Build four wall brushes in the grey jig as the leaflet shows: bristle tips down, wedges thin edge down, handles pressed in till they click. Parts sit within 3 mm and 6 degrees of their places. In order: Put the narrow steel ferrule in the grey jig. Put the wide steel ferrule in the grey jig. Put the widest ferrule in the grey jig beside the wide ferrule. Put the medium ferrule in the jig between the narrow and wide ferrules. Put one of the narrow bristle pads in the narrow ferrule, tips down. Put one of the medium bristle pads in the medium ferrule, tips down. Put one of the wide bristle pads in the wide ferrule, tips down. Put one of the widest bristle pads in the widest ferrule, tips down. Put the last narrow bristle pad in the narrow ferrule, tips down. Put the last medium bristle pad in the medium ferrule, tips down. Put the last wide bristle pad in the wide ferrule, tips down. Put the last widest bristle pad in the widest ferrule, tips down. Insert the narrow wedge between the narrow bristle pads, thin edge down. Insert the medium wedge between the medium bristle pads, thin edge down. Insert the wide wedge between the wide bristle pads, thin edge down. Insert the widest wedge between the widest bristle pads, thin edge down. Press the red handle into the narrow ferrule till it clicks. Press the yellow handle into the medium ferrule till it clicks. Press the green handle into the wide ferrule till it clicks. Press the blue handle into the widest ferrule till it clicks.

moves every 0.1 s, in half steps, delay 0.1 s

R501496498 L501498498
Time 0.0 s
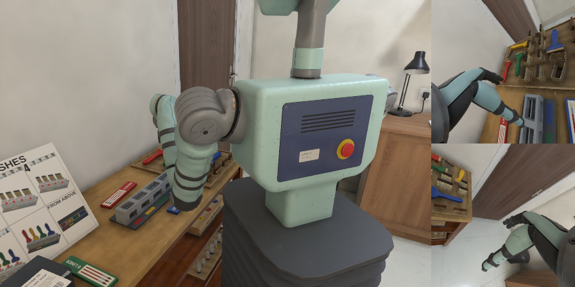C524 R565591545500600500464500593080t513490603i518589604m503590605e620598497 L450610498500600500535500406081t513510603i518411604m503410605e476618428

B500500502
B500498508
B499496516
L501496498 B499495524
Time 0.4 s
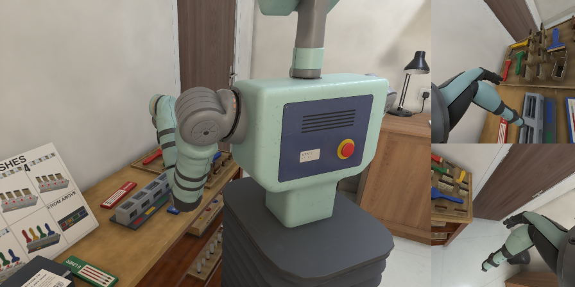C524 R563591545500600500463500593080t513490603i518589604m503590605e619598498 L449610496500600500537500407081t513510603i518411604m503410605e476618428

B499494532
B498492539
B498490546
B498489553
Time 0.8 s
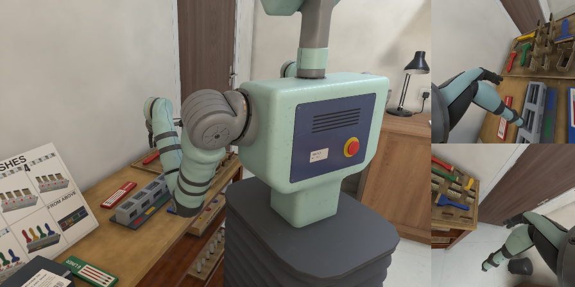C524 R552591547500600500453500588080t513490603i518589604m503590605e614598505 L444610486500600500547500412081t513510603i518411604m503410605e478618422

B497488559
R501498498 B497486564
B498485569
B498485573
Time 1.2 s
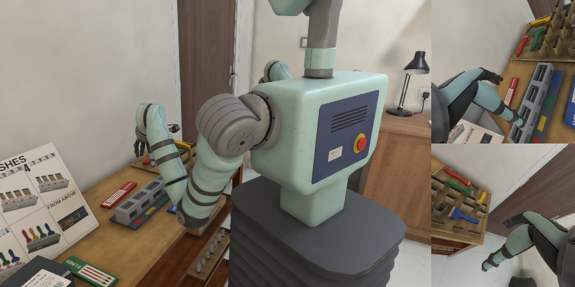C524 R533591546500600500438500578080t513490603i518589604m503590605e602598516 L438610467500600500562500422081t513510603i518411604m503410605e483618410

B497484577
B497483579
B497483581
B497483582
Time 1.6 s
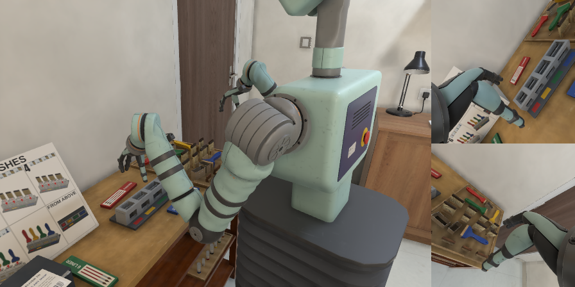C524 R509591541500600500421500561080t513490603i518589604m503590605e584598528 L436610441500600500579500438081t513510603i518411604m503410605e492618397

B497482582
B497482581
B497483580
B497484578
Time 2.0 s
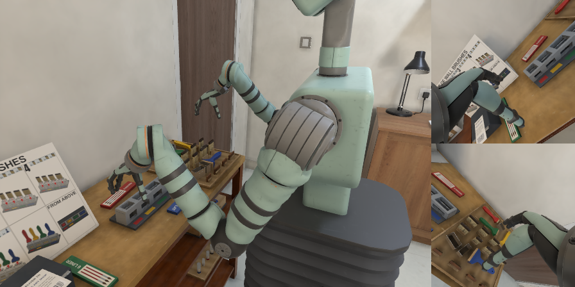C524 R486591530500600500408500540080t513490603i518589604m503590605e561598535 L440610415500600500592500460081t513510603i518411604m503410605e505618386

B497484575
B497485571
B498486567
B498487562
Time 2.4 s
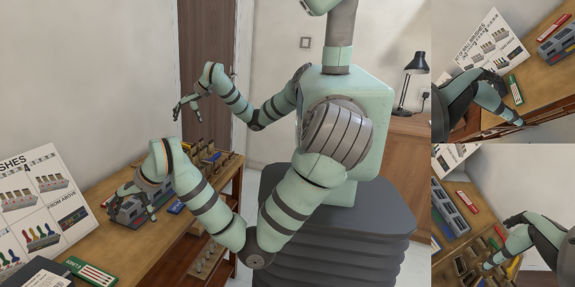C524 R468591515500600500402500518080t513490603i518589604m503590605e540598537 L449610392500600500598500482081t513510603i518411604m503410605e520618379

B498488556
B498490549
B498491542
B498492536
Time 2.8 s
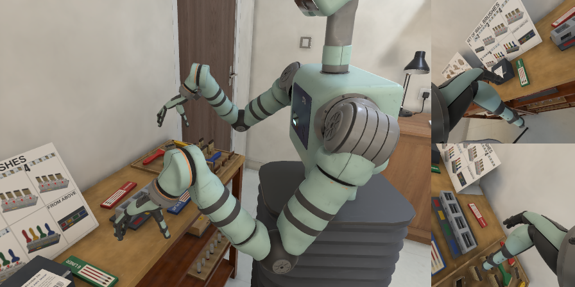C524 R457592501500600500400500502080t513490603i518589604m503590605e524598535 L459610377500600500600500498081t513510603i518411604m503410605e531618375

B499494529
B499496520
B499498512
hold
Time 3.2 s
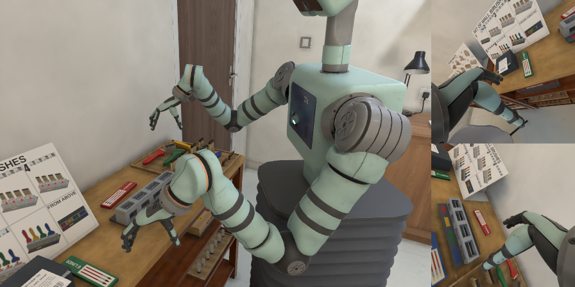C524 R453592494500600500400500494080t513490603i518589604m503590605e516598533 L464610371500600500600500506081t513510603i518411604m503410605e538618375

hold
hold
hold
R503498503
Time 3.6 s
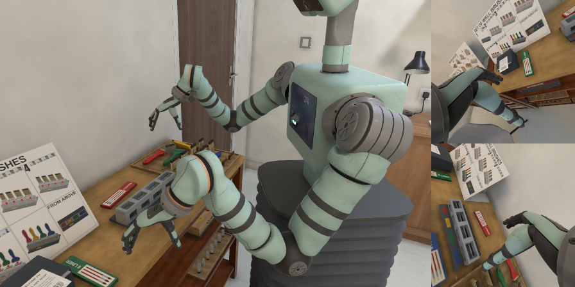C524 R453591494500600500400500493080t513490603i518589604m503590605e515598532 L465610370500600500600500506081t513510603i518411604m503410605e538618375

R510506522500494500500t500506501i500494501m500494500
R519518544500486500500t500511501i500489501m500488500
R529528568500480500500t500512501i500488501m500488500e562534522
R533536582500474500500t500512500i500489500m500488500e573536521
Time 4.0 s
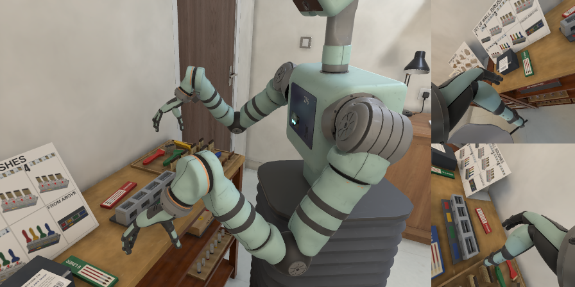C524 R456595501500600500401500486070t513498605i518580606m503581605e520600535 L465610370500600500600500506081t513510603i518411604m503410605e538618375

R534540589500472500500t500503500i500499500m500499500e575532520
R534540591502474501500t501518499i500489499m500494499e572524517
R534540589502474501500t500504500i500497500m500496500e565518514
R534540589500472500500i500497500m500495500e555512511
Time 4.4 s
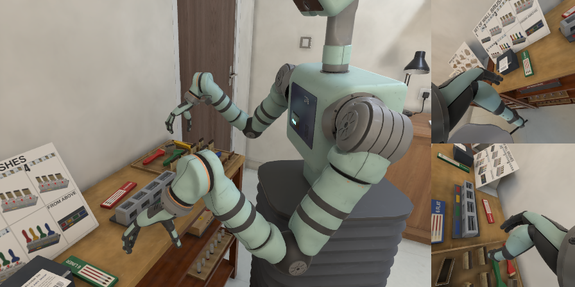C524 R463604520500600500406500466047t513511605i518570605m503573605e536607539 L465610371500600500600500506081t513510603i518411604m503410605e538618374

R534540589503472499500e546508513
R534540589503474499500e537502514
R534540589502474501500e531498514
R534538589502472501500e524494516
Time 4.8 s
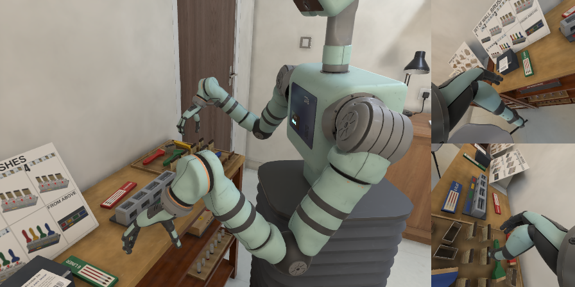C524 R471613540500600499415499448048t513509605i518570606m503570605e547609542 L465610371500600500600500506081t513510603i518411604m503410605e538618374

R534538589503472499500e515488519
R535538587503472499500e508486520
R535540587502474501500e502484520
R532542584502474501500e493482521
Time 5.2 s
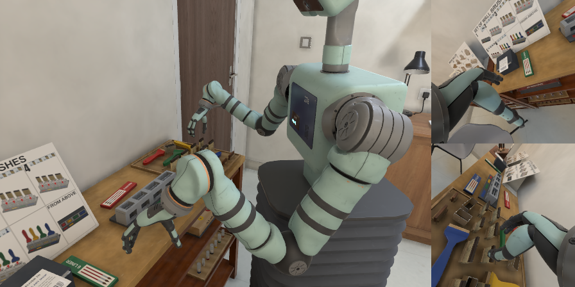C524 R479623560500600499428499431048t513509605i518570606m503570605e552607545 L465610371500600500600500506081t513510603i518411604m503410605e538618374

R528550576503476499500e484484516
R525558565503480499500e479488508
R518558542503488499500e478496495
R510550520503492499500e480504489
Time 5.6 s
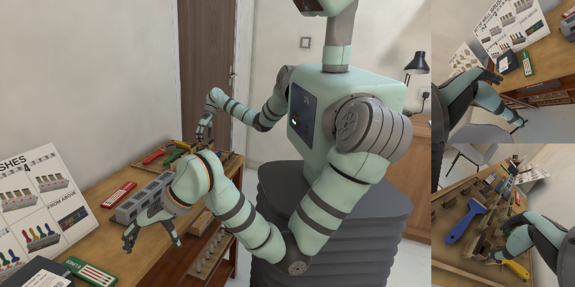C524 R485635576500600498440498420048t513509605i518570606m503570605e549604549 L465610371500600500600500506081t513510603i518411604m503410605e538618375

R504532506e487506489
R502514501
hold
R501500498
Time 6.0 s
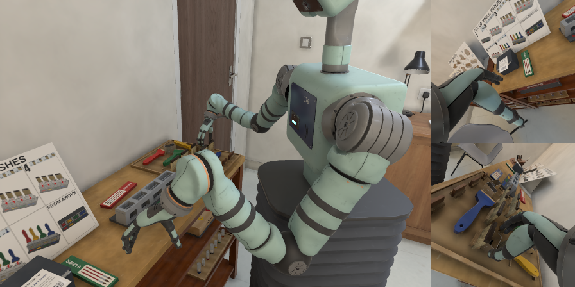C524 R486642578500600499442499418048t513509605i518570606m503570605e546604547 L465610371500600500600500506081t513510603i518411604m503410605e538618374

hold
hold
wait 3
R503492497
hold
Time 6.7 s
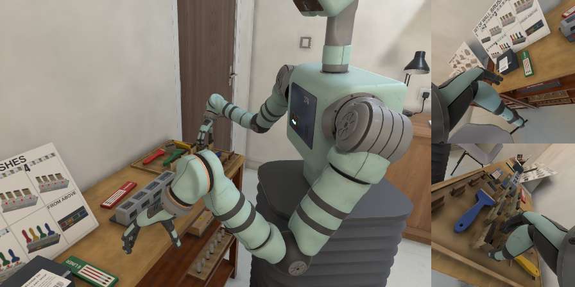C524 R485642578500600500442500418048t513509605i518570606m503570605e546605547 L465610371500600500600500506081t513510603i518411604m503410605e538618374

R503494497
hold
hold
R501502496501500503500
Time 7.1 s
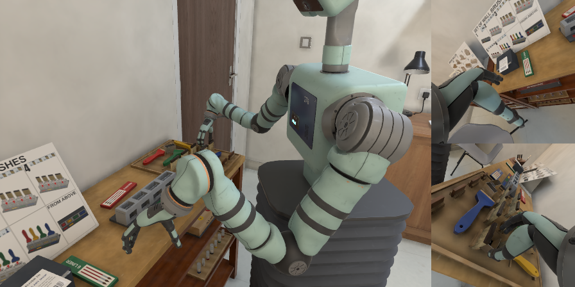C524 R486642577500600500442500418048t513509605i518570606m503570605e546605547 L465610371500600500600500506081t513510603i518411604m503410605e538618374

R500508494t500502500i500498500m500497500
R500518494t500508500i500492500m500495500
R501524496t500509500i500496500m500495500
R501518498t500504500i500495500m500495500
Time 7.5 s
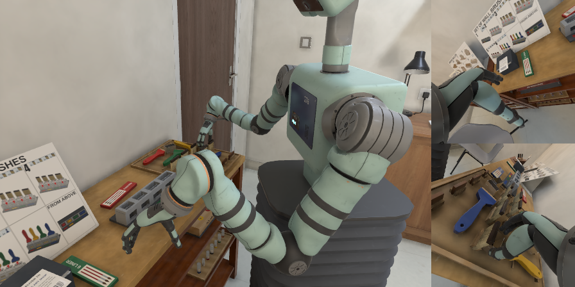C524 R485645577499600500442500418040t513513605i518565606m503566605e546606546 L465610371500600500600500506081t513510603i518411604m503410605e538618374

R501508498t500504500i500496500m500495500
R503502499m500499500
R503498499t500509498i500494498m500499499
Rt501515497i500490498m500497499
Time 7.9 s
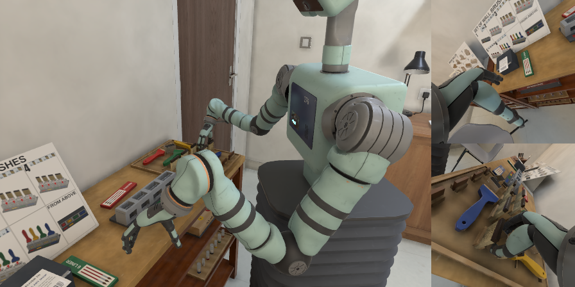C524 R485648577499600500442500418033t513516605i518562606m504563605e545606545 L465610371500600500600500506081t513510603i518411604m503410605e538618374

R501492498t501516496m500496499
R501470496t502516496i499488498m500494499
R502442494
R497416489
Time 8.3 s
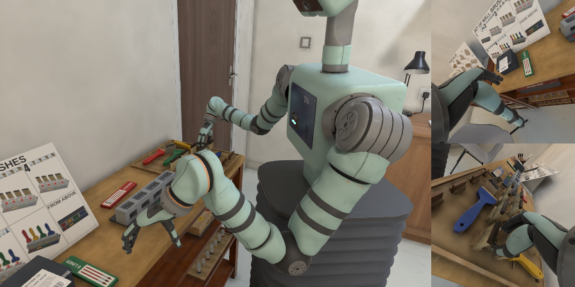C524 R485644576499600500442500418031t513518604i518562606m503563605e546606545 L465610371500600500600500506081t513510603i518411604m503410605e538618374

R491402476i500488497e513480525
R482412452e505486516
R471432428500498500500e498494506
R462462410498496499500e487506489
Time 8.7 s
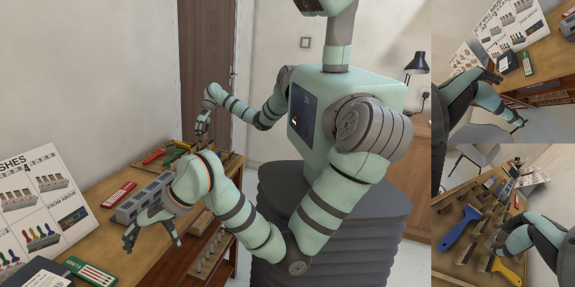C524 R481626569499600501442501418031t513518604i518561605m503562605e549603550 L465610371500600500600500506081t513510603i518411604m503410605e538618374

R458488401497496501500e478518472
R457500398497496501500e472524462
R458500396497496501500e467524458
R458502396498496499500e464522455
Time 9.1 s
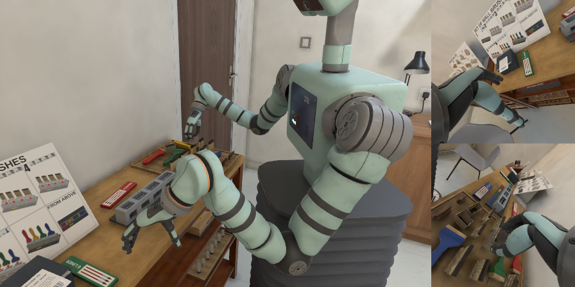C524 R472624548500600501445501417031t513518604i518561605m503562605e545606545 L465610371500600500600500506081t513510603i518411604m503410605e538618374

R457502398500496500500e460520454
R457500398499496502500e460518449
R458500396497496501500e458514447
R457500398e457510444
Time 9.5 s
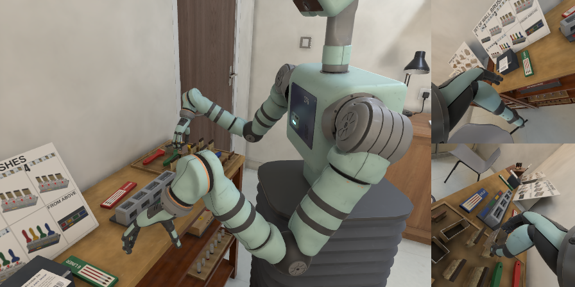C524 R461625526500600501447500415031t513518604i518561605m503562605e537610535 L465610371500600500600500506081t513510603i518411604m503410605e538618375

R457502398499496502500e456508440
R457502398499496502500e457504438
R459502399500496500500e457500438
R458502401500496500500e459496438
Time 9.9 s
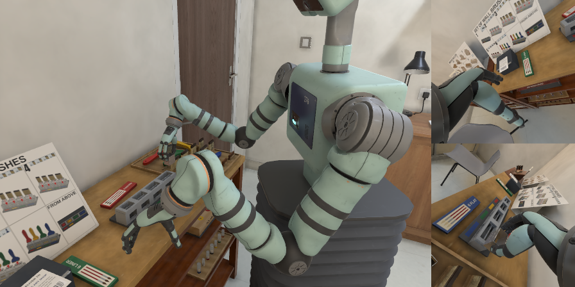C524 R451626504500600500450500414031t513518604i518561605m503562605e527612523 L465610370500600500600500506081t513510603i518411604m503410605e538618374

R458500401499496502500e459494437
R459500399
R459502399499498502500e460480454
R458502401499496502500e458472468
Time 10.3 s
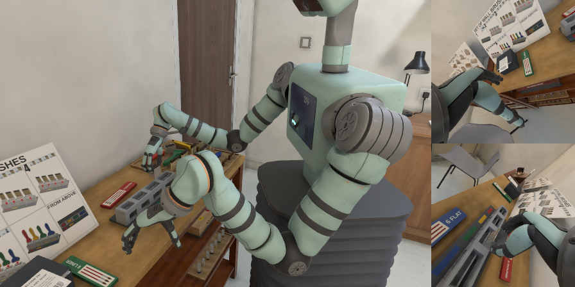C524 R441627482500600500452500412031t513518604i518561605m503562605e517610509 L465610370500600500600500506081t513510603i518411604m503410605e538618375

R458502401499496502500e454466475
R458502401499496502500e451460476
R460504407e453456470
R466508422497498501500e460458473
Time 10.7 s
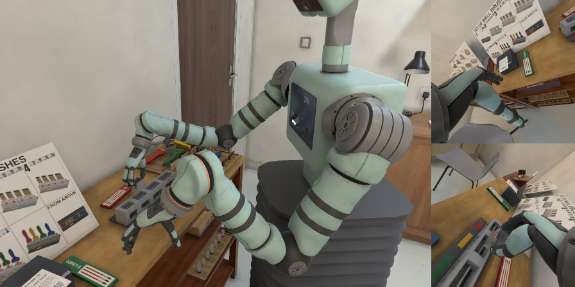C524 R430628460500600501455501411031t513518604i518561605m503562605e507602503 L465610370500600500600500506081t513510603i518411604m503410605e538618375

R475512441e468466475
R487510469
R498506493499500502500
R501502503
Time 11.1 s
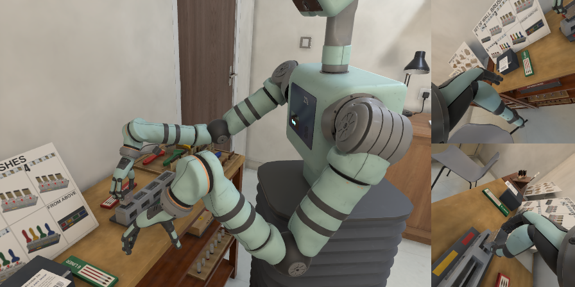C524 R425631449500600501456501410031t513518604i518561605m503562605e500595498 L465610370500600500600500506081t513510603i518411604m503410605e538618375

R503500503e498496508
Re497496510
hold
hold
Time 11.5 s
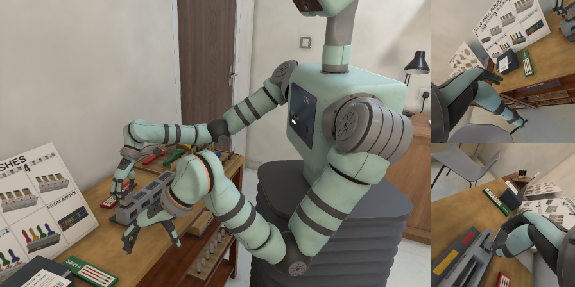C524 R425632449500600501456500410031t513518604i518561605m503562605e500595499 L465610370500600500600500506081t513510603i518411604m503410605e538618375

hold
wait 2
R503498503
hold
hold
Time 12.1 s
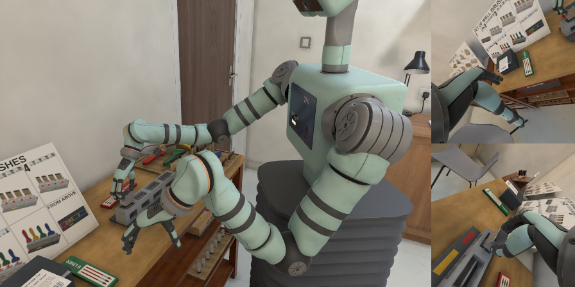C524 R425632449500600500456500410031t513518604i518561605m503562605e500595499 L465610370500600500600500506081t513510603i518411604m503410605e538618375

hold
R504502501497500501500
R503510503496500501500
R501512503
R502510501
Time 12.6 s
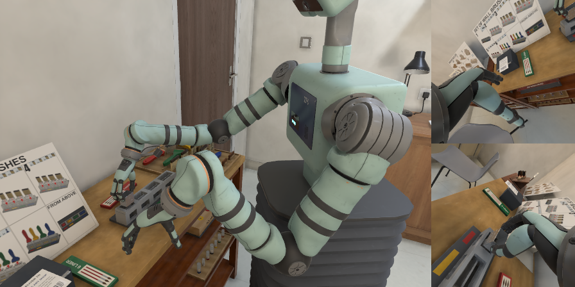C524 R425633450499600499456499410031t513518604i518561605m503562605e501596499 L465610370500600500600500506081t513510603i518411604m503410605e538618375

R503508499
R502508501
R503506503
R504502501
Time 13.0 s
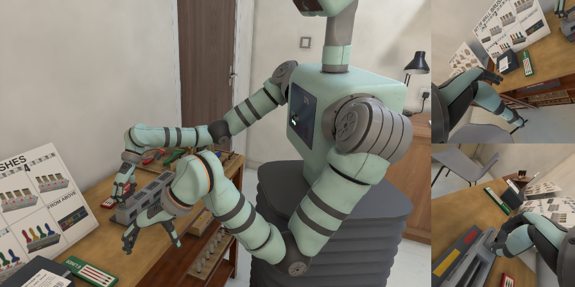C524 R425636449499600498456498410031t513518604i518561605m503562605e501596499 L465610370500600500600500506081t513510603i518411604m503410605e538618375

hold
hold
Rt501512498i499491499m500496499
R501498503t500504500i500497500m500498500
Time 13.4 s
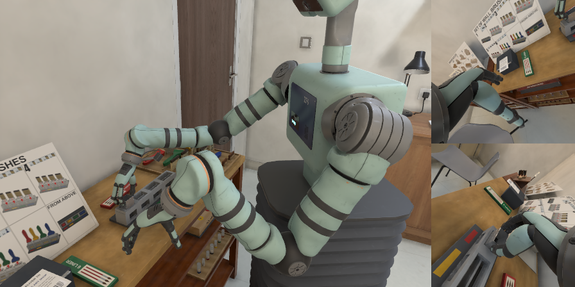C524 R425636449499600498456498410031t513518604i518561605m503562605e501597499 L465610370500600500600500506081t513510603i518411604m503410605e538618375

Rt500499500i500501500m500501500
Rt500499500m500501500
Rt500498500i500501500m500502500
Rt500498500i500502500m500502500
Rt500498500m500502500
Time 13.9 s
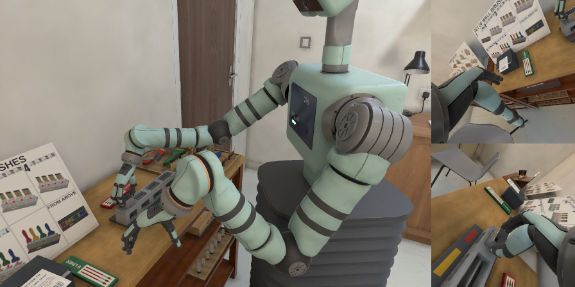C524 R425637450499600499456498410035t513516605i518564606m503564605e501597499 L465610370500600500600500506081t513510603i518411604m503410605e538618375

Rt500498500
R504492501t500499500i500499500m500499500
R504472501i500499500
R503452505500504500500
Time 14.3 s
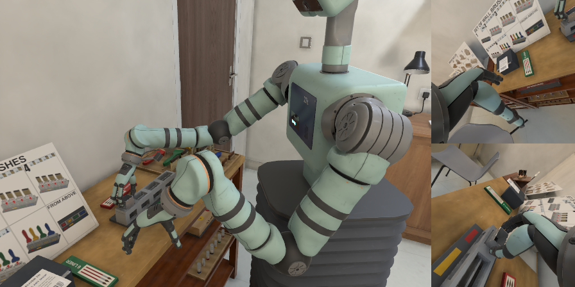C524 R425636450499600499456498410038t513514605i518565606m503566605e501597499 L465610370500600500600500506081t513510603i518411604m503410605e538618375

R507456538500518500500
R509470576500534500500
R513488597500542500500
R513502603500544500500
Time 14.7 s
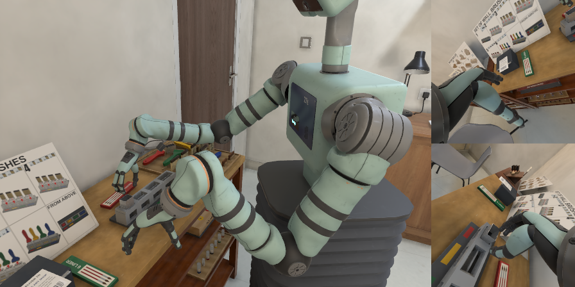C524 R426628458499600499444498417037t513514605i518564606m503565605e504599506 L465610370500600500600500506081t513510603i518411604m503410605e538618375

R513508605500544500500
R513508603501546498500e543524541
R512508600501546498500
R512508600500546500500
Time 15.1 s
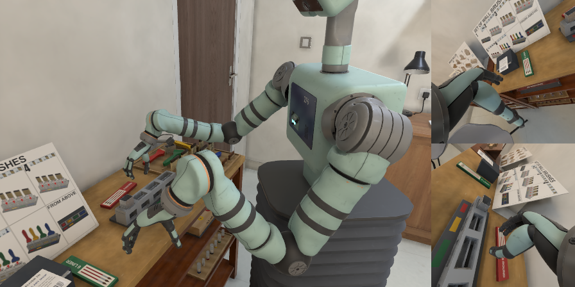C524 R429630481499600499419498441037t513514605i518564606m503565605e514605518 L465610371500600500600500506081t513510603i518411604m503410605e538618375

R512508600502544501500
R513506603503544499500
R513506603503546499500
R512508600500546500500
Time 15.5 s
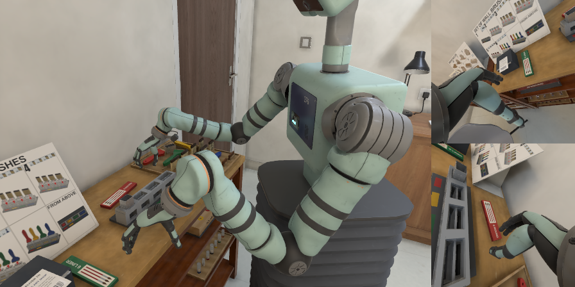C524 R432632503499600499404499472037t513514605i518564606m503565605e523608526 L465610370500600500600500506081t513510603i518411604m503410605e538618375

R512508600500546500500
R512508600503546499500
R512508599503546499500e514504509
R514508601503546499500e510502507
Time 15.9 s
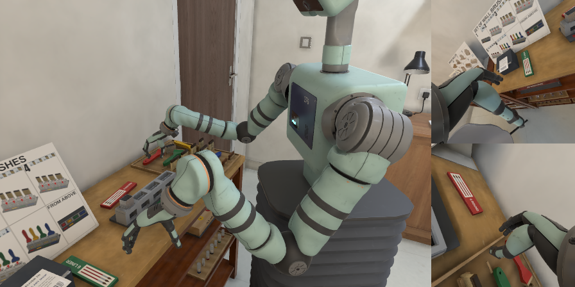C524 R435634526499600499400499507037t513514605i518564606m503565605e529609531 L465610370500600500600500506081t513510603i518411604m503410605e538618374

R512508600503544499500
R512506600502544501500
R514506601502546501500
R514508601501546498500
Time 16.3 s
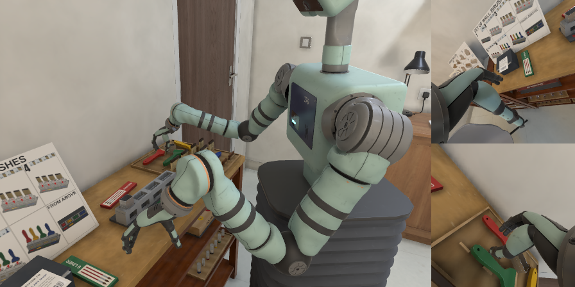C524 R438636548499600500408500540037t513514605i518564606m503565605e531609534 L465610370500600500600500506081t513510603i518411604m503410605e538618375

R511508598501546498500
R510510592502544501500
R509512576502536501500
R509514557503526499500
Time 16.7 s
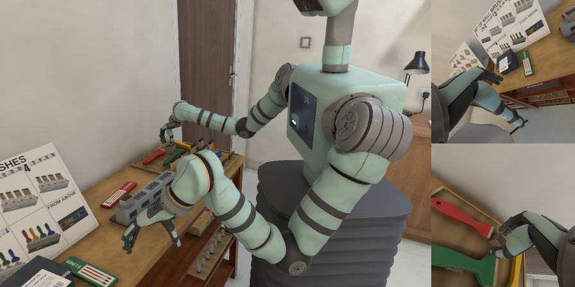C524 R441639570500600499427500569037t513514605i518564606m503565605e529606536 L465610371500600500600500506081t513510603i518411604m503410605e538618375

R505510529503514499500
R502506507
R501502498
R501500496
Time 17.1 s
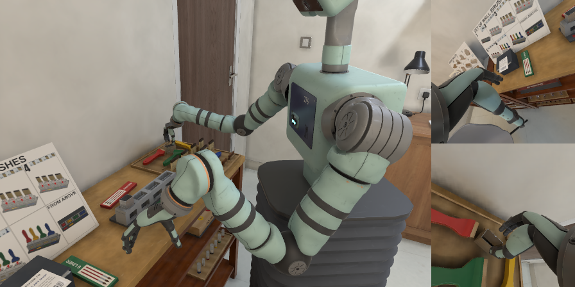C524 R442642579501600500436500577037t513514605i518564606m503565605e527604537 L465610371500600500600500506081t513510603i518411604m503410605e538618375

hold
hold
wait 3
R501496496
hold
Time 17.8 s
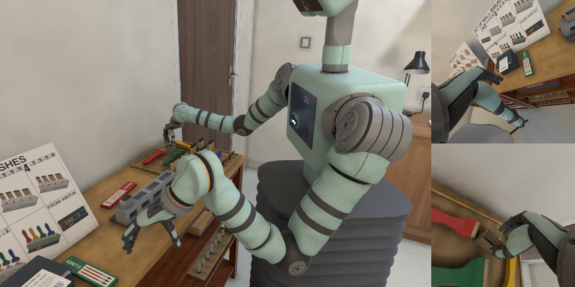C524 R442642578501600500436500577037t513514605i518564606m503565605e527604537 L465610371500600500600500506081t513510603i518411604m503410605e538618375

hold
hold
R499500496
R500506494t500503500i500496500m500497500
R500516494t500505500i500494500m500495500
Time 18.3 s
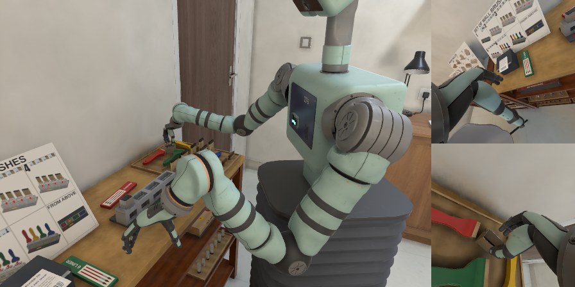C524 R441643578501600500436500577037t513514605i518564606m503565605e527604537 L465610371500600500600500506081t513510603i518411604m503410605e538618375

R501522498t500505500i500494500m500495500
R503516499502500501500t500505500i500494500m500495500
R503508499t500504500m500495500
Rt500502500i500498500m500498500
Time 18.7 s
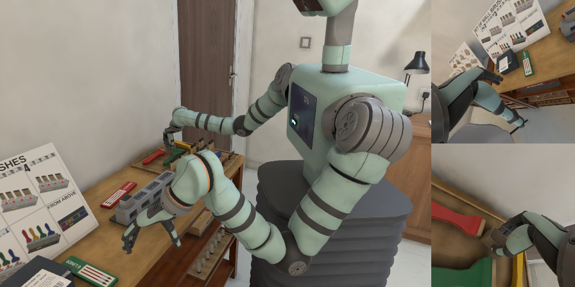C524 R441647577501600501436500577026t513519605i518558606m503559605e527604536 L465610371500600500600500506081t513510603i518411604m503410605e538618375

Rt500505498i500495498m500499499
R503496499t501512497i499491498m500498499
R503492499t501516495i499489496m500496498
R502470494t501515496i499490497
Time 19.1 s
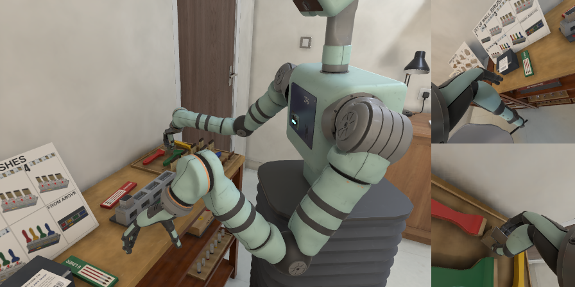C524 R441648577501600501436500577022t513521604i518555605m503557605e527604536 L465610371500600500600500506081t513510603i518411604m503410605e538618375

R503448484500498500500t502515496i500489496m500495498
R503440457500494500500
R503442425500492500500i500489497
R501458404500490500500e505522466
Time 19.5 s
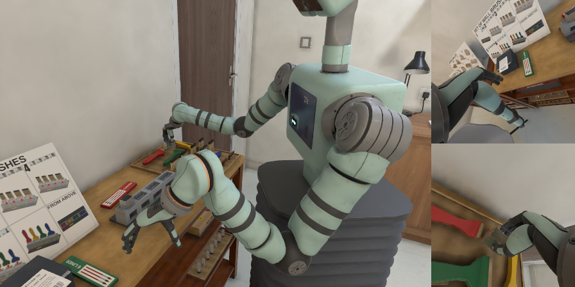C524 R441639573500600501435499576021t513522604i518555605m503556604e528606535 L465610371500600500600500506081t513510603i518411604m503410605e538618375

R502478396498488499500
R503488392498486499500
R501490391500486500500
R501490391500486500500
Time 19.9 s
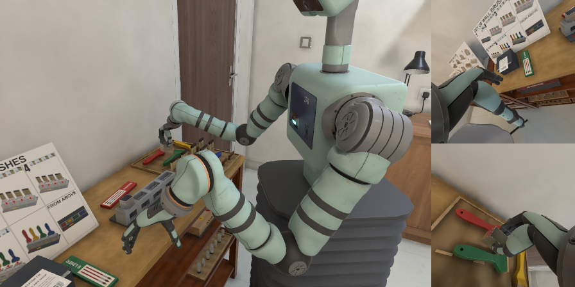C524 R441634552500600501428499570021t513522604i518555605m503556604e529611526 L465610370500600500600500506081t513510603i518411604m503410605e538618374

R501490391498486499500
R503490392498488499500e496512453
R503490392498488499500
R503488394498486499500e493504464
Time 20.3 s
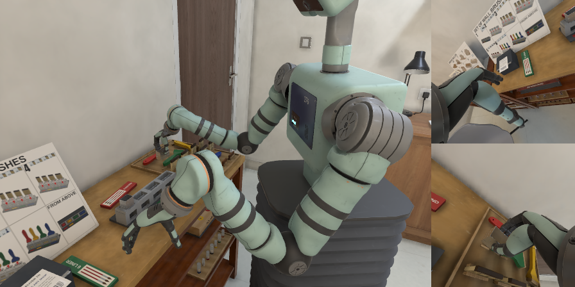C524 R440632528500600501422499562021t513522604i518555605m503556604e529615515 L465610370500600500600500506081t513510603i518411604m503410605e538618374

R503488394500486500500e490500478
R503490394500486500500e486496485
R503490394498486499500e481492488
R502490396498488499500e476490484
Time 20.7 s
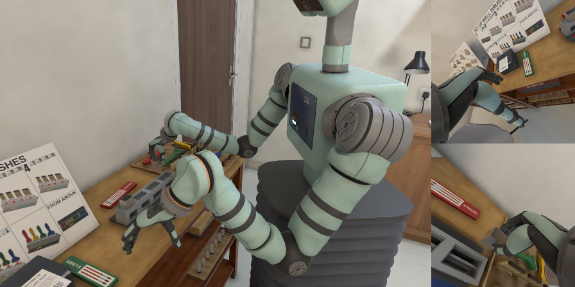C524 R440630505499600501416499554021t513522604i518555605m503556604e527616509 L465610370500600500600500506081t513510603i518411604m503410605e538618375

R503494400498488499500e473488485
R502500415498488499500e478490484
R502504435498492499500e483490488
R503504465498496499500e490494497
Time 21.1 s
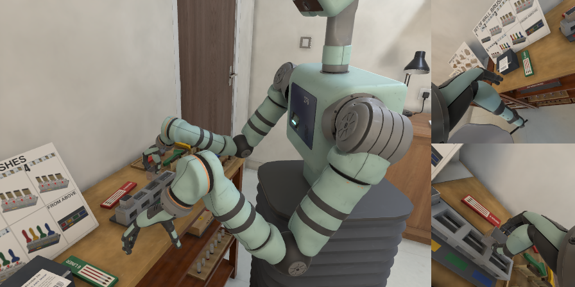C524 R440630483500600501411499546021t513522604i518555605m503556604e522614506 L465610370500600500600500506081t513510603i518411604m503410605e538618375

R503506490
hold
R501500503
hold
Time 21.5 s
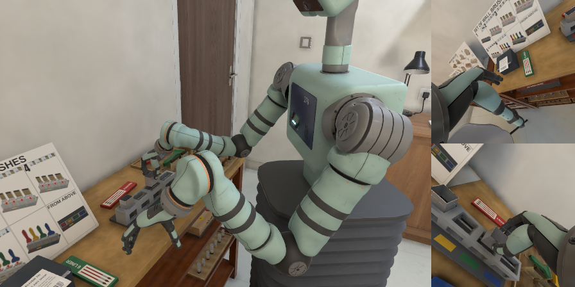C524 R440631478500600500410500545021t513522604i518555605m503556604e521613505 L465610370500600500600500506081t513510603i518411604m503410605e538618375

hold
hold
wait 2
R503498503
hold
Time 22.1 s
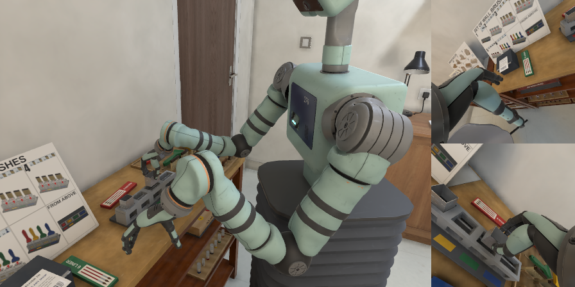C524 R440632479500600500410500545021t513522604i518555605m503556604e521613505 L465610370500600500600500506081t513510603i518411604m503410605e538618375

hold
hold
R500500500497502501500
R499504497495506503500
R501504498
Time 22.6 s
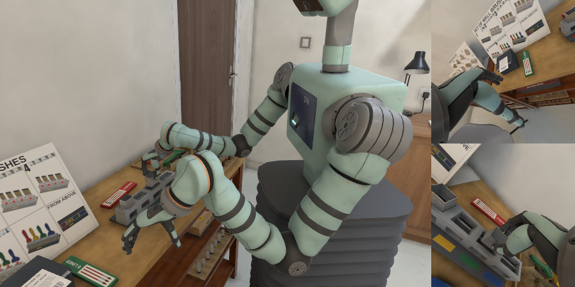C524 R440632479499600499411500546021t513522604i518555605m503556604e521613506 L465610370500600500600500506081t513510603i518411604m503410605e538618375

R503506499
R502508501
R502508501t502516496m500496500
R502508501
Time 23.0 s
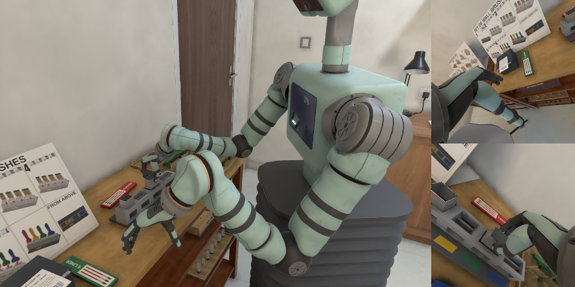C524 R440634479499600498412500547021t513522604i518555605m503556604e522613506 L465610370500600500600500506081t513510603i518411604m503410605e538618375

R502508501
R502506501
Rt502514496
Rt501513497i499490497
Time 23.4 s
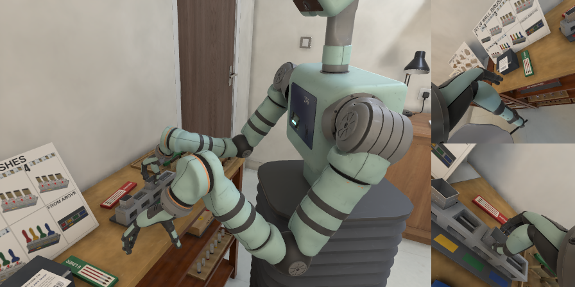C524 R439636479499600498412500547021t513522604i518555605m503556606e522614506 L465610370500600500600500506081t513510603i518411604m503410605e538618375

Rt501512497m501497499
Ri499491497
Rt501511497
Rt501509498i500493498m500498499
Rt500503500i500498500m500499500
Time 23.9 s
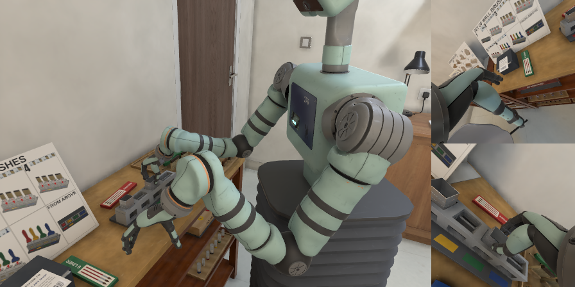C524 R439636479499600498412500547021t513521604i518555605m504556605e522614506 L465610370500600500600500506081t513510603i518411604m503410605e538618375

Rt500499500i500501500m500501500
Rt500499500i500501500m500501500
Rt500499500i500502500m500502500
R502498501t500498500i500502500m500503500
Rt500497500i500503500m500503500
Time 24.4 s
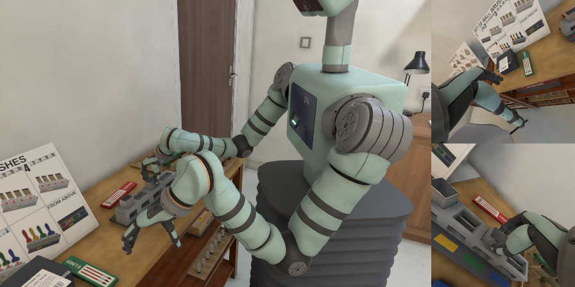C524 R440637479499600498412500547026t513519605i518557606m504558605e522614506 L465610370500600500600500506081t513510603i518411604m503410605e538618375

Rt500498500i500503500
Rt500499500
Rt500501500
R502494501t500499500i500502500m500502500
R505476504
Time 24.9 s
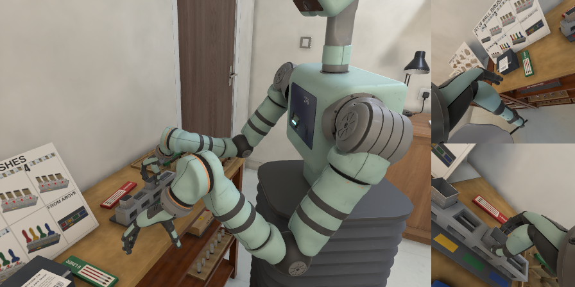C524 R439637479499600498412500547030t513517605i518561606m504561605e522614506 L465610370500600500600500506081t513510603i518411604m503410605e538618375

R511460510500502500500
R535468534502506501500
R559484559502508501500e548522528
R569494573500510500500e560522536
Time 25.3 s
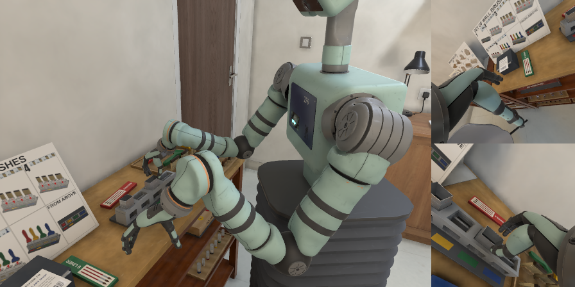C524 R443631482499600498413500549033t513517605i518562606m504562606e525615506 L465610370500600500600500506081t513510603i518411604m503410605e538618375

R570498575501512498500e564522531
R571500573503512499500e566518530
R571500573503512499500e568514530
R571500573503512497500e567510532
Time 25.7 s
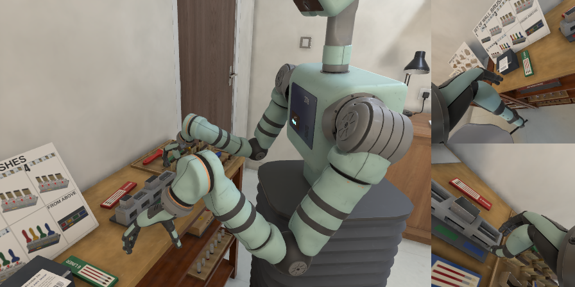C524 R458631497498600498417499555033t513517605i518562606m504563606e539620513 L465610370500600500600500506081t513510603i518411604m503410605e538618375

R569504573503512497500
R566516569501510498500
R558530561501510498500
R542540541
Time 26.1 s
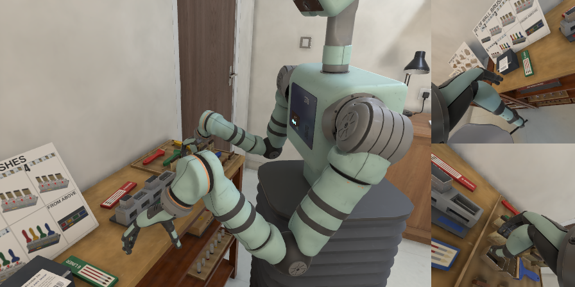C524 R473632513499600499421500562033t513517605i518562606m504563606e556621521 L465610370500600500600500506081t513510603i518411604m503410605e538618375

R524544523503504499500e538488533
R510530509
R504514501500500500500
R503504499
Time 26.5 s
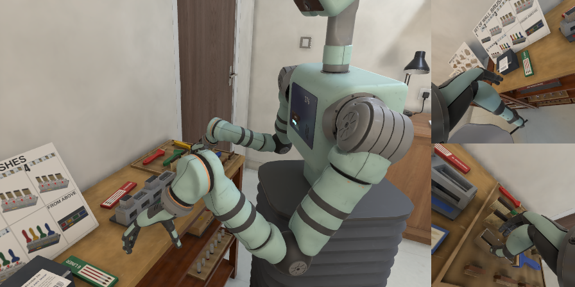C524 R479641519500600500424500565033t513517605i518562606m504563606e565619527 L465610370500600500600500506081t513510603i518411604m503410605e538618374

R502500501
hold
hold
hold
R503508499
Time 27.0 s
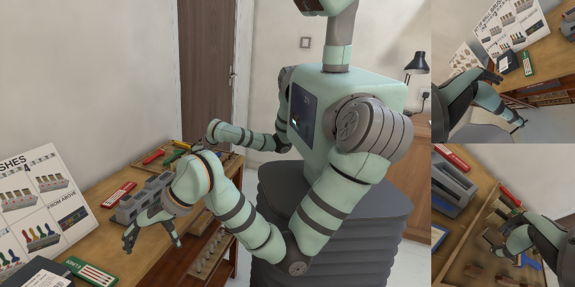C524 R479642519500600500423500564033t513517605i518562606m504563606e565619528 L465610370500600500600500506081t513510603i518411604m503410605e538618374

R503516499502500501500
R503520499
R502518501t500504500i500496500m500497500
R502512501t500506500i500494500m500494500
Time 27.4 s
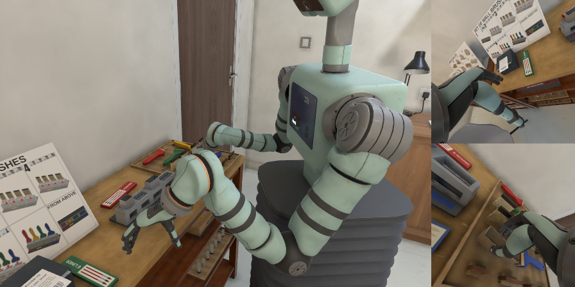C524 R479646519500600501423499564033t513517605i518562606m504563606e566619528 L465610370500600500600500506081t513510603i518411604m503410605e538618374

R501506498i500494500
R501502498t500501500i500498500m500499500
Rt500506499i499496499m500499499
Rt501512497i499492498m500497499
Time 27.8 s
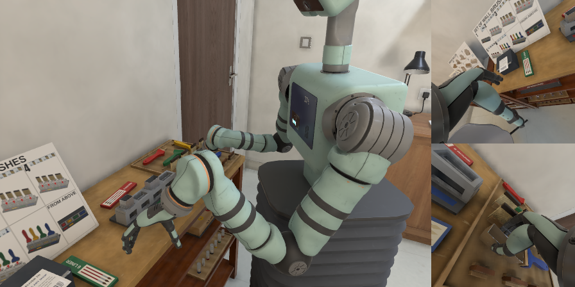C524 R479648519500600501423499564024t513521605i518557606m504558606e566618529 L465610370500600500600500506081t513510603i518411604m503410605e538618374

R503494499t501517495i499489497m500495498
R501476498
R497454497i500488496m500494498
R489432490500498500500e466508481
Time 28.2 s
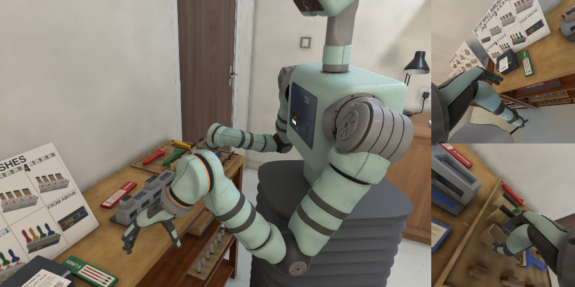C524 R479645519500600501423499564021t513523604i517557605m504557605e566619528 L465610370500600500600500506081t513510603i518411604m503410605e538618374

R477422480500494500500e447510470
R458430468500490500500i499489497e428508462
R443448454500486500500e417502463
R433466447500484500500e417494471
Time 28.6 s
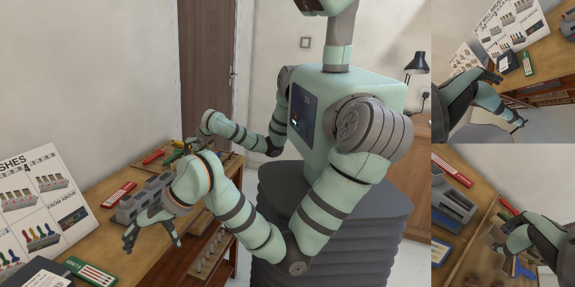C524 R471630513500600500420500560021t512523604i518556605m504557605e555621522 L465610370500600500600500506081t513510603i518411604m503410605e538618374

R428482443500482500500e423488479
R428490443500482500500e427482485
R433498447499484502500e435480492
R450510459499488502500e456482500
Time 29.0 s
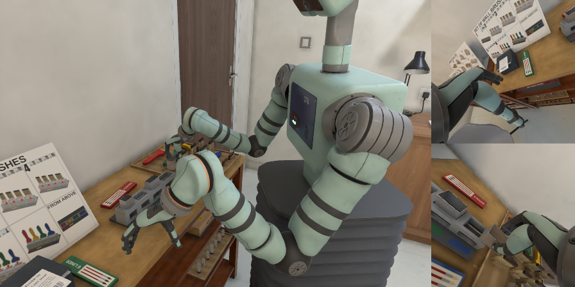C524 R455627502501600501413500549021t513523604i517556605m504557605e538618517 L465610370500600500600500506081t513510603i518411604m503410605e538618374

R467520473499492502500
R483516486
R497510497497498501500
R503504499
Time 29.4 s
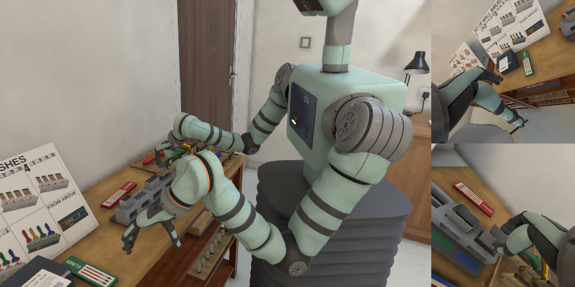C524 R448631496500600500411500545021t513523604i517556605m504557605e531616517 L465610370500600500600500506081t513510603i518411604m503410605e538618374

R504502499
hold
R502498501
hold
hold
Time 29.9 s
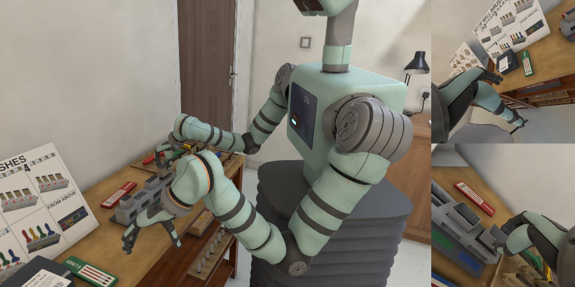C524 R448632496500600500410500544021t513523604i517556605m504557605e532616518 L465610370500600500600500506081t513510603i518411604m503410605e538618374

R503504499499500502500
R503510499
R503510499499500502500
R500508500
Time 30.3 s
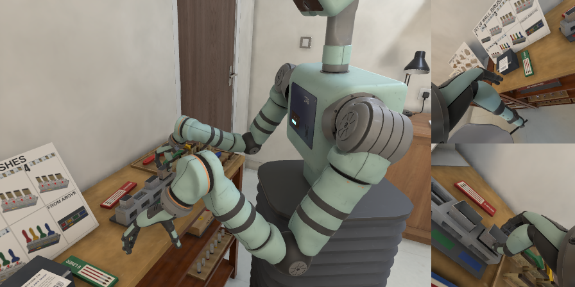C524 R449634496499600499410500544021t513523604i517556605m504557605e532616518 L465610370500600500600500506081t513510603i518411604m503410605e538618374

R502510501
R503510499
hold
R502500501
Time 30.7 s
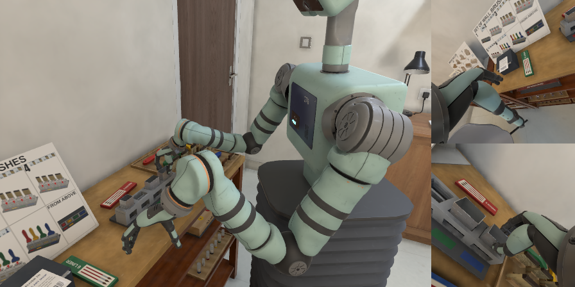C524 R448636496499600499410499544021t513523604i517556605m504557605e533616519 L465610370500600500600500506081t513510603i518411604m503410605e538618374

hold
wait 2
Rt501508498i500494498m500498499
Rt501500500i500499500m500499500
Rt500499500i500501500m500501500
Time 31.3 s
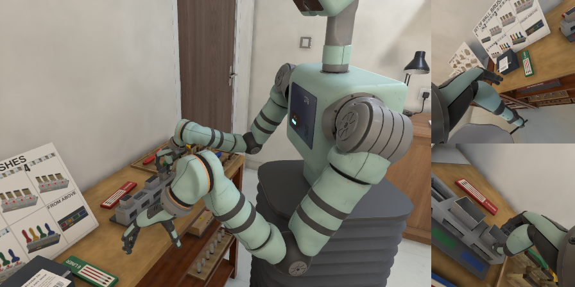C524 R448637496499600499410499544021t512522604i517556605m504557605e533616519 L465610370500600500600500506081t513510603i518411604m503410605e538618374

Rt500499500i500502500m500502500
Rt500499500i500502500m500503500
Rt500498500i500502500
Rm500501500
Ri500502500
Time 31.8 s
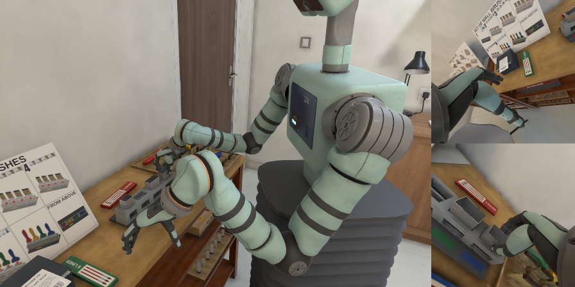C524 R448637496499600499410499544027t513519604i517559605m504560605e533616519 L465610370500600500600500506081t513510603i518411604m503410605e538618374

R502484501t500495500i500505500m500504500
R502456501500498500500m500505500
R518452516500480500500
R548472547500450500500
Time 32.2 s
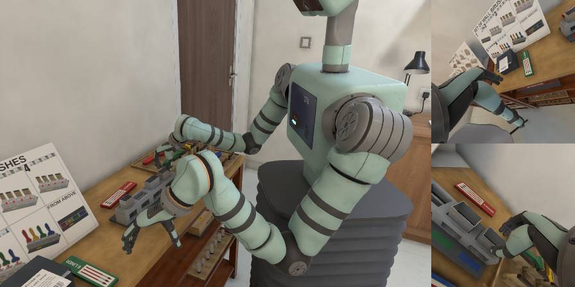C524 R449631497499600499409499542036t512515604i517564605m504564605e532616518 L465610370500600500600500506081t513510603i518411604m503410605e538618374

R570494569500428500500
R581508576500418500500
R580514578501416498500
R579516576501416498500
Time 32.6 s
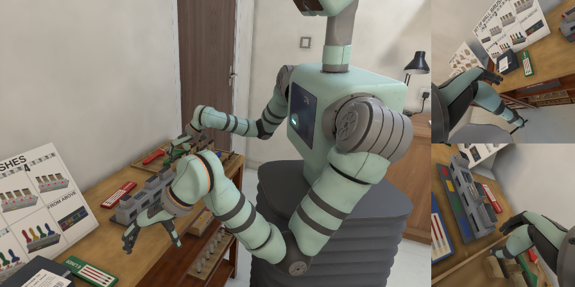C524 R464631511499600500401499489037t512514604i517564605m504565605e548609542 L465610371500600500600500506081t513510603i518411604m503410605e538618374

R577518573501416498500e578426578
R574522572498420499500e563440552
R563528564498432499500e543460531
R547534549500448500500e524482512
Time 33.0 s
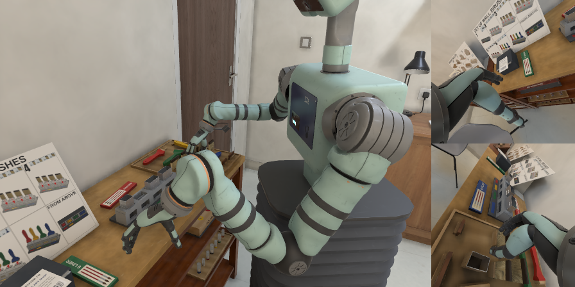C524 R480636526499600500425499434037t512514604i517564605m504565605e566594559 L465610370500600500600500506081t513510603i518411604m503410605e538618374

R531532529500468500500
R515520511501486498500
R506508502
hold
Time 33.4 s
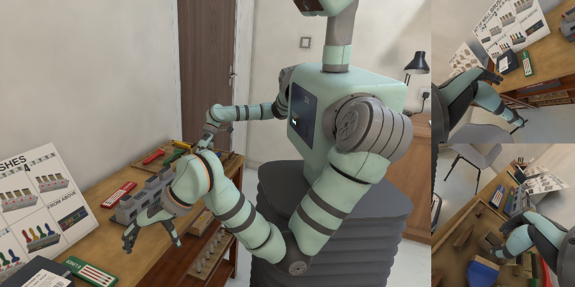C524 R486642532500600500440500420037t512514604i517564605m504565605e569593560 L465610371500600500600500506081t513510603i518411604m503410605e538618374

R501498498
hold
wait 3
R503496497
hold
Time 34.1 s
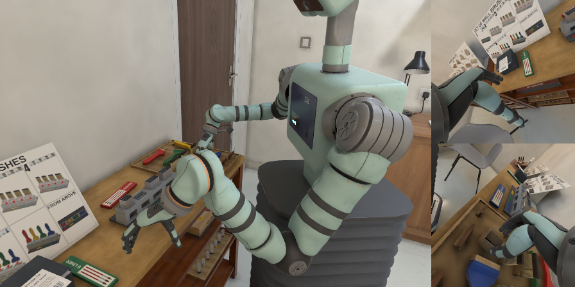C524 R485642532500600500440500420037t512514604i517564605m504565605e569593560 L465610371500600500600500506081t513510603i518411604m503410605e538618374

hold
hold
R501514496499500502500t500506500i500495500m500495500
R504530495501500503500
R504524495501500503500i500495500m500495500
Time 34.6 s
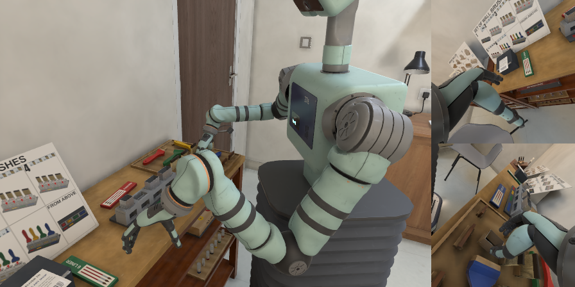C524 R485644531500600500440499420035t513515604i517563605m504564605e569594559 L465610371500600500600500506081t513510603i518411604m503410605e538618374

R503510497t500504500i500495500m500495500
R503502499t500504500i500496500m500495500
Rm500499500
Rt501508498i500495498m500499499
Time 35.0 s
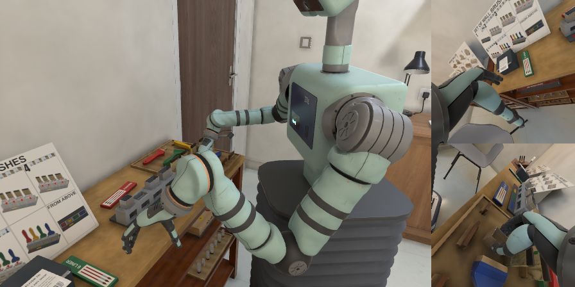C524 R486648531499600500440499420024t513521605i517557606m504557605e570596557 L465610371500600500600500506081t513510603i518411604m503410605e538618374

R501492498t501514496i500491497m500497498
R501470498t501515495i500490497m500496498
R498442493500504500500t501515496i500489497m500495499
R486422479500512500500
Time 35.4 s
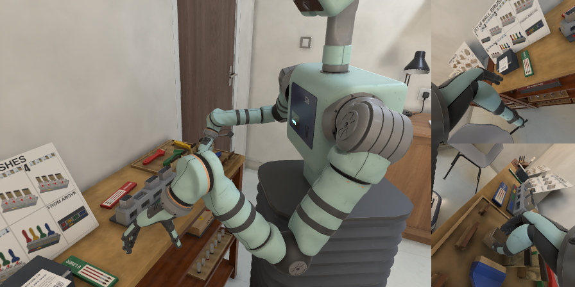C524 R485645531499600500440499420021t513523604i518556605m504557604e570594558 L465610371500600500600500506081t513510603i518411604m503410605e538618374

R472412462500520500500e473474519
R458428440500532500500e456492505
R447450424500542500500e440512491
R441466416498548499500e426526476
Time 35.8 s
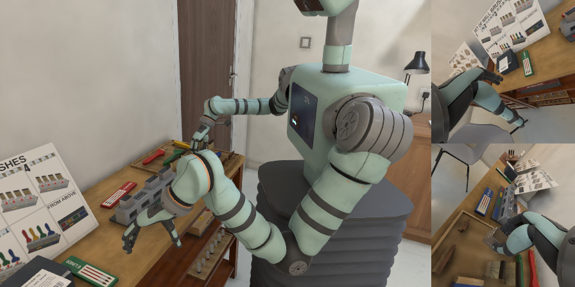C524 R479629523499600501428500431021t512523604i518556605m504557605e564589562 L465610371500600500600500506081t513510603i518411604m503410605e538618374

R438474411497550501500e415538462
R436476410499550502500e406542447
R436478410499550502500e401542430
R436476410499550502500e399538415
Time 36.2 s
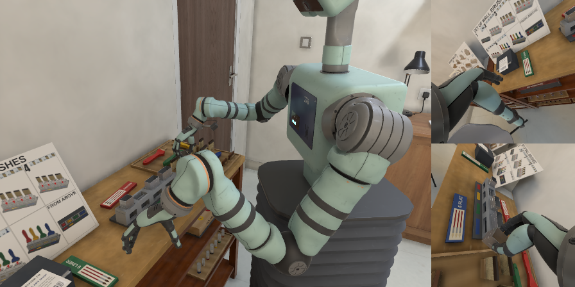C524 R465624505500600501408500462021t512523604i518556605m504557605e545596555 L465610371500600500600500506081t513510603i518411604m503410605e538618375

R436478410499550502500
R437478408500550500500
R437478408500550500500
R436482410500550500500
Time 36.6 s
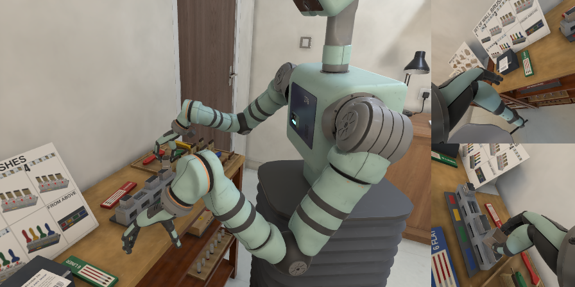C524 R450619487500600500400500499021t512523604i518556605m504557605e523603535 L465610370500600500600500506081t513510603i518411604m503410605e538618374

R440492411502548501500
R448518420501542503500
R458542434501534503500t503515495m500495498
R476558459500522500500
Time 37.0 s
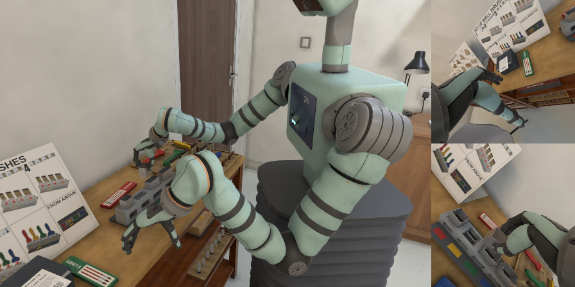C524 R436619468500600500406500534021t512523604i518556605m504557605e508602509 L465610370500600500600500506081t513510603i518411604m503410605e538618375

R491560482500510500500
R499540496
R504518501
R504506501
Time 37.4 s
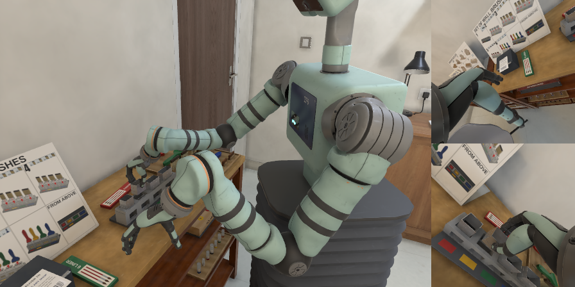C524 R432630463500600501410500544021t514523604i518556605m504557605e507602503 L465610370500600500600500506081t513510603i518411604m503410605e538618375

R502502501
hold
hold
hold
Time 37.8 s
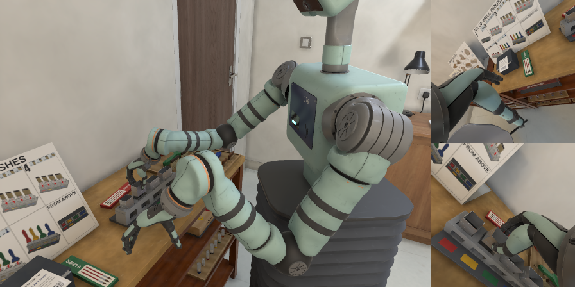C524 R432632463500600500410500544021t514523604i518556605m504557605e507602503 L465610370500600500600500506081t513510603i518411604m503410605e538618375

hold
hold
R504498501
Rt501515496
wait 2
R504502501501498503500
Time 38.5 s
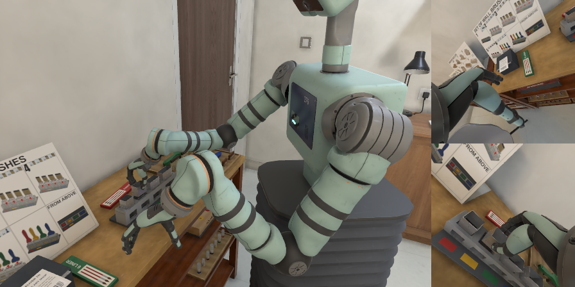C524 R432632463500600500410500544021t513522604i518556605m504557605e507602503 L465610370500600500600500506081t513510603i518411604m503410605e538618375

R504508499
R504510499501498503500
R502510501
R502510501
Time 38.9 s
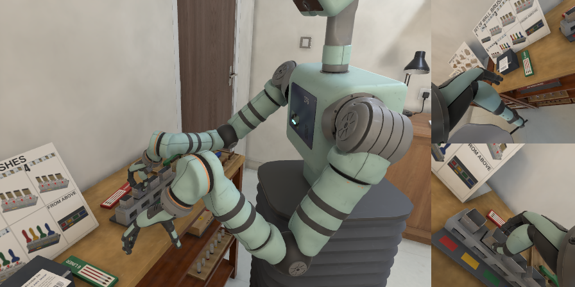C524 R432634463499600502410498543021t513522604i518556605m504557605e508603504 L465610370500600500600500506081t513510603i518411604m503410605e538618375

R502508501
R502504501
R502502501
hold
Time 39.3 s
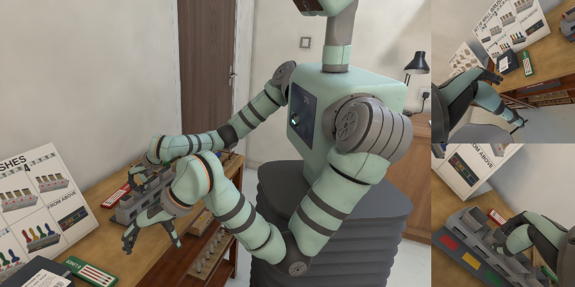C524 R432636463499600502410498543021t513523604i518556605m504557605e508603504 L465610370500600500600500506081t513510603i518411604m503410605e538618374

hold
Rt500512497i499492498m500497499
Rt500504499i500497499m500499499
Rt500499500i500501500m500501500
Rt500499500i500501500m500501500
Rt500498500i500502500m500502500
Rt500498500i500502500m500502500
R502492501
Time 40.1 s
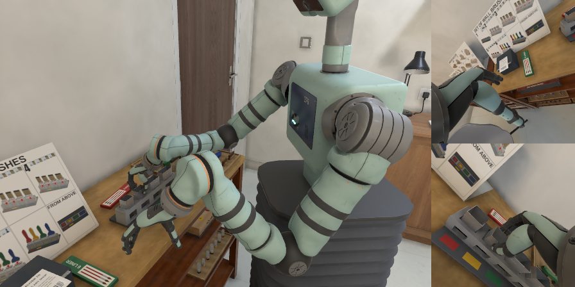C524 R432637463499600502410498543026t513520604i518559605m504559605e508603504 L465610370500600500600500506081t513510603i518411604m503410605e538618374

R502470501t500498500e491492501
R506450506t500502500i500498500m500498500e492492504
R521454538t500504500i500496500m500496500e512508527
R540470572i500496500e533520553
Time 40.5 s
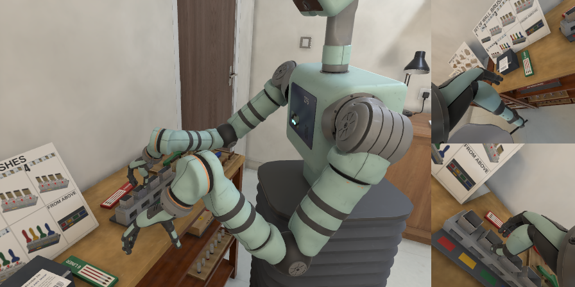C524 R433630464498600501409498542026t513520604i518559605m504559605e507602505 L465610370500600500600500506081t513510603i518411604m503410605e538618375

R548486591500502500500i500499500m500501500e545524569
R550496598t500507499i499496499m500499500e551520575
R550502598t499500500i500499500m500500501e557514577
R551504596501500498500t500505499i500496499m500498500e559506578
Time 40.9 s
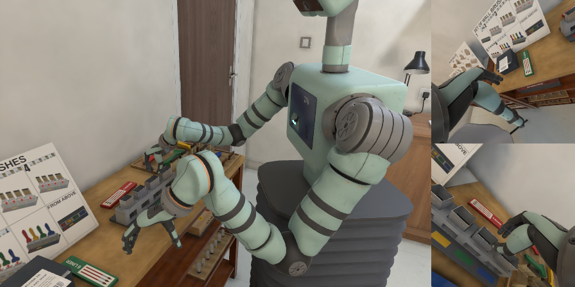C524 R444628484498600501410498543017t513525604i518554605m504557605e517607519 L465610370500600500600500506081t513510603i518411604m503410605e538618375

R551504596t500498501i500501501e563500579
R551504596501502498500t500502500i500499500e565492578
R553504597t500497501i500502501
R553504597i500501500
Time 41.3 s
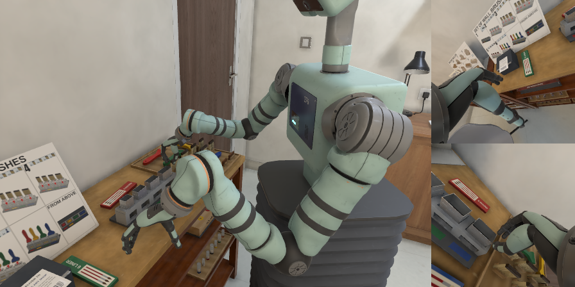C524 R455629504499600500410498544016t513526604i518554605m504555605e532607536 L465610370500600500600500506081t513510603i518411604m503410605e538618374

R551504596
R550502594499500497500
R550504592
R549504589
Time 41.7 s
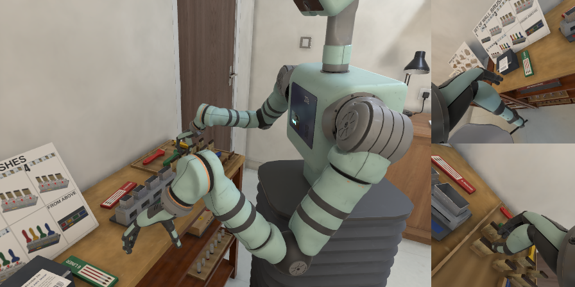C524 R466630525499600500410500543019t513524605i518555605m504555605e549601551 L465610371500600500600500506081t513510603i518411604m503410605e538618374

R541508574
R530510556502502501500
R517510531
R506508508
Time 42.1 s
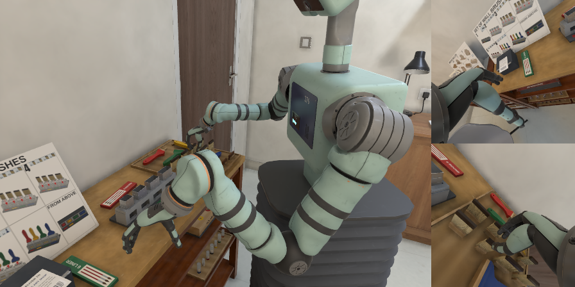C524 R475633540499600500410500544019t513524605i518555605m504555605e564594559 L465610371500600500600500506081t513510603i518411604m503410605e538618374

R503504499
R501500496
hold
hold
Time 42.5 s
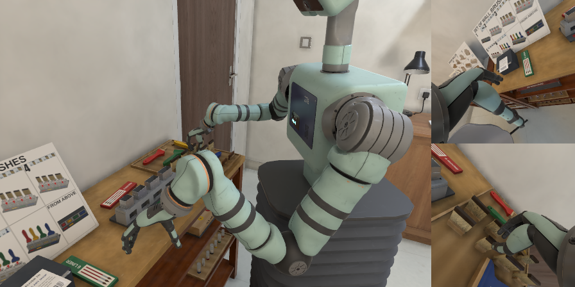C524 R475634541500600500410499544019t513524605i518555605m504555605e565594559 L465610371500600500600500506081t513510603i518411604m503410605e538618374

hold
hold
hold
R501496496
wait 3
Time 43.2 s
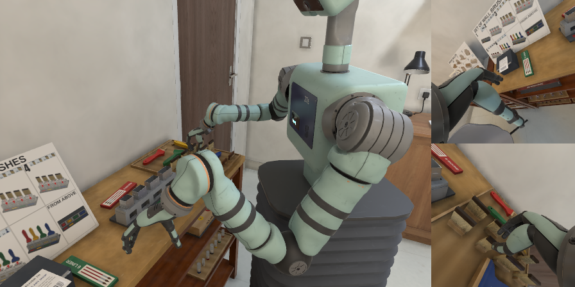C524 R475634540500600500410500544019t513524605i518555605m504555605e565594559 L465610371500600500600500506081t513510603i518411604m503410605e538618374

R501512496t500506500i500495500m500496501
R501526496
R501520498t500506500i500495500m500495500
R503508499t500506500i500495500m500494500
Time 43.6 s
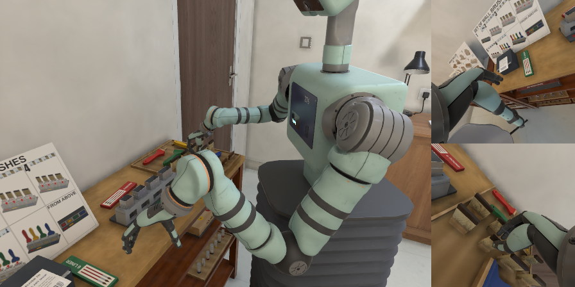C524 R474638540500600500410500544010t513528605i518551605m504552606e565595558 L465610371500600500600500506081t513510603i518411604m503410605e538618374

Rt500505500i500495500m500494500
R503498499t500502500i500498500m500495500
R503498499501500498500t500505498i500498499m500499499
R501494498t501511496i500495498m500498498
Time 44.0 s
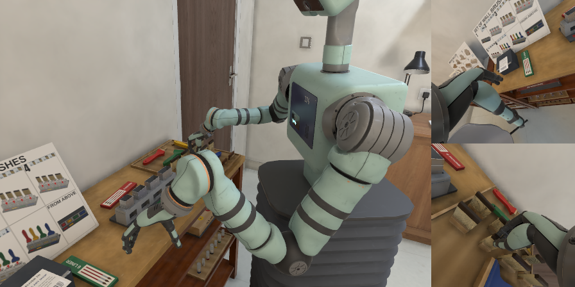C524 R475639540500600500410500544005t513530606i518548606m504547606e565596557 L465610370500600500600500506081t513510603i518411604m503410605e538618374

R501472498t501516494i499492497m500497498e494486513
R501442498i499491496m500495497
R498416493
R493398483499500502500
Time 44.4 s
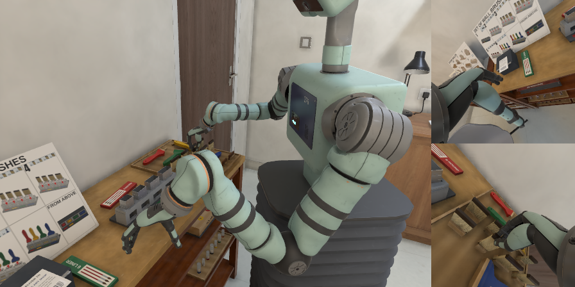C524 R474631540500600500410500544003t513532604i517548605m503548605e564593560 L465610371500600500600500506081t513510603i518411604m503410605e538618374

R484400463497500501500
R472416443496500501500
R459448424496500501500
R453476409496500501500
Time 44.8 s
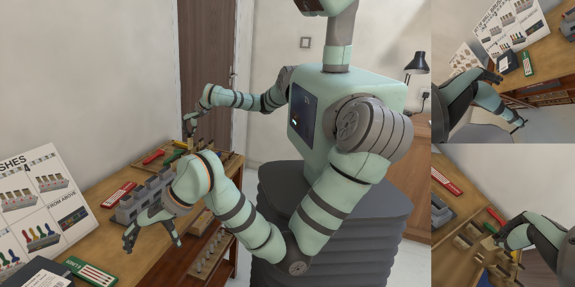C524 R469612530499600498410500544003t513532605i517548605m503548605e553588562 L465610371500600500600500506081t513510603i518411604m503410605e538618374

R452490402495500503500
R452498402494498504500
R452500402494498504500
R452500402492500504500
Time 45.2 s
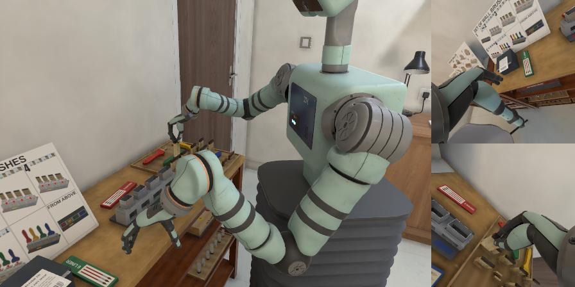C524 R457611510498600495410500544003t513532605i517548605m503548605e532591553 L465610371500600500600500506081t513510603i518411604m503410605e538618375

R452500402493500502500
R452500402495500503500
R452500402494500504500
R452500402492500504500
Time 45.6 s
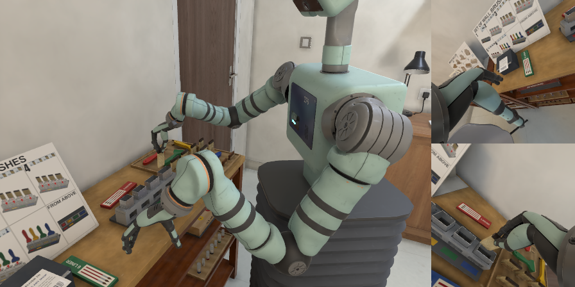C524 R445612489496600491410500544003t513532605i517548605m503548605e516595537 L465610370500600500600500506081t513510603i518411604m503410605e538618375

R452502402492500504500
R451502404492500504500
R452502407492500504500
R453504409494498504500
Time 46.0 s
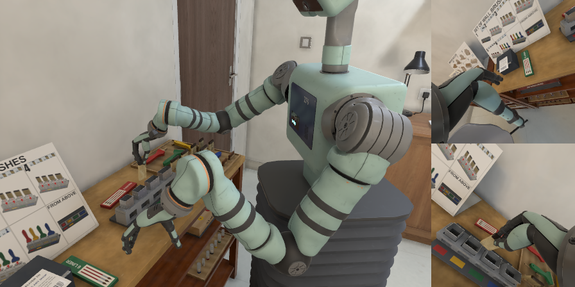C524 R434613468495599487410501544003t513532605i517548605m503548605e504594519 L465610370500600500600500506081t513510603i518411604m503410605e538618375

R462508423494498504500
R472512443494500504500
R484510470
R496508492
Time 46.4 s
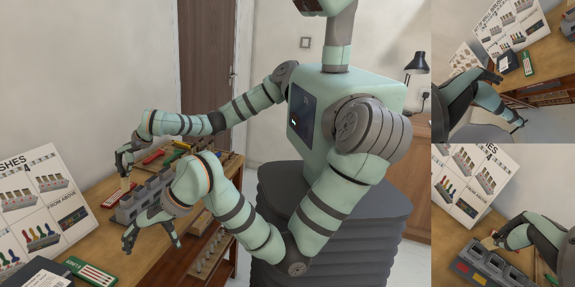C524 R425615452493598484410500544003t513532605i517548605m503548605e497591505 L465610370500600500600500506081t513510603i518411604m503410605e538618375

R502504501
R503502503
hold
hold
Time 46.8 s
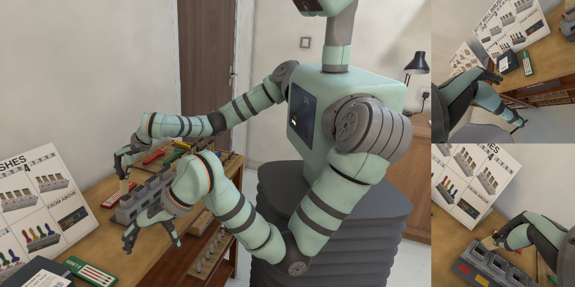C524 R425616452492598484410500544003t513532605i517548605m503548605e497591504 L465610370500600500600500506081t513510603i518411604m503410605e538618375

R502498501
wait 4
R504498501
R503498503
hold
hold
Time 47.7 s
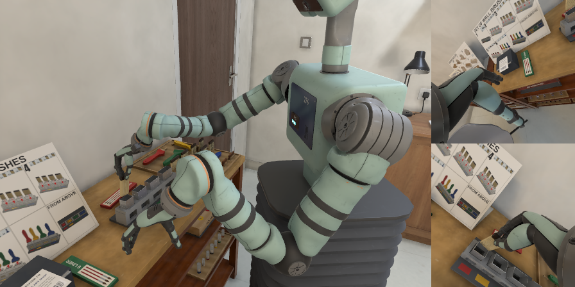C524 R425616452492598484410500544003t513532605i517548605m503548605e497591505 L465610370500600500600500506081t513510603i518411604m503410605e538618375

hold
R502496501497498501500
R502496501495496503500
R502500501497496501500
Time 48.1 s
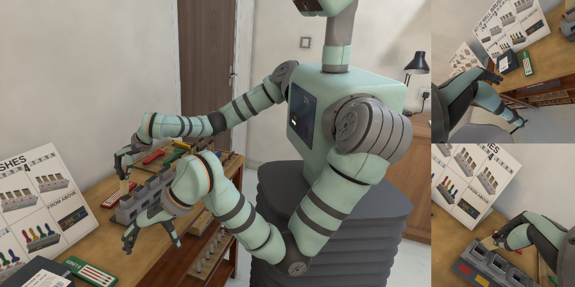C524 R425616452492598482410500543003t513532605i517548605m503548605e498591505 L465610370500600500600500506081t513510603i518411604m503410605e538618375

R502504501
R502506501
R504506501
R505504504
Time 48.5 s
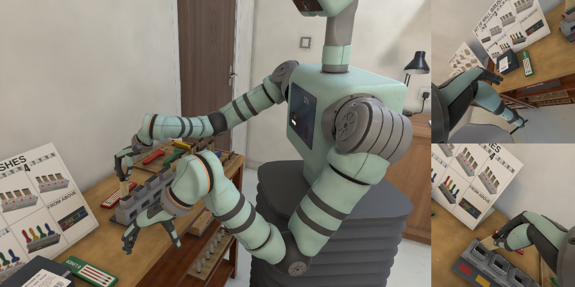C524 R425618452492598482409500542003t513532605i517548605m503548605e498592506 L465610370500600500600500506081t513510603i518411604m503410605e538618375

R504502506
R503502503
R501506498504500499500
R499510491513500494500
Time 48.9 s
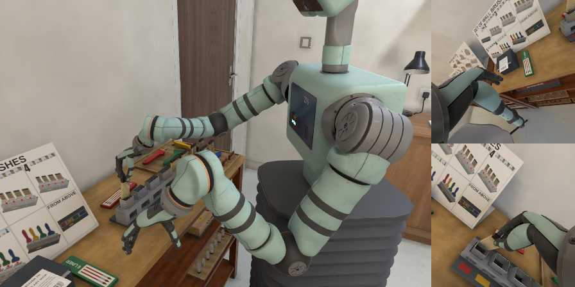C524 R425619453492598482409500542003t513532605i517548605m503548605e499592507 L465610370500600500600500506081t513510603i518411604m503410605e538618375

R496516486520500492500
R494528486520500492500
R495536488517500493500e490484465
R500536494e494492479
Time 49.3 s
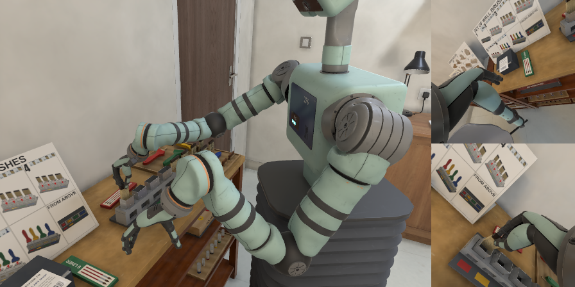C524 R424625450498600495409500542003t513532605i517548605m503548605e496590500 L465610370500600500600500506081t513510603i518411604m503410605e538618375

R500532500
R501522503500500500500
R503510503
R504502501
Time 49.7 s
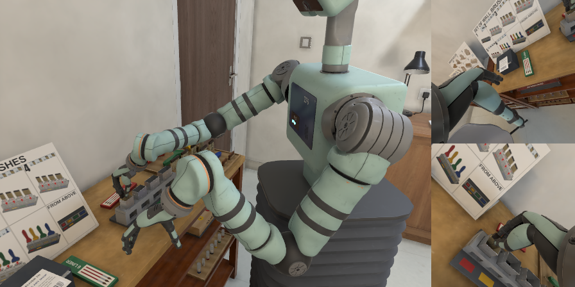C524 R424632450499600498409500542003t513532605i517548605m503548605e496590497 L465610370500600500600500506081t513510603i518411604m503410605e538618375

R502498501
hold
hold
Rt500511496i500493498m500497499
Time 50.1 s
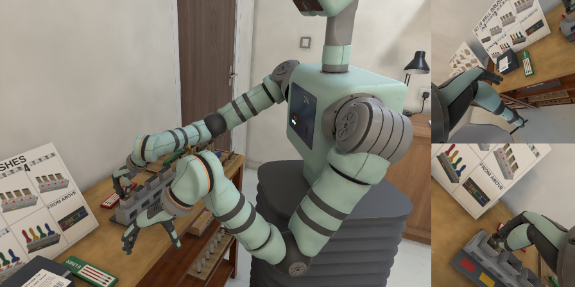C524 R424632450499600498409500542003t513532605i517548605m503548605e496590497 L465610370500600500600500506081t513510603i518411604m503410605e538618375

Rt500504499i500498500m500499500
Rt500499500i500501500m500501500
Rt500498500
Ri500502499m500502499
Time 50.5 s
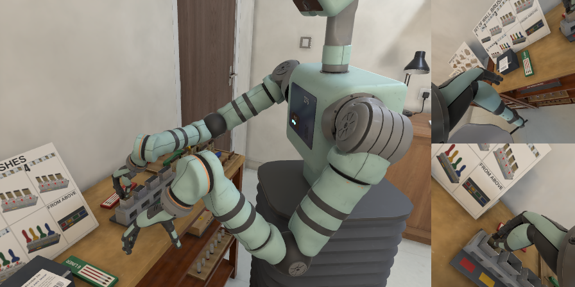C524 R424632450499600498409500542006t513530605i518549605m503549605e496590497 L465610370500600500600500506081t513510603i518411604m503410605e538618375

Rt500498500i500502500m500502500
Rt500497500i500503500m500503500
Rt500497500m500502500
Ri500501500
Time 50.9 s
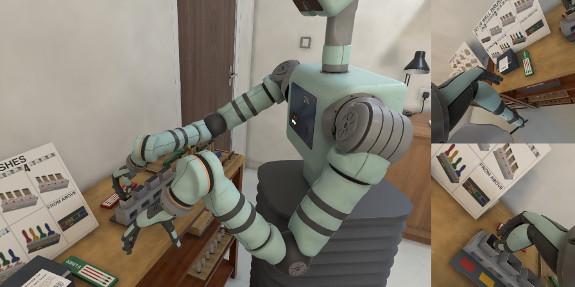C524 R424632450499600498409500542011t513528605i518551605m503552605e496590497 L465610370500600500600500506081t513510603i518411604m503410605e538618375

hold
R503494503t500497500i500502500m500502500
R508484513i500503500m500503500
R514474530
R523480558
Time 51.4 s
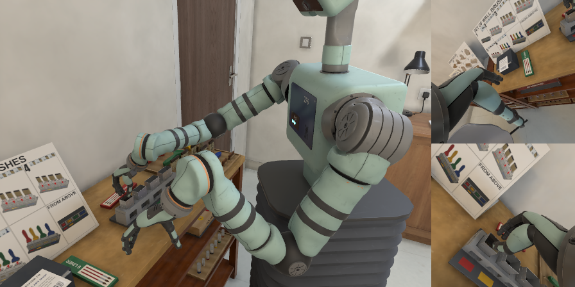C524 R424631451499600498409500542016t513525605i518554605m503554605e497590498 L465610370500600500600500506081t513510603i518411604m503410605e538618375

R534492584
R540498597e533520588
R540500599e536512589
R540500597503502499500e540508584
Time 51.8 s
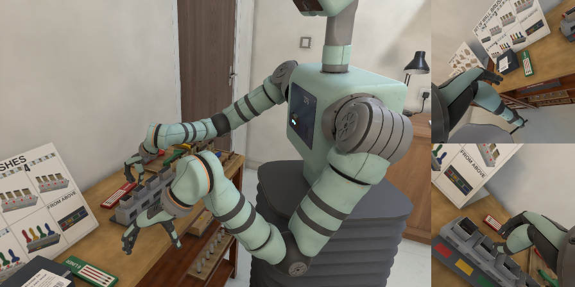C524 R431629467499600497409500542018t512524605i518555605m503555605e503595514 L465610370500600500600500506081t513510603i518411604m503410605e538618375

R540500597
R540500597
R540500597
R538500596
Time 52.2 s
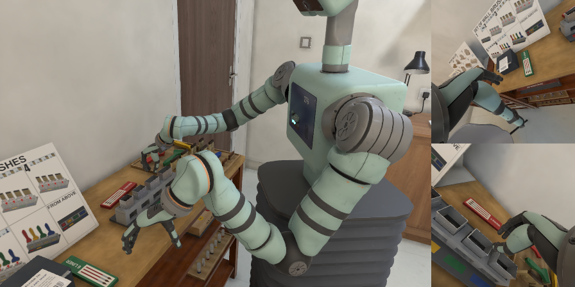C524 R440629488499600498409500542018t512524605i518555605m503555605e513596533 L465610370500600500600500506081t513510603i518411604m503410605e538618374

R538502596
R540500597503502499500e556470573
R541500595e557462571
R539498594
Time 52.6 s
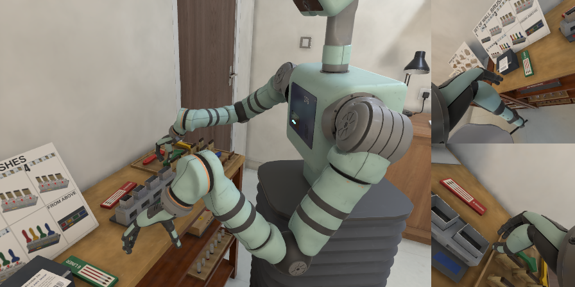C524 R449630510499600499410500543018t512524605i518555605m503555605e527592550 L465610371500600500600500506081t513510603i518411604m503410605e538618374

R539498594
R539500594
R540500593
R540498593
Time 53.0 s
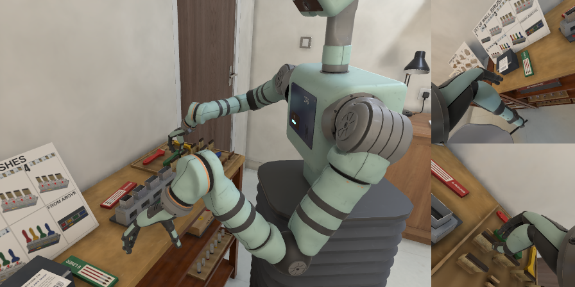C524 R457630531499600499410500543018t512524605i518555605m503555605e541582563 L465610371500600500600500506081t513510603i518411604m503410605e538618375

R539498594503502499500
R540500593
R537502588
R531506573
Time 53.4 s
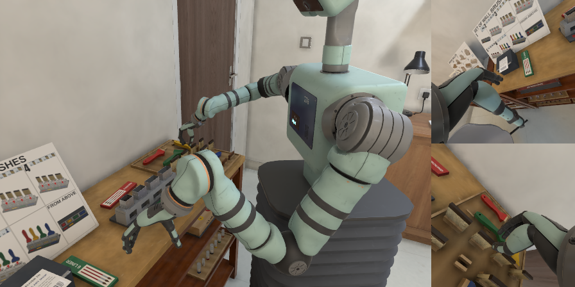C524 R466631551500600499410500544018t512524605i518555605m503555605e554569570 L465610371500600500600500506081t513510603i518411604m503410605e538618374

R524508556
R513508531
R506506508
R503504499
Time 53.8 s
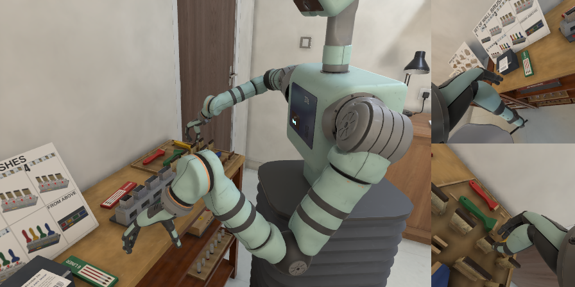C524 R471633564500600500410500544018t512524605i518555605m503555605e560563572 L465610371500600500600500506081t513510603i518411604m503410605e538618374

hold
hold
hold
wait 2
R501496496
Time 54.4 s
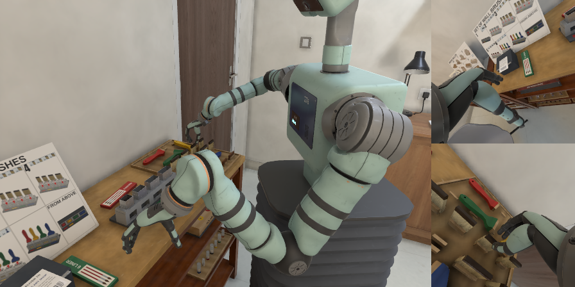C524 R471634564500600500410500544018t512524605i518555605m503555605e560564572 L465610371500600500600500506081t513510603i518411604m503410605e538618374

hold
R501496496
hold
hold
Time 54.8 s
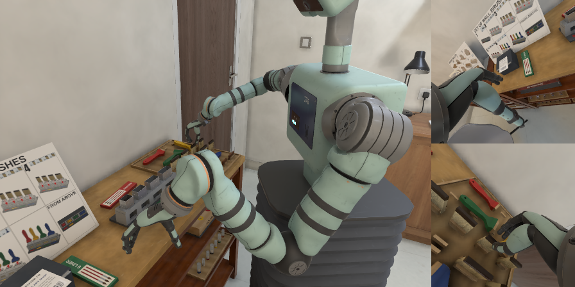C524 R471634563500600500410500544018t512524605i518555605m503555605e560564572 L465610371500600500600500506081t513510603i518411604m503410605e538618374

R503512499t500504499i500498500m500498500
R503526499503500499500t500507499i500496500m500496500
R501520498t500506500i500496500m500496500
R500508500i500495500m500496500
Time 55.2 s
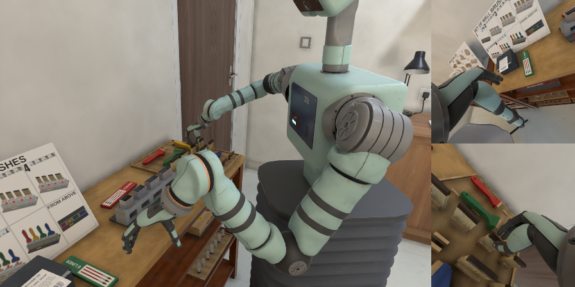C524 R471638563501600501410500544011t513528604i518552605m503553605e560567571 L465610371500600500600500506081t513510603i518411604m503410605e538618374

Rt500503500i500495500m500496500
R503498499t500504500i500495500m500495500
Rt500499500i500498500m500495500
R503492497t500503499i500498499m501500500
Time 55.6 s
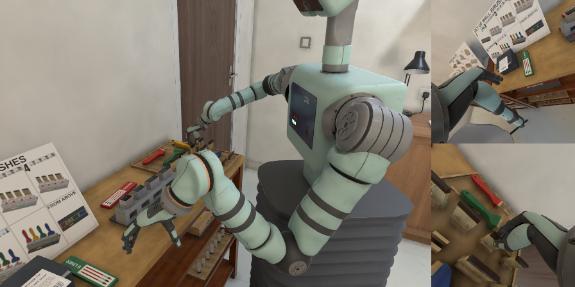C524 R471639564501600501410500544005t513530605i518548606m503548605e559569571 L465610371500600500600500506081t513510603i518411604m503410605e538618374

R503472499t501509497i500496498m501500499
R501446498t502515495i499493497m500498498
R499420491i499492497m500496498
R497404484498500499500m500495498
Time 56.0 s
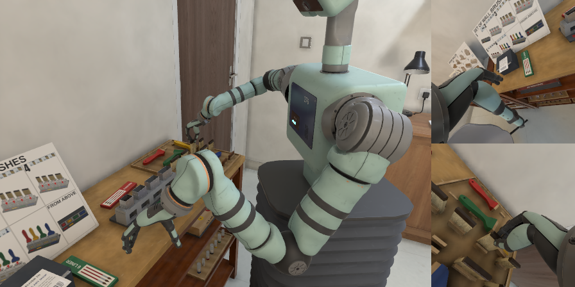C524 R471631564500600501410500544003t513532604i518548605m503549605e560564572 L465610371500600500600500506081t513510603i518411604m503410605e538618374

R491404468i500491497
R485414449497500501500
R475440429
R469470412496500501500
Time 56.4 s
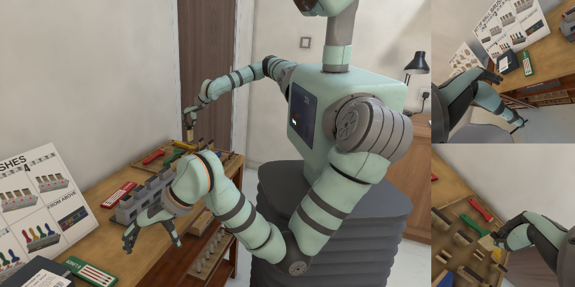C524 R468613555500600500410500544003t513532604i518547605m503548605e557549573 L465610370500600500600500506081t513510603i518411604m503410605e538618374

R465488405495500503500
R464496402495500503500
R465498400495498503500
R465500399495498503500
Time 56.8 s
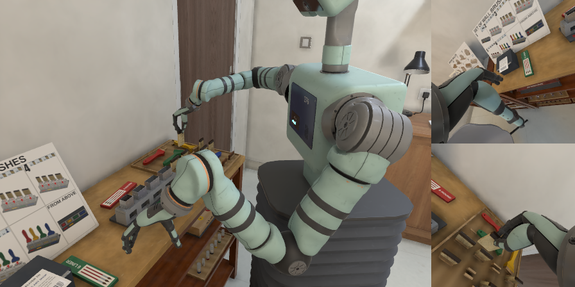C524 R459611535499600496410500544003t513532604i518547605m503548605e544561570 L465610371500600500600500506081t513510603i518411604m503410605e538618374

R467500399495500503500
R467498401495500503500
R464500402495500503500
R464500402495500503500
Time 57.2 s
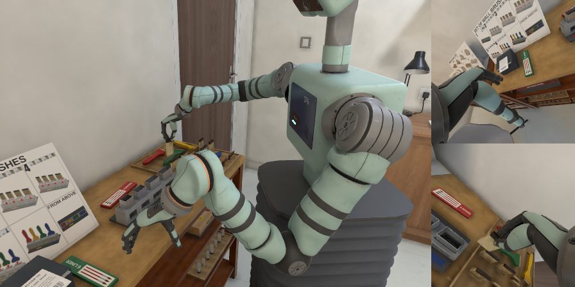C524 R450612513497600493410501544003t513532604i518547605m503548605e527573561 L465610371500600500600500506081t513510603i518411604m503410605e538618374

R467500401495498503500
R469500402497498503500
R468500404496500505500
R466498403494500504500
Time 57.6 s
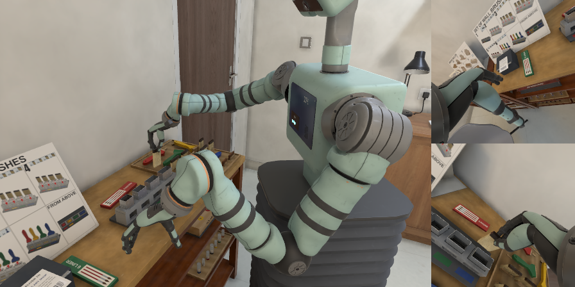C524 R442612492496599490410500543003t513532604i518547605m503548605e512581546 L465610370500600500600500506081t513510603i518411604m503410605e538618375

R466500403495500503500
R469502408495500503500
R474506422
R482510444497500503500
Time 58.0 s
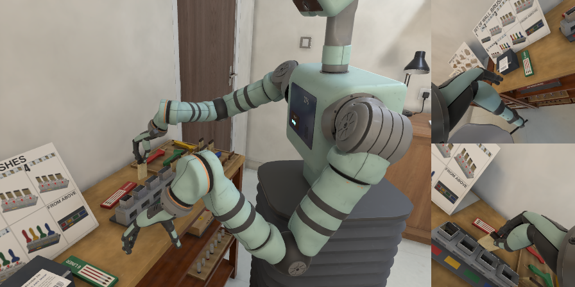C524 R434613471494599487410500543003t513532604i518547605m503548605e501585529 L465610370500600500600500506081t513510603i518411604m503410605e538618375

R491508470
R498506493
R503504503
hold
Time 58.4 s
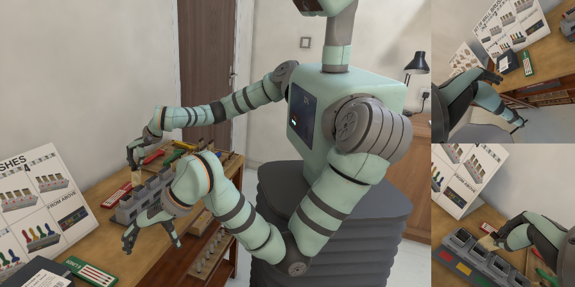C524 R431616465493599487410500543003t513532604i518547605m503548605e498586521 L465610370500600500600500506081t513510603i518411604m503410605e538618375

R502498501
hold
R503498499
hold
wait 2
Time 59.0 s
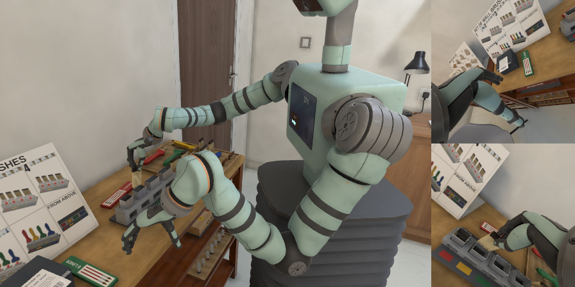C524 R432616465493599486410500543003t513532604i518547605m503548605e499586522 L465610370500600500600500506081t513510603i518411604m503410605e538618375

hold
hold
R501496503
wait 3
R504498499503502503500
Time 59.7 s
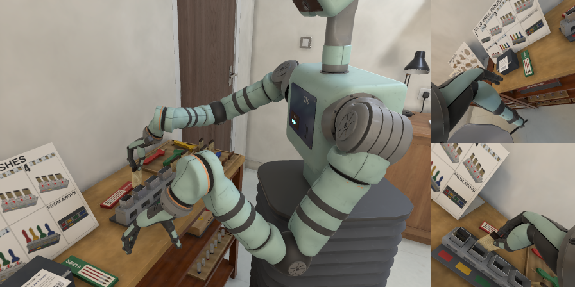C524 R431616466493599486410500543003t513532604i518547605m503548605e499586522 L465610370500600500600500506081t513510603i518411604m503410605e538618375

R504498499504506506500
R502502501
R502506501
R504506501
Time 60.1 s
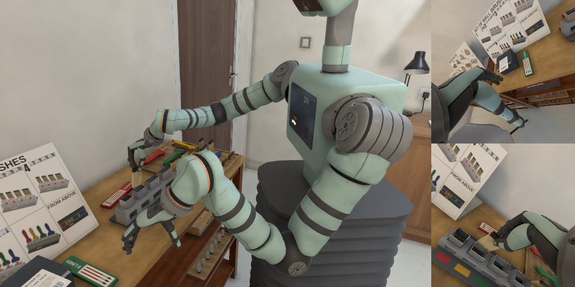C524 R431617466491599488411497546003t513532604i518547605m503548605e499587521 L465610370500600500600500506081t513510603i518411604m503410605e538618375

R504506501
R503504503
R504504506
R503504503502500501500
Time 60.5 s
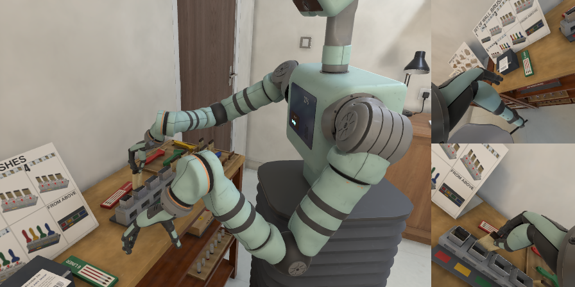C524 R432619466491599488411497546003t513532604i518547605m503548605e499587521 L465610370500600500600500506081t513510603i518411604m503410605e538618375

R503506499504500499500
R499510491510500495500
R495516488515500492500
R496526486517500493500
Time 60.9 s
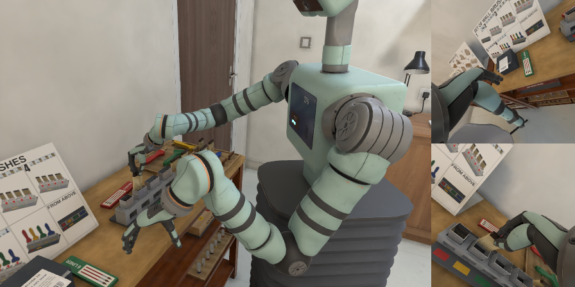C524 R431621466493600494411497546003t513532604i518547605m503548605e499588520 L465610370500600500600500506081t513510603i518411604m503410605e538618375

R499536489514500494500
R499536496
R500532500
R501520503
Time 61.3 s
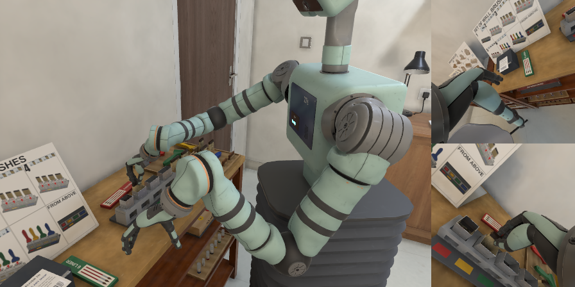C524 R431629464497600502411497545003t513532604i518547605m503548605e498589513 L465610370500600500600500506081t513510603i518411604m503410605e538618375

R504510501
hold
hold
hold
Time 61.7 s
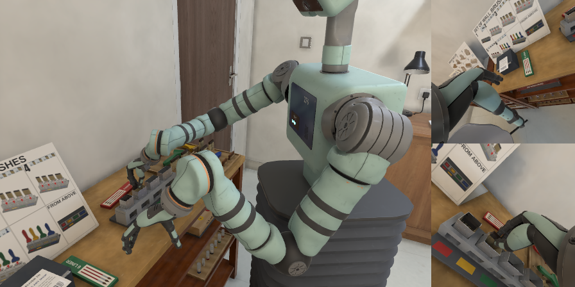C524 R431632464497600502411496545003t513532604i518547605m503548605e498590513 L465610370500600500600500506081t513510603i518411604m503410605e538618375

Rt501507498i499496499m500498499
Rt501500500i500499500m500499500
Rt500499500i500501500m500501500
R502498501t500498500i500501500m500502500
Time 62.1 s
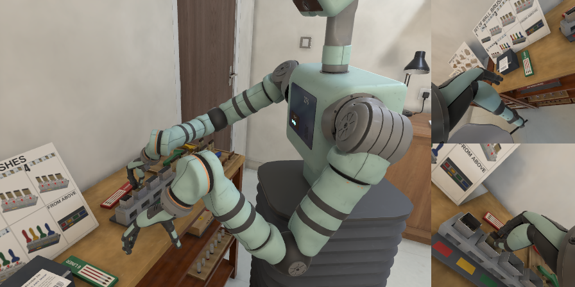C524 R431632464497600502411496545005t513530605i518548606m503549605e498590513 L465610370500600500600500506081t513510603i518411604m503410605e538618375

Rt500498500i500502500m500503500
Rt500498500i500503500m500503500
Rt500498500
R502496501t500498500
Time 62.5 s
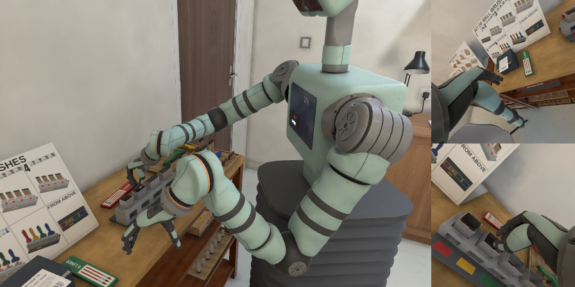C524 R431632464497600502411496545010t513528605i518551606m503552605e498590513 L465610370500600500600500506081t513510603i518411604m503410605e538618375

hold
hold
R506490508t500497500i500503500m500503500
R514476521e503492524
R528474543e512494548
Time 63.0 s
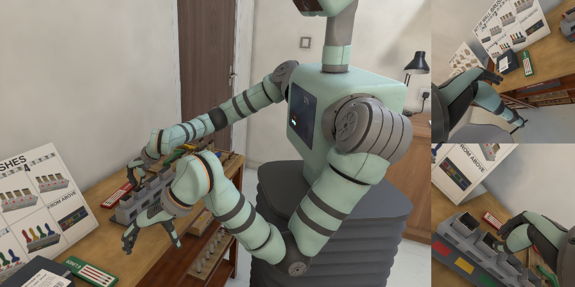C524 R431631465497600502411496545015t513525605i518553606m503554605e498590514 L465610370500600500600500506081t513510603i518411604m503410605e538618375

R543484570
R553494591499498497500
R555496596
R555496596
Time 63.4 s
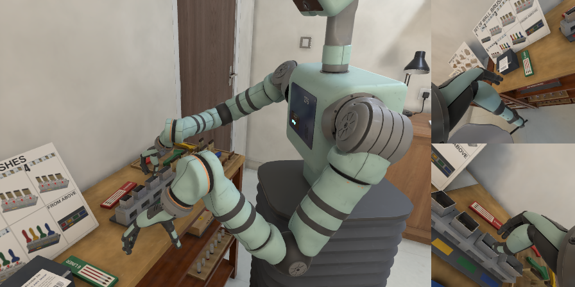C524 R441628481497600501410497544018t513524605i518555606m503555605e505590529 L465610370500600500600500506081t513510603i518411604m503410605e538618374

R556498594499500496500e556478587
R556498594e560468587
R556496594e566462582
R556498594e570454575
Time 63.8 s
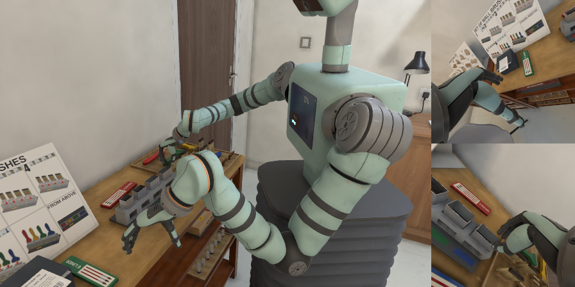C524 R453628502498600500410498544018t513524605i518555606m503555605e519585549 L465610370500600500600500506081t513510603i518411604m503410605e538618375

R555504591499500496500
R548512579
R536522558
R523524535
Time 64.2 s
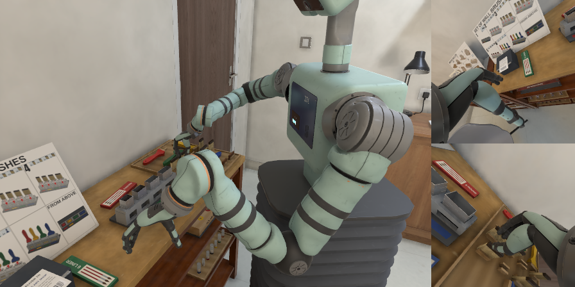C524 R464630520500600500410500544018t513524605i518555606m503555605e534575563 L465610371500600500600500506081t513510603i518411604m503410605e538618374

R510516514
R504506501
R501502498
hold
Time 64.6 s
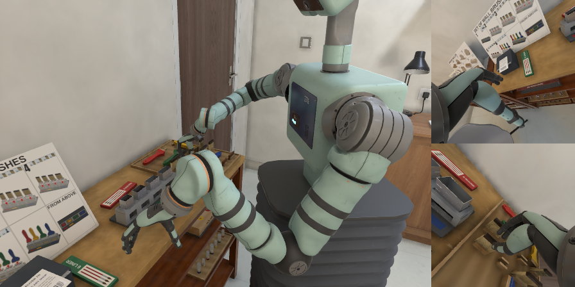C524 R466634523500600500410500544018t513524605i518555606m503555605e539574565 L465610370500600500600500506081t513510603i518411604m503410605e538618374

hold
hold
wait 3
R501496496
hold
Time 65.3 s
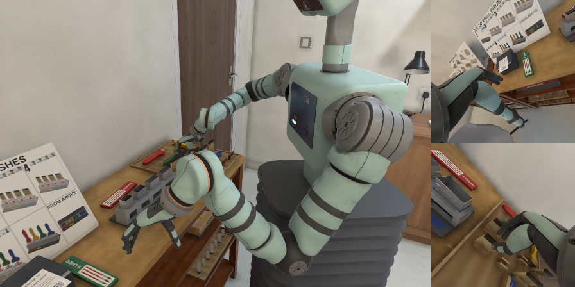C524 R466634523500600500410500544018t513524605i518555606m503555605e539574565 L465610371500600500600500506081t513510603i518411604m503410605e538618374

hold
hold
R503512499t500506500i500494500m500495500
R503526499502498501500
R503520499t500506500i500493500m500495500
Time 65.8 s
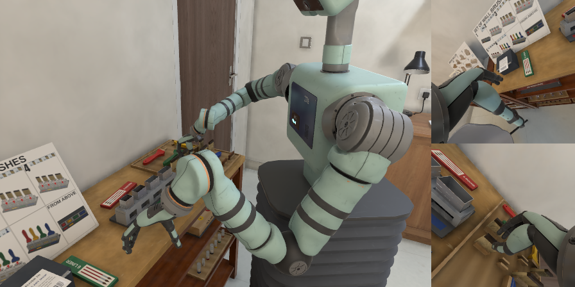C524 R466635522500600500410500544016t513525605i518553606m503554605e538575565 L465610371500600500600500506081t513510603i518411604m503410605e538618374

R503508499t500506500i499493500m500494500
Rt500505500i499493500m500495500
Rt500500499i500498499m500494500
Rt500506498i500494498m500499499
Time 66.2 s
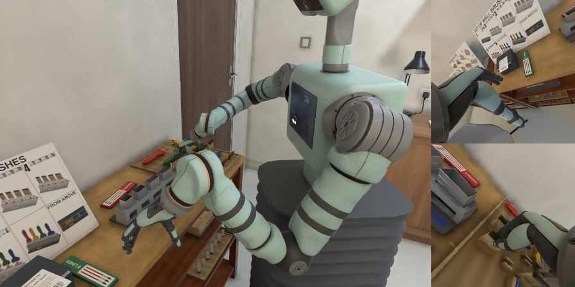C524 R466639522500600501410500543005t513530605i518547607m503548606e539577564 L465610371500600500600500506081t513510603i518411604m503410605e538618374

R503496499t501513496i500492497m500499498
R503476499t502519493i499491496m501498498
R501450498t502519493i499491496m501497498
R495424488t502517494i499491496
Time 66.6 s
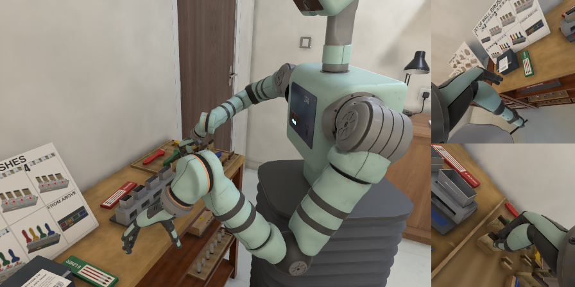C524 R466637523500600501410500543003t513529605i518544606m503546605e539576564 L465610371500600500600500506081t513510603i518411604m503410605e538618374

R489410475497500501500
R476416457
R463434440495500503500
R454456426494500504500
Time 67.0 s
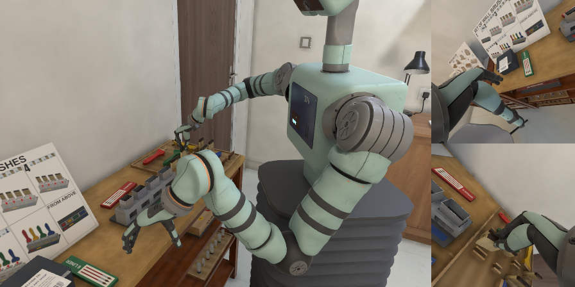C524 R463620517499600499410499543003t511530605i518543606m504547605e533571564 L465610371500600500600500506081t513510603i518411604m503410605e538618374

R451472417494500504500
R452480413492500504500
R452482415492500504500
R451486417494500504500t505517494i498493497m500495498
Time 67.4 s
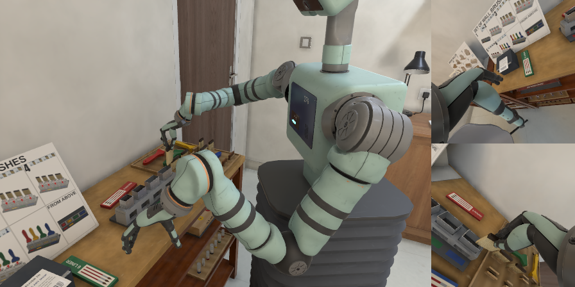C524 R451613500496600494410499544003t511530605i519543606m504547605e518577553 L464610371500600500600500506081t513510603i518411604m503410605e538618374

R454492420494500504500
R464504434494500504500
R476518457496500505500
R490516478497500503500
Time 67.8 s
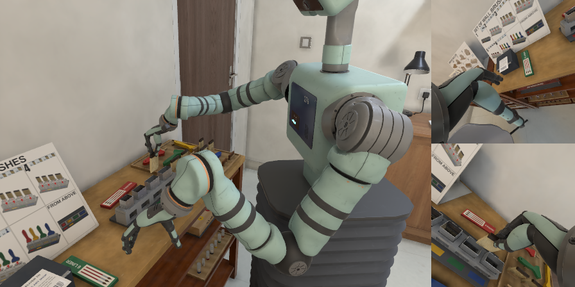C524 R441613484494599491410499544003t512530605i517544606m504547605e506581539 L465610370500600500600500506081t513510603i518411604m503410605e538618374

R500510494
hold
R502502501
R502500501
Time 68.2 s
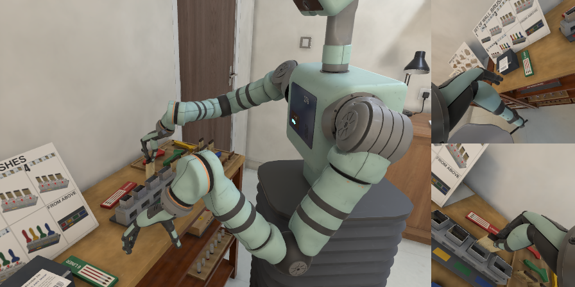C524 R439616481493599489410499544003t512530605i517544606m504547605e506583537 L465610370500600500600500506081t513510603i518411604m503410605e538618374

hold
hold
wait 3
Rt506517494i500493497
R502496501
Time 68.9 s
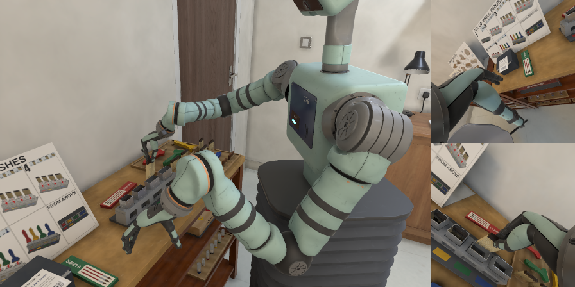C524 R439616481493599489410499544003t512530605i517544606m504547605e506583537 L465610370500600500600500506081t513510603i518411604m503410605e538618374

hold
hold
R502498501498508499500e494496498
R500498500496514499500
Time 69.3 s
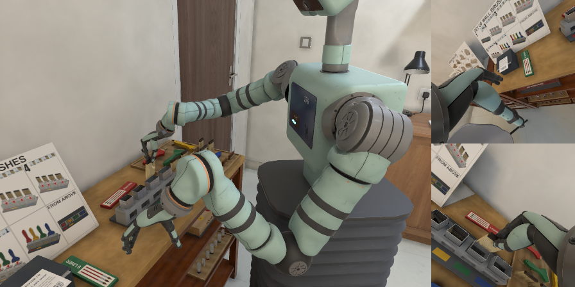C524 R439616481493599489410499544003t513529605i517544606m504546605e506583537 L465610370500600500600500506081t513510603i518411604m503410605e538618374

R500496500497516497500
R500496500497516497500
R501500498
R501502498
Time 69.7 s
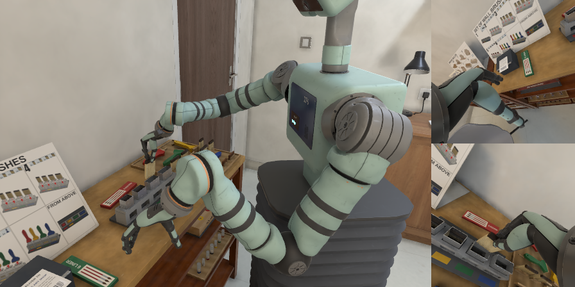C524 R439616481494599487416502554003t513529605i517544606m504546605e504583535 L465610370500600500600500506081t513510603i518411604m503410605e538618375

R502504501
R504506501
R505506504
R504502506
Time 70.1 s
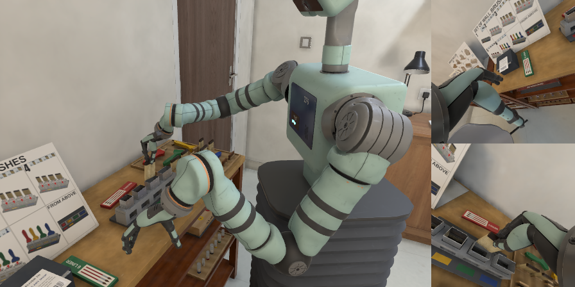C524 R438618481494599487416502555003t513529605i517544606m504546605e505584535 L465610370500600500600500506081t513510603i518411604m503410605e538618375

R503502503
R501506498503502499500
R499512491509502497500
R497518489514500494500
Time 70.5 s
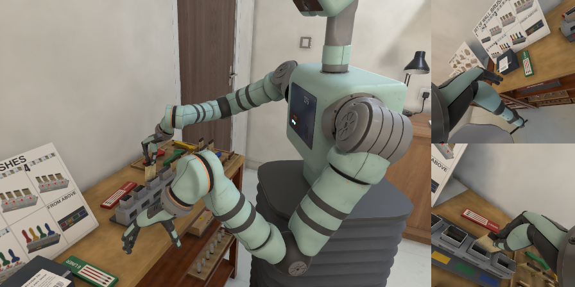C524 R439619482494599488417502555003t513529605i517544606m504546605e505585535 L465610370500600500600500506081t513510603i518411604m503410605e538618375

R497528489514500494500
R499536491510500495500
R499538496
R500534500502500501500
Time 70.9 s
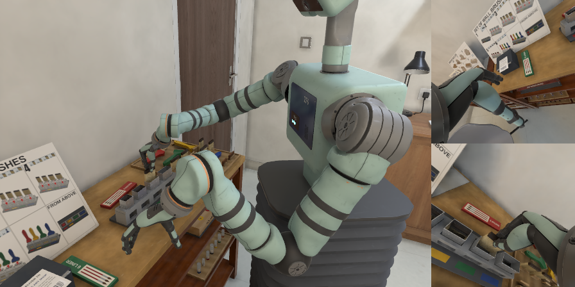C524 R438626480499600497417500555003t513529605i517544606m504546605e503587529 L465610370500600500600500506081t513510603i518411604m503410605e538618375

R502522501
R503510499
R502502501
hold
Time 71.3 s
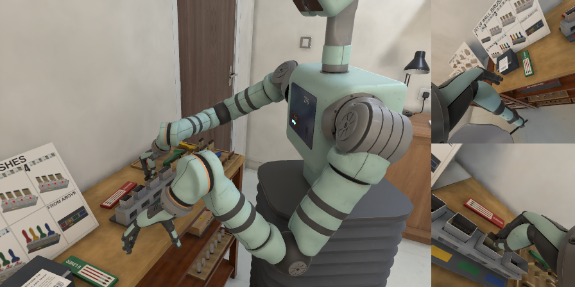C524 R438632480499600498417500555003t513529605i517544606m504546605e503589528 L465610370500600500600500506081t513510603i518411604m503410605e538618375

hold
Rt503514495i500495498m500497498
Rt501505499i500498500m500499500
Rt500499500i500501500m500501500
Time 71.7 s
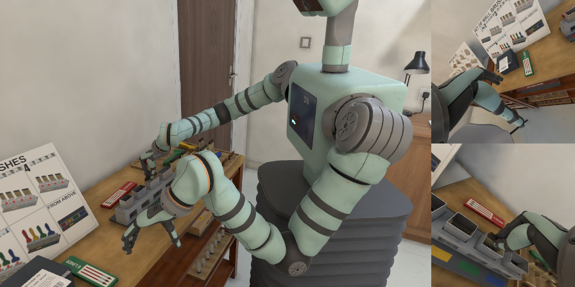C524 R437632480499600498417500555003t513529605i518544606m504546605e503589528 L465610370500600500600500506081t513510603i518411604m503410605e538618375

Rt500499500i499502501m500501500
R503498499t501499500m500502500
Rt501499500i500503501m500503500
Rt501495499i500506500m500506500
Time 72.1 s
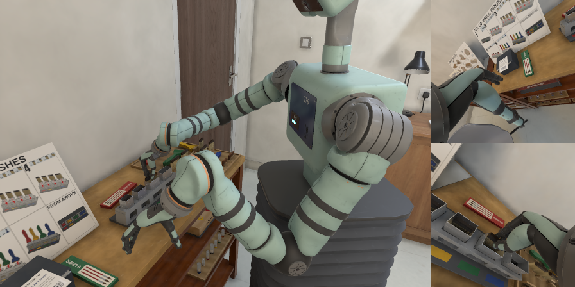C524 R437632480499600498417500555007t512527605i517546607m504548605e503589528 L465610370500600500600500506081t513510603i518411604m503410605e538618375

Rt500497499i500510500m500504500
Rt500500499m500502500
Ri501505499
R503494503t500501500i501501498m500501500
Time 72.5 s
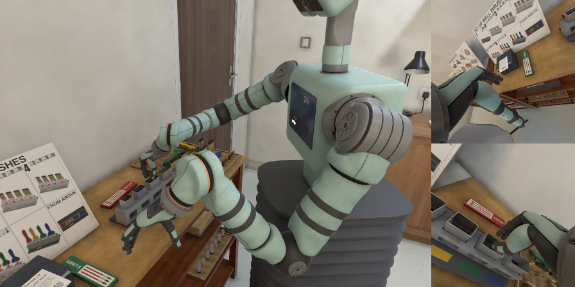C524 R438632480499600498417500555016t513524605i517553607m504553605e503589528 L465610370500600500600500506081t513510603i518411604m503410605e538618375

R506482513500498500500t500499500i500500499m499503500
R510474526
R520478557500496500500
R528488583503494499500e536476577
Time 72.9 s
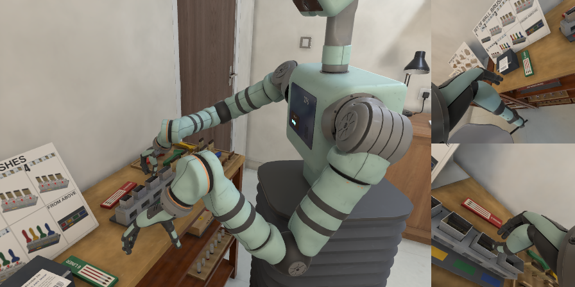C524 R438630483498600498416500555018t513524604i518555606m503555605e505588531 L465610370500600500600500506081t513510603i518411604m503410605e538618375

R531494594503492499500e545470582
R532496596501492498500e552468580
R532496596501494498500e556464575
R531496594503494499500
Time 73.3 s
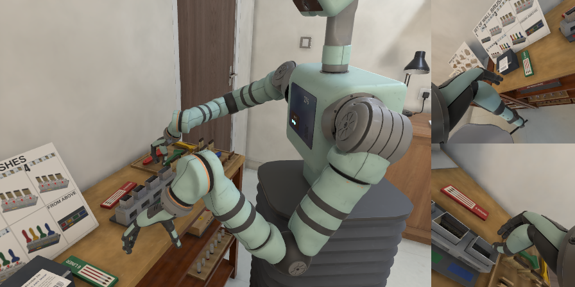C524 R445628502499600499413500550019t513524604i517555606m503556605e515582548 L465610371500600500600500506081t513510603i518411604m503410605e538618375

R529500591503494499500
R529506587500494500500
R525516567500494500500
R517524545
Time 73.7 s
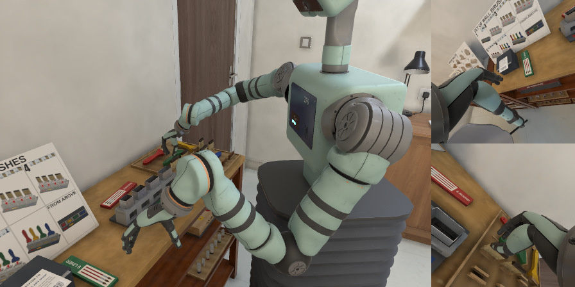C524 R452629522500600499411500546019t513524604i517555606m503556605e528573562 L465610370500600500600500506081t513510603i518411604m503410605e538618375

R508520521
R503510505
R503504499
hold
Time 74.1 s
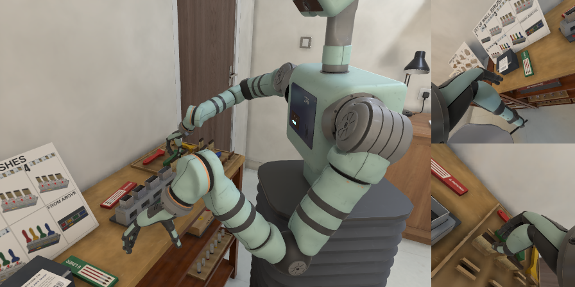C524 R454634529500600499410500544019t513524604i517555606m503556605e533572564 L465610371500600500600500506081t513510603i518411604m503410605e538618375

hold
hold
R503512499502498501500t500505500i500494500m500495500
R501526498504498501500
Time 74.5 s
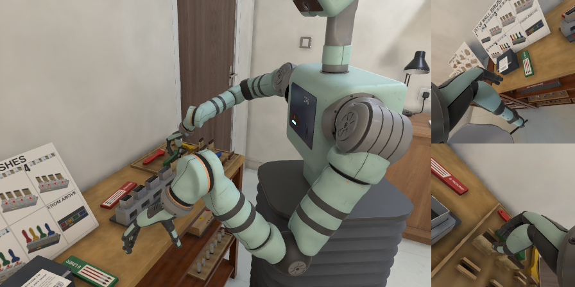C524 R454635529500600500410500544018t513524604i517555606m503555605e533572564 L465610371500600500600500506081t513510603i518411604m503410605e538618375

R501522498t500505500i500493500m500495500
R501510498t500504500i500493499m500495500
R503502499500500500500t500504500i500493500m500495500
Rt500499500i500499500m500495500
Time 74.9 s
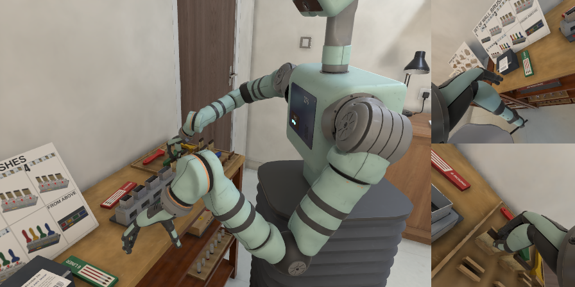C524 R454639529500600501410499544006t513529605i518547606m503549605e533575563 L465610371500600500600500506081t513510603i518411604m503410605e538618375

Rm500495500
R502494501t500505498i500495498m501499499
R501472498t501512497i500492498m501499499
R501444496t501516495i499489496m501498498
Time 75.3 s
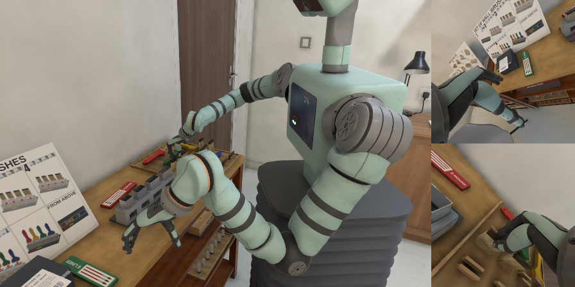C524 R454638529500600501410499544005t513528605i518545606m503546606e533575563 L465610371500600500600500506081t513510603i518411604m503410605e538618375

R500420485t501516495i499489496m500496498
R497408470497502501500e479460501
R491416444493504502500
R485436422491504503500t502514495m500495497
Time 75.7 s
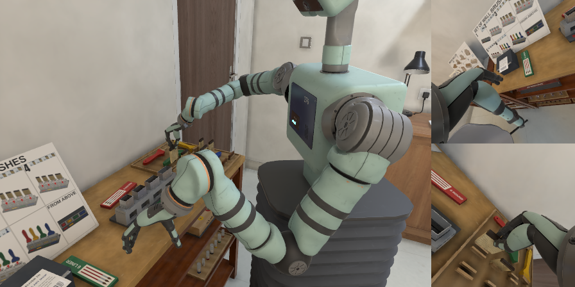C524 R453622524499600500411499545003t513530604i518545606m503547605e531568564 L465610371500600500600500506081t513510603i518411604m503410605e538618375

R483460408491504503500
R484476405490504505500
R487490416492504506500
R491498436494502504500
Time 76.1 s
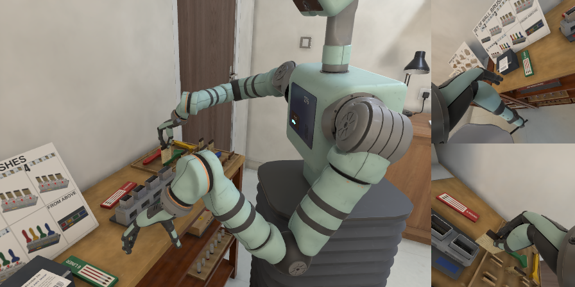C524 R449614505495600492412499548003t513530605i518545606m503547605e520571557 L465610370500600500600500506081t513510603i518411604m503410605e538618374

R497502463
R500502487497500501500
R502502501
R502502501
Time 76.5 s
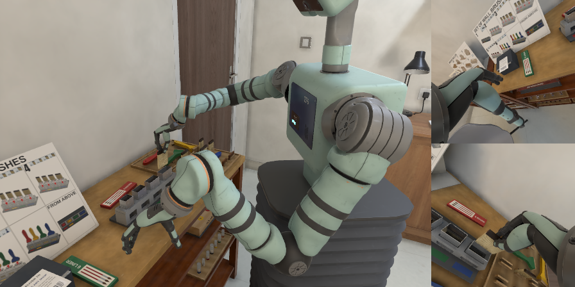C524 R447615498494599490412499548003t513530605i518545606m503547605e515575552 L465610370500600500600500506081t513510603i518411604m503410605e538618374

hold
R503498499
hold
hold
R504498501497502503500
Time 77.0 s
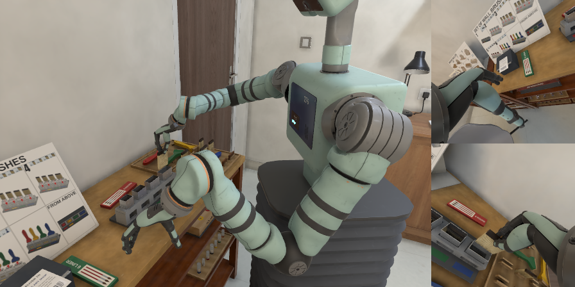C524 R447616498494599490412499548003t513530605i518545606m503547605e515576552 L465610370500600500600500506081t513510603i518411604m503410605e538618374

R504500501493502508500
R504504501494502506500
R502506501
R501506498
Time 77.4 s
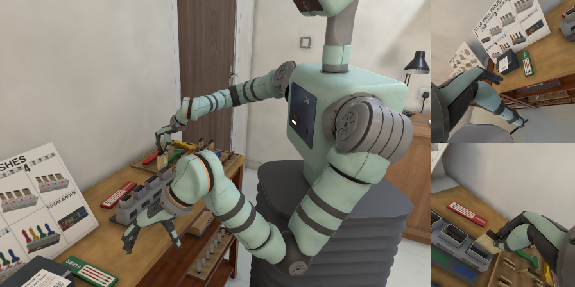C524 R447617499490599487413498550003t513530605i518545606m503547605e517577553 L465610371500600500600500506081t513510603i518411604m503410605e538618374

R503506499
R504504501
R505502504
R505504504
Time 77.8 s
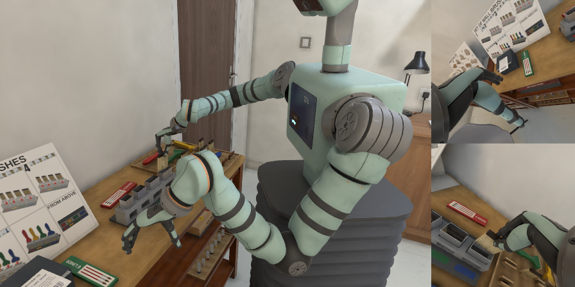C524 R447619499490599487413498550003t513530605i518545606m503547605e518578553 L465610370500600500600500506081t513510603i518411604m503410605e538618374

R503506499503500499500t503514495i498488495
R498512493508500496500
R497518489512500495500
R497526489512500495500
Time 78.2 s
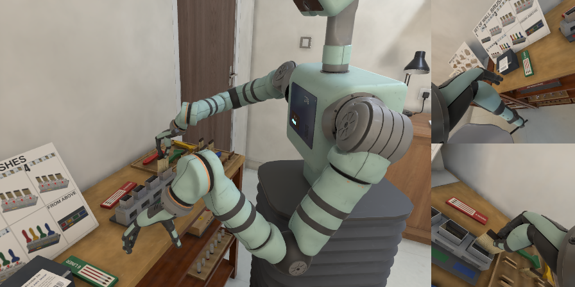C524 R447622499492599490413498549003t513530605i517545606m503546605e517579552 L465610371500600500600500506081t513510603i518411604m503410605e538618374

R499534491510500495500
R501536496
R503532499502500501500
R502520501
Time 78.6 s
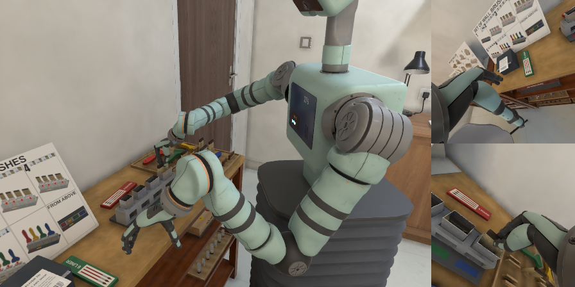C524 R447630497495600496413497549003t513530605i516545606m503546605e515583548 L465610370500600500600500506081t513510603i518411604m503410605e538618374

R502510501
hold
hold
hold
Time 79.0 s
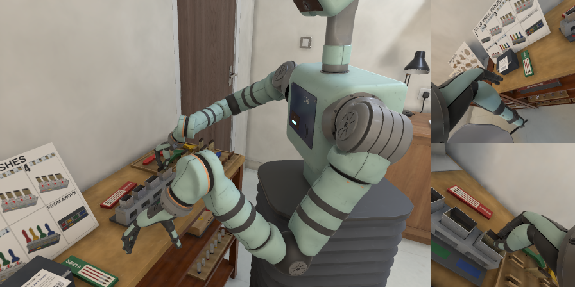C524 R447632498494600496413497549003t513530605i516545606m503546605e516584547 L465610370500600500600500506081t513510603i518411604m503410605e538618374

Rt501507498i500494498m500498499
Rt501500500i500499500m500499500
Rt500499500i500501500m500501500
Rt500499500i500501500m500502500
Rt500499500i500502500m500503500
Rt500498500i499503500m500503500
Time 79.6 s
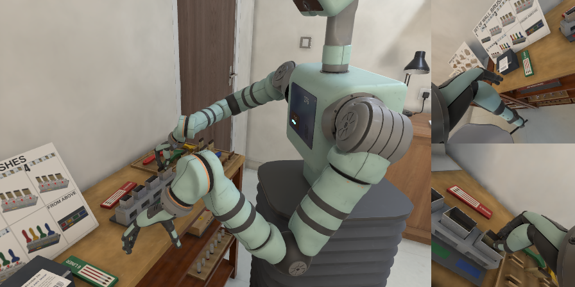C524 R447632498494600496413497549007t513528605i516547606m503548605e516584547 L465610370500600500600500506081t513510603i518411604m503410605e538618374

Rt500496500i499504500m500503500
Rt500498500i500506500
Rt500500499i501504499
Ri502502499m500501500
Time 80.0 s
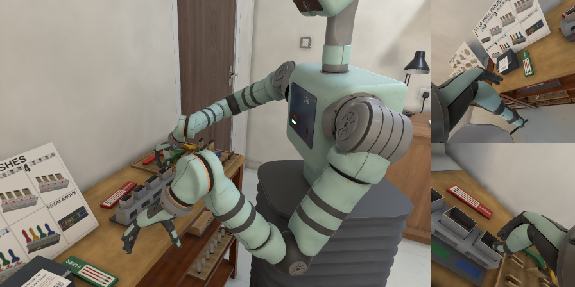C524 R447632498494600496413497549014t513525605i516552606m503551605e516584547 L465610370500600500600500506081t513510603i518411604m503410605e538618374

R504490506t500498500i501503499m500504500
R509478518i501503500
R518476542501498498500e519468538
R529486574e539456557
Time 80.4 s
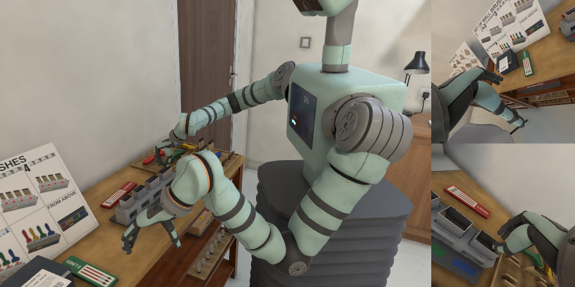C524 R448630501494600496413497549018t512524605i517555605m503555605e517583549 L465610370500600500600500506081t513510603i518411604m503410605e538618374

R536496591501498498500
R538498596503498499500
R538498596503498499500
R538500596
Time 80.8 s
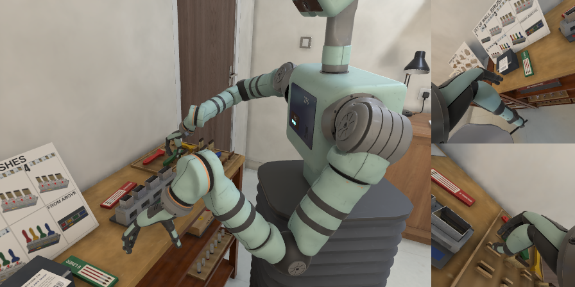C524 R456629520496600497412497548019t512523605i518555605m503555605e528573562 L465610371500600500600500506081t513510603i518411604m503410605e538618375

R538500596501498496500
R536500596
R536500596503498499500
R538498596503498499500
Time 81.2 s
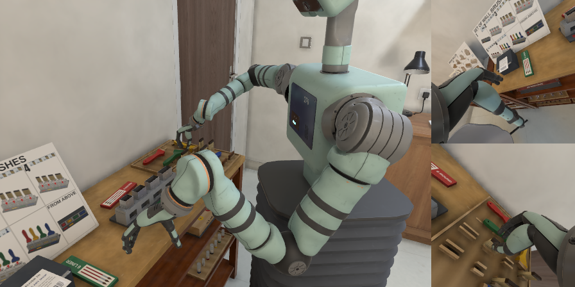C524 R464630542497600498411499546019t512523605i518555605m503555605e542558570 L465610371500600500600500506081t513510603i518411604m503410605e538618375

R539498594
R539500594503500497500
R537500594503498497500
R537502594
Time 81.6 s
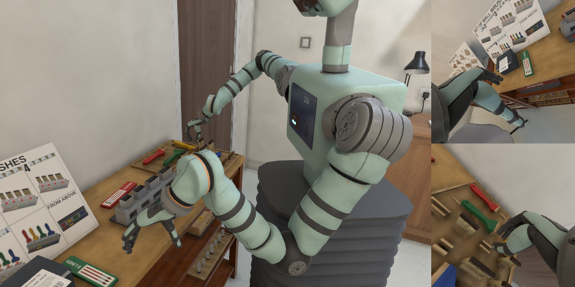C524 R473631563499600499411499545019t512523605i518555605m503555605e550543572 L465610371500600500600500506081t513510603i518411604m503410605e538618375

R534504584
R527508565503500499500
R518508543
R509508518
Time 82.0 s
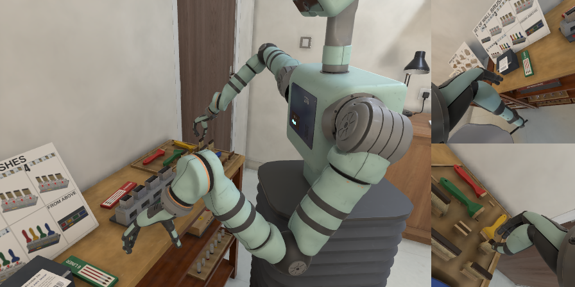C524 R479633580500600500410500544019t512523605i518555605m503555605e552536571 L465610371500600500600500506081t513510603i518411604m503410605e538618374

R504504501
hold
R501498496
hold
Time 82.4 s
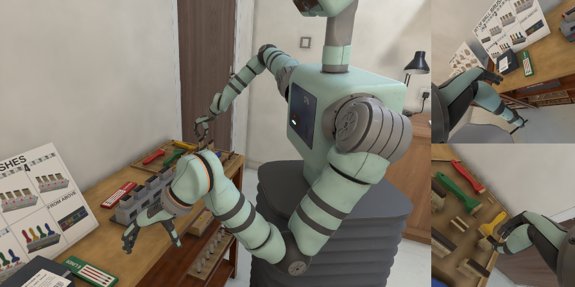C524 R480634581500600500410500544019t512523605i518555605m503555605e553537572 L465610371500600500600500506081t513510603i518411604m503410605e538618374

R503496499
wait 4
R501496496
hold
hold
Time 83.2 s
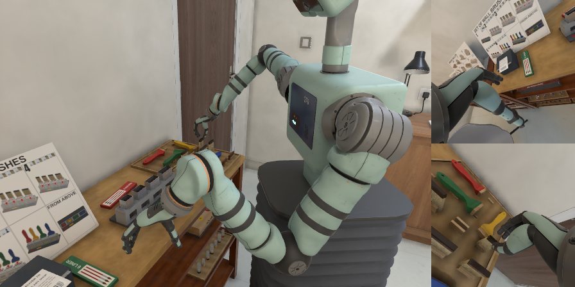C524 R480634581500600500410500545019t512523605i518555605m503555605e553538572 L465610371500600500600500506081t513510603i518411604m503410605e538618374

hold
R500500500500498500500
R498506499500496500500t500504500i500497500m500497500
R498514499t500506500i500495500m500495500
R501518498t500506500i500495500
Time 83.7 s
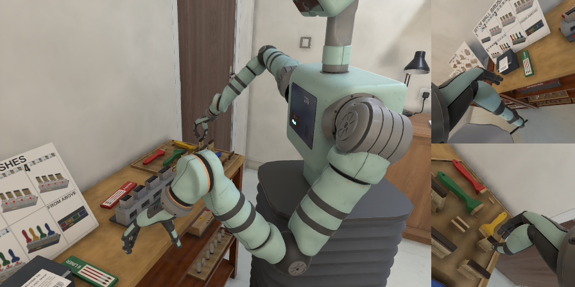C524 R479635581500600500410500543018t513524605i518555605m503555605e553539572 L465610371500600500600500506081t513510603i518411604m503410605e538618374

R503514499t500505500i500495500m500495500
R503508499t500505500i500495500m500495500
Rt500505500i500494500m500495500
Rt500502500i500497500m501500500
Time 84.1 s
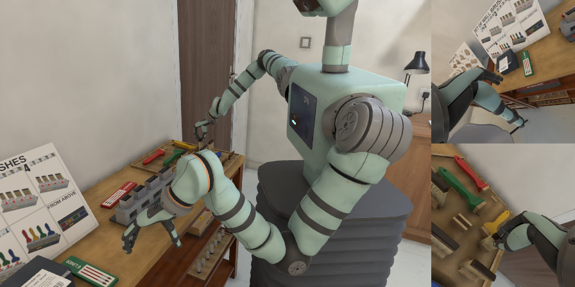C524 R479639581500600500410500543006t513530605i518549606m503549605e553543572 L465610371500600500600500506081t513510603i518411604m503410605e538618374

Rt501507497i500496498m501499499
R503494499t501513495i499494497m501497498
R503472499t502515494i499492496m500495498
R501444496i499491496
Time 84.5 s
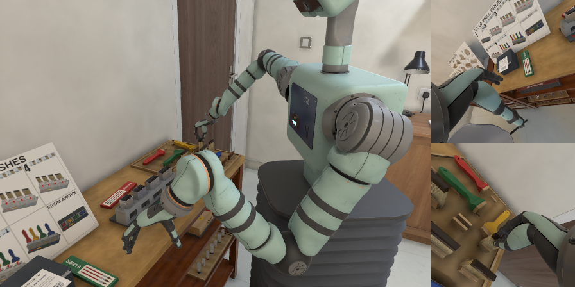C524 R479639581500600500410500543004t513531605i518548606m504548605e553543572 L465610371500600500600500506081t513510603i518411604m503410605e538618374

R497418482
R491408463
R482424438497500501500
R474448416495500503500
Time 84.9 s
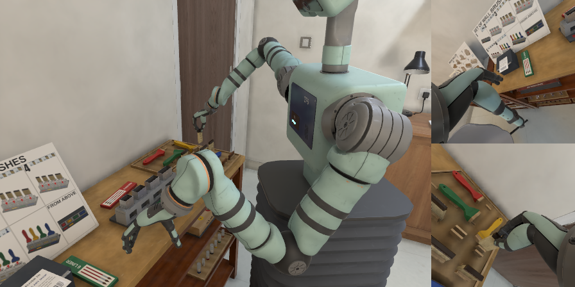C524 R478624578500600501410500543003t513532604i517548605m503548605e552528569 L465610371500600500600500506081t513510603i518411604m503410605e538618374

R467472405495502503500
R465486400495502503500
R465492399495500503500
R465494399495500503500e470578509
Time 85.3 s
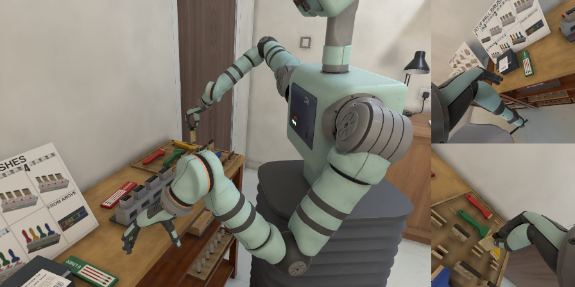C524 R470617558498600497410499544003t513532604i517548605m503548605e550532570 L465610371500600500600500506081t513510603i518411604m503410605e538618375

R463494398495502503500
R464492396495502503500
R466494397495500503500
R465492399495500503500
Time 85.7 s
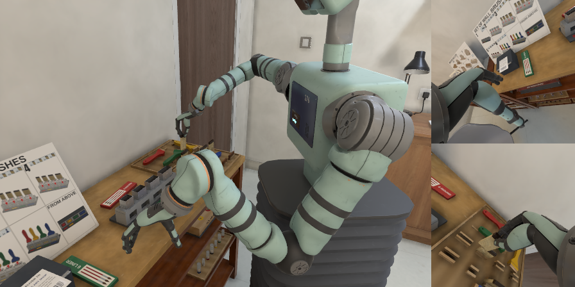C524 R461616536497600494411500545003t513532604i517548605m503548605e542550571 L465610371500600500600500506081t513510603i518411604m503410605e539618374

R465494399497502503500
R465494399497502503500
R465492399494500504500
R466492397494500504500
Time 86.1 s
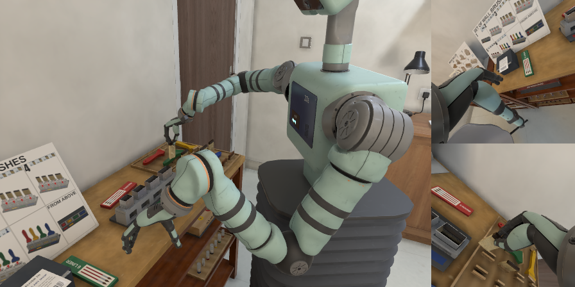C524 R453616514495599491411500546003t513532604i517548605m503548605e526566562 L465610371500600500600500506081t513510603i518411604m503410605e539618374

R468494397495502503500
R465494399497502503500
R465494399497502503500
R465492399495500503500
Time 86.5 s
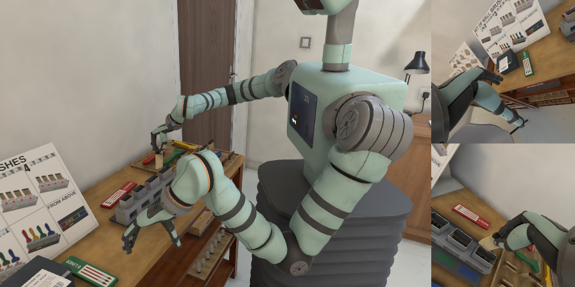C524 R444615492493599488412499547003t513532604i517548605m503548605e511576548 L465610370500600500600500506081t513510603i518411604m503410605e539618374

R467492399494500504500
R467494401494502504500e450508415
R467496401495502503500
R467496405495502503500t501513495m500494497
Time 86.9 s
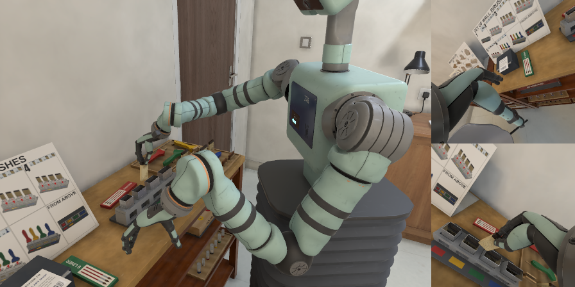C524 R435614469491598484412500548003t513532604i517548605m503548605e499579529 L465610370500600500600500506081t513510603i518411604m503410605e539618374

R473500422496500505500
R481506441497500503500
R491506468
R498504493
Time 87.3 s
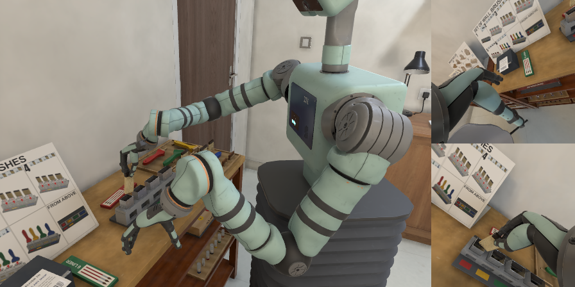C524 R428615452490598482413500548003t513532604i517548605m503547605e492580512 L465610370500600500600500506081t513510603i518411604m503410605e538618374

R501502503
R501502503
R501500503499500502500
R502498501
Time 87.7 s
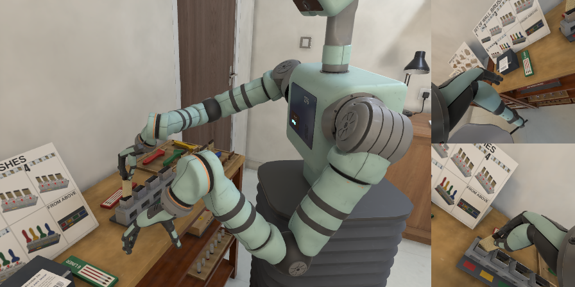C524 R428616451489598482413499549003t513532604i517548605m503547605e492580511 L465610370500600500600500506081t513510603i518411604m503410605e538618374

hold
hold
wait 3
R503498503
hold
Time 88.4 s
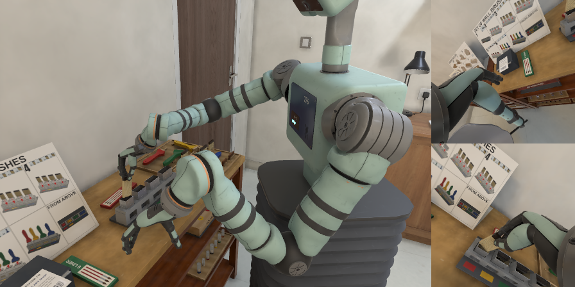C524 R428616451489598482413499548003t513532604i517548605m503547605e492580511 L465610370500600500600500506081t513510603i518411604m503410605e538618374

hold
hold
R504496501508490502500
R504498499513482506500
R504502499509486505500
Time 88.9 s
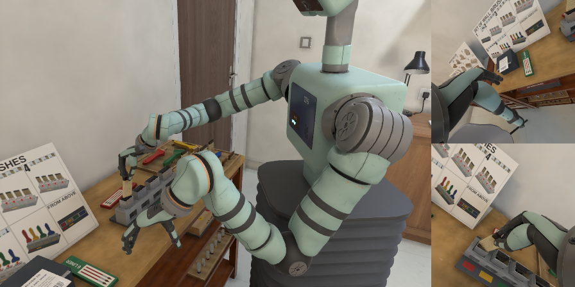C524 R428616451488598484411497546003t513532604i517548605m503547605e492580512 L465610370500600500600500506081t513510603i518411604m503410605e538618374

R502504501
R502506501t500513496m501495498
R502508501
R503506503
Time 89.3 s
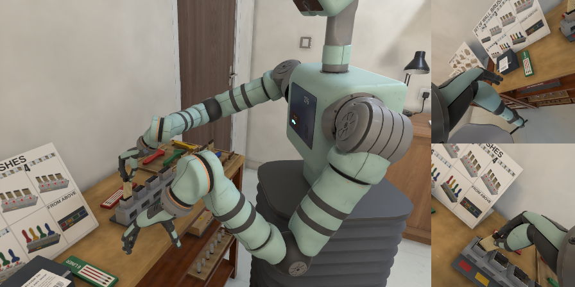C524 R428618451487598487409494540003t513532604i517547605m503547605e493580512 L465610370500600500600500506081t513510603i518411604m503410605e538618374

R506502506
R505502504502500501500
R501506498505500497500
R499510491513500494500
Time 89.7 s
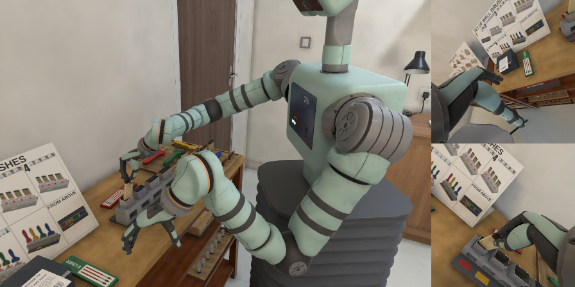C524 R428620452487598487409493540003t512532605i517547605m504548605e493581513 L465610370500600500600500506081t513510603i518411604m503410605e538618374

R496516486520500492500
R494526486520500492500
R498534487517500493500e493496458
R500534494509500497500
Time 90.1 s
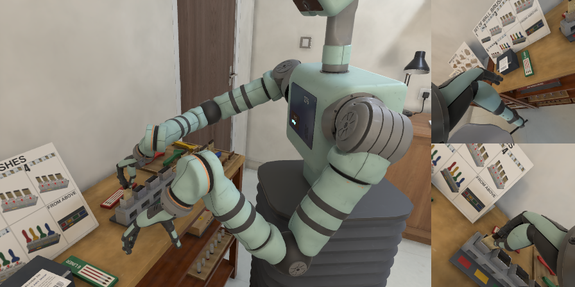C524 R427624449494600499408494539003t512532605i517547605m504548605e491581505 L465610370500600500600500506081t513510603i518411604m503410605e538618374

R503530499
R505524504
R503526505t502514494m500496498
hold
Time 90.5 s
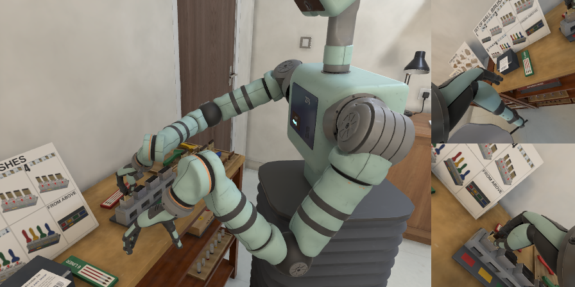C524 R428630448495600504408494539003t512531605i517547605m504547605e491581501 L465610370500600500600500506081t513510603i518411604m503410605e538618375

hold
hold
hold
hold
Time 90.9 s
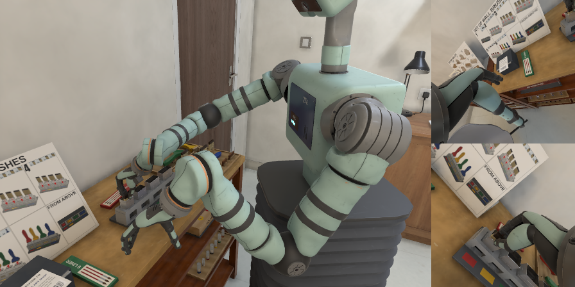C524 R427632449495600503408494539003t513532604i517547605m504547605e492582501 L464610370500600500600500506081t513510603i518411604m503410605e538618375

Rt501510497i500493498m500496499
Rt500503499i500498499m500499499
Rt500499500i500501500m500501500
Rt500499500
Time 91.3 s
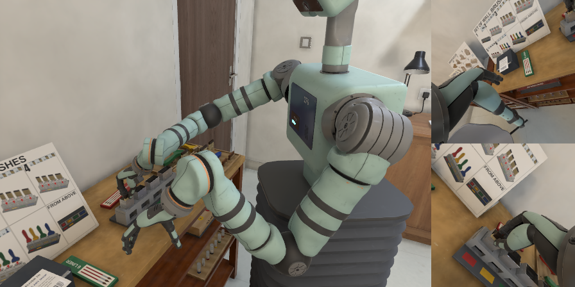C524 R427632449495600503408494539004t513531604i518548605m503548605e492582501 L465610370500600500600500506081t513510603i518411604m503410605e538618375

Rt500499500i500502500m500502500
Rt500498500i500502500m500503500
Rt500498500i500503500
Rt500498500i500502500
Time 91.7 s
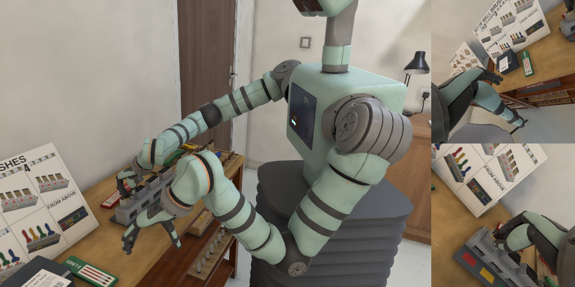C524 R427632449495600503408494539008t513529605i518550605m503550605e492582501 L465610370500600500600500506081t513510603i518411604m503410605e538618375

Rt500498500
hold
R504494501t500497500i500502500m500502500
R506474506t500497500i500503500m500503500
R511456518m500503500
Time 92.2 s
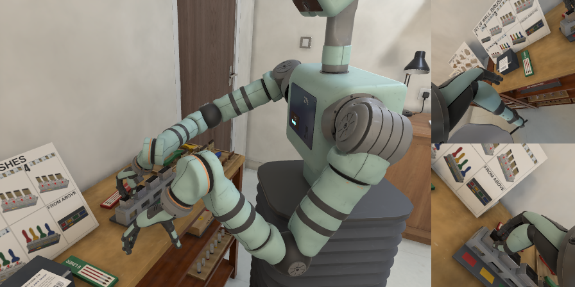C524 R427632449495600503408494539013t512526605i518552605m503552605e492582501 L465610370500600500600500506081t513510603i518411604m503410605e538618375

R525468552
R540488584e520506588
R550498600499502497500e530504602
R551502603e537502600
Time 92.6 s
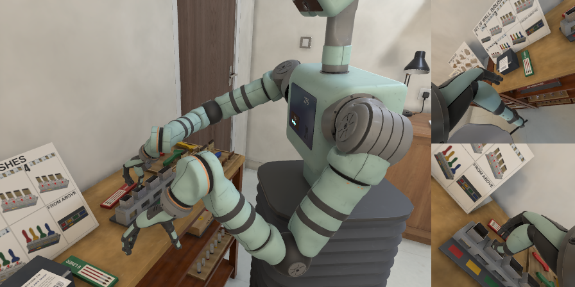C524 R432626459495600503408494539018t512524605i518555605m503555605e494582514 L465610370500600500600500506081t513510603i518411604m503410605e538618375

R549504602e542498598
R550504600501502498500
R552504601
R549502602501502496500
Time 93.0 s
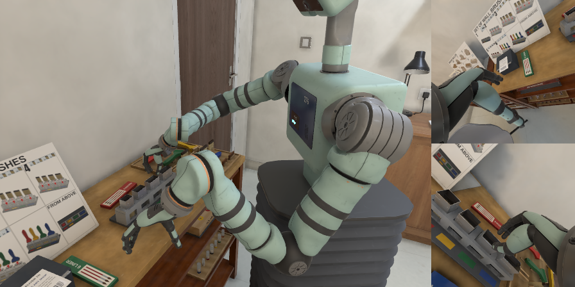C524 R443627481495600502408495540018t512524605i518555605m503555605e504582536 L465610370500600500600500506081t513510603i518411604m503410605e538618374

R549502602499502496500
R552504601
R552504601501502498500e567450572
R550502600
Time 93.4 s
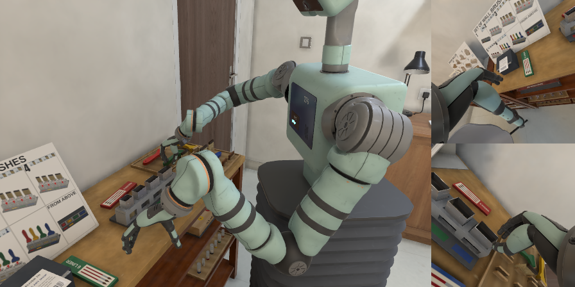C524 R455628503497600501409497541018t512524605i518555605m503555605e519575555 L465610370500600500600500506081t513510603i518411604m503410605e538618374

R548502598501502498500
R548502598499502497500
R548502598
R550500598501502498500
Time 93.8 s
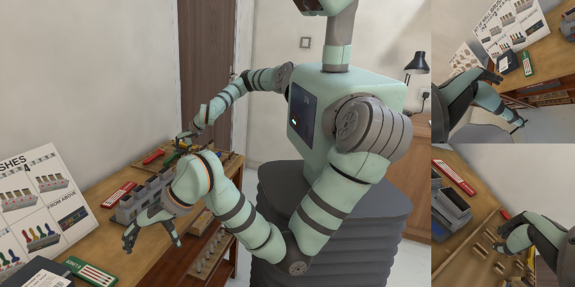C524 R466629524498600501409498542018t512524605i518555605m503555605e535561567 L465610371500600500600500506081t513510603i518411604m503410605e538618374

R550500598
R550502598501502498500
R548502598499502497500
R548500598
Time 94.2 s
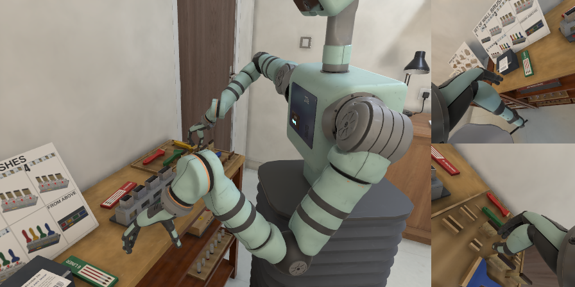C524 R477630546499600501410499543018t512524605i518555605m503555605e548543572 L465610371500600500600500506081t513510603i518411604m503410605e538618374

R548502598
R548504593500502500500
R540506578
R532510558501502498500
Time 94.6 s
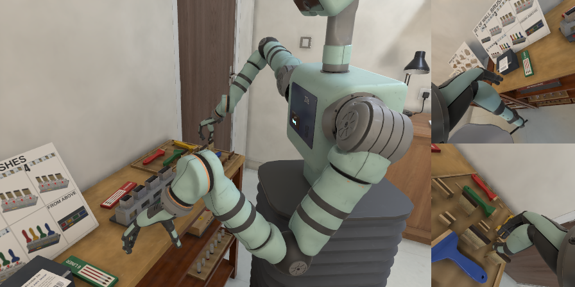C524 R488631567499600500410499544018t512524605i518555605m503555605e553529570 L465610371500600500600500506081t513510603i518411604m503410605e538618374

R519510531
R508506509500500500500
R503502499
hold
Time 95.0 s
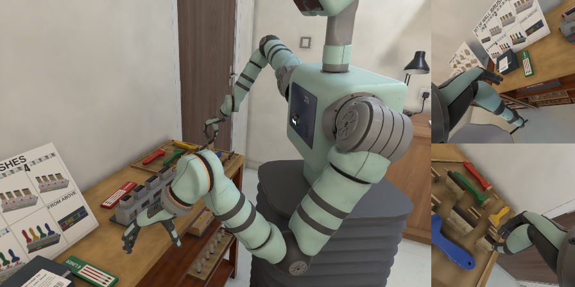C524 R492634576500600500410500544018t512524605i518555605m503555605e553528570 L465610371500600500600500506081t513510603i518411604m503410605e538618374

R501498498
hold
hold
hold
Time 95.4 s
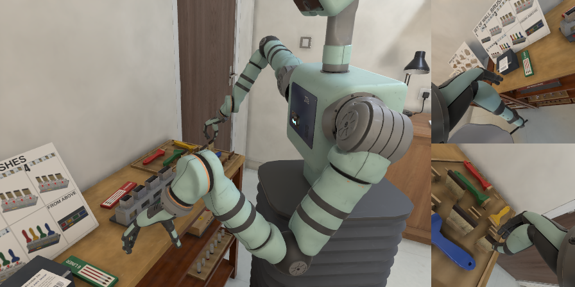C524 R492634576500600500410500544018t512524605i518555605m503555605e553529570 L465610371500600500600500506081t513510603i518411604m503410605e538618374

R503496497
R503498497t500504500i500498500m500497500
R503510499t500506500i500495500m500495500
R501522498m500495500
R501518496t500505500i500495500m500495500
R501508498t500505500i500495500m500495500
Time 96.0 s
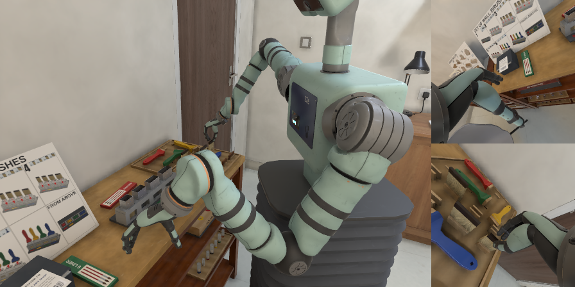C524 R492637575500600500410500544010t512529605i518551605m503551605e553532571 L465610370500600500600500506081t513510603i518411604m503410605e538618374

R503500499503500499500t500505500i500495500m500495500
Rt500502499i500499499m500499499
Rt501508497i500497498m500498498
R503494499t502513495i499494497m500497498
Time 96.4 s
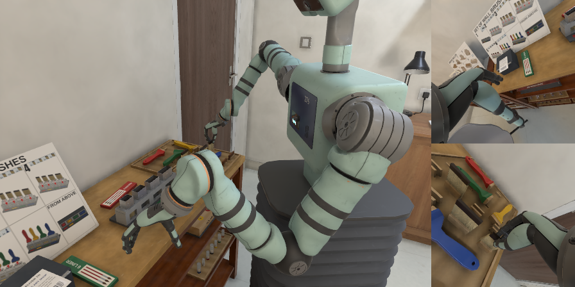C524 R492639575501600501410500544005t512530605i518548606m503548606e553533571 L465610370500600500600500506081t513510603i518411604m503410605e538618374

R501470498t502515494i499492497m500495498
R501442496t501513495i499491497
R499416489
R495400482499500502500
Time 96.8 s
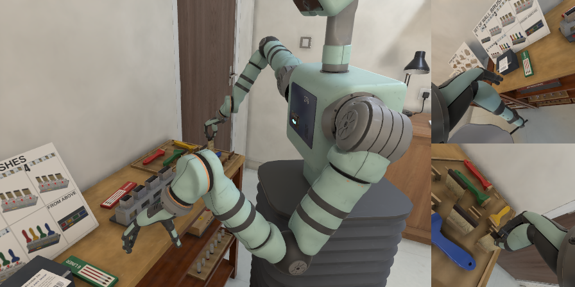C524 R492633575501600501410500544003t513532604i517548605m503548605e553527569 L465610371500600500600500506081t513510603i518411604m503410605e538618374

R484400463497500501500m501495498
R476414444497500501500
R466448424497500501500
R456478408495500503500
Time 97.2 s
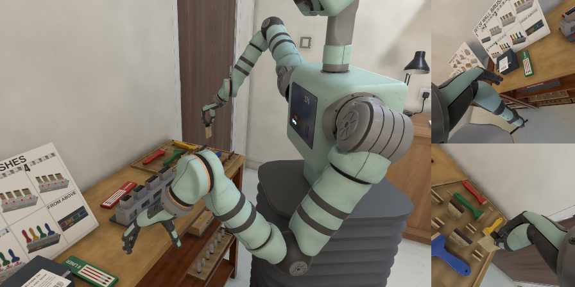C524 R488613568499600500410499544003t513532604i517548605m503548605e552510561 L465610370500600500600500506081t513510603i518411604m503410605e538618374

R454494401495500503500
R455500399495500503500
R456500402497500503500e509670564
R457498404496500505500e490690543
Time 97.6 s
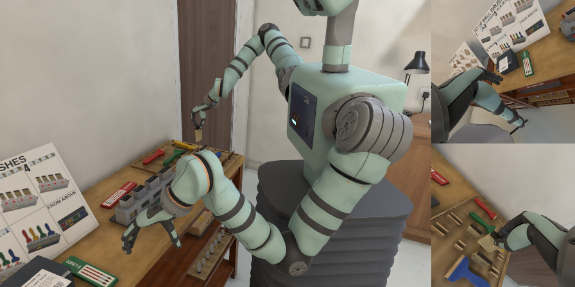C524 R477611547498600497411500545003t513532604i517548605m504548605e550521567 L465610370500600500600500506081t513510603i518411604m503410605e538618374

R454498401494500504500
R453500399
R451502396497500503500
R451500396
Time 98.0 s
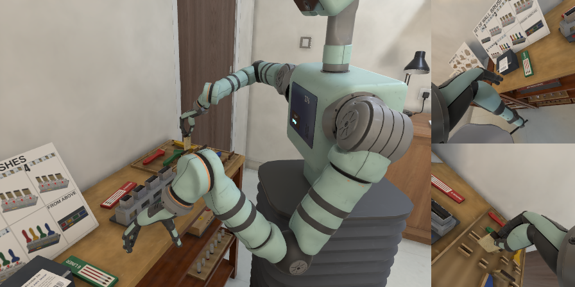C524 R466611526496600494411499545003t513532604i517548605m504548605e542558570 L465610371500600499600500506081t513510603i518411604m503410605e538618374

R455498397497500503500
R457498400496500505500
R456500402496500505500
R456500402496500505500
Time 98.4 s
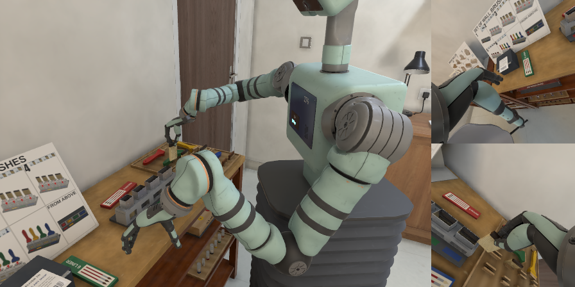C524 R455612504494600492411499545003t513532604i517548605m504548605e523575557 L465610370500600500600500506081t513510603i518411604m503410605e538618374

R456500402
R456500402497500503500
R456500402494500504500
R457502406494500504500
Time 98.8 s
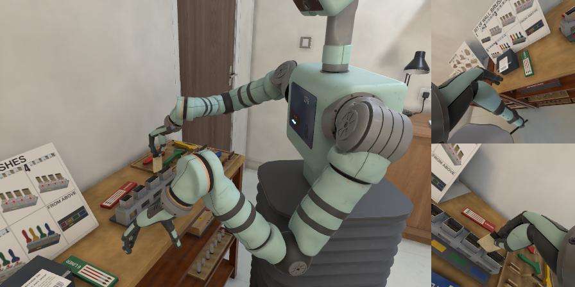C524 R444613482492599490411498545003t513532604i517548605m504548605e507582539 L465610370500600500600500506081t513510603i518411604m503410605e538618374

R464506421
R475510441497500503500
R486510470
R497508495
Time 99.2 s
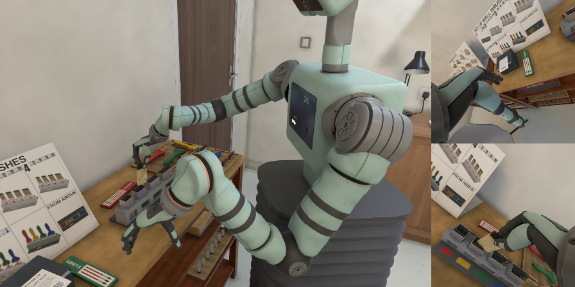C524 R435614465491599488411497545003t513532604i517548605m504548605e498584523 L465610370500600500600500506081t513510603i518411604m503410605e538618374

hold
R503502503
Rt500512496
hold
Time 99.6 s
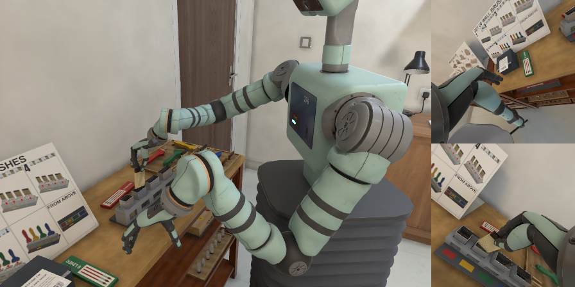C524 R435616464490599487411497545003t513532604i517548605m504548605e498585522 L465610370500600500600500506081t513510603i518411604m503410605e538618374

hold
R501498503503494505500
R503502503508490509500
R504504501
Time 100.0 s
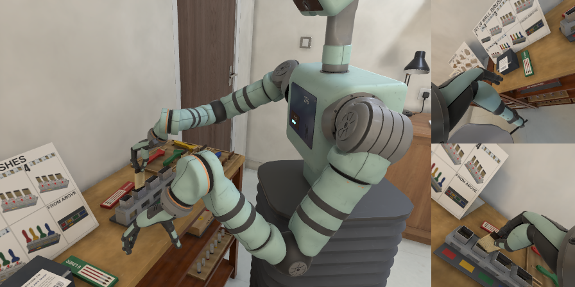C524 R434616464489599488410495544003t512532604i517548605m504548605e499585523 L465610370500600500600500506081t513510603i518411604m503410605e538618374

R504506499
R502506501
R502506501
R503504503
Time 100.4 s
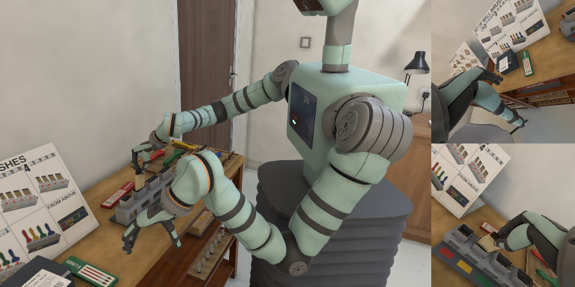C524 R435618464487599490409492541003t512532604i517547605m504548605e499586523 L465610370500600500600500506081t513510603i518411604m503410605e538618374

R504502506
R503502503502498501500
R503506499504498499500
R501512492510500495500
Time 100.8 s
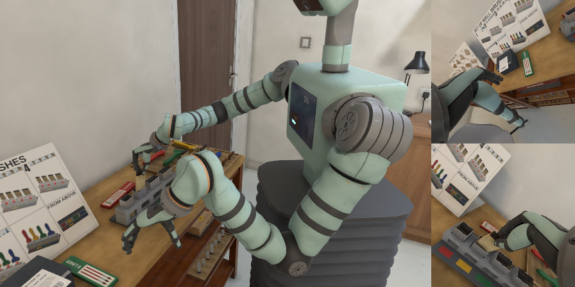C524 R435620465487599491409492541003t512532604i517547605m504548605e500586524 L465610370500600500600500506081t513510603i518411604m503410605e538618374

R496516486515500492500
R495526488517500493500
R499536491513500494500e490502472
R502536494507500498500e495504482
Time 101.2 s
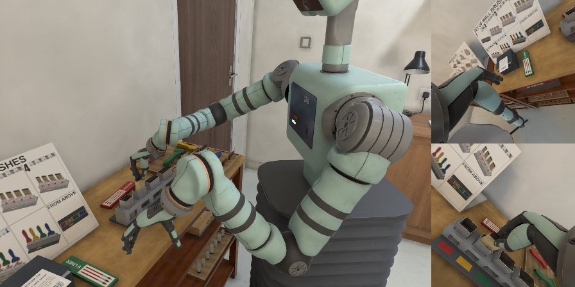C524 R434624463492600500409492540003t512532604i517547605m504548605e498587518 L465610370500600500600500506081t513510603i518411604m503410605e538618374

R503530499
R502520501500500500500
R502510501
R502502501
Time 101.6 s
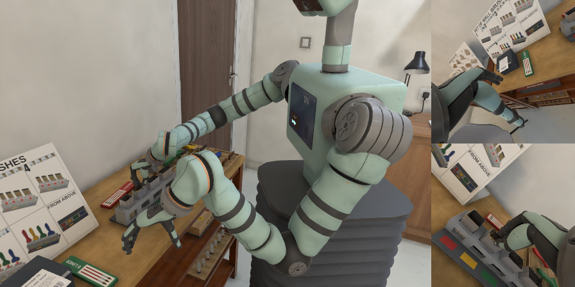C524 R434632462493600503408493540003t512532604i517547605m504548605e498588516 L465610370500600500600500506081t513510603i518411604m503410605e538618374

hold
hold
Rt501509497i500494498m500496498
Rt500503499i500498499m500499499
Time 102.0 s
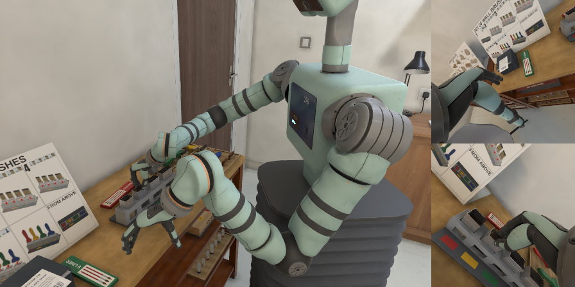C524 R434632462493600503408493540003t512532604i517547605m504548605e498588516 L465610370500600500600500506081t513510603i518411604m503410605e538618374

Rt500499500i500501500m500501500
Rt500499500i500501500m500501500
Rt500498500i500502500m500502500
Rt500498500i500502500m500503500
Rt500497500i500503500m500503500
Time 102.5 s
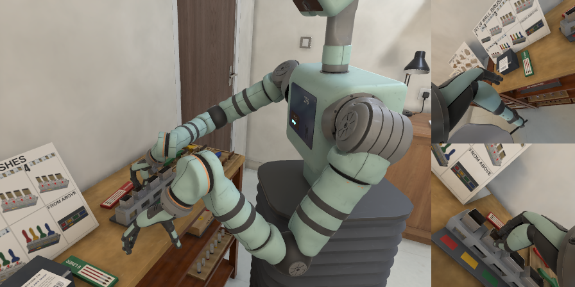C524 R434632462493600503408493540007t512530605i517550605m504549606e498588516 L465610370500600500600500506081t513510603i518411604m503410605e538618374

Rt500497500i500502500
hold
hold
R504496501t501498500i500502500m500502500
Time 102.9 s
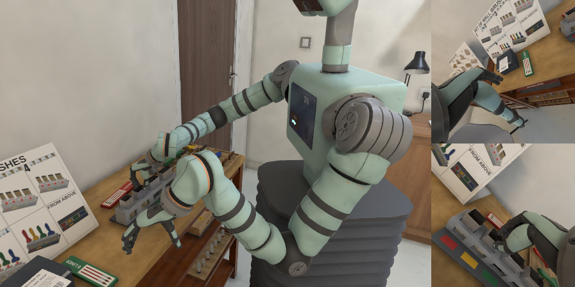C524 R434632462493600503408493540013t512526605i517552605m503552606e498588516 L465610370500600500600500506081t513510603i518411604m503410605e538618374

R506484513t501497500i500503500m500503500
R511474531
R522478562498502499500
R531488588499502497500e529490581
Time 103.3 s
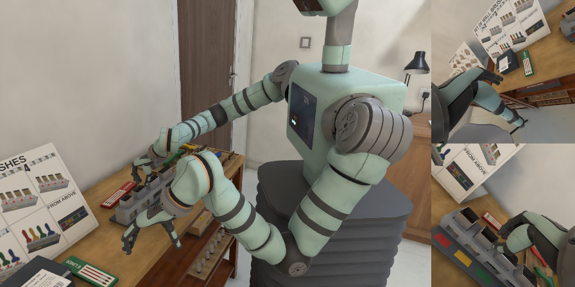C524 R436629467493600503409493540018t513524605i517555605m503555606e499588519 L465610370500600500600500506081t513510603i518411604m503410605e538618374

R533494599499502497500e536484589
R532496603499502497500e543480587
R533498601499502496500
R533498599
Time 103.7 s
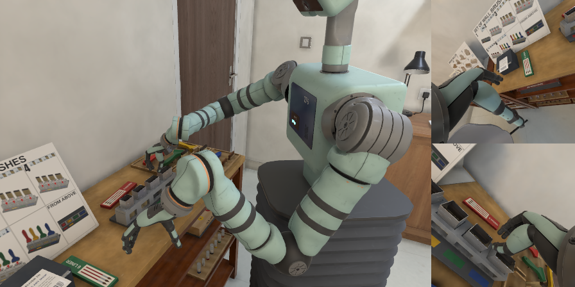C524 R443628489495600502409494541019t513523605i517555605m503555606e508585538 L465610371500600500600500506081t513510603i518411604m503410605e538618374

R533498599499502497500
R533496599499502497500
R531496598
R531496598501502496500e555444558
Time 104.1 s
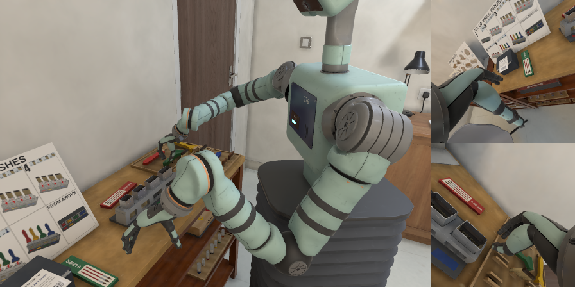C524 R450628510496600501409496542019t513523605i517555605m503555606e521578555 L465610370500600500600500506081t513510603i518411604m503410605e538618374

R533496599499502496500
R533496599499502497500
R532500596499502497500
R530506589
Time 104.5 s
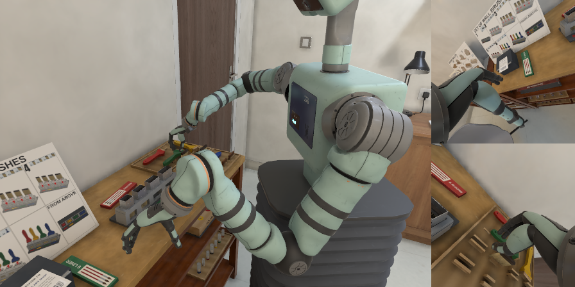C524 R458628532498600500410499543019t513523605i517555605m503555606e534565566 L465610371500600500600500506081t513510603i518411604m503410605e538618374

R524516571501502498500
R518524550
R509520524
R504510506
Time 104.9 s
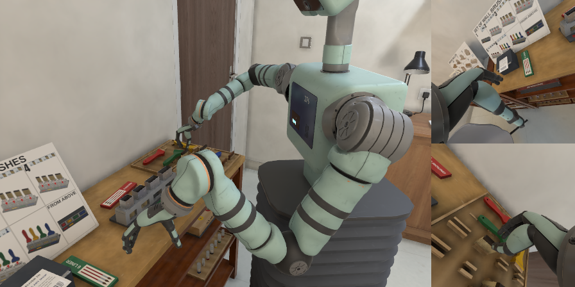C524 R462633546500600500410500544019t513523605i517555605m503555606e542558570 L465610371500600500600500506081t513510603i518411604m503410605e538618374

R503502499
R503500499
hold
hold
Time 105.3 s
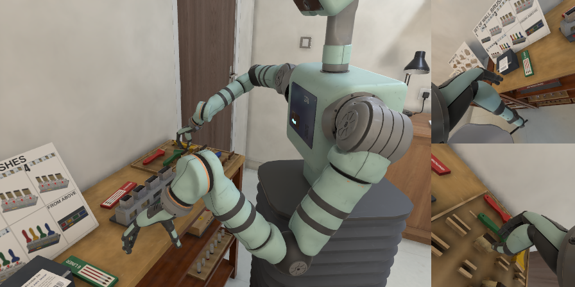C524 R463634547500600500410500544019t513523605i517555605m503555606e543558570 L465610371500600500600500506081t513510603i518411604m503410605e538618374

hold
hold
R501496496
R500496494
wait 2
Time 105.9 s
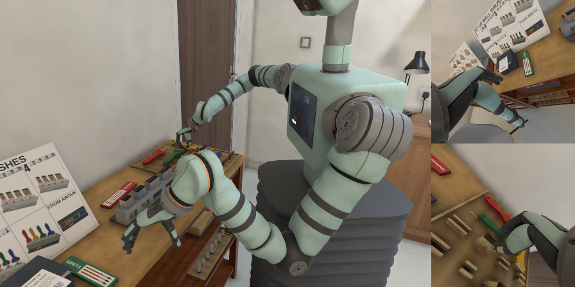C524 R462634546500600500410500544019t513523605i517555605m503555606e542559570 L465610371500600500600500506081t513510603i518411604m503410605e538618374

R503496499
hold
R503498499t500504500i500497500m500497500
R503510499t500506500i500495500m500494500
R503522499t500506500i500495500
R503518499t500505500i500495500m500494500
R503508499t500505500i500495500m500494500
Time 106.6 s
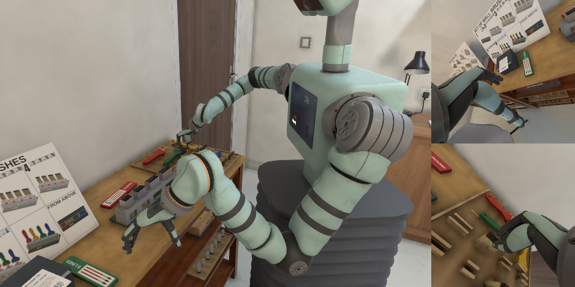C524 R462637546500600500410500544010t513528605i517551605m503551606e542561570 L465610371500600500600500506081t513510603i518411604m503410605e538618374

Rt500505500i500494500m500494500
R503498499t500500499m500500499
Rt500507497i500497498m500498498
R503496499t501513495i500495497m500496497
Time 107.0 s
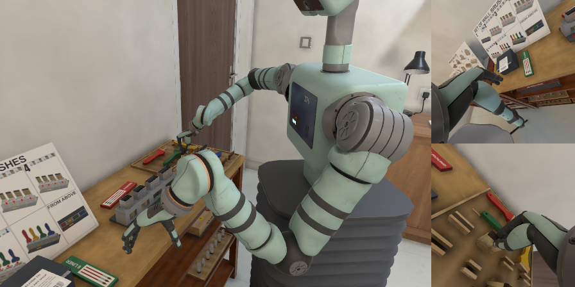C524 R462638546500600500410500544005t513529605i517547606m503547606e542562569 L465610370500600500600500506081t513510603i518411604m503410605e538618374

R501472498t501517494i500493496m500495498
R499442496t501515495i500492497
R498418480i499491497
R495406465m501494497
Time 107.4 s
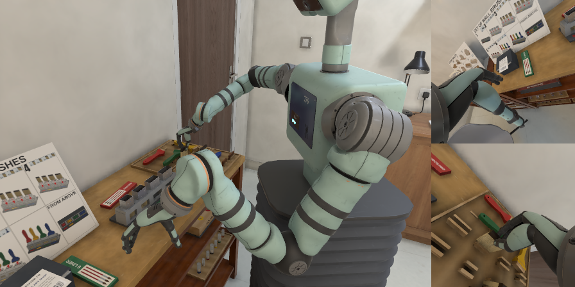C524 R462633546500600500410500544003t513532604i518547605m503547606e542558570 L465610371500600500600500506081t513510603i518411604m503410605e538618374

R486422439497500501500t501513495
R478448413495500503500
R473470401494500504500e445544476
R472484397496500505500e435552467
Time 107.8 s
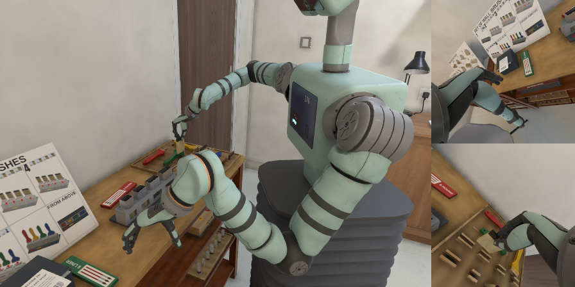C524 R459617534498600498410499544003t513532604i517547606m504547605e537555569 L465610370500600500600500506081t513510603i518411604m503410605e538618374

R474490393496498505500
R474490393494498504500
R474490393494500506500
R475490393494500506500
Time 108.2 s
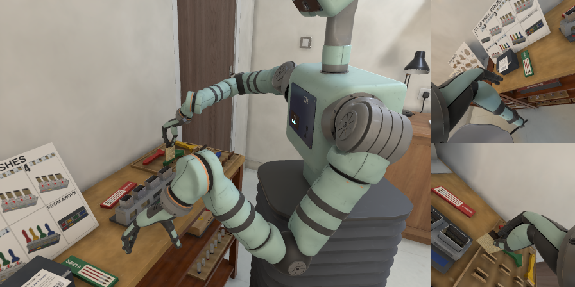C524 R451615511495600495410498544003t513532604i517547606m504547605e523567560 L465610371500600500600500506081t513510603i518411604m503410605e538618374

R475490395496498505500
R476492400496500505500
R479500415496500505500
R485504436
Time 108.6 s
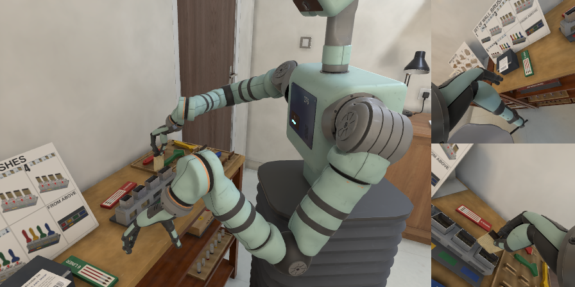C524 R445614488491599492410496544003t513532604i517547606m504547605e509576546 L465610370500600500600500506081t513510603i518411604m503410605e538618374

R495504465497500503500
R500504487
hold
R503500503
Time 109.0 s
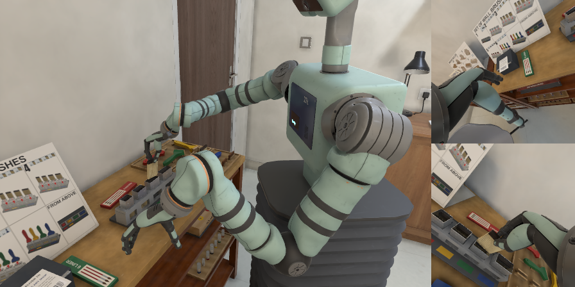C524 R442616479489599490410495544003t513532604i517547606m504547605e504579539 L465610370500600500600500506081t513510603i518411604m503410605e538618374

R502500501
hold
R503498499
hold
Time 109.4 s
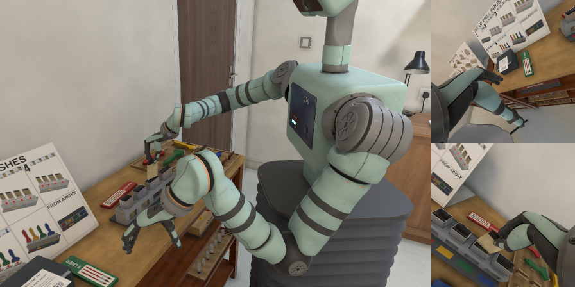C524 R442616479489599490410495544003t513532604i517547606m504547605e505580539 L465610370500600500600500506081t513510603i518411604m503410605e538618374

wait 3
R502498501
R504498501
hold
R502496501
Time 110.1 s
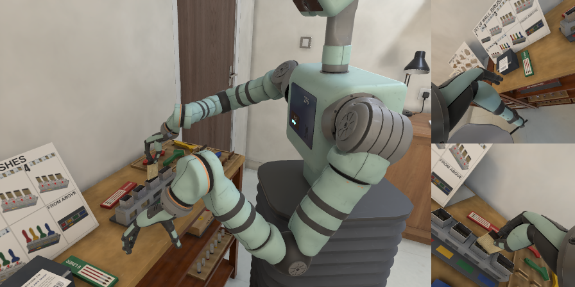C524 R442616479489599490410495544003t513532604i517547606m504547605e505580539 L465610370500600500600500506081t513510603i518411604m503410605e538618374

hold
hold
R503498499502496501500
R502502501502492501500i500490496m500495498
R502506501500494500500
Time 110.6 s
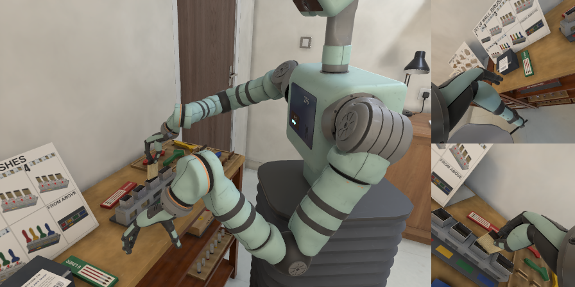C524 R442616480489599491410494543003t513532604i517547606m504547605e505580539 L465610370500600500600500506081t513510603i518411604m503410605e538618374

R504506501
R505504504
R505502504
R504502501
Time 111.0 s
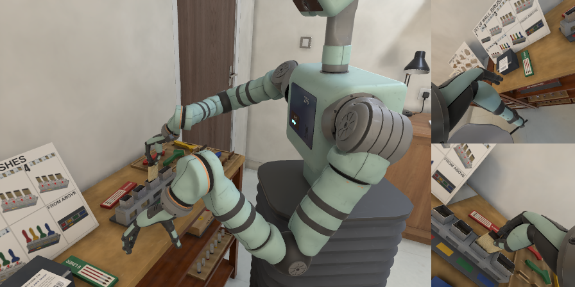C524 R442618480490599490409494540003t513531604i518547605m504547606e506580540 L465610370500600500600500506081t513510603i518411604m503410605e538618374

R501506498503500499500
R498512493510500495500
R497516489514500494500
R498526487513500494500
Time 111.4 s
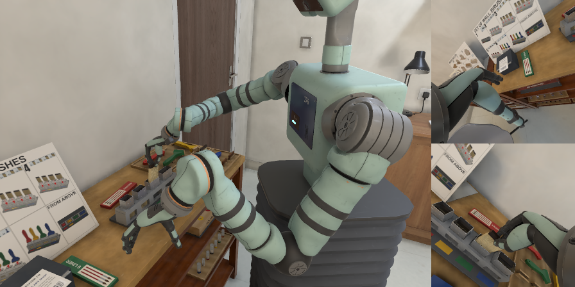C524 R442621480492599493409495540003t513531604i518547605m504547606e505581538 L465610370500600500600500506081t513510603i518411604m503410605e538618374

R499536489510500495500
R501536496507500498500e497510484
R503534499e500508494
R502522501
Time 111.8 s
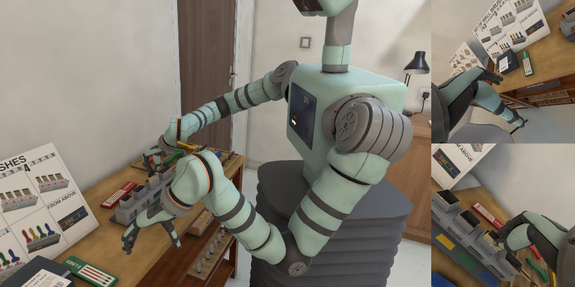C524 R442628478495600501408495540003t513531604i518547605m504547606e503583533 L465610370500600500600500506081t513510603i518411604m503410605e538618374

R502510501
hold
hold
hold
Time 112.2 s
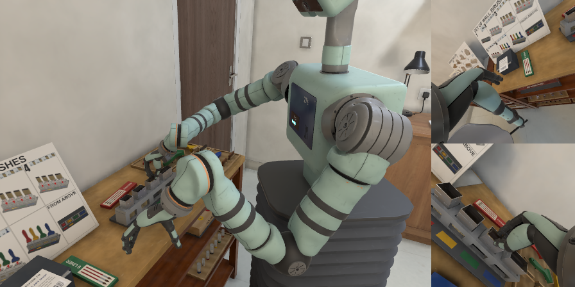C524 R442632478495600501408495540003t513531604i518547605m504547606e504585533 L465610370500600500600500506081t513510603i518411604m503410605e538618375

Rt501507498i499495498m500497499
Rt499500500i500499500m500499500
Rt500499500i500501500m500501500
Rt500499500i500502500m500502500
Rt500499500i500502500m500503500
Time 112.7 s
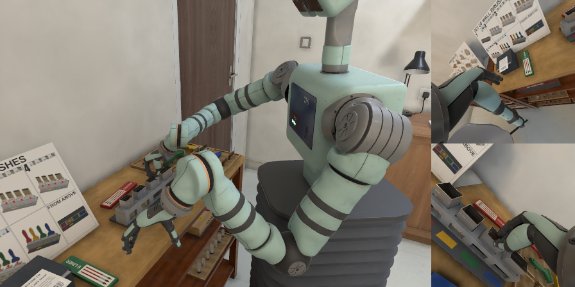C524 R442632478495600501408495540005t513530605i518548606m503548606e504585533 L465610370500600500600500506081t513510603i518411604m503410605e538618375

Rt500498500i500503500m500503500
Rt500497500m500503500
Ri500503500
hold
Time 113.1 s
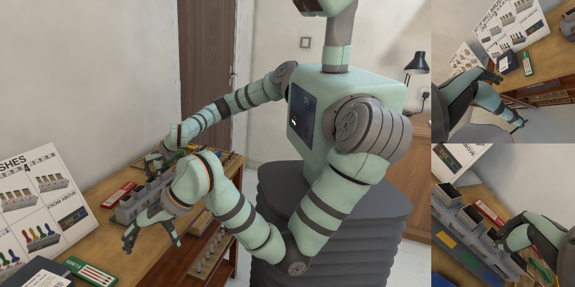C524 R442632478495600501408495540011t513528605i518551606m503551606e504585533 L465610370500600500600500506081t513510603i518411604m503410605e538618375

Ri500501500
R506490506t500497500i500503500m500503500
R513478519
R523476541
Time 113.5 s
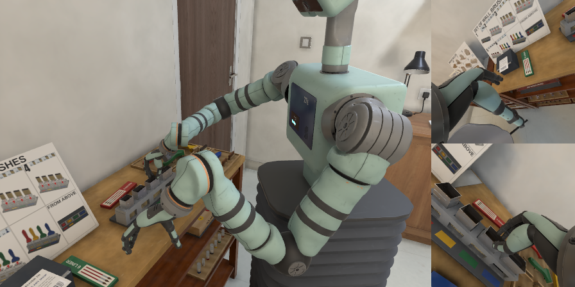C524 R442631479495600501408495540016t513525605i518554606m503554606e504584534 L465610370500600500600500506081t513510603i518411604m503410605e538618375

R537486569
R545496588499502497500
R547500595
R548502593501502498500e560458574
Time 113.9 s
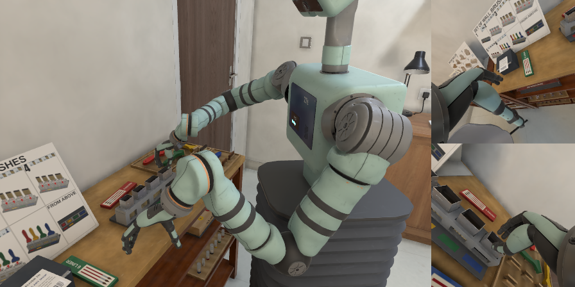C524 R450629495496600501409496541019t513523605i518555606m503555606e512580547 L465610370500600500600500506081t513510603i518411604m503410605e538618375

R548500591501502498500
R548500591501502496500
R546500592
R546500592499502497500
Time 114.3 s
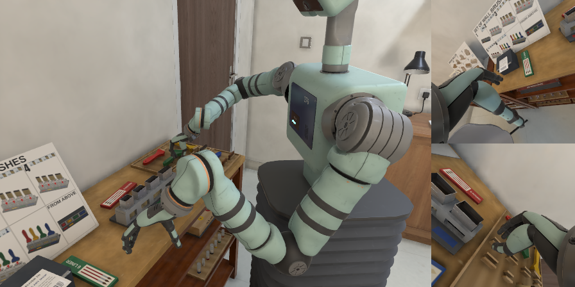C524 R461630515497600501409497542019t513523605i518555606m503555606e527570562 L465610371500600500600500506081t513510603i518411604m503410605e538618374

R548500591499502497500
R548500591501502498500
R548500591501502498500
R547500591501502498500
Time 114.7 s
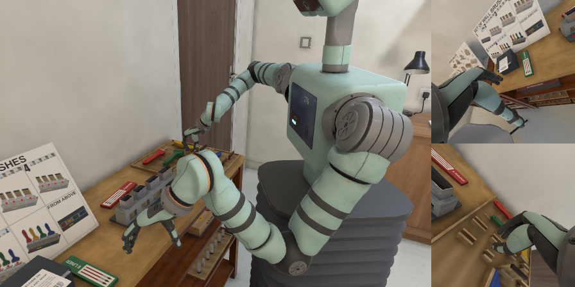C524 R472630536498600500410498543019t513523605i518555606m503555606e541555570 L465610371500600500600500506081t513510603i518411604m503410605e538618374

R545502590501502498500
R541504581
R534508564501502498500
R523510541
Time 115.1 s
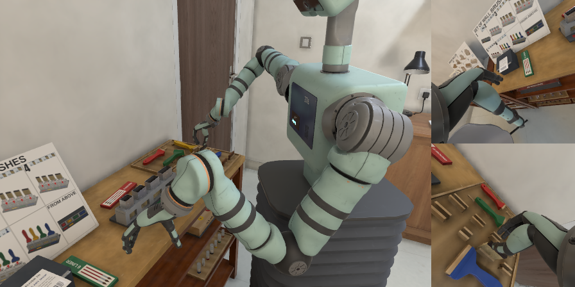C524 R481632554499600500410499543019t513523605i518555606m503555606e550539572 L465610371500600500600500506081t513510603i518411604m503410605e538618374

R511508518
R504504501
R501500496
R503498499
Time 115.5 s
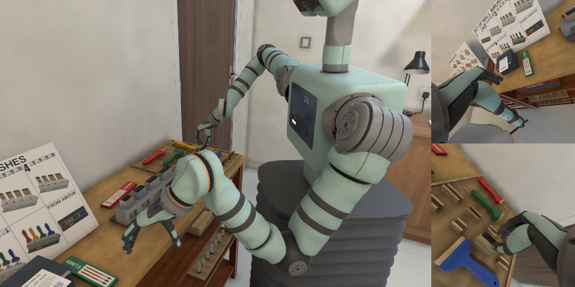C524 R483634558500600500410500544019t513523605i518555606m503555606e551537571 L465610371500600500600500506081t513510603i518411604m503410605e538618374

R503498499
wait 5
R501496496
hold
hold
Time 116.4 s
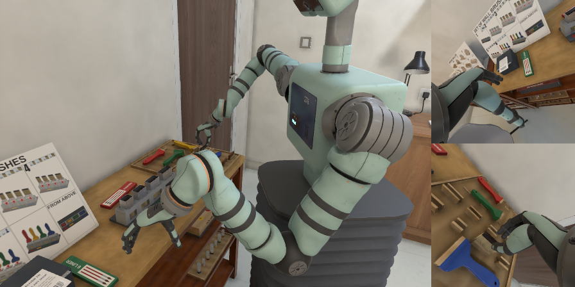C524 R483634558500600500410500544019t513523605i518555606m503555606e551538572 L465610371500600500600500506081t513510603i518411604m503410605e538618374

hold
R501512498t500506500i500494500m500493500
R501524498499498497500
R501520498t500506499i500493499m500493499
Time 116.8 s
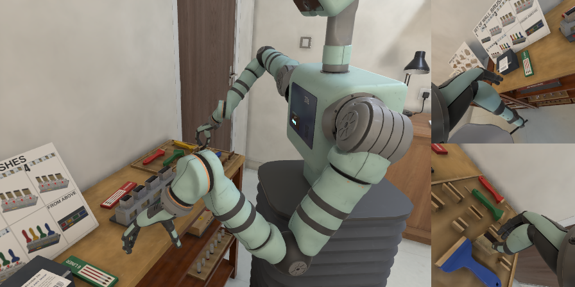C524 R483637558500600500410500544013t513526605i518553606m503552606e551539572 L465610370500600500600500506081t513510603i518411604m503410605e538618374

R503510499500500500500t500506500i500493500m500493499
R503502499i500494500m500494500
Rt500499500i500495500m500500499
Rt500506497i499497498m500498498
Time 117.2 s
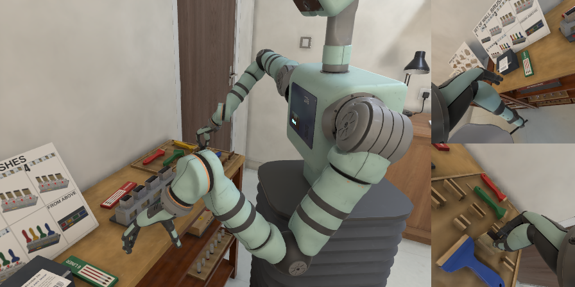C524 R483639558501600500410501543005t513529606i518546606m503546606e551542572 L465610370500600500600500506081t513510603i518411604m503410605e538618374

R503496499t501512496i499494497m500497498
R501476496t502516494i499493496m500496498
R499452491i499492496
R486440466499500502500i499491496m501495498
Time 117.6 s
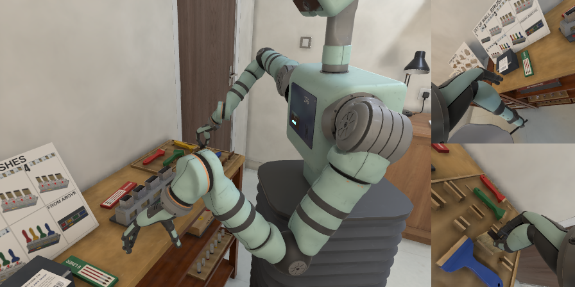C524 R483636557501600500410501543003t513530604i518546606m503546605e551541572 L465610371500600500600500506081t513510603i518411604m503410605e538618374

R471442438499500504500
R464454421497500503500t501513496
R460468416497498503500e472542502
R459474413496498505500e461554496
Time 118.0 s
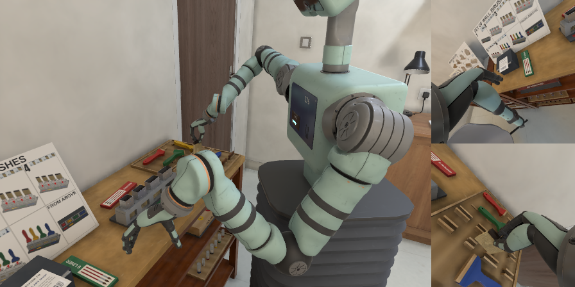C524 R476625544499600498410500543003t513531604i517546605m504546605e549539571 L465610370500600500600500506081t513510603i518411604m503410605e538618374

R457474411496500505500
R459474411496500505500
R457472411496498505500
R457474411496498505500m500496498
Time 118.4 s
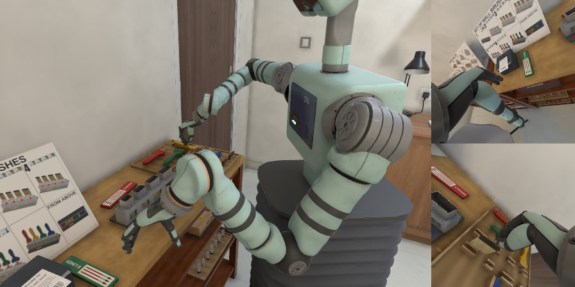C524 R466620525495600496410498543000t513536603i517543604m504543604e539552570 L465610371500600500600500506081t513510603i518411604m503410605e538618374

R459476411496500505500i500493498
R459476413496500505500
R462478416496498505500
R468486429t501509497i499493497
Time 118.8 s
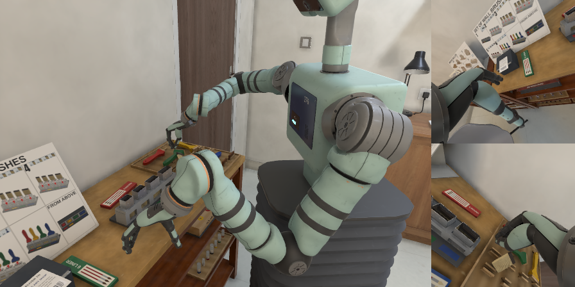C524 R455616506493599493410496543000t513536603i518543605m504542604e525565562 L465610371500600500600500506081t513510603i518411604m503410605e538618374

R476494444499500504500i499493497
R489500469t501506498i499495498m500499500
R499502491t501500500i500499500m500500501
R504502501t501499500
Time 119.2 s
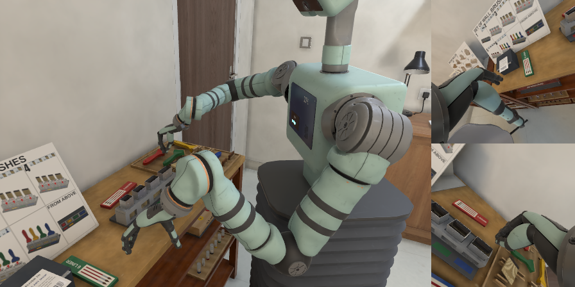C524 R450615497491599493410495542000t512536603i517543605m504542604e515571554 L465610370500600500600500506081t513510603i518411604m503410605e538618374

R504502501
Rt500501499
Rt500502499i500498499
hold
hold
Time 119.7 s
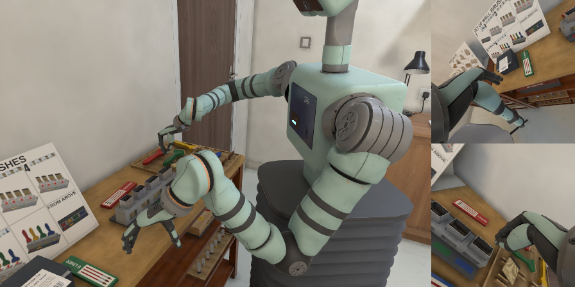C524 R450616497491599492410495542000t512534603i517543605m504542605e516572554 L465610370500600500600500506081t513510603i518411604m503410605e538618374

R503510522498480499500t501501500i500499500m500501500
R504524547499458497500t500490502i501511502m499512502
R505536569497440497500t500474502i501523502m499529502
R507544582496428494500t500467501i500531501m500530501
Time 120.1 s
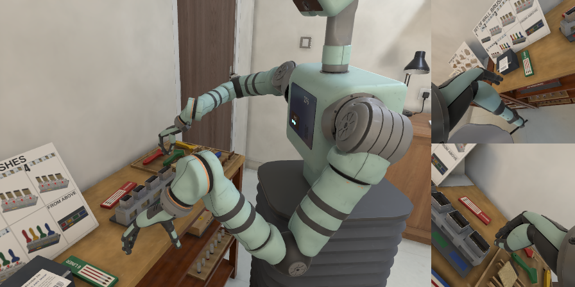C524 R451620503494599490403497523007t513529605i518548606m503549606e521569559 L465610370500600500600500506081t513510603i518411604m503410605e538618374

R504538579497430497500t500474499i499527498m500525498
R502530566496440499500i499516498e516452516
R502528559496446499500e504458508
R499528561496450499500m500502500e500494500
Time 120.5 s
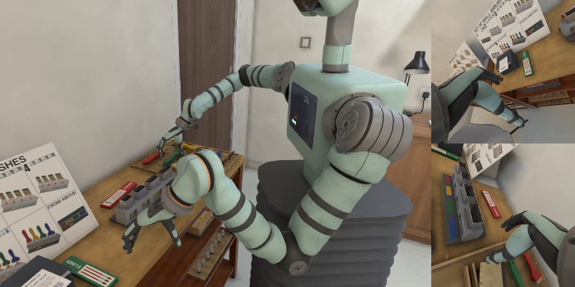C524 R453629519504599487404500474066t513500605i518579606m503579605e531558566 L465610371500600500600500506081t513510603i518411604m503410605e538618374

R497528560496452499500e507536498
R503528558498450499500e507566492
R504532552496450499500e495566484
R504534547496456499500
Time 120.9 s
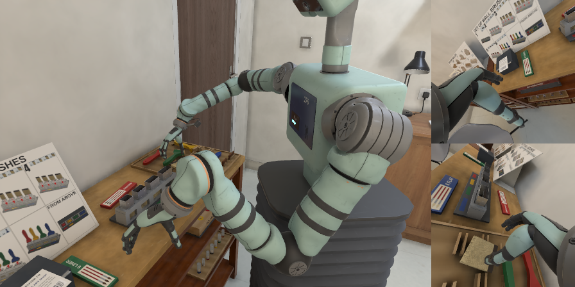C524 R453636532510599487420500440069t513498604i517580605m503580605e532564566 L465610371500600500600500506081t513510603i518411604m503410605e538618374

R503526528498472499500
R504512508500488500500
R503504499
R503500499502500501500
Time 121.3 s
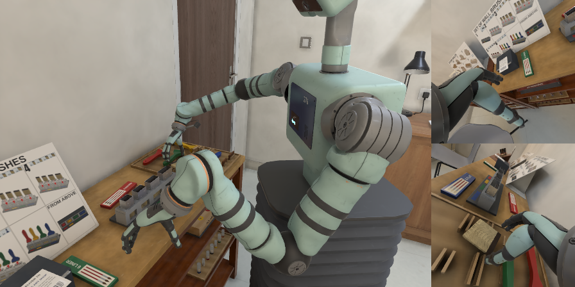C524 R453642538513598487432499427069t513498604i517580605m503580605e529572562 L465610371500600500600500506081t513510603i518411604m503410605e538618374

hold
hold
hold
R502500494501500503500
R505506491t500504500i500498500m500497500
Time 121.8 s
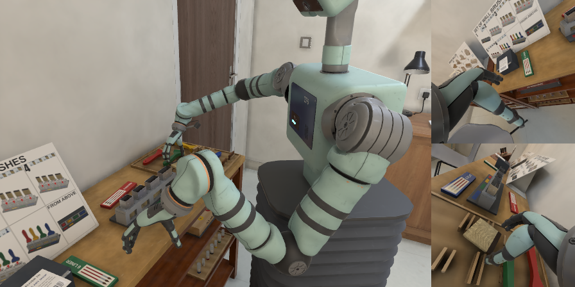C524 R453642538512598488432499427069t513498604i517580605m503580605e529572562 L465610371500600500600500506081t513510603i518411604m503410605e538618374

R507516492501502503500t500506500i500496500m500495500
R506524494t500506500i500496500m500495500
R506518496t500506500i500496500m500495500
R503508497t500505500i500495500m500495500
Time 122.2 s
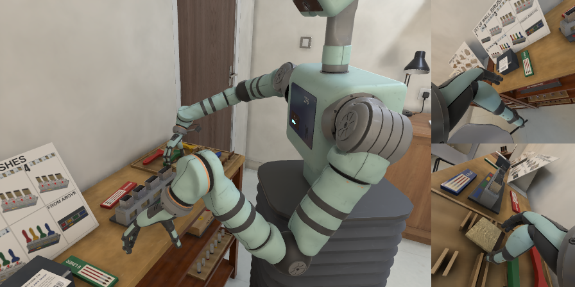C524 R454646536511599488431499427060t513503604i517576605m503576605e530574562 L465610371500600500600500506081t513510603i518411604m503410605e538618374

hold
Rt500504500i500499500m500499500
R503498499t500509500i500497500m500498500
R503494499t500515499i500493500m500496499
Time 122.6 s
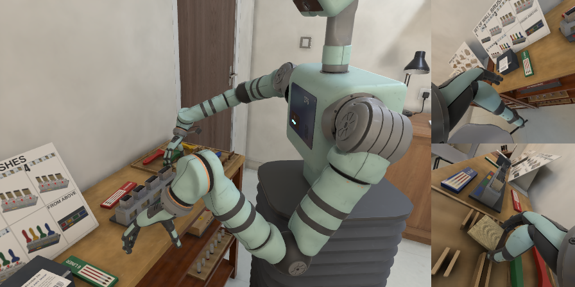C524 R454648536511599488431499428054t513506604i517573605m503573605e530575561 L465610371500600500600500506081t513510603i518411604m503410605e538618374

R503476499
R501452496t500515499i500491500m500493499
R503426490504498508500t500514499i500490500
R504410482510498516500
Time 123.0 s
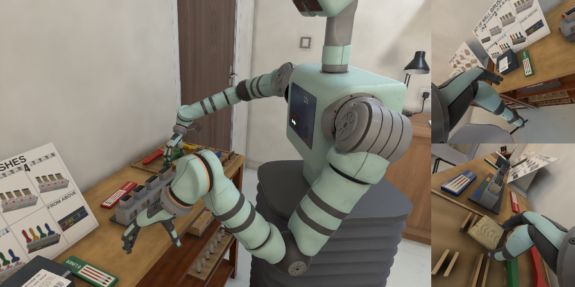C524 R454643536511599488431499427052t513508604i517573605m503573605e531572563 L465610371500600500600500506081t513510603i518411604m503410605e538618374

R505414464520498530500t500513499i500492500
R506430447528496545500m501495500
R508454444528494549500t500512499i500493500
R508474444525492546500
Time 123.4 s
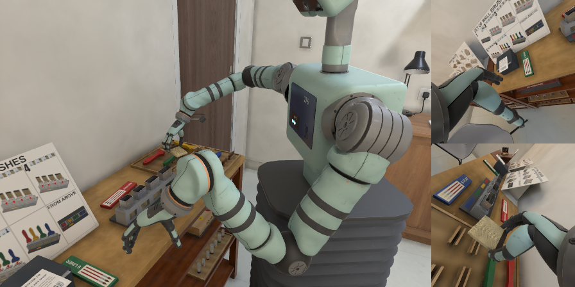C524 R454626530489599504433495426051t513508604i518572606m503572605e537557569 L465610371500600500600500506081t513510603i518411604m503410605e538618374

R508486442527490547500t501512499e526540504
R508488437531490554500e537598495
R504484436535494562500
R502482435536496566500
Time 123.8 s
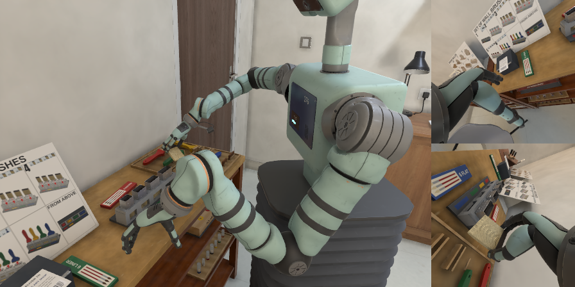C524 R454622517454586522442489419051t513508604i518572606m504572605e542564569 L465610371500600500600500506081t513510603i518411604m503410605e538618374

R502484435537496567500
R504488436538496565500
R503492440535496560500
R504500449530496550500
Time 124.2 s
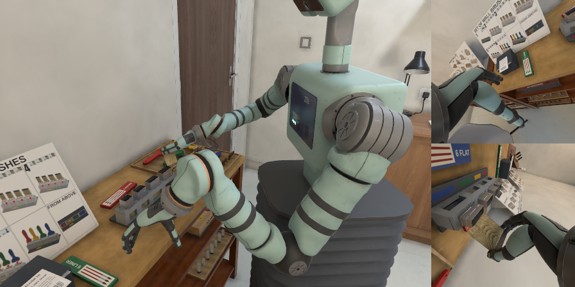C524 R453618504420547538451486414051t513508604i518572606m504572605e551594558 L465610371500600500600500506081t513510603i518411604m503410605e538618374

R503506463524498535500
R502508480513498519500
R502506494
R502504501
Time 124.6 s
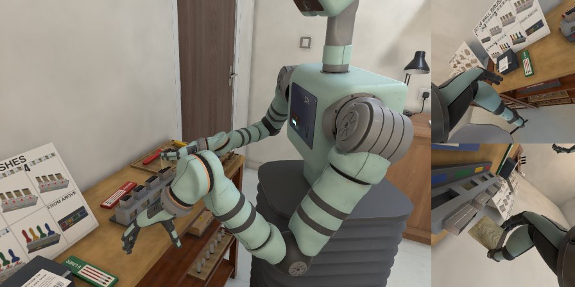C524 R452618495411518541456489411051t513508604i518572606m504572605e557607546 L465610370500600500600500506081t513510603i518411604m503410605e538618374

R502502501
hold
hold
R500498500
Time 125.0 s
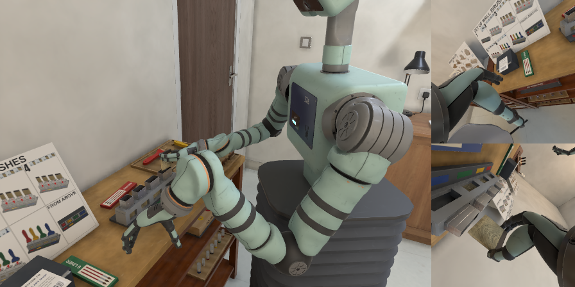C524 R452619496411517541457489411051t513508604i518572606m504572605e557608545 L465610370500600500600500506081t513510603i518411604m503410605e538618374

hold
R503498499
hold
R503496499502500501500
R499498502503498505500
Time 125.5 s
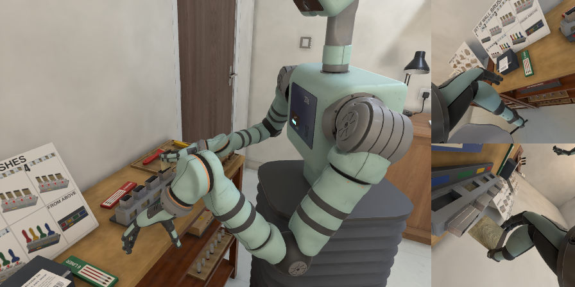C524 R452619496411517541457489411051t513508604i518572606m504572605e557608545 L465610370500600500600500506081t513510603i518411604m503410605e538618374

R499500502504498508500
R502504501t501513499i499492499m499494499
R503506499502498501500
R502506501
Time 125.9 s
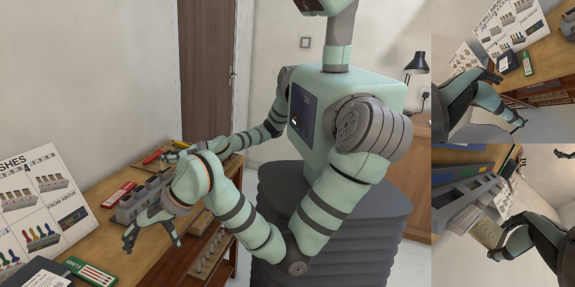C524 R452620496410513541458490410051t513508605i517572605m503572605e559609544 L465610370500600500600500506081t513510603i518411604m503410605e538618374

R502506501t501512499i500494500m500495500
R503504503t500510499
R505502504t500509499i500495500m501496499
R504504501m501496499
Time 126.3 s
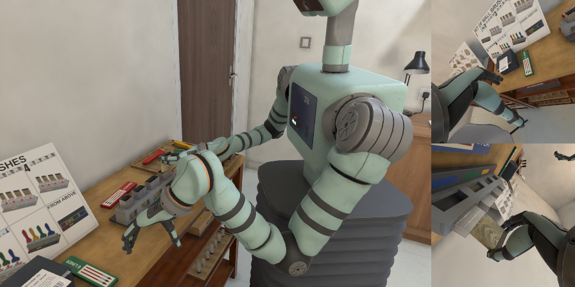C524 R452622496409513540459490410052t514508604i517572605m503572605e559609544 L465610370500600500600500506081t513510603i518411604m503410605e538618374

R501508498504502499500t499508500i500495500
R499512496509500497500i500496500e484494505
R499518491511500493500
R498528493510500495500t500511499i500494500m500496500
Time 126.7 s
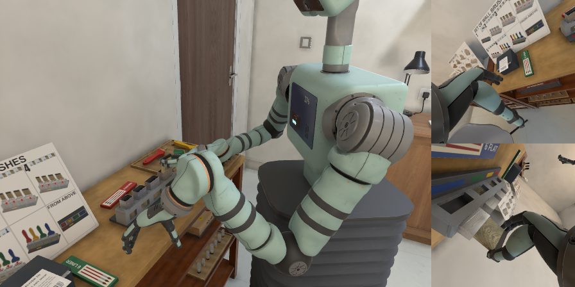C524 R452624496410513541458495409052t514507605i517572605m504572605e559609544 L465610370500600500600500506081t513510603i518411604m503410605e538618374

R500530494509500497500t500514499i500492500m500495500
R503522497t500515499
R504514499t500513499m500494499
R503510499t500512499
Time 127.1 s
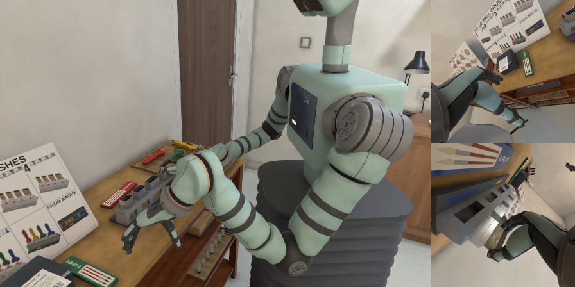C524 R452630495410513542458501409051t513508605i518572605m504572605e557610542 L465610370500600500600500506081t513510603i518411604m503410605e538618374

R503506499i500493500m500495499
R503502499t500511499
Ri500494500
hold
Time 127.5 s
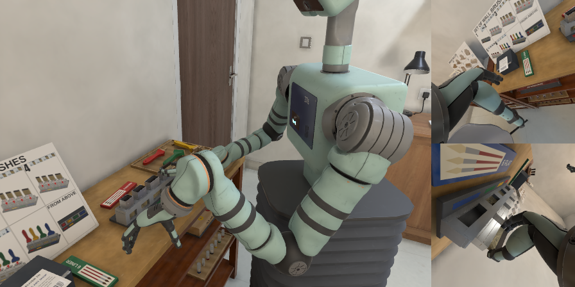C524 R452632495410513542458501409052t513508604i518572605m503572605e558611541 L465610370500600500600500506081t513510603i518411604m503410605e538618374

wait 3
R502496501
hold
hold
Rt500510500m500496500
Rt500504500i500498500m500498500
Rt500499500i500501500m500501500
Ri500501500
Rt500499500i500502500m500502500
Rt500498500i500502500m500502500
Rt500497500i500503500m500503500
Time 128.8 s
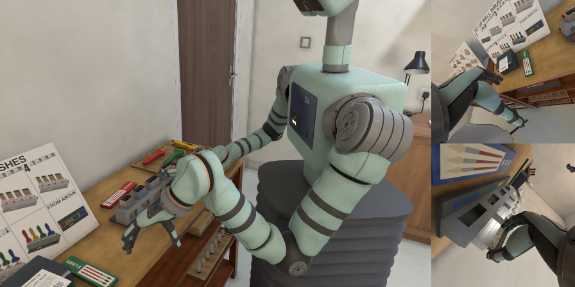C524 R452632495410513542458500409056t513506605i518574605m503574605e558611541 L465610370500600500600500506081t513510603i518411604m503410605e538618374

Rt500497500i500502500m500502500
Rt499501500i500499500m500499500
R516492495t499508500i500493500m500492500
R534486486t499512500i500488500m500488500
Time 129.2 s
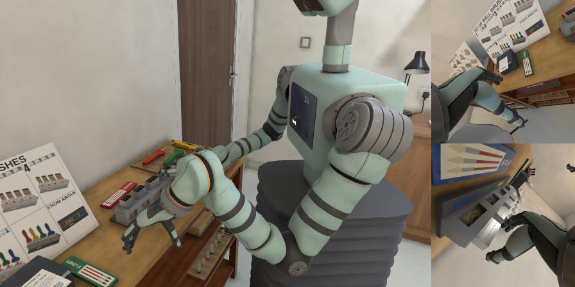C524 R452632495410513542458500409060t513503605i518576605m503576605e558611541 L465610370500600500600500506081t513510603i518411604m503410605e538618374

R540484492491516489500t500511500i500488500m500488500
R540488507477538474500t500510500i500488500m500488500
R538498512471550466500t500510500i500488500m500489500
R537506516469554460500t500508500i500494500m500495500e521540429
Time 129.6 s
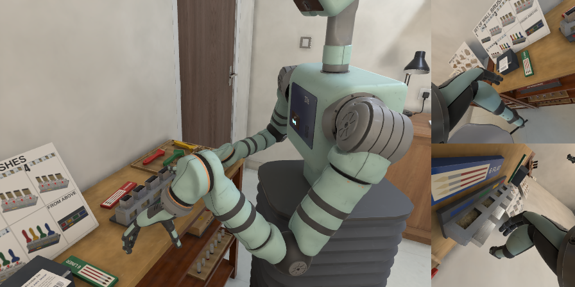C524 R460630495418525552446497416033t513516605i518562606m503562605e563613539 L465610371500600500600500506081t513510603i518411604m503410605e538618374

R536506518464554463500t500504500i500496500m500496500
R536508520460556466500i500498500m500499500
R537508522459556472500t500505499i500495499m500497499
R537508522455556477500t500501500i500499500m500499500e507518427
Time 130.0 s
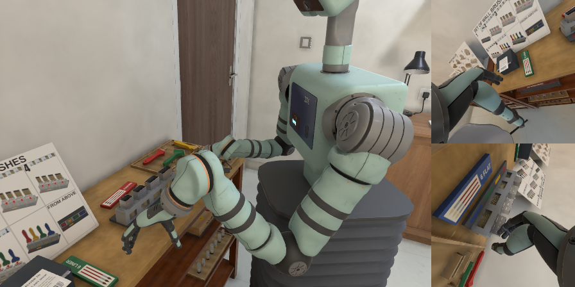C524 R468633499454560566417497445019t513523605i518555606m503555605e568621522 L465610370500600500600500506081t513510603i518411604m503410605e538618374

R538510525454556481500e496508467
R538510527452556485500t500499500e495502488
R537510529450556492500e503500503
R539512529449558496500e516496509
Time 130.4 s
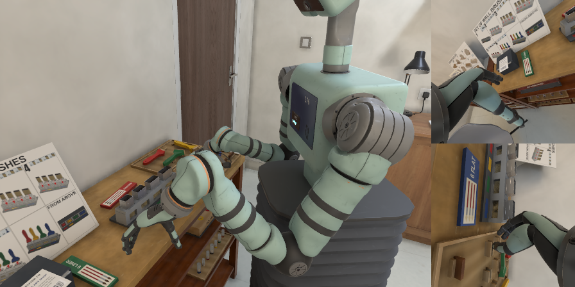C524 R478637504489585551401497483017t513524605i518553606m503554605e569623512 L465610370500600500600500506081t513510603i518411604m503410605e538618374

R541512530449556501500e529496509
R541512528452554506500e542494505
R536516524460546508500e543492510
R527518519468538507500e539492504
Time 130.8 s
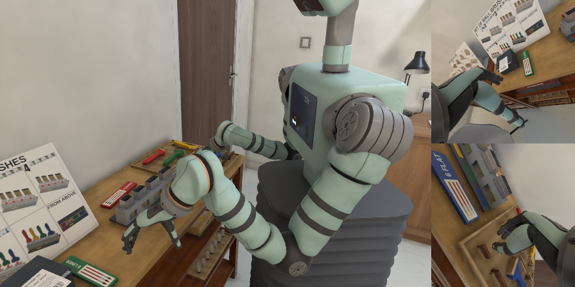C524 R487640509502599516404498526017t513524604i518554606m503554605e575622514 L465610370500600500600500506081t513510603i518411604m503410605e538618374

R517514512480524504500
R507510504
R502506501
hold
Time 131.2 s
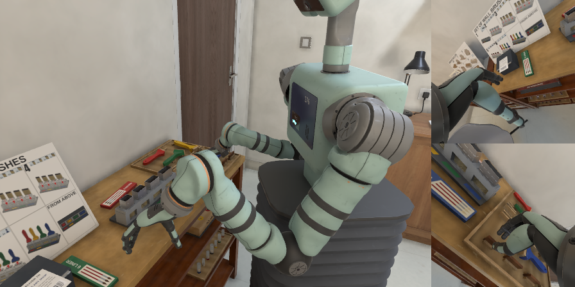C524 R490644511500600500410500544017t513524604i518554606m503554605e581621514 L465610370500600500600500506081t513510603i518411604m503410605e538618374

hold
R503514499t500501500i500498500m500499500
R503528499t500505500i500494500m500495500
R503522499m500495500
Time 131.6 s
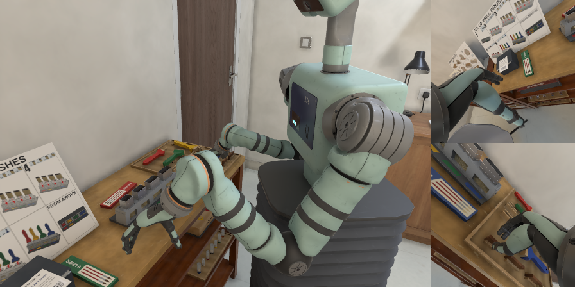C524 R490646511500600500410500544016t513525604i518553606m503554605e582621515 L465610370500600500600500506081t513510603i518411604m503410605e538618374

R500510500t500504500i500494500m500494500
R500502500500500500500t500504500i500494500m500494500
Rt500504500i500494500m500494500
Rt500503500i500497499m500495500
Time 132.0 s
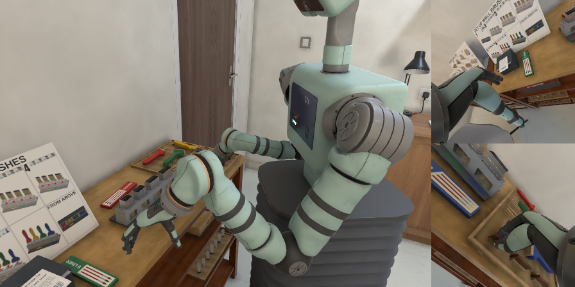C524 R490650511500600500410500544005t513529604i518547606m503547605e583621515 L465610370500600500600500506081t513510603i518411604m503410605e538618374

R503494499t500505499i499494498m500499499
R501472496t501510496i499492497m500498498
R495446490t502515494i499491496m500497497e476508488
R476434471497500501500i499493497e443512494
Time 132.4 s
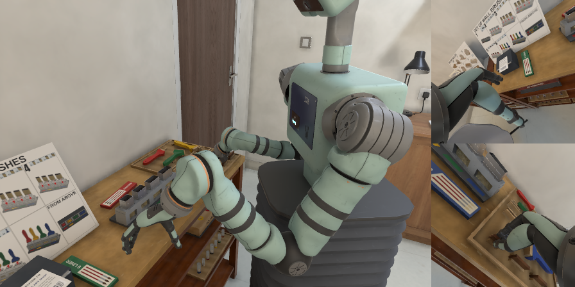C524 R490647511500600500410500544002t512529605i518543606m503545605e582621514 L465610370500600500600500506081t513510603i518411604m503410605e538618374

R453434451496500501500i500495497e411514497
R434450437495500503500i500495497e396510490
R426468428495500503500i500495497e396504483
R426478424495500503500e398496484
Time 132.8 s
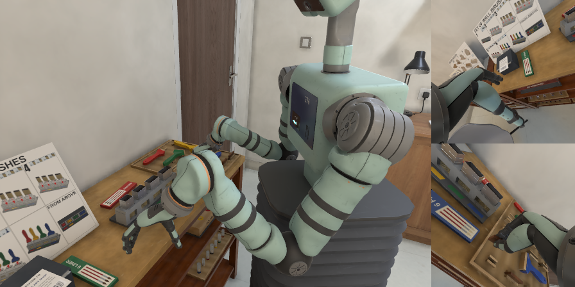C524 R480635501499600498410500544001t512529604i518542605m503545605e565624513 L465610370500600500600500506081t513510603i518411604m503410605e538618374

R426480424492500504500e401488487
R426480424492500504500e404482486
R425480426492498504500e403476488
R425482426492498504500e407472481
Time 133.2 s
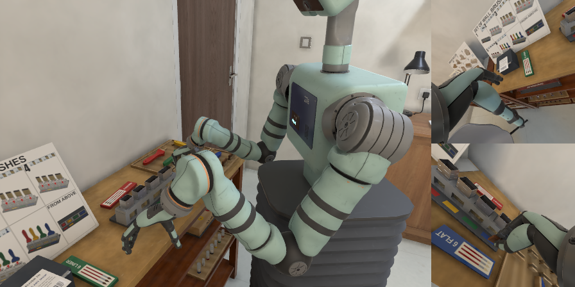C524 R463631485497600494410500544001t512530604i518542605m503545605e543621510 L465610370500600500600500506081t513510603i518411604m503410605e538618374

R425482426492500504500e410464479
R426480424492500504500e414460472
R426480424492500504500e418454474
R427482426492498504500e420448474
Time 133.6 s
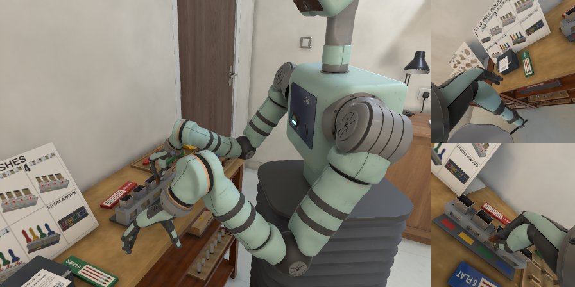C524 R445628468496599489410501544001t512530604i518542605m503546605e523614505 L465610370500600500600500506081t513510603i518411604m503410605e538618374

R428484429492498504500e424440476
R440492439492500504500e437444480
R453498456494500504500e458458480
R476502476e479478487
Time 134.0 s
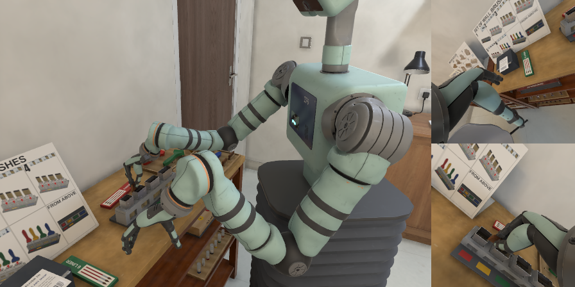C524 R429625453494599486410501544001t512530604i518542605m503546605e506602499 L465610370500600500600500506081t513510603i518411604m503410605e538618374

R494504492t504515495i499495497
R502504501497500501500
R503502503497500501500
hold
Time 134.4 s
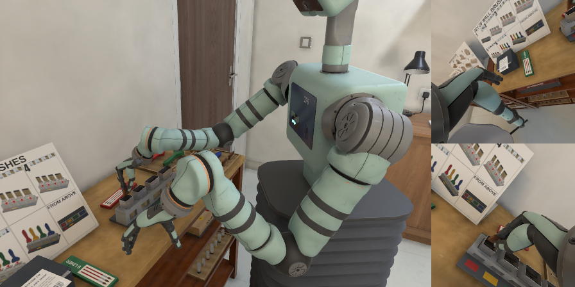C524 R426626450493598484410500544001t512530604i517542605m503545605e503599497 L465610370500600500600500506081t513510603i518411604m503410605e538618374

hold
hold
R500496500496508499500e492492498
R499496502494518498500e489488496
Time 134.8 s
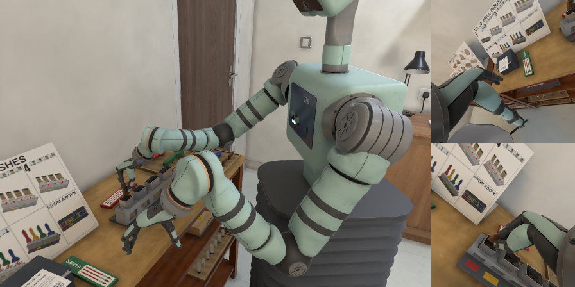C524 R426627450492598483410501545001t512530604i517542605m503545605e504599498 L465610370500600500600500506081t513510603i518411604m503410605e538618374

R499496502495520496500
R499496502495518496500e490488491
R500498500496512499500
R501500503e491490508
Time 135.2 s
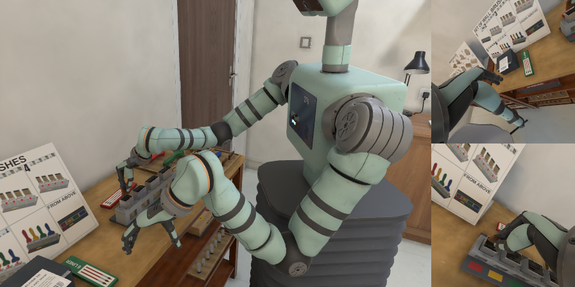C524 R425626450492598480418504556001t512530604i517542605m503545605e502597496 L465610370500600500600500506081t513510603i518411604m503410605e538618374

R502500501
hold
hold
hold
R502500501
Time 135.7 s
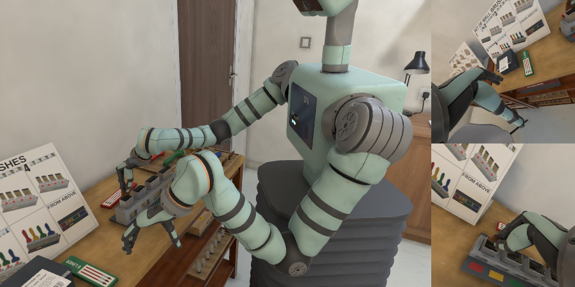C524 R425627450492598480418505557001t512530604i517542605m503545605e501596497 L465610370500600500600500506081t513510603i518411604m503410605e538618374

R502504501499498502500
R503506503
R503506503
R503504505
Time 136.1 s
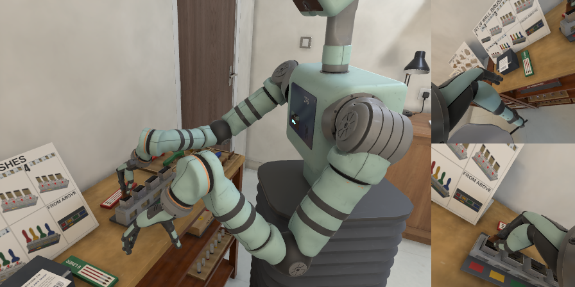C524 R425629450491598480417504556001t512530604i517542605m503545605e501596498 L465610370500600500600500506081t513510603i518411604m503410605e538618374

R504502506t505515494i500495497m501497499
R503504503
R502506501505500497500
R501506496514500494500
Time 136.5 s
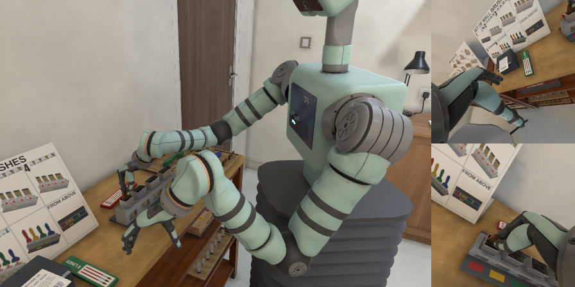C524 R425630450491598480418504556001t513530604i518542605m504546605e502597498 L465610370500600500600500506081t513510603i518411604m503410605e538618374

R498506493522500490500
R497504491520500492500
R500500494514500494500
R503498499
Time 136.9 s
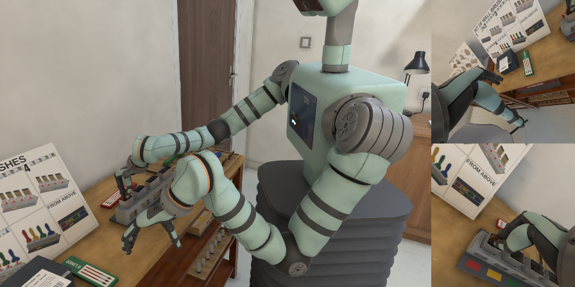C524 R425632449498600494418502557001t513530604i518542606m504546605e499594492 L465610370500600500600500506081t513510603i518411604m503410605e538618374

hold
R502496501500500500500
hold
hold
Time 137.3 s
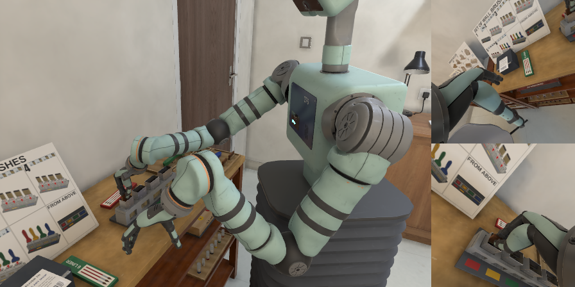C524 R424632449499600496418501557001t513530604i518543606m504546605e499593490 L465610370500600500600500506081t513510603i518411604m503410605e538618374

R504498501t503511497i499495498m500498499
Rt501504499i500499500m500499500
Rt500499500i500501500m500501500
Ri500501501m500502500
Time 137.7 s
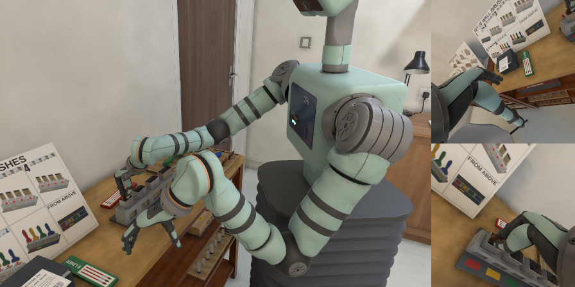C524 R425632449499600496418501557003t513529604i518543606m504546605e499593490 L465610370500600500600500506081t513510603i518411604m503410605e538618374

Rt500499500i500502501m500502500
Rt500498500i500503501m500503500
Rt500495500i500506500m500505500
Rt500494500i500511499
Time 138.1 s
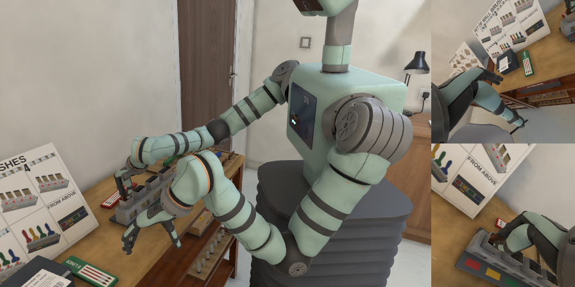C524 R425632449499600496418501557006t513528604i518545606m504549605e499593490 L465610370500600500600500506081t513510603i518411604m503410605e538618374

Rt500494500i500513498
Rt500496500i500513497
R503496503i500508498m500502500
R512484514t500501500i500500501
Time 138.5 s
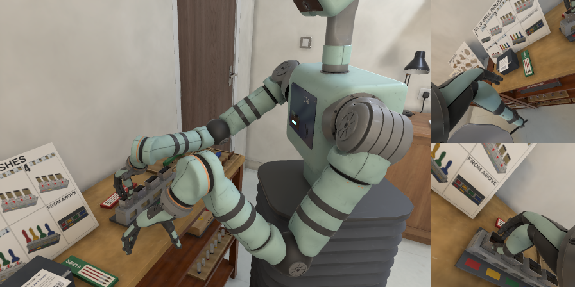C524 R425632449499600496418501557020t512522604i518558604m504552605e499593490 L465610370500600500600500506081t513510603i518411604m503410605e538618374

R524474529t500503500i500496501
R546480555500498500500e527536555
R563494577503496499500e543548577
R571500588503496499500e554550580
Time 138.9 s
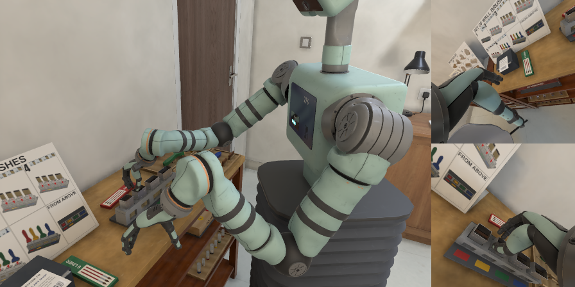C524 R432629458498600496417501556018t512524604i518555605m504554605e503598497 L465610370500600500600500506081t513510603i518411604m503410605e538618374

R572502588e562544576
R573504586503496499500
R571504586
R571504586503496499500
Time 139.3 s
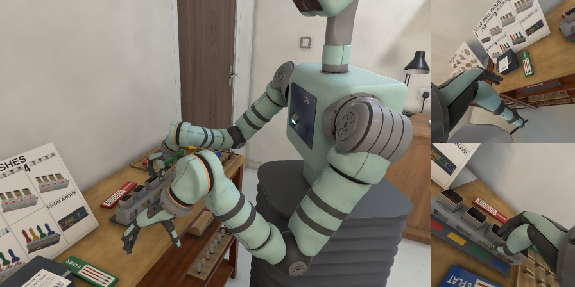C524 R448630476498600497415500553017t513524604i518555605m504554605e516608515 L465610370500600500600500506081t513510603i518411604m503410605e538618374

R573504586e570508581
R572502588503498497500e572496584
R573502586503496497500
R571504586
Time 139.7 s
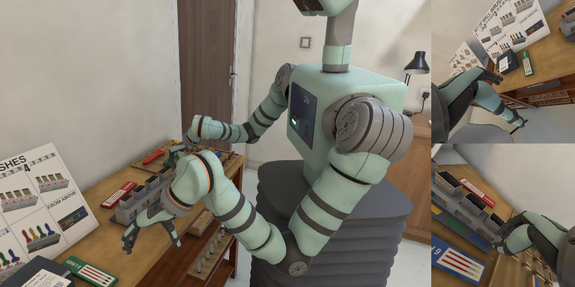C524 R464631495499600498414500551017t513524604i518555605m504554605e533610532 L465610370500600500600500506081t513510603i518411604m503410605e538618374

R571504586501496498500
R573504586
R573502586503496499500e591436582
R572502584e591422576
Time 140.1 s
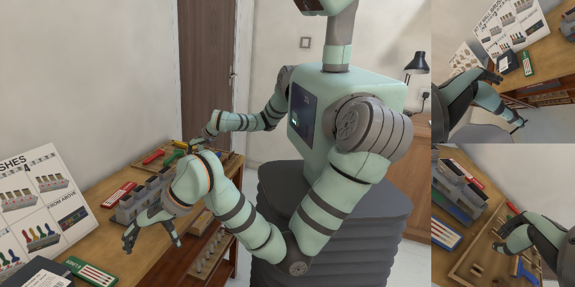C524 R480632514499600498413500549017t513524604i518555605m504554605e553603550 L465610370500600500600500506081t513510603i518411604m503410605e538618374

R572502584503496499500e596416562
R572502584e598410548
R570506581502496501500
R567516578
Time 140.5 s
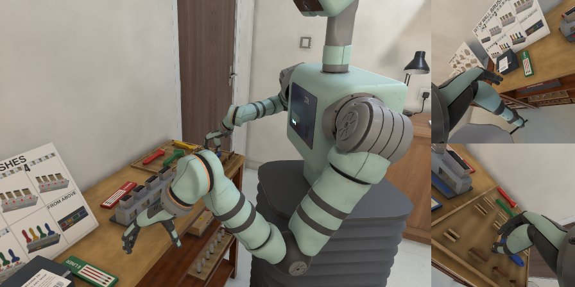C524 R495633532500600499411500546017t513524604i518555605m504554605e575584564 L465610371500600500600500506081t513510603i518411604m503410605e538618374

R561528570503498499500
R543542549
R525548527
R511534510500500500500
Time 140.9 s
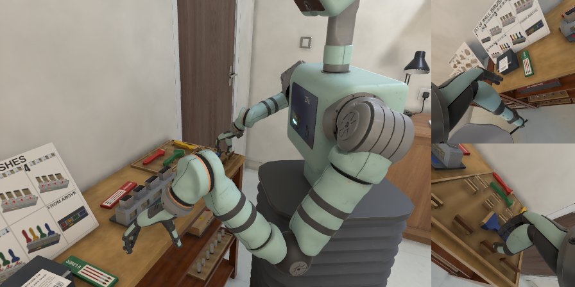C524 R507641545500600500410500544017t513524604i518555605m504554605e591572565 L465610371500600500600500506081t513510603i518411604m503410605e538618374

R504516501
hold
R501498498
hold
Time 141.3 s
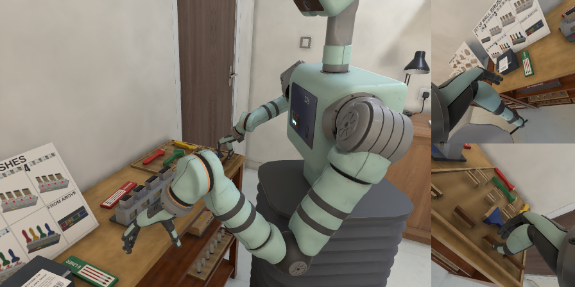C524 R508645546500600500410500544017t513524604i518555605m504554605e593574564 L465610371500600500600500506081t513510603i518411604m503410605e538618374

hold
R501512498502498501500t500501500i500499500m500497500
R498526499t500503500i500497500m500495500
R498520499t500503500i500496500m500495500
R500508500t500503501m500495500
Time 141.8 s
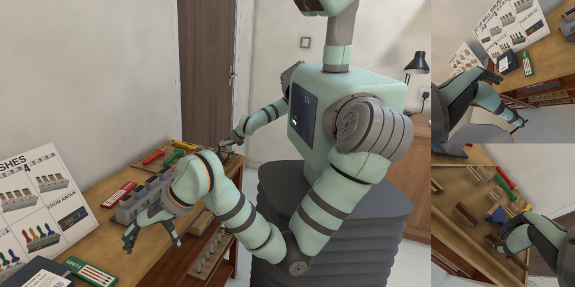C524 R507649546500600500410500544013t513526604i518553605m504551605e593577563 L465610371500600500600500506081t513510603i518411604m503410605e538618374

Rt500503501i500496501m500495500
R503498499t500504500i500496500m500495500
Rt500506500i500495500m500495500
R501492498t500502500i500494500m500499500
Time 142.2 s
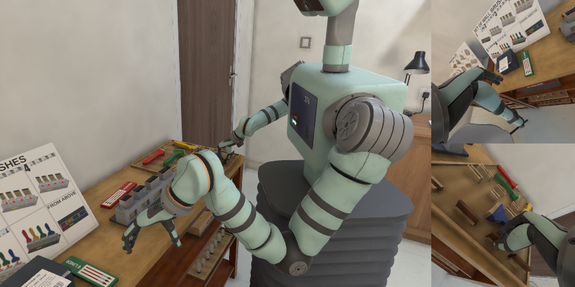C524 R507650546500600500410500543005t513529605i518548605m504545606e592578562 L465610371500600500600500506081t513510603i518411604m503410605e538618374

R499470496i500495500
R495448490t500506498i500498499m500497498e491470516
R476436469t501512496i499496497m500495497e469482517
R456436446497500501500t502517494i499494496m500494497e448508513
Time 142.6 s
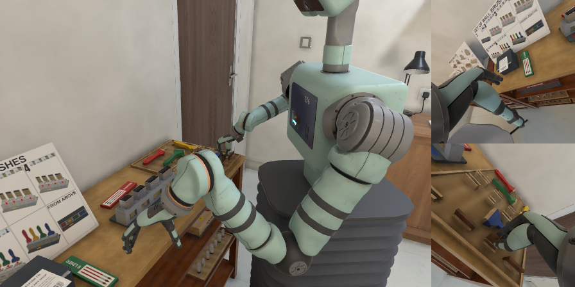C524 R506642545500600500410500544002t513530605i518545606m504545606e592574564 L465610371500600500600500506081t513510603i518411604m503410605e538618374

R441452429496500501500i499492496m500494497
R433472422496500501500
R430480419t501515495
R432482417495500503500
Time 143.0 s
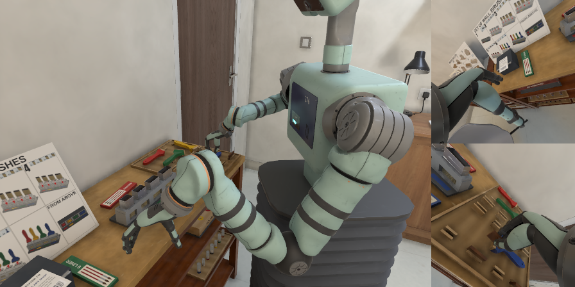C524 R492634530499600498410500544001t513531605i518546605m503545605e577582565 L465610371500600500600500506081t513510603i518411604m503410605e538618374

R432484417
R432484417495500503500
R432482417
R432482417495500503500
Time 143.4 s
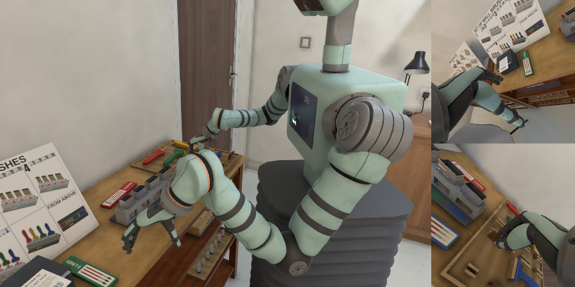C524 R476631512498600495410500544001t513532605i518546605m503545605e556598555 L465610371500600500600500506081t513510603i518411604m503410605e538618374

R432484417
R434484418497498503500
R434484418495498503500e419512432
R433484420494500504500e421502433
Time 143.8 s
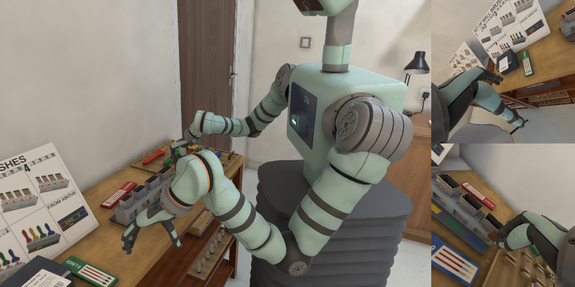C524 R460628494497600493410500543001t513532605i518546605m503545605e536606540 L465610370500600500600500506081t513510603i518411604m503410605e538618374

R431484419e426496430
R431484419495500503500e430488429
R433486420495500503500e436482431
R436488425494500504500e441478435
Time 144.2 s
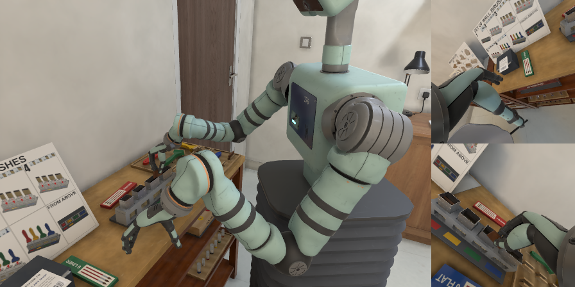C524 R444626476496599490410501544001t513532605i518546605m503545605e518606524 L465610370500600500600500506081t513510603i518411604m503410605e538618374

R447494437e454478447
R459500451497500503500t500515494e467480460
R479504474
R495506496
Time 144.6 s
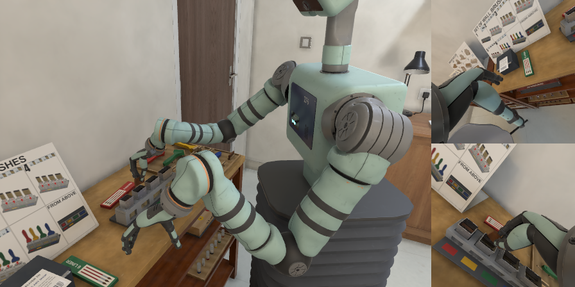C524 R432625463494599488410500543001t513532605i518546605m503545605e507601512 L465610370500600500600500506081t513510603i518411604m503410605e538618374

R501504503497500501500
hold
R503500503
hold
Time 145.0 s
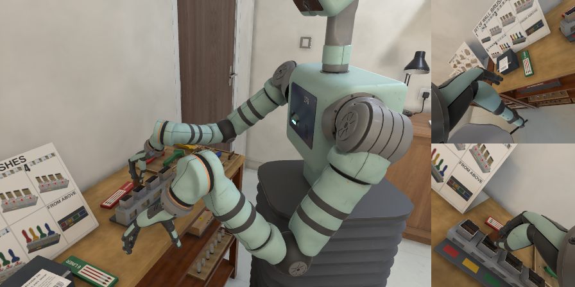C524 R432626463494599487410500543001t513532605i518546605m503545605e507601511 L465610370500600500600500506081t513510603i518411604m503410605e538618374

R502498501
hold
hold
R502500501500490506500
R502502501501482511500
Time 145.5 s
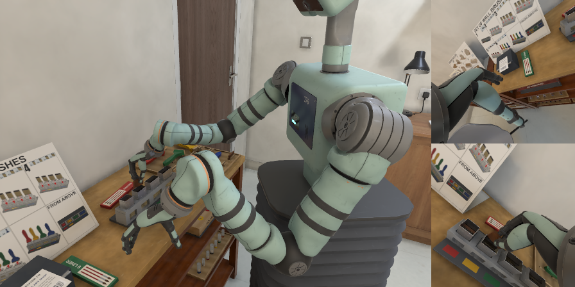C524 R432627463493599487409499543001t513532605i518546605m503545605e507601512 L465610370500600500600500506081t513510603i518411604m503410605e538618374

R504502501499486508500
R504504501
R502506501500500500500
R502508501
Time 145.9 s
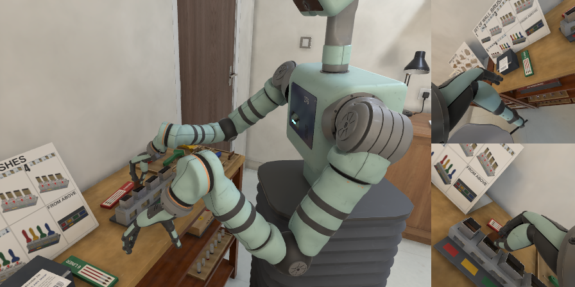C524 R432628464490599486407495535001t513532605i518546605m503545605e509601516 L465610370500600500600500506081t513510603i518411604m503410605e538618374

R503506503
R504502506
R503502503
R502506501504500499500
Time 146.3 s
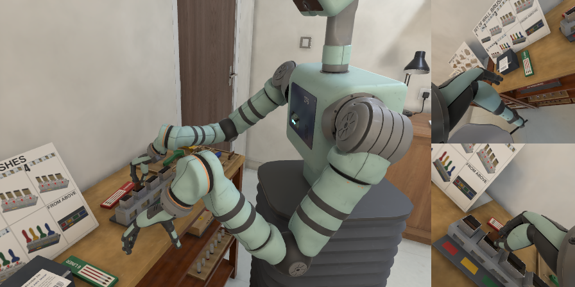C524 R432630464490599487407495535001t513532605i518546605m503545605e509601516 L465610370500600500600500506081t513510603i518411604m503410605e538618374

R501508496512500495500
R498506493518500491500
R498502493517500493500
R500500494512500495500
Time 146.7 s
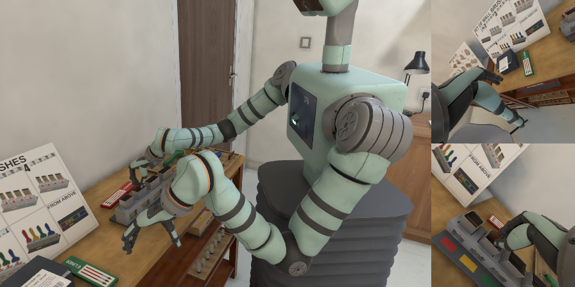C524 R432632464494600496406496535001t513532605i518546605m503545605e507601513 L465610370500600500600500506081t513510603i518411604m503410605e538618374

Rt499515494
hold
hold
hold
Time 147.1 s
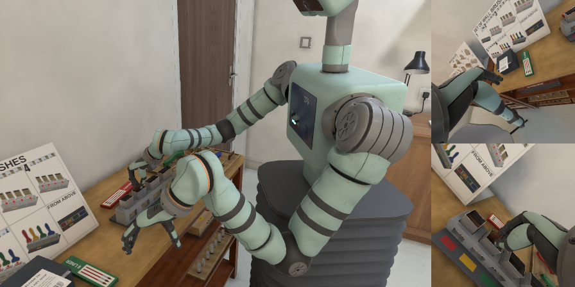C524 R432632463496600500406496535001t512532605i518546605m503545605e506600510 L465610370500600500600500506081t513510603i518411604m503410605e538618374

Rt500511496i500494498m500495498
Rt500504499i500498499m500498499
Rt500499500i500501500m500501500
Rt500499500i500501500
Rt500499500i500502500m500502500
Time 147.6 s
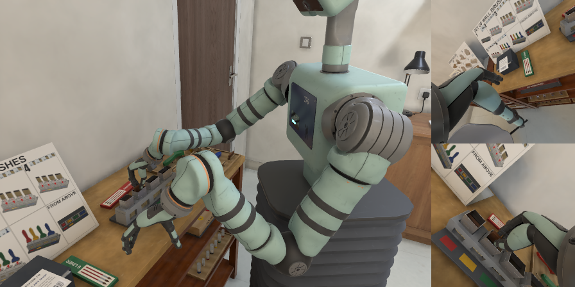C524 R432632463496600500406496535003t512530605i518546605m503545606e506600510 L465610370500600500600500506081t513510603i518411604m503410605e538618374

Rt500498500i500502500m500503500
Rt500495500i500505500m500507500
Rm500507499
Rt500495500i500505501m501507500
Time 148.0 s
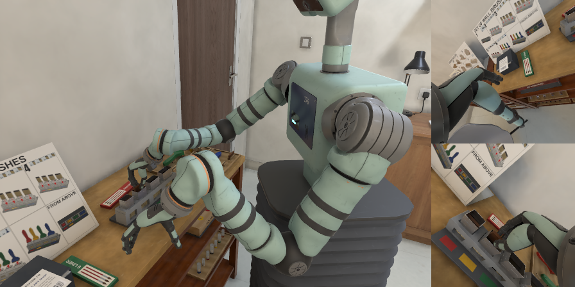C524 R432632463496600500406496535007t512529605i518549605m503549605e506600510 L465610370500600500600500506081t513510603i518411604m503410605e538618374

Rt500495500i500502500
R504496501i500502500
R511484510t501497500i500501500m499500500
R524476523m499499500
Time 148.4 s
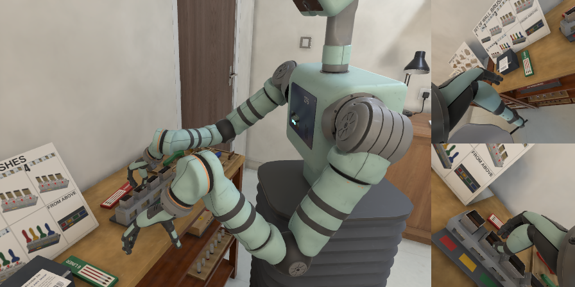C524 R432632463496600500406496535016t512525604i518553605m504555605e506600510 L465610370500600500600500506081t513510603i518411604m503410605e538618374

R545482544501502498500t500499500e526514542
R563494564501504498500t500501500e544520558
R571500573501504498500e557524565
R573502574501504498500e561520564
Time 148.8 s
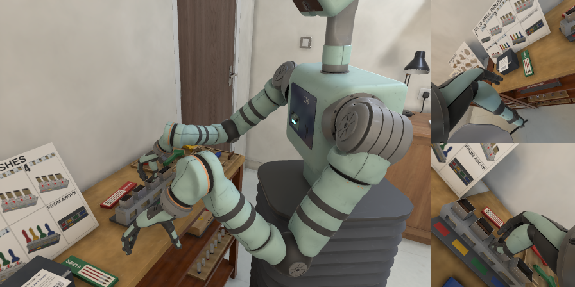C524 R441629472496600499407497536018t513523604i518554605m503554605e513604519 L465610370500600500600500506081t513510603i518411604m503410605e538618374

R573504574
R573504574501504498500
R573504574501504496500
R573504574501504496500e571490567
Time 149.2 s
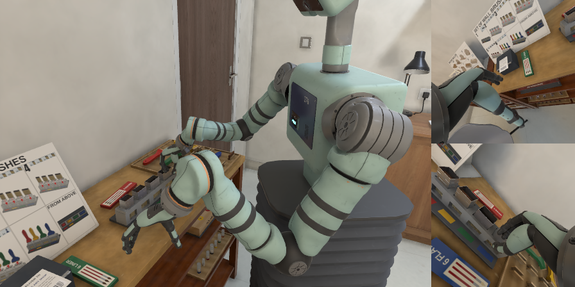C524 R457630488497600499408497538017t513524604i518554605m503554605e528607533 L465610370500600500600500506081t513510603i518411604m503410605e538618374

R573504574
R573504574503504499500
R573504574503504499500
R572504571501504498500
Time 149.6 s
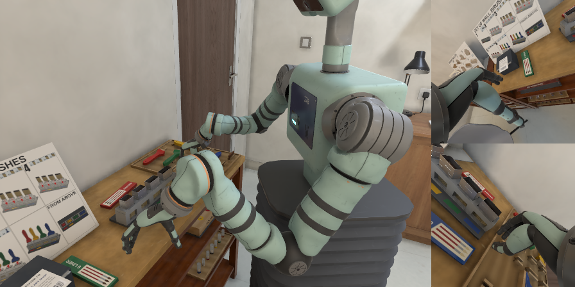C524 R473632504498600500409498540017t513524604i518554605m503554605e546603548 L465610370500600500600500506081t513510603i518411604m503410605e538618374

R572506571501504498500e583440562
R572508571501504498500
R567520566
R559532557501502498500
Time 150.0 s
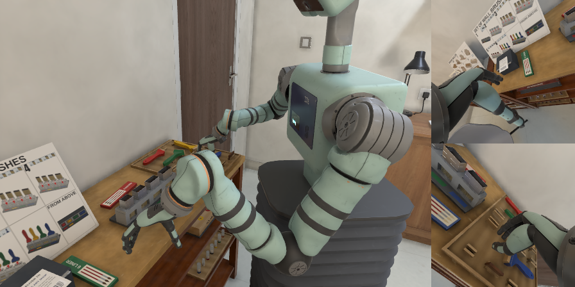C524 R489633519499600500410499543017t513524604i518554605m503554605e565591561 L465610371500600500600500506081t513510603i518411604m503410605e538618374

R542542541
R522546522501502498500
R510532507
R504514501
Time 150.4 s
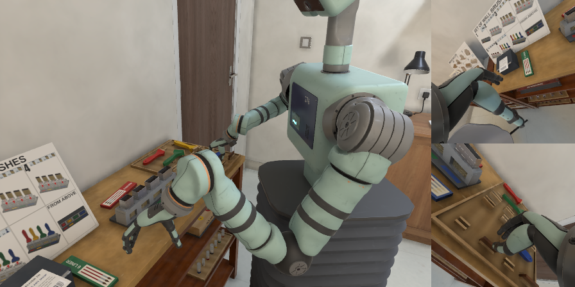C524 R498643528500600499410500544017t513524604i518554605m503554605e577584564 L465610371500600500600500506081t513510603i518411604m503410605e538618374

hold
R501498498
R503498497
hold
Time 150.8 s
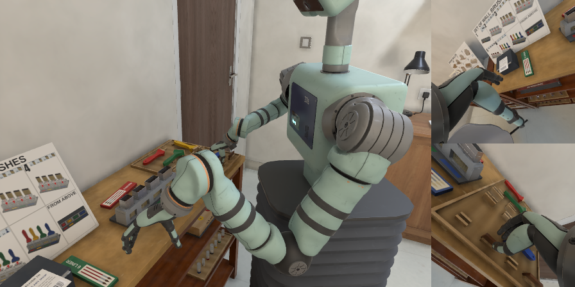C524 R499645529500600500410500544017t513524604i518554605m503554605e578585563 L465610371500600500600500506081t513510603i518411604m503410605e538618374

hold
hold
R500512500t500504500i500495500m500495500
R500526500502500501500
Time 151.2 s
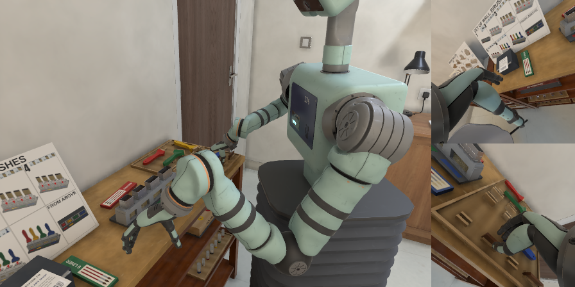C524 R499645529500600500410500544017t513525604i518554605m503554605e578585563 L465610371500600500600500506081t513510603i518411604m503410605e538618374

R501520498t500504500i500494500m500495500
R501508498t500504500i500494500m500495500
Rt500504500i500494500m500495500
Rt500504500i500494500m500495500
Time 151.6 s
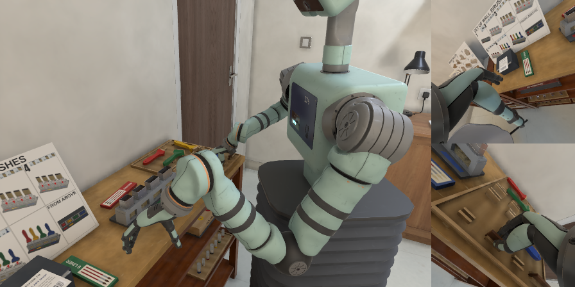C524 R499650529500600500410500544005t513529604i518547606m503547605e578588561 L465610371500600500600500506081t513510603i518411604m503410605e538618374

Rt500501500i500497499m500499500
R503494499t500506498i499495498m501499499
R499470496t501512496i499493497m501497498e491486510
R492444491t501514494i499491496
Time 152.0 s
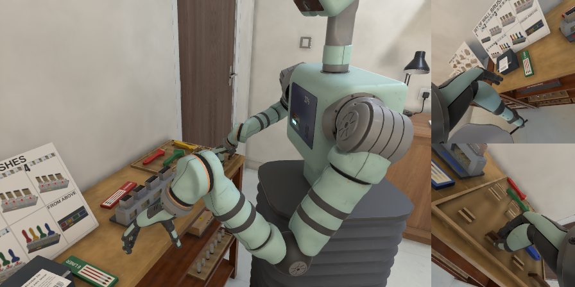C524 R499649529500600500410500544002t513530605i518545606m504546605e578588562 L465610371500600500600500506081t513510603i518411604m503410605e538618374

R473432472497500501500t501513495m500496498
R450434452497498501500t501514495i499490496m500495498
R432450438497498501500
R423466431495498503500e405556461
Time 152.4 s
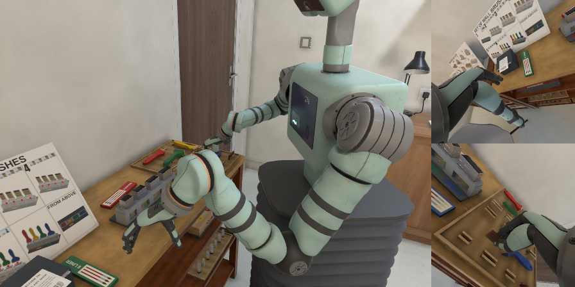C524 R490636522499600499410500544001t513531604i518544606m504545605e570589562 L465610371500600500600500506081t513510603i518411604m503410605e538618374

R420474428495498503500e402550452
R421476426495498503500e405546444
R421478426494498504500e408538439
R423478427494498504500e411528438
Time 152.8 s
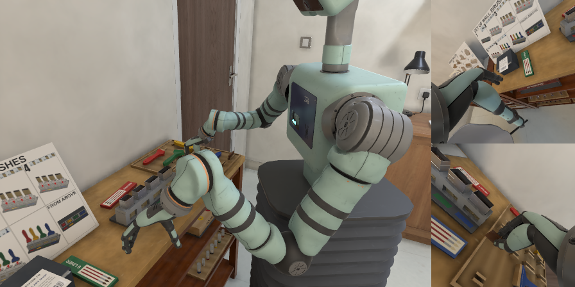C524 R472631506498600495409500542001t513531604i517544606m504545605e549600552 L465610371500600500600500506081t513510603i518411604m503410605e538618374

R423478427494498504500e413518436
R420478428494498504500e418508434
R421480431494498504500e422500435
R425482432496498505500e427492439
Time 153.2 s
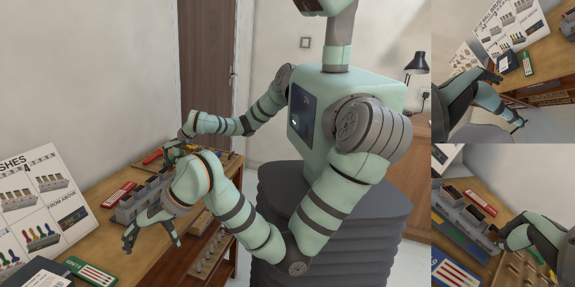C524 R453627491496600492409499541001t513531604i517544606m504545605e529605538 L465610370500600500600500506081t513510603i518411604m503410605e538618374

R437490442496500505500e443490448
R451496455496500505500
R474500477
R493504496
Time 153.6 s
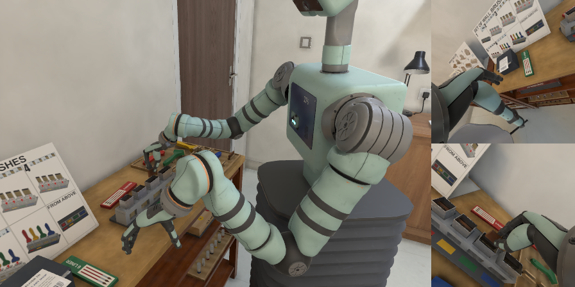C524 R440626479494599490409498541001t513531604i517544606m504545605e516603526 L465610370500600500600500506081t513510603i518411604m503410605e538618374

R503504503
R503502503
R502500501
hold
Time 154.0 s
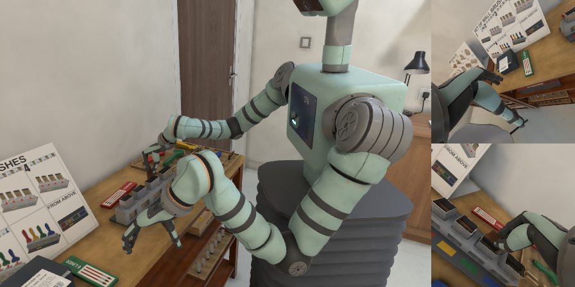C524 R440627479493599489409498541001t513531604i517544606m504545605e516603526 L465610370500600500600500506081t513510603i518411604m503410605e538618374

Rt503514495
hold
hold
R504498499504506506500
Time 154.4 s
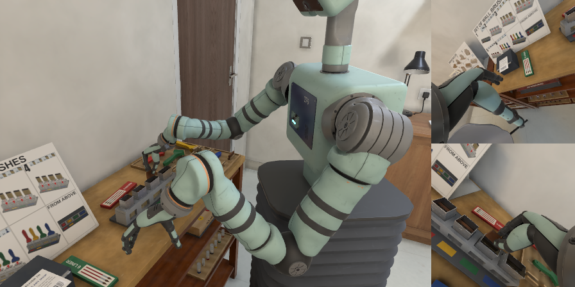C524 R440627479493599489409498541001t513531604i517544606m504545605e516603526 L465610370500600500600500506081t513510603i518411604m503410605e538618374

R505498497507514511500
R503502497505510510500
R503506499
R502508501
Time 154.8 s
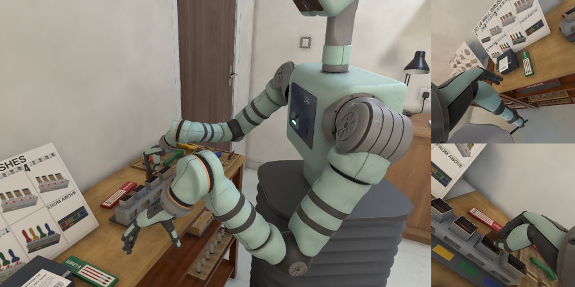C524 R440628479486599494412491546001t513531604i517545606m504545605e516604524 L465610370500600500600500506081t513510603i518411604m503410605e538618374

R502508501
R503504503
R504502506
R503504503501500498500
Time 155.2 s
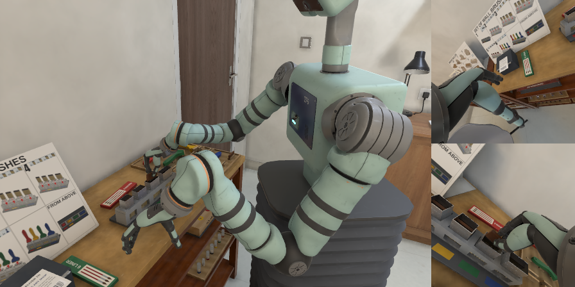C524 R440630479486599494412491546001t513531604i517545606m504545605e517605524 L465610370500600500600500506081t513510603i518411604m503410605e538618374

R502506501503500497500
R501506496509500497500
R500504494514500494500
R500502494513500494500
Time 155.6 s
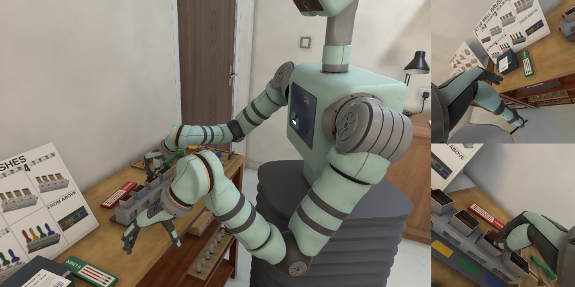C524 R440631479489599499412491546001t514531604i517545606m504545605e517605523 L465610370500600500600500506081t513510603i518411604m503410605e538618374

R500500494509500497500
hold
R503496499503500499500
hold
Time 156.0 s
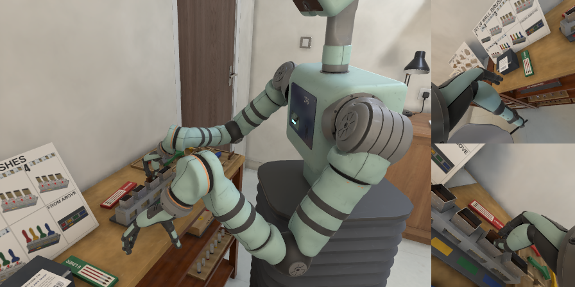C524 R440632479492600504411491545001t514531604i517545606m504545605e515605520 L465610370500600500600500506081t513510603i518411604m503410605e538618374

hold
Rt501510496i500493497m500497498
Rt500504499i500498499m500499499
Rt500499500i500501500m500501500
Rt500499500i499501500m500501500
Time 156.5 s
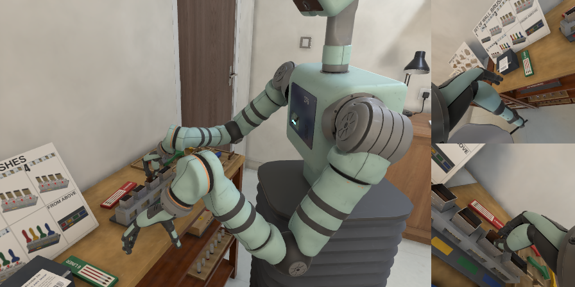C524 R440632479492600505411491545002t513531604i518545606m504545605e515605520 L465610370500600500600500506081t513510603i518411604m503410605e538618374

Rt500498500i500502500m500502500
Rt500498500i500502500m500503500
Rt500495500i500506500m500506500
Rt500496500
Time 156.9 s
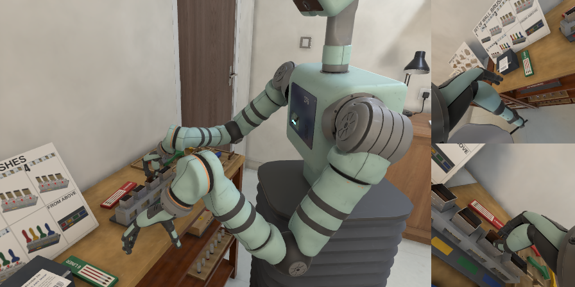C524 R440632479492600505411491545006t513528604i518547606m503548605e515605520 L465610370500600500600500506081t513510603i518411604m503410605e538618374

Rm500503500
hold
R503496503t499497500i500502499m500502500
R513484513
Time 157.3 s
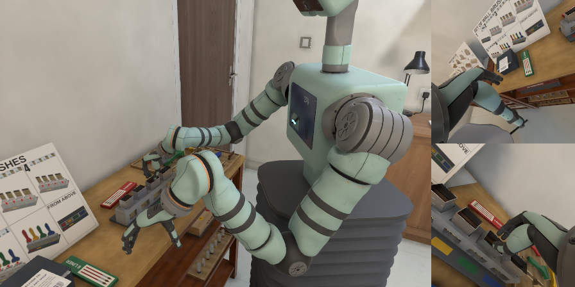C524 R440632479492600505411491545014t513525604i517552606m503552605e515605520 L465610370500600500600500506081t513510603i518411604m503410605e538618374

R527474528i500501500e514500528
R546482553498500499500t500500501
R564494575499500497500t500502500
R572500584499500497500
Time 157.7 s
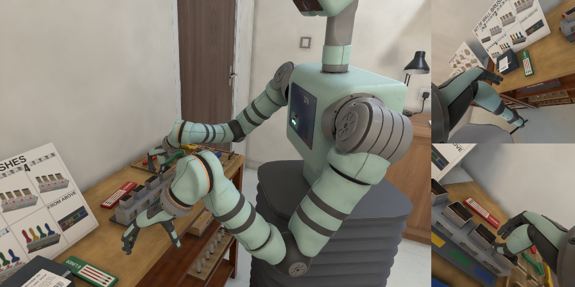C524 R445629485492600504411491545019t512523605i517554605m503554605e519606526 L465610370500600500600500506081t513510603i518411604m503410605e538618374

R574504585499500497500e573492580
R574504585e577480581
R574504585499500496500e580470578
R572504582e585460576
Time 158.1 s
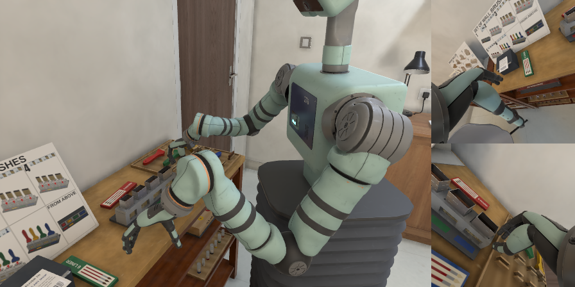C524 R461630503493600503411493545017t513525604i517554605m503554605e537604543 L465610371500600500600500506081t513510603i518411604m503410605e538618374

R574504583e587448574
R574502585501500496500e591436569
R574502585499500496500e592426561
R572502582
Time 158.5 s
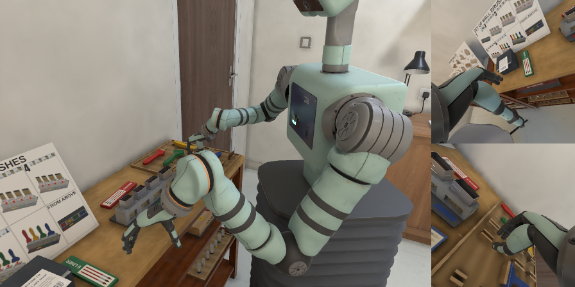C524 R478631521496600502411495545017t513525604i517554605m503554605e557593559 L465610371500600500600500506081t513510603i518411604m503410605e538618374

R573504580499500497500
R573502580
R573502580501500496500
R573504580501500496500
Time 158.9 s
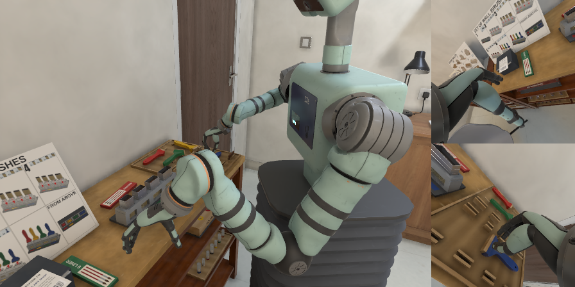C524 R494632539497600501410497544017t513525604i517554605m503554605e578574568 L465610371500600500600500506081t513510603i518411604m503410605e538618374

R572506582501500498500
R570518577501500498500
R564530569499500497500
R545542548
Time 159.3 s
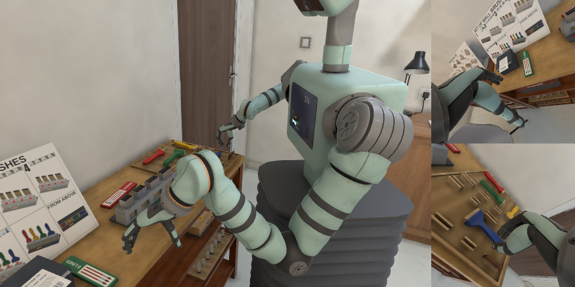C524 R509635556499600500410499544017t513525604i517554605m503554605e595559567 L465610371500600500600500506081t513510603i518411604m503410605e538618374

R525548527
R510534509
R504514501
R501502498
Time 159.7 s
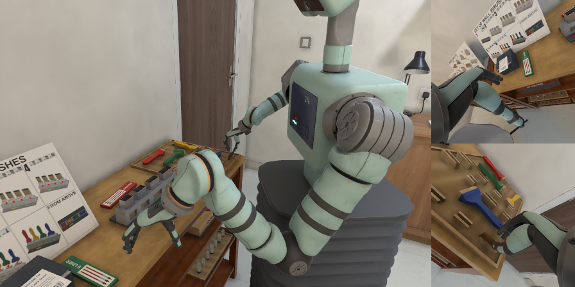C524 R516644564500600499410500544017t513525604i517554605m503554605e600561564 L465610371500600500600500506081t513510603i518411604m503410605e538618374

R501500496
hold
hold
hold
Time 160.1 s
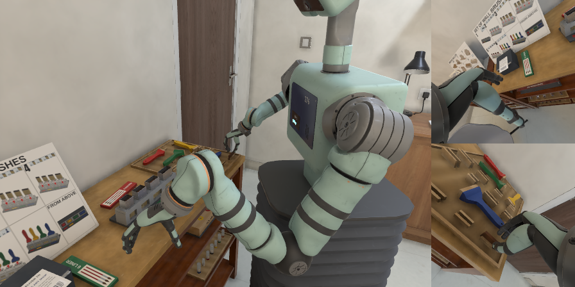C524 R516645564500600500410500544017t513525604i517554605m503554605e600562564 L465610371500600500600500506081t513510603i518411604m503410605e538618374

R499512497503500499500t500504500i500494500m500495500
R499524497
R499520497t500504500i500494500m500495500
R501508498t500504500i500494500m500495500
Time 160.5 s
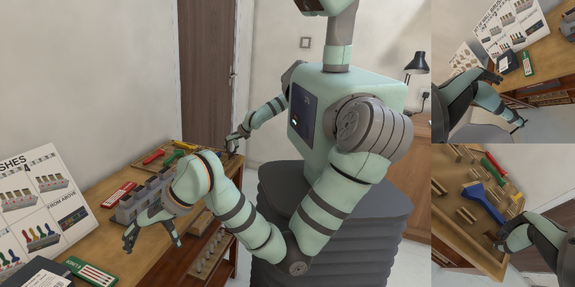C524 R516649563500600501410500544009t513528604i517549606m503550605e599566563 L465610371500600500600500506081t513510603i518411604m503410605e538618374

R503502499t500504500i500494500m500495500
R501498498t500504500i500495499m500495500
Rt500502499m500499499
R499494497t501508497i500494497m500499498
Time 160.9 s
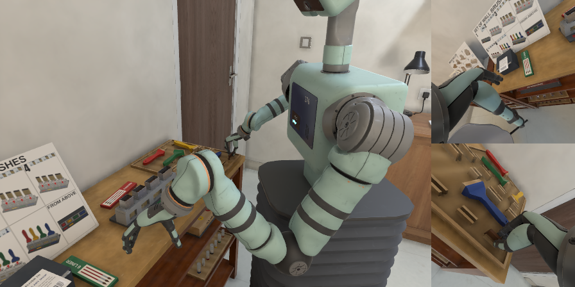C524 R516650564500600501410500544003t513529605i518545606m503545606e599567563 L465610371500600500600500506081t513510603i518411604m503410605e538618374

R493480489t501513495i499491496m500497498e491486508
R484464478t501514495i499490496
R463462459497500501500
R444466440
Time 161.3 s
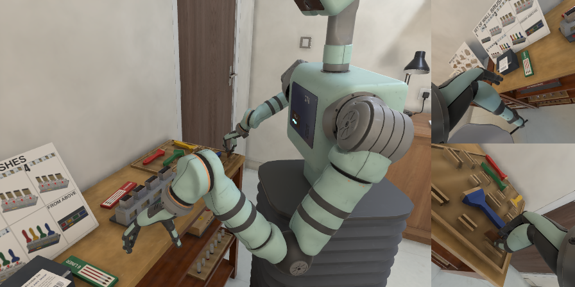C524 R513645560500600500410500544001t512531604i518544606m503546605e598565564 L465610371500600500600500506081t513510603i518411604m503410605e538618374

R436472431497500501500
R433474428497500503500m501496498
R433474428
R433472428497498503500
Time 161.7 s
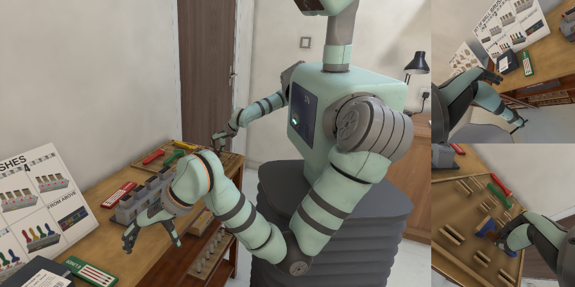C524 R498640546499600498410499544001t512531604i518544606m504546605e587573566 L465610371500600500600500506081t513510603i518411604m503410605e538618374

R435472429497498503500
R435472429497500503500
R435474427497500503500
R433474426497498503500
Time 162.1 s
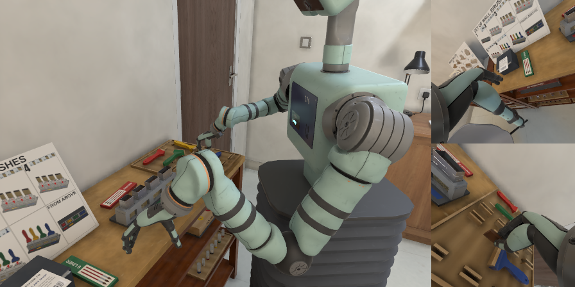C524 R482635531497600497410498544001t512531604i518544606m504546605e570586564 L465610371500600500600500506081t513510603i518411604m503410605e538618374

R435474429497498503500
R435474429497500503500t503513495e412538459
R435474429497500503500
R435474429498500506500
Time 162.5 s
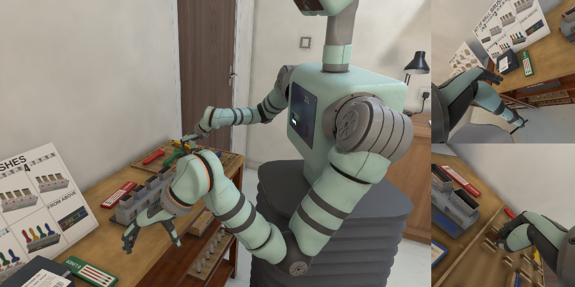C524 R467630515495600495410497544001t513531604i518544606m504546605e550596556 L465610371500600500600500506081t513510603i518411604m503410605e538618374

R437474429
R440478432497498503500
R449486444497498503500
R461494458
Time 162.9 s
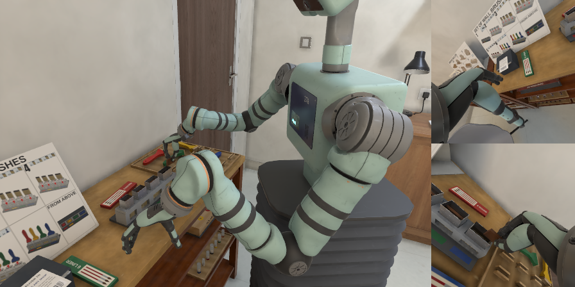C524 R452626501493600493410496543001t513531604i518544606m504546605e532602543 L465610370500600500600500506081t513510603i518411604m503410605e538618374

R480498477
R496502492
hold
R504500501497500501500
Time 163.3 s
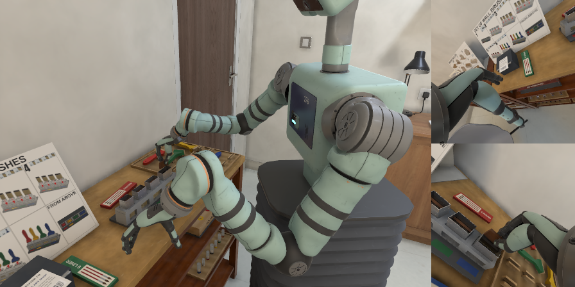C524 R448626496492599493410496543001t513531604i518544606m504546605e527603538 L465610370500600500600500506081t513510603i518411604m503410605e538618374

hold
R502500501
hold
hold
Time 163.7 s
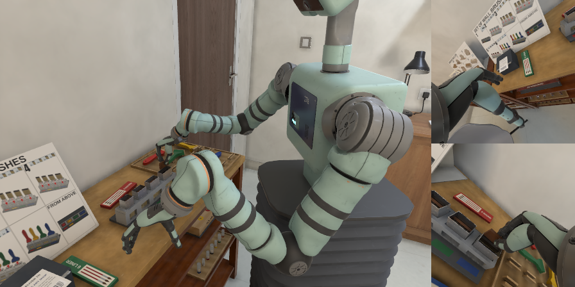C524 R448627497492599492410496543001t513531604i518544606m504546605e527603538 L465610370500600500600500506081t513510603i518411604m503410605e538618374

R503496499
hold
R503496499502502501500
R503498497506508502500
R503498497509512505500
R503500499507508504500
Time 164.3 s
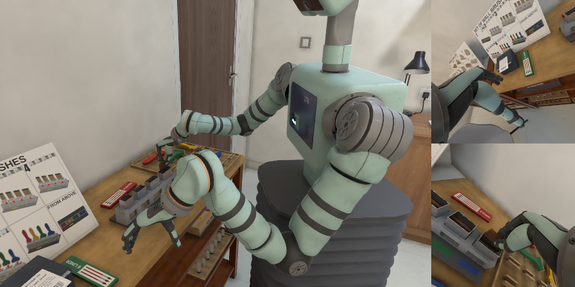C524 R448627496490599495412494546001t513531604i518544606m504546605e527604537 L465610370500600500600500506081t513510603i518411604m503410605e538618374

R503506499
R504508499
R504508501
R503504503
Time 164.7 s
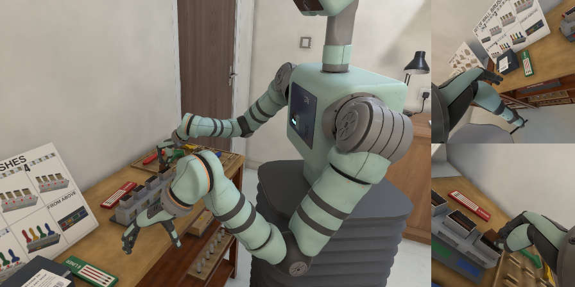C524 R449629496489599498413492548001t513531604i518544606m504546605e527605536 L465610370500600500600500506081t513510603i518411604m503410605e538618374

R504502506
R503502503503502499500e496496505
R502504501
R499508496508500496500
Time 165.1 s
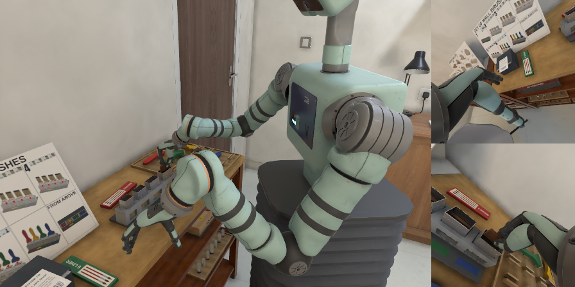C524 R449630497490599499413492549001t513531604i518544606m504546605e528604537 L465610370500600500600500506081t513510603i518411604m503410605e538618374

R500508494513500494500
R500502494512500495500
R499496496509500497500
R501496496
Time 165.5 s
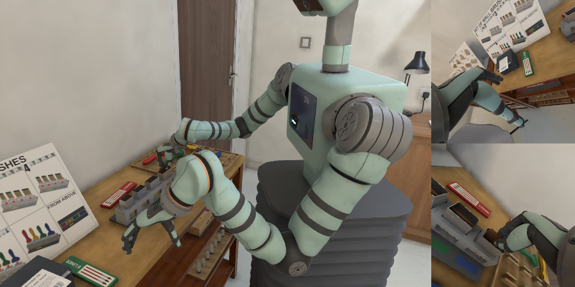C524 R448632496493600506413491548001t513531604i518544606m504546605e525605534 L465610370500600500600500506081t513510603i518411604m503410605e538618374

hold
hold
Rt502509497i499492497m500497498
Rt501503499i500497499m500499499
Rt500499500i500501500m500501500
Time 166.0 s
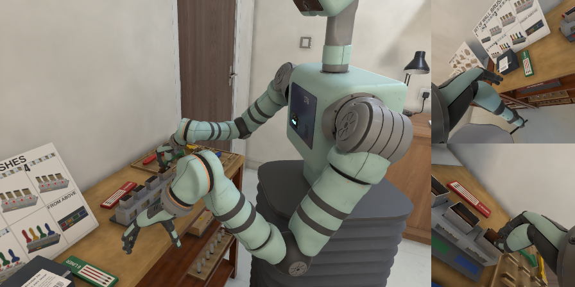C524 R448632496494600507413491548001t513531604i518544606m504546605e525605533 L465610370500600500600500506081t513510603i518411604m503410605e538618374

Rt500499500i500501500m500502500
Rt500499500i500502500m500502500
Rt500498500i500502500m500503500
Rt500496500i500504500m500503501
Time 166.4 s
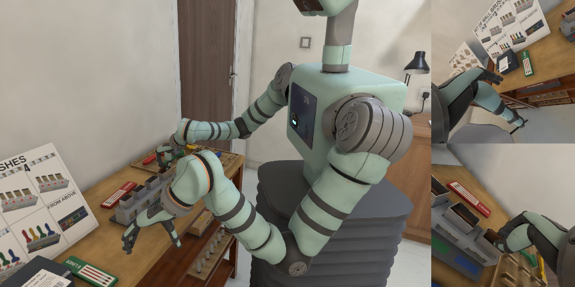C524 R448632496494600507413491548005t513529604i518546606m504548605e525605533 L465610370500600500600500506081t513510603i518411604m503410605e538618374

Rt500497500i500505500m500503500
Ri500505500
hold
R503494499m500501500
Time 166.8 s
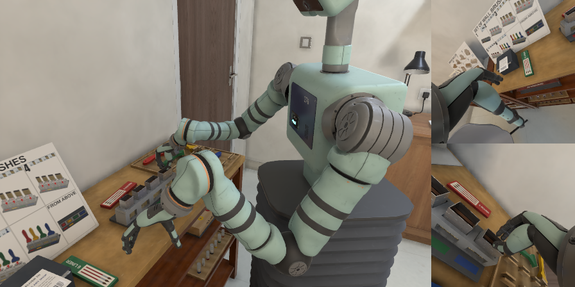C524 R448632496494600507413491548012t513526604i518551606m504551605e525605533 L465610370500600500600500506081t513510603i518411604m503410605e538618374

R507480498
R509462497t500501500
R514440494
R522424490e490506478
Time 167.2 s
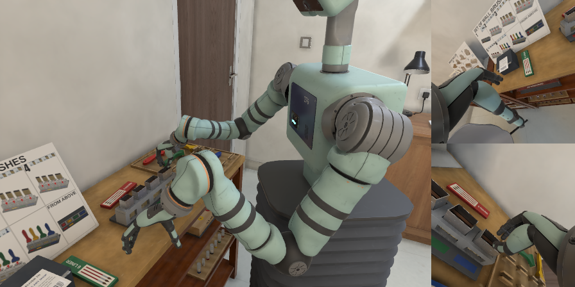C524 R449628496494600507413491548014t513526604i518553606m504552605e525606532 L465610370500600500600500506081t513510603i518411604m503410605e538618374

R525418489
R523420488
R518436491t500499500m499500500
R513454494
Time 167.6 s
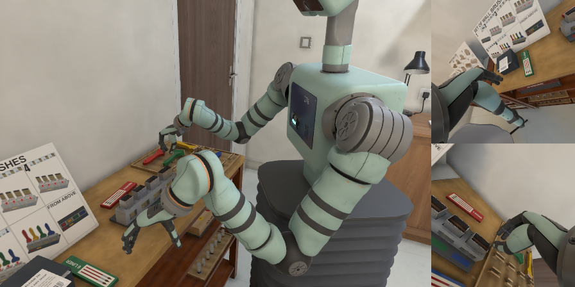C524 R454611494494600507413491548013t513527604i518553606m504552605e523608524 L465610370500600500600500506081t513510603i518411604m503410605e538618374

R508474496
R504490499
hold
hold
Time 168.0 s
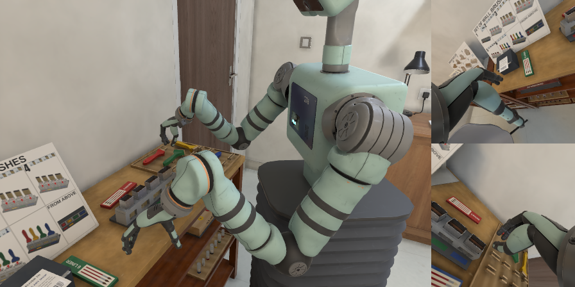C524 R455606493494600507413491548014t513526604i518553606m503552605e522610517 L465610370500600500600500506081t513510603i518411604m503410605e538618374

hold
B500498495
B501493487
B502489478
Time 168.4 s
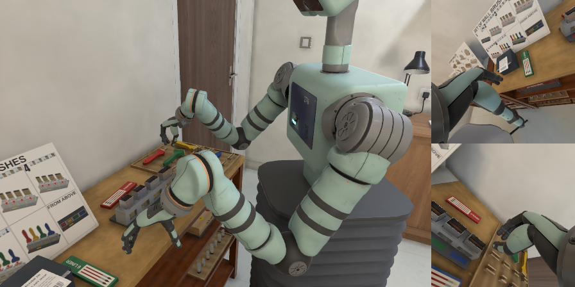C524 R455606494494600508413491549014t513526604i518553606m503552605e522610518 L464610371500600500600500506081t513510603i518411604m503410605e538618375

B503484468
B503480459
B503476452
B503472445
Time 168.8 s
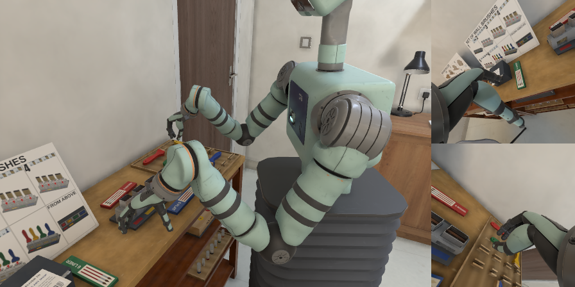C524 R460606511495600508418491556014t513526604i518553606m503552605e528610529 L457610388500600500600500497081t513510603i518411604m503410605e531618385

B504469438
B504466432
B504464427
B504462423
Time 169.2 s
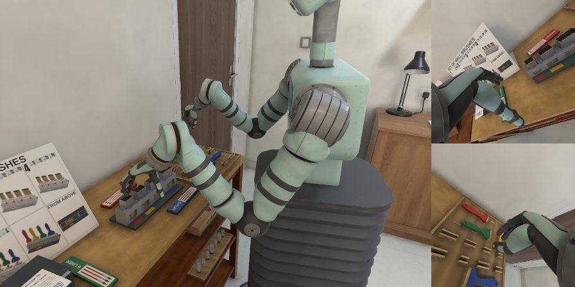C524 R473606544496600509430491571014t513526604i518553606m503552605e544611549 L448610424500600500598500478081t513510603i518411604m503410605e520618407

B504461421
B504460420
B504460420
B504460420
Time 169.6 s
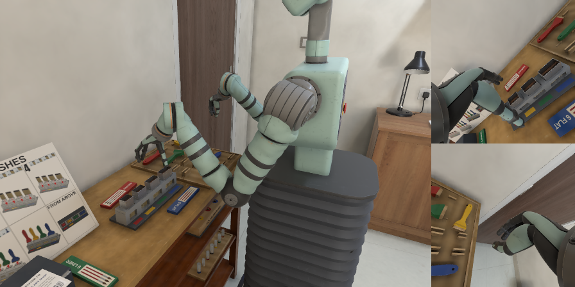C524 R499606583499600509449491585014t513526604i518553606m503552605e569611570 L446610472500600499590499455081t513510603i518411604m503410605e512618438

B504461422
B504463426
B504466430
B504468435
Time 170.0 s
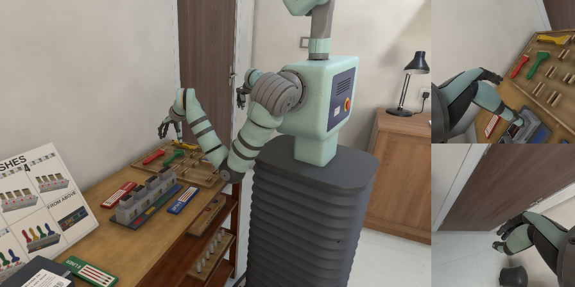C524 R534606613501600509470491595014t513526604i518553606m503552605e599611584 L456610518500600499576499436081t513510603i518411604m503410605e512618470

B503471441
B503474449
B503478457
B502483465
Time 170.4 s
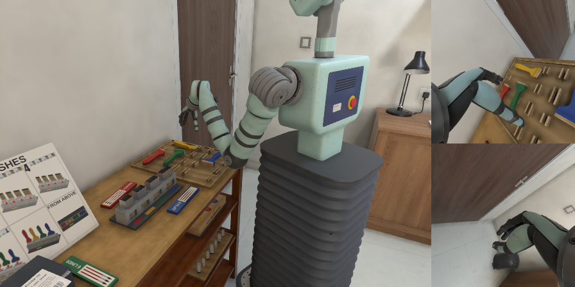C524 R565606630502600509488491599014t513526604i518553606m503552605e623611590 L471610551500600499563500423081t513510603i518411604m503410605e516618493

B502487473
B502491483
B501496492
hold
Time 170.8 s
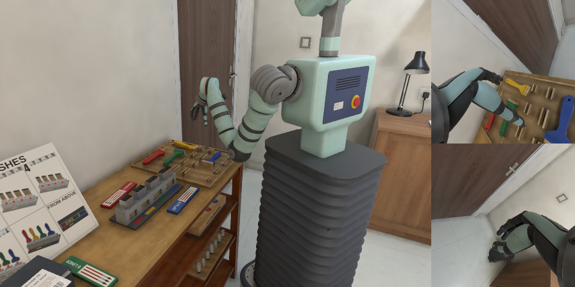C524 R580606637503600509497491600014t513526604i518553606m503552605e634611592 L479610566500600499557500418081t513510603i518411604m503410605e520618504

hold
hold
hold
hold
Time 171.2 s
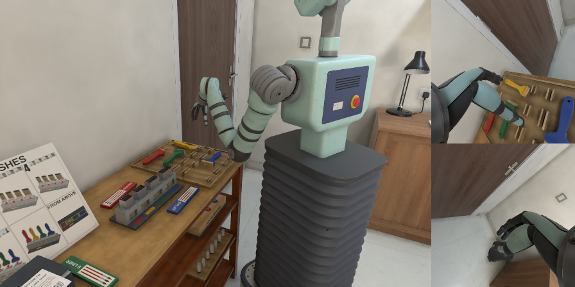C524 R580606636503600509497491600014t513526604i518553606m503552605e635610592 L479610566500600500556500417081t513510603i518411604m503410605e520618505

L479510493504494499500t500499500i500501500m500502500e469502465
L452524487511488499500t500493501i500507501m500507500e440502426
L430538477518482497500t500488501i500512501m500512500e443498410
L414548472520478496500t500485501i500514501m500512500e466500422
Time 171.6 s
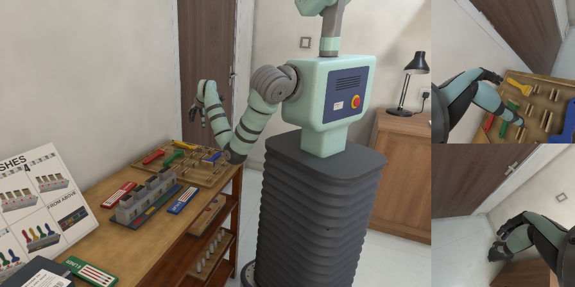C524 R580606637503600509497491600014t513526604i518553606m503552605e635611592 L475613565500600503560502420081t513508604i518414605m503413605e514618497

L408550473522476497500t500488500i500512500m500512500
L407552474524474497500t500489500i500511500m500512500
L407550474523474499500t500488500i500510500m500512500
L410552473521474499500t500498500i500501500m500502500
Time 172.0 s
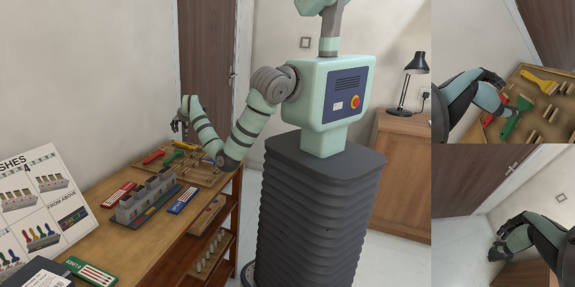C524 R580606636503600509497491600014t513526604i518553606m503552605e635611592 L455624561503598518573511433050t513492605i518430606m503429605e508618484

L410552473521474499500t501488498i500507499m500503499
L414552474521476499500t500499500i500503500m500503500
L429546479517480499500t500497500i500505500m500505500
L449538483512484502500t499501500i500501500m500502500
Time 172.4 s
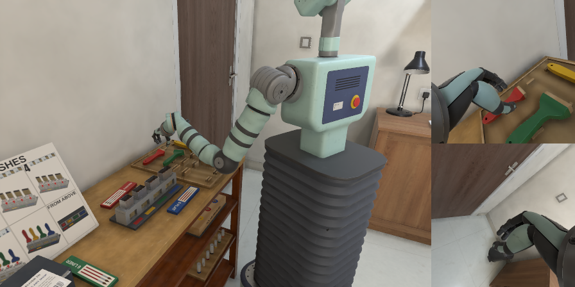C524 R580606637503600509497491600014t513526604i518553606m503552605e635610592 L435636557501594534584517449033t513482604i518438605m503435605e506617481

L472524489508490502500t501483496i500511497m500505498
L493512496t500499500i500501500m500502500
Lt501492499i500505499m500503500
L502500501t499507501i500495501m500499501
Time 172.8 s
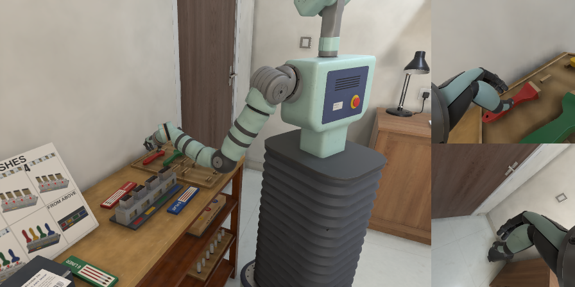C524 R580606637503600509497491600014t513526604i518553606m503552605e635611592 L428643555498592539588520457020t513475603i518444604m504440604e505617481

Lt499505501
hold
hold
hold
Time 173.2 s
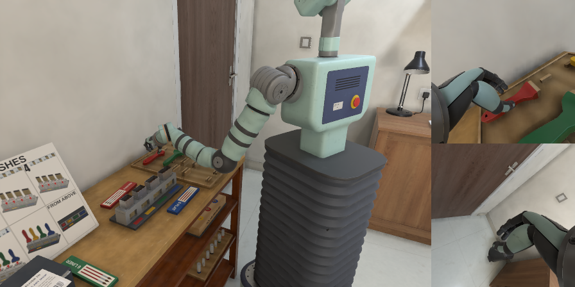C524 R580606637503600509497491600014t513526604i518553606m503552605e635611592 L428643555498592539588520457029t512481604i518440605m504439605e505617481

Lt500501500
L503494497
L505492497
hold
hold
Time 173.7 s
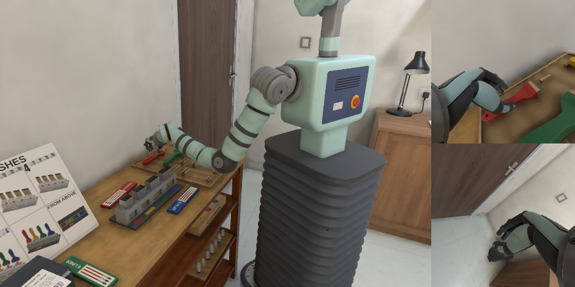C524 R580606636503600509497491600014t513526604i518553606m503552605e635611592 L428642555498592539588520457030t512482604i518440605m504439605e505617481

hold
L503502505499500497500
L503508509
L503514511499500497500
L501518509t500497500i500502500m500502500
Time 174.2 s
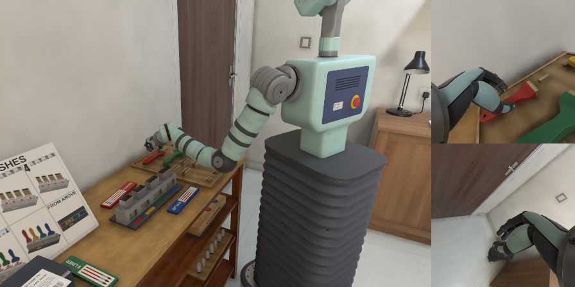C524 R580606636503600509497491600014t513526604i518553606m503552605e635611592 L428644556499592539588519457030t512482604i518440605m504439605e505617482

L501520509t500495500i500504500m500505500
L501520509i500504500
L503512505t500496500i500504500m500505500
L501504503t500496500i500504500m500505500
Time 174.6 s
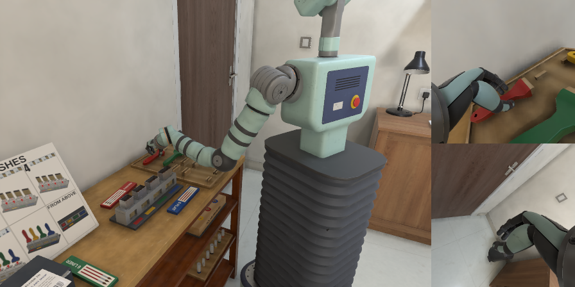C524 R580606637503600509497491600014t513526604i518553606m503552605e635611592 L428649558500592538588518457022t512478604i518443605m504443605e505617484

Li500504500m500505500
L502498501t500496500i500504500m500505500
Lt500501500i500505500m500501500
Lt501496499i500502499m500501499
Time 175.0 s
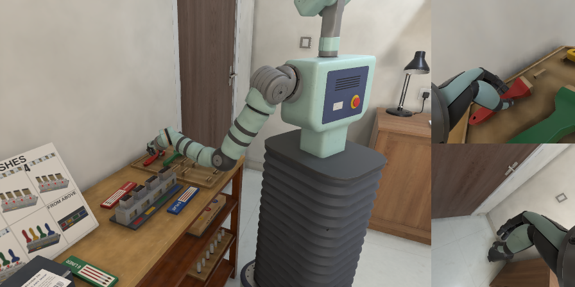C524 R580606637503600509497491600014t513526604i518553606m503552605e635611592 L428650559500592538588518457015t513475605i518447605m504448605e505617484

L501494498t501487496i500506498m500503498
L501490498t502480493i499510496m500506498
L501468498t502480493i499511496m500506498
L501442496499502502500i499512495m500507497
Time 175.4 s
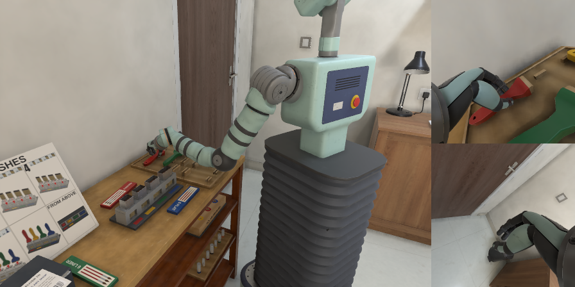C524 R580606637503600509497491600014t513526604i518553606m503552605e635611592 L428649559500592538588518457013t513474604i518448605m503448605e505617484

L504416489497504503500
L503402478494506506500
L503406459487514513500i500512496
L503420438482522517500
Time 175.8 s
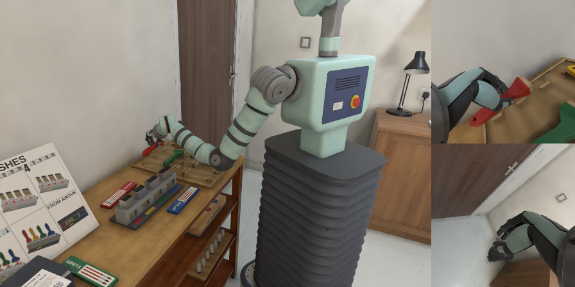C524 R580606637503600509497491600014t513526604i518553606m503552605e635611592 L428633556498593536587520454012t513473604i517448605m503449605e503616482

L504446415476528524500
L503472400470532528500e491482409
L505486394469534530500e502478402
L505490394471534531500e510474398
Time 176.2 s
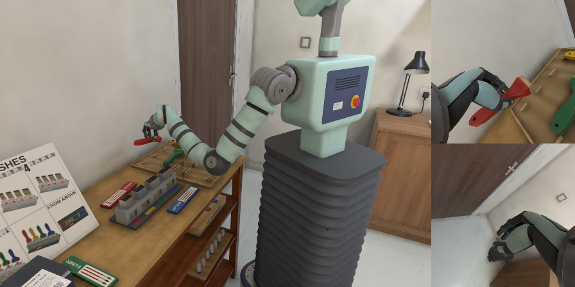C524 R580606636503600509497491600014t513526604i518553606m503552605e635611592 L428622539486597521572524435012t513473604i517448605m503449605e499612466

L505492392473534533500e522470398
L505492392476534534500e532468401
L505492392480534538500e543468405
L506494391483534539500e552466412
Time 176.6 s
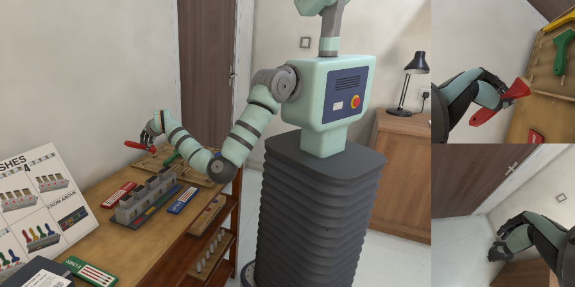C524 R580606636503600509497491600014t513526604i518553606m503552605e635610592 L427620515465593508546525415012t513473604i517448605m503449605e503606444

L506494391485534539500e556464417
L506494391485534541500e558464430
L506494391487534542500e559474447
L504494390491532541500e558492470
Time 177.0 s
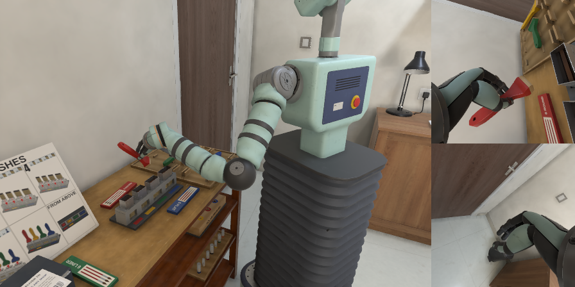C524 R580606636503600509497491600014t513526604i518553606m503552605e635610592 L427619491441580511514524404012t513473604i517448605m503449605e515598426

L504496390495532542500e549512493
L502496389499534544500
L501496391500534544500t501481493m501506498
L502498396501532542500
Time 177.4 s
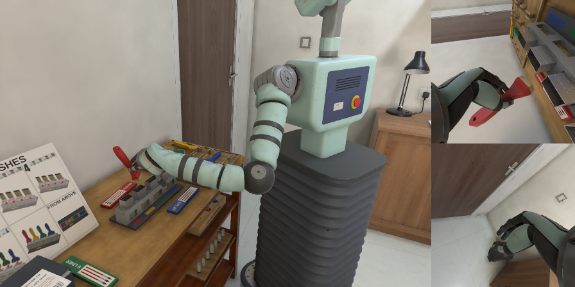C524 R580606636503600509497491600014t513526604i518553606m503552605e635610592 L426618467423559526483520404012t513473604i517448605m503449605e525599422

L503502413501528536500
L502506435502522528500
L500508466500512515500
L501506492
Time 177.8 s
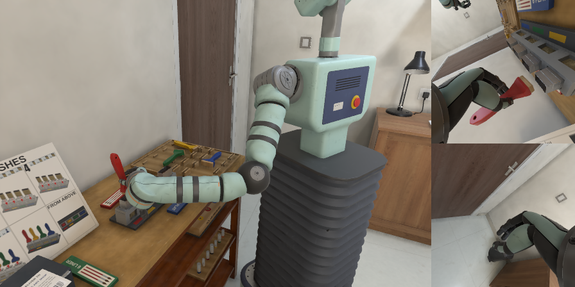C524 R580606636503600509497491600014t513526604i518553606m503552605e635610592 L426618448417535544458514410012t512473604i517448605m504449605e521599424

L501502503
L503500503
L503500503
hold
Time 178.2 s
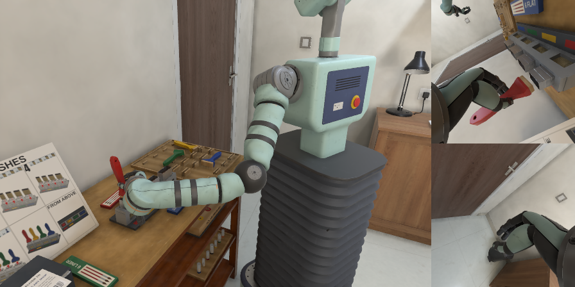C524 R580606636503600509497491600014t513526604i518553606m503552605e635610592 L426619447417534545457513411012t512473604i517448605m504449605e520599424

L502498501
hold
hold
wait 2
L506498500501502509500
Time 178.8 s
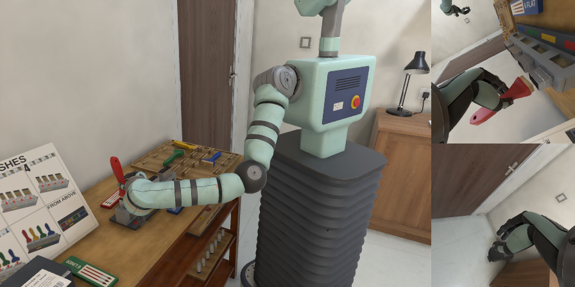C524 R580606636503600509497491600014t513526604i518553606m503552605e635610592 L426619447418534545457513411012t512473604i517448605m504449605e520599424

L509502499503502518500
L509504499502502513500
L504504499
L502506501
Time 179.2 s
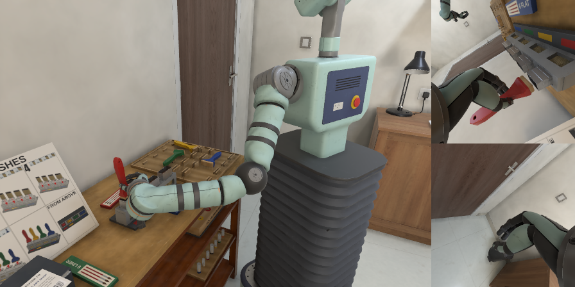C524 R580606636503600509497491600014t513526604i518553606m503552605e635610592 L427620447416527546455511411012t512473604i517448605m504449605e521601426

L502506501
L501502498
L501500496
L503500499495500503500e499510510
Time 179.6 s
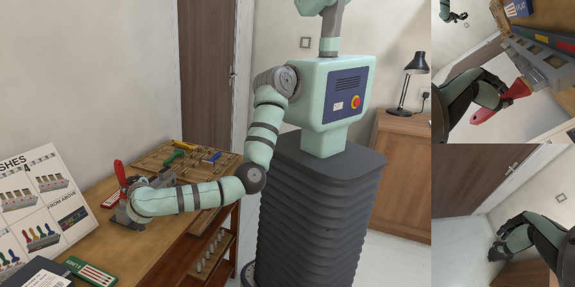C524 R580606636503600509497491600014t513526604i518553606m503552605e635610592 L427622447416527547454511412012t512473604i517448605m504449605e520602427

L503502503490500505500e503514516
L505504510486500506500
L507502511483500507500
L506500506487500506500
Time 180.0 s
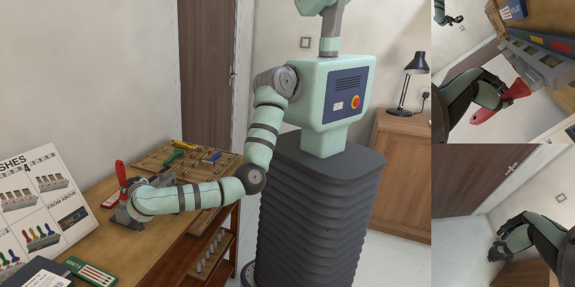C524 R580605636503600509497491600014t513526604i518553606m503552605e635610592 L427623447415527545454503411012t512473604i517448605m504449605e521604429

hold
L502496501500500500500
hold
hold
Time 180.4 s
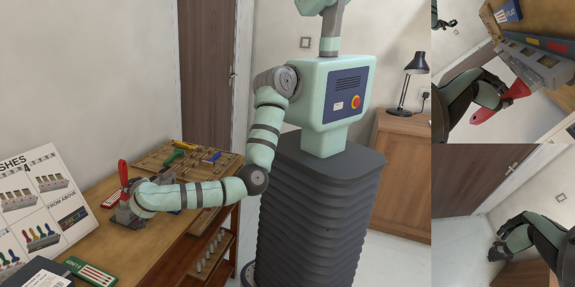C524 R580606636503600509497491600014t513526604i518553606m503552605e635610592 L427624448414527543454498411012t512473604i517448605m504449605e522605429

L504502501
L504506501
L502510501
L500516500
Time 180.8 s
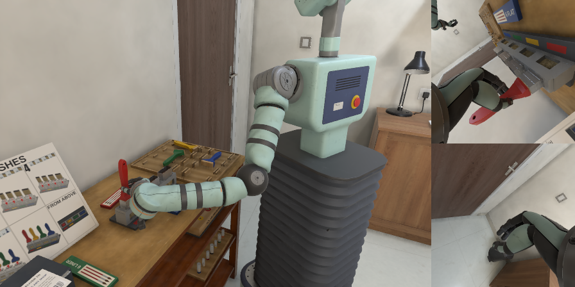C524 R580606636503600509497491600014t513526604i518553606m503552605e635610592 L428624448414527543454498411012t511473604i517448605m504449605e522605429

L498518499
L498516499t507482494m500507497
hold
Lt507480493
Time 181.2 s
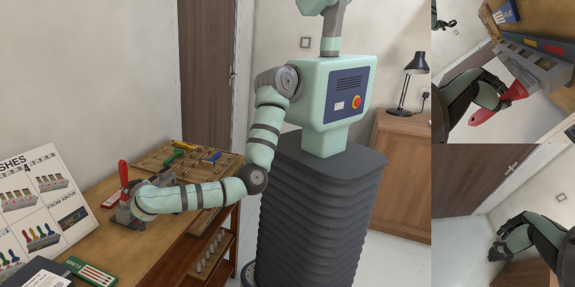C524 R581606637503600509497491600014t513526604i518553606m503552605e635610592 L428626448414526543454498411012t508474604i517448605m504449605e522605430

L498504499
L500498500
L500492500
L502488501
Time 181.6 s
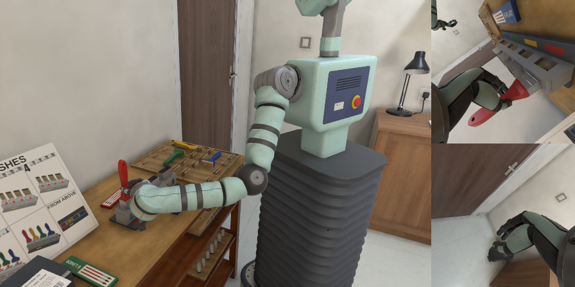C524 R580606636503600509497491600014t513526604i518553606m503552605e635610592 L428625448414527543454498411012t509474604i517448605m504449605e522605430

L502486501
Lt503481493
L504492501
hold
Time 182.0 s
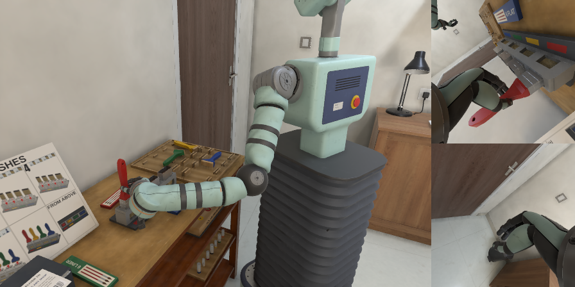C524 R580606636503600509497491600014t513526604i518553606m503552605e635610592 L427624448414528543454498411012t510474604i517448605m504449605e522605429

L503496499
hold
hold
hold
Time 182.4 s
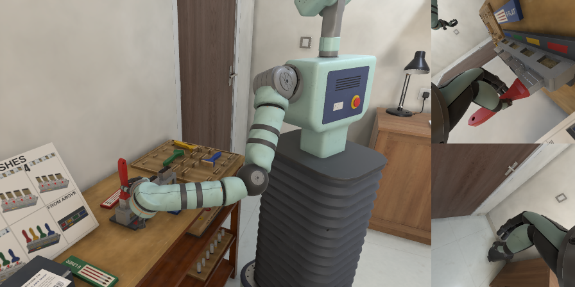C524 R580606636503600509497491600014t513526604i518553606m503552605e635610592 L428624448414527543454498411012t510474604i517448605m504449605e522605429

L502500501
L502504501t502485495i500509497m500505498
L502504501t501495499i500503499m500502499
Lt500501500i500499500m500499500
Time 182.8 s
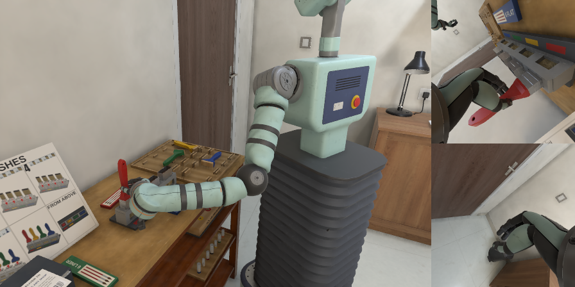C524 R580606636503600509497491600014t513526604i518553606m503552605e635610592 L427625448414527543454498411013t510474604i518448605m504449605e522605429

Lt500501500i500499500m500499500
Lt500501500i500498500m500498500
Lt500502500i500498500m500498500
Lt501504500i500496500m500495500
Lt502504500
Lt502502500i500498500
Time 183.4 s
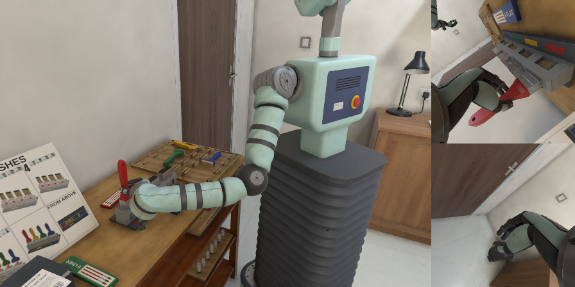C524 R580606636503600509497491600014t513526604i518553606m503552605e635610592 L427625448414527543454498411020t509477604i518444605m504445605e522605430

Lt502501500m500498500
L506494500
L521484492
L536474493498500499500t501500500
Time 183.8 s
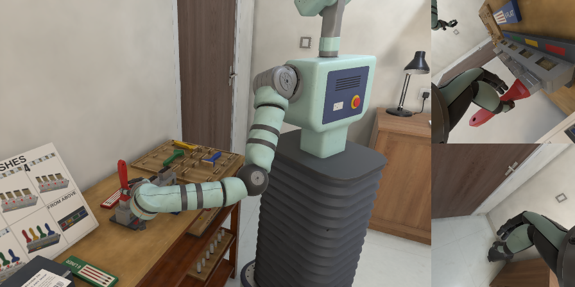C524 R580606636503600509497491600014t513526604i518553606m503552605e635610592 L428625448414527543454498411025t512479604i518442605m504442605e523605429

L535480534493500489500
L527492580490502480500
L520502601487502475500
L519506605487502475500t500503500i500497500m500498500
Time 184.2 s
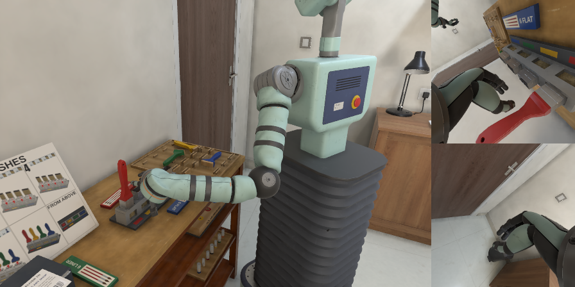C524 R580605636503600509497491600014t513526604i518553606m503552605e635610592 L435622458418539541454497411025t513479604i518442605m504442605e530605428

L519506605487504475500
L521508605487504475500i500498500
L521508605485502474500m500499500
L521506605485502474500
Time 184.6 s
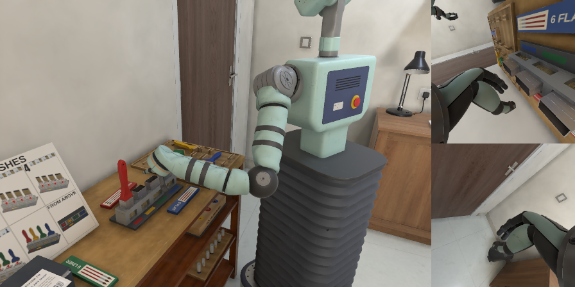C524 R580606636504600509497491600014t513526604i518553606m503552605e635610592 L440626481427558536452496412030t513482604i518439605m504440605e529606428

L519506605487502475500e446498516
L519508605487502475500e438500524
L519506605485504474500e429496530
L519506603485504474500
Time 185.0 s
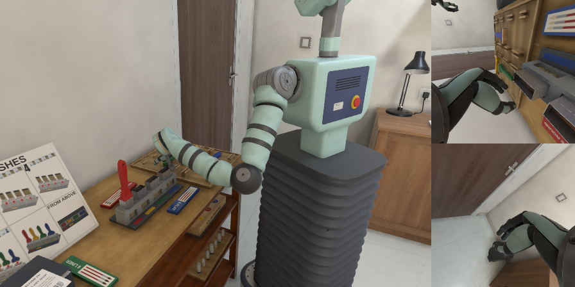C524 R580606636503600509497491600014t513526604i518553606m503552605e635610592 L444629503440574529451495413030t513482604i518439605m504439605e518605431

L519506603487502475500
L519508603487502475500
L519508603486502472500e425496570
L519506603486502472500e429496582
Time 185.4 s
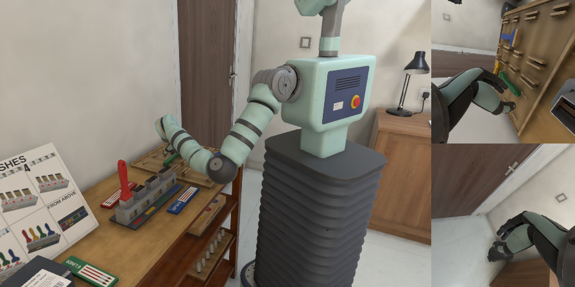C524 R580606636504600509497491600014t513526604i518553606m503552605e635610592 L449631526456587521449494414030t513482604i518439605m504439605e502604442

L519506603487502475500e438494589
L519508603487502475500e445492598
L519508603487502475500e453490607
L519508603487502475500e462488612
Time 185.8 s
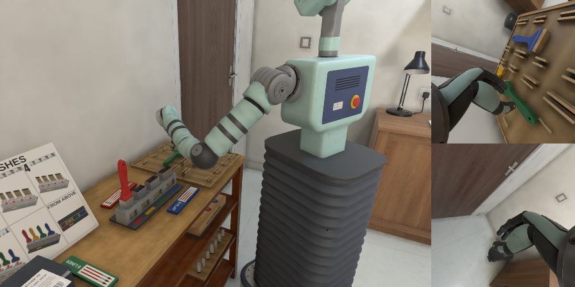C524 R580606636503600509497491600014t513526604i518553606m503552605e635610592 L454635548474596511447495416030t513482604i518439605m504439605e488602462

L519508605487502475500e472486619
L519508605486502477500
L519508603486502477500
L519510598488502477500
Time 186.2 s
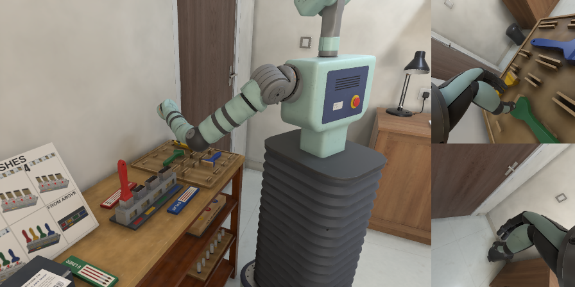C524 R580606637504600509497491600014t513526604i518553606m503552605e635610592 L458637571493600499445495417030t513482604i518439605m504439605e482599487

L516514581490500480500
L514514561492500485500
L510510533
L506506508
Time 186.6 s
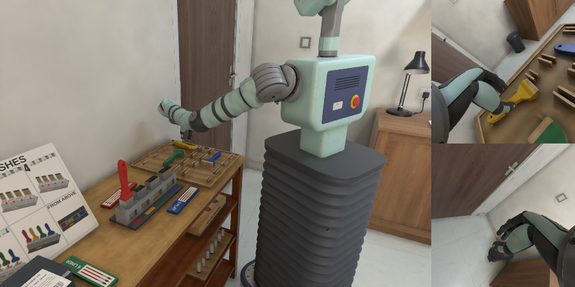C524 R580606637503600509497491600014t513526604i518553606m503552605e635610592 L462641587507599491444497418030t513482604i518439605m504439605e484591512

L503504499
hold
hold
L503498499
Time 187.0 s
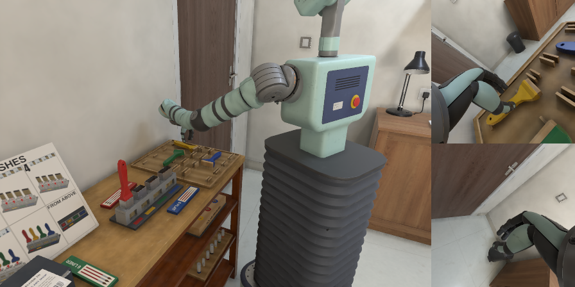C524 R580606636503600509497491600014t513526604i518553606m503552605e635610592 L462642587507599492444497417030t513482604i518439605m504439605e484590514

hold
hold
L502502494503500497500
L501510492504500493500
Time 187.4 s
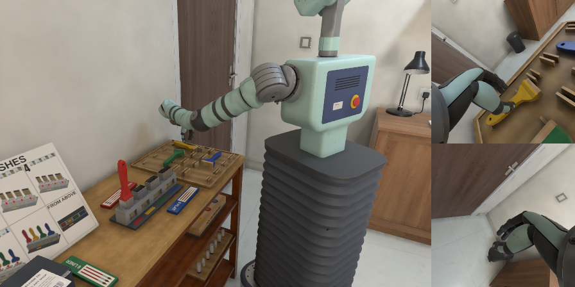C524 R580606637503600509497491600014t513526604i518553606m503552605e635610592 L462642587507599492444497417030t513482604i518439605m504439605e484591514

L502516492
L504520495t500498500i500503500m500503500
L503524497t500496500i500505500m500505500
L505522497t500496500i500505500m500505500
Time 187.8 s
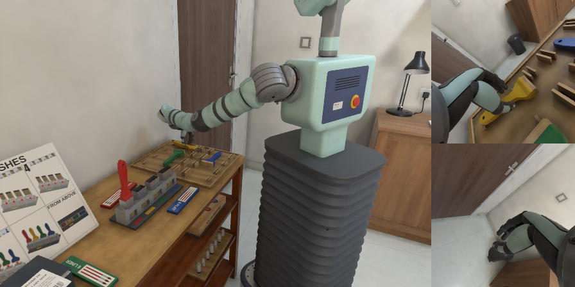C524 R580606637503600509497491600014t513526604i518553606m503552605e635610592 L462647586510599493444500417028t513481604i518441605m504441605e485591514

L505514497t500496500i500505500m500505500
L503506497t500497500i500505500m500505500
Lt500497500i500505500m500505500
Lt500497500i500505500m500505500
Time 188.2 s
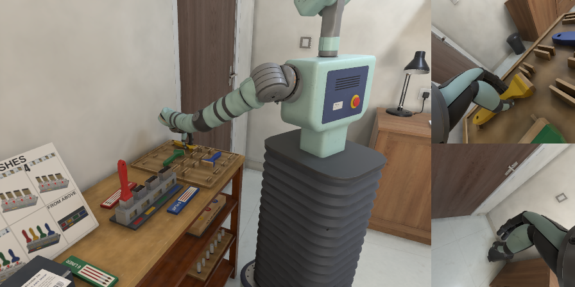C524 R580606637503600509497491600014t513526604i518553606m503552605e635610592 L463651586510599493444500417017t513477604i518447605m504447605e486592515

Lt500499500i500502500m500506500
Lt500497499i500503499m500501499
Lt501488497i500507497m500503498
L503490499t502481494i499511496m500504497
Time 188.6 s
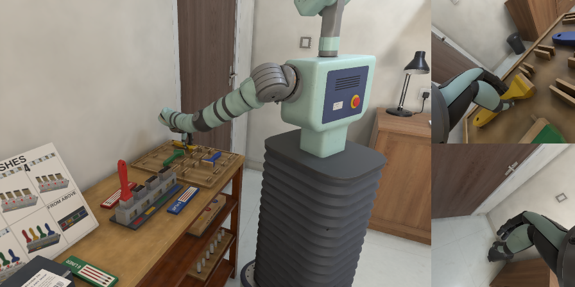C524 R580606637503600509497491600014t513526604i518553606m503552605e635610592 L463651586510599493444500417014t513477604i518450605m504450606e486592515

L503468497t502480493i499512495m500506497
L502446494t502480493i499513495m500507497
L499422489501500503500
L499406479504500506500
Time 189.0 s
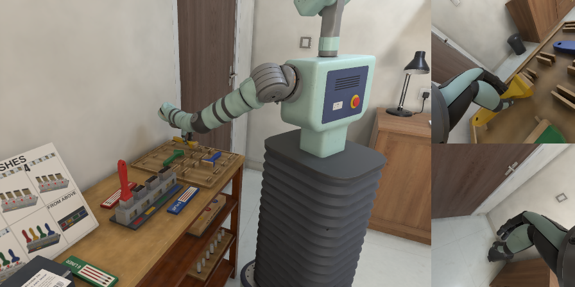C524 R580606637503600509497491600014t513526604i518553606m503552605e635610592 L463643586509599494444500417012t513475604i517450605m503450605e485592512

L494406460507498511500
L492418441512498516500
L488442419514498521500
L485468403517496524500
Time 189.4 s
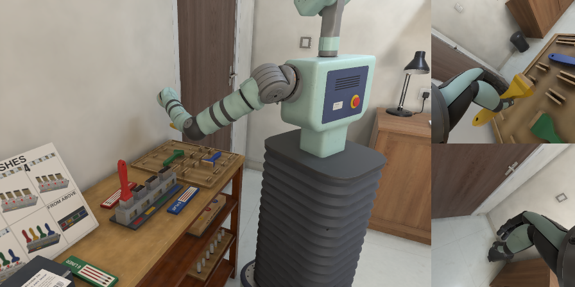C524 R580606637503600509497491600014t513526604i518553606m503552605e635610592 L460624576498600501445500417012t513475604i517450605m503450605e479593497

L485482396519496527500e519530382
L484488394518496529500e534530387
L481492395517496531500
L481490395519496531500
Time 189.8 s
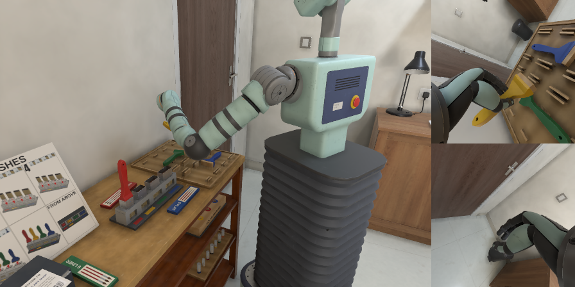C524 R580606636503600509497491600014t513526604i518553606m503552605e635611592 L455621554477596515448501415012t513475604i517450605m503450605e482599471

L483492396519496531500
L483492396517496531500e577526418
L482492393517494531500e586526429
L482494393519494531500e589524438
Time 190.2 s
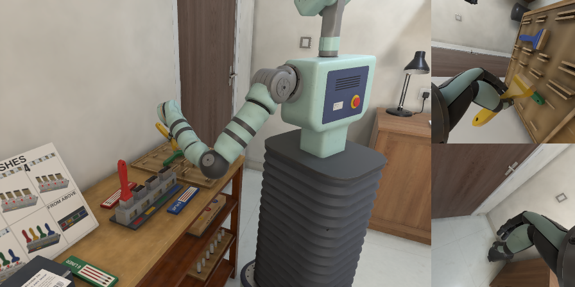C524 R580606636503600509497491600014t513526604i518553606m503552605e635610592 L450619532455585528450502413012t513475604i517450605m503451605e496604450

L481494395519494531500e589522451
L481494395517494531500e588520463
L481494395517494533500e583516476
L479494395519494533500e578514487
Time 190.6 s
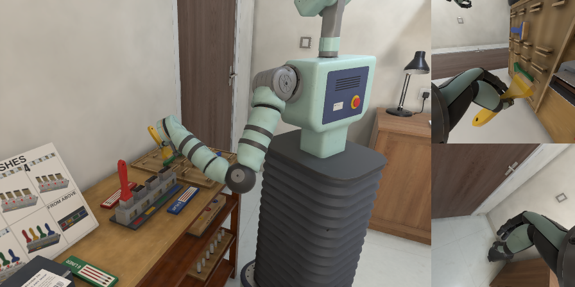C524 R580606636503600509497491600014t513526604i518553606m503552605e635611592 L445617510437568537453504412012t513475604i517450605m503451605e515609438

L479494395519494531500e566514496
L481494395519494531500
L481494395519494533500
L481496395519494533500
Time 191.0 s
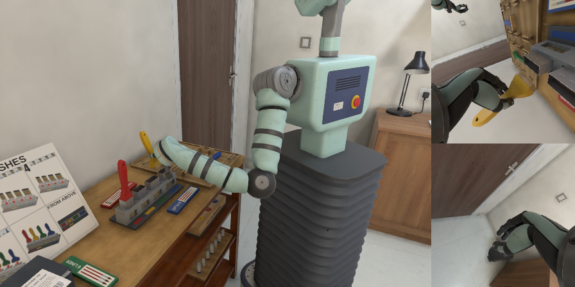C524 R580606636503600509497491600014t513526604i518553606m503552605e635610592 L440615488422545544454507411012t513475604i517450605m503451605e529611435

L481500397517494531500t501481493
L481504403518494529500
L485516424514494523500
L490524446510494516500
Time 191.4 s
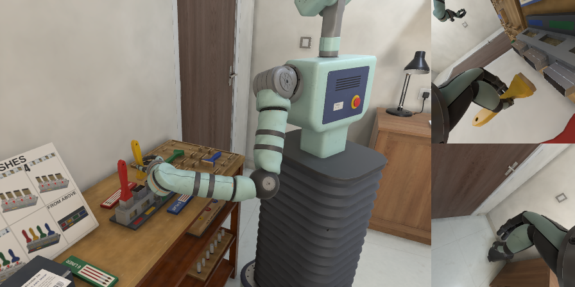C524 R580606636503600509497491600014t513526604i518553606m503552605e635610592 L435615467413520546455510411012t513475604i517450605m503451605e532612436

L497520472506496508500
L501510492
L502504501
L502500501
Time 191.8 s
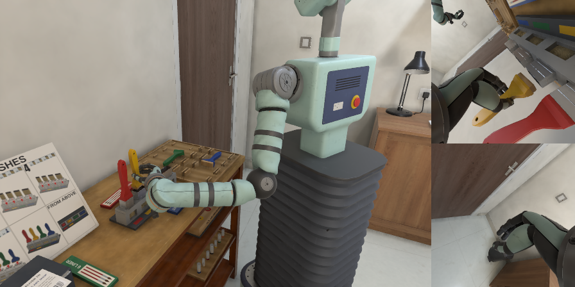C524 R580606636503600509497491600014t513526604i518553606m503552605e635610592 L433619461412514545456511411012t513475604i517450605m503450605e531613438

hold
hold
hold
L504496499494502498500
L506498500490504497500
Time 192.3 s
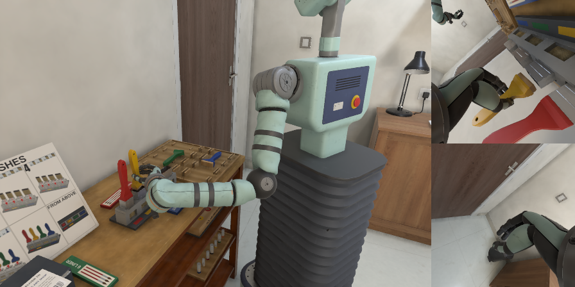C524 R580606636503600509497491600014t513526604i518553606m503552605e635610592 L433620461412514545457510411012t513475604i517450605m503450605e531613438

L504500501492502498500
L502502501
L502506501
L503506499
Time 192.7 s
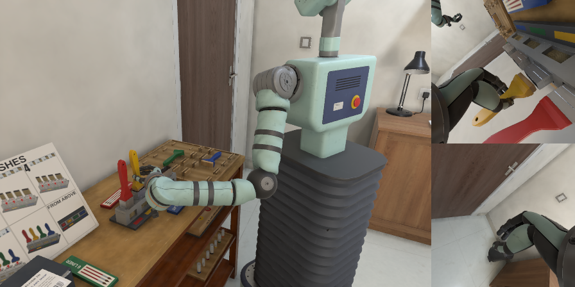C524 R580606636503600509497491600014t513526604i518553606m503552605e635610592 L434621461412518545456507411012t513475604i517450605m503450605e531612437

L501502496
L501500496
L503504499497500501500
L503506503492500504500
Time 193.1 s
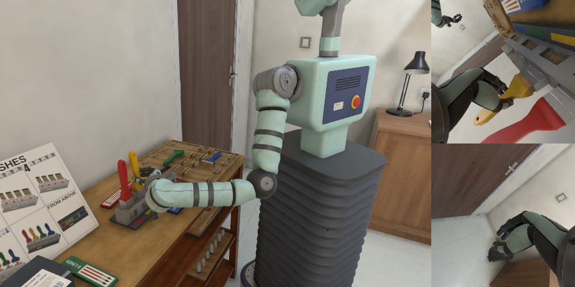C524 R580606636503600509497491600014t513526604i518553606m503552605e635610592 L434622461412517545455506411012t512474604i517450605m503450605e531612437

L504508506488500505500
L504508506486500506500
L503506503491500503500
hold
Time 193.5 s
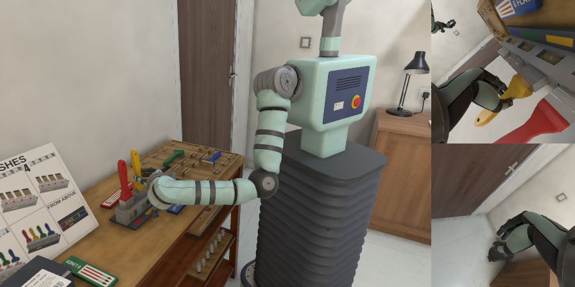C524 R580606637503600509497491600014t513526604i518553606m503552605e635610592 L434623463412517543455497411012t511475604i517450605m503450605e532613438

hold
hold
L503490499
L503482499
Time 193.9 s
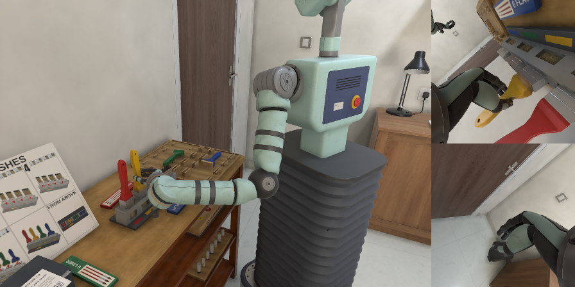C524 R580606636503600509497491600014t513526604i518553606m503552605e635610592 L434623463412518544455497411012t511475604i517450605m503451605e532613438

L501482498
hold
hold
hold
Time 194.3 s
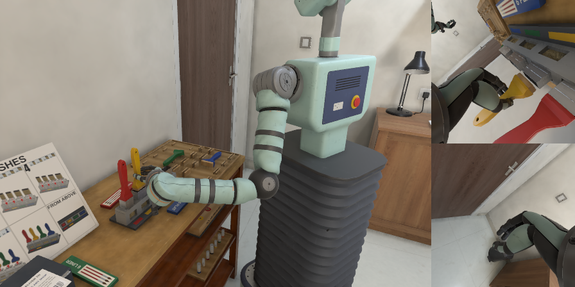C524 R580606636503600509497491600014t513526604i518553606m503552605e635610592 L434621462412518544455497411012t511475604i517450605m503451605e532613437

L501494498506500500500
L499494496515500500500
L499494496516502501500
L499494496516502501500
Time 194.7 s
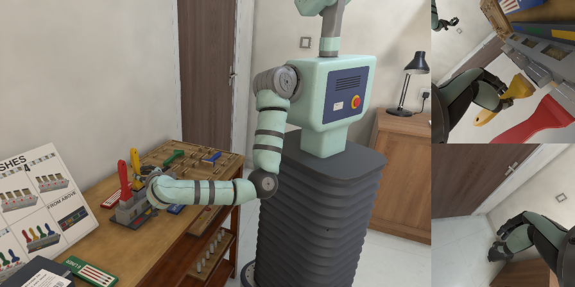C524 R580606636503600509497491600014t513526604i518553606m503552605e635610592 L434620462412515545455503411012t511475604i517450605m503451605e531613437

L501496498511500499500
hold
L502498501t504481493
L502498501
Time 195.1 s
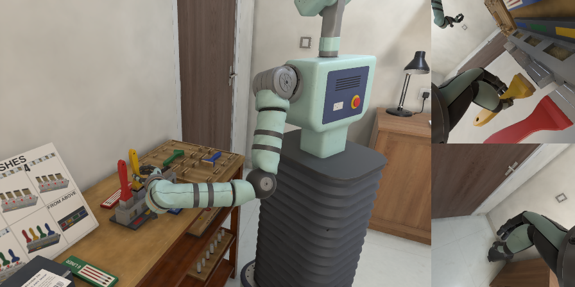C524 R580606636503600509497491600014t513526604i518553606m503552605e635610592 L433620462412513546455509411012t511475604i517450605m503451605e530613438

L502502501
L502504501
L501502496
L499500496
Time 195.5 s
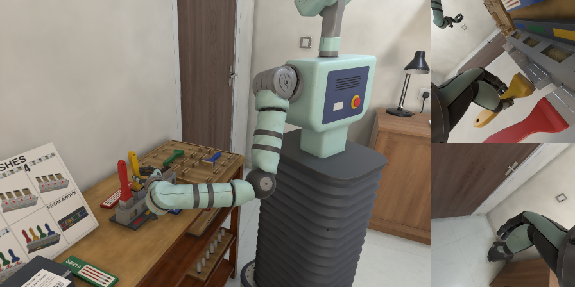C524 R580606636503600509497491600014t513526604i518553606m503552605e635610592 L433621462412513546455509411012t513475604i517450605m503451605e530613438

L503502499497500503500
L505504504492500504500
L504504506487500506500
L506502508486500506500
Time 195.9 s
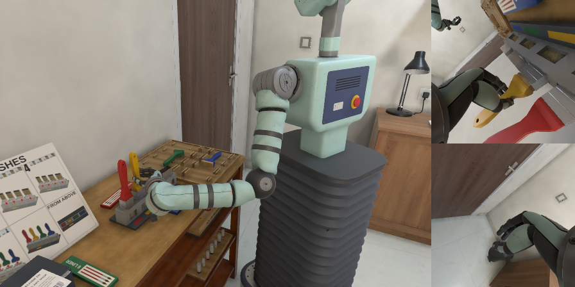C524 R580606636503600509497491600014t513526604i518553606m503552605e635610592 L433623462412512546455504411012t513475604i517450605m503451605e530613439

L504498506491500503500
hold
hold
L503508499
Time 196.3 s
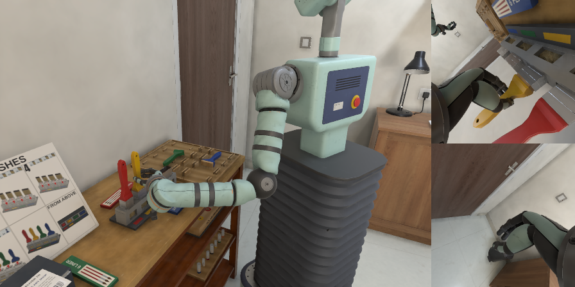C524 R580606636503600509497491600014t513526604i518553606m503552605e635610592 L434623462412513545455498411012t513475604i517450605m503451605e531614439

L503518499
L502518501
L503516499
hold
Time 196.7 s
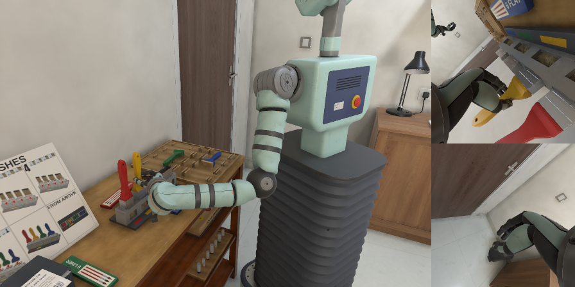C524 R581606637503600509497491600014t513526604i518553606m503552605e635610592 L434625463412512545454498411012t509475604i517450605m503451605e531614440

hold
L499504497t508480494
L501496498
L501488498
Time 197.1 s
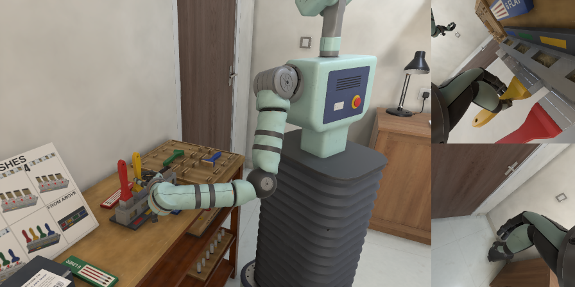C524 R580606637503600509497491600014t513526604i518553606m503552605e635610592 L434625463412512545454498411012t509475604i517450605m503451605e531614440

L501484498
L503486499
L504490499
L504492501
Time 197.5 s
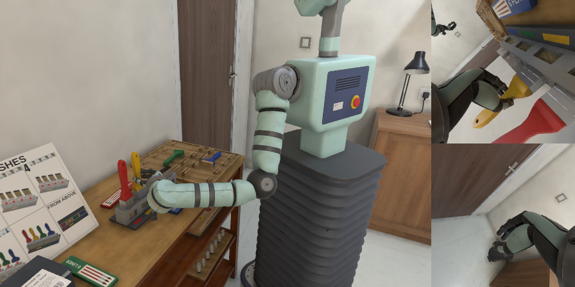C524 R580606636503600509497491600014t513526604i518553606m503552605e635610592 L434623462412513545455498411012t512475604i517450605m503451605e531614439

hold
hold
hold
L503502499t505480493m500505498
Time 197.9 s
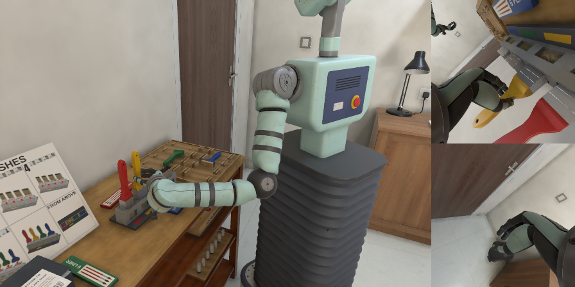C524 R580606636503600509497491600014t513526604i518553606m503552605e635610592 L434623462412513545454498411012t512475604i517450605m503451605e531614439

L503506499t504484495i500510496m500504498
Lt501495499i500504499m500501500
L502498501t500501500i500499500m500499500
Lt500501500i499499500m500499500
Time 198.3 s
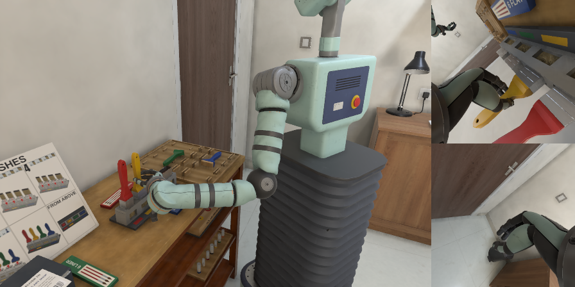C524 R580606636503600509497491600014t513526604i518553606m503552605e635610592 L434624462412513545454498411014t512476605i518449606m503450605e531614439

Lt500501500i500498500m500498500
Lt500502500i500498500m500498500
Lt500505500i500494500m500493500
Lt500503500
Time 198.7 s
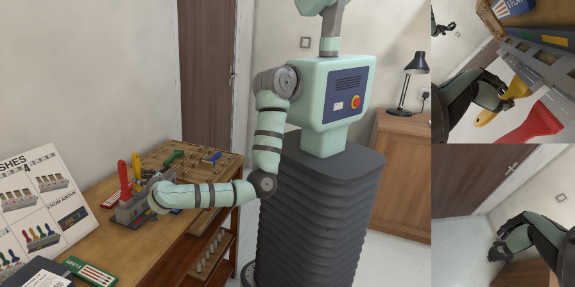C524 R580606636503600509497491600014t513526604i518553606m503552605e635610592 L434624462412513545454498411018t512478605i518446606m503448605e531614439

Lt501501500
hold
L506494500t501501500i500498500m500498500
L523488493500498500500t500502500i500498500m500497500
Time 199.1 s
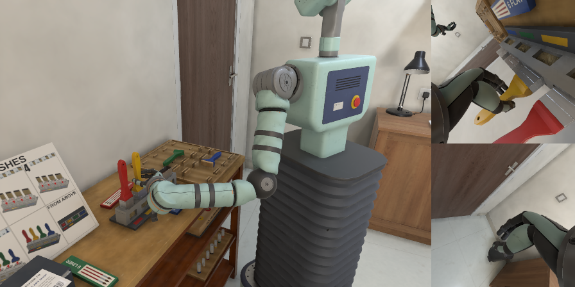C524 R580606636503600509497491600014t513526604i518553606m503552605e635610592 L434624462412513545454498411026t513480605i518442606m503442605e531614439

L542482493497494495500
L558490529491476474500
L566500569486456453500e602516537
L566504588484448445500e590510539
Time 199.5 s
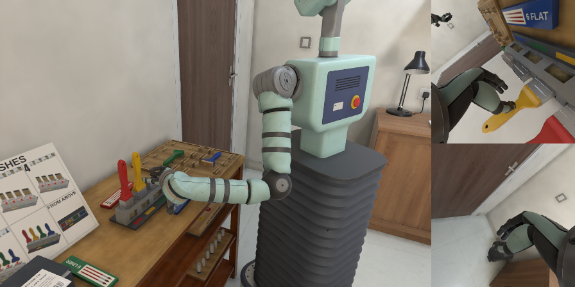C524 R580605636504600509497491600014t513526604i518553606m503552605e635610592 L444624465409528532467499406030t513482605i518440606m503439605e542615440

L563508592484446445500e562496516
L557508592491446444500e526496504
L550510592497446442500e486508510
L543512589506444441500e451518522
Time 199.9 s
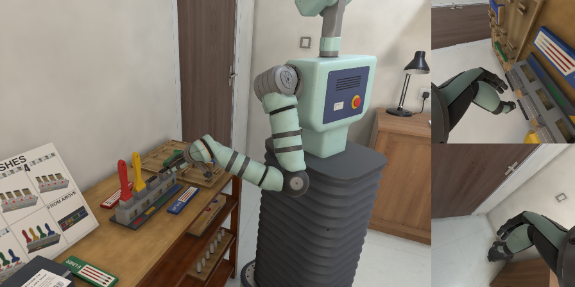C524 R580606637503600509497491600014t513526604i518553606m503552605e635610592 L458627485425566492506495400030t512482605i518440606m503439605e557616445

L538512590513444441500e429524532
L531514592516444442500e413524541
L523514593520444443500e406520550
L503514595525446447500e406514556
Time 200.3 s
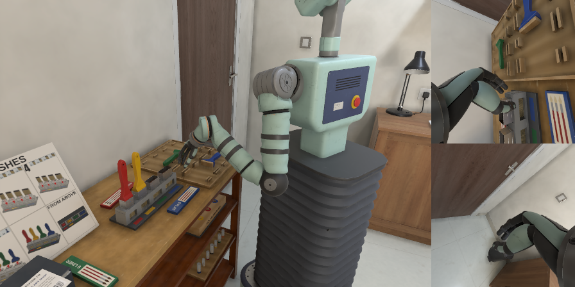C524 R580606636503600509497491600014t513526604i518553606m503552605e635610592 L467632504467591475544491411030t512482605i518440606m503439605e543621453

L483514598529452455500e415508563
L465512596531458464500e423502557
L452510590532462472500e434496554
L447508588533464477500e452496564
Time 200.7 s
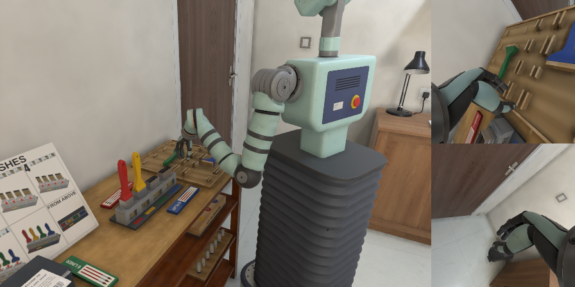C524 R580606637503600509497491600014t513526604i518553606m503552605e635610592 L464636526505599489570489429030t512482605i518440606m503439605e525622466

L445510587532464479500
L445512585532464479500
L450512583530466480500e467488557
L458516571526470483500e466486533
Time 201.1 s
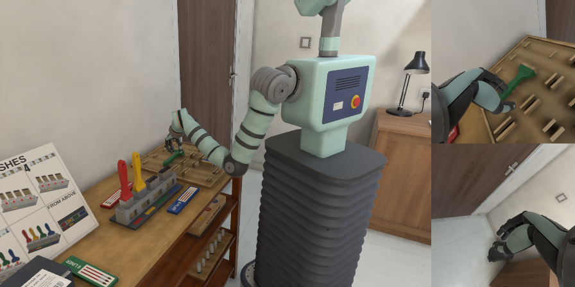C524 R580606637503600509497491600014t513526604i518553606m503552605e635610592 L453638547522596515584488447030t512482605i518440606m503439605e515621482

L467518550521476488500e478490522
L481512526
L496508507506496500500
hold
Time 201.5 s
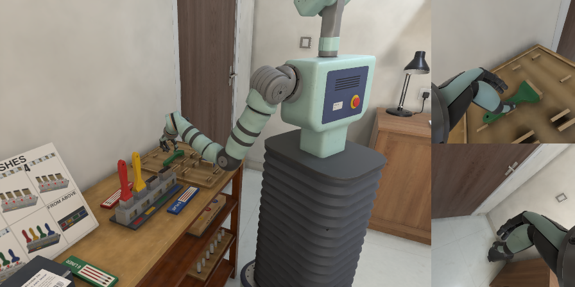C524 R580606637503600509497491600014t513526604i518553606m503552605e635610592 L447642557527592528590486458030t512482605i518440606m503439605e510619488

L503502497
hold
hold
hold
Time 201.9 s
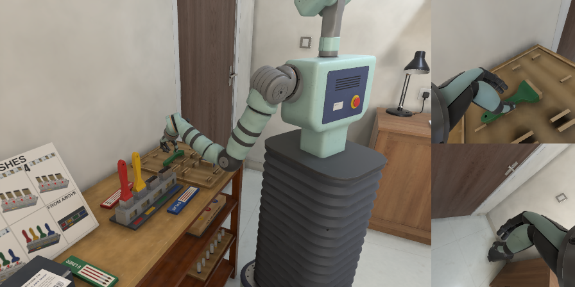C524 R580606637503600509497491600014t513526604i518553606m503552605e635610592 L447643557527592529590487458030t512482605i518440606m503439605e510619488

hold
L505510504
L508522509500498500500t500496500i500504500m501503500
L509528511t500494500i500506500m501505500
L510526509i500506500m500505500
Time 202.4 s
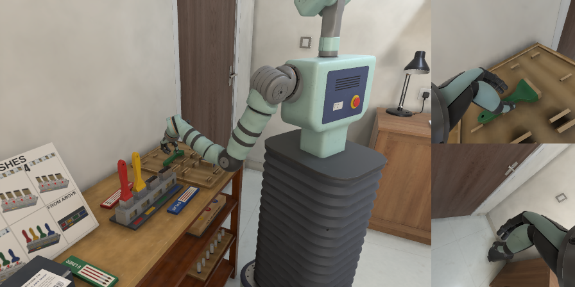C524 R580606636503600509497491600014t513526604i518553606m503552605e635610592 L448646558527592529590487458029t512481605i518441606m503440605e511619488

L509518505t500495500i500507500m500505500
L506508502t500496500i500506500m500505500
Lt500496500i500507500m500506500
L503498499t500501500i500501499m500506500
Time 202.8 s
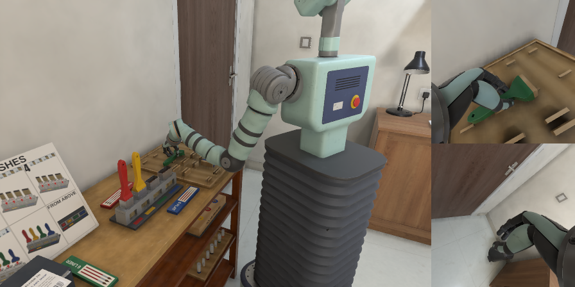C524 R580606637503600509497491600014t513526604i518553606m503552605e635610592 L449650559527592529590487459016t513476605i518448606m504446606e513620488

Lt500498500i500503499m500501500
Lt501490497i500508497m500502498
Lt502481494i499513496m500504497
L503490499t502477491i499516494m500506497
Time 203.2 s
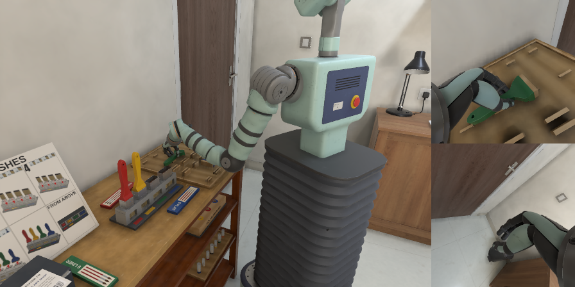C524 R580606637503600509497491600014t513526604i518553606m503552605e635610592 L449650559527592529590487459014t513476605i518449606m504449606e513620488

L501468498t502478492
L501442496499502502500
L501416490496506505500
L500400481491512508500t503479492
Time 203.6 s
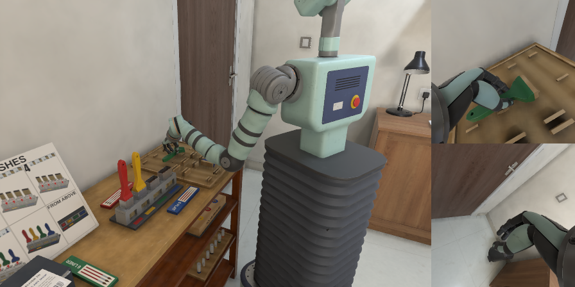C524 R580606637503600509497491600014t513526604i518553606m503552605e635610592 L449644559526592529590487458012t512474604i518450606m503449605e512619489

L500400462482522515500
L497414442474534523500
L497440423467546531500
L498464409462554538500
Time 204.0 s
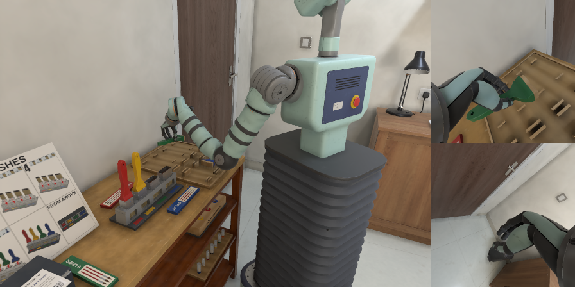C524 R580606637503600509497491600014t513526604i518553606m503552605e635610592 L448625551518597514583492446012t512474604i518450606m503449605e505617487

L498478401463556545500
L499484399466556548500
L501486398473558552500e528488379
L502486396480558555500e552486372
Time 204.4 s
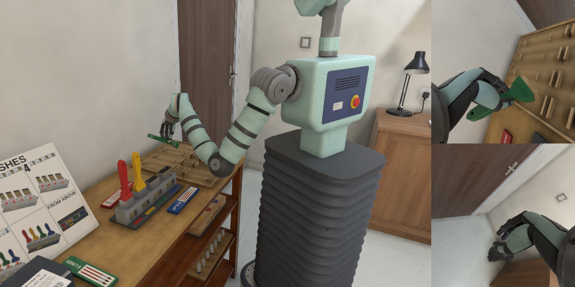C524 R580606636503600509497491600014t513526604i518553606m503552605e635610592 L446619529484598487557498418012t512474604i518450606m503449605e503614466

L502488396486556556500e574478368
L500490395492556556500e592466372
L499490392498558558500t504479492e602452377
L499490392506556559500e599436387
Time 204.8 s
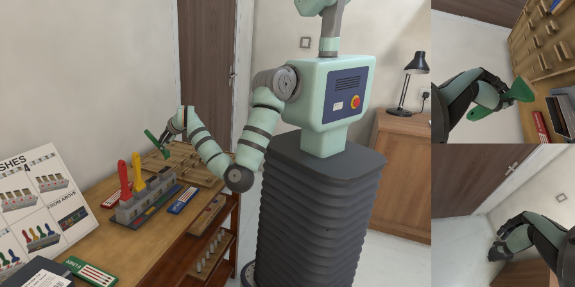C524 R580606636503600509497491600014t513526604i518553606m503552605e635610592 L444617507441580494515504401012t512474604i518450606m503449605e517609438

L497492398511550552500e579438416
L491496403513542546500e564480472
L490506415514536542500e544520514
L494520435512532535500e520534530
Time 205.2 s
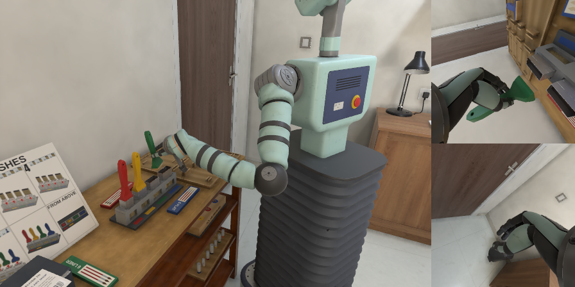C524 R580605636503600509497491600014t513526604i518553606m503552605e635610592 L443615486419552527474509404012t512474604i518450606m503449605e535599421

L496522459509522524500e505526525
L499514483
L502506494501502503500
L503502499
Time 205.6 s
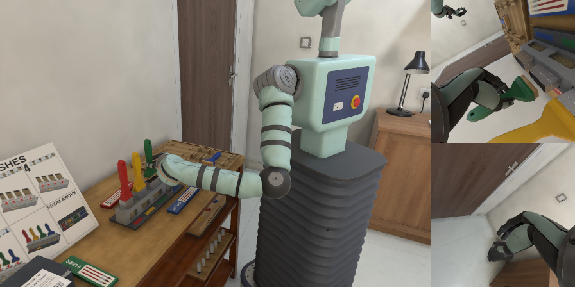C524 R580606636503600509497491600014t513526604i518553606m503552605e635610592 L441618477417534544456509411012t512474604i518450606m503449605e537604425

L502500501
hold
L502498501
hold
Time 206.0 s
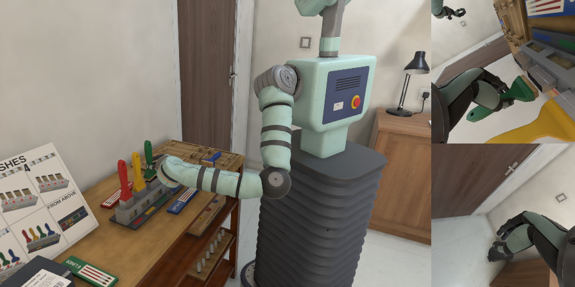C524 R580606636503600509497491600014t513526604i518553606m503552605e635610592 L441619477417534544456509411012t512474604i518450606m503449605e537605426

hold
hold
L504496501501502496500
L506496502502504492500
L504498499504504495500
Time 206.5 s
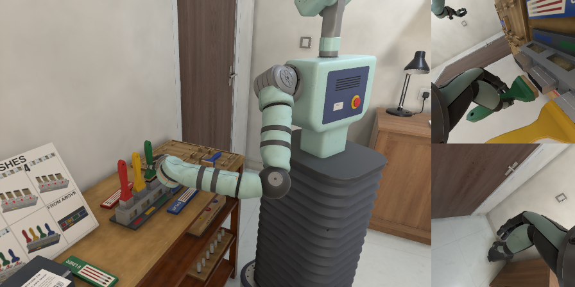C524 R580606636503600509497491600014t513526604i518553606m503552605e635610592 L441619477418535545455510411012t512474604i518450606m503449605e537604425

L503500499
L502500501
L502502501
L502504501
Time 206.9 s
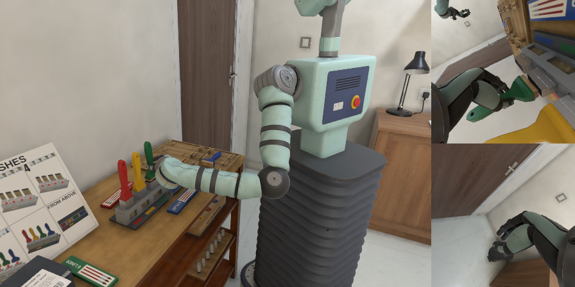C524 R580606636503600509497491600014t513526604i518553606m503552605e635610592 L442620477419536547454512412012t512474604i518450606m503449605e536604425

L502504501
L501502496
L500500494
L501502498496500501500
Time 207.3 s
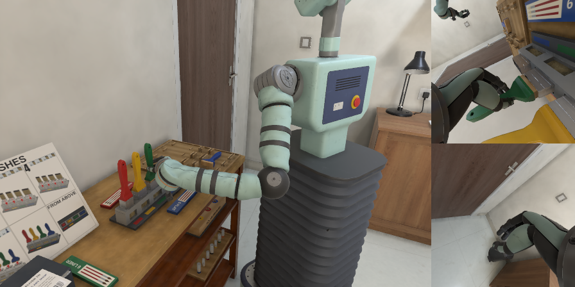C524 R580606636503600509497491600014t513526604i518553606m503552605e635610592 L441621477419536547454512412012t512474604i518450606m503449605e536605426

L503504503493500502500
L504504506491500503500
L506502506488500505500
L504498506492500504500
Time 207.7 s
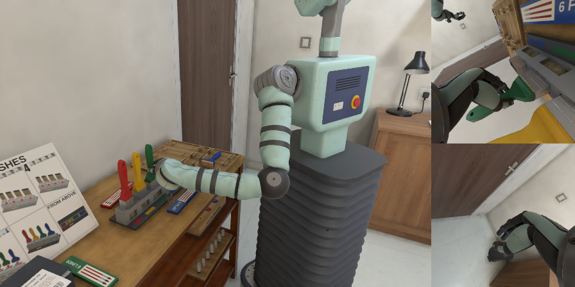C524 R580606636503600509497491600014t513526604i518553606m503552605e635610592 L442623478419537545454506411012t512474604i518450606m503449605e536605426

hold
hold
hold
L503502499
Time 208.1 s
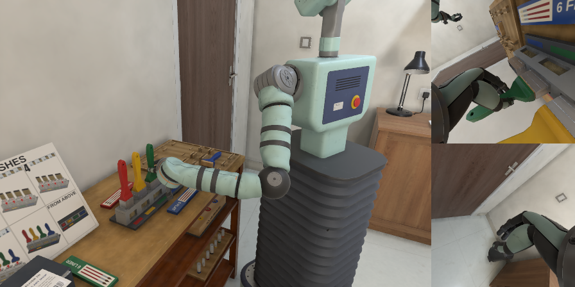C524 R580606636503600509497491600014t513526604i518553606m503552605e635610592 L442623478418537544454504411012t512474604i518450606m503449605e537605426

L503508499
L502514501t505479492i498516493
L500518500
L498520499
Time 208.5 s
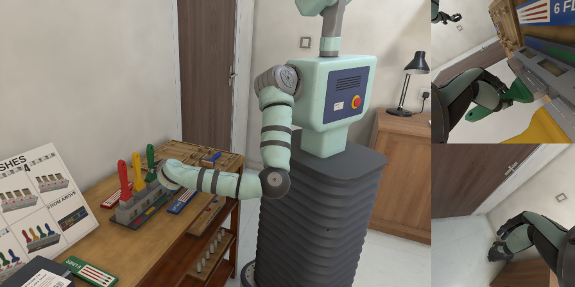C524 R580606636503600509497491600014t513526604i518553606m503552605e635610592 L442625478418536544454504411012t510474604i516450606m503449605e537605427

L498520499t509478492i501515494
Lt507479493i502516494
hold
L498506499
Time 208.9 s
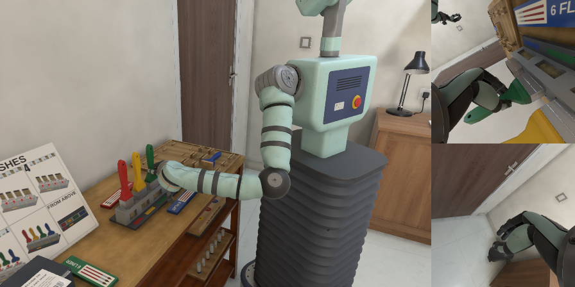C524 R581606636503600509497491600014t513526604i518553606m503552605e635610592 L442626478418536544454504411012t507475604i516450606m503450605e537606427

L500498500
L501492498
L501490498
L503488499
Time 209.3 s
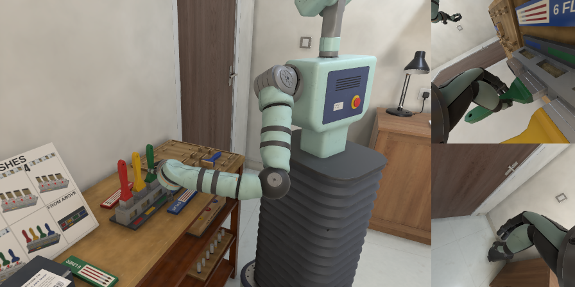C524 R580606636503600509497491600014t513526604i518553606m503552605e635610592 L442625478418537544454504411012t510475604i518450606m503450605e537605427

hold
L503492499
Lt503479493
L502496501
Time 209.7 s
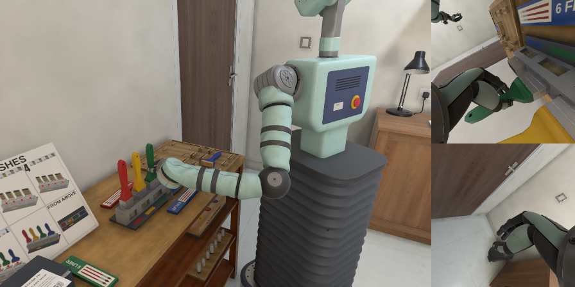C524 R580606636503600509497491600014t513526604i518553606m503552605e635610592 L442623478418537544454504411012t510475604i518450606m503450605e537605426

hold
hold
L503500499
L503504499t502484495i499512496m500504498
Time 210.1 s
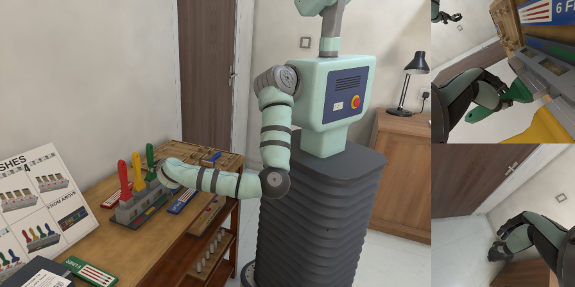C524 R580606636503600509497491600014t513526604i518553606m503552605e635610592 L442624478418537544454504411012t510475604i518450606m503450605e537605426

Lt500494499i500504499m500501500
L502498501t500501500i500499500m500499500
Lt500501500m500499500
Lt500502500i500498500m500498500
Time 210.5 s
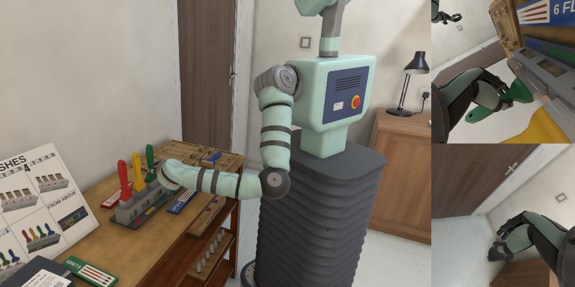C524 R580606636503600509497491600014t513526604i518553606m503552605e635610592 L442624478418537544454504411015t509476605i518448606m503449605e537605426

Lt500502500i500498500m500498500
Lt501505500i500493500m500495500
Lt502503500i500494499m500495500
Lt502501500
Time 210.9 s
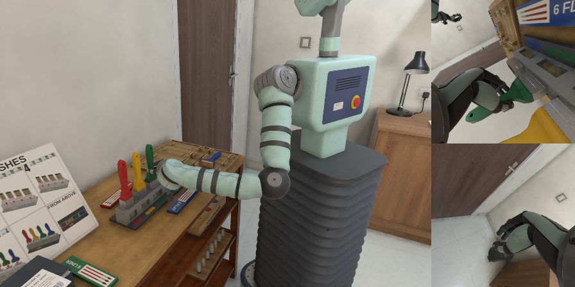C524 R580606636503600509497491600014t513526604i518553606m503552605e635610592 L442624478418537544454504411023t510480605i518444606m503445605e537605426

Lt502499500i499499499m500498500
L505496497t502500500i499499500m500498500
L520486492t501502500i500498500m500497500
L537476491498502499500i500498500
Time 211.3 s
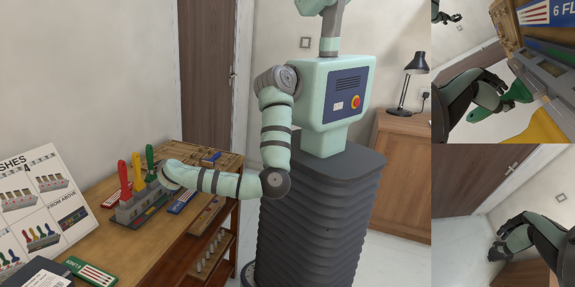C524 R580606636503600509497491600014t513526604i518553606m503552605e635610592 L443624478418537544454504411026t512480605i518441605m503442605e537605426

L551476518489520488500
L561484553478538476500
L563498571472546470500
L562506576471550467500
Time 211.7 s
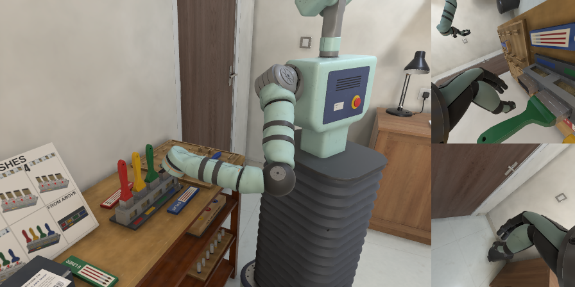C524 R580606636503600509497491600014t513526604i518553606m503552605e635610592 L455621484432551552439500421030t512482605i518439605m503440605e538598419

L561508578470550469500
L560508580467550471500
L558510582464550476500
L555512585461550479500
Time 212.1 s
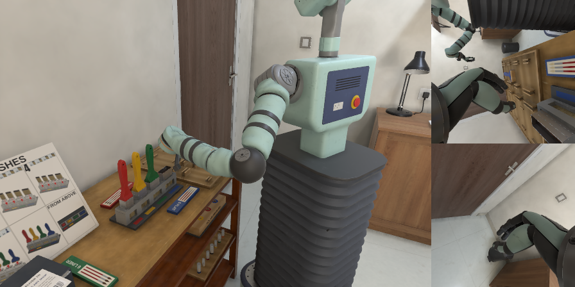C524 R580606636504600509497491600014t513526604i518553606m503552605e635610592 L469625501466576556415500448030t512482605i518439605m503440605e517586415

L552512586459550483500
L550514587458548487500
L545516588457548490500
L543516589458548495500
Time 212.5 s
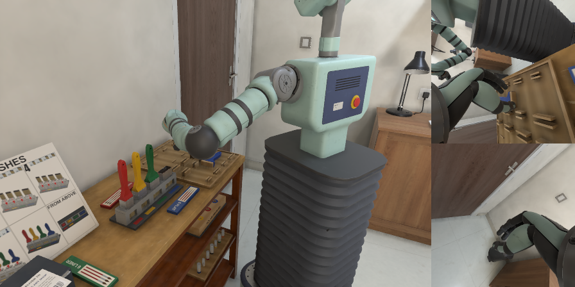C524 R580606636504600509497491600014t513526604i518553606m503552605e635610592 L481630520493593536402499482030t512482605i518439605m503440605e488578431

L540518593458548501500
L537520594458548506500
L536522596460548508500
L533524593461546511500
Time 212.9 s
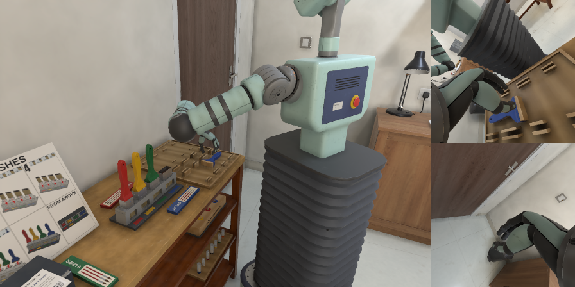C524 R580606636504600509497491600014t513526604i518553606m503552605e635610592 L490635539499600506402498519030t512482605i518439605m503440605e471581467

L525524579467538510500
L515524559477526507500
L507518530490514505500
L504510508
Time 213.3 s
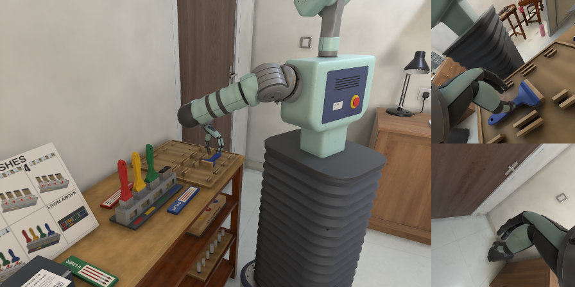C524 R580606637503600509497491600014t513526604i518553606m503552605e635611592 L494642554492598484410500544030t512482605i518439605m503440605e474583502

L501504498502500501500
hold
hold
L503498499
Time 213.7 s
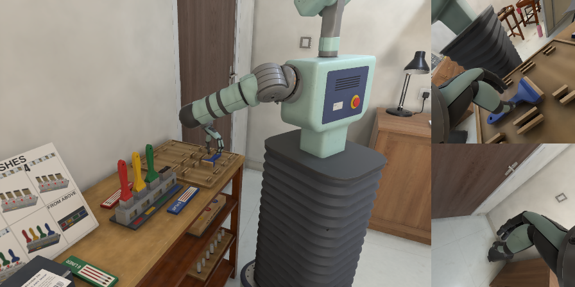C524 R580606636503600509497491600014t513526604i518553606m503552605e635611592 L494643554492598485410499544030t512482605i518439605m503440605e475583504

L503498499
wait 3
L501498498
hold
hold
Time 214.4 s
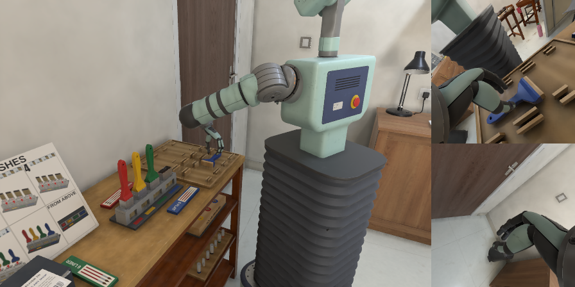C524 R580606637503600509497491600014t513526604i518553606m503552605e635611592 L494643554492598485410499544030t512482605i518439605m503440605e475584504

L499504496498500499500
L496510494497498497500
L496516494
L498522493498500499500t500496500i500502500m500503500
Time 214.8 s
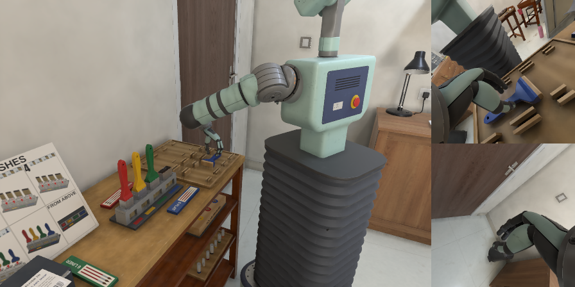C524 R580606637503600509497491600014t513526604i518553606m503552605e635611592 L493645553493598483410501543030t512482605i518439605m503440605e475584504

L500524494t500494500i500505500m500505500
L499522496t500494500m500505500
L501514496t500495500i500505500m500505500
L501508496t500495500i500505500m500505500
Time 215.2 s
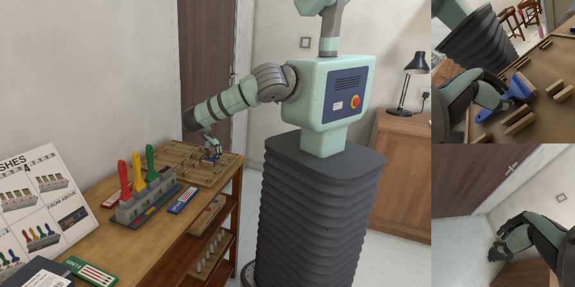C524 R580606637503600509497491600014t513526604i518553606m503552605e635611592 L493651552493598482410502544019t512476605i518444605m503444605e477587504

Lt500495500i500505500m500505500
Lt500499500i500501500m500501500
Lt501491497i500505498m500502498
Lt502484494i500509496m500504497
L503496499t502479492i499512495m501507497
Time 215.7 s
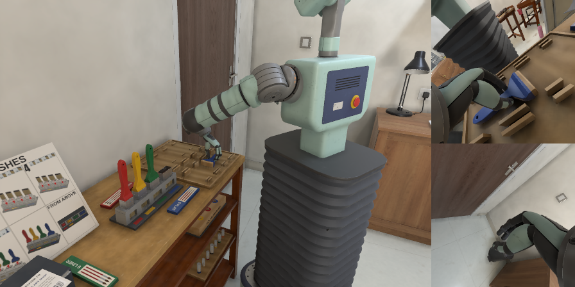C524 R580606637503600509497491600014t513526604i518553606m503552605e635611592 L493651552493598482410501544014t512474605i518447605m503447605e478588504

L503488499t502481493i499512496
L501468498i499513496
L499444497502498501500
L497418491507494498500e471462472
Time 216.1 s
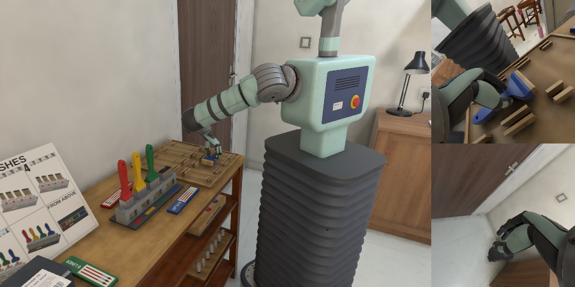C524 R580606637503600509497491600014t513526604i518553606m503552605e635611592 L493649552493598483410501544012t513472604i517447605m504448605e477586504

L491400482512488495500e465454453
L477402465523476493500e465456413
L467416447535464490500e475468374
L457442432546452487500
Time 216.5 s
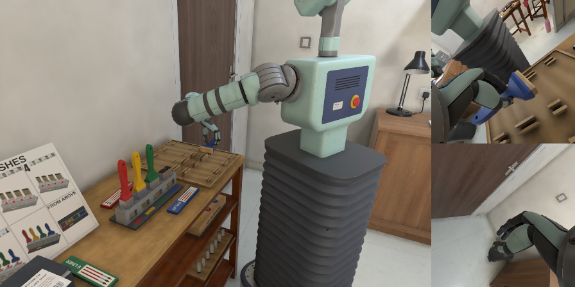C524 R580606637503600509497491600014t513526604i518553606m503552605e635610592 L490630549496600493406499534012t513472604i517447605m504448605e469577491

L451468423552446487500
L450482419557444493500
L450486421557444499500e576500329
L451486423556444508500e601522348
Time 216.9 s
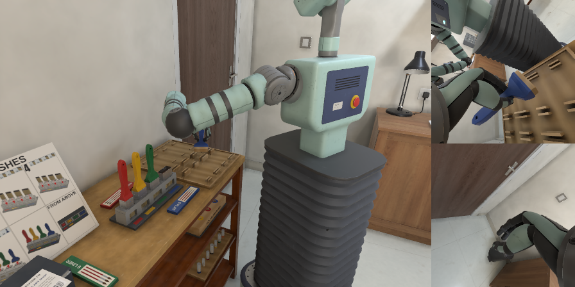C524 R580606636503600509497491600014t513526604i518553606m503552605e635610592 L480621535500595531400502496012t513472604i517448605m504448605e472573453

L453488424556442516500e628548369
L453488424554442522500
L454488422552442527500
L454490422548440534500
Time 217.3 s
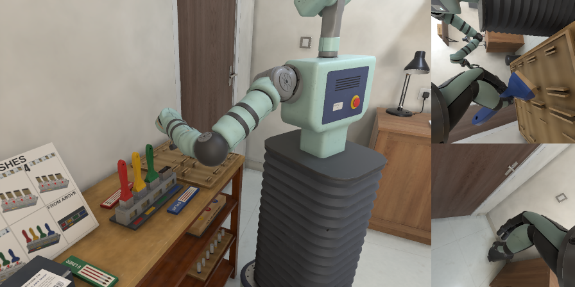C524 R580606636503600509497491600014t513526604i518553606m503552605e635610592 L468618520473574562410504457012t513472604i517448605m504448605e498582424

L453492424544440539500
L456494427539440542500
L459500432535442543500
L465514445528452536500
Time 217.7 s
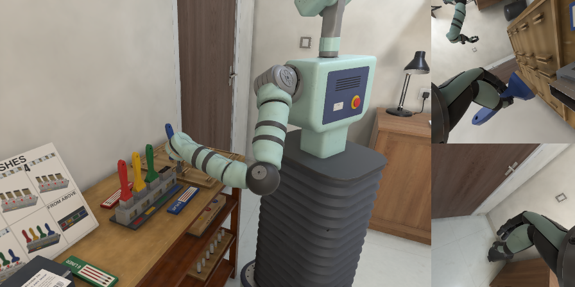C524 R580606636503600509497491600014t513526604i518553606m503552605e635610592 L456615504431538561435504424012t513472604i517448605m504448605e532601422

L475528460521466526500
L488524479510480514500
L498514493
L501506496
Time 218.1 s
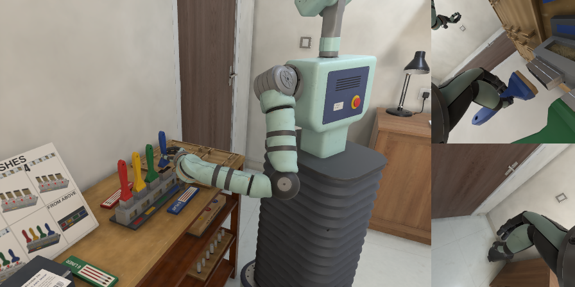C524 R580606636503600509497491600014t513526604i518553606m503552605e635610592 L450618495412514545456507411012t513472604i517448605m504448605e547613436

hold
hold
L502498501
hold
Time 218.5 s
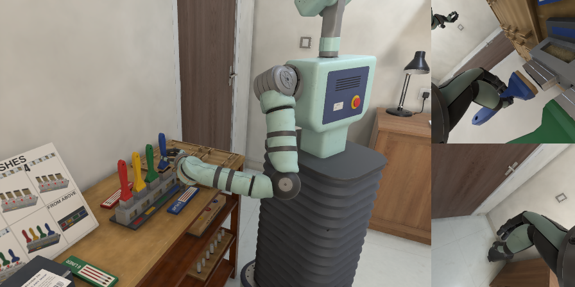C524 R580606636503600509497491600014t513526604i518553606m503552605e635610592 L450620495411514544457507410012t513472604i517448605m504448605e548613437

hold
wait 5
L503496499496500499500
L503496499494502498500
L503500499495502496500
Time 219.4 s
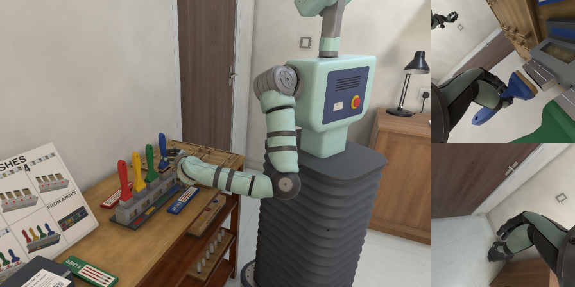C524 R580606636503600509497491600014t513526604i518553606m503552605e635610592 L450620495411515544457506410012t513472604i517448605m504448605e548613437

L501504498
L501506498500500500500
L503506499
L501504498
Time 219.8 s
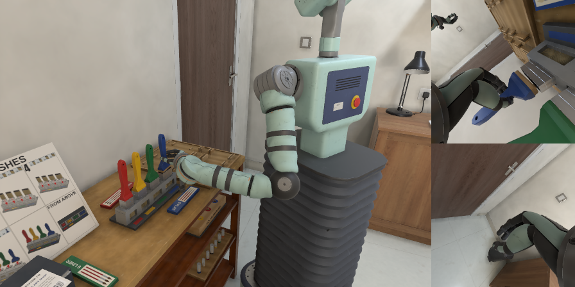C524 R580606636503600509497491600014t513526604i518553606m503552605e635610592 L450621495412517544456505410012t513472604i517448605m504448605e547612436

L499502496
L501502496497500501500
L502504501495500503500
L503506503491500503500
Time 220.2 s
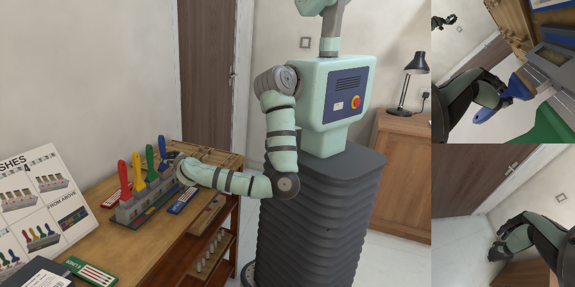C524 R580606636503600509497491600014t513526604i518553606m503552605e635610592 L450622494412517544456504410012t512472604i517447605m504448605e547613436

L504506506490500505500
L503504503493500502500
hold
hold
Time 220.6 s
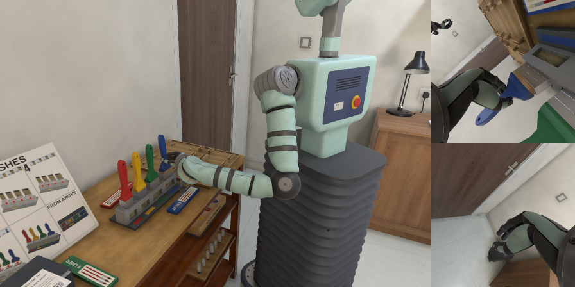C524 R580606636503600509497491600014t513526604i518553606m503552605e635610592 L450623495411517543456498410012t511472604i516447605m504448605e548613436

hold
L501492498
L503484499t505481493m499505498
L503484499
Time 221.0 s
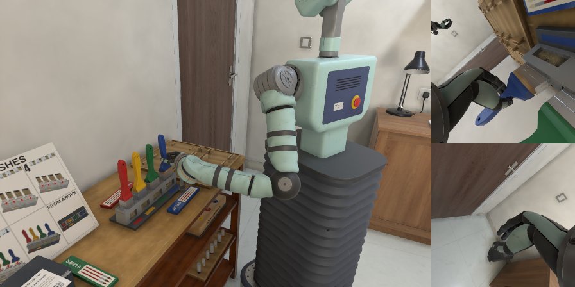C524 R580606636503600509497491600014t513526604i518553606m503552605e635610592 L450623495411517543456498410012t512472604i517447605m504448605e547612436

hold
L500494500
hold
hold
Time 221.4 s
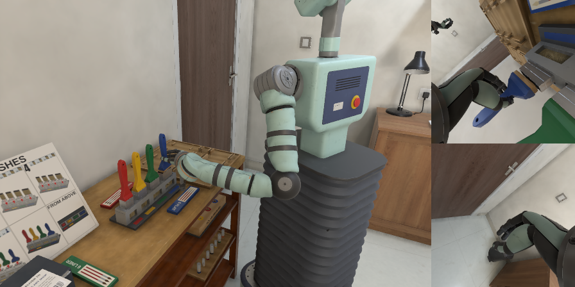C524 R580606636503600509497491600014t513526604i518553606m503552605e635610592 L450621495411517543456497410012t513472604i517447605m503448605e547612435

hold
L499494496504500501500t501481492i501513495
L497492495508502502500
L499496496
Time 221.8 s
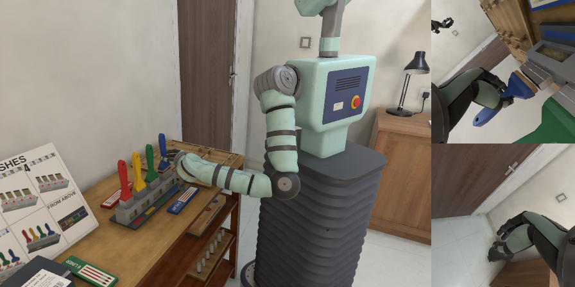C524 R580606636503600509497491600014t513526604i518553606m503552605e635610592 L450620495411516544456499410012t513472604i518447605m503448605e547612435

L501500498i499511496
L502504501
L502506501
L501502496
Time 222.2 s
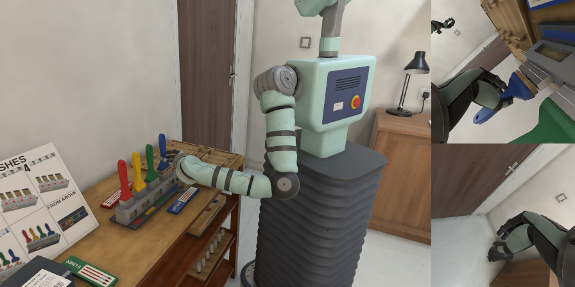C524 R580606636503600509497491600014t513526604i518553606m503552605e635610592 L450621495412515544455500411012t513472604i518447605m503448605e547613436

L499500496
L501502498497500501500
L502504501495500503500
L503506503491500503500
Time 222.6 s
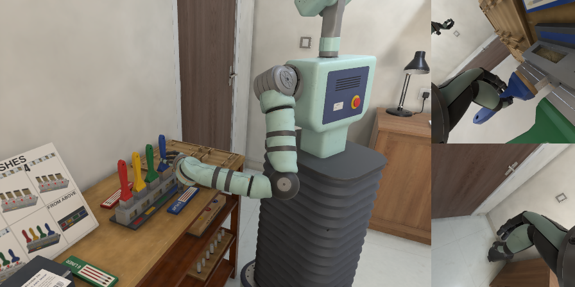C524 R580606636503600509497491600014t513526604i518553606m503552605e635610592 L449622494412515544455498411012t512472604i518447605m503447605e547613436

L504506506489500503500
L503504503493500502500
hold
Lt504482494i499513496
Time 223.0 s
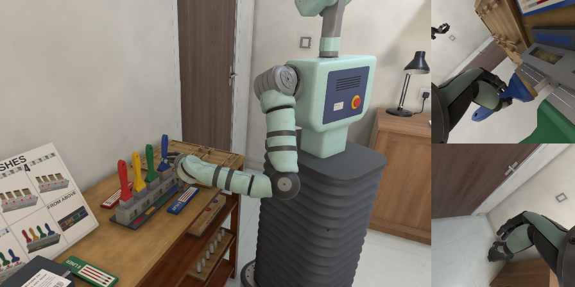C524 R580606637503600509497491600014t513526604i518553606m503552605e635610592 L450623495411515544455493411012t511472604i518447605m503447605e547613436

hold
L503496499
L503484499
L501472498
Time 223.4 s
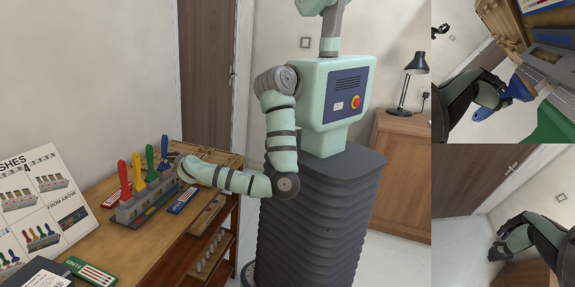C524 R580606636503600509497491600014t513526604i518553606m503552605e635610592 L450623495411515544455493411012t511472604i518447605m503447605e547613436

L501478498
L502488501
L502494501
hold
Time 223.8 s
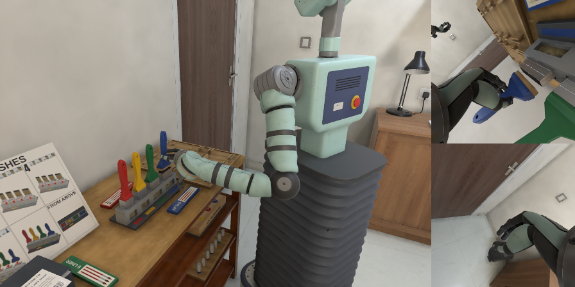C524 R580606636503600509497491600014t513526604i518553606m503552605e635610592 L450620495411516543455493411012t512472604i518447605m503447605e547612435

Lt504481493i499513495
hold
hold
L503496499508500496500
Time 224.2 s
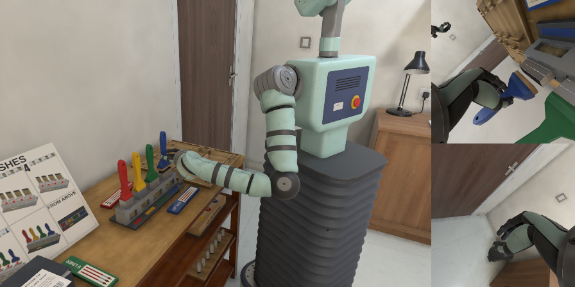C524 R580606636503600509497491600014t513526604i518553606m503552605e635610592 L450620495411515543455493411012t513472604i517447605m503448605e547612435

L503496497517502493500
L501498496519502493500
L501498496516500495500
L503500497512500495500
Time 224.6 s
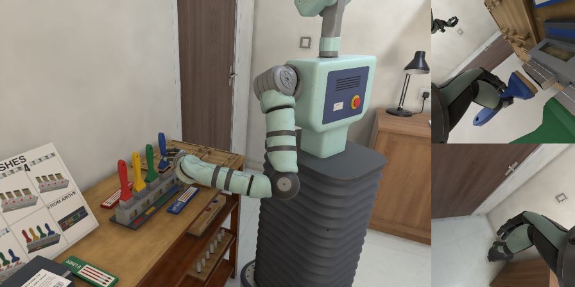C524 R580606636503600509497491600014t513526604i518553606m503552605e635610592 L450620495412515546454505411012t513472604i517447605m503448605e547612436

L503500499
L500500500
hold
hold
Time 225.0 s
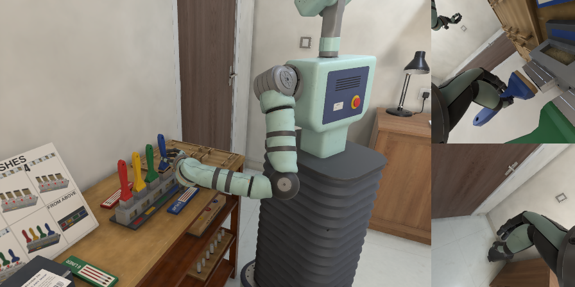C524 R580606636503600509497491600014t513526604i518553606m503552605e635610592 L450620495413514547454509411012t513472604i517447605m503448605e547613437

hold
L503496499492500504500
L503496497487498506500
hold
L503498499
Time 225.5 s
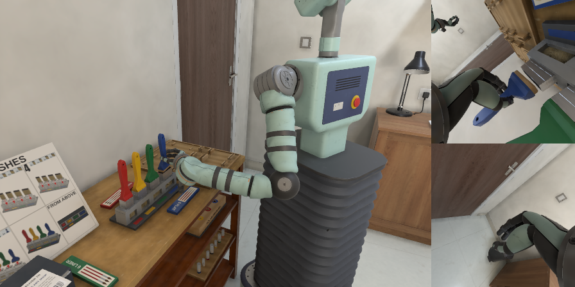C524 R580606636503600509497491600014t513526604i518553606m503552605e635610592 L450620494412514545455503411012t513472604i517447605m503448605e547613436

L502500501
L502502501t502481493
L503504499
L501504498
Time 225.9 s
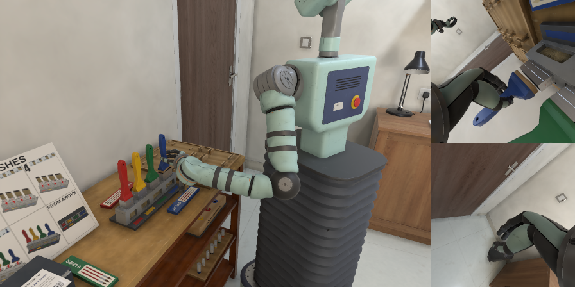C524 R580606636503600509497491600014t513526604i518553606m503552605e635610592 L450621494412514545455502411012t513472604i517447605m503448605e548613437

L499504497
L499502496498500499500
L501502496496500501500
L503506499495500503500
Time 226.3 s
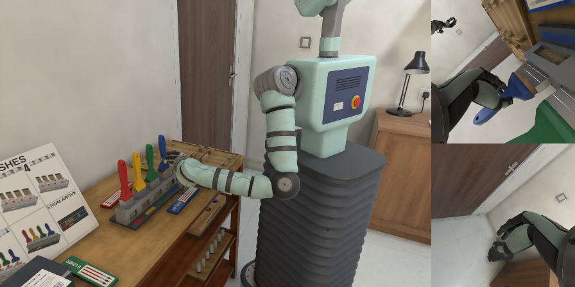C524 R580606636503600509497491600014t513526604i518553606m503552605e635610592 L450622494412515545455502411012t512472604i517447605m503448605e547613437

L503508503492500504500
L503508503490500505500
L502506501
L500504500496500499500
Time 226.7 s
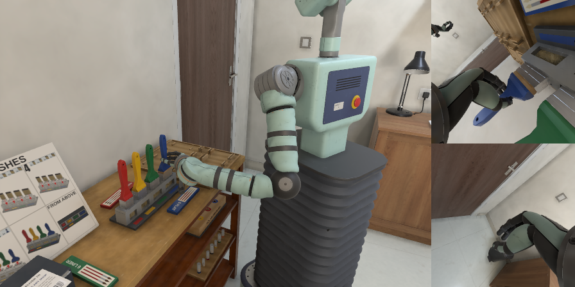C524 R580606637503600509497491600014t513526604i518553606m503552605e635610592 L450623495411514544455496411012t511472604i517447605m503448605e548613437

L500504500
hold
hold
L503500499e502496494
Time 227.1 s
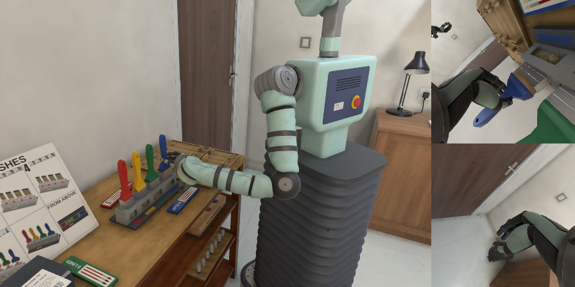C524 R580606636503600509497491600014t513526604i518553606m503552605e635610592 L450623495411515544455495411012t511472604i517447605m503448605e548613437

L503494499500500500500e501494492
L500492500504500501500
L498490499506500500500
L498490499509500499500
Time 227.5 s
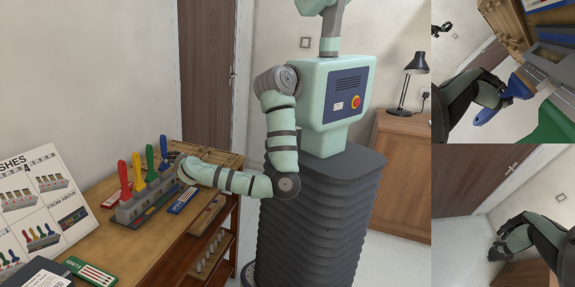C524 R580606636503600509497491600014t513526604i518553606m503552605e635610592 L450622495411514544455497411012t512472604i517447605m503448605e548612436

L498492499511502499500
L501496498
L503498499502500501500
hold
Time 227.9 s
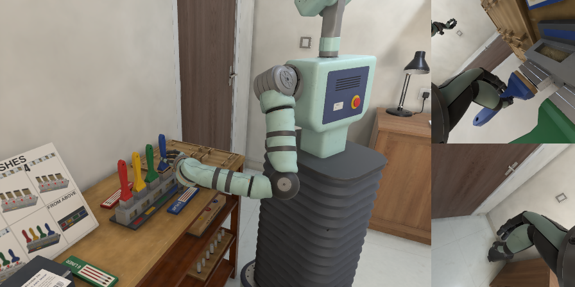C524 R580606636503600509497491600014t513526604i518553606m503552605e635610592 L450621495412512546454502411012t512472604i517447605m503448605e547613437

hold
L500492500503500499500
L499492502503502497500
hold
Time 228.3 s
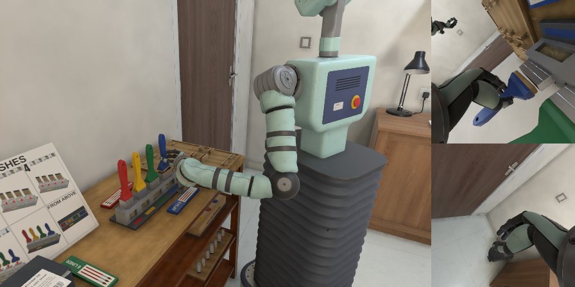C524 R580606636503600509497491600014t513526604i518553606m503552605e635610592 L450621495412512546454503411012t512472604i517447605m503448605e547613437

L502498501
L503502499
L501506498
L501504498
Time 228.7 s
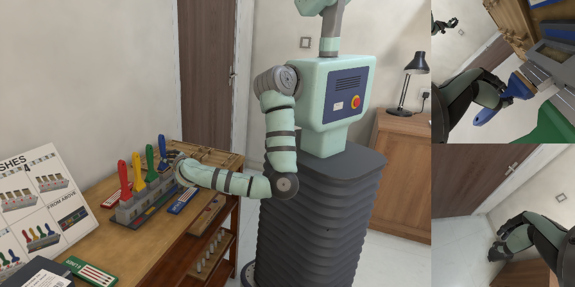C524 R580606636503600509497491600014t513526604i518553606m503552605e635610592 L450622495412513546454504411012t512472604i517447605m503448605e547613437

L499500496
L501502496497500501500
L502504501495500503500
L505504504492500504500
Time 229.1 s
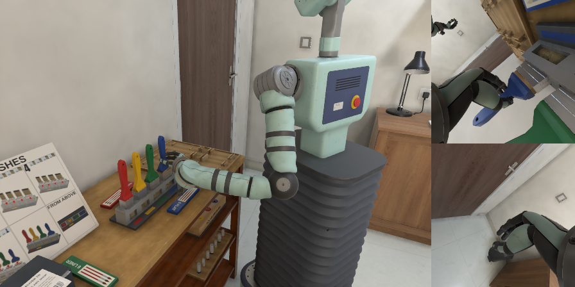C524 R580606636503600509497491600014t513526604i518553606m503552605e635610592 L449623495412512546453502412012t512472604i517447605m503448605e547613437

L504502506490500505500
hold
hold
hold
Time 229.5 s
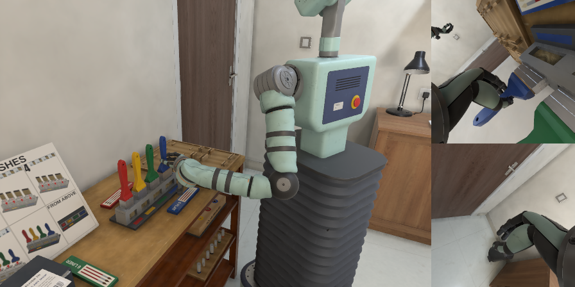C524 R580606636503600509497491600014t513526604i518553606m503552605e635610592 L450624495412512546454497412012t512472604i517447605m503448605e547613438

L502502501
L502508501
L503512499
L501516498498500499500
L500518500
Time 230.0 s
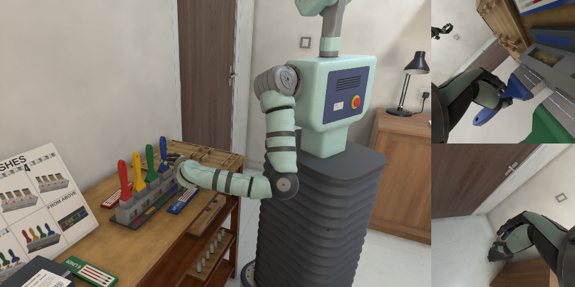C524 R580606636503600509497491600014t513526604i518553606m503552605e635610592 L450625496412512546454497412012t510472604i517447605m503448605e547614438

L498518499
hold
L499514497
L499508497
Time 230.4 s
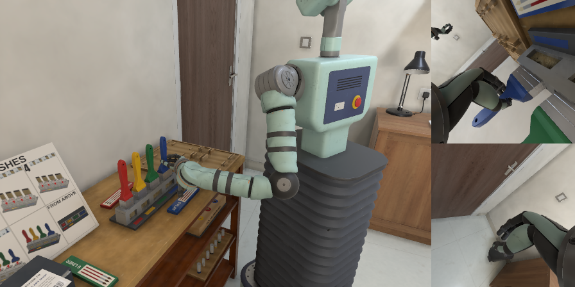C524 R581606636503600509497491600014t513526604i518553606m503552605e635610592 L450626496412512546454497411012t508473604i516447605m503449605e547614439

L500500500
L500494500
L501490498
L503490499
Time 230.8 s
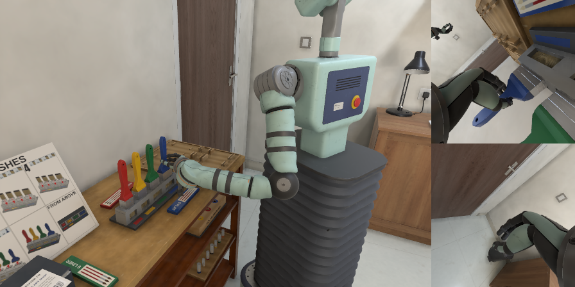C524 R580606636503600509497491600014t513526604i518553606m503552605e635610592 L450625496412513546454497412012t511473604i517447605m503449605e547614438

L503490499t503480493i500512496m501506498
hold
L502494501
hold
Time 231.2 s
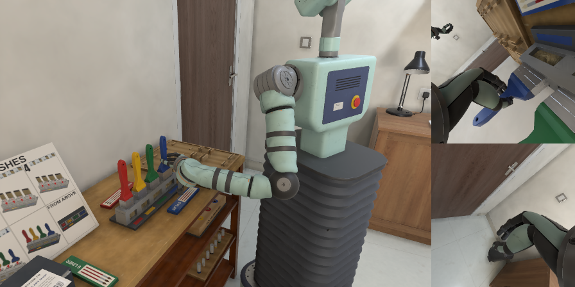C524 R580606636503600509497491600014t513526604i518553606m503552605e635610592 L450624495412513546454496412012t511473604i518447605m504448605e547613438

Lt502481492
hold
hold
L503500499
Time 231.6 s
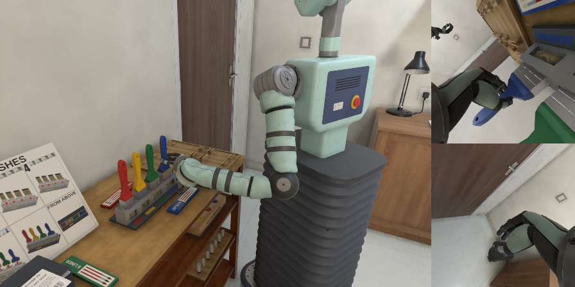C524 R580606636503600509497491600014t513526604i518553606m503552605e635610592 L450624496412513546453496412012t511472604i518447605m504448605e547613438

L501504498t501486495i500510497m500505498
Lt500495499i500503499m500502499
Lt500501500i500499500m500499500
L503498499t500501500i500499500
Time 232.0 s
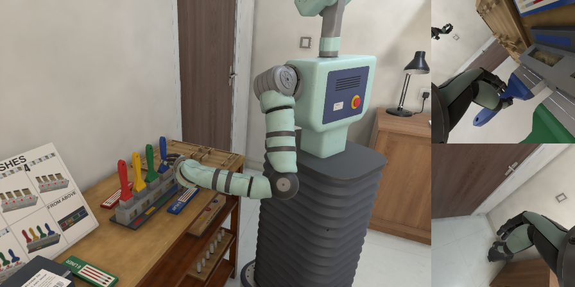C524 R580606636503600509497491600014t513526604i518553606m503552605e635610592 L450625496412513546453496412014t511474604i518446605m504448605e547614438

Lt500501500i500498500m500498500
Lt500502500i500498500m500497500
Lt500505500i500496500m500495500
Lt501504500i500496500
hold
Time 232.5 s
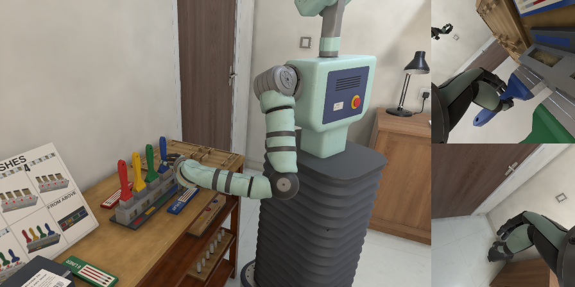C524 R580606636503600509497491600014t513526604i518553606m503552605e635610592 L450625495412513546454496412022t511478604i518442606m504443605e547614438

Lt501501500i500500499
L505496497i500501500
L520492490
L540488481
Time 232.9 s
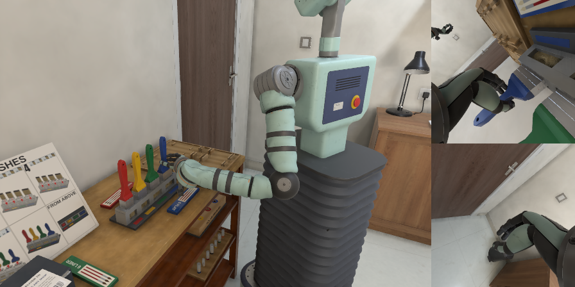C524 R580606636503600509497491600014t513526604i518553606m503552605e635610592 L451625495412513546454496412025t512479604i518441605m504442605e547614438

L561482473
L578474466
L584470462
L581470463
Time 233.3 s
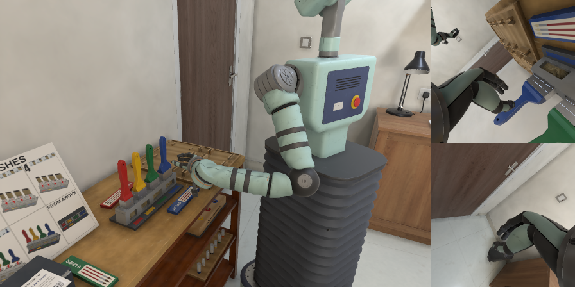C524 R580606636503600509497491600014t513526604i518553606m503552605e635610592 L465621488412513545454496411025t512479604i518442606m504442605e560609435

L564476470e566462492
L545482479e544464487
L523490488e522478490
L508496496e506492496
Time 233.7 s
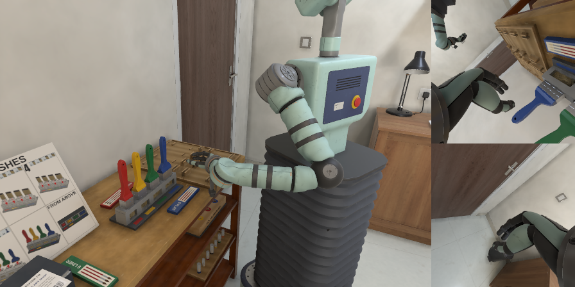C524 R580606636503600509497491600014t513526604i518553606m503552605e635610592 L477616482412513545454496411025t512479604i518442606m504442605e575601433

hold
hold
hold
hold
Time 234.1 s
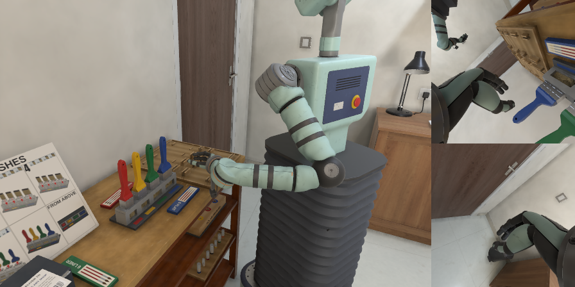C524 R580606636503600509497491600014t513526604i518553606m503552605e635610592 L477616482412513546454496412025t512479604i518442606m504442605e576600432

hold
hold
hold
hold
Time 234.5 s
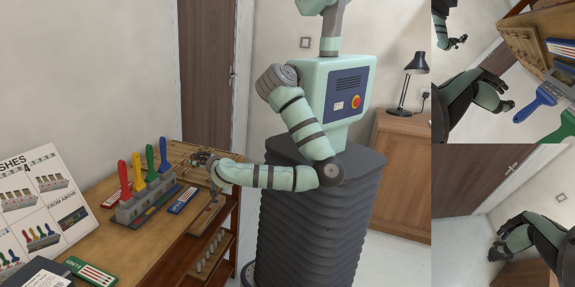C524 R580606636503600509497491600014t513526604i518553606m503552605e635610592 L477616482412513546454496412025t512479604i518442606m504442605e576600432

hold
hold
hold
hold
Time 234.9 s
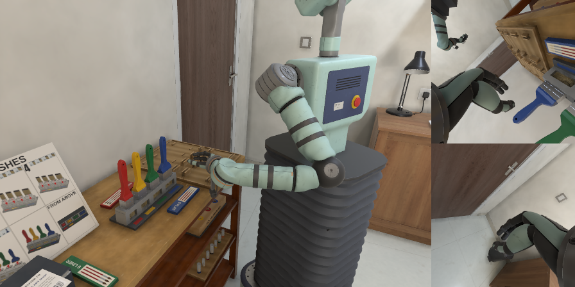C524 R580606636503600509497491600014t513526604i518553606m503552605e635610592 L477616482412513546454496412025t512479604i518442606m504442605e575600432

done
